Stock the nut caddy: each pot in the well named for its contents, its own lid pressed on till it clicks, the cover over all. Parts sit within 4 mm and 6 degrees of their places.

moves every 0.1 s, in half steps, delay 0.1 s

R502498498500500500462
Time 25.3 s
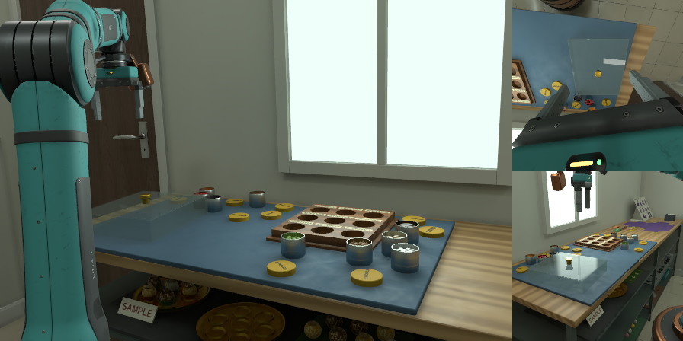C510 R407514545500600500402500520110

R510502505
R523512514
R540526529500498500500
R557540543
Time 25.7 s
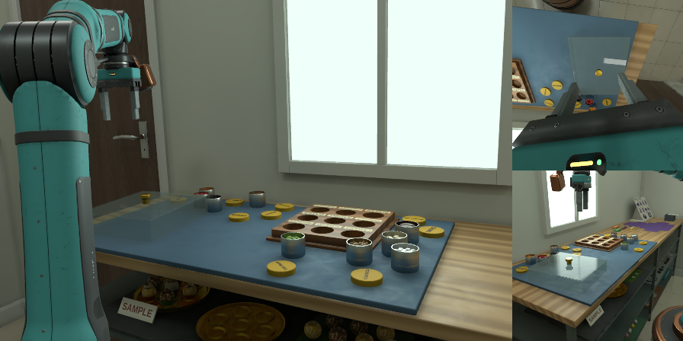C510 R409515546500600500402500520072

R568556556500496500500
R579570565
R583578567500496500500
R585582567
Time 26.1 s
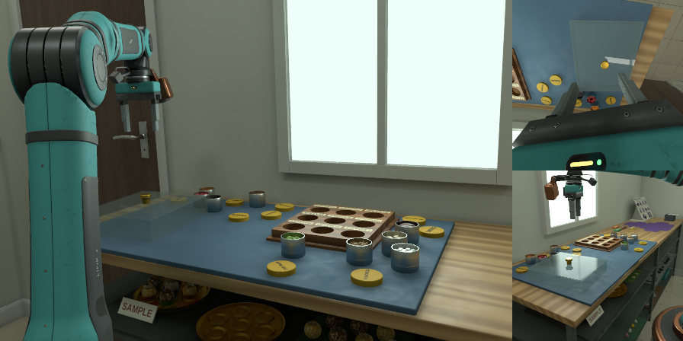C510 R421525556500600500402500518072

R583584567502498500500
R581586565502498500500
R581588565502496498500
R581590565
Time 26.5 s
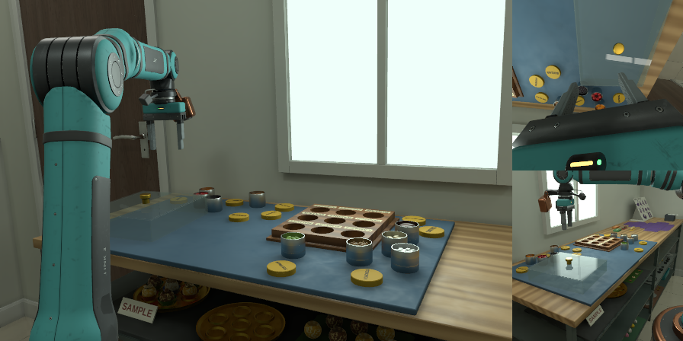C510 R435540568499600500401499517072

R579592565500496498500
R577592562
R575592560500496500500
R572592558
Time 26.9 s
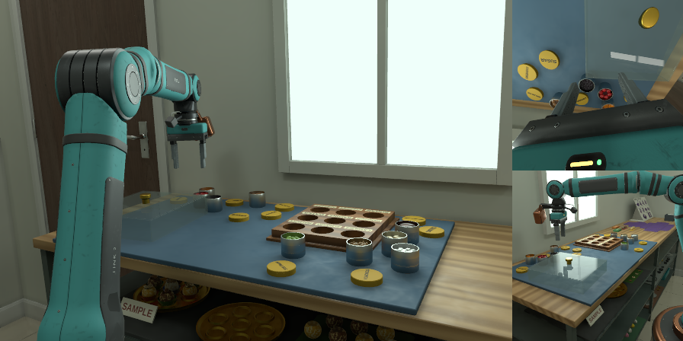C510 R448556579500600500401500515072

R564586551502496500500
R555578545
R540558531502496500500
R527542518
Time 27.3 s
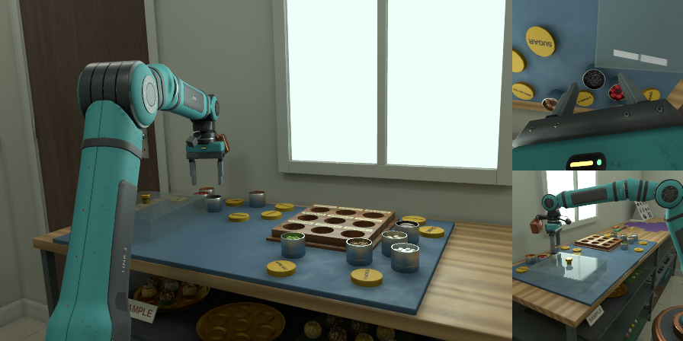C510 R459571588499600500401499513072

R513524509
hold
R500502500
hold
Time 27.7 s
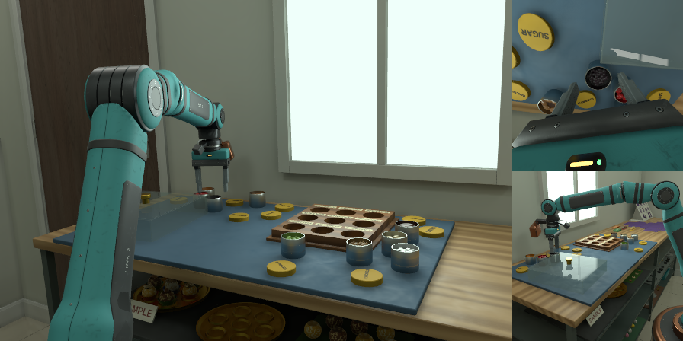C510 R462576590499600500401499512072

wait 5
R500496498
R498494496
hold
hold
hold
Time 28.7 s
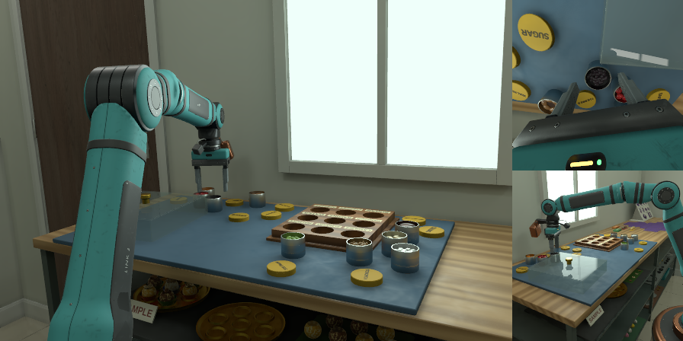C510 R461576590499600500401499512072

R500502500
R500516500
R500534502500500498494
R500542502
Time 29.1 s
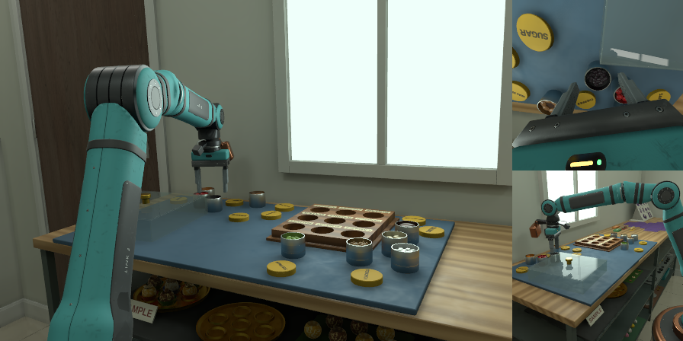C510 R461577590499600500401499512072

R500538500
R500526498
R500514498
R498506498
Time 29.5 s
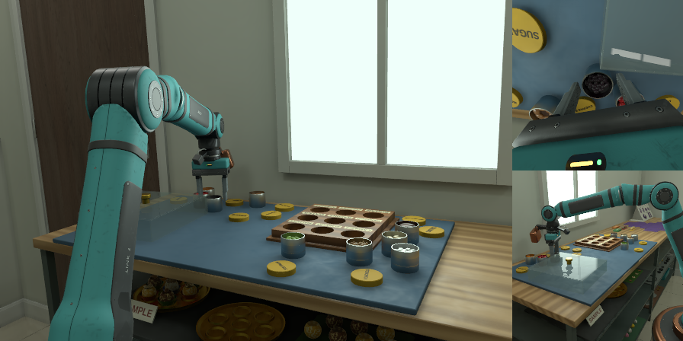C510 R461584591500600500401500512066

hold
hold
R500498498500500500480
hold
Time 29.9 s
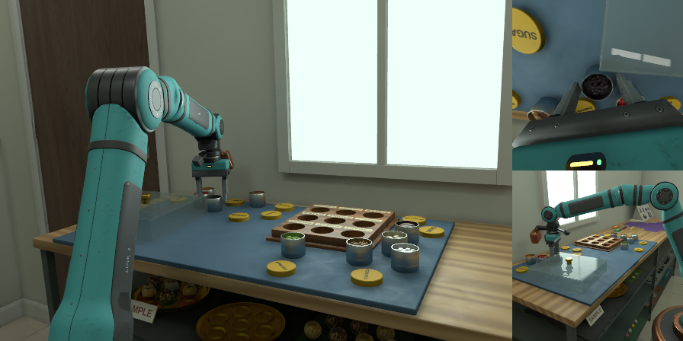C510 R461584591500600500401500512066

hold
hold
R500494498
R500480498
R500458498500500500490
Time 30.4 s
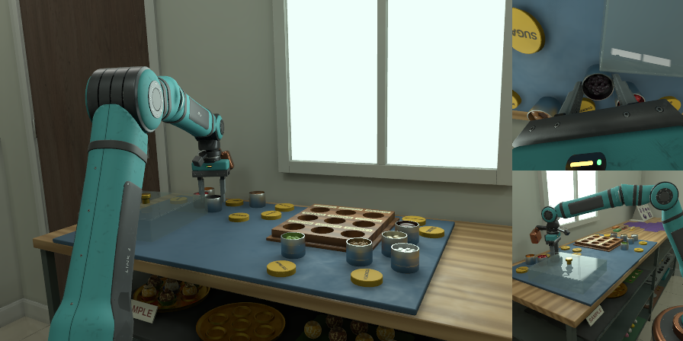C510 R461584591500600500401500512053

R500430498
R500410498
R500404498
R504408494
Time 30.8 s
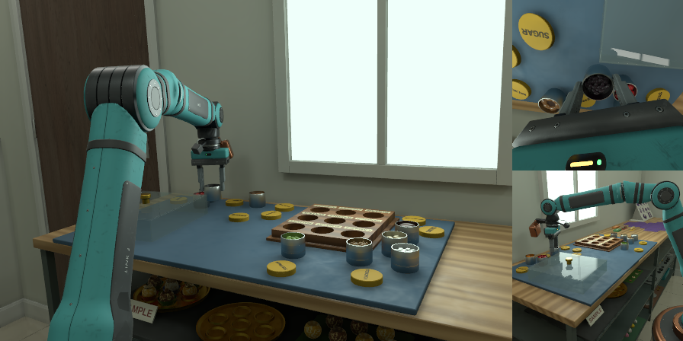C510 R461573590500600500401500512053

R524432482
R545456464
R571476444
R590486429
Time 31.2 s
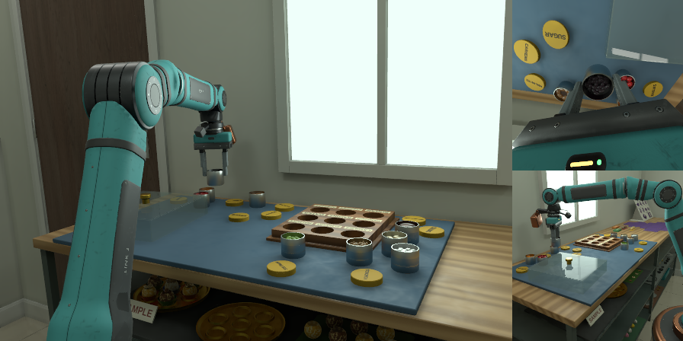C510 R466563587500600500401500512053

R601490422
R605496416
R605498416
R607500416
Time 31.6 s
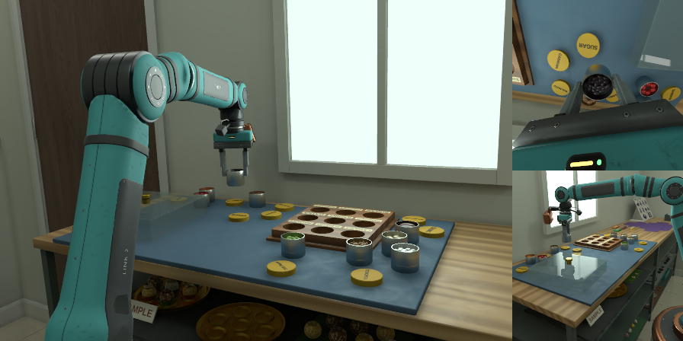C510 R483562574500600500401500512053

R607500416
R607502416
R605504416
R605504416
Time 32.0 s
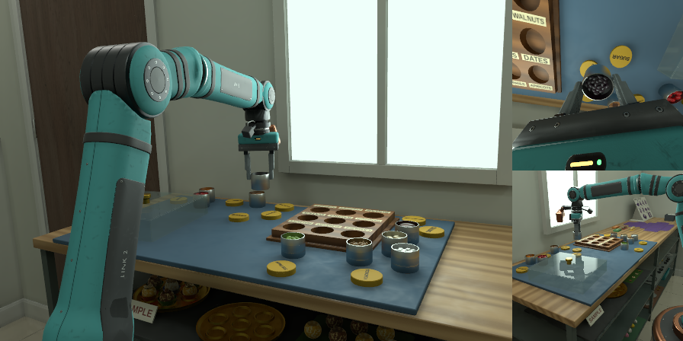C510 R501562560500600500401500512053

R605506416
R605506416
R603508416
R603508418
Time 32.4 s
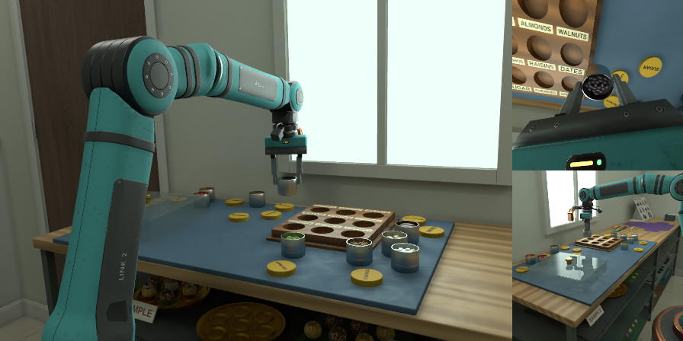C510 R520564546500600500401500512053

R601510420
R598512424
R586514431
R571514444
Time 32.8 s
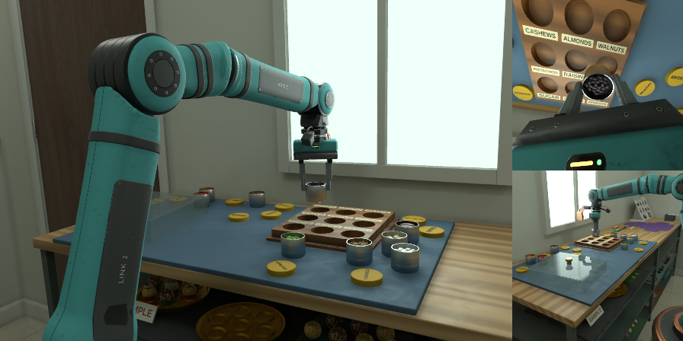C510 R537566533500600501401500512053

R547512460
R530510474
R513506485
hold
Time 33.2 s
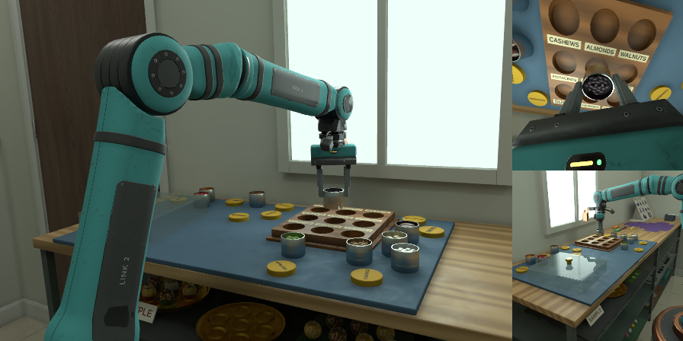C510 R546569526500600500401500512053

hold
hold
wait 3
R496516500
R496536500
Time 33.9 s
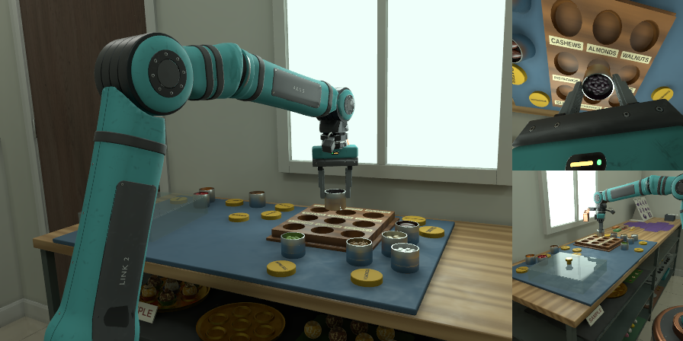C510 R546569525500600500401500512053

R496548500
R496546498
R496538498
R496536498
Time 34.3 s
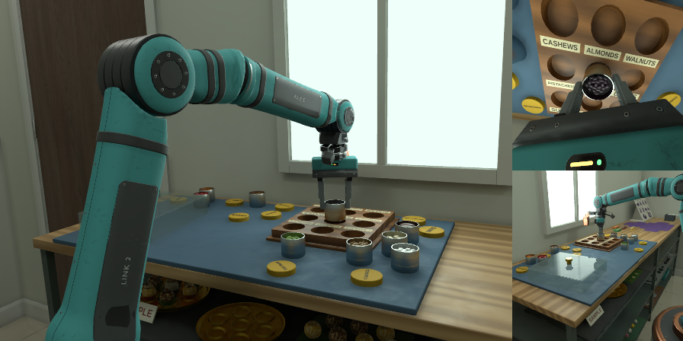C510 R546577526500600500401500512053

R498528498
R498520498
hold
R498502500
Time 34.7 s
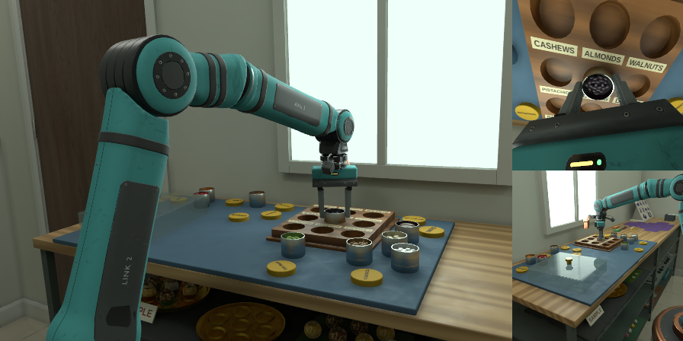C510 R546583525500600500401500512053

hold
hold
R498496498
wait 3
R498498500500500500511
hold
hold
R498496498
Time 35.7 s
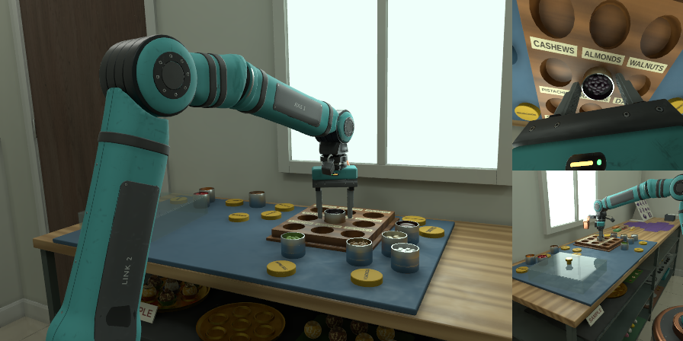C510 R546583525500600500401500512064

R498490498
R498476498
R500460498
R502444496
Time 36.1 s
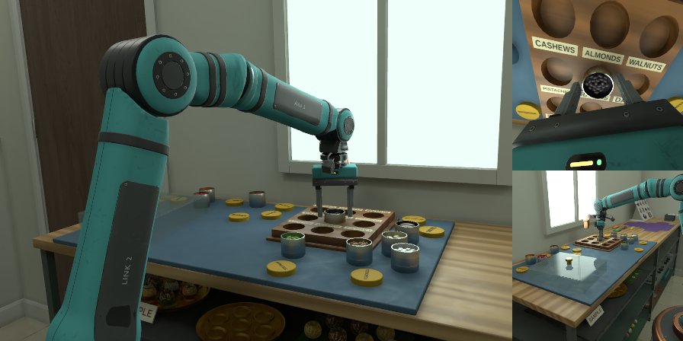C510 R546581525500600500401500512064

R513440489500500500508
R532446475
R556460458
R579472442
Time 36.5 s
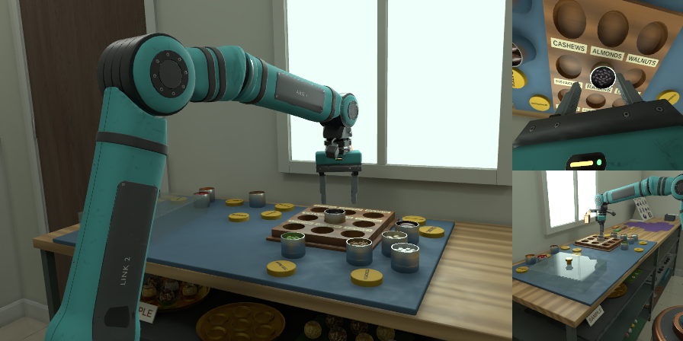C510 R549572523500600500401500512064

R594482433
R600490428
R600498428
R598508428
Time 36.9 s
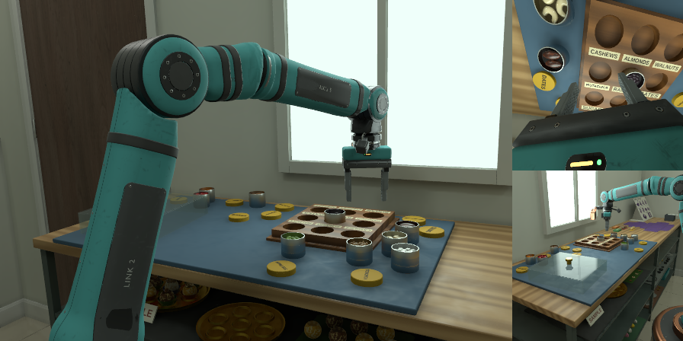C510 R565569512500600500401500512072

R590516435
R573526446
R553532460
R530530476
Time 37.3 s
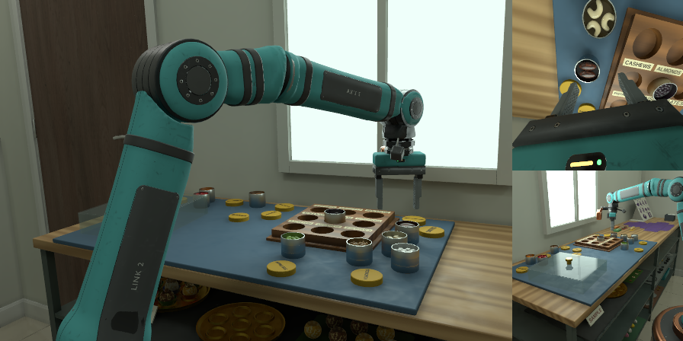C510 R580573502499600500401499512072

R513522487
R502510494
hold
hold
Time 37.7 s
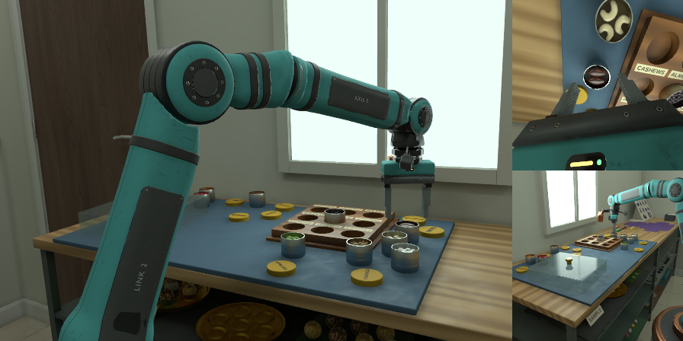C510 R583577500500600500401500512072

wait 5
R498514498
R498530498500500500494
R500540498
R498536498
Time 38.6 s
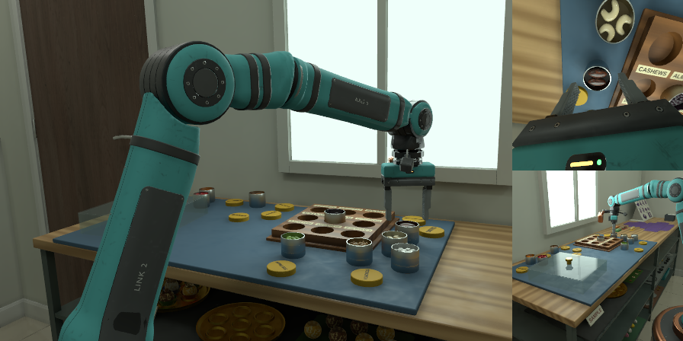C510 R583579499500600500401500512066

R498526498
R498516498
hold
hold
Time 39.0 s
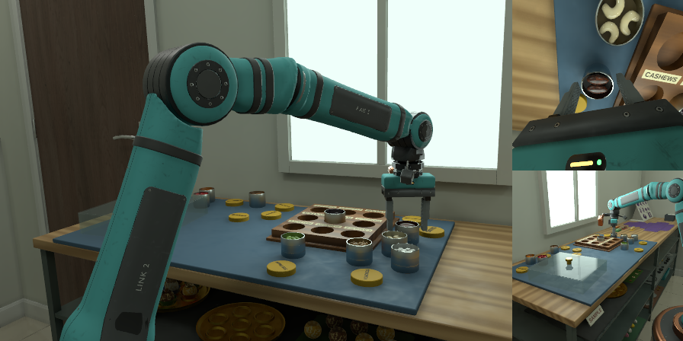C510 R583585499500600500401500512066

hold
R498496498500500500479
hold
hold
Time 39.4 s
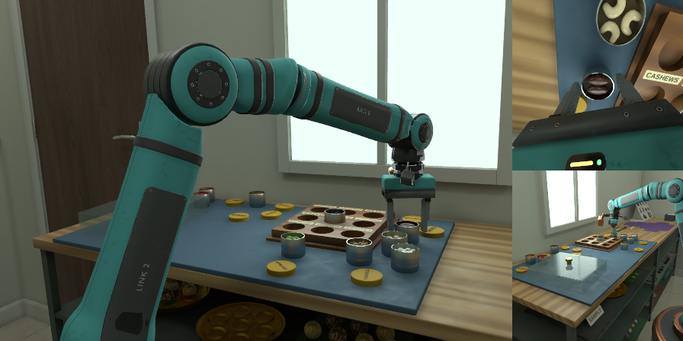C510 R584585499500600500401500512055

hold
R496486500
R496468500
R483446509500498500490
R462430523500494500500
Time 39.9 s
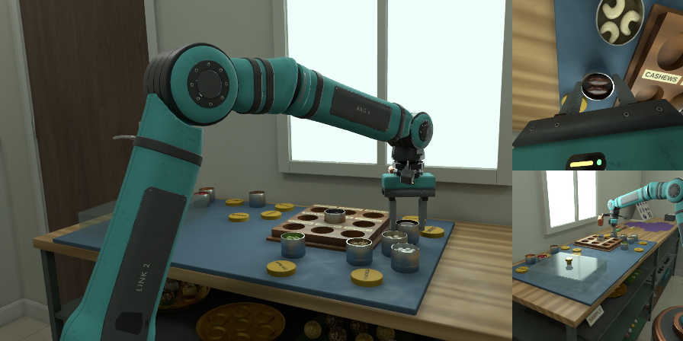C510 R583584499500600500401500512053

R434428541500490500500
R409434559500488500500
R392446568500486500500
R384460575500484500500
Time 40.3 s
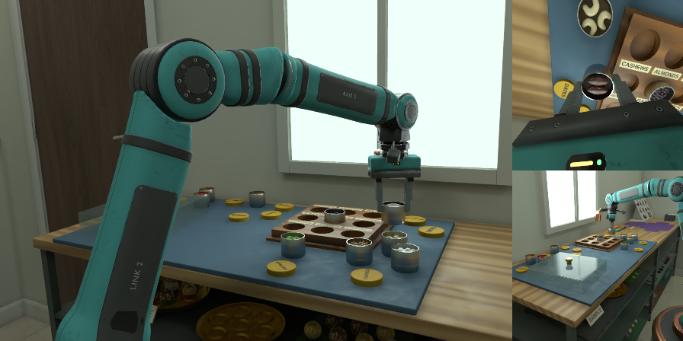C510 R575572505500600500400500507053

R381472577502484500500
R379480577502484500500
R379488577502484500500
R379492577500484500500
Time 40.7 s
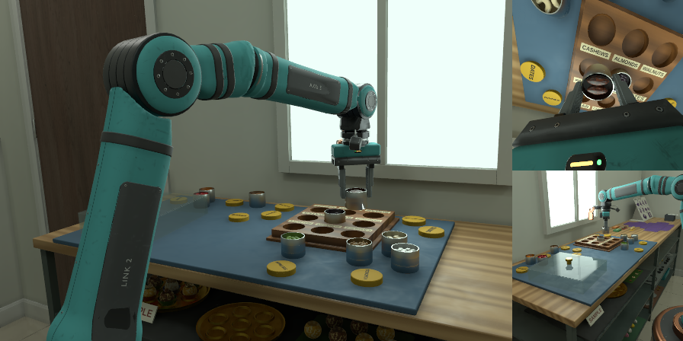C510 R555567518500600500400500498053

R390498571500484502500
R405504563500486502500
R426510548502490502500
R449512532502494500500
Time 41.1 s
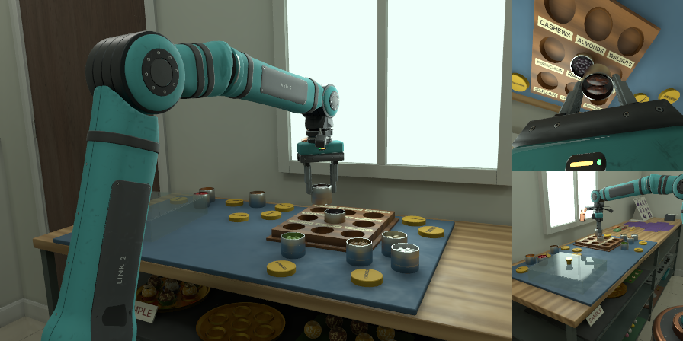C510 R536567531500600499401500488053

R468510518
hold
R494500502
hold
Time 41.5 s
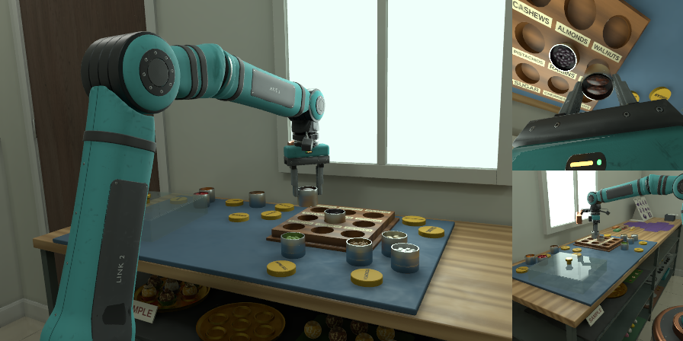C510 R529569535500600500401500486053

hold
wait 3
R498516498
R498536498
R498548500
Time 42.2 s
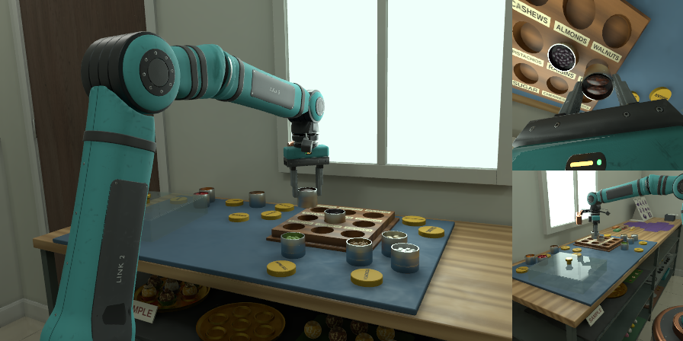C510 R529571535500600500401500486053

R498548500
R498540500
R498536498
R498528498
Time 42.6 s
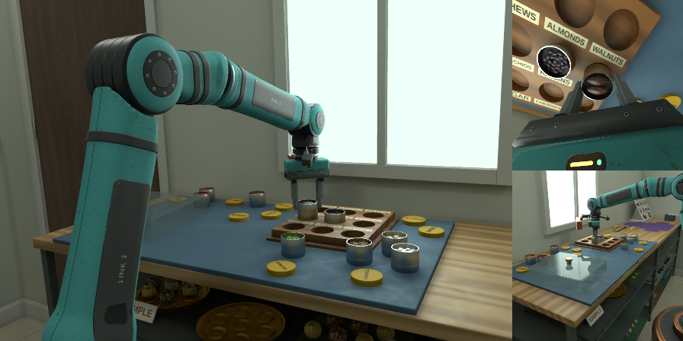C510 R529579536500600500401500486053

R498520498
hold
hold
hold
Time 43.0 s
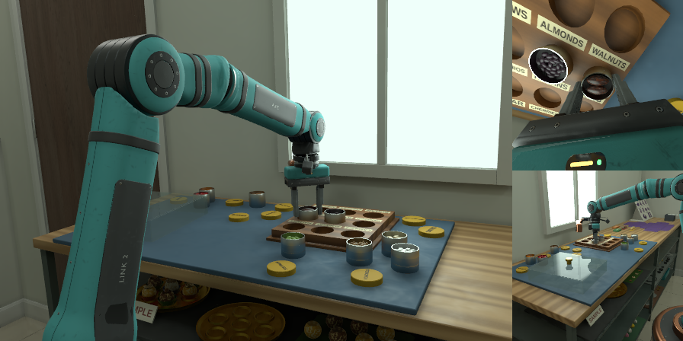C510 R529583535500600500401500486053

R498498500500498500511
hold
hold
hold
R498494498
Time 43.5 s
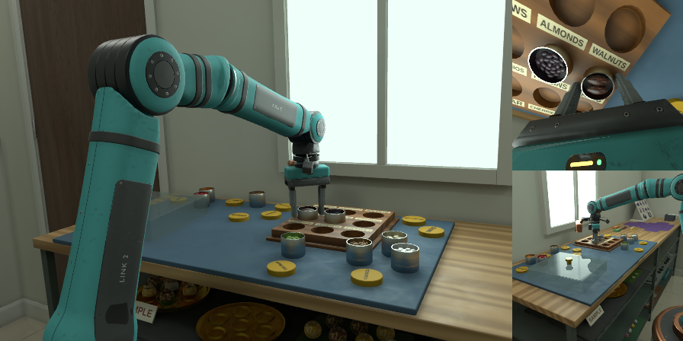C510 R530583536500600500401500485064

R498480498
R496464496
R495448488
R492444475500500500508
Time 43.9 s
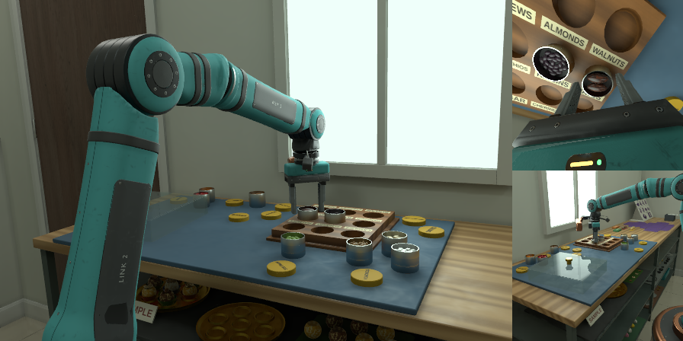C510 R529580535500600500401500485064

R484450449
R476460422
R468472395
R465484383
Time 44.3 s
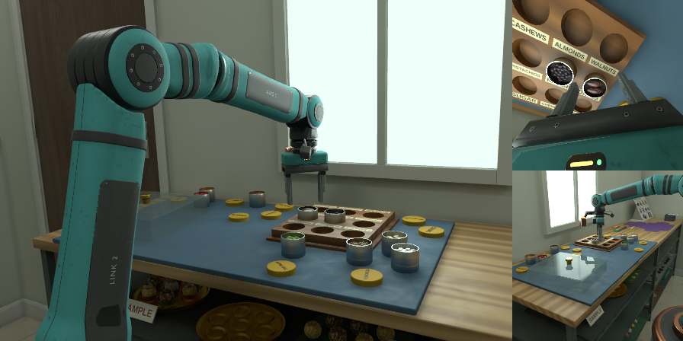C510 R527572526500600500401500485072

R462494377
R462502377
R464508379
R465512387
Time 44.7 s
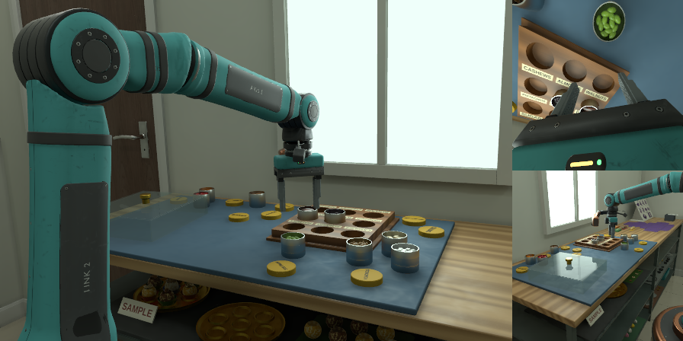C510 R521572506500600500401500485072

R470516401
R474518420
R482518444
R489516465
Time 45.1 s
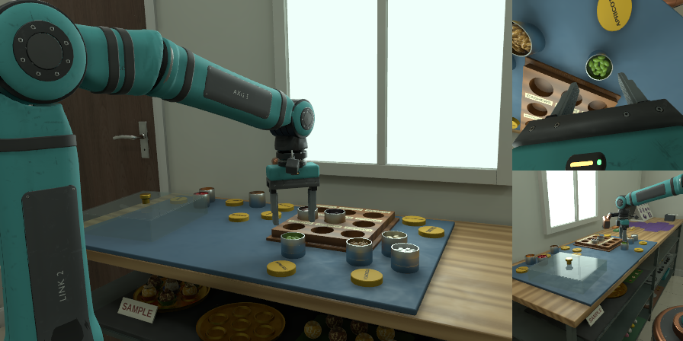C510 R516575489500600500401500485072

hold
R497504492
hold
hold
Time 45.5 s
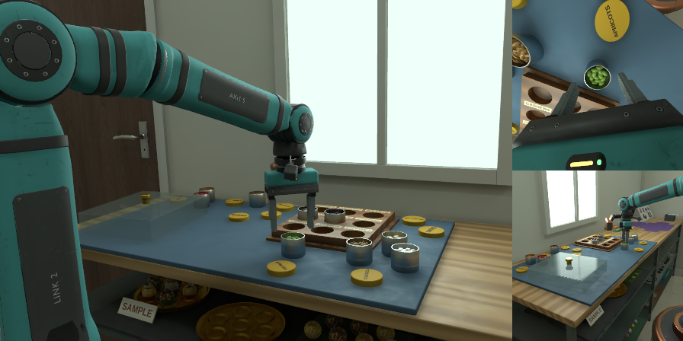C510 R515577486500600500401500485072

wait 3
R498514500
R498530500500502500494
R498540498
R498536498
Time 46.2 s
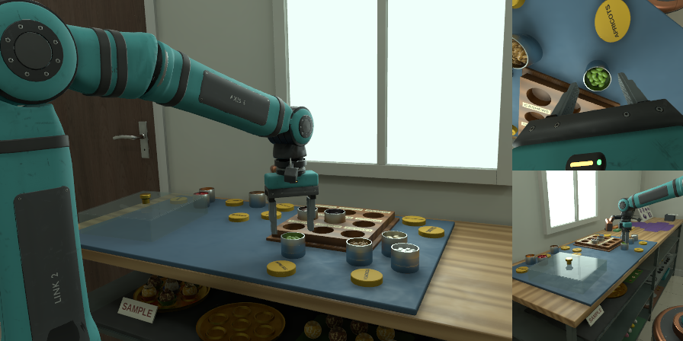C510 R515579486500600500401500485069

R498526498
R498516498
hold
hold
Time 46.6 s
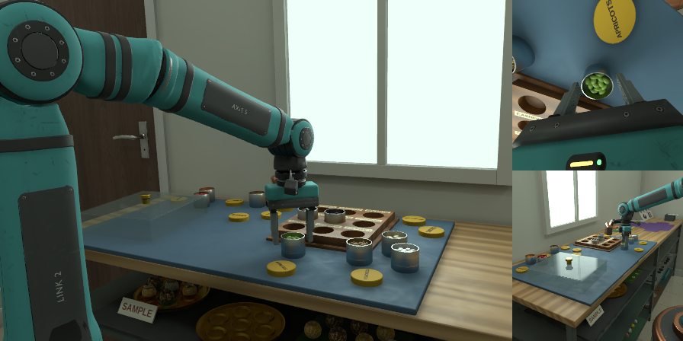C510 R515585486500600500401499486066

hold
R498498500500500500479
hold
hold
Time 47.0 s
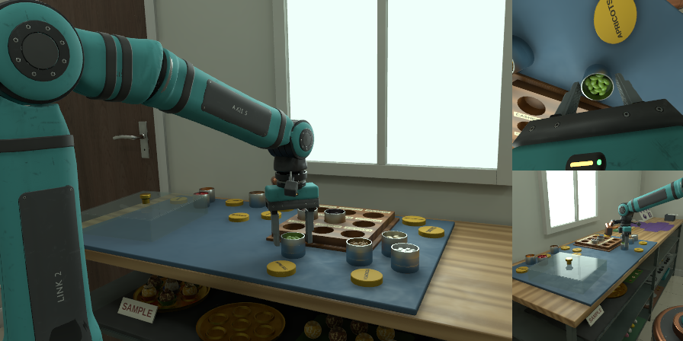C510 R515585486500600500401500486053

hold
R500490498
R500474500500500498492
R510456505
R527444516
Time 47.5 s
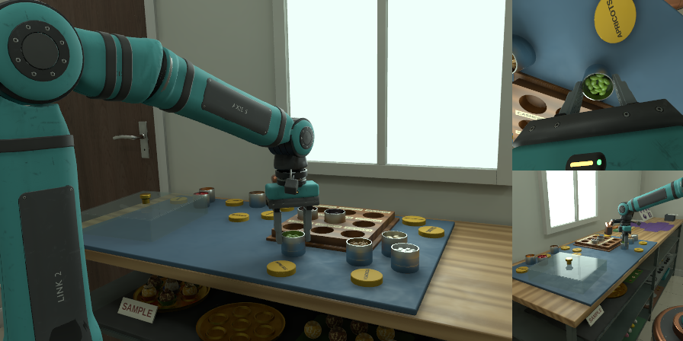C510 R516583487500600500401500486053

R550444532
R574448548
R592456558
R601462562
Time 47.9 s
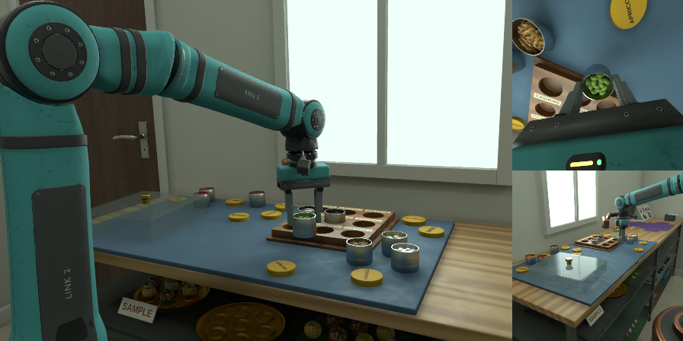C510 R525574492500600500401500486053

R603468565
R603474567
R603480565
R599484562
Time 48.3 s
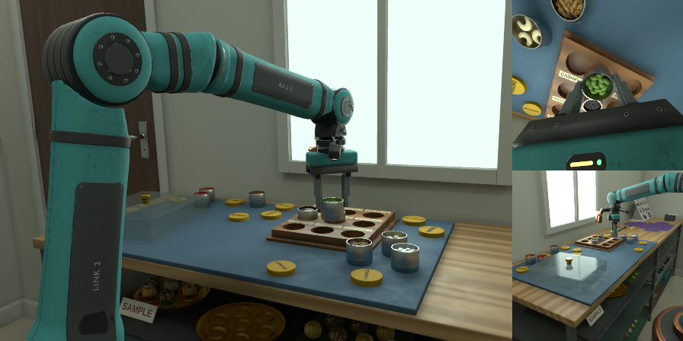C510 R543569504500600500401500486053

R592490558
R576496548
R559502537
R538506523
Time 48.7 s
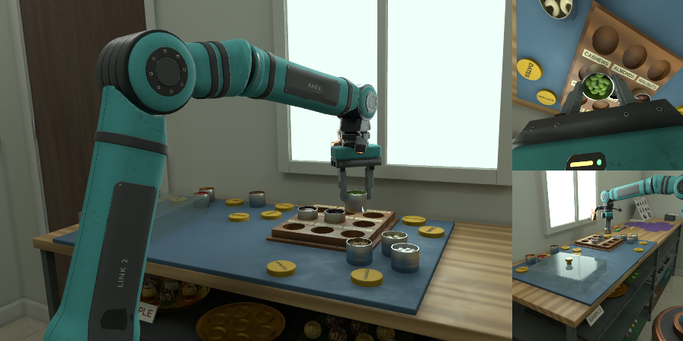C510 R558568514500600500401500486053

R521506514
hold
hold
hold
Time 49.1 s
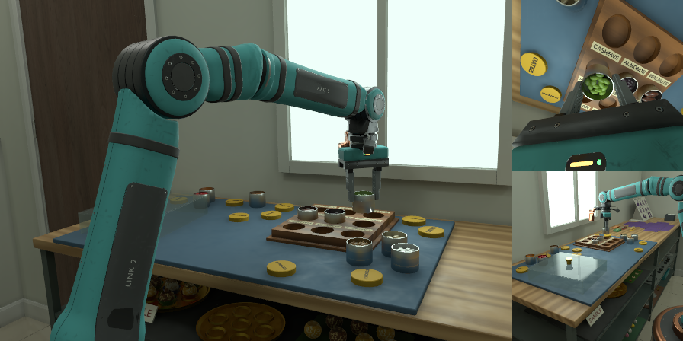C510 R562570516500600500401500486053

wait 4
R498516498
R498536498
R498548498
R498546498
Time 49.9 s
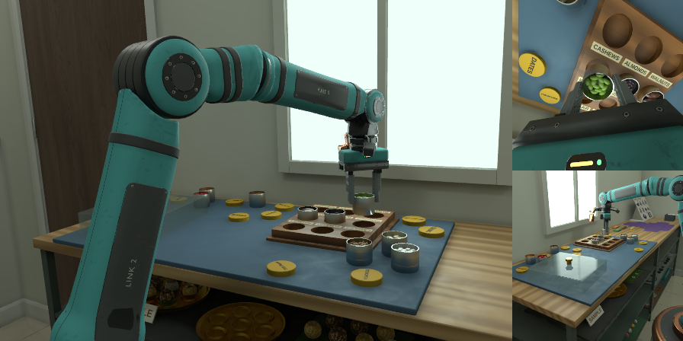C510 R562572516500600500401500486053

R498540498
R496536498
R496528498
R498518500
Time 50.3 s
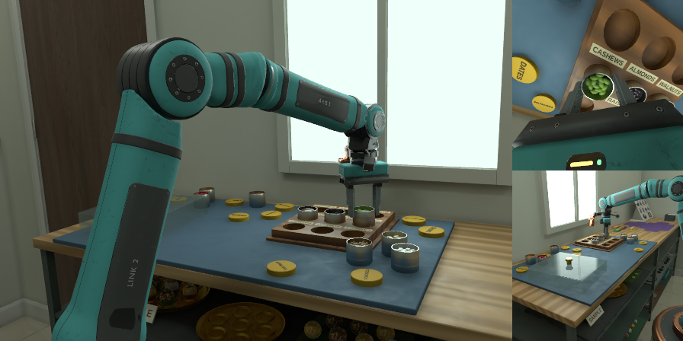C510 R562580516500600500401500486053

R498510500
hold
hold
R498500498502500500511
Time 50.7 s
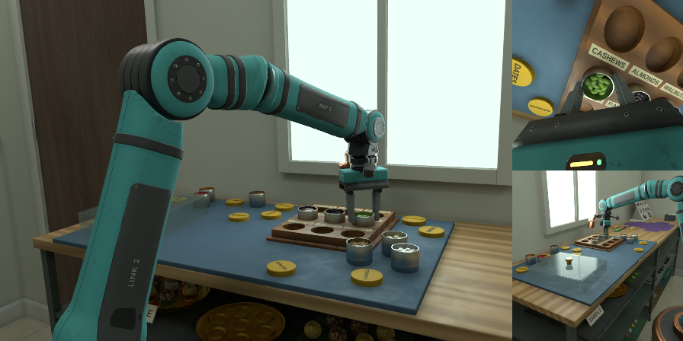C510 R562583516500600500401500486053

hold
hold
hold
R498492500
R498476500
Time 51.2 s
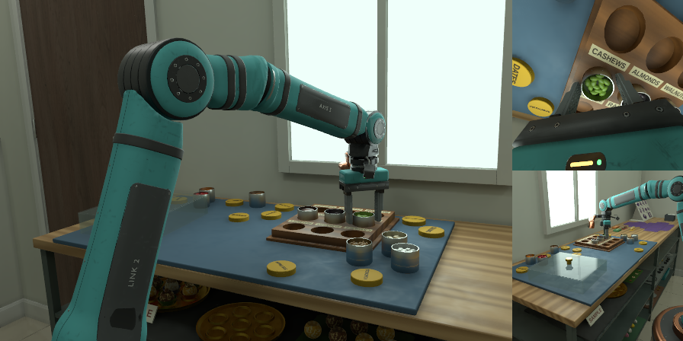C510 R562583516500600500401500486064

R498456496500500500508
R501440482
R507436460
R516448427
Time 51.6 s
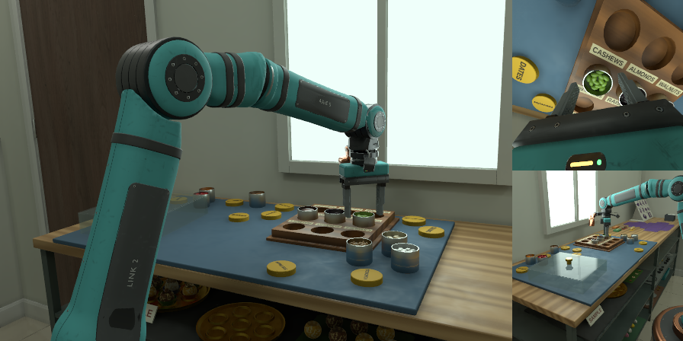C510 R562578515500600500401500486072

R522466397
R526488376
R529500370
R526514382
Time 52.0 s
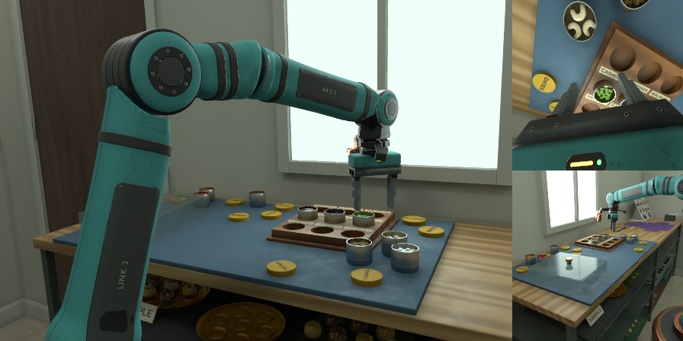C510 R566571501500600501401500486072

R522520401
R513524433
R507520458
R502512480
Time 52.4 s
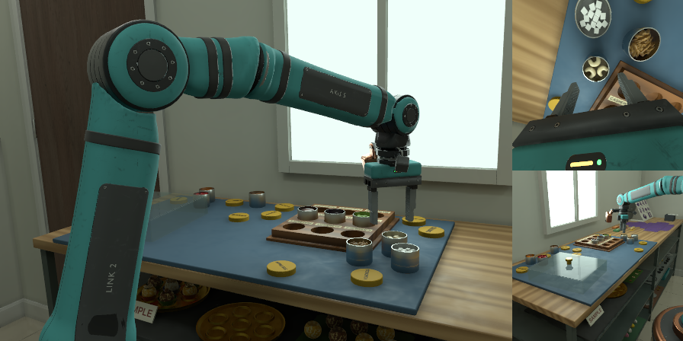C510 R570575483500600501401500486072

hold
hold
hold
hold
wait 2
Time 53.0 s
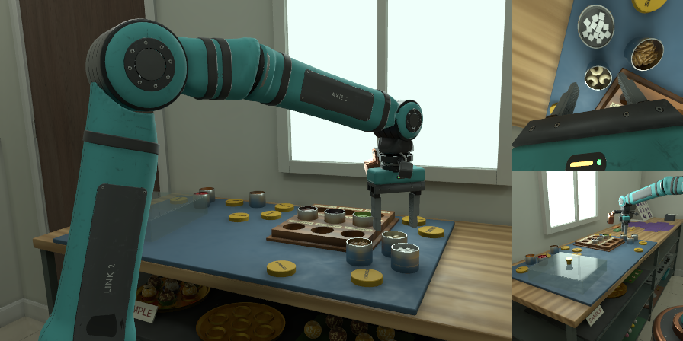C510 R571577481500600500401500486072

hold
R496514498
R496530500500500500494
R496540500
R498534500
R498524498
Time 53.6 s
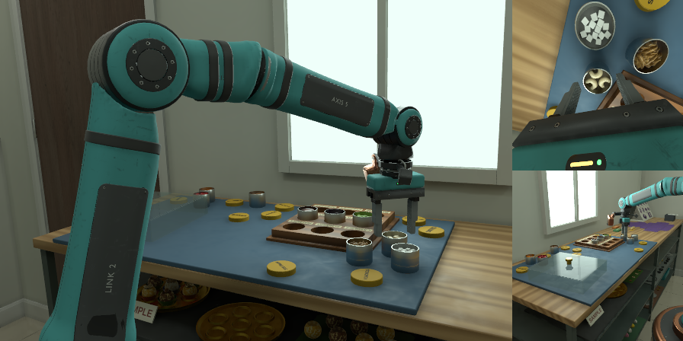C510 R570581481500600500401500486066

R498516498
hold
hold
hold
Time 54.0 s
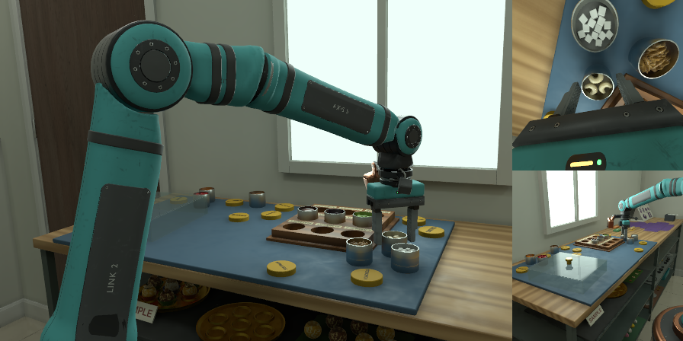C510 R570585481500600500401500486066

R498498500500500500480
hold
hold
hold
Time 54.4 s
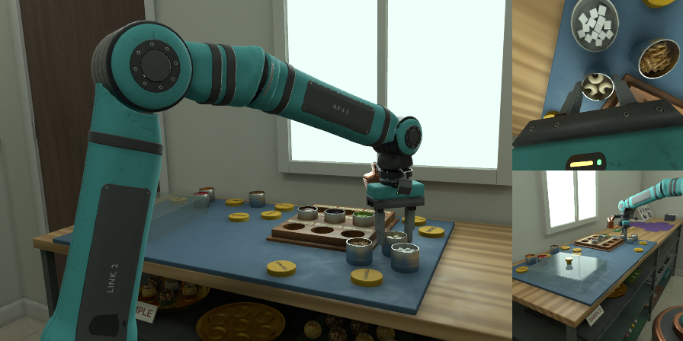C510 R570585481500600500401500486053

R496488498500498500492
R496470500
R485448509
R470430524
R446426542
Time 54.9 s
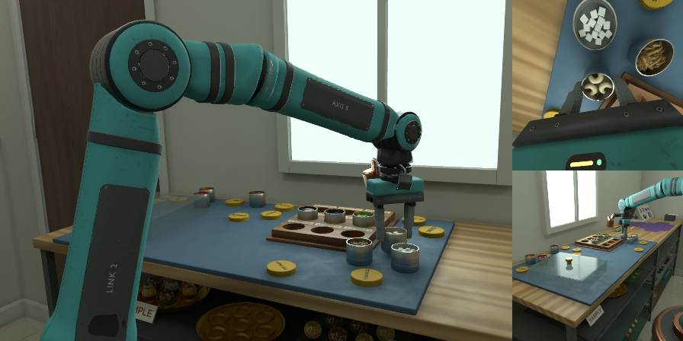C510 R570582481500600500401500485053

R429432560
R420448568
R425466564
R440482549
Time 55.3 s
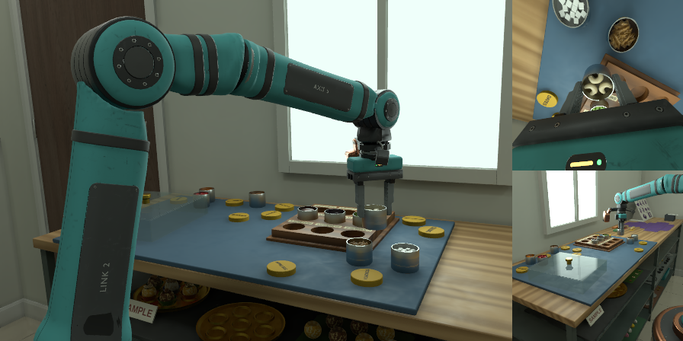C510 R560571490500600500401500485053

R459496535
R476504520
hold
R494500502
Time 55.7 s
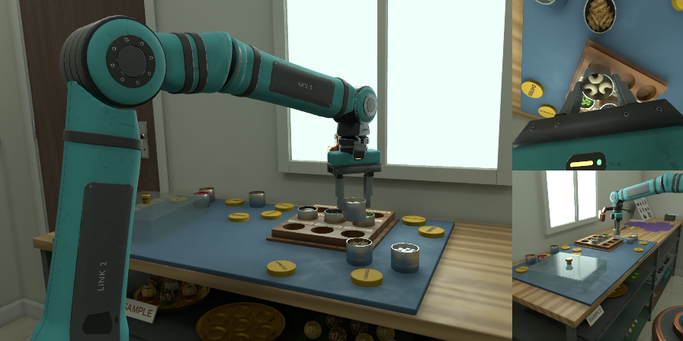C510 R552569497500600500401500485053

hold
hold
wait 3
R498516500
R500536500
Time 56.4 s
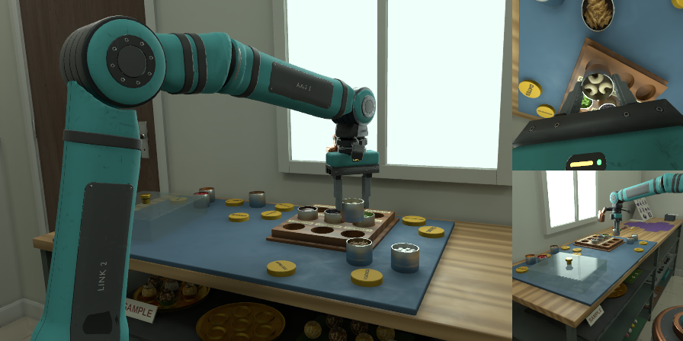C510 R551570498499600500401500485053

R500548500
R500546498
R498540498500502498500
R496536498
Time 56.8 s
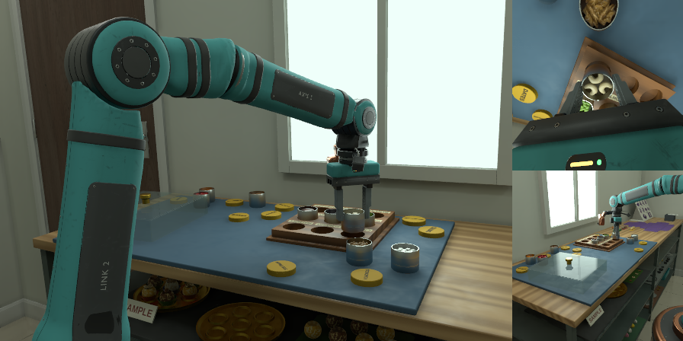C510 R551577498499600500401499485053

R496528500
R496520498
hold
hold
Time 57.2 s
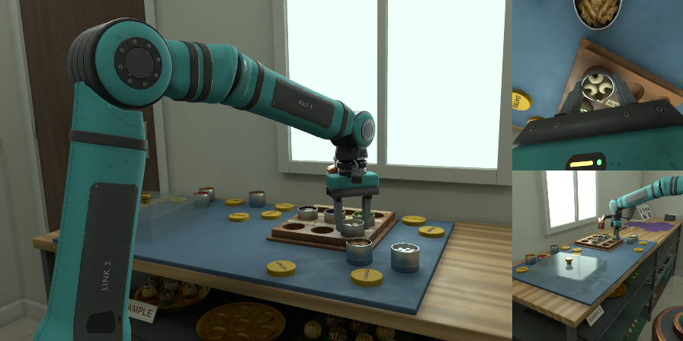C510 R551583498500600500401500486053

hold
R498498500500500500511
hold
hold
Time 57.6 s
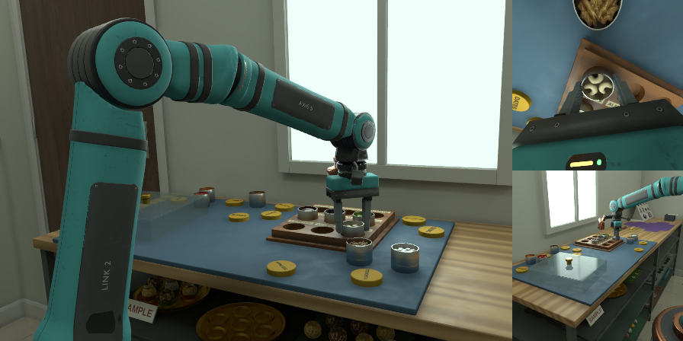C510 R551583498500600500401500486063

hold
R498490498
R498474498
R499460492500500500508
R497450484
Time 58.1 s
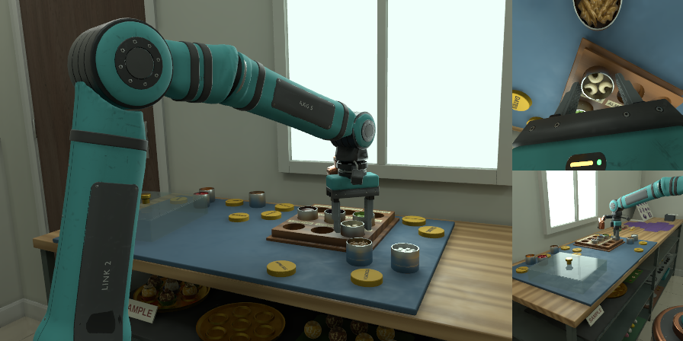C510 R551582498500600500401500486064

R495456463
R493466439
R491478417
R488488401
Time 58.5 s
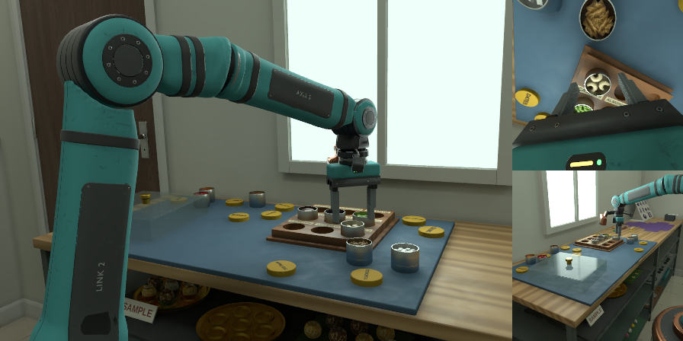C510 R551575493500600500401500486072

R488498405
R489506415
R493512437
R495514459
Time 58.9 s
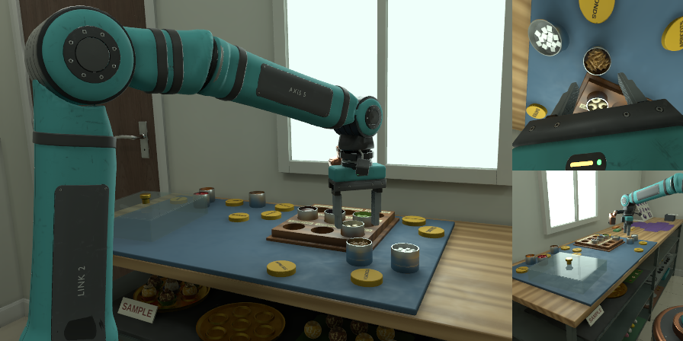C510 R549574477500600500401500486072

R498512478
hold
hold
hold
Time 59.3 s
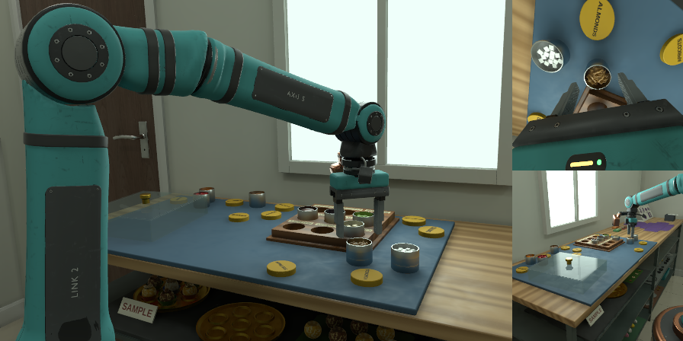C510 R549577472500600500401500486072

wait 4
R496514498
R496530498500498500494
R498538498
R498536498
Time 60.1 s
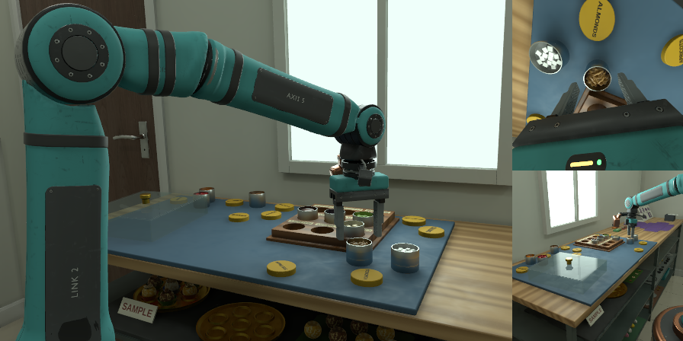C510 R549579472500600500401500486065

R498526498
R498516498
R498508498
hold
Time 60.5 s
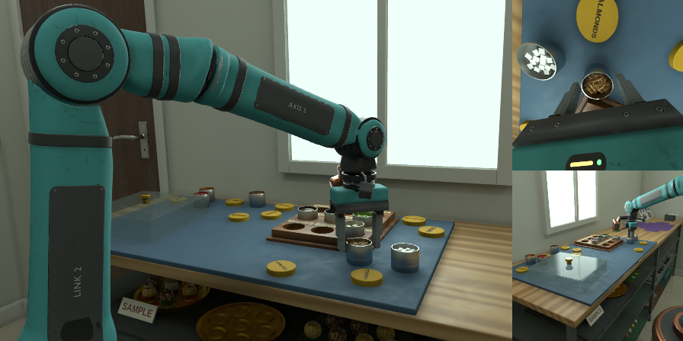C510 R549584472500600500401500485066

hold
R498496500500500498480
hold
hold
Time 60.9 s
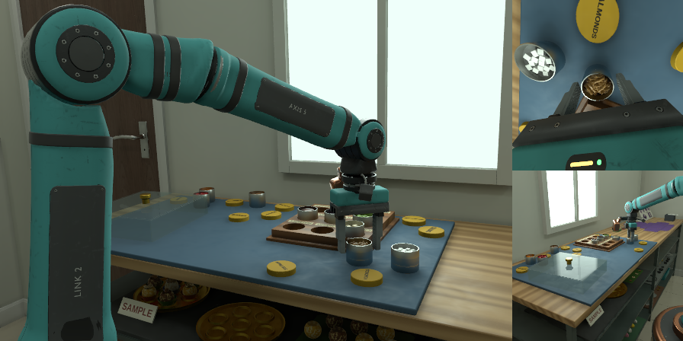C510 R549585472500600500401500485058

hold
R498494498
R498480498500500500492
R496462502
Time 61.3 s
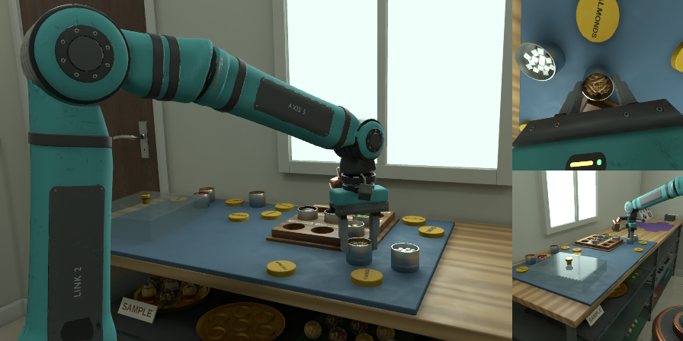C510 R549585472500600500401500485053

R487442515
R475430534
R459430559
R444438578
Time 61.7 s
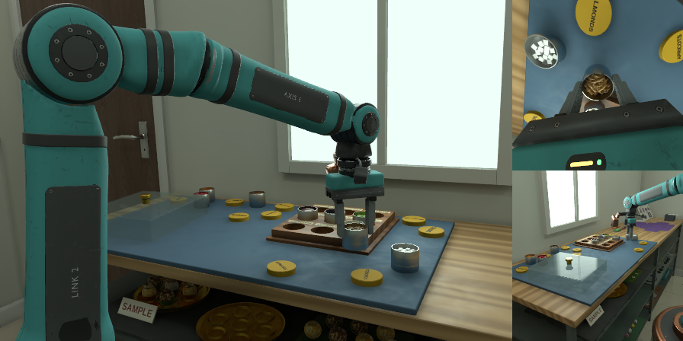C510 R547576475500600500401500485053

R434452593
R430464601
R427474604
R427482604
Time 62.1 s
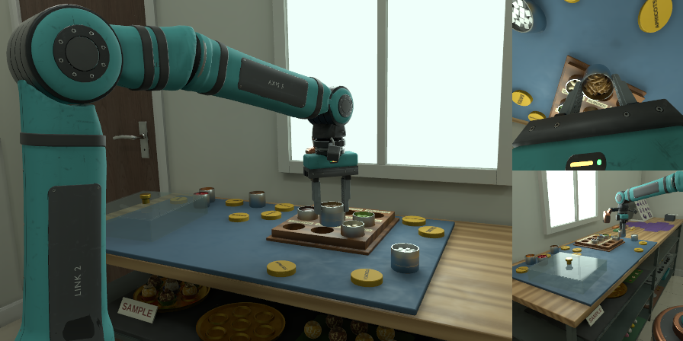C510 R536568491501600499401501485053

R427490602
R432498599
R439504585
R450508570
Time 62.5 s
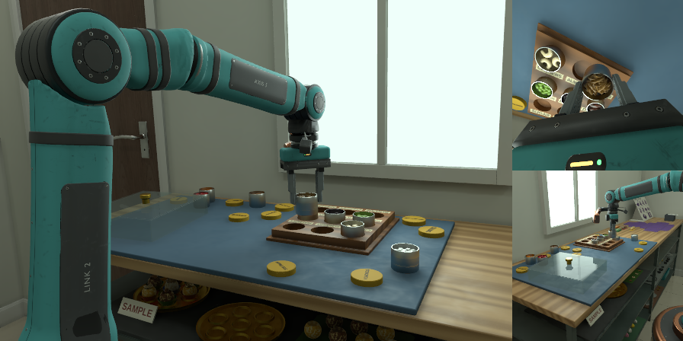C510 R524567509501600499401500485053

R464510547
R477512530
hold
hold
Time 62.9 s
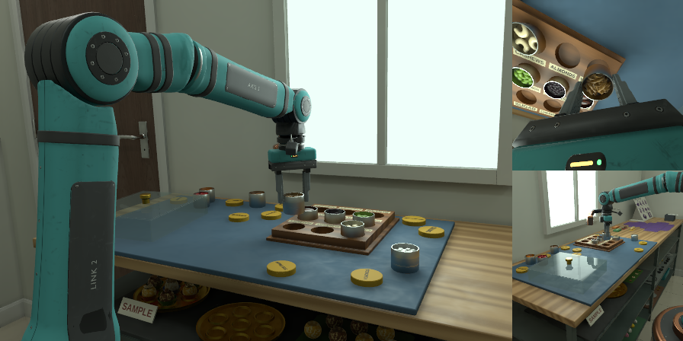C510 R519569517500600500401500485053

hold
R498498498
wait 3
R498518498
R498536498
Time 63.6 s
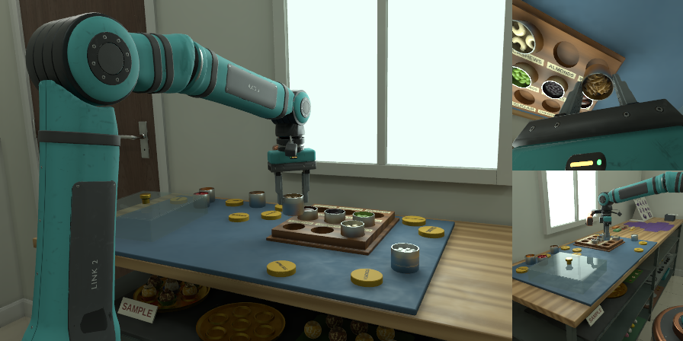C510 R518570517500600500401500485053

R498548498
R498544498
R498540498
R498536498
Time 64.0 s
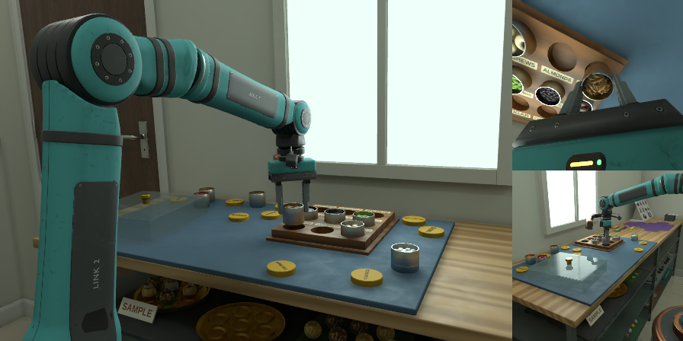C510 R518577517500600500401500485053

R498528500
R498520498
R498510500
hold
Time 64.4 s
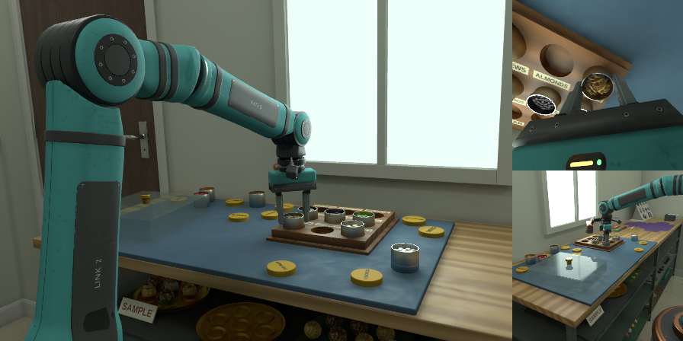C510 R518582517500600500401500485053

hold
R498498498500502500511
hold
hold
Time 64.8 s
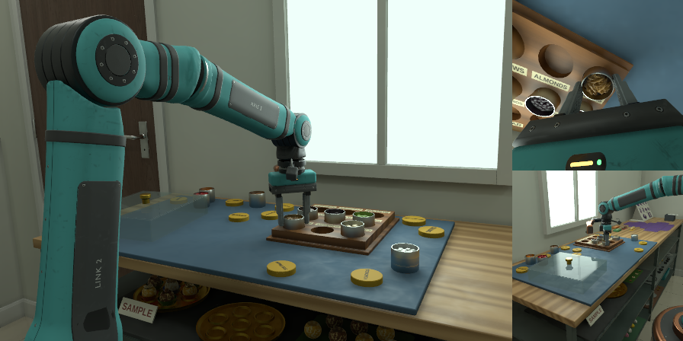C510 R518583517500600500401500485063

R498498500
R498494500
R498480500
R498460498
R503444492
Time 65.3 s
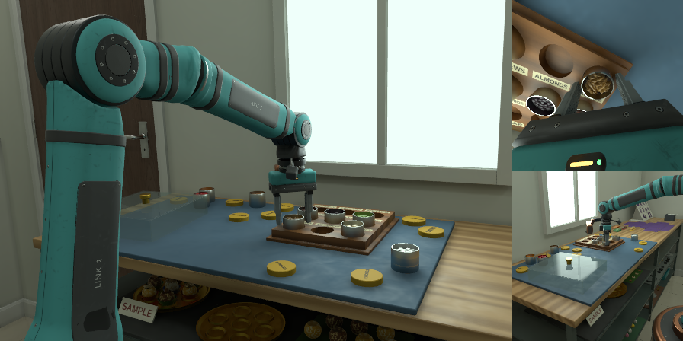C510 R518582517500600500401500486064

R511440483502500500508
R529452462
R549466442
R569482421
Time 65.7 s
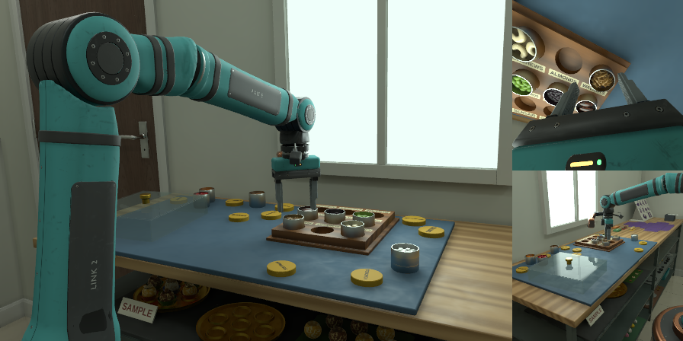C510 R522573514500600500401500486072

R582488408
R586494401
R588496399
R589500397
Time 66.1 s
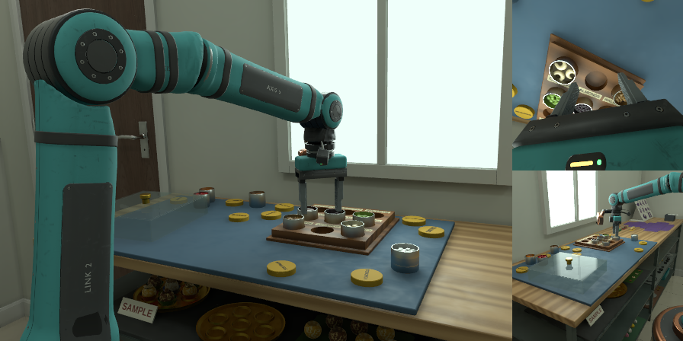C510 R535571499499600501401500486072

R589502397
R589504397
R588506399
R588508401
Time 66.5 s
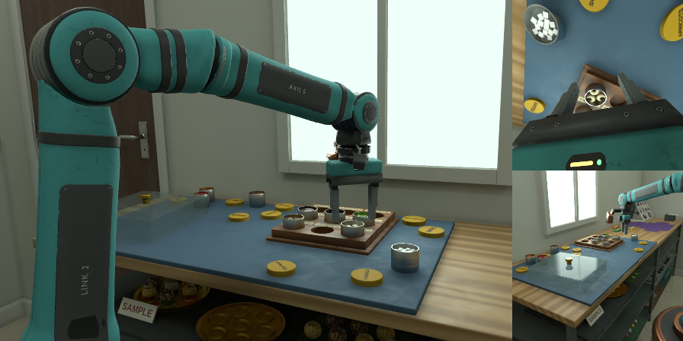C510 R551572481499600501401499486072

R584512404
R573514416
R560514431
R540512451
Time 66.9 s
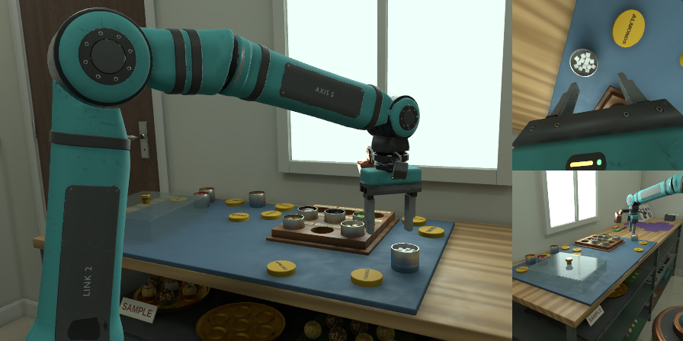C510 R565575466499600501401500486072

R525512468
R511508483
R505504492
hold
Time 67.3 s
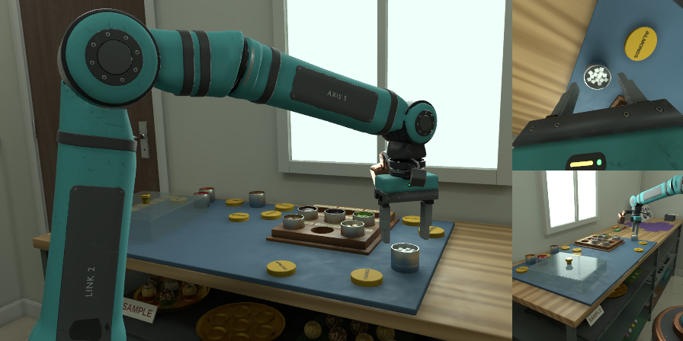C510 R569577461500600501401500486072

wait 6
R496496500
hold
hold
hold
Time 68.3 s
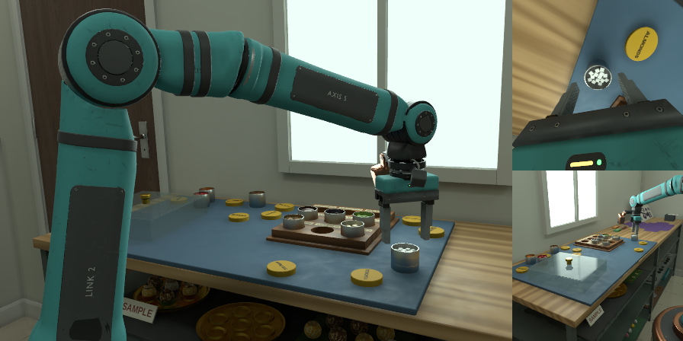C510 R569577461500600500401500486072

hold
R496514498
R494530500500500500494
R494540500
R496536500
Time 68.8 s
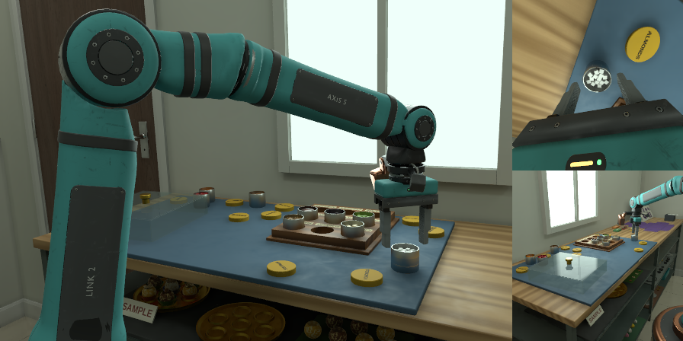C510 R569580461500600500401500486065

R498524498
R498516498
hold
hold
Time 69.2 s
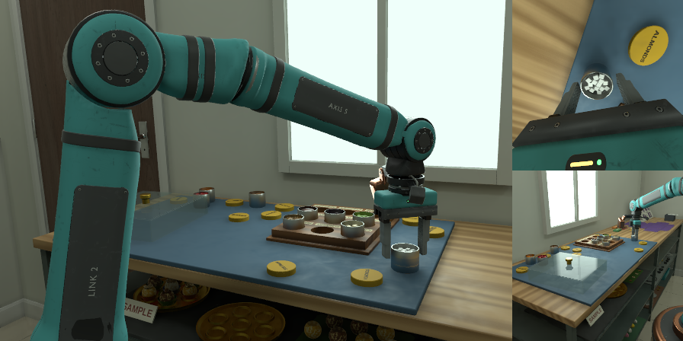C510 R569585461500600500401500486066

hold
R498498500500500500480
hold
hold
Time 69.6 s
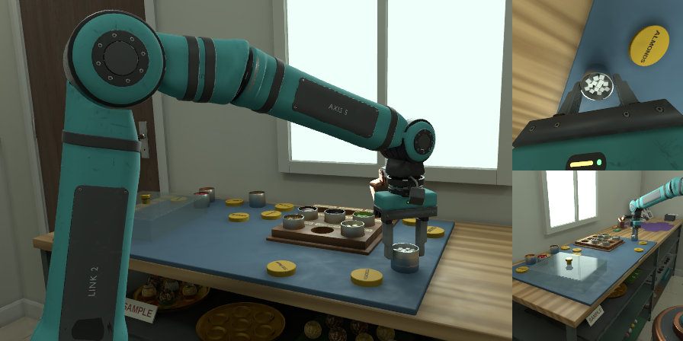C510 R569585461500600500401500486053

hold
R498488500
R498470500
R499448514500496498490
R499432538500492498500
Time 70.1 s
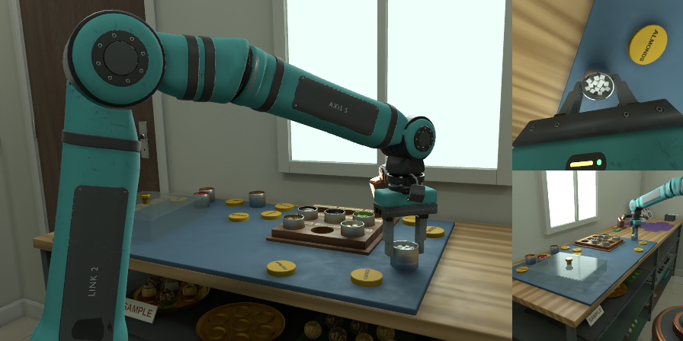C510 R569583461500600500401500486053

R502430570500488500500
R504438601500484500500
R504450621500480500500
R503462631500478500500
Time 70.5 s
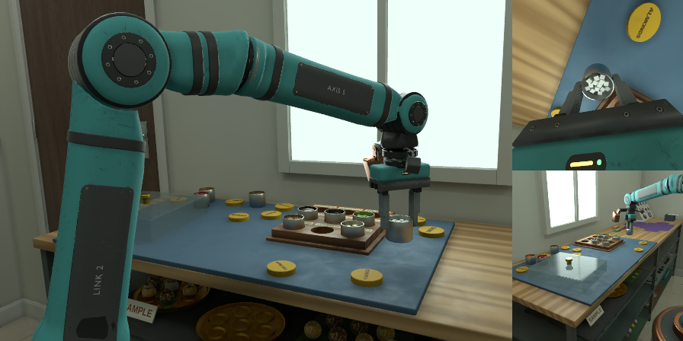C510 R570572473500600500402500478053

R503472633500476500500
R505480635502476500500
R505484635502476500500
R505488637502476500500
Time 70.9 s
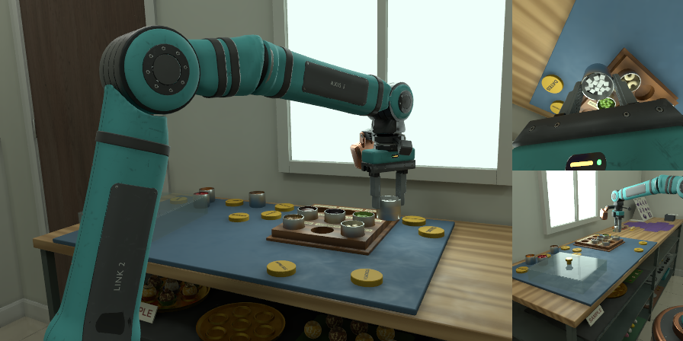C510 R571568497500600500406500465053

R505492635500476500500
R505498633500478500500
R504502621502480500500
R504506605502482500500
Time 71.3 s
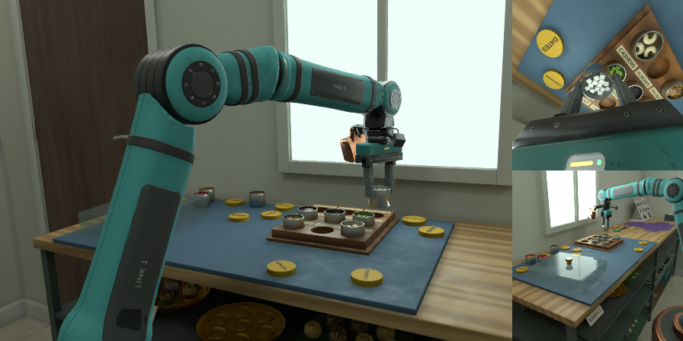C510 R572567520500600499412500452053

R502508580502486500500
R500510554500490500500
R500508530
hold
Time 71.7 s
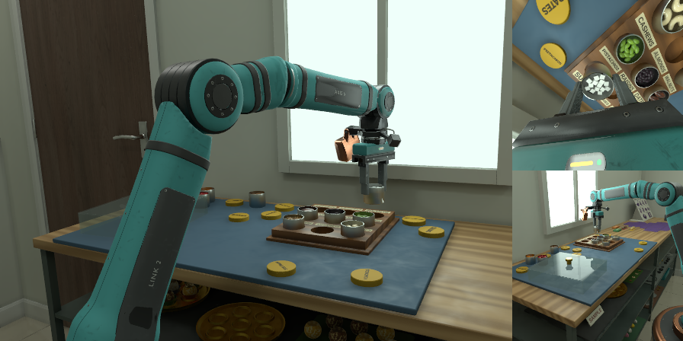C510 R573569533500600499416499445053

R498498502
hold
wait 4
R498516500
R498536500
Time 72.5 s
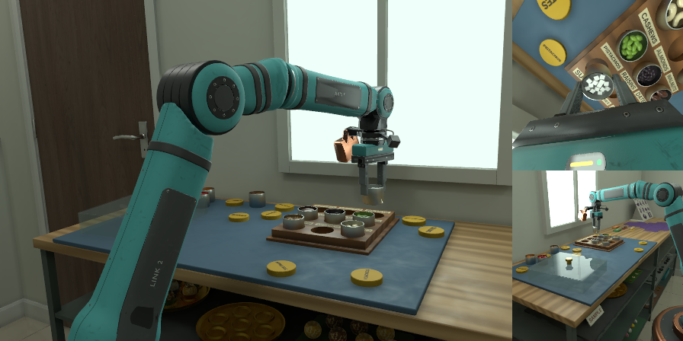C510 R573570534500600500416499445053

R498548500
R498546500
R498540498
R498536498
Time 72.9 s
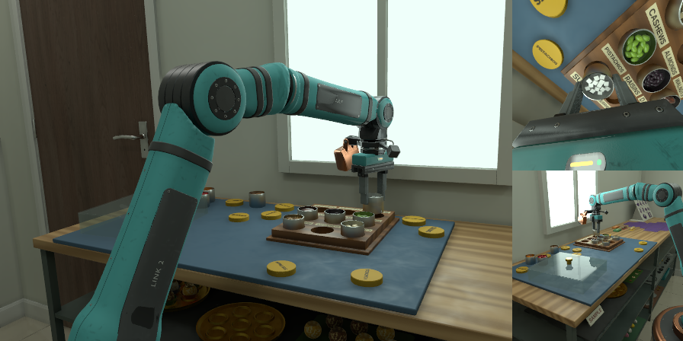C510 R573577535500600499416499445053

R498528498
R498520500
hold
hold
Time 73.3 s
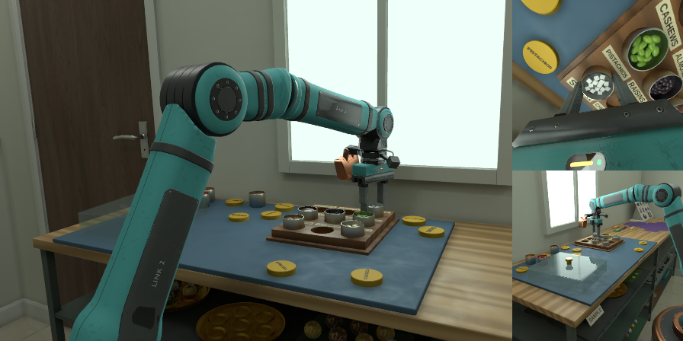C510 R573583534500600499416499445053

R498498498
hold
hold
R498498498500500500511
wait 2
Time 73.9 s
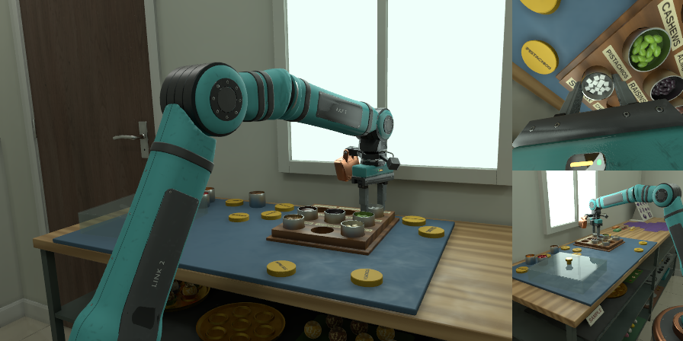C510 R573583535500600500416500445053

hold
R498486500
R498470500
R492452503
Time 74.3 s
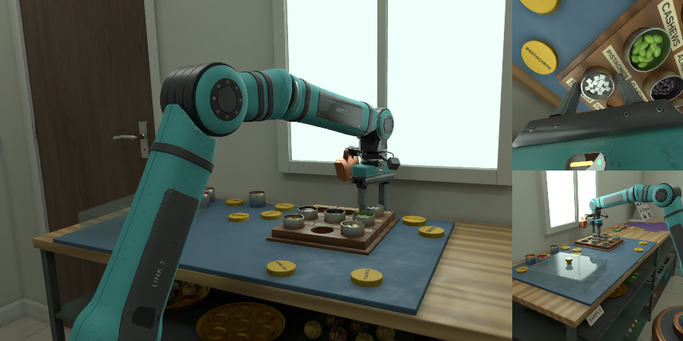C510 R573583535500600500416499445064

R483438511500498498500
R464438525500496498508
R440446545500492500500
R419458564500490500500
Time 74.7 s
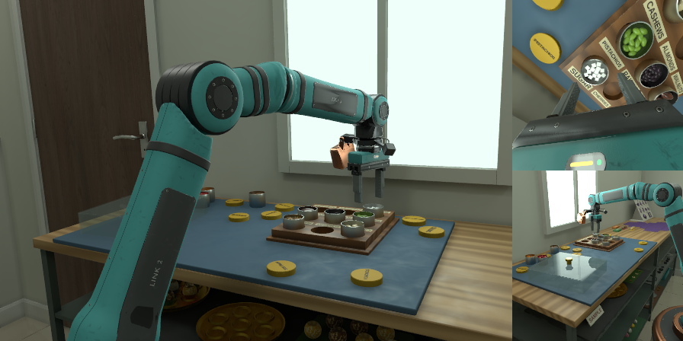C510 R569573537500600500417500444072

R404470576500488500500
R399480582502486500500
R397486582502486500500
R397492584502486500500
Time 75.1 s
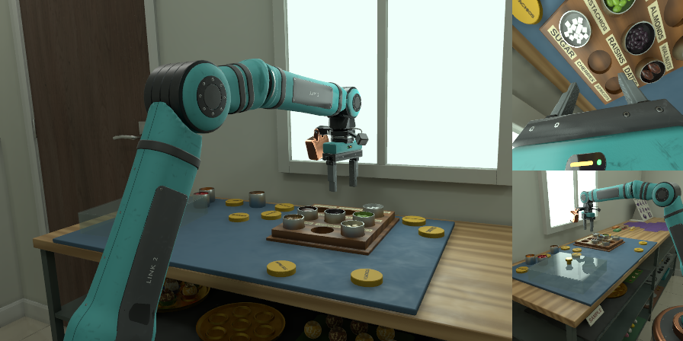C510 R554569550500600500422500438072

R395496584500488500500
R395500584500488500500
R395504584500486500500
R395506582500486502500
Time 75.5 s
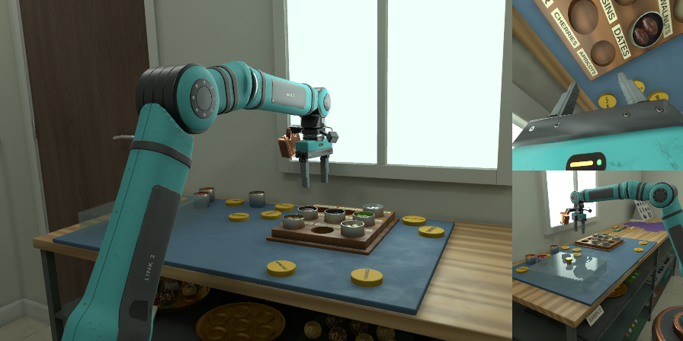C510 R536569565501600500426500432072

R395508584502486502500
R397510584502488502500
R397510582502488500500
R397514580500486500500
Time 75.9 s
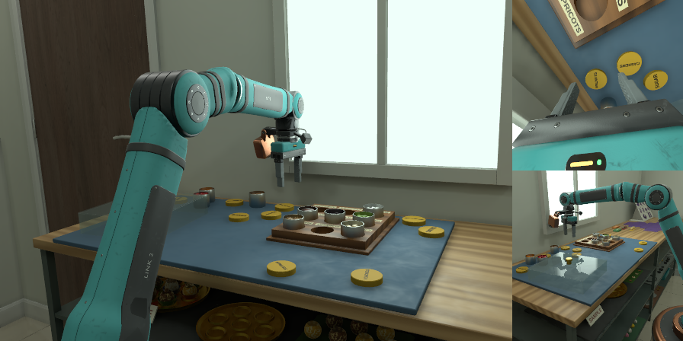C510 R519571579500600500432500427072

R399516578500486500500
R410518573500488500500
R423516562502490500500
R442516547
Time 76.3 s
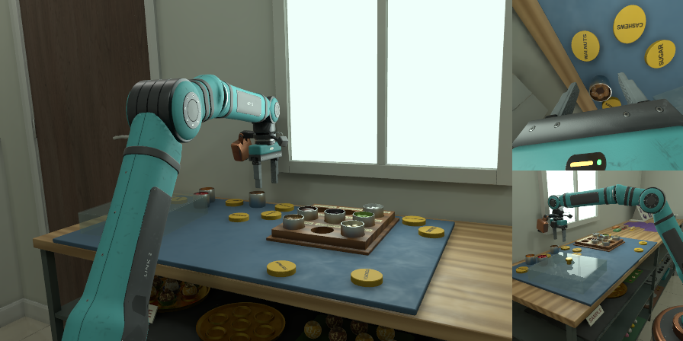C510 R503574593500600500438500422072

R459514531500496500500
R477510516500498500500
R487506507
hold
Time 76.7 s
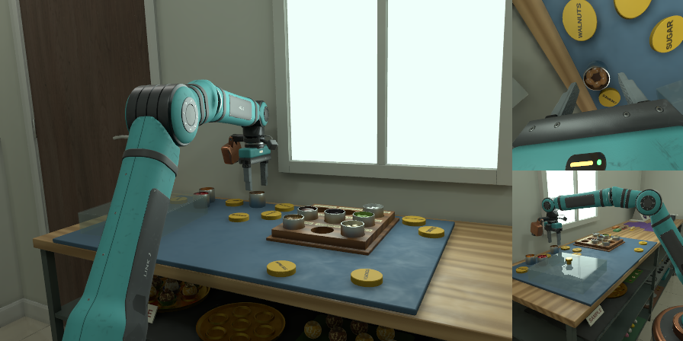C510 R496577598501600500440500420072

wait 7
R500498498
hold
hold
R502512500
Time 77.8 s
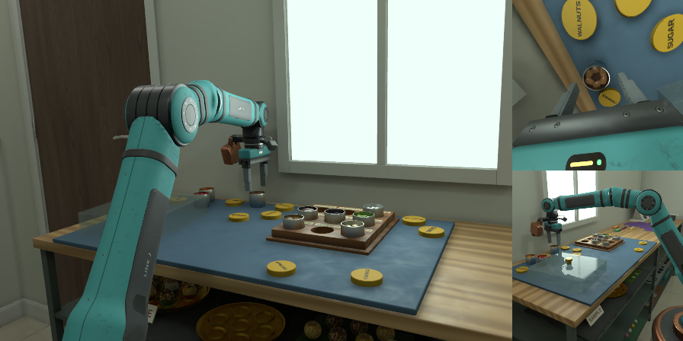C510 R496577598500600500440500420072

R502528500500500500494
R502538500
R500536500
R498526498
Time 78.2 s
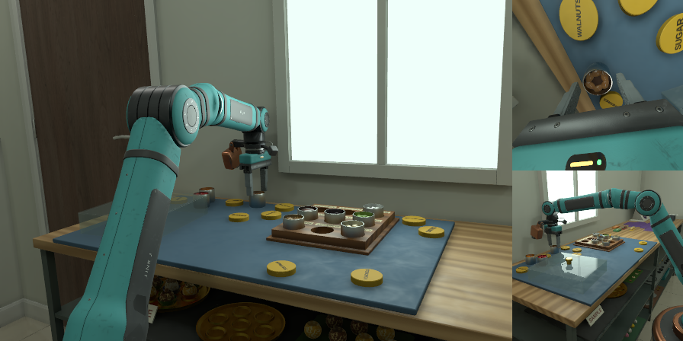C510 R496582599500600500440500420066

R498516500
hold
hold
R500498498
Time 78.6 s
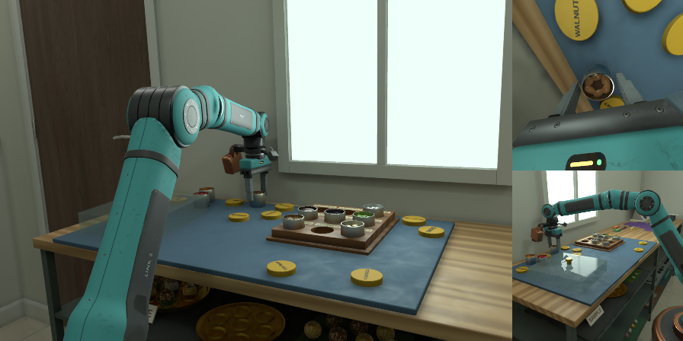C510 R496585599500600500440500420066

R500498498500500500479
hold
hold
hold
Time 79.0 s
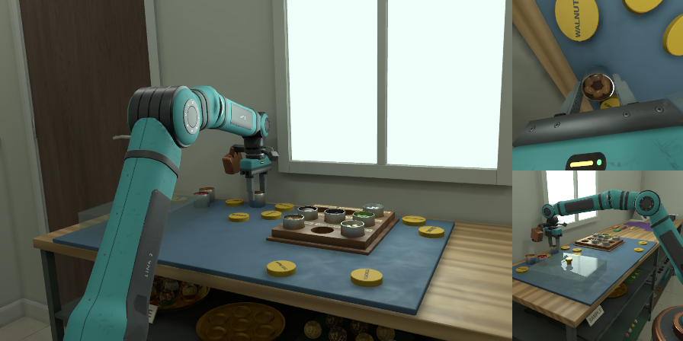C510 R496585599500600500440500420053

R498488496
R501472492
R508458475500502500490
R520454449502504500500
R533456420502508500500
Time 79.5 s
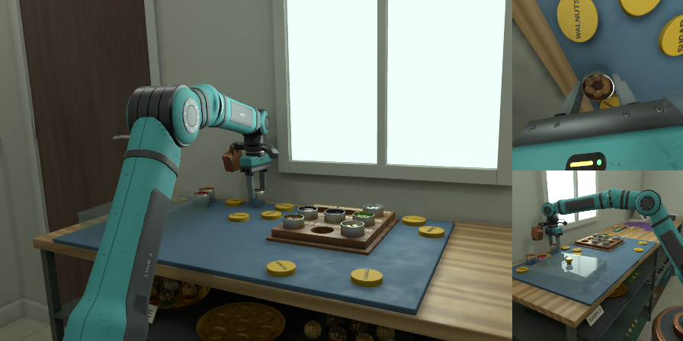C510 R497582598500600500440500420053

R543460395500512500500
R548460381500514500500
R550464376500514500500
R550468374500514500500
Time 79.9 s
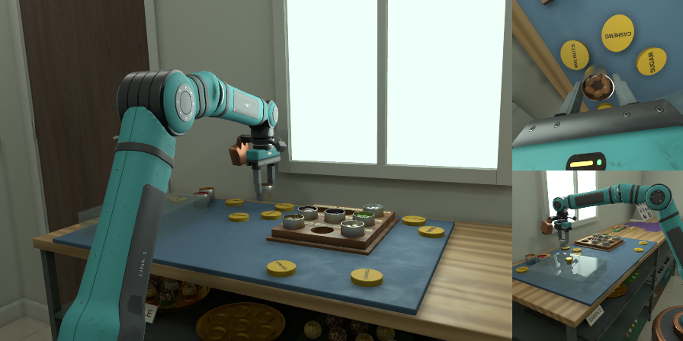C510 R503575582500600500435500424053

R551470372498514500500
R553472372498514500500
R553474372498514500500
R553476372500514500500
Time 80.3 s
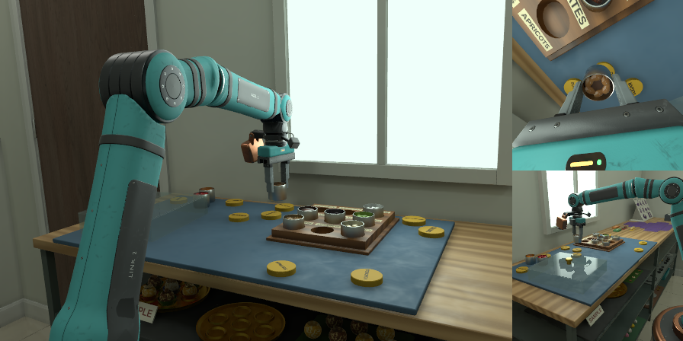C510 R513571561500600500429500429053

R551478372500514500500
R551480372500514498500
R553482372498514498500
R552488374498512498500
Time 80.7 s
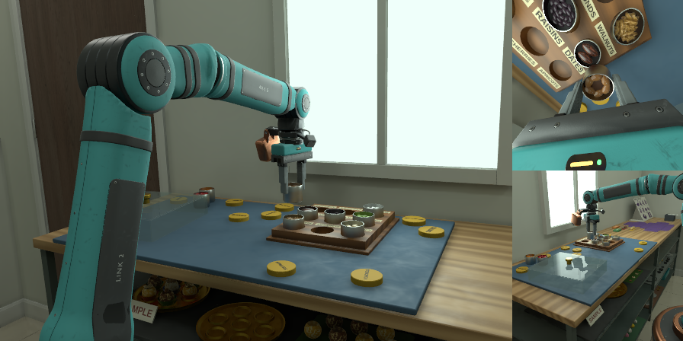C510 R522567539499600501424500436053

R550492376498512500500
R545498385500512500500
R538504401500512500500
R528512424
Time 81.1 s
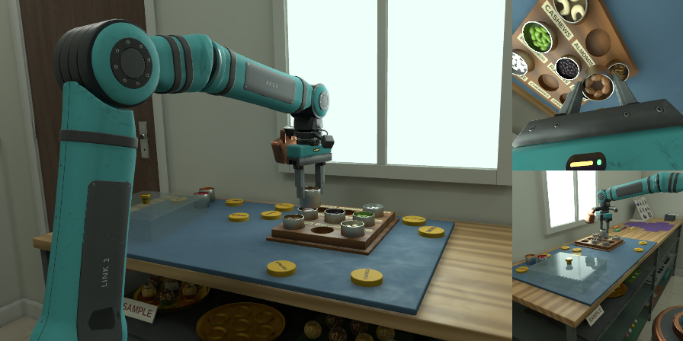C510 R531566518500600501419500441053

R518518451498506500500
R510514473
hold
R500502496
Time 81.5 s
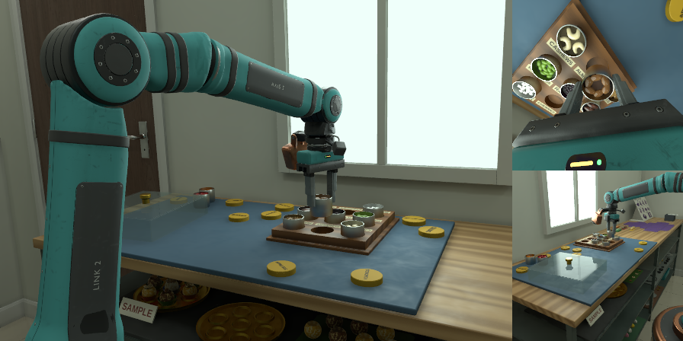C510 R535569508499600500417500445053

hold
hold
hold
hold
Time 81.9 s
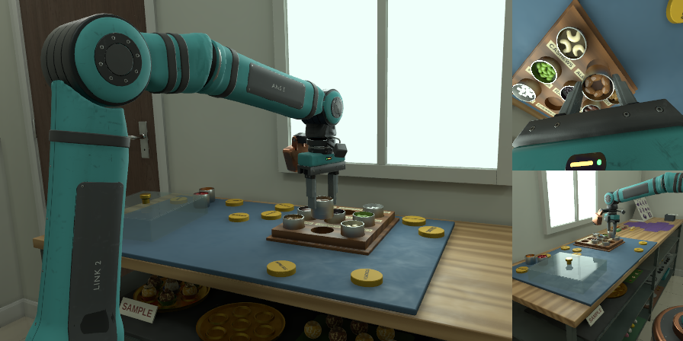C510 R535570507500600500416500445053

hold
hold
R496496498
R496496500
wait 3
R498516498
R498536496
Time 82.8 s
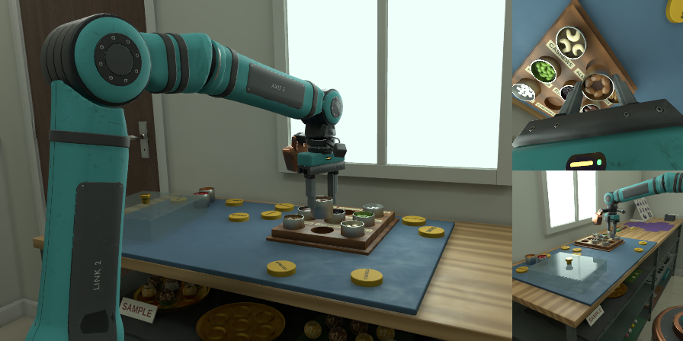C510 R535570508500600500416500445053

R498548498
R498546498
R498540498
R498534498
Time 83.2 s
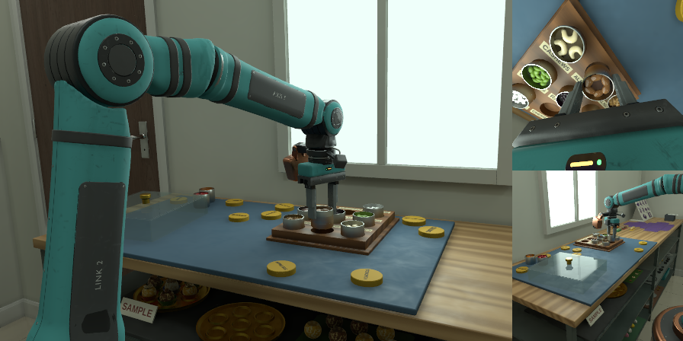C510 R535577507499600500416499445053

R498528498
R496520498
hold
R498502500
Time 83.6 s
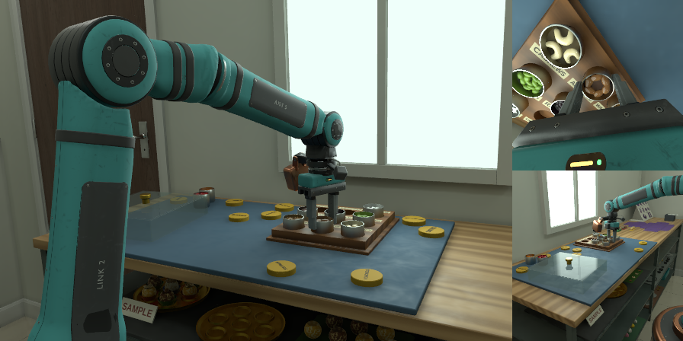C510 R535583507499600500416499445053

hold
hold
R498500498500500500511
hold
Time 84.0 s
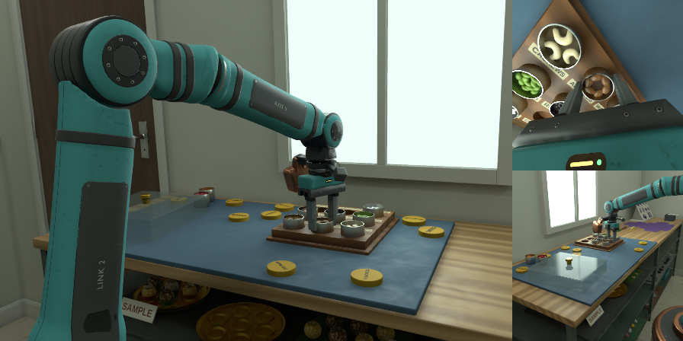C510 R535583507500600500416500445053

hold
hold
R498486500
R498468500
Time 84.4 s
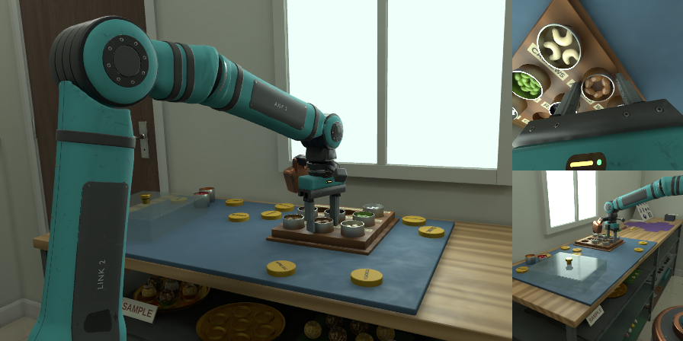C510 R535583507500600500416500445064

R491452507
R478446520
R459450541500500498508
R439460565
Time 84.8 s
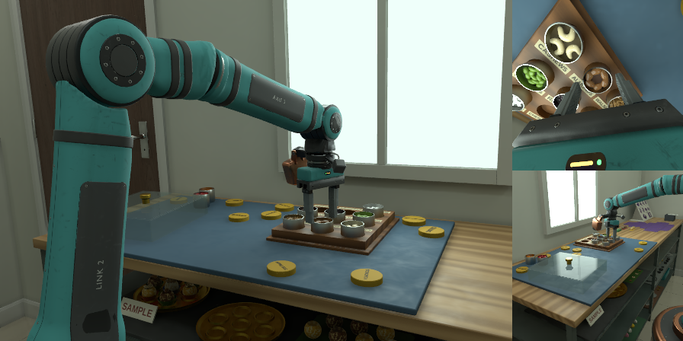C510 R534577508500600500416500445064

R423468584
R414476595
R410480601
R408482601
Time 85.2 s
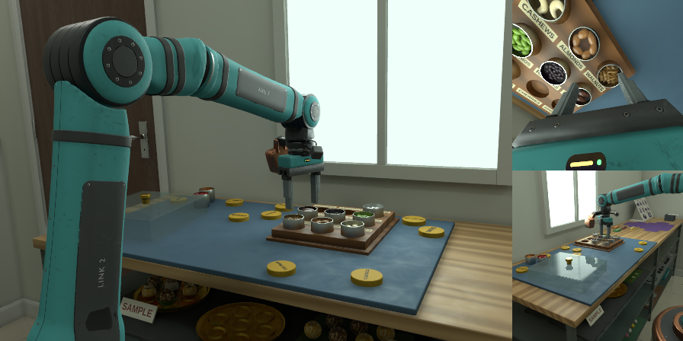C510 R523572521501600500416500445072

R407486603
R407490603
R407492603
R405494603
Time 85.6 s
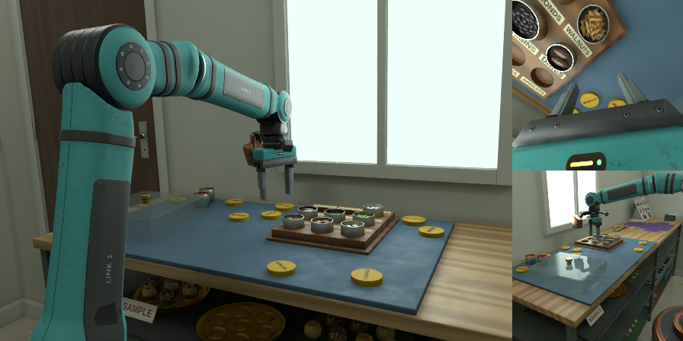C510 R507569539501600499416500445072

R407494603
R407496603
R407498603
R407498603
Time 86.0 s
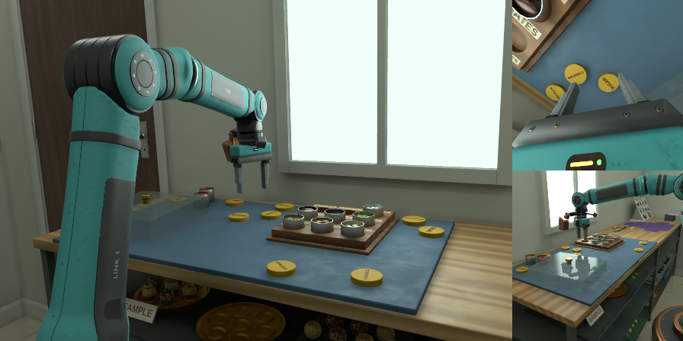C510 R492569557501600499416500445072

R407500603
R408502601
R408506601
R408508601
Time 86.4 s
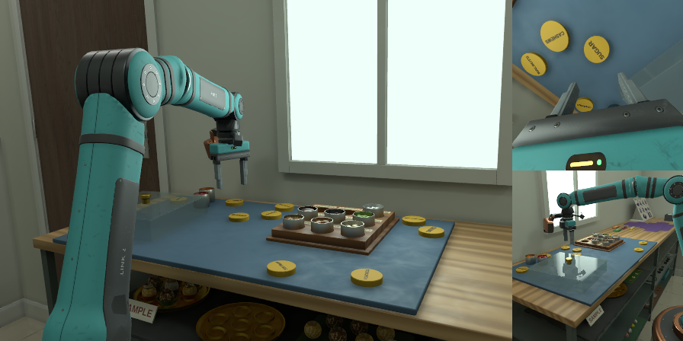C510 R476569575501600499416500445072

R410512601
R412514599
R418518590
R430520577
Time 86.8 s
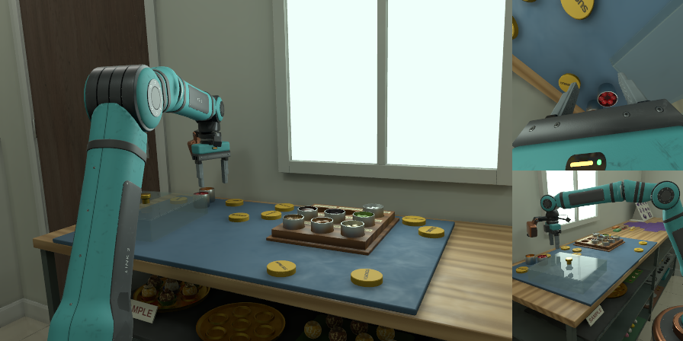C510 R461571592501600499416500445072

R447522556
R467522535
R482516519
hold
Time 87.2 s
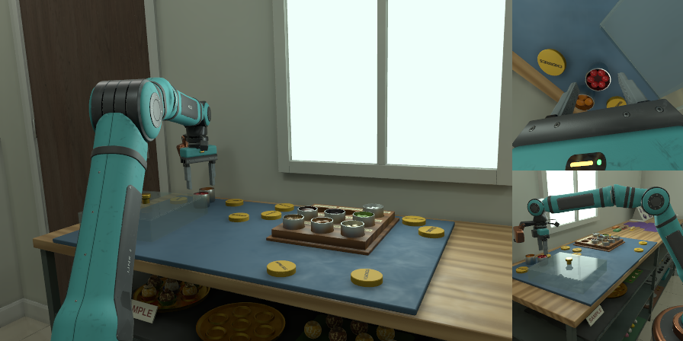C510 R450575604501600499416500445072

hold
hold
R502498498
hold
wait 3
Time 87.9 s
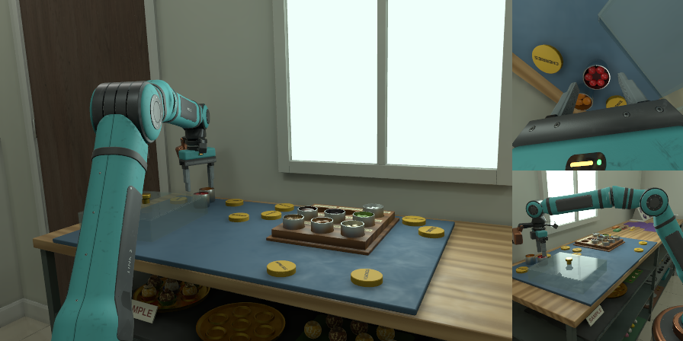C510 R450577605500600500416500445072

hold
hold
R502498496
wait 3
R500496498
hold
R502506498
R502522498
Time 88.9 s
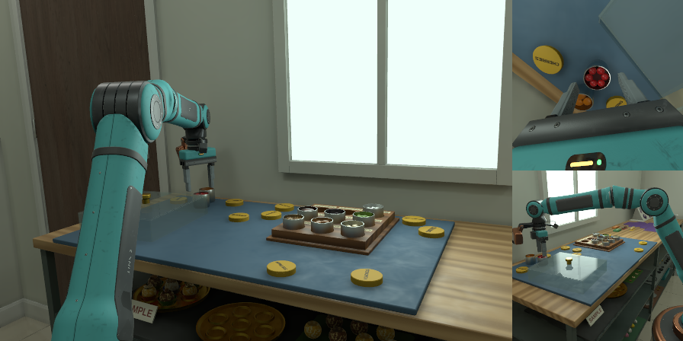C510 R450577605500600500416500445072

R504534498500500502494
R502536498
R502530498
R500520498
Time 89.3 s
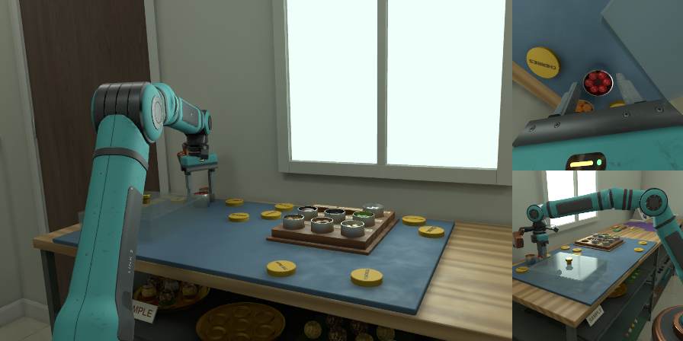C510 R450582605500600500416500445066

R500512498
hold
hold
hold
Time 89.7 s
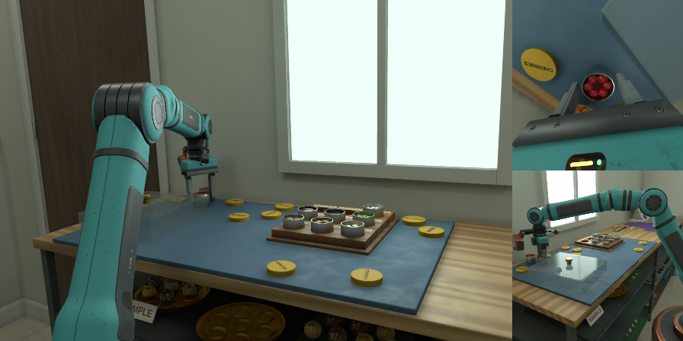C510 R450585605500600500416499445066

R500496498502500500480
hold
hold
hold
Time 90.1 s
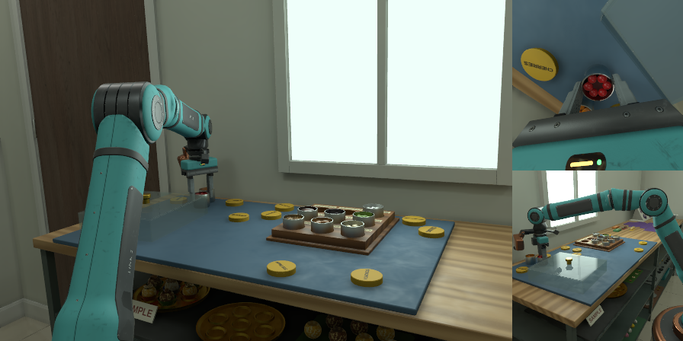C510 R450585605500600500416500445053

R502488496
R504474494500498500490
R521462486500494500500
R546460472500488500500
R576464456500482500500
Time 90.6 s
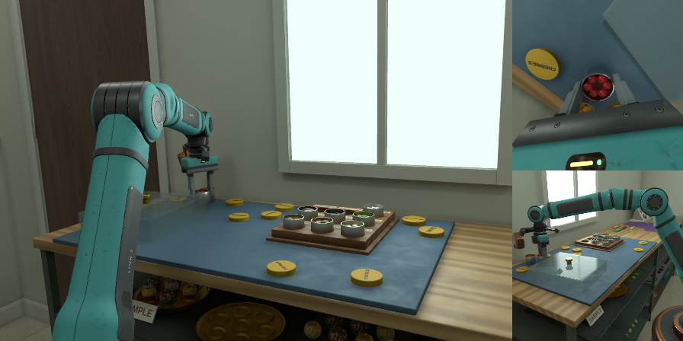C510 R451582604500600500417500444053

R599470444500476500500
R609472437500472498500
R616476431500470498500
R618478431498470498500
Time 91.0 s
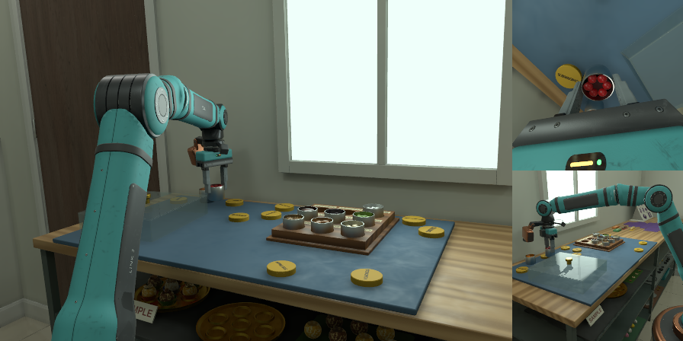C510 R466577596500600501425500434053

R618478429498470500500
R618480431498470500500
R618480431500470500500
R618482431500470500500
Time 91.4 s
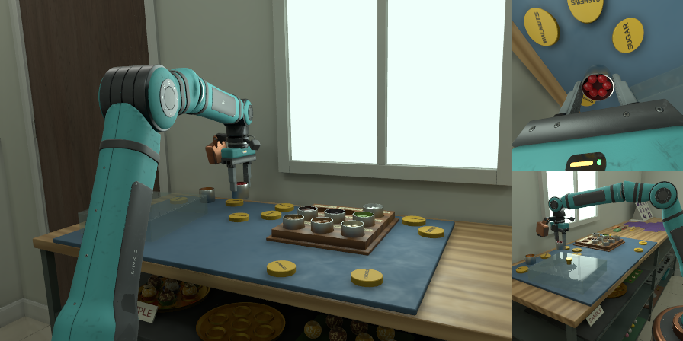C510 R486574584500600500438500421053

R618484431500470498500
R618484431500470498500
R616484431500470498500
R616484429500470500500
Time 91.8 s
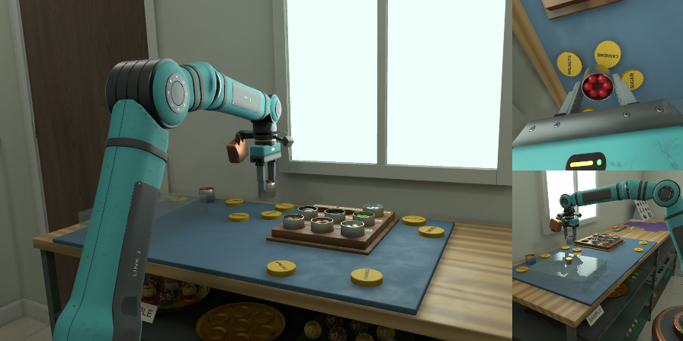C510 R506571573500600500453500412053

R616486431500470500500
R618486431498470498500
R618488431498470498500
R616490431498470498500
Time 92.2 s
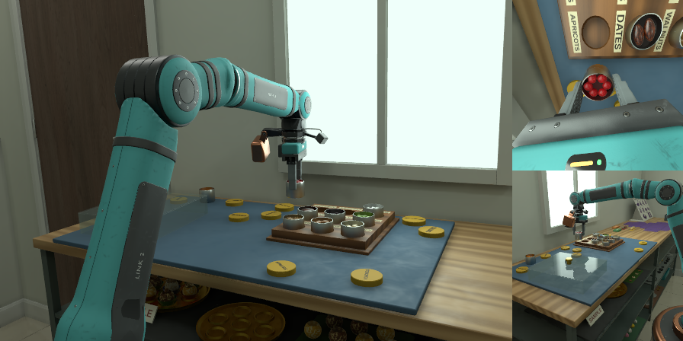C510 R527569561499600501470500405053

R612492433500470500500
R601494438500472500500
R589498447500476500500
R568500459500482498500
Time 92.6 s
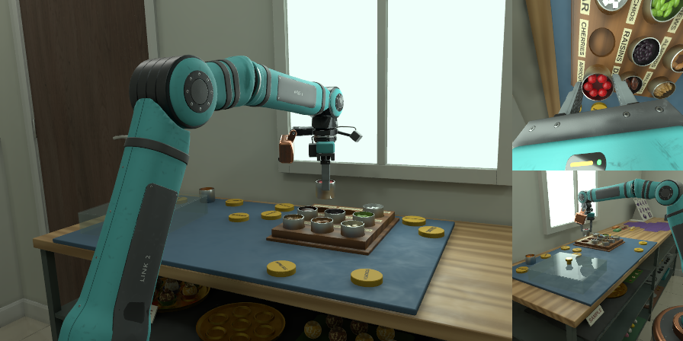C510 R547568550499600500488500401053

R546502472500488498500
R526502482
hold
R502500496
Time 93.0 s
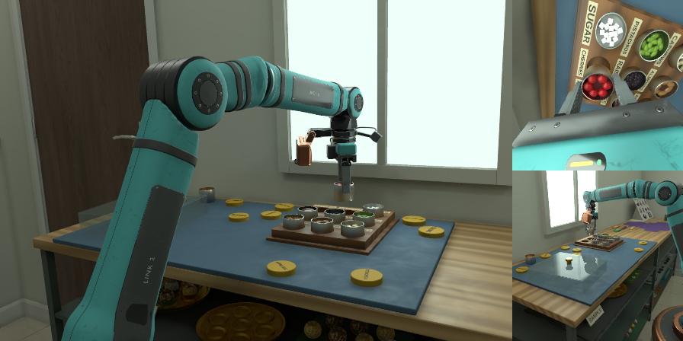C510 R556569544500600501497500400053

hold
hold
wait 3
R498496498500498500500
R498500498
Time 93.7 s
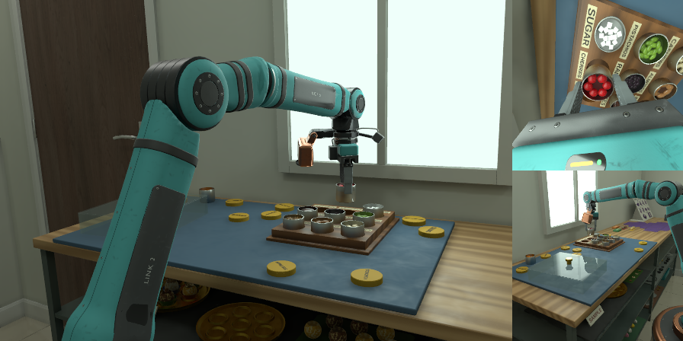C510 R557570544500600500497500400053

R498516498
R498534500
R498546500
R498546500
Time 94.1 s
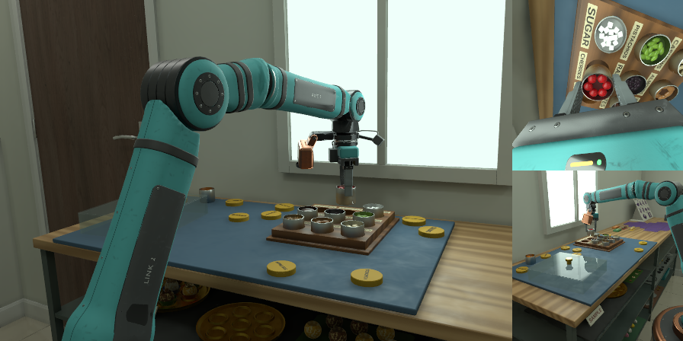C510 R557572544500600500497500400053

R498540498
R498534498
R496528498
R498518500
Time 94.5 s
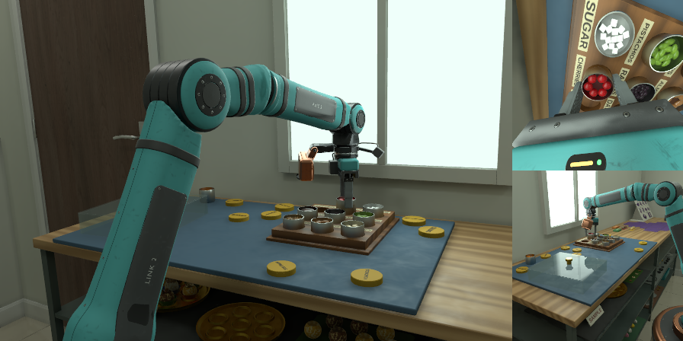C510 R557580544500600500498500400053

R498508500
R498502498
hold
hold
R498498498500500500511
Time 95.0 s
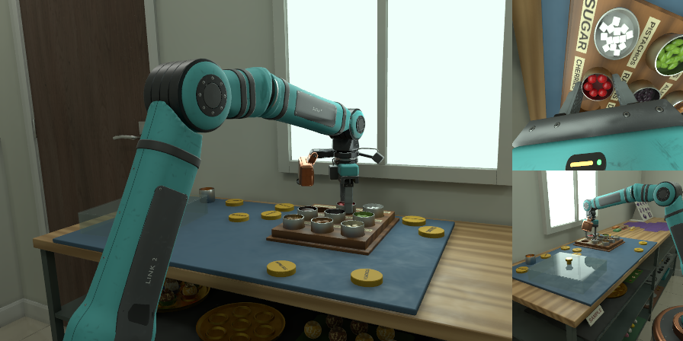C510 R557583544500600500498500400053

hold
hold
hold
R496486500
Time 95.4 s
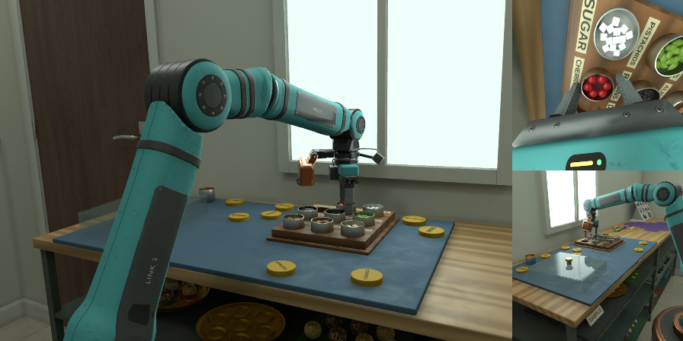C510 R557583544500600500498500400064

R498468500
R494448502
R488436505
R468438520
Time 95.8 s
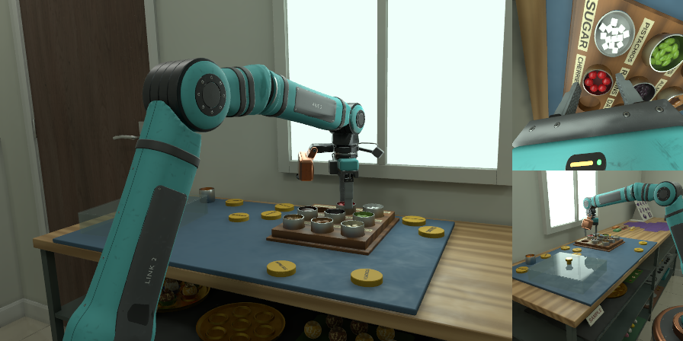C510 R557578544500600500498500400064

R445452540
R419466560500500500508
R402478572
R391484579
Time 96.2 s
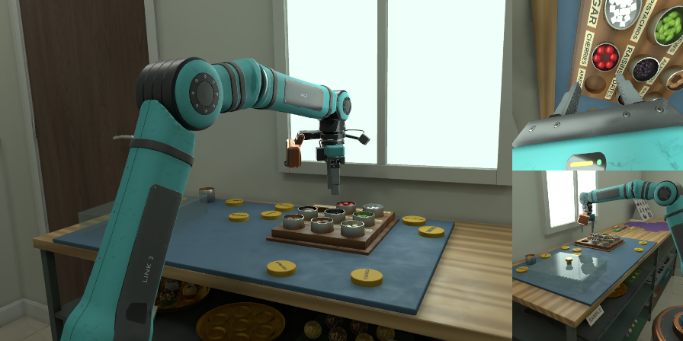C510 R547570551500600500498500400072

R387490581
R385494583
R385496583
R383498585
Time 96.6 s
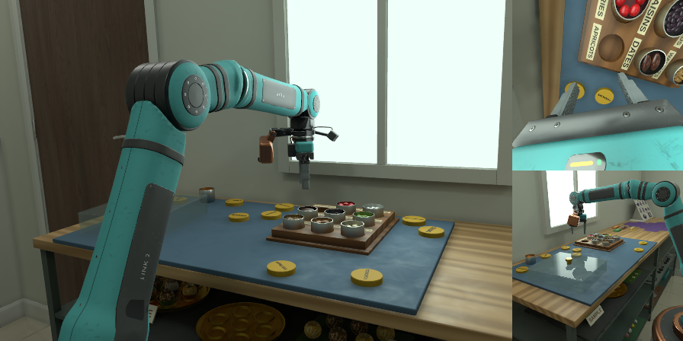C510 R528569566500600500498500400072

R385498585
R385500583
R385500583
R385504583
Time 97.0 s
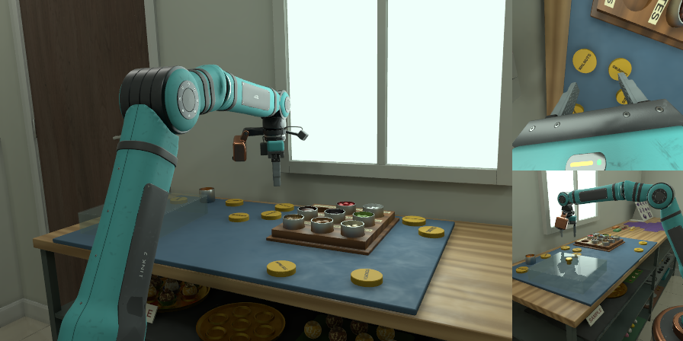C510 R509569580500600500497500400072

R385504583
R385506583
R385506583
R387508583
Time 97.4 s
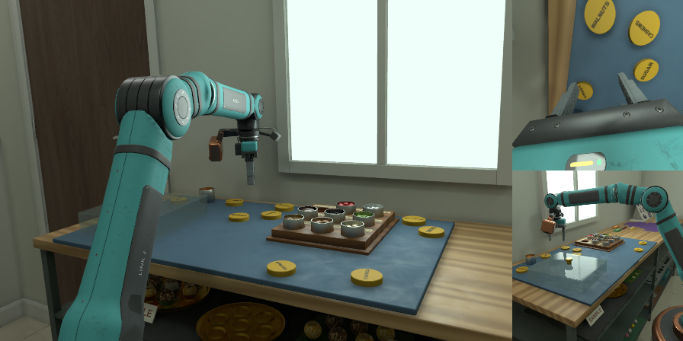C510 R490571595500600500497500400072

R387508583
R387510581
R389512579
R398514574
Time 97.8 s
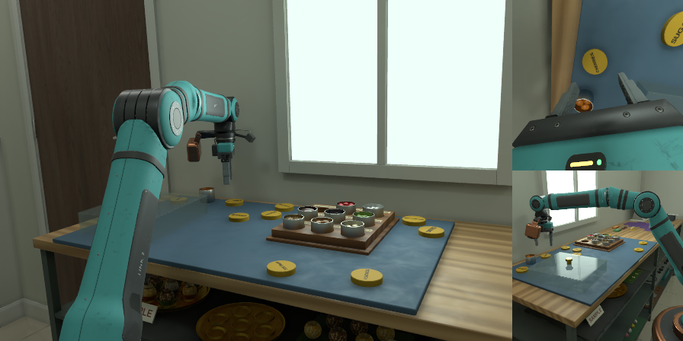C510 R470573609500600500497500400072

R412516565
R432514549
R453512532
R472508518
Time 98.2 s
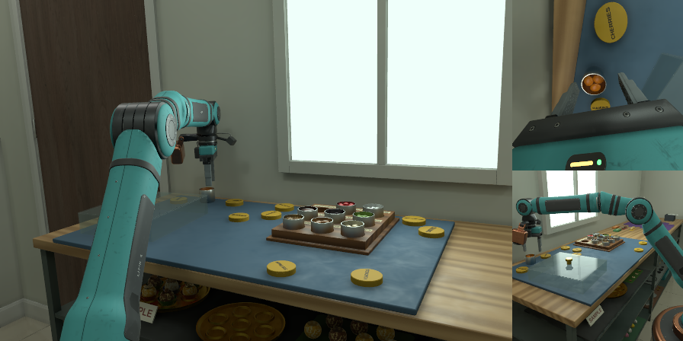C510 R456576620500600500498500400072

hold
R496500500500500500500
hold
hold
hold
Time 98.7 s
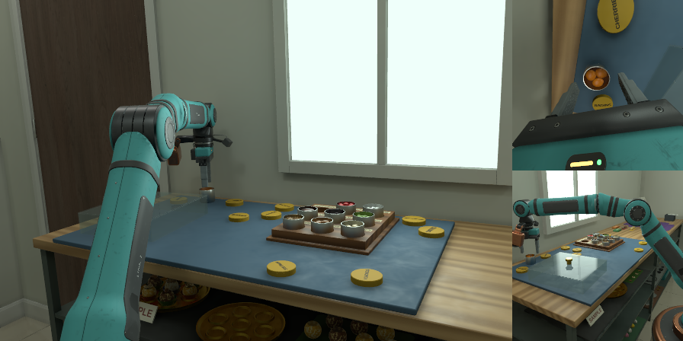C510 R453577622500600500497500400072

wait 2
R500514500
R498530502500500500494
R498540502
R498536502
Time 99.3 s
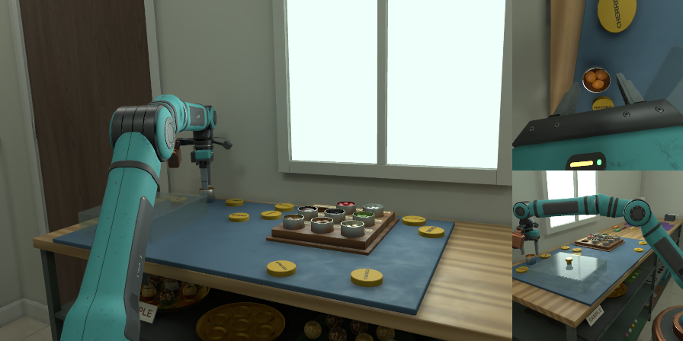C510 R453580622500600500497500400066

R500524500
R500516498
hold
hold
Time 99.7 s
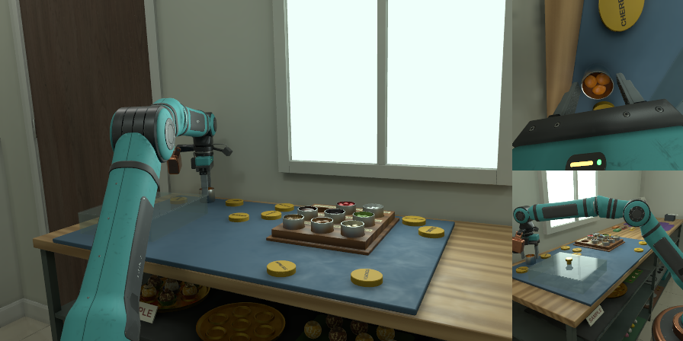C510 R453585622500600500497500400066

hold
R500496498500500500479
hold
hold
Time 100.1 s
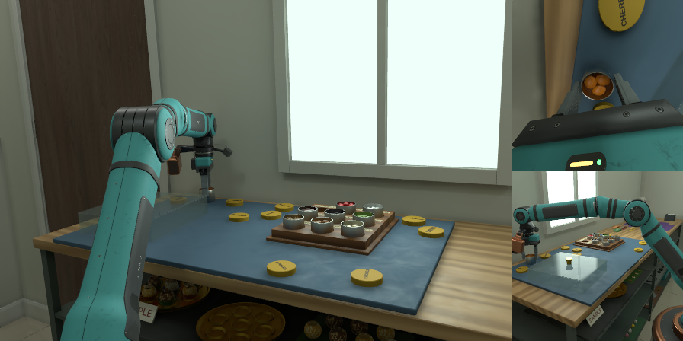C510 R453585622500600500497500400053

hold
R502494498
R504482496502500500492
R511466491
R530458472
R554460454
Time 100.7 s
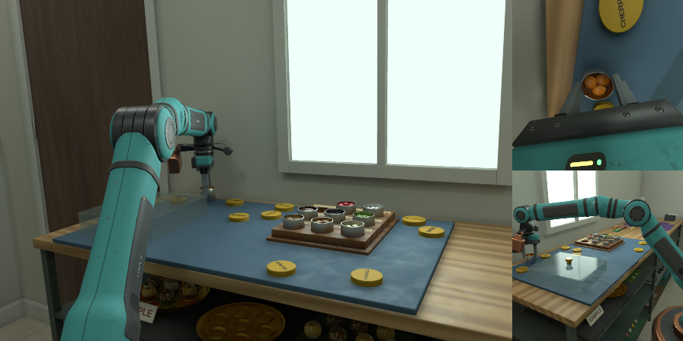C510 R454583622500600500497500400053

R579466436
R596468426
R603472418
R607474414
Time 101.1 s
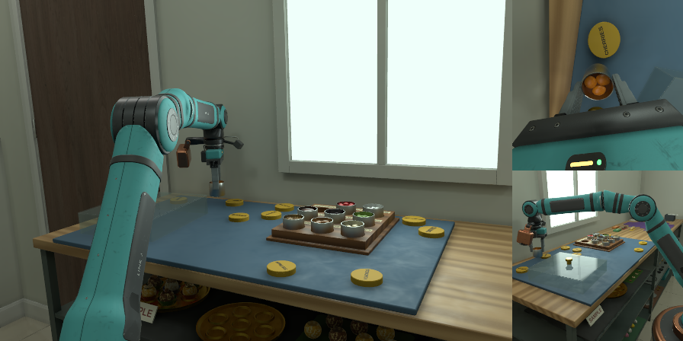C510 R465577613500600501498501400053

R607476412
R607478414
R607480414
R605480414
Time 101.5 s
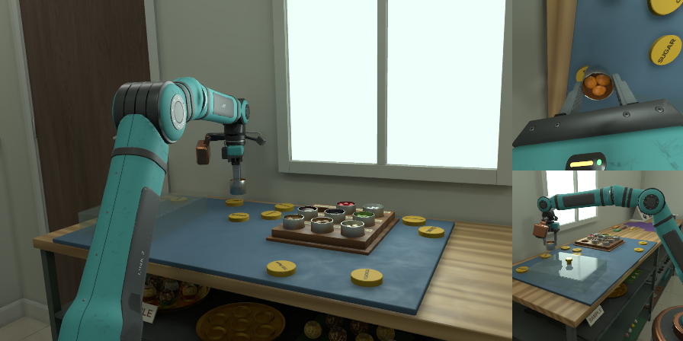C510 R483574599500600501498501400053

R605482414
R605482414
R607484414
R607484414
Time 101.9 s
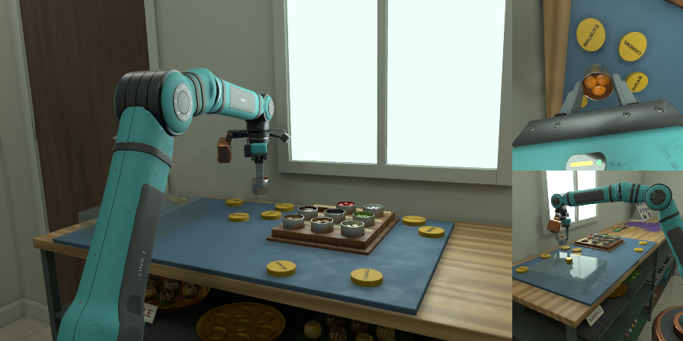C510 R502571584500600501498501400053

R605486412
R605486414
R603488414
R599492420
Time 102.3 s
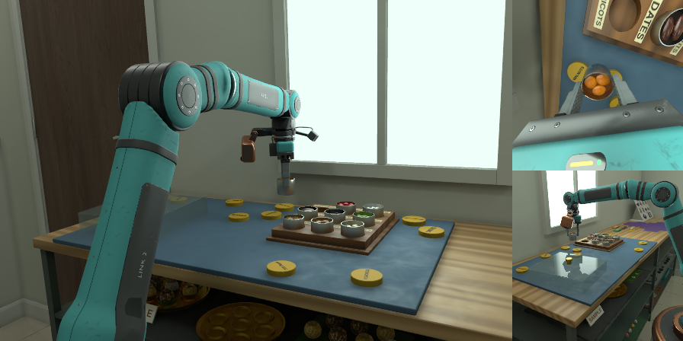C510 R520569570500600501498501400053

R588496429
R573498440
R552500456
R532504471
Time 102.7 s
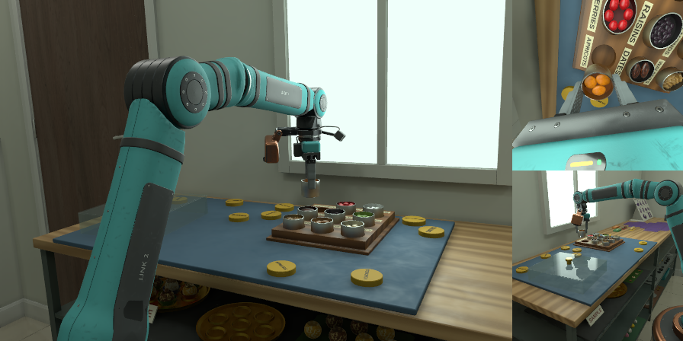C510 R536569557500600501498501400053

R515502485
hold
hold
hold
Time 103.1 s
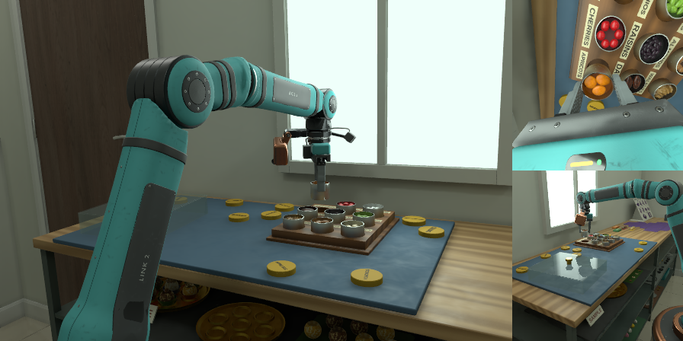C510 R541570554500600500497500400053

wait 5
R494496500
hold
hold
hold
hold
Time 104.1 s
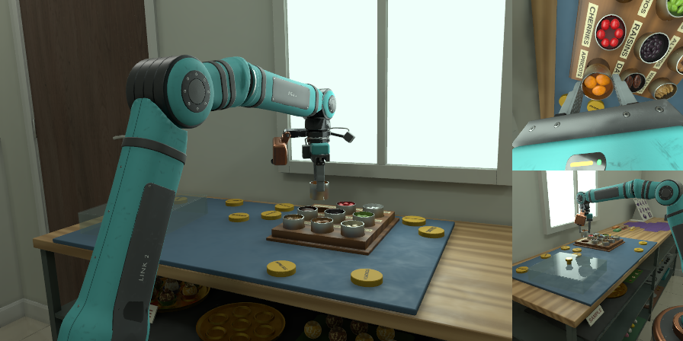C510 R540569554500600500497500400053

R498518498
R496536498
R496548498
R496546498
R496540498
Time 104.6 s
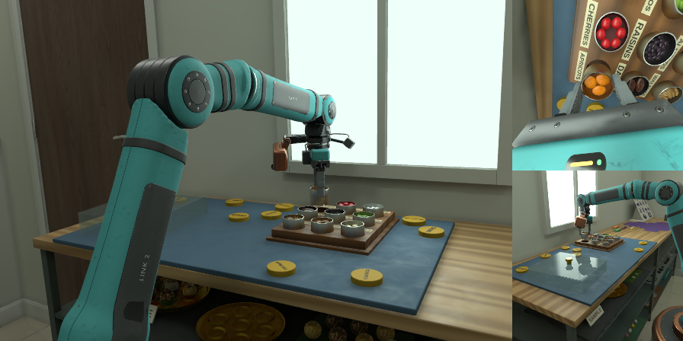C510 R540575554500600500497500400053

R498536498
R498528500
R498520500
R498508500
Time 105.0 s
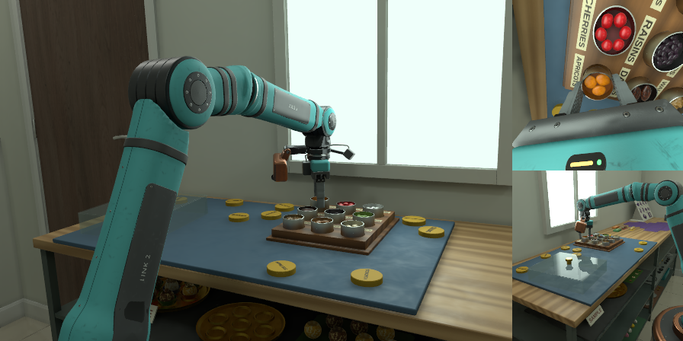C510 R540582554500600500497500400053

hold
hold
R496500498500500500511
hold
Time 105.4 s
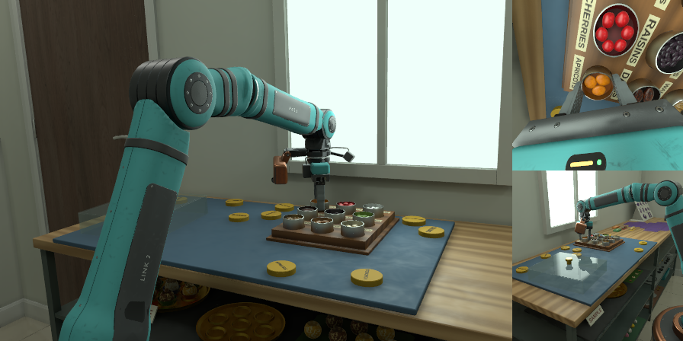C510 R540583554500600500497500400053

hold
hold
R500488500
R498472500
R494456502
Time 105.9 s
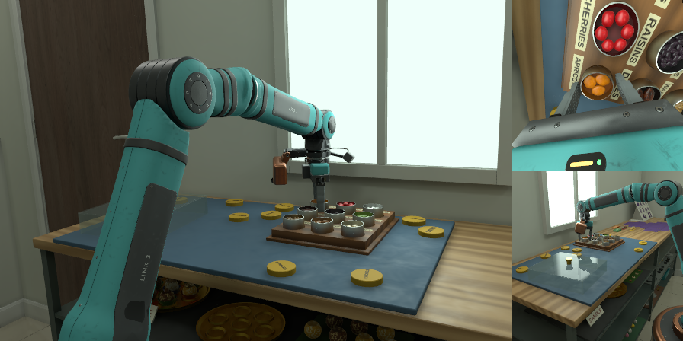C510 R540583554500600500497500400064

R486444503
R467450507500500500512
R443466515
R418488523
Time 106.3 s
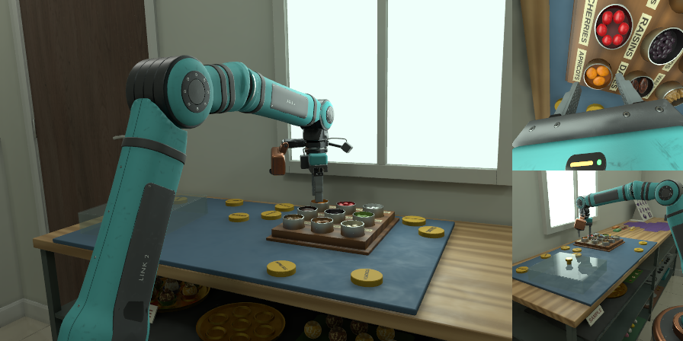C510 R538576555500600500498500400065

R397506530
R391522533
R391532531
R403536528
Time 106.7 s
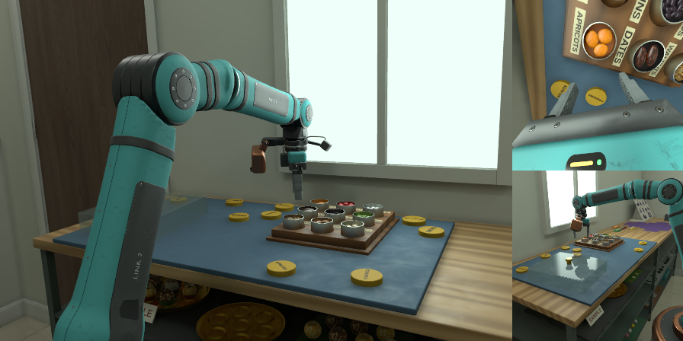C510 R523576559500600500497500400076

R420538522
R441534515
R461528511
R480518504
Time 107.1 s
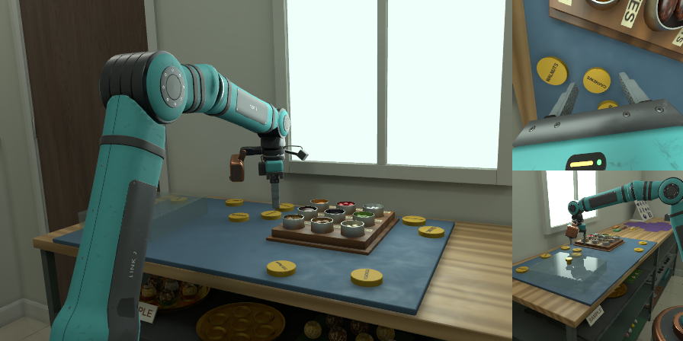C510 R508582564500600500497500400076

hold
R496500500
hold
hold
hold
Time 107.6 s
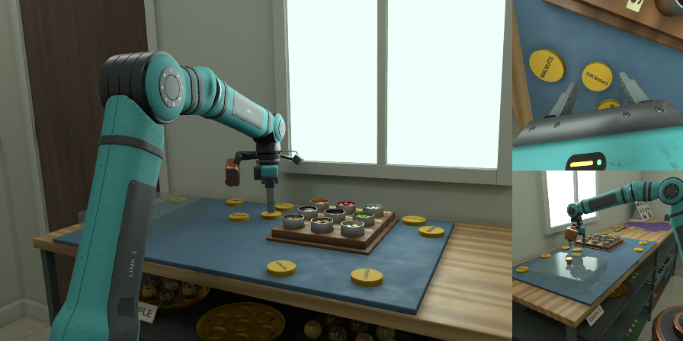C510 R506585565500600500497500400076

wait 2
R498504500
R500512500500500500494
R500522500
R498528500
R498524498
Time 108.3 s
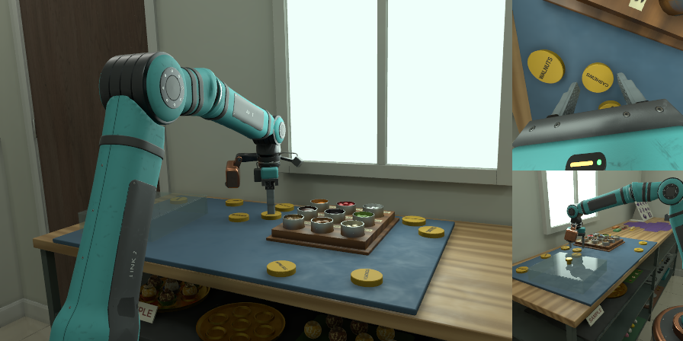C510 R506587565500600500497500400070

R498516498
R498506498
hold
hold
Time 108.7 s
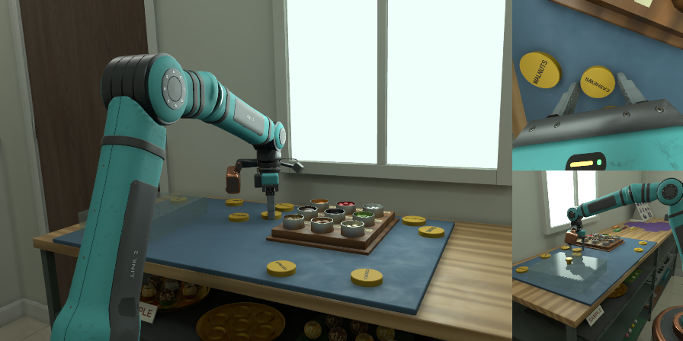C510 R506591565500600500497500400070

R498496500500500500460
R498496500500500500460
R498498498500500500460
R498498498500500500490
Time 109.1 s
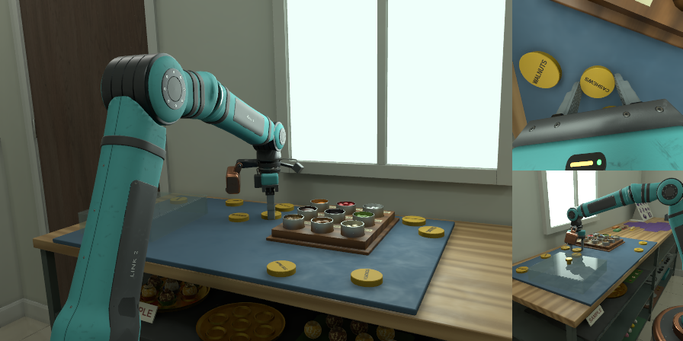C510 R506591565500600500497500400059

R500494498500500500490
R500480498500500500490
R502462494
R512442477
R525432458
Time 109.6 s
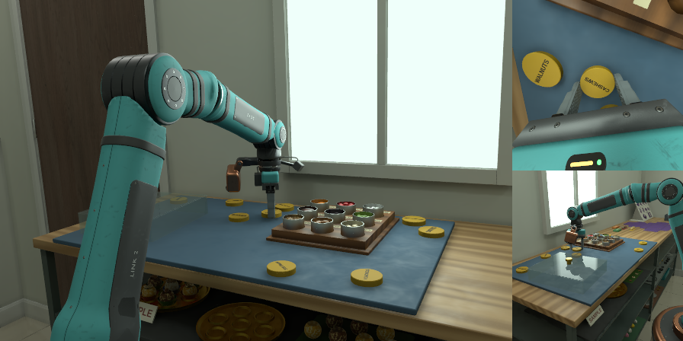C510 R506589565500600500497500400058

R544432431
R557440412
R564450399
R569458393
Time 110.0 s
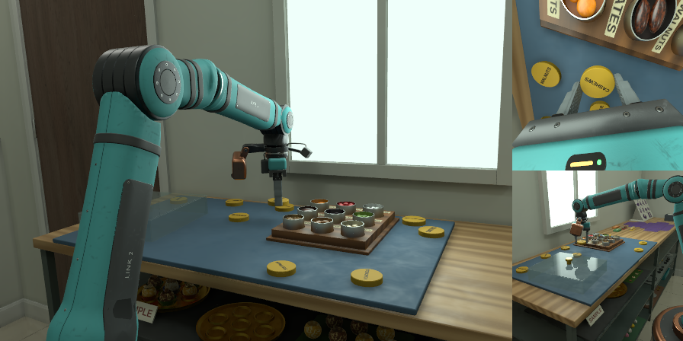C510 R512578555500600500498500400058

R569466391
R571470391
R571476389
R571478389
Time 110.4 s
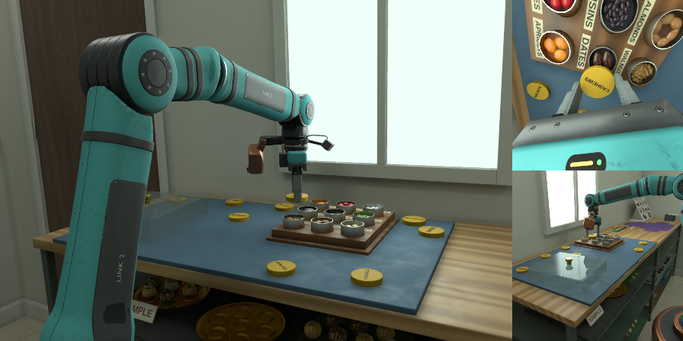C510 R525572537499600500498500400058

R571482389
R571486389
R571490391
R567494395
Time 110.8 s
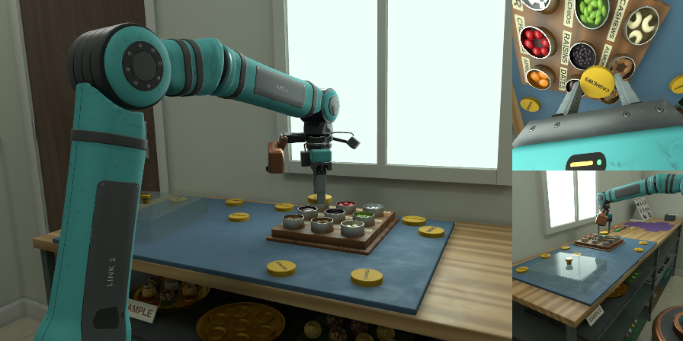C510 R537569518499600500498500400058

R558498408
R548500424
R534504447
R521508466
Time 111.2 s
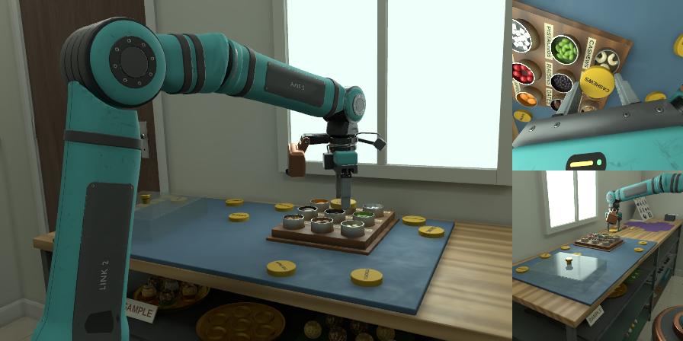C510 R548569502499600500498500400058

R509506483
hold
hold
hold
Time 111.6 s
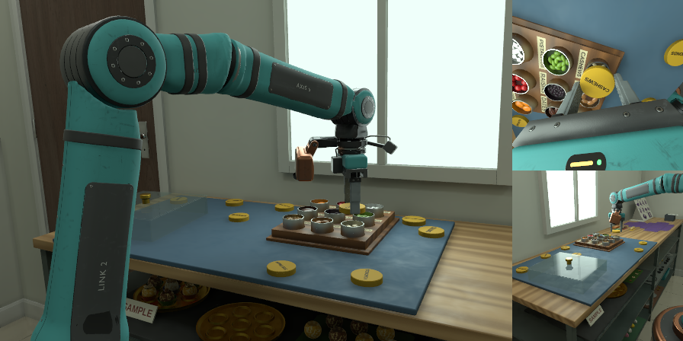C510 R551570498500600500497500400058

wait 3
R498510498
R496524498
R496536498
R498536500
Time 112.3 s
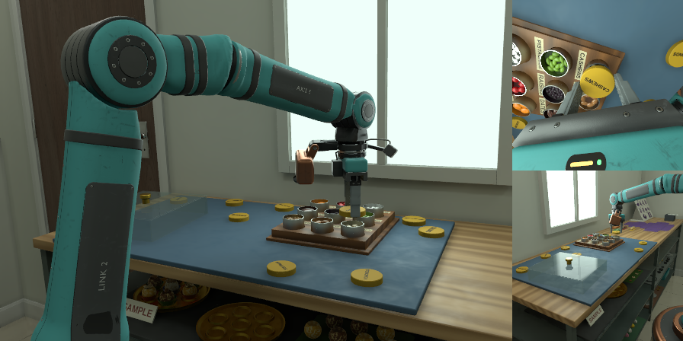C510 R551573498500600500497500400058

R498532500
R498528500
R498526498
R498526498
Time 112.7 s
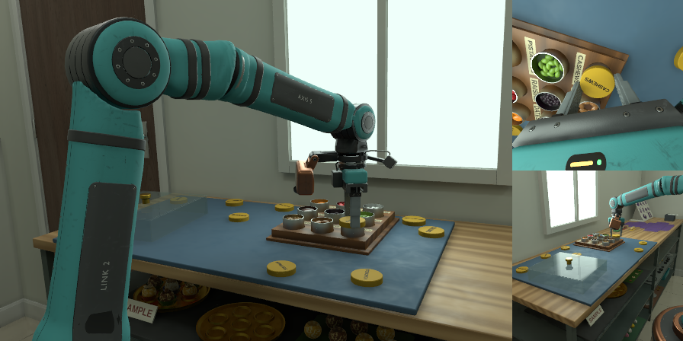C510 R551579498500600500497500400058

R498524498
R498530498
R498530498
hold
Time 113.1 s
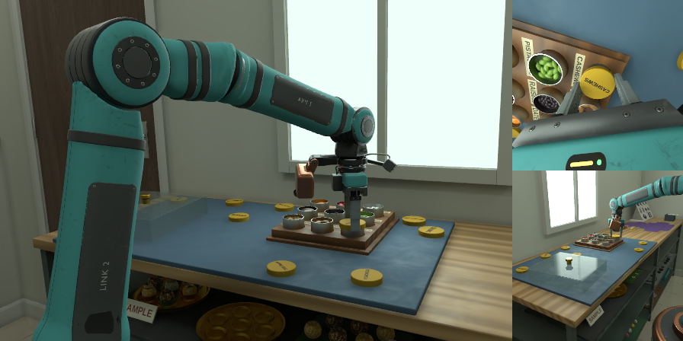C510 R551580498500600500497500400059

hold
R498516498500500500500
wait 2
R498506498
R498500498500500500510
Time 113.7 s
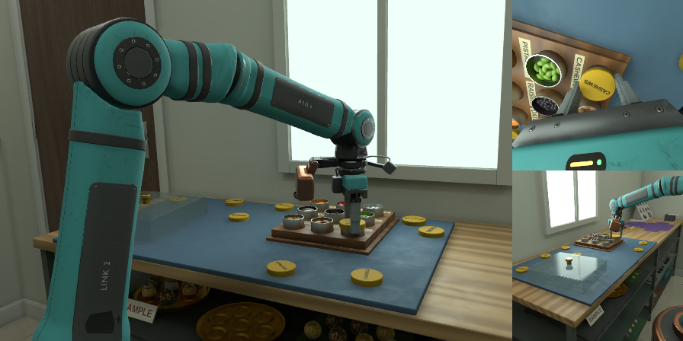C510 R551581498500600500497500400058

R498498498
hold
hold
R496490500
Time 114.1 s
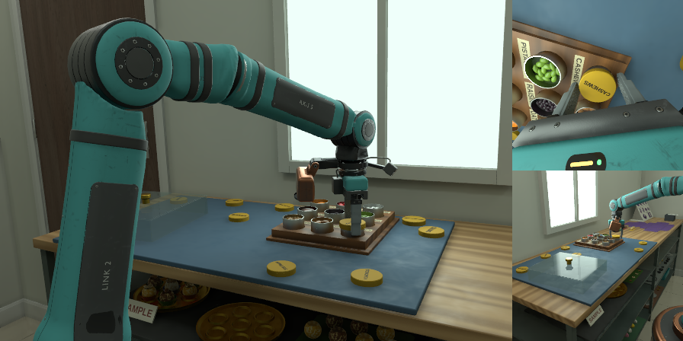C510 R551582498500600500497500400068

R498476500
R498458498
R497442492
R495438484500500500507
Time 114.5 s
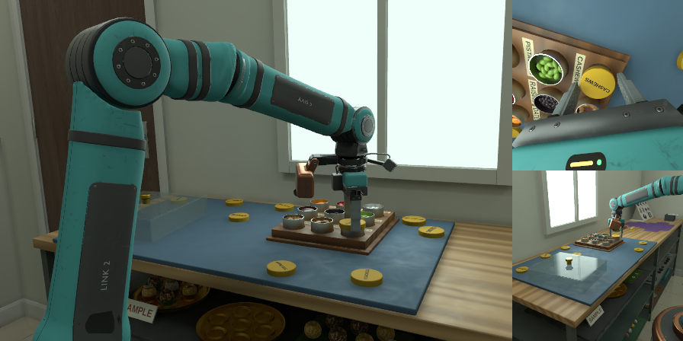C510 R551579498500600500497500400068

R493450459
R494470431
R490492401
R490508381
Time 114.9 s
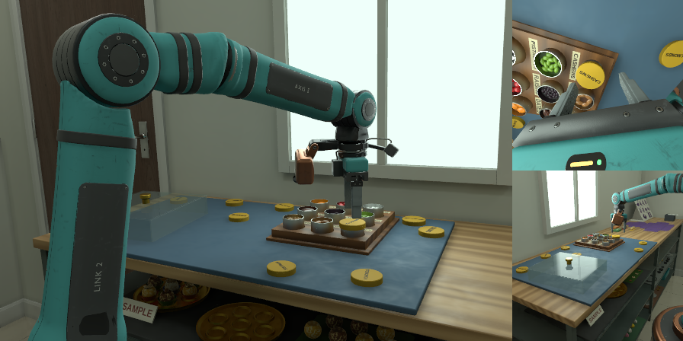C510 R550571492500600500497500400075

R486522370
R487532368
R486540372
R488544381
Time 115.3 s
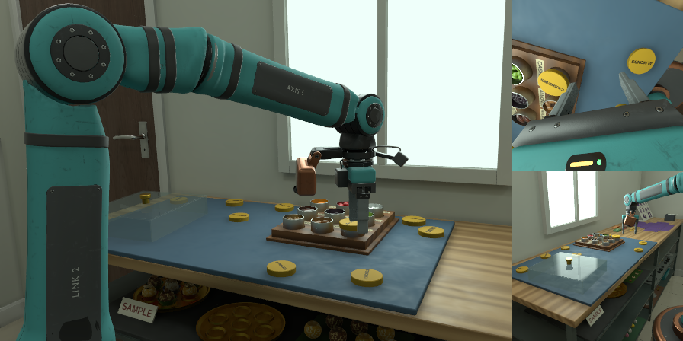C510 R549574472500600501497501400075

R490544397
R491538415
R493532441
R495524463
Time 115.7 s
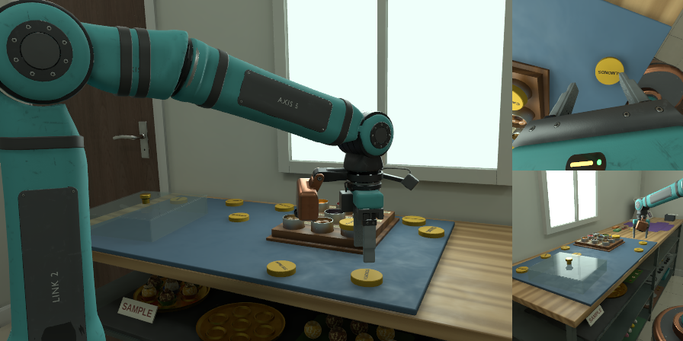C510 R547581453500600501497501400075

R497514482
hold
hold
hold
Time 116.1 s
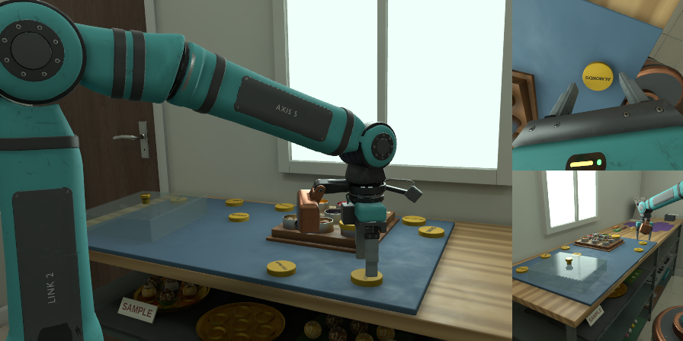C510 R547585449500600500497500400075

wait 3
R498504498
R500512498500500500494
R500522498
R500528498
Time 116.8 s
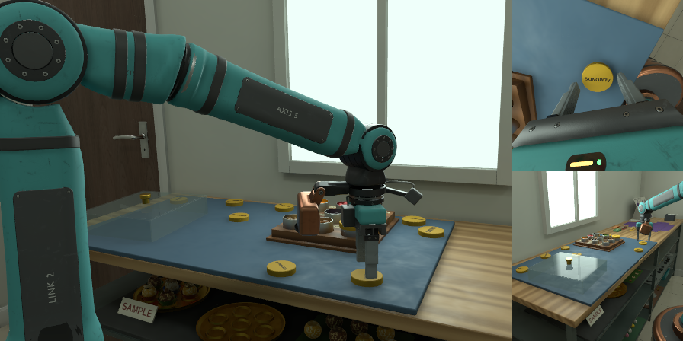C510 R547586449500600500497500400069

R498524498
R498516498
hold
R498502500
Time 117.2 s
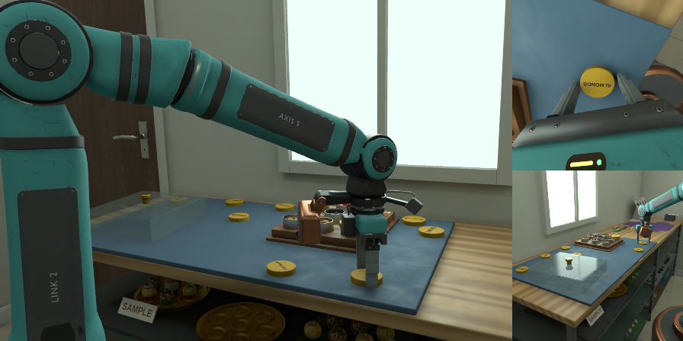C510 R547591449500600500497500400069

hold
R498498500500500500460
R498498498500500500460
R498498498500500500460
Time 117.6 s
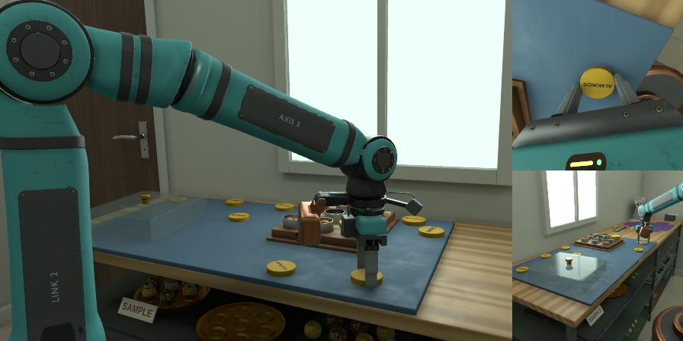C510 R547591449500600500497500400059

R498498498500500500490
R498488500500500500490
R498472504500500500490
R492458519
R488450543
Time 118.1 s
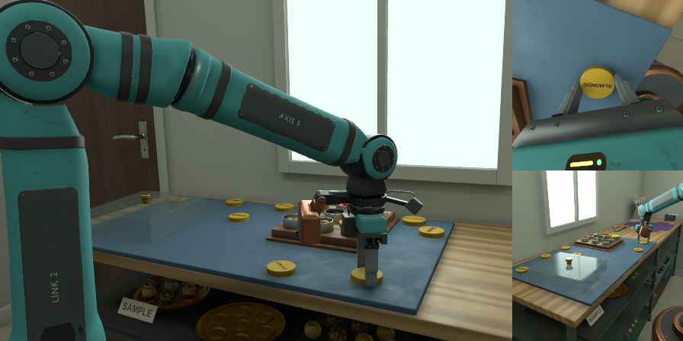C510 R547590449500600500497500400059

R482448571
R478450597
R475450612
R472454622
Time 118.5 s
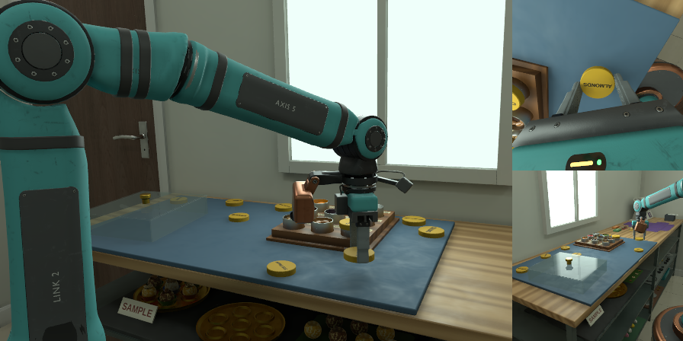C510 R545581459500600499497499400059

R472458626
R472460628
R472464626
R472468624
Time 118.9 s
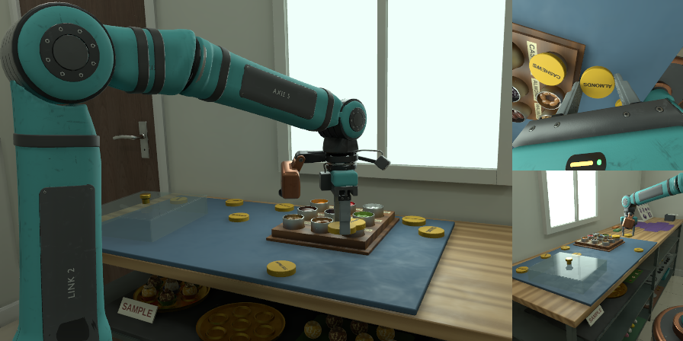C510 R541574480500600499497499400059

R473474614
R478480601
R482490577
R488498551
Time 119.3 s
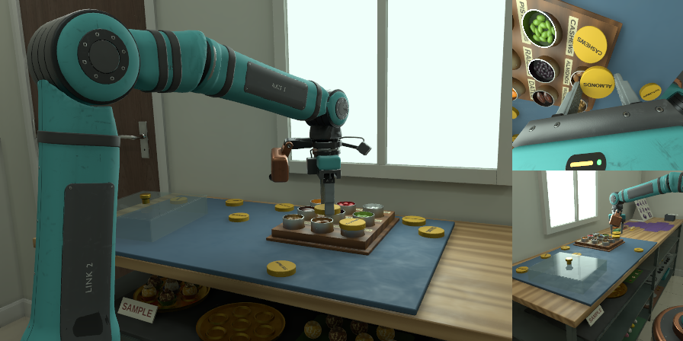C510 R536570500500600499497499400059

R492502529
R495500512
hold
hold
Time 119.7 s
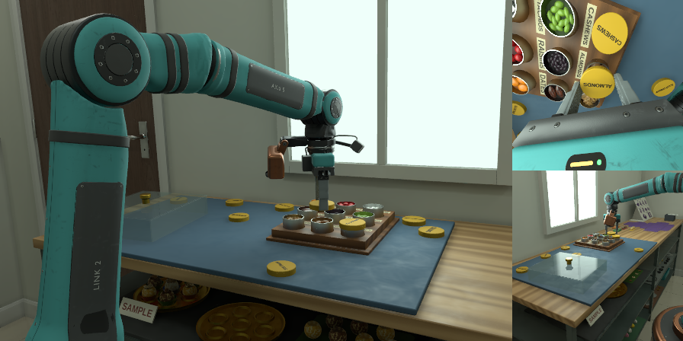C510 R535570508500600500497500400059

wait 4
R498510498
R498524498
R498536498
R498538500
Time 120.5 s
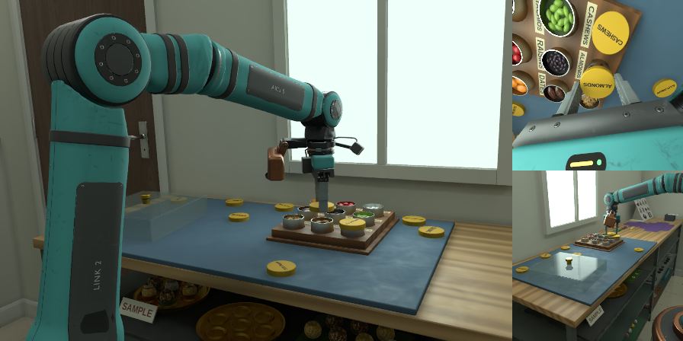C510 R535572508500600500497500400059

R498534500
R498528500
R498524498
R498524498
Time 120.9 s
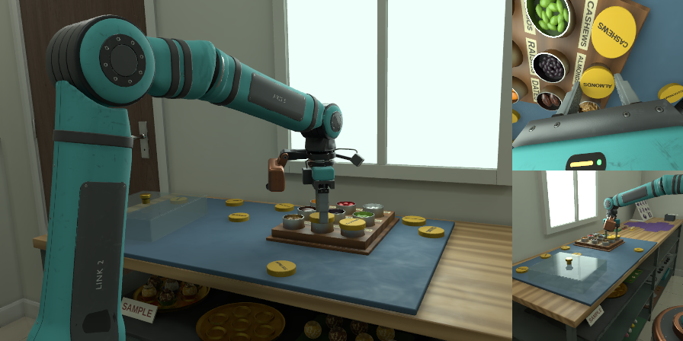C510 R535578508500600500497500400059

R498524498
R498526498
R498526498
R498522498
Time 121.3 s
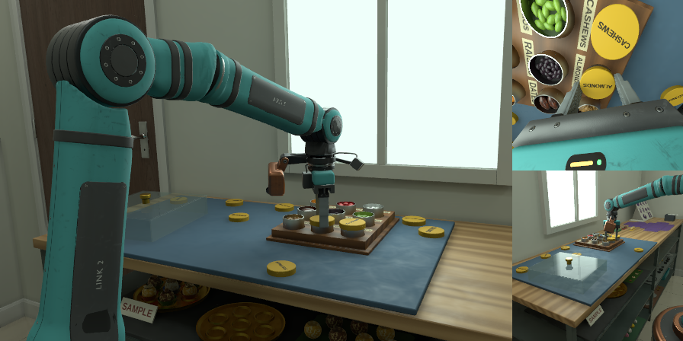C510 R535581508500600500497500400060

hold
hold
hold
R498506498
R498500498500500500510
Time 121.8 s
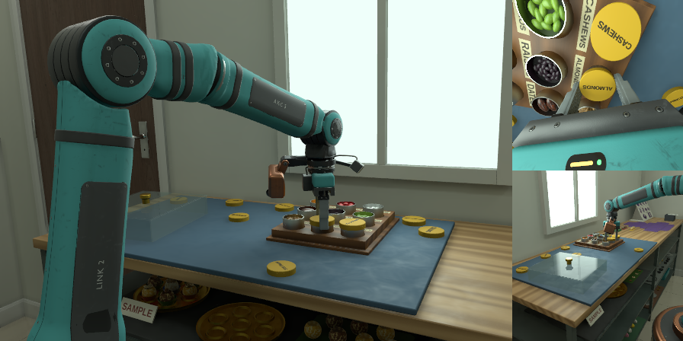C510 R535582508500600500497500400059

R498498498500500500509
hold
hold
R498490498
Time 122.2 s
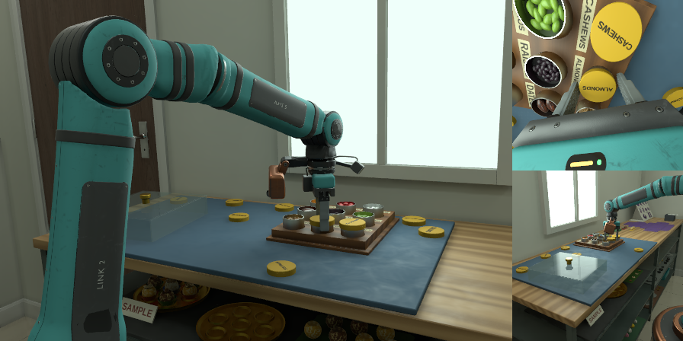C510 R535582508500600500497500400068

R498476498
R498460498
R493446491
R486446481500500500508
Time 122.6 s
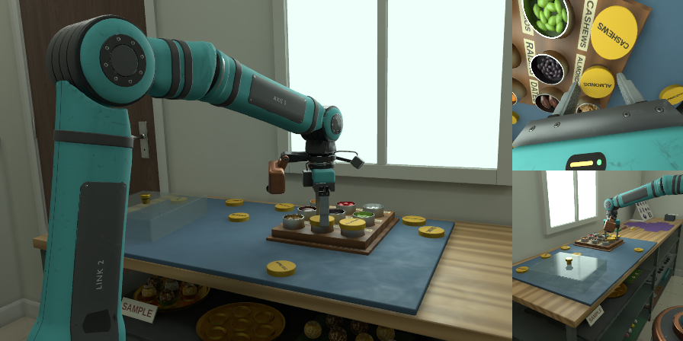C510 R535578508500600500497500400068

R471460458
R457480434
R443500411
R432514398
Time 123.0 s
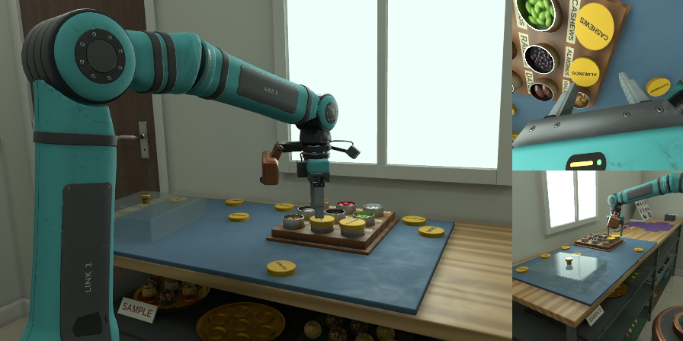C510 R530572500500600500497500400076

R429522390
R427528390
R428532392
R432534396
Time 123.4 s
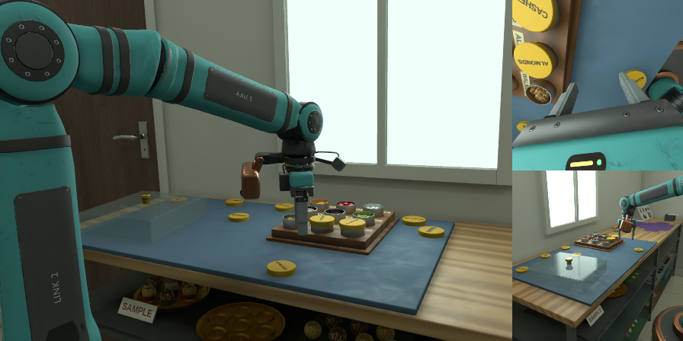C510 R519576482500600501497500400076

R441534409
R452532426
R468528449
R479522468
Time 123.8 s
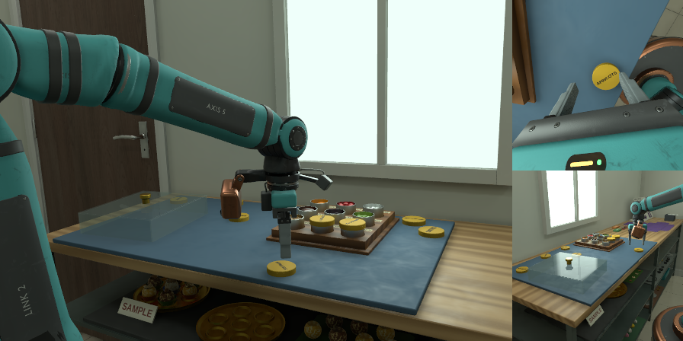C510 R509583467500600500497500400076

R489514485
hold
R498500498
hold
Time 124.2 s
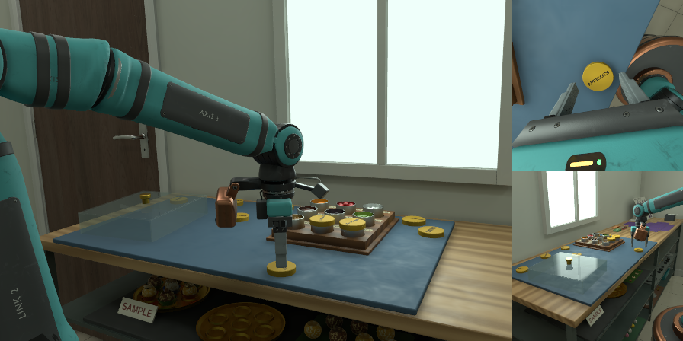C510 R507585464500600500497500400076

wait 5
R500500498
hold
hold
hold
R500504498
R500512496500500498494
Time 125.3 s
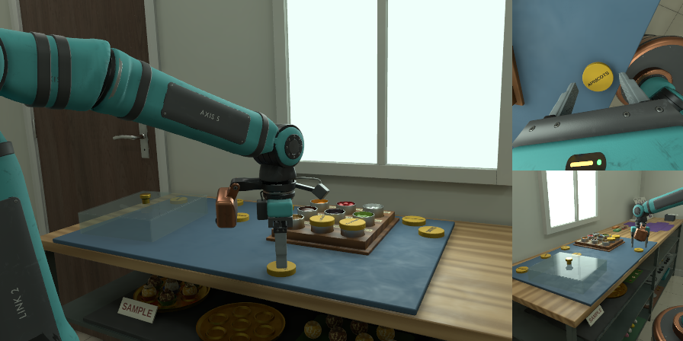C510 R507585464500600500497500400076

R500522496
R500526498
R500522500
R500516500
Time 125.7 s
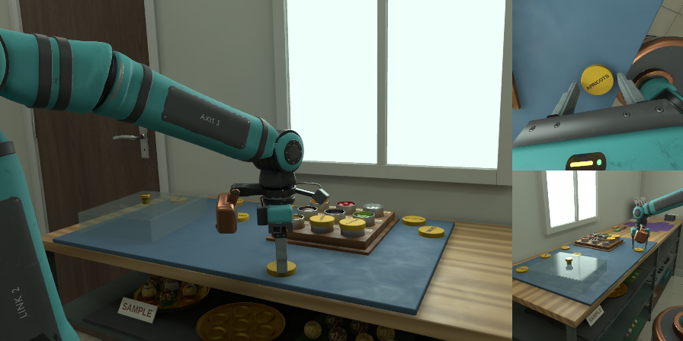C510 R507589464500600500497500400070

hold
hold
hold
R498498498500500500460
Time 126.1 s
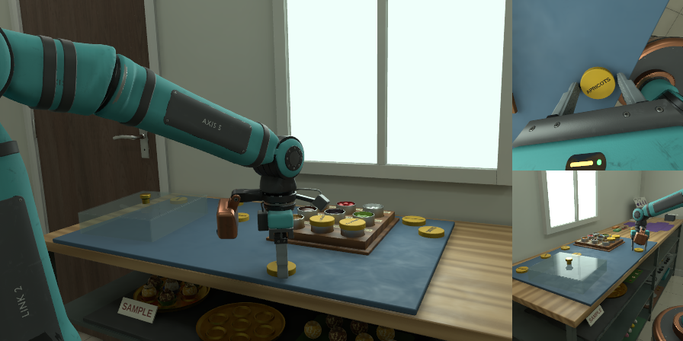C510 R508591464500600500497500400070

R498498498500500500460
R498498498500500500460
R498498498500500500490
R500488500500500500490
R500470500500500500490
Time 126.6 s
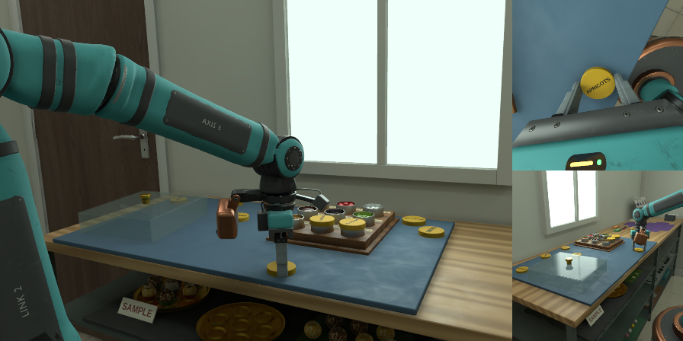C510 R508591464500600500497500400059

R505452514
R513438537
R523436566
R533440593
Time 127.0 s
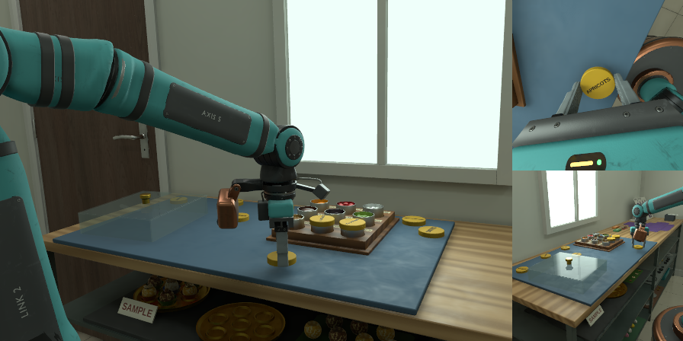C510 R508585466500600500497500400059

R539450610
R544458620
R544466622
R544470624
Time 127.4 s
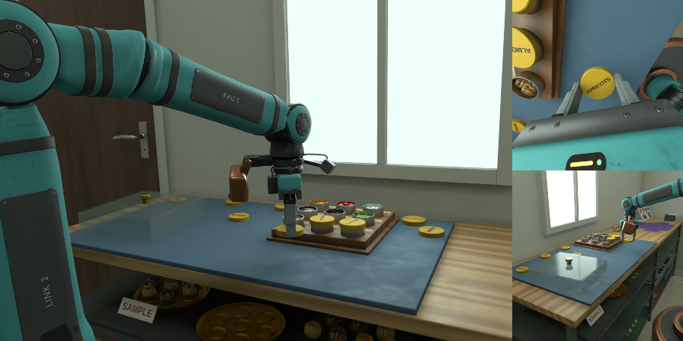C510 R515576484500600499497499400059

R544474624
R544478624
R544480626
R544482626
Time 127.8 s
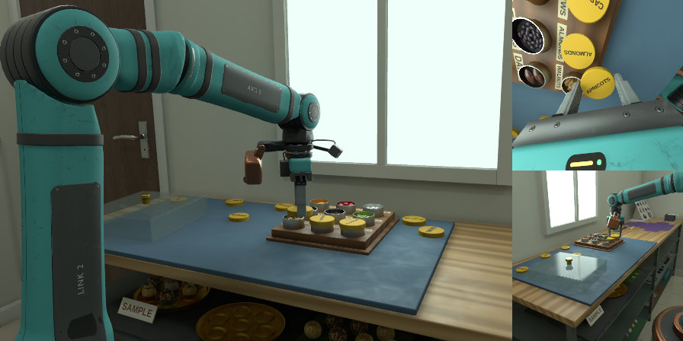C510 R523571505500600499497499400059

R544486626
R544488626
R544492624
R542494622
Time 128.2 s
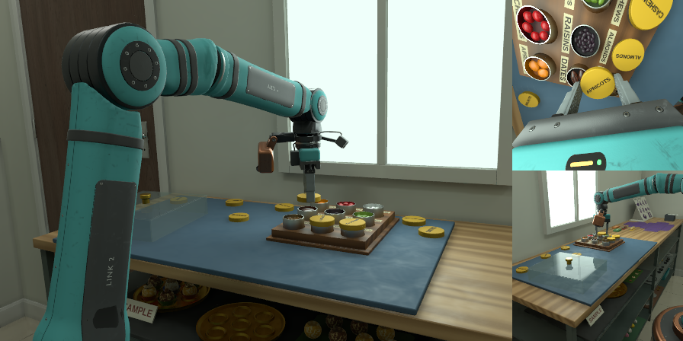C510 R531569527500600499497499400059

R539498612
R534500597
R526504574
R516506549
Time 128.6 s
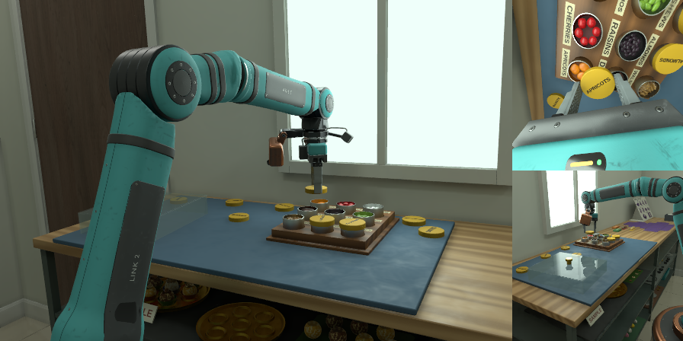C510 R538569547500600499497499400059

R508506529
hold
hold
hold
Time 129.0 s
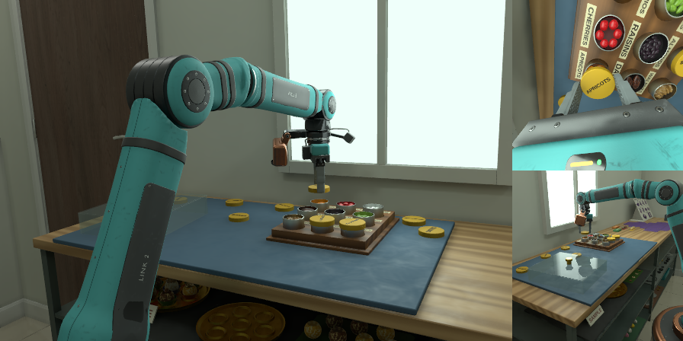C510 R540570554500600500497500400059

hold
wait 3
R500510498
R500524498
R500534498
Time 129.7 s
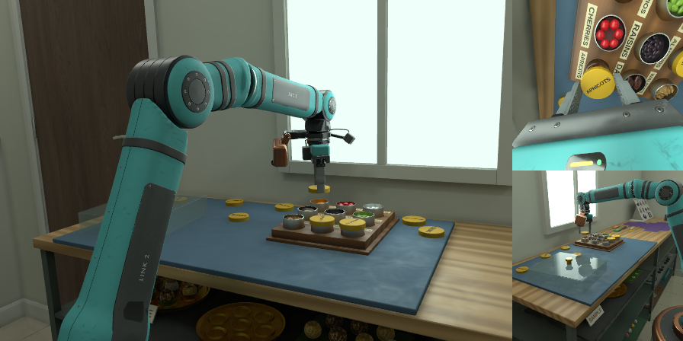C510 R540571554500600500497500400059

R500536498
R498532498
R498528498
R498524500
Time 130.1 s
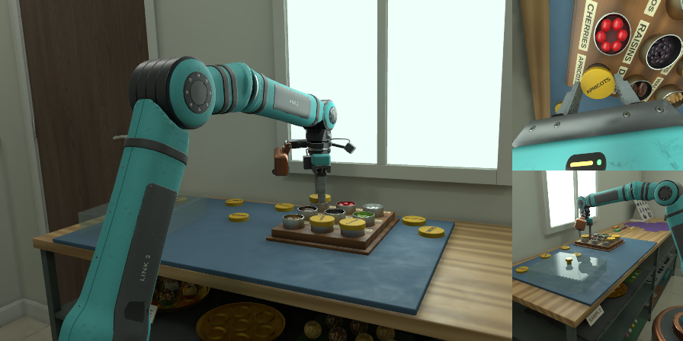C510 R541578554500600500497500400059

R498524498
R498522500
R498526500
R498526500
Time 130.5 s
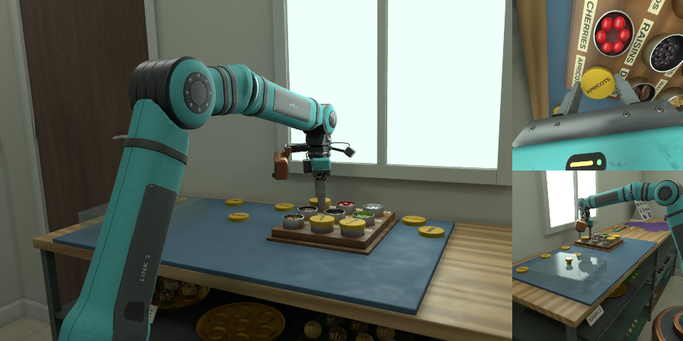C510 R541580554501600500497500400059

hold
hold
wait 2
R498506498
R498500498500500500510
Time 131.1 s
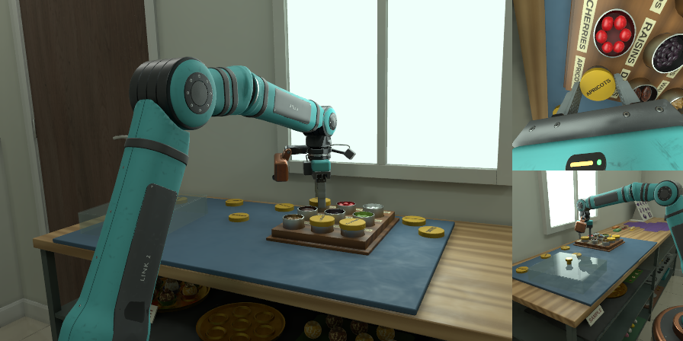C510 R541581554500600500497500400059

R498498498
hold
hold
R496490498
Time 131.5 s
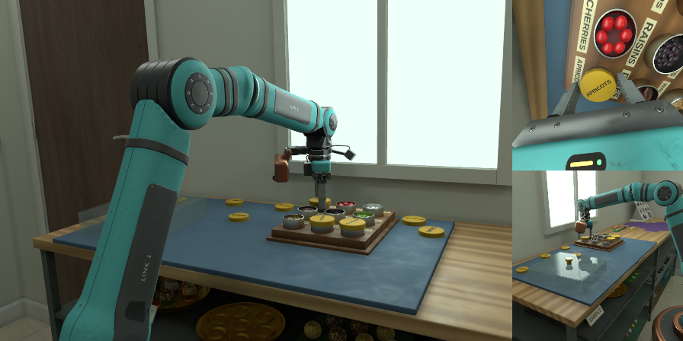C510 R541581554500600500497500400069

R498478498
R496460500
R491442509
R480436522500500500507
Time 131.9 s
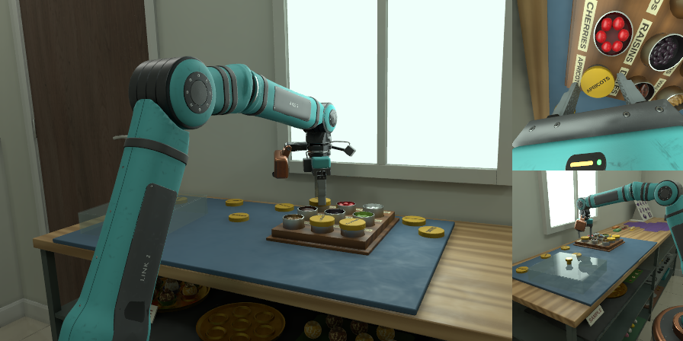C510 R541578554500600500497500400069

R462450545
R447474566
R433504585
R426526594
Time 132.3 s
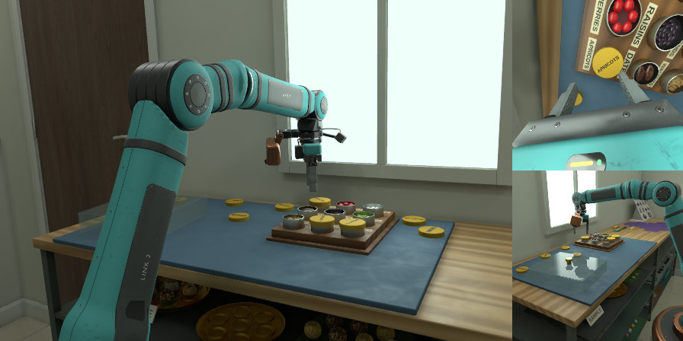C510 R534570562500600500497500400076

R426542594
R431548587
R442550574
R453548558
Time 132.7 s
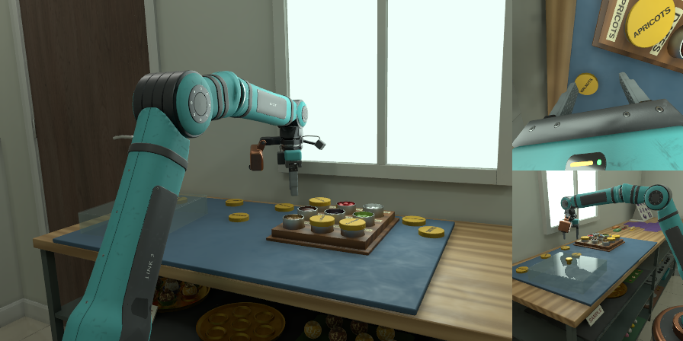C510 R523578578500600500497500400076

R469538540
R478528522
R489514509
hold
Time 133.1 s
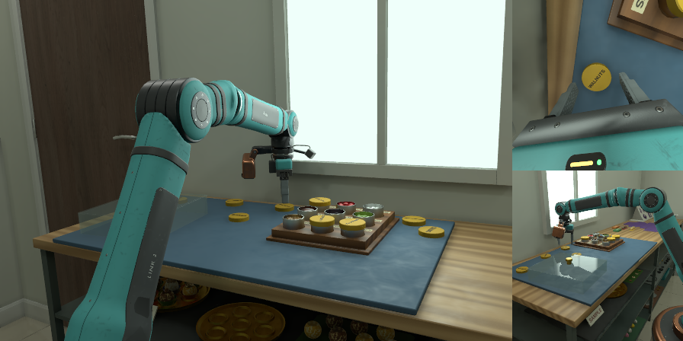C510 R517585585500600500497500400076

hold
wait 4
R498504500
R498512500500500500494
R498522500
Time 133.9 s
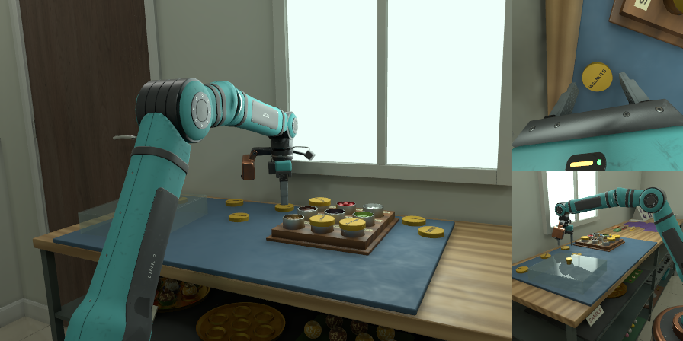C510 R517585585500600500497500400072

R498526500
R498522498
R500516500
hold
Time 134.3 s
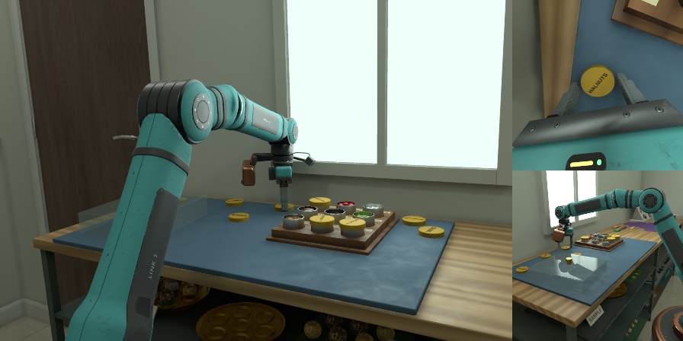C510 R517590585500600500497500400070

hold
R498498498
R498496498500500500460
R498496498500500500460
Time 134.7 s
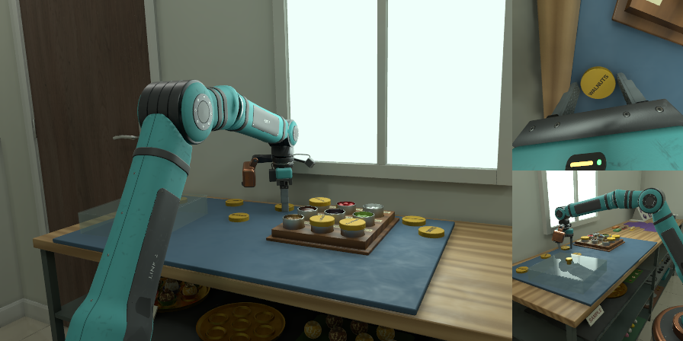C510 R517591585500600500497500400068

R498496498500500500460
R498498498500500500490
R496488498500500500490
R496474496500500500490
R498458480
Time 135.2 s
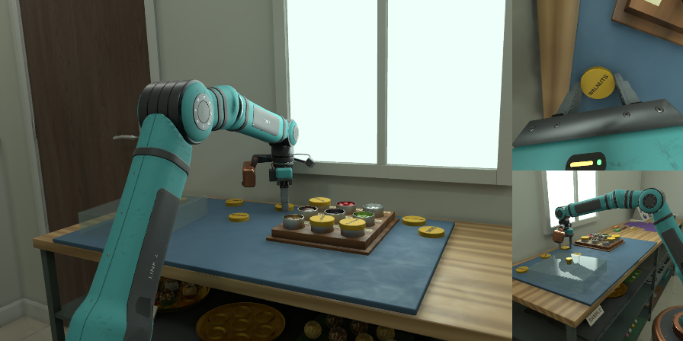C510 R517590585500600500497500400058

R499452458
R500452428
R500454404
R501456386
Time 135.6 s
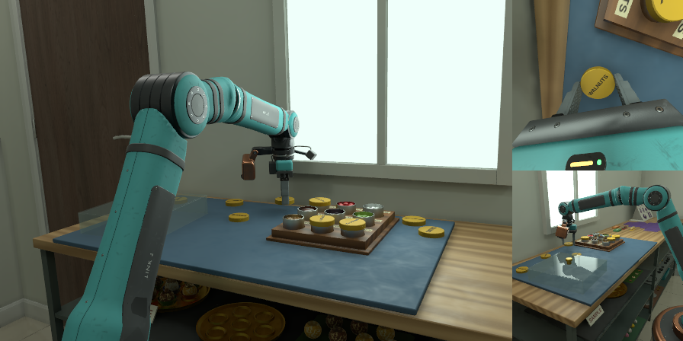C510 R517583578500600500497500400058

R500458378
R500460376
R500462374
R500464374
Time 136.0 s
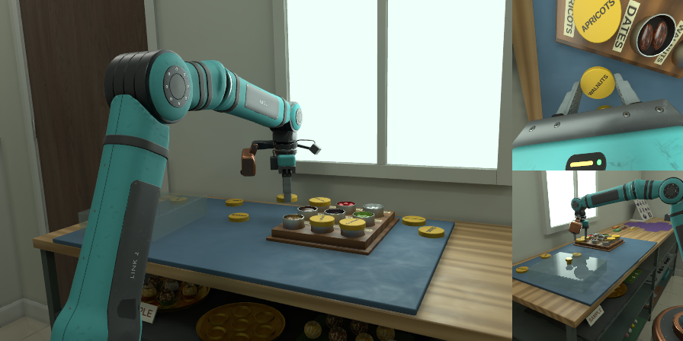C510 R518576557500600500497500400058

R500468372
R500470374
R500474376
R499478388
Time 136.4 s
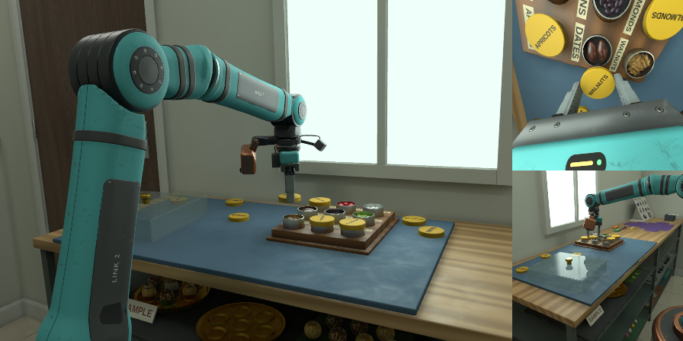C510 R518571536500600500497500400058

R500486404
R500494426
R500500448
R498504470
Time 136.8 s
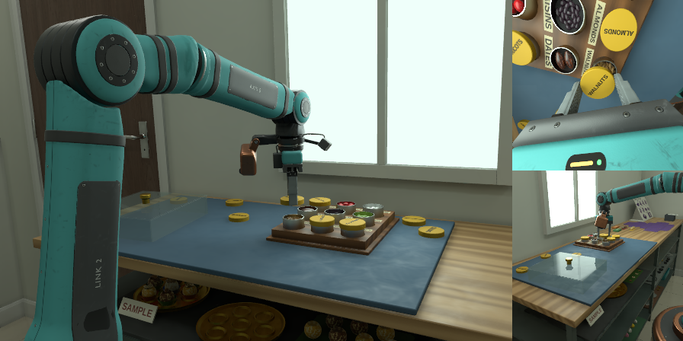C510 R519570520500600500497500400058

hold
hold
hold
R498496498
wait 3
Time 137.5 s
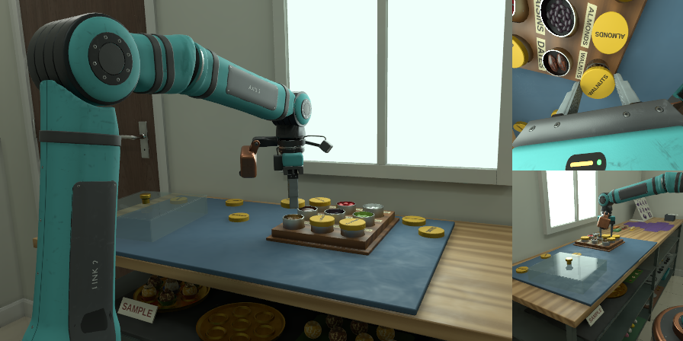C510 R519570517500600500497500400058

R498510498
R500522498
R500534498
R500536500
R498534500
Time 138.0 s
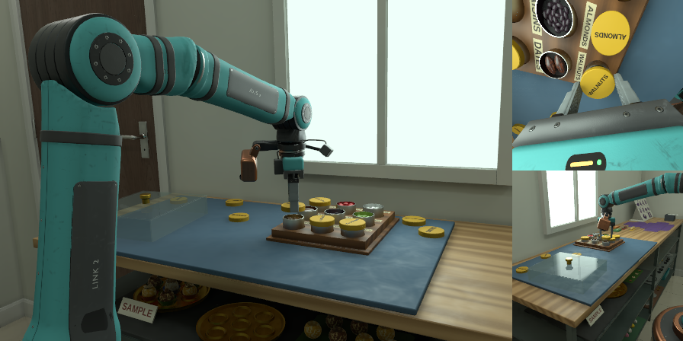C510 R519574517500600500497500400058

R496528498
R498526498
R498524498
R498524498
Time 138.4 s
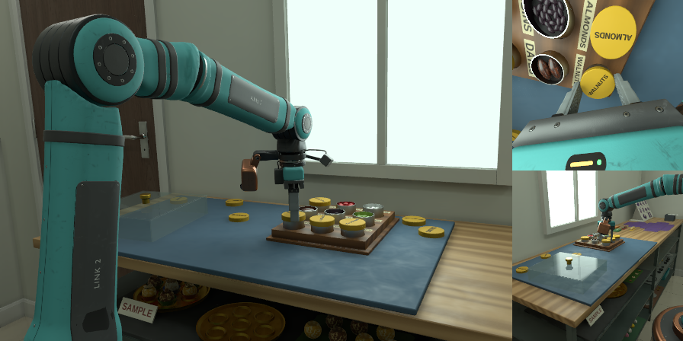C510 R519579517500600500497500400058

R498528500
hold
R498522500
hold
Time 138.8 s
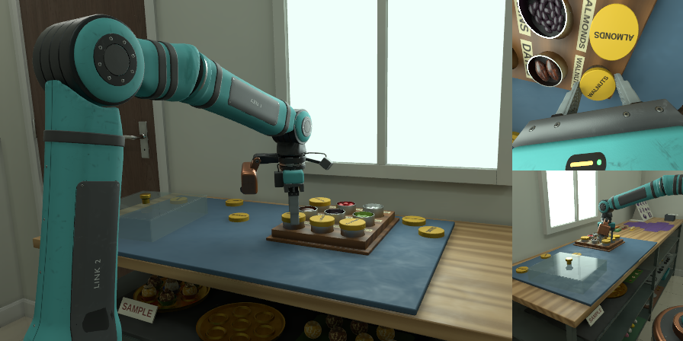C510 R519581517500600500497500400059

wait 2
R498506498
R498500498500500500510
R498498498
hold
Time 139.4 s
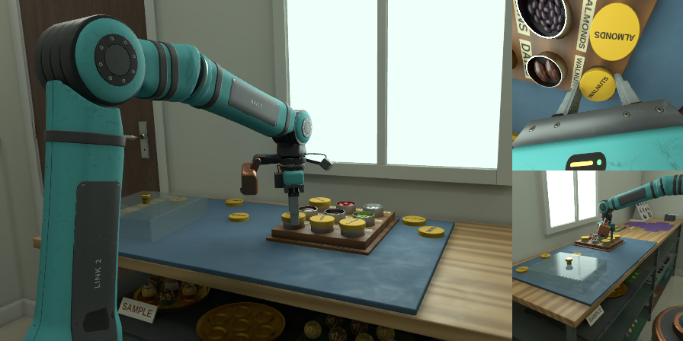C510 R519581517500600500497500400064

hold
R498490498
R498474498
R498456498
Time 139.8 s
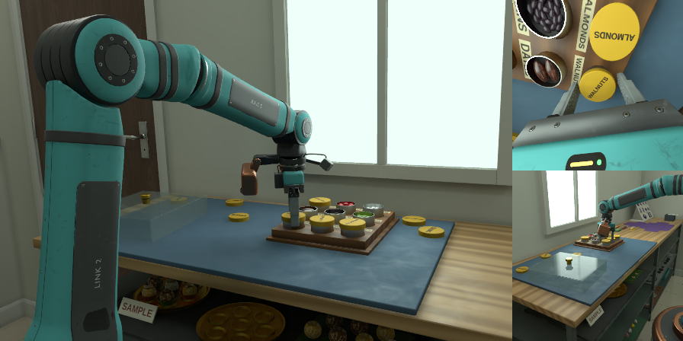C510 R519581517500600500497500400069

R498460498
hold
R498492500
hold
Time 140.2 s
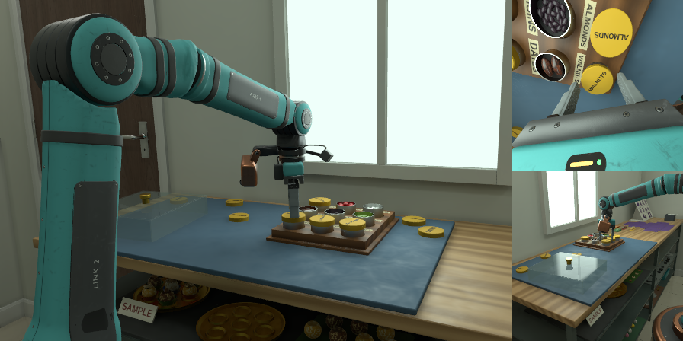C510 R519576517500600500497500400069

R498498500500500500465
hold
R498498498
hold
hold
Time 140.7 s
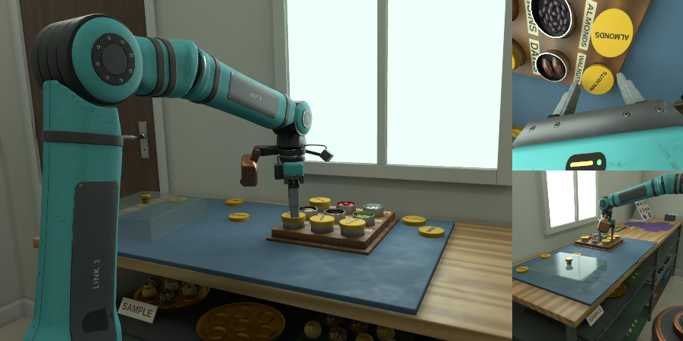C510 R519576517500600500497500400056

hold
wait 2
R498502500
R498512500
R498520500
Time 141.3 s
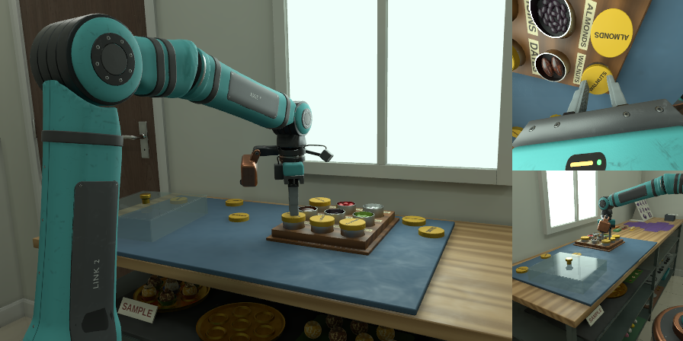C510 R519576517500600500497500400034

R498522498
R498524498
R498528498
R498530498
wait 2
R498512498
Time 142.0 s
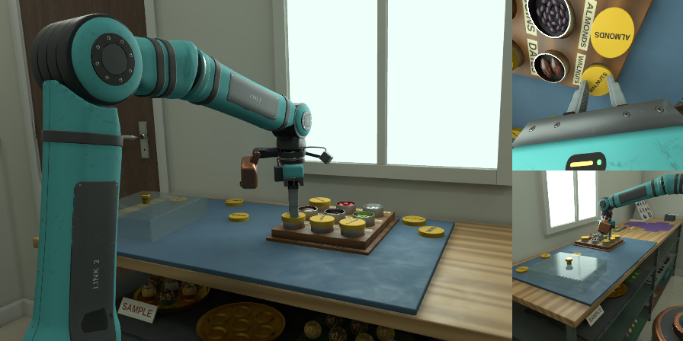C510 R519577517500600500497500400034

R496494500
R487478513
R473464530500500500540
R451464554500500500540
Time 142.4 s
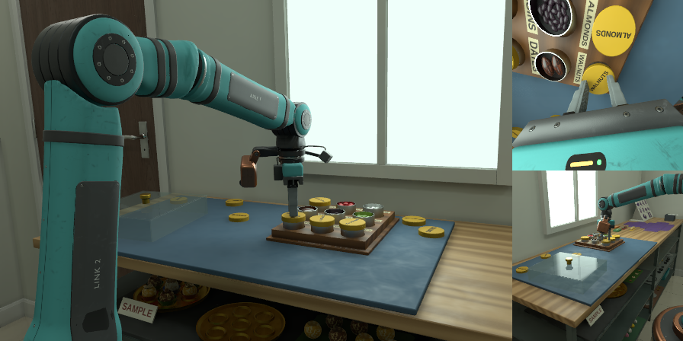C510 R518576518500600500497500400034

R434480577500500500534
R420498594
R415512604
R411518605
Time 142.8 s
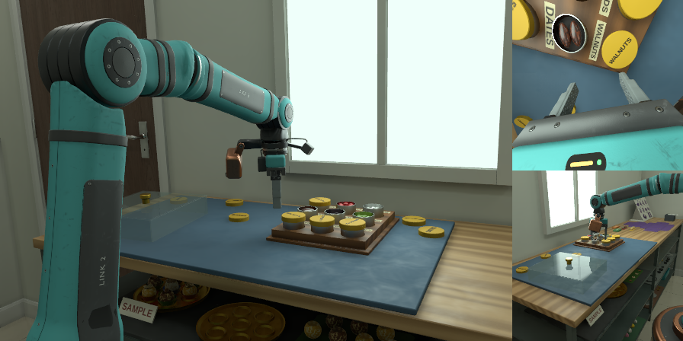C510 R507573532500600499497499400076

R411524605
R413530603502498500500
R418534600
R429536587
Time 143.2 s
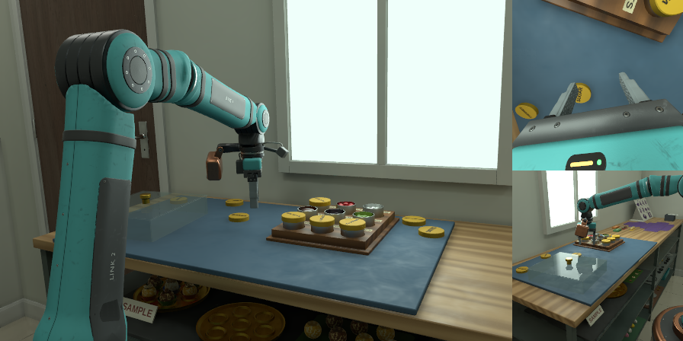C510 R493578550500600499497499400076

R440534571
R458528549
R473522530
R487512513
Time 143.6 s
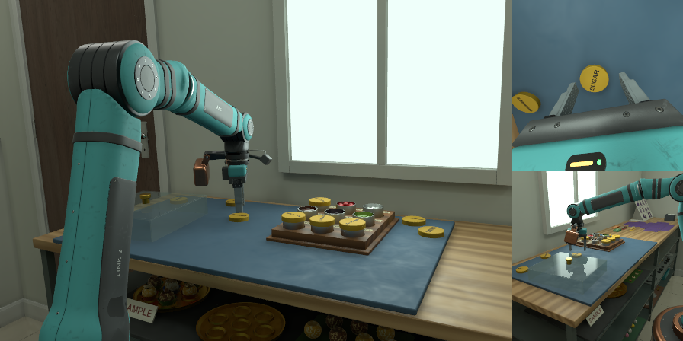C510 R483584562500600499497499400076

hold
hold
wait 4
R500504500
R502512500500500500494
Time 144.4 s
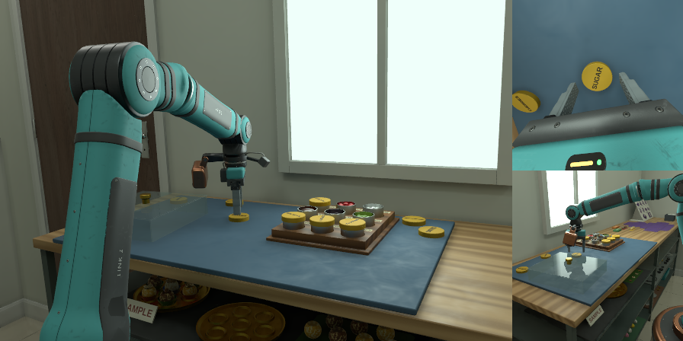C510 R482585563500600500497500400076

R502522500
R500526500
R498524498
R498516498
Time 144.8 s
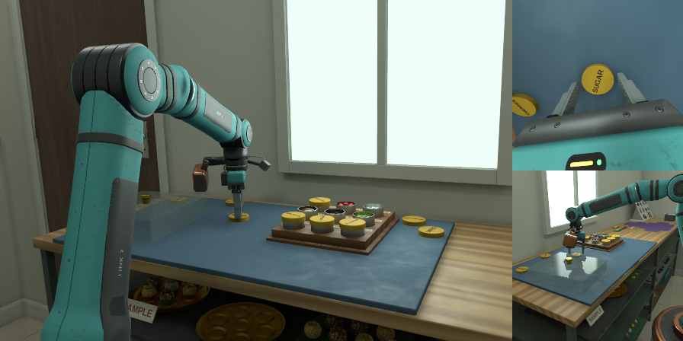C510 R482588563500600500497500400070

R500508498
hold
hold
R498496498500500500460
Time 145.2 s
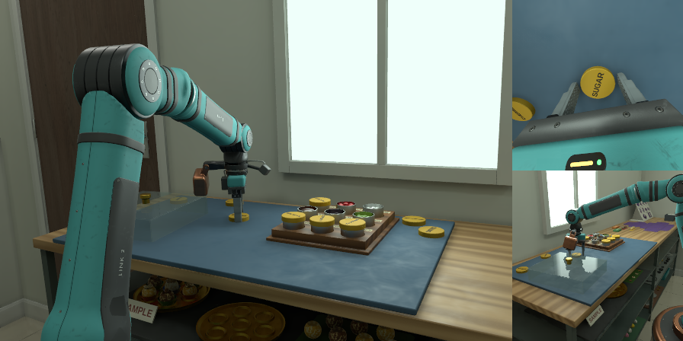C510 R482591563500600500497500400070

R498496498500500500460
R498496498500500500460
R498498500500500500490
R500488498500500500490
R502472498500500500490
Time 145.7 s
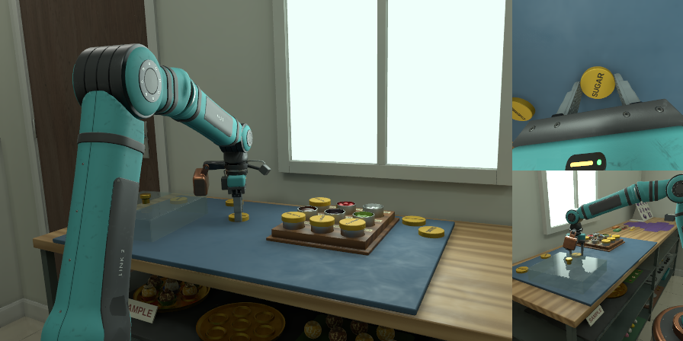C510 R482591563500600500497500400058

R517456493
R539448485
R568450475
R595452468
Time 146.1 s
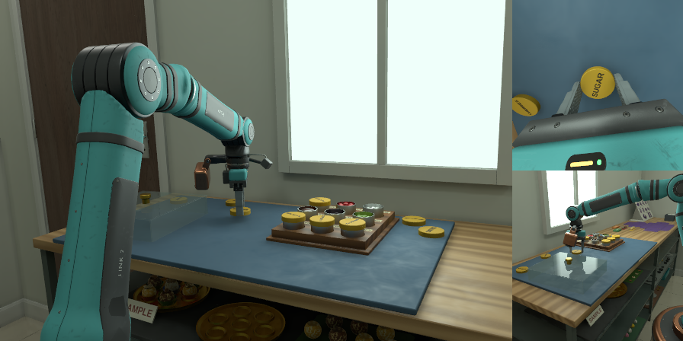C510 R485585562500600500497500400058

R611458463
R621462462
R624466460500502498500
R626470458
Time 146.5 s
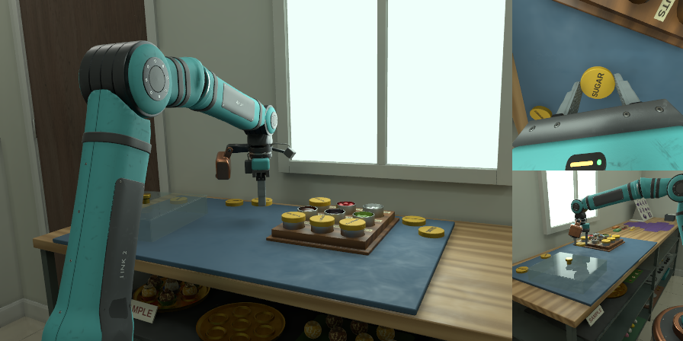C510 R502578557499600500498500400058

R626472458
R626474458
R626476458
R626478458
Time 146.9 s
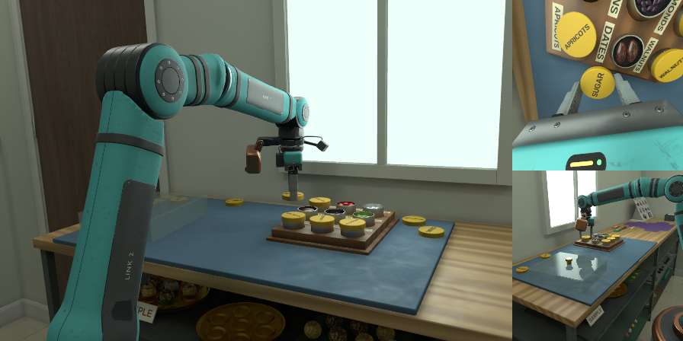C510 R524573550499600500497500400058

R626480458
R626482458
R624484458
R622488460
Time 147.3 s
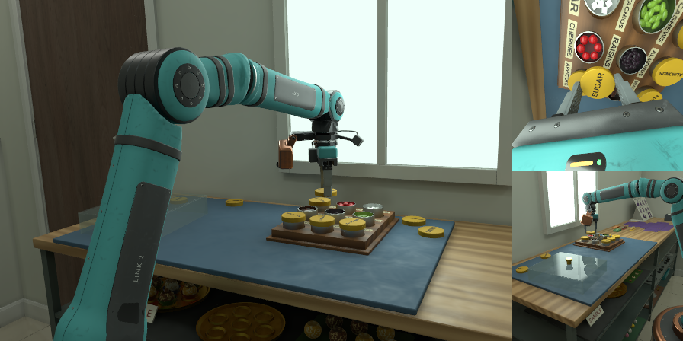C510 R546570543500600500497500400058

R611490463
R597494468
R572498474
R550502482
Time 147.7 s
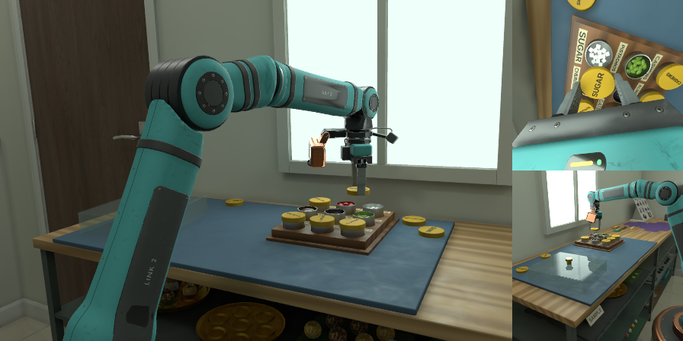C510 R566569537499600500497500400058

R527504490
R512502495
hold
hold
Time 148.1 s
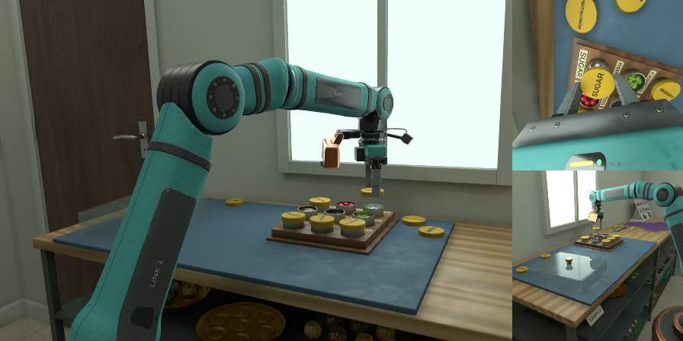C510 R573570535500600500497500400058

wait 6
R496494498
hold
hold
hold
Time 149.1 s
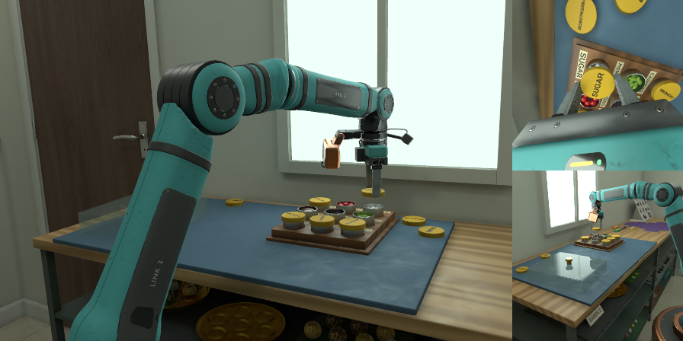C510 R573570534500600500497500400058

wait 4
R500510498
R500524498
R500536498
R498536500
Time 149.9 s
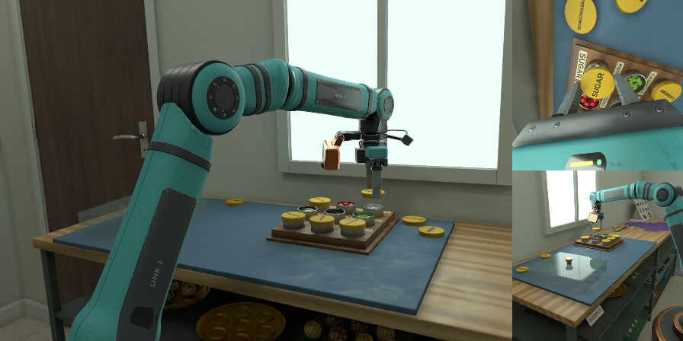C510 R573572534500600500497500400058

R498532500
R498528498
R498526498
R498524498
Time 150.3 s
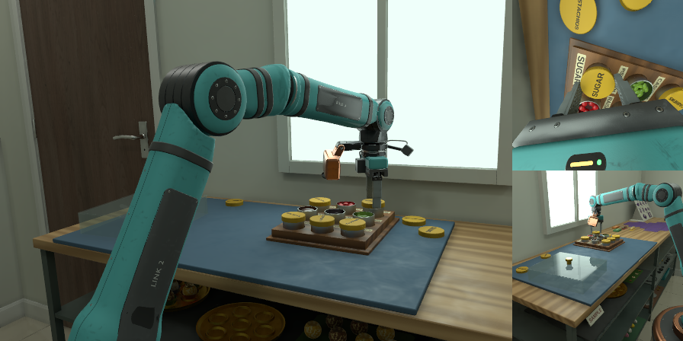C510 R573578534500600500497500400058

R498522500
R498524500500498500500
hold
hold
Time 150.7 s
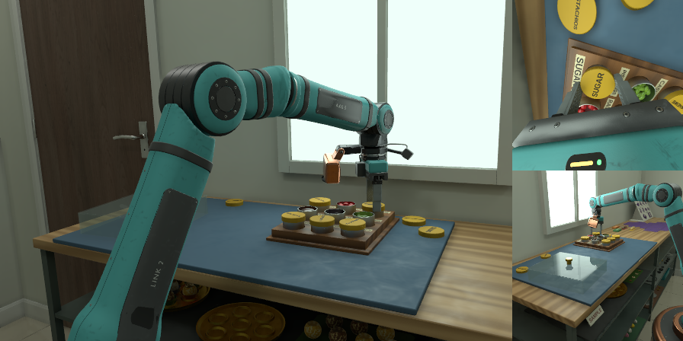C510 R573580534500600500497500400059

hold
hold
R498508498
R498498498500500500510
hold
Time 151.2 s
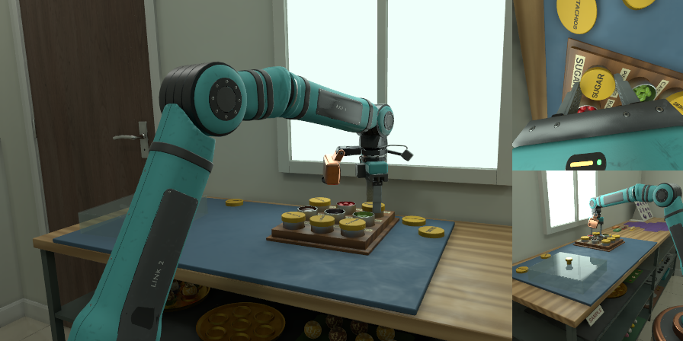C510 R573581534500600500497500400058

R498494498
R496490498
R496490498
R498480500
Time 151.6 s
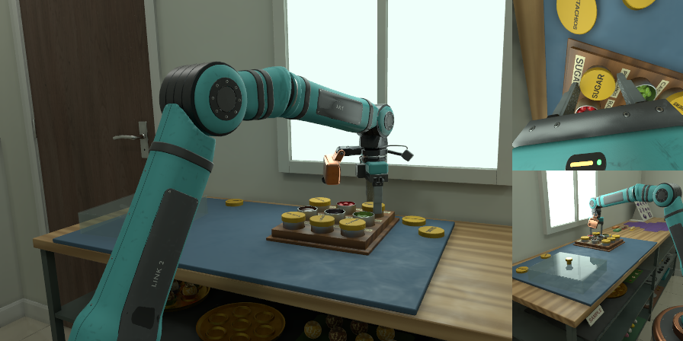C510 R573581534500600500497500400068

R502466500500500500508
R516458499
R536464499
R566478499
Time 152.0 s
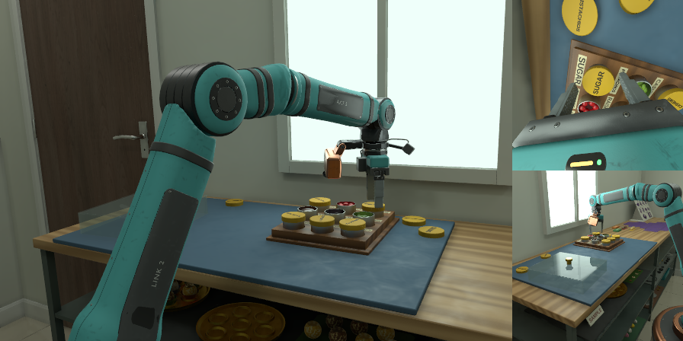C510 R575576534500600500497500400076

R588496501
R600514502
R598530502
R580540502
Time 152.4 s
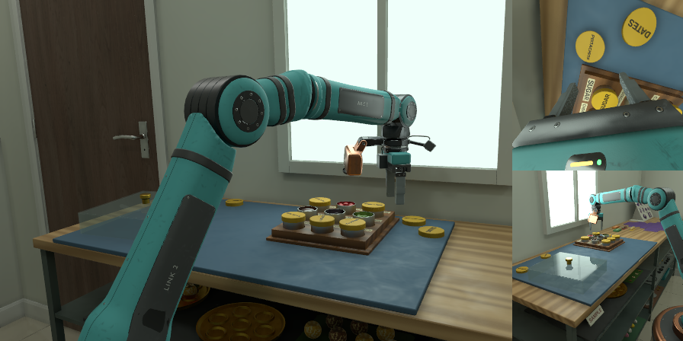C510 R590576535500600500497500400076

R560542499
R534536499
R518528499
hold
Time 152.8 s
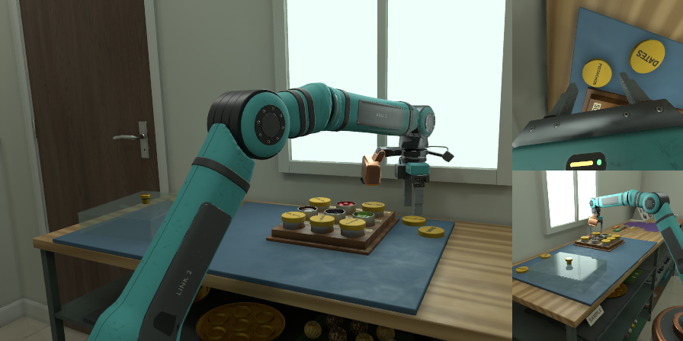C510 R600583535500600500497500400076

R500506498
hold
hold
hold
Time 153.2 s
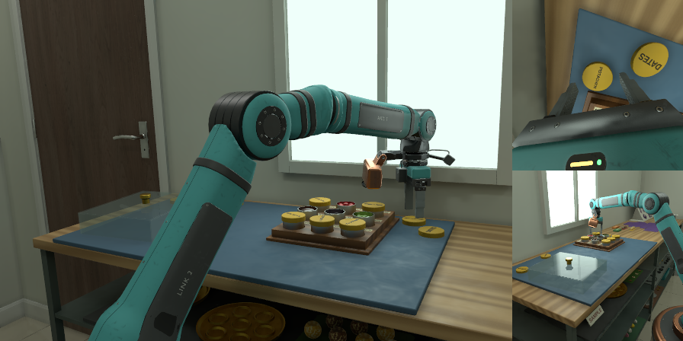C510 R600585535500600500497500400076

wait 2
R498504500
R500512498500500500493
R500522498
R498526498
R498522500
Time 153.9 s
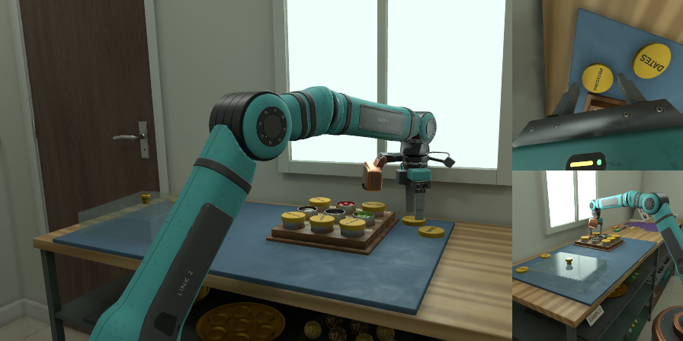C510 R600587535500600500497500400069

R496516500
hold
R498500498
hold
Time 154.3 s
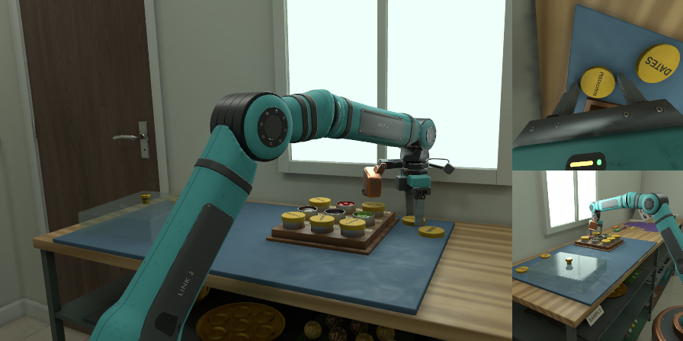C510 R600591535500600500497500400069

R498496498500500500460
R498496498500500500460
R498496500500500500460
R498496500500500500490
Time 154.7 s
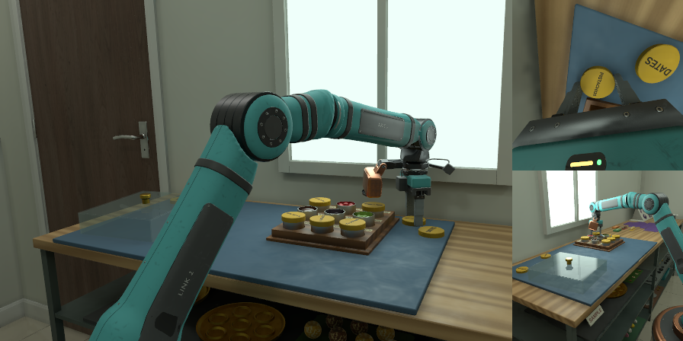C510 R600591535500600500497500400058

R498494500500500500490
R498478498500500500490
R496458498
R489432493
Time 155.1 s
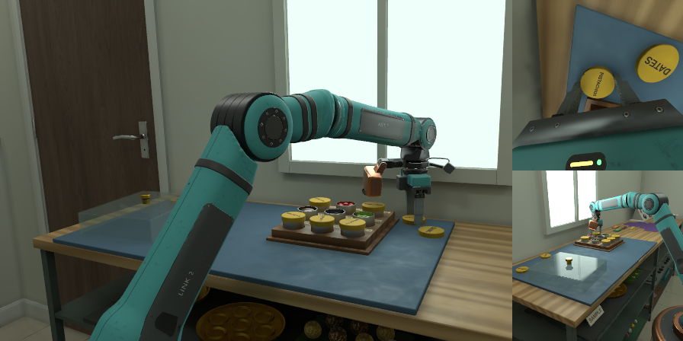C510 R600589535500600500497500400058

R475416486
R448412474
R423418462
R398432450
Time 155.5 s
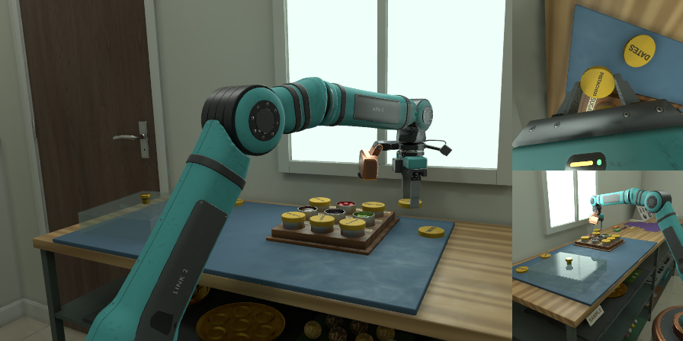C510 R595577533500600500497500400058

R388448445
R382466442
R386480443
R400492450
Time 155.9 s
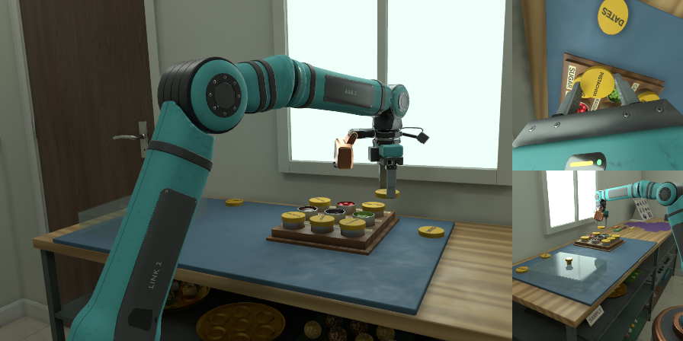C510 R577569524500600500497500400058

R415500457
R440508471
R461510481
R481508490
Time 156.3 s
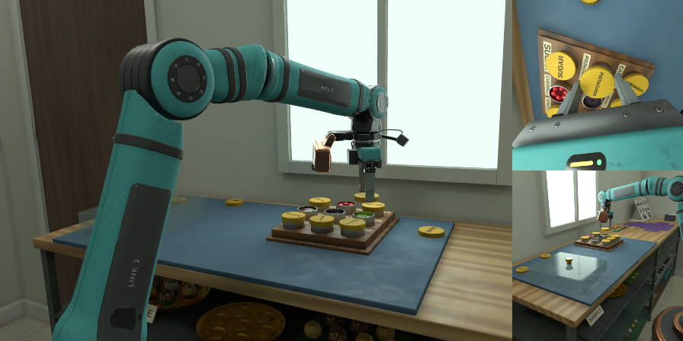C510 R564569517500600500497500400058

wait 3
R498496498
hold
hold
R498510500
R498522500
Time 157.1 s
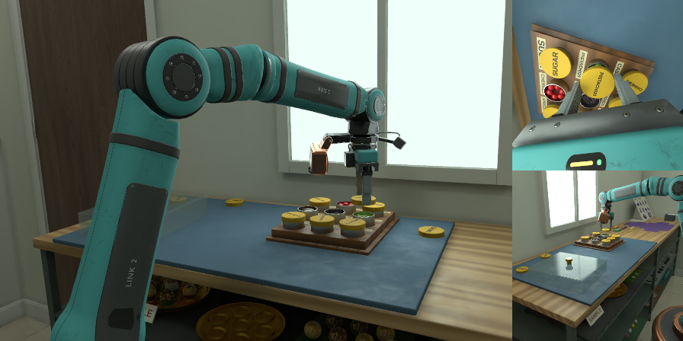C510 R562570516500600500497500400058

R498534500
R498536498
R496532498
R498528498
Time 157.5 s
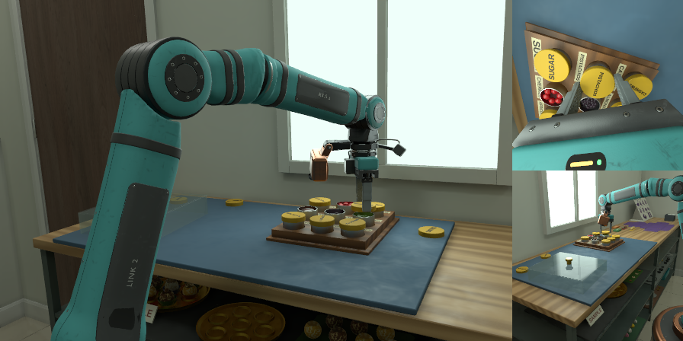C510 R562575516500600500497500400058

R498526498
R498526498
R498524500
R498528500
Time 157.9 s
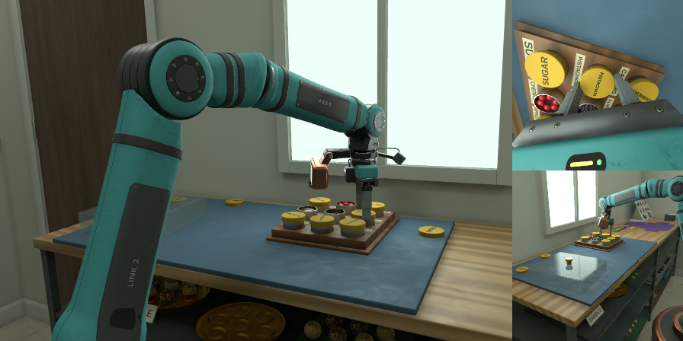C510 R562580516500600500497500400058

R498528500500500500500
hold
hold
hold
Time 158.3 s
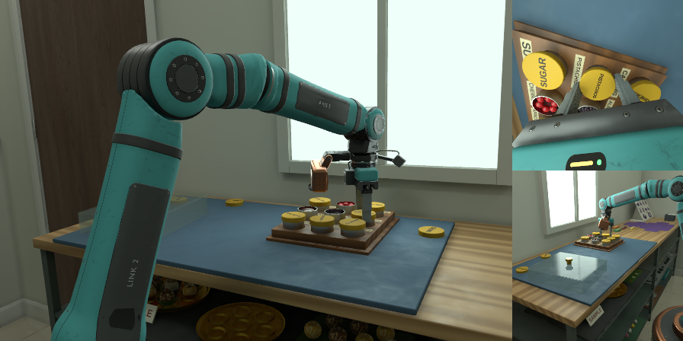C510 R562581516500600500497500400059

R498508500
R498500500500500500510
R498498500
hold
R496490496
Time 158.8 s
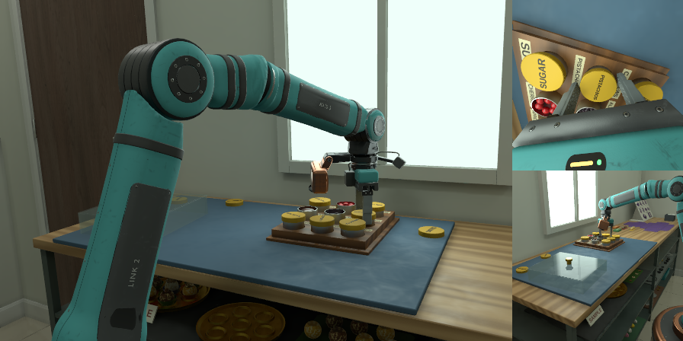C510 R562582517500600500497500400068

R496490498
R498478498
R502462498500500500508
R516454495
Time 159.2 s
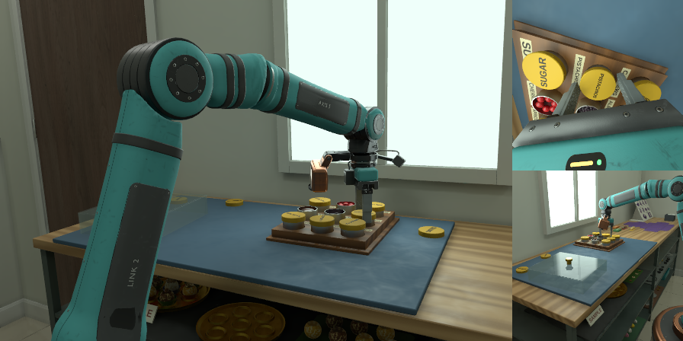C510 R562581516500600500497500400068

R539458493
R567472489
R593486487
R612500485
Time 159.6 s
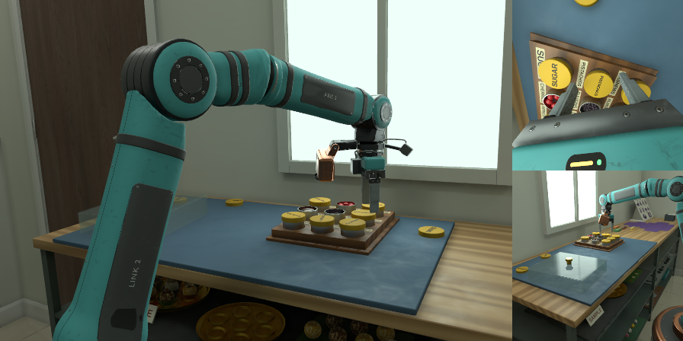C510 R568574515500600500497500400076

R620510482
R620520482
R612530483
R591538485
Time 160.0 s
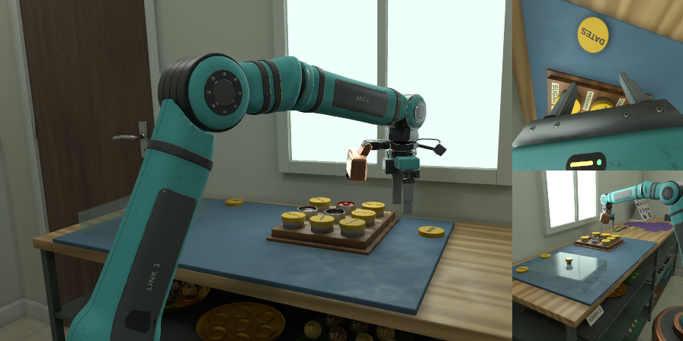C510 R588575513500600500497500400076

R569542490
R541536493
R520528498
R506514498
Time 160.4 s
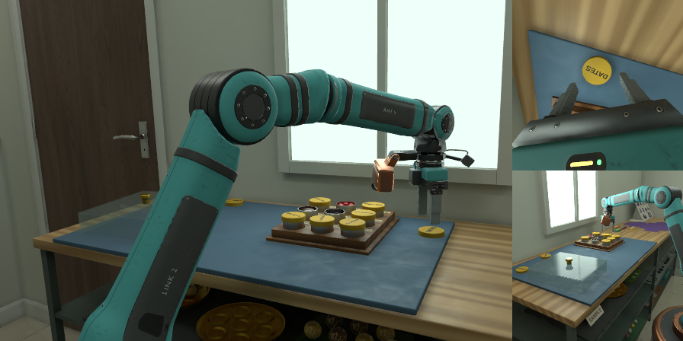C510 R601583511500600500497500400076

R500506498
hold
hold
hold
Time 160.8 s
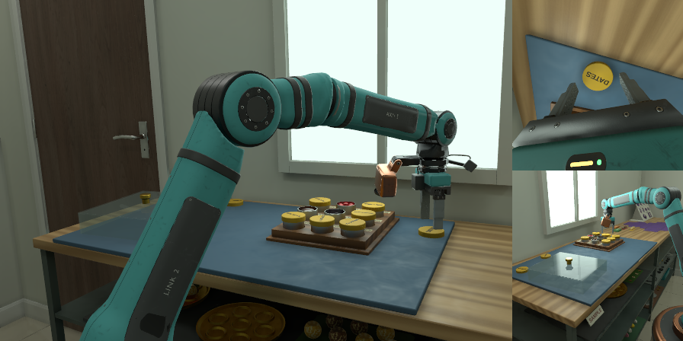C510 R602585511500600500497500400076

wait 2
R500504498
R500512498500500500493
R500522498
R498526498
R498522498
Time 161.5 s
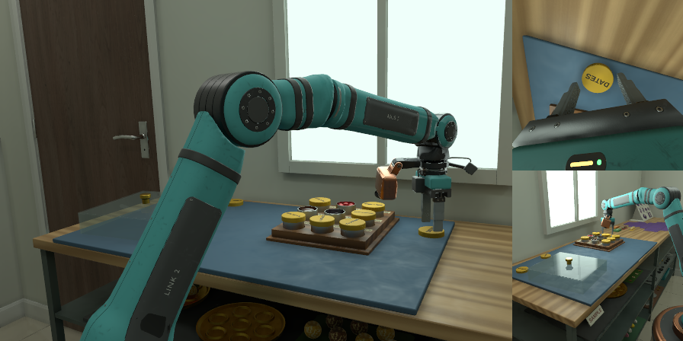C510 R603587511500600500497500400069

R498514498
R498506498
hold
hold
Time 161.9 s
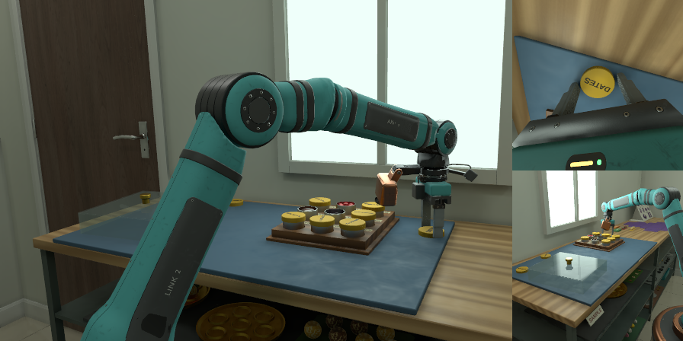C510 R603591511500600500497500400069

R498496500500500500460
R498496500500500500460
R498496500500500500460
R498496498500500500490
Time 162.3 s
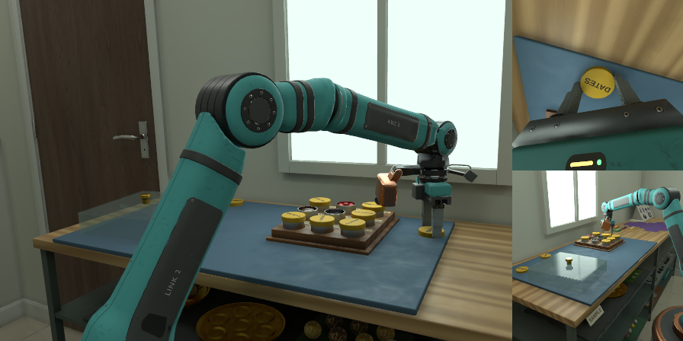C510 R603591511500600500497500400059

R496486498502500500490
R496468500502500500490
R482446505
R457430513
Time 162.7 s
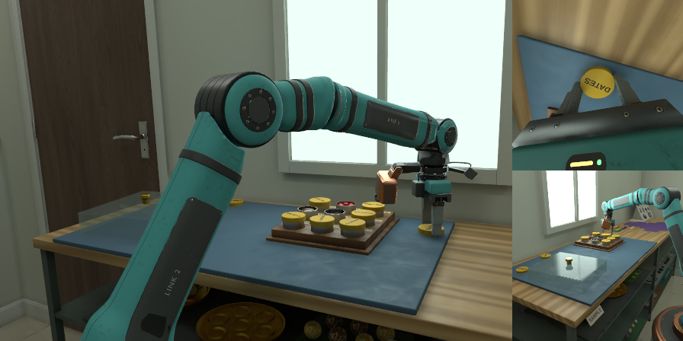C510 R602588511500600500497500400058

R424426524
R397430532
R379442538
R370454542
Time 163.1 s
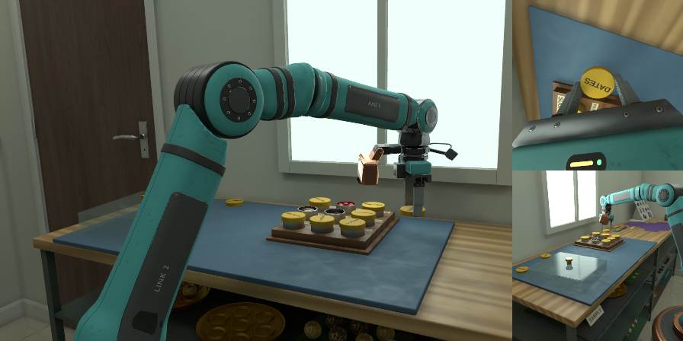C510 R590577515500600500497500400058

R366462543500500500500
R364468543
R364474543
R364478543
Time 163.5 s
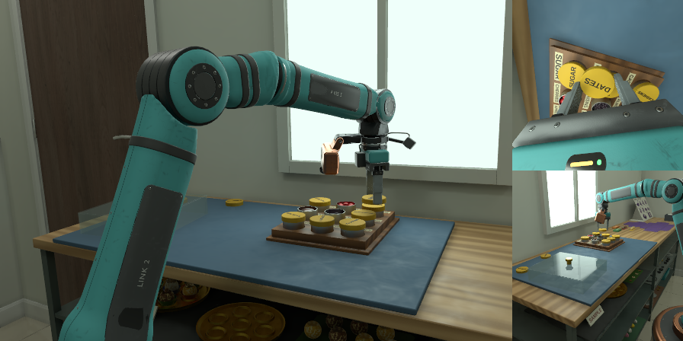C510 R567571523501600500497500400058

R364484545
R366488543
R374492540
R391496535
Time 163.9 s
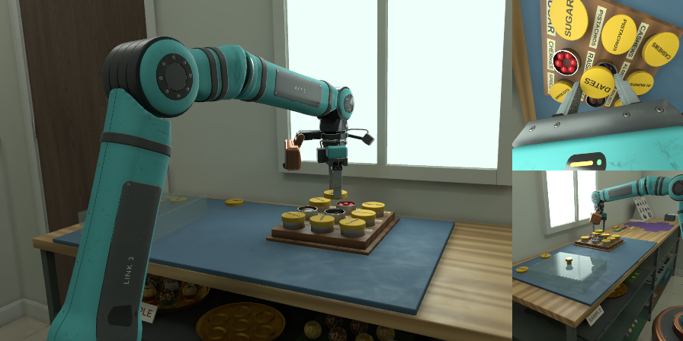C510 R545569530501600500497500400058

R414502527
R440506517
R465508509
R484504503
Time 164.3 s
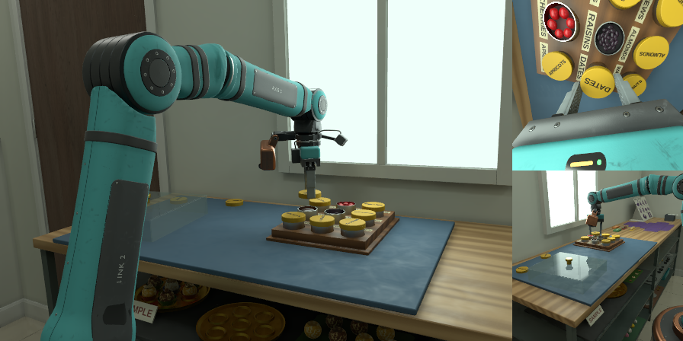C510 R531569535500600500497500400058

hold
hold
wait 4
R498510500
R498524498
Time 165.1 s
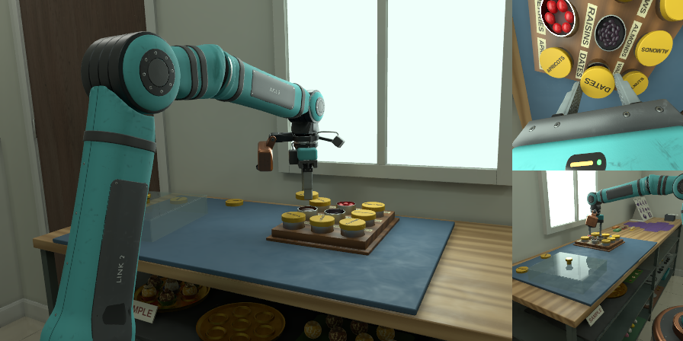C510 R529570535500600500497500400058

R498534498
R498536498
R498532500
R498528500
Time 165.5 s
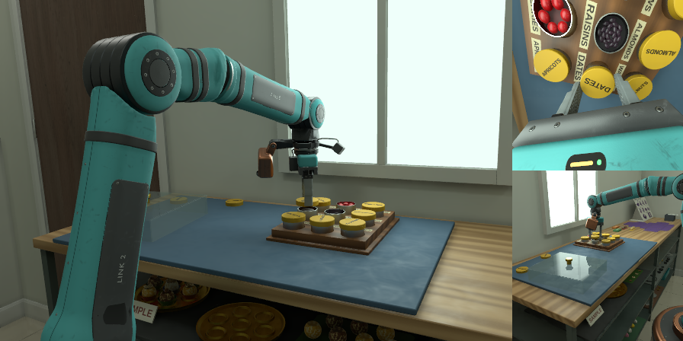C510 R529575535500600500497500400058

R498528500
R498526498
R498524498
R498528498
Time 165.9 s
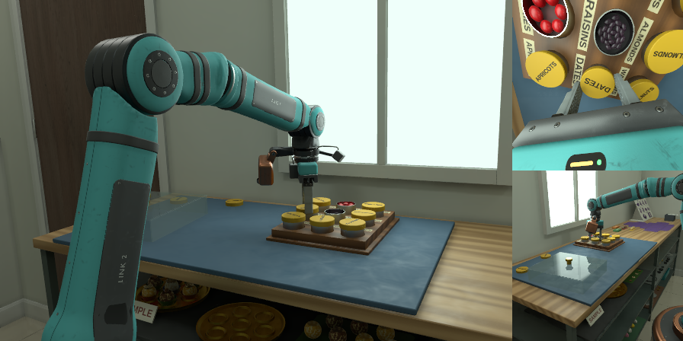C510 R529579536500600500497500400059

R498528498
hold
hold
hold
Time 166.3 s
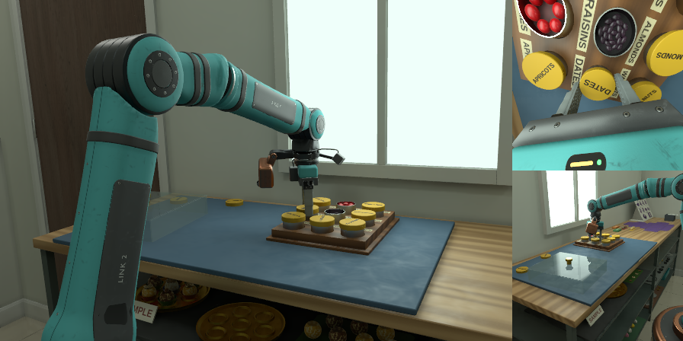C510 R530581536500600501497501400059

R498506498
R498498498498500500510
hold
R498490498
R496474498
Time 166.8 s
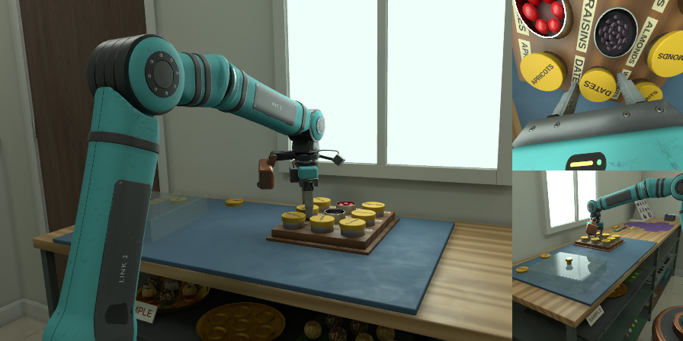C510 R530582536500600500497500400069

R496458500
R491446507
R482446519500500500507
R466462543
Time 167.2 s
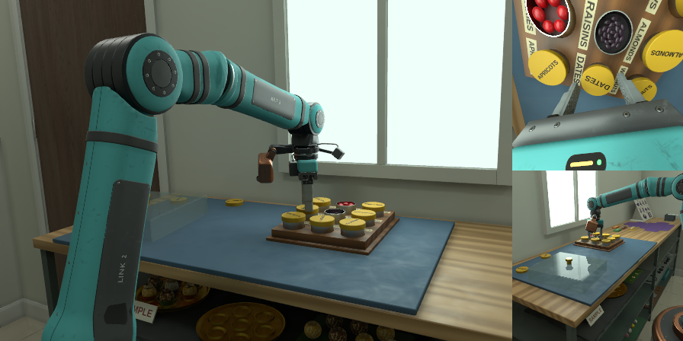C510 R529576536500600500497500400069

R448478568
R435494589
R424502602
R419508606
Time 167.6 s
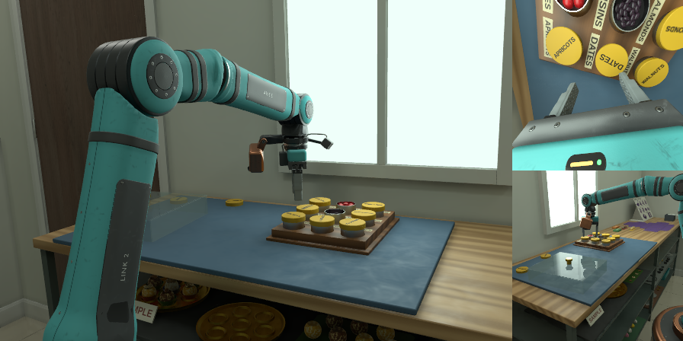C510 R522572546500600500497500400076

R417510608
R419512608
R419514608
R419516608
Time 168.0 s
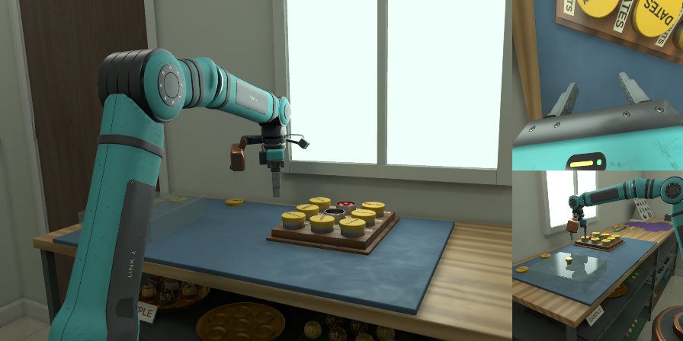C510 R509574564500600499497499400076

R419516608
R419518608
R419520608
R421522604
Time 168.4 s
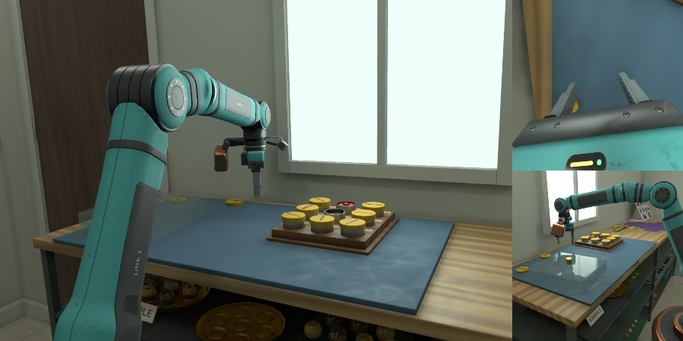C510 R495577583501600499497499400076

R424524600
R435524587
R446522572
R462518549
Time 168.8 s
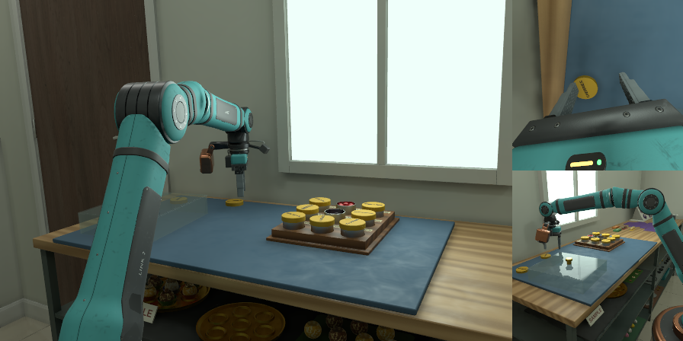C510 R482581601500600499497499400076

R475516530
R487510515
hold
hold
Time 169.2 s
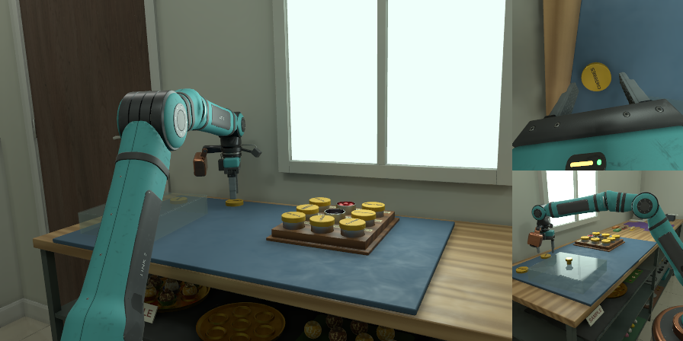C510 R477585608500600499497500400076

hold
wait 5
R502496498
hold
hold
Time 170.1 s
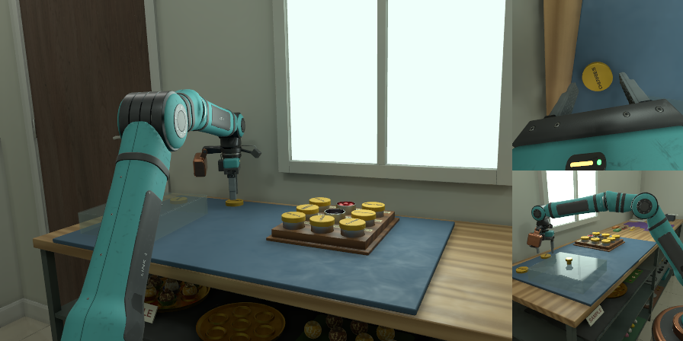C510 R477585608500600500497500400076

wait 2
R500504498
R500512498500500500494
R502524498
R500528498
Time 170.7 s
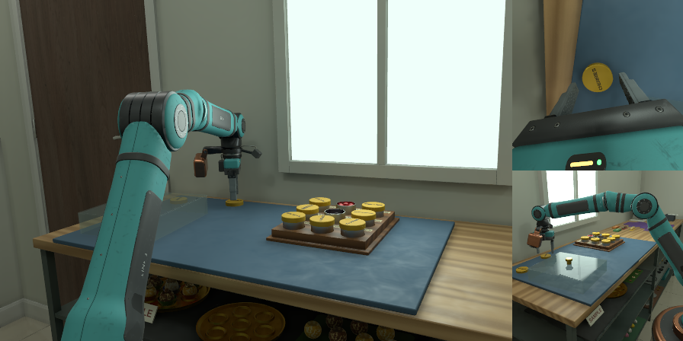C510 R477586608500600500497500400069

R500524498
R498516498
R500506498502500500500
hold
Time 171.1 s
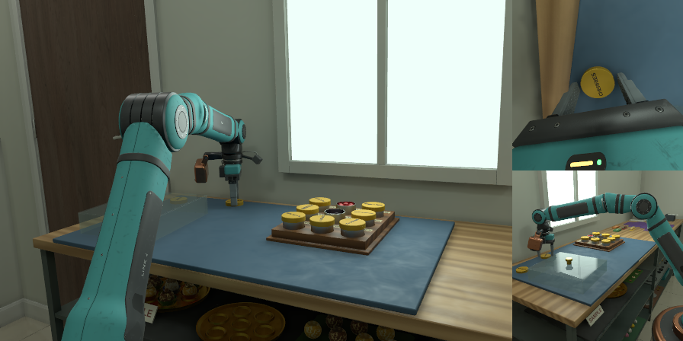C510 R478590608500600500497500400070

hold
R498496498500500500460
R498498498500500500460
R498498498500500500460
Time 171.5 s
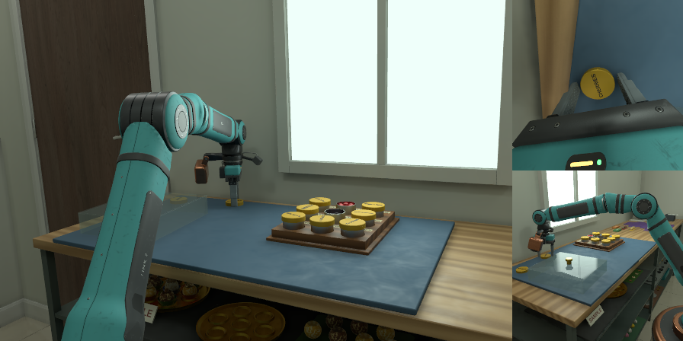C510 R478591608500600500497500400064

R500498498500500500490
R500494498500500500490
R504480496500500500490
R511466489
R530456472
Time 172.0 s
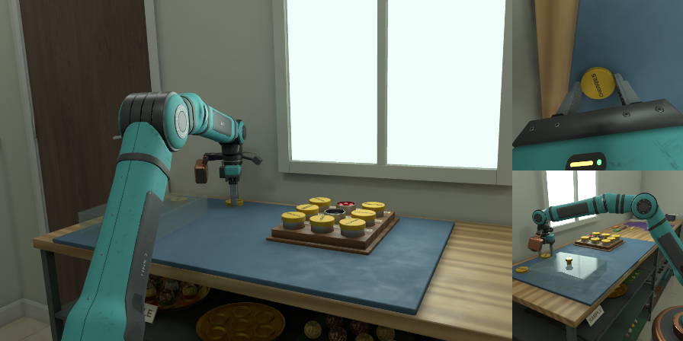C510 R478590608500600500497500400059

R554456454
R580460434
R595462421
R603464414
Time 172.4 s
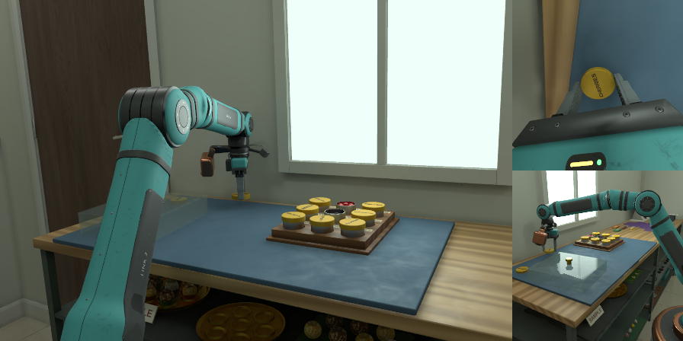C510 R485584602500600500497500400059

R605466412
R607468412
R607470412
R608472410
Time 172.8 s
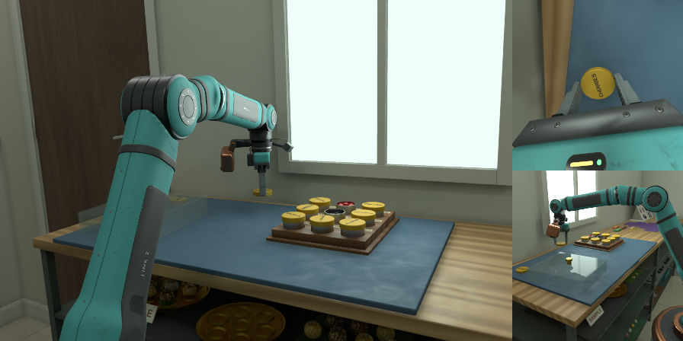C510 R503578587500600501497501400059

R608474410
R606474410
R605476412
R605478412
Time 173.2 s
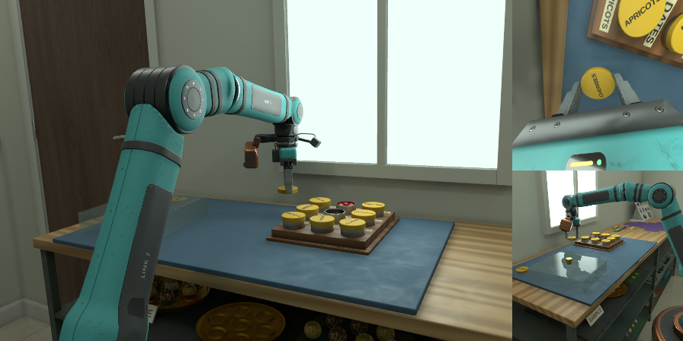C510 R522574572500600501497501400059

R607478412
R605478412
R601482414
R590488425
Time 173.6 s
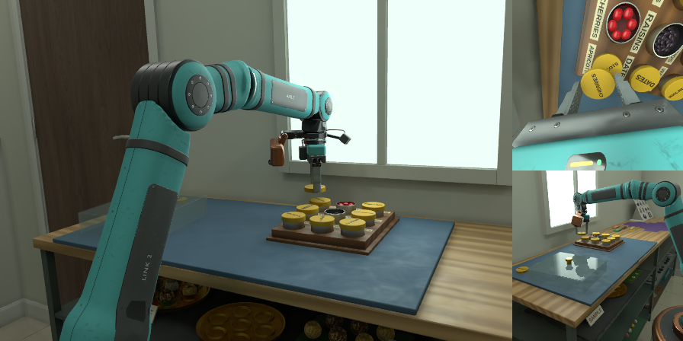C510 R541571557500600501497501400059

R575492436
R554498454
R535502469
R515502483
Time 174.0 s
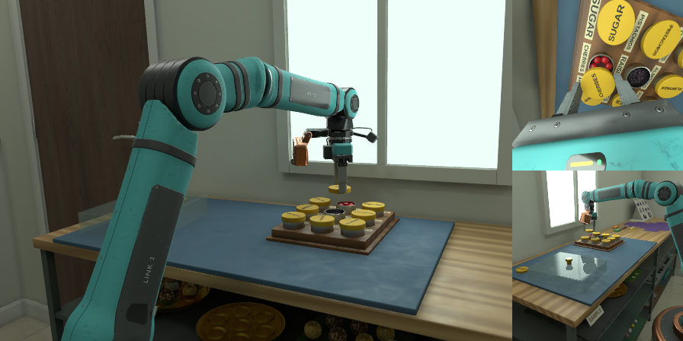C510 R555569546500600500497500400059

hold
hold
hold
R498498500
hold
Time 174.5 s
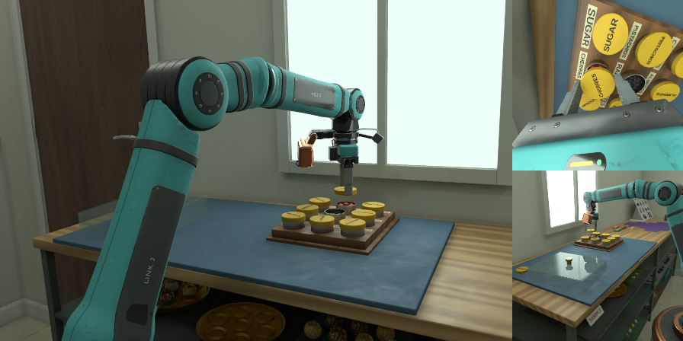C510 R557570544500600500497500400059

hold
R498496498
hold
R496496498
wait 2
R498508498
R500520498
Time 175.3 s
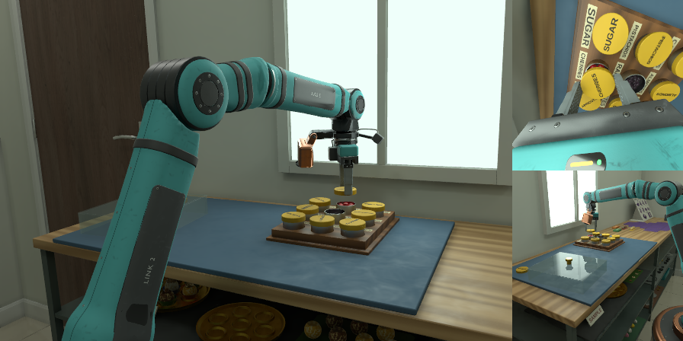C510 R557570544500600500497500400059

R500532498
R500536500
R498534500
R498528500
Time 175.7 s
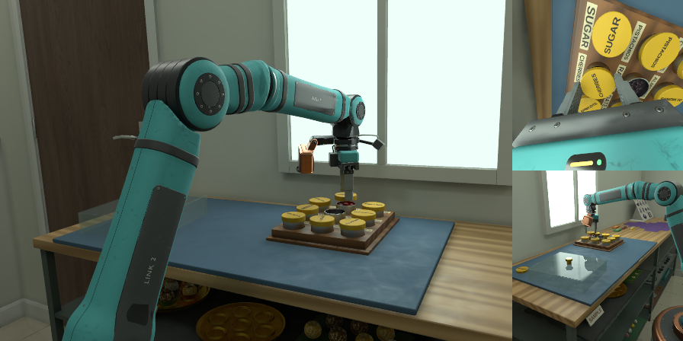C510 R557575544500600500497500400059

R498526498
R496526498
R498524498
R498526498
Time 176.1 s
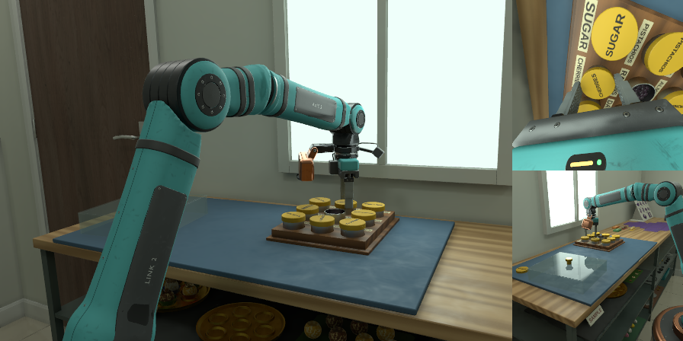C510 R557580544500600500497500400059

R498526498
hold
hold
hold
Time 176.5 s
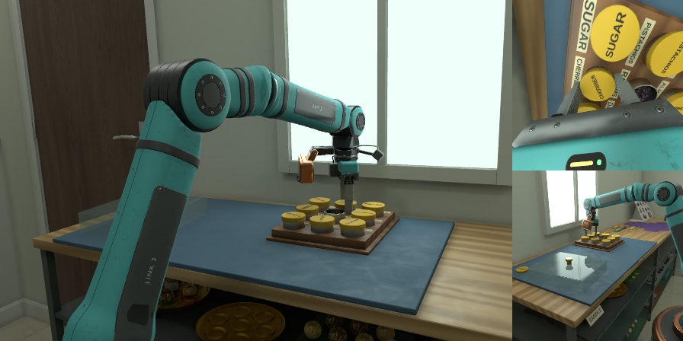C510 R557581544500600500497500400059

hold
R498506498
R498498498500500500510
R498496498
hold
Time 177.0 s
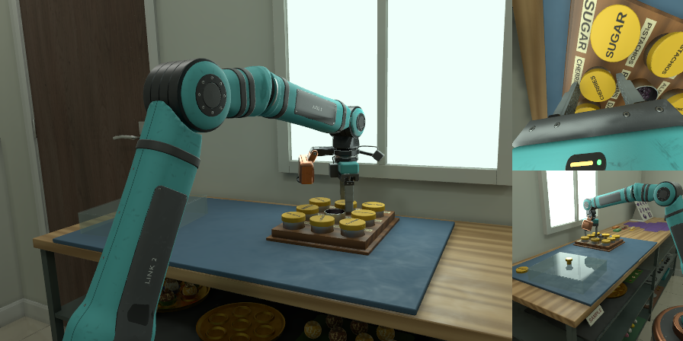C510 R557582544500600500497500400068

hold
R496490498
R498476500
R496458500
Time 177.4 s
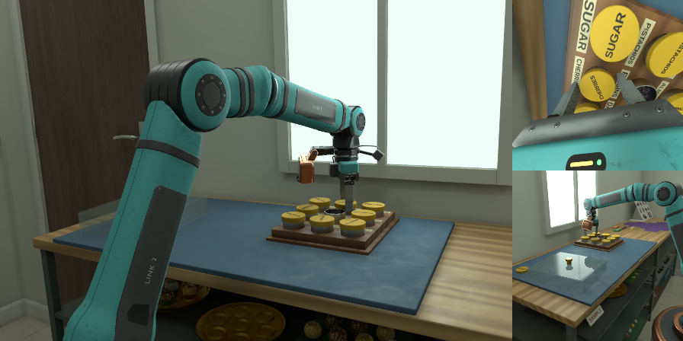C510 R557581544500600500497500400068

R490444505
R477442512
R452454528
R424466544500500500508
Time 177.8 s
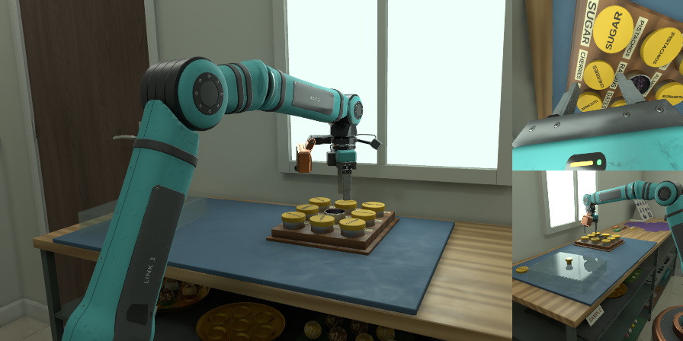C510 R555573545500600500497500400068

R401482558
R386490567
R380496571
R378498572
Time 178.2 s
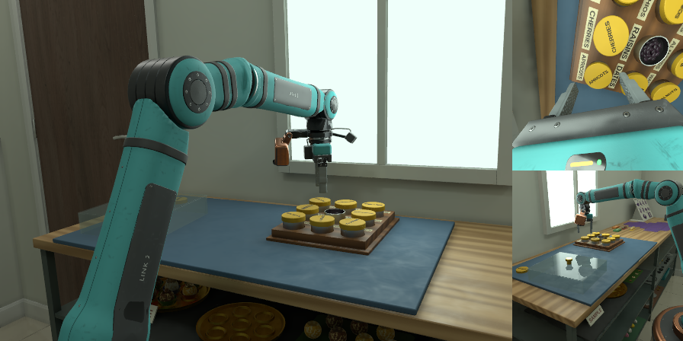C510 R539570555500600500497500400076

R380500573
R380504573
R380506573
R380506573
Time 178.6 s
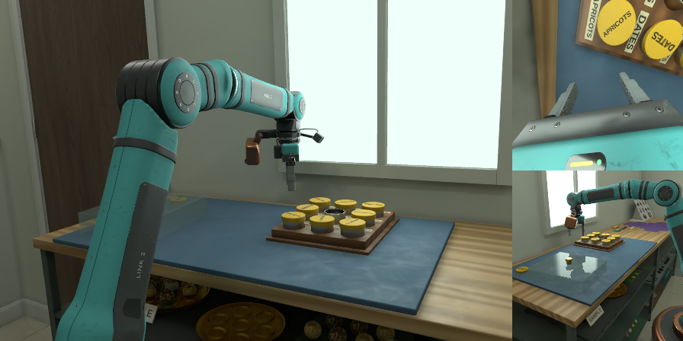C510 R519571568500600500497500400076

R380508573
R380508571
R380510573
R380510573
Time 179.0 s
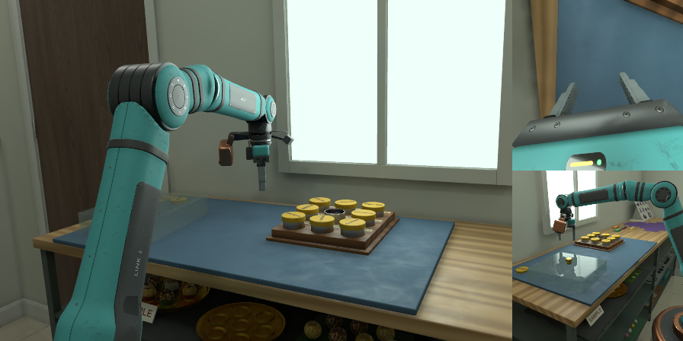C510 R498572581500600500497500400076

R380512573
R380512571
R380514571
R380512571
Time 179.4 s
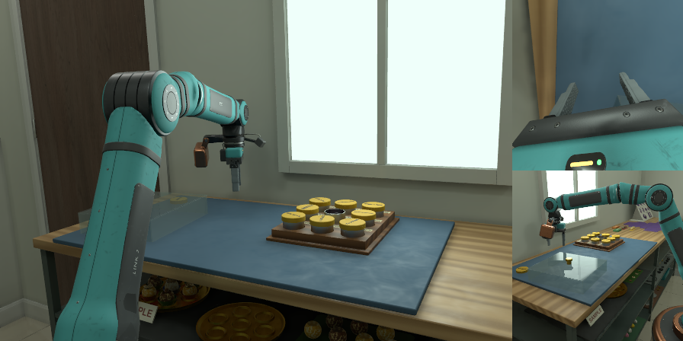C510 R478575593500600500497500400076

R380514573
R382516573
R382516571
R382518571
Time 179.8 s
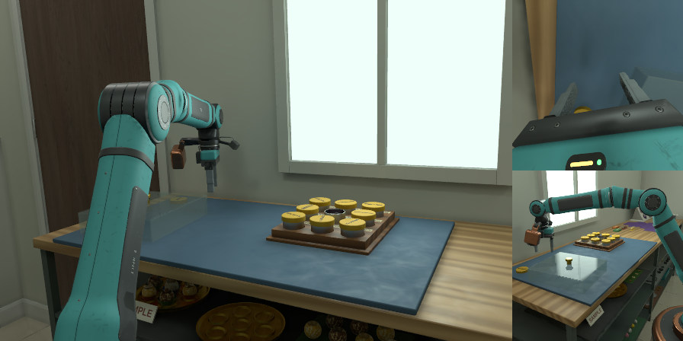C510 R458578606500600500497500400076

R384518569
R388520567
R403520558
R420518550
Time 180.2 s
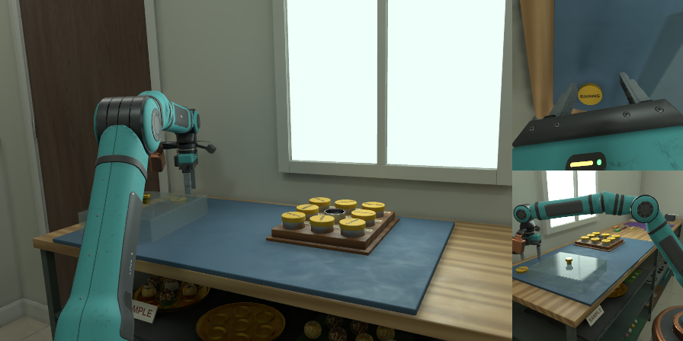C510 R438581618500600500497500400076

R443516534
R462514521
R481506511
R494500504
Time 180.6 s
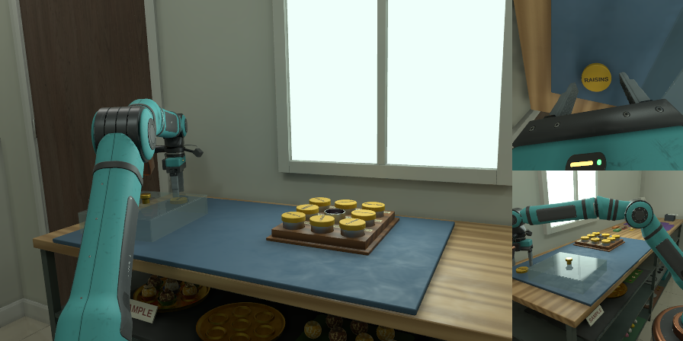C510 R428585624500600500497500400076

hold
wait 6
R504498498
hold
hold
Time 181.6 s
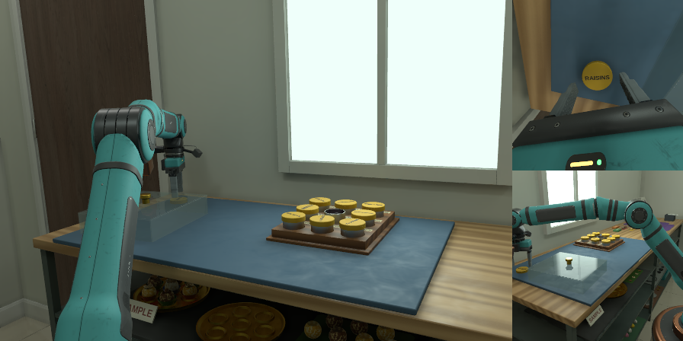C510 R427585625500600500497500400076

hold
hold
R504504496
R506512496500500500494
R506522498
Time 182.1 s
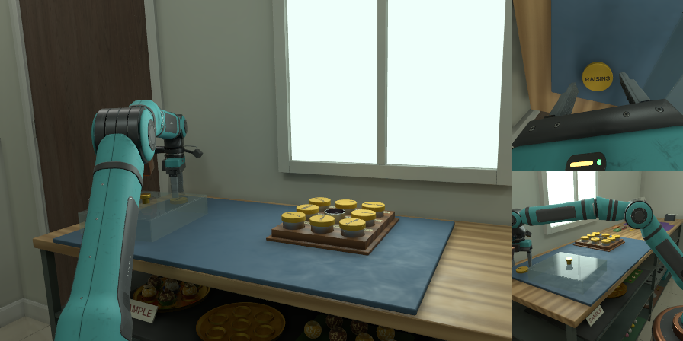C510 R428586624500600500497500400076

R502526498
R500522498
R500516498
hold
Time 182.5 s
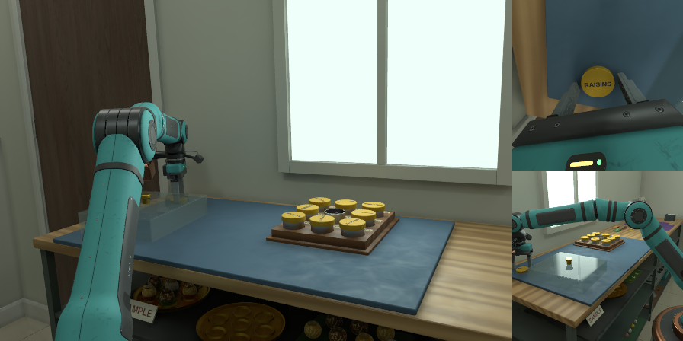C510 R428590625500600500497500400070

hold
hold
R502496498500500500460
R502496498500500500460
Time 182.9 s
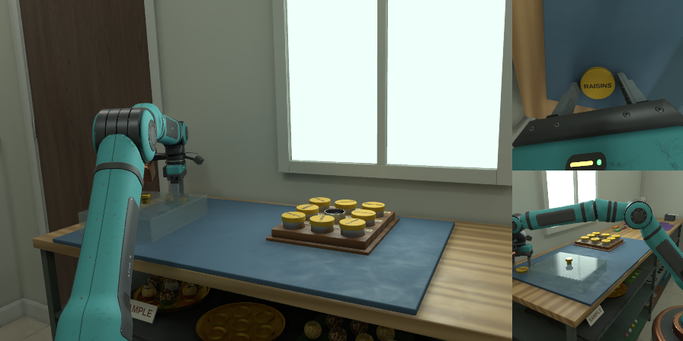C510 R428591625500600500497500400069

R502496498500500500460
R500498498500500500490
R502488496500500500490
R504470494500500500490
R520456482
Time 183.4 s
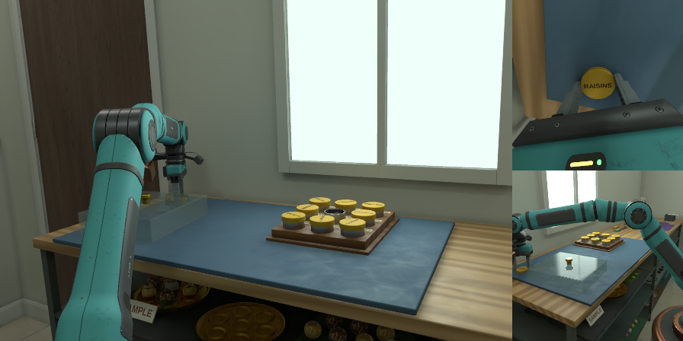C510 R428590625500600500497500400058

R543452463
R569456441
R589458423
R601462414
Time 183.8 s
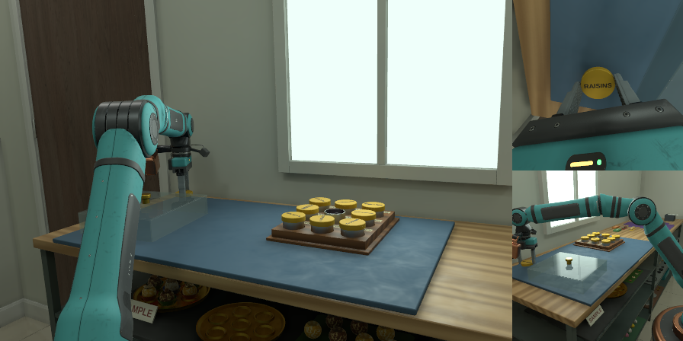C510 R436583618500600500497500400058

R608468408
R610472407
R608476406
R608476406
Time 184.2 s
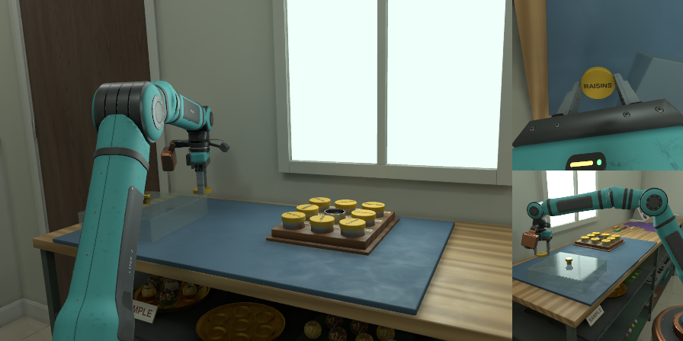C510 R454578603500600500497500400058

R610478407
R610478405
R610480405
R608482406
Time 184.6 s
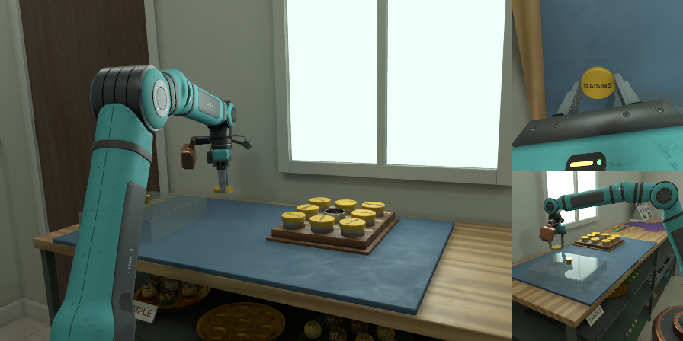C510 R473575587500600500497500400058

R608484406
R608484406
R610484405
R610484407
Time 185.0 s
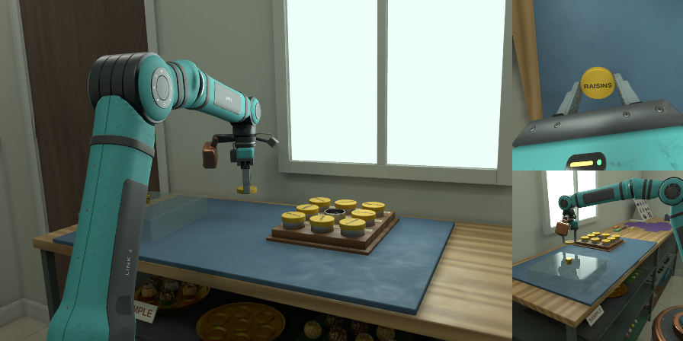C510 R492572571500600500497500400058

R610486407
R608486406
R608488406
R608488406
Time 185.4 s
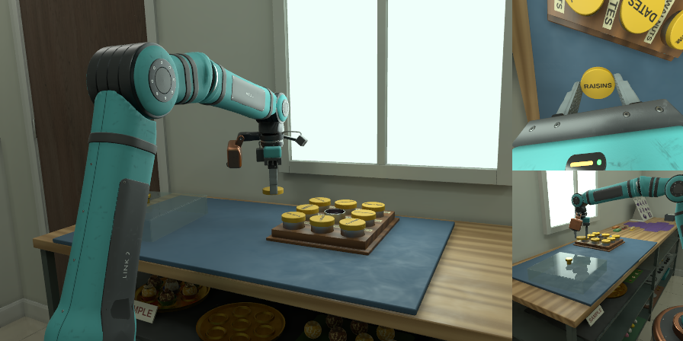C510 R511571556500600500497500400058

R608488406
R608492406
R606492406
R597494414
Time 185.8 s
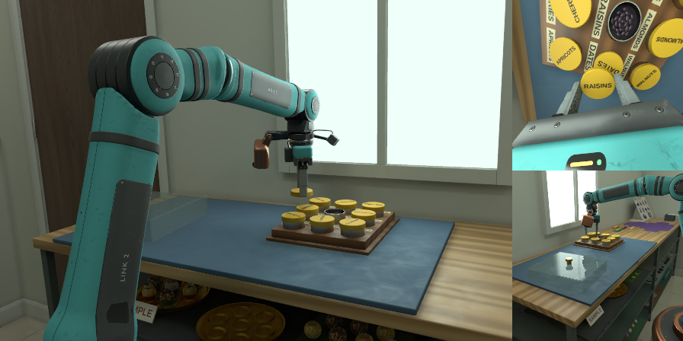C510 R529569540500600500497500400058

R586496425
R567500441
R545504460
R526504476
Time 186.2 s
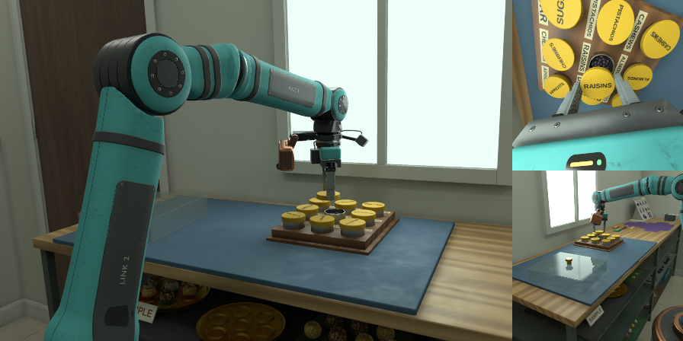C510 R544569528500600500497500400058

R509502489
hold
hold
hold
hold
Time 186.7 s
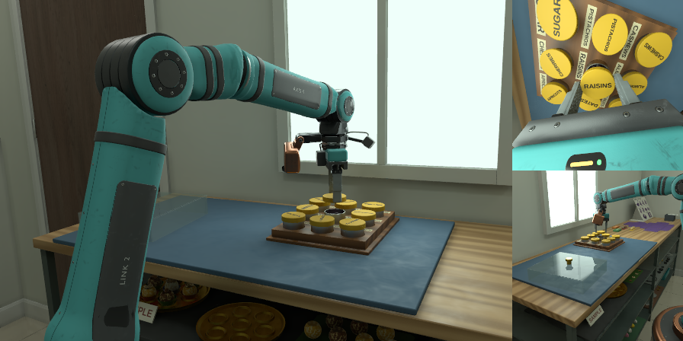C510 R546570526500600500497500400058

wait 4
R496496500
hold
hold
R496498498
hold
hold
R500508500
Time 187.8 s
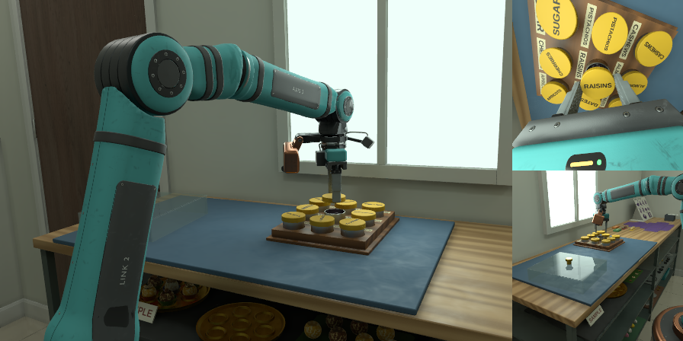C510 R546570526500600500497500400058

R500522500
R500534500
R500536498
R498530498
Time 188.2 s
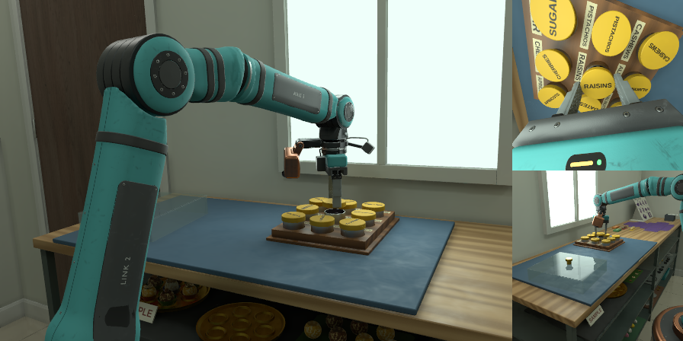C510 R546574526500600500497500400058

R498528498
R498526498
R498526500
R498524498
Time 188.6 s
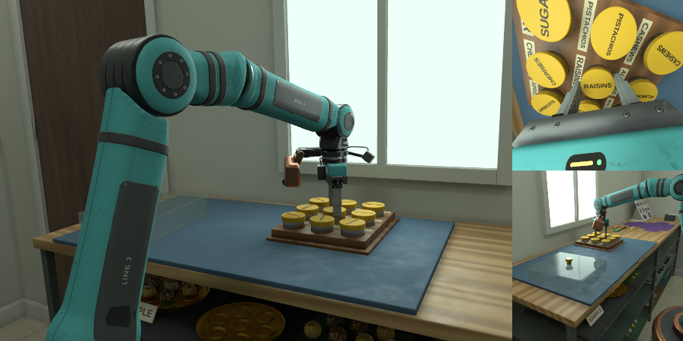C510 R546579526500600500497500400058

R498526500
R498528500
hold
hold
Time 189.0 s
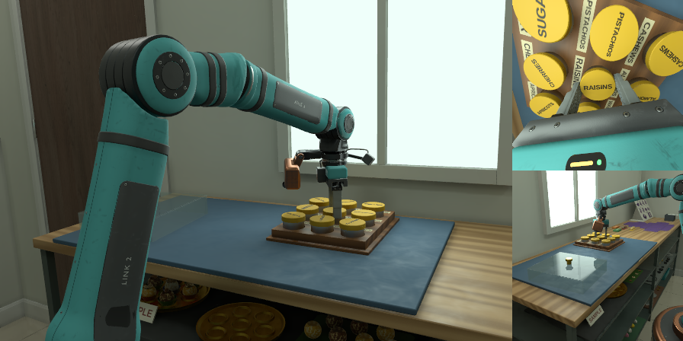C510 R546581526500600500497500400059

R498508498
R498500498500500500510
R498498498
hold
R496490498
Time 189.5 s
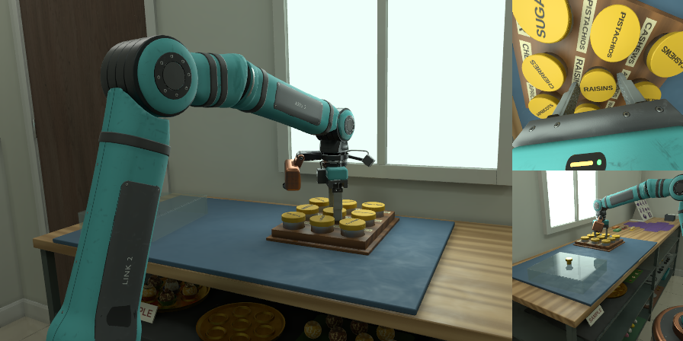C510 R546582526500600500497500400068

R496490498
R496478500
R492462501
R469456508
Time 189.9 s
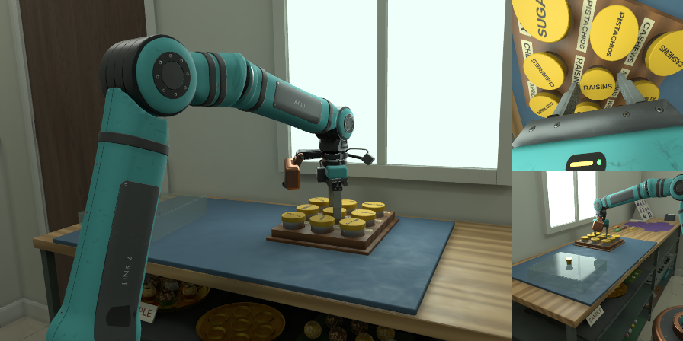C510 R546580526500600500497500400068

R441458515500500500484
R408466525
R385472531
R371478536
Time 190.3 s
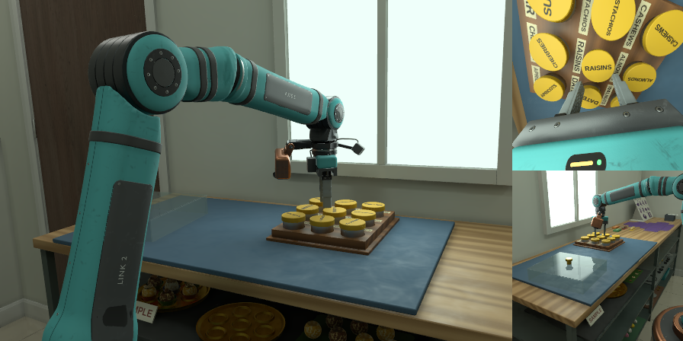C510 R538574528500600500497500400052

R367480537
R365482537
R365482537
R363484537
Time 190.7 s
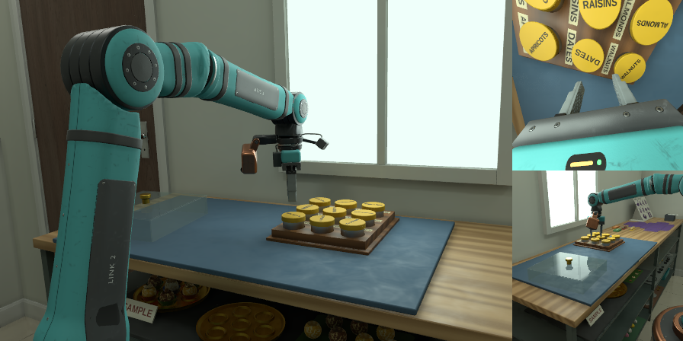C510 R516570534501600500497500400052

R363484537
R365484537
R365486537
R364488539
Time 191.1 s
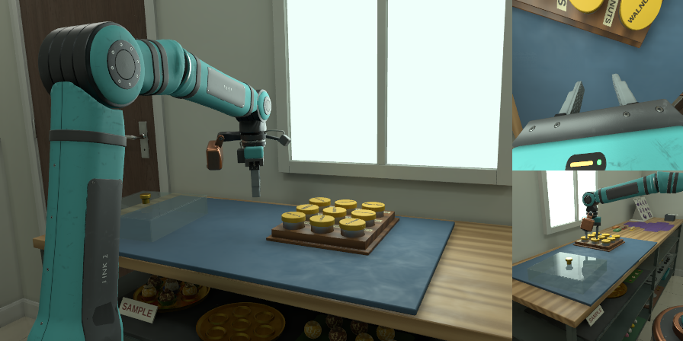C510 R493568541501600500497500400052

R362488539
R365488537
R365488537
R365490537
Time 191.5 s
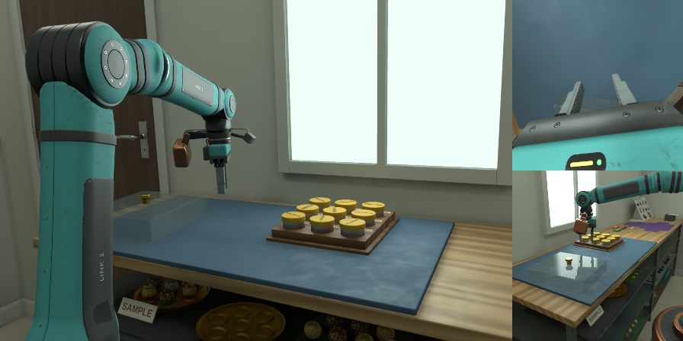C510 R470566548501600500497500400052

R365490537
R365492537
R365492537
R367496537
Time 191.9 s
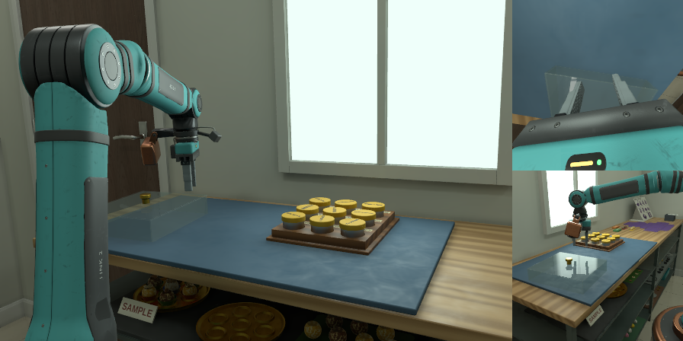C510 R447565554501600500497500400052

R371498538
R387500533
R406502526
R432504519
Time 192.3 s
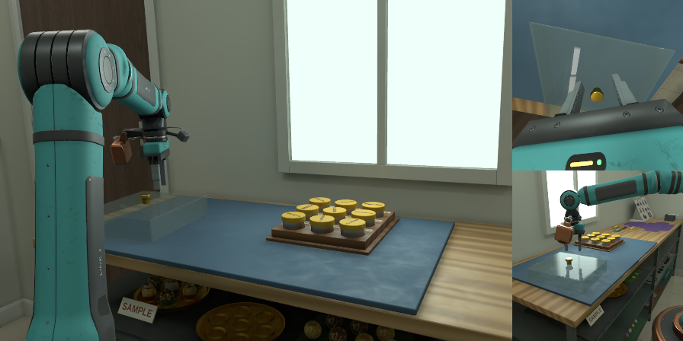C510 R425565561501600500497500400052

R455506512
hold
hold
R500498498
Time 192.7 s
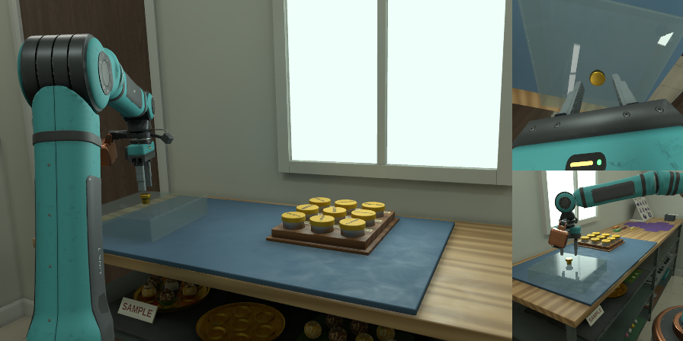C510 R415566564501600500497500400052

R500498498
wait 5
R504498496
hold
hold
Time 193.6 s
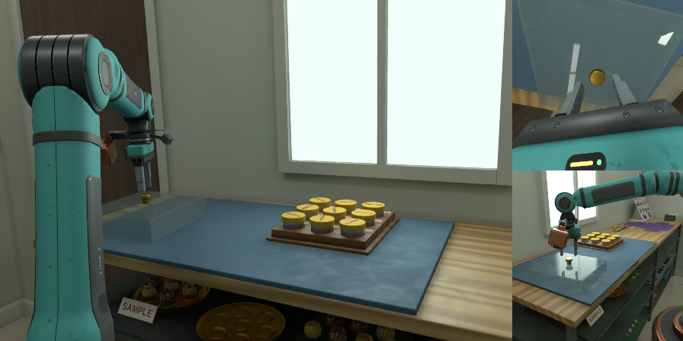C510 R415566563500600500497500400052

R502496498
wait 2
R500516498
R500534498500500500494
R500544500
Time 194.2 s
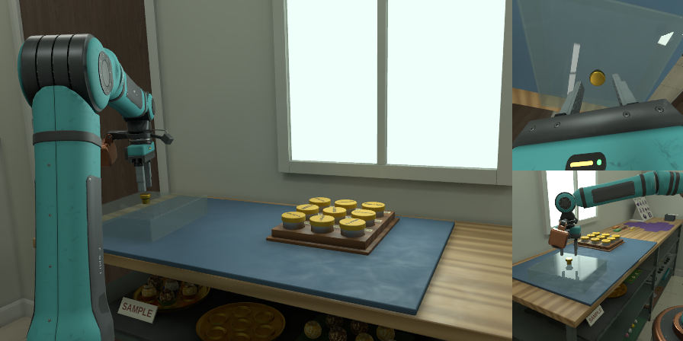C510 R416566563500600500497500400052

R500538500
R500528498
R500518498
hold
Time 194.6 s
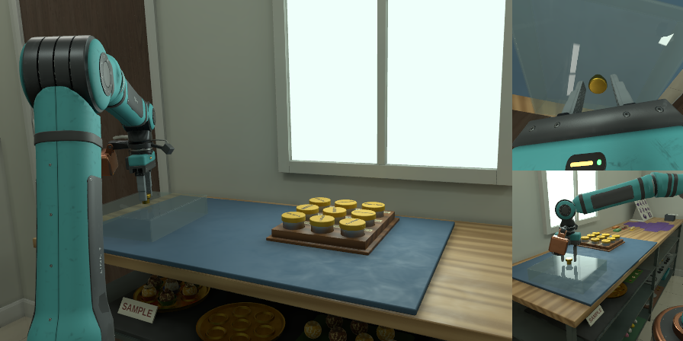C510 R415574564500600500497500400046

hold
hold
R502498498500500500460
R502498498500500500460
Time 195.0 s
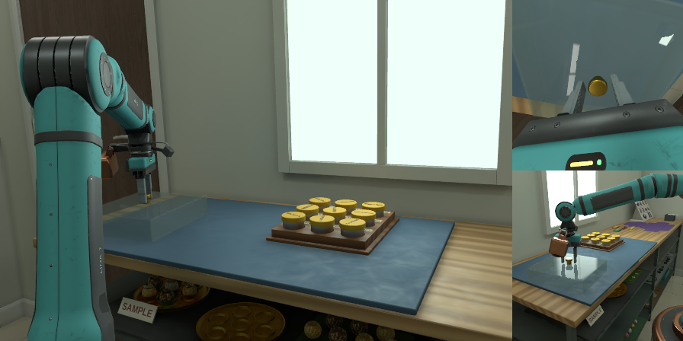C510 R415575564500600500497500400046

R502498498500500500460
R500498498500500500490
R500486498500500500490
R500468496500500500490
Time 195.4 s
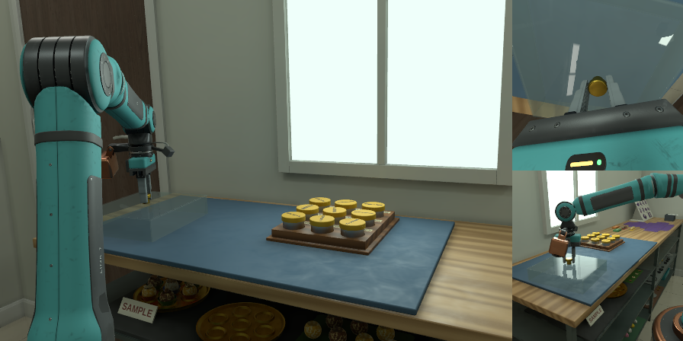C510 R415575564500600500497500400031

R515448493
R535436487
R566434481
R597442472502502500500
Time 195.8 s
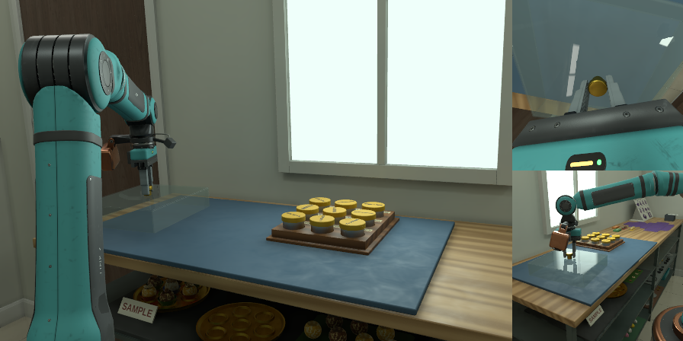C510 R419568563500600500497500400031

R617450467
R631460462500504500500
R636466461500504500500
R638472461500504500500
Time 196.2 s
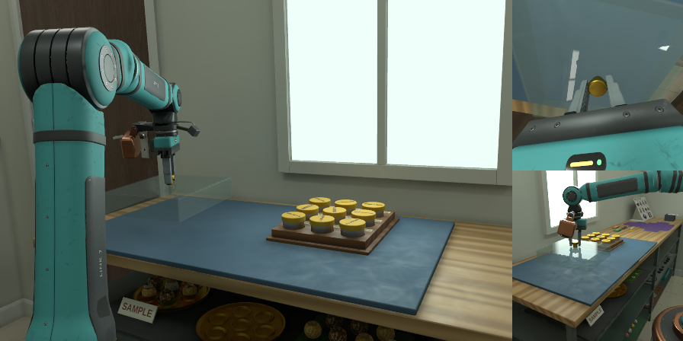C510 R438560557500600500496500400031

R638476461500504500500
R638480461
R638482461500504498500
R638482459500504498500
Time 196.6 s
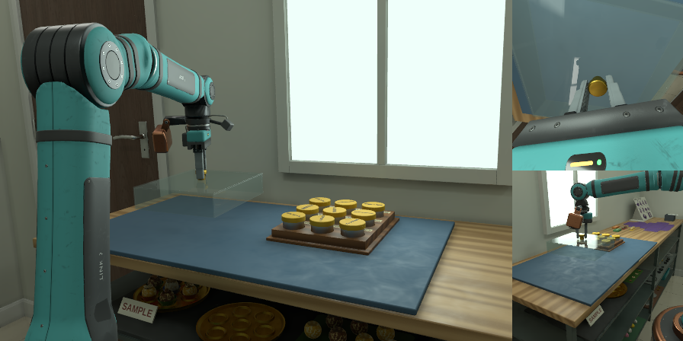C510 R461557551499600500494500400031

R638484459500504498500
R640486461500504498500
R640488461500504498500
R638490461500504500500
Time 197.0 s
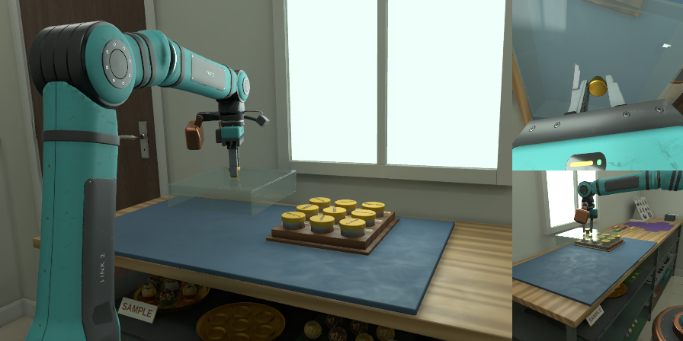C510 R485555545500600500492500400031

R638492461500504500500
R638494461
R638494461498504498500
R638496459498504498500
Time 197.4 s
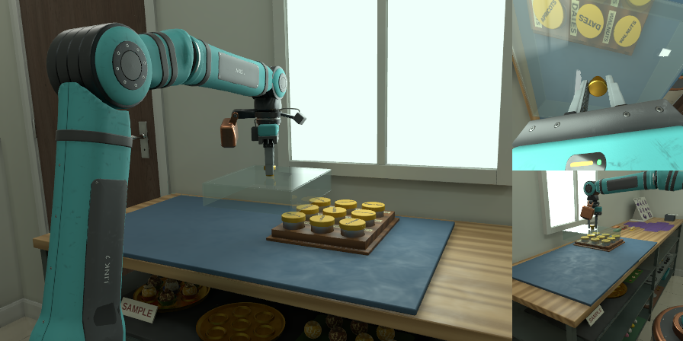C510 R509554538499600500490500400031

R636496461500504498500
R633500463500504498500
R623502466500504498500
R609504469
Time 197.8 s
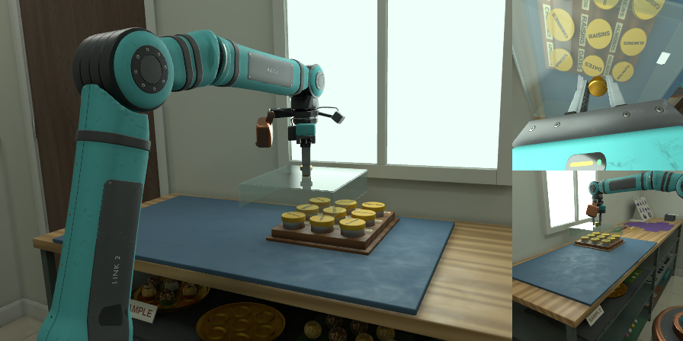C510 R532554532500600500488500401031

R584506477
R558506483500502500500
R533506491
hold
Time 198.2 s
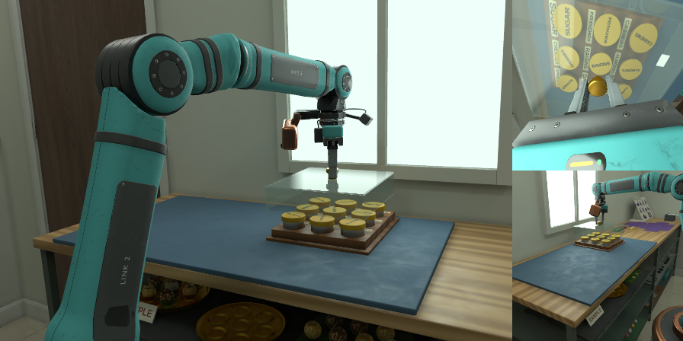C510 R546556528500600500487500401031

hold
hold
R498494498
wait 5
R494494500
hold
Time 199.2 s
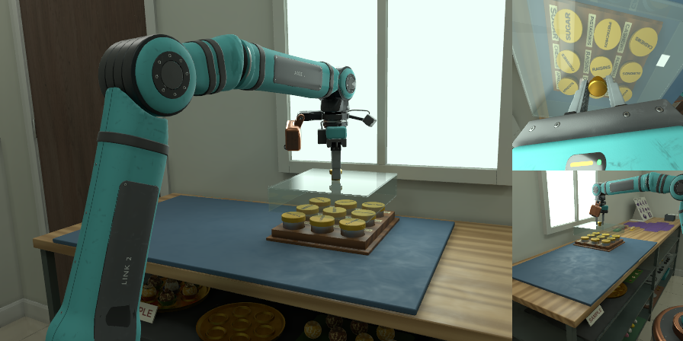C510 R547557528500600500487500401031

hold
hold
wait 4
R498516498
R500536498
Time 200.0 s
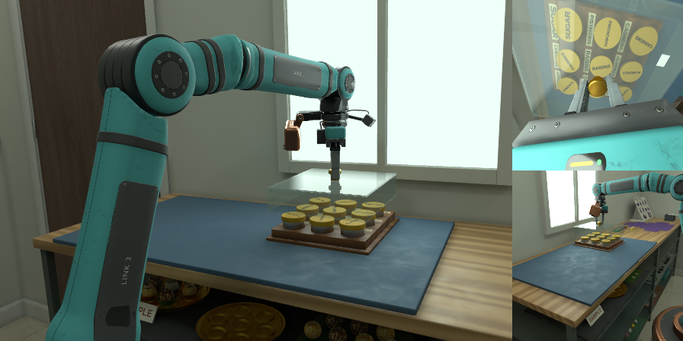C510 R547557528500600500487500401031

R500548498
R498544498
R498534498
R496530498
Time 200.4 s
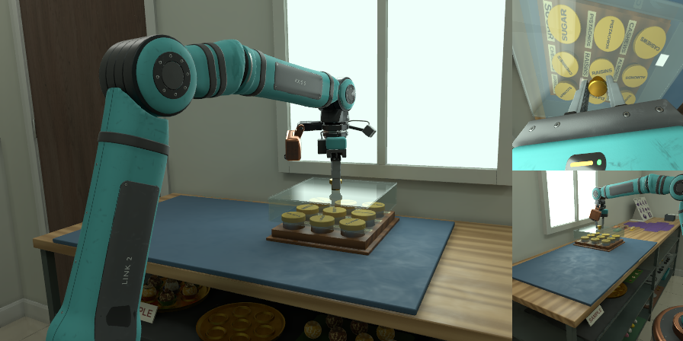C510 R547564528500600500487500401031

R498528498
R498528498
R498526498
R498520500
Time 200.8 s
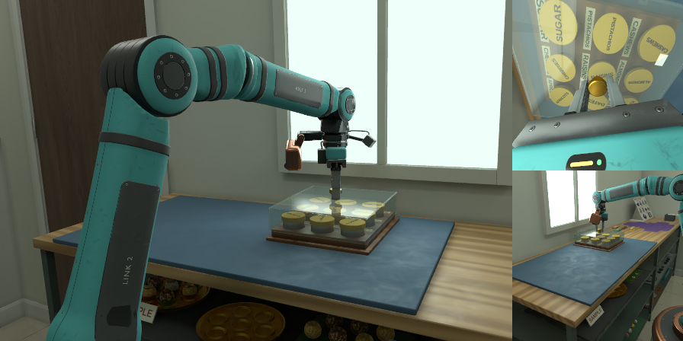C510 R547570528500600500487500401031

R498510500
hold
hold
R498494498
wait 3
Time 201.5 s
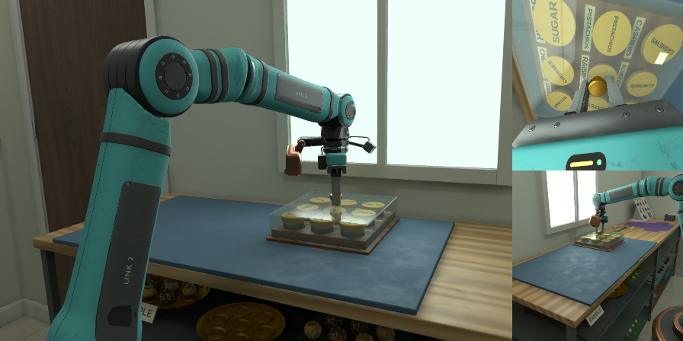C510 R547573528500600500487500401031

R498498500500500500519
hold
R498498500
hold
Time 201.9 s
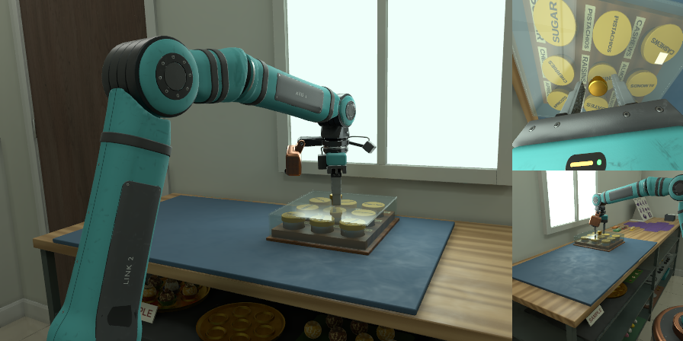C510 R547573528500600500487500401050

R498496498
R498482498
R496464498
R494434496
R493410491
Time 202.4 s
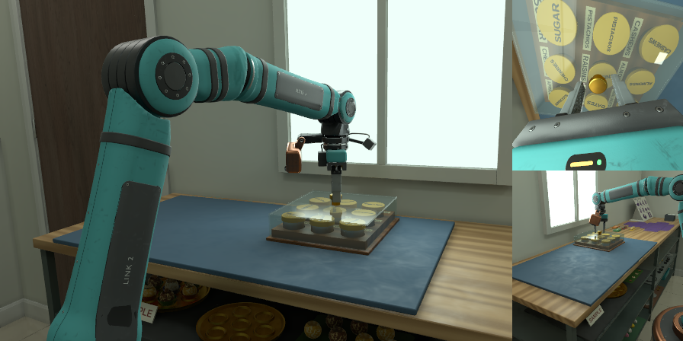C510 R547570528499600500487500401050

R484396475
R474396454
R461416437
R457444430
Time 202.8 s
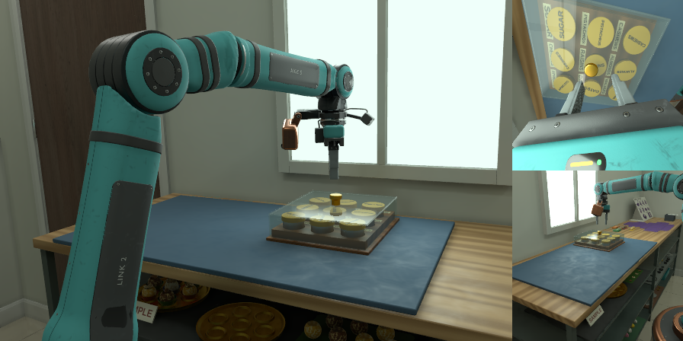C510 R544554523500600500487500401050

R463472439
R472488454
R484494473
R491496487
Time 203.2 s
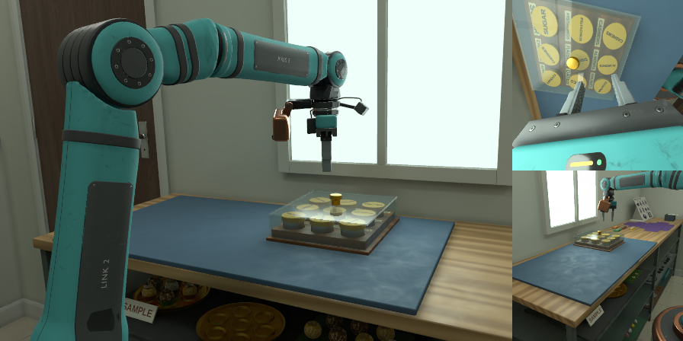C510 R539549513500600500487500401050

hold
hold
hold
hold
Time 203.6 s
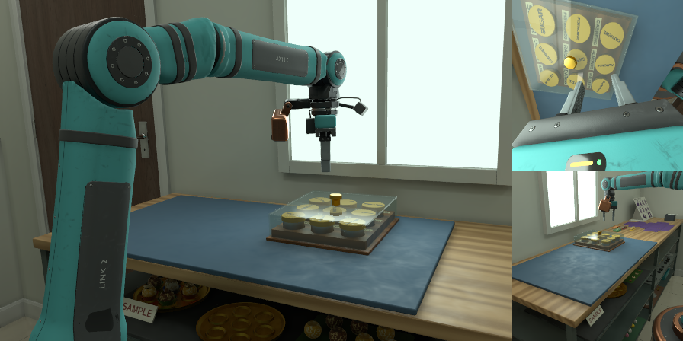C510 R538549513500600500487500401050

hold
hold
hold
hold
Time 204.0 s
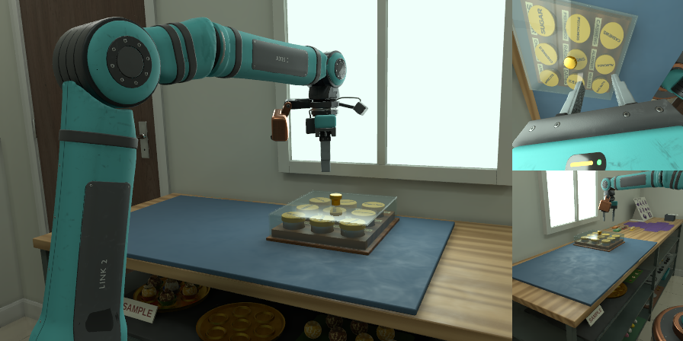C510 R538548513500600500487500401050

done
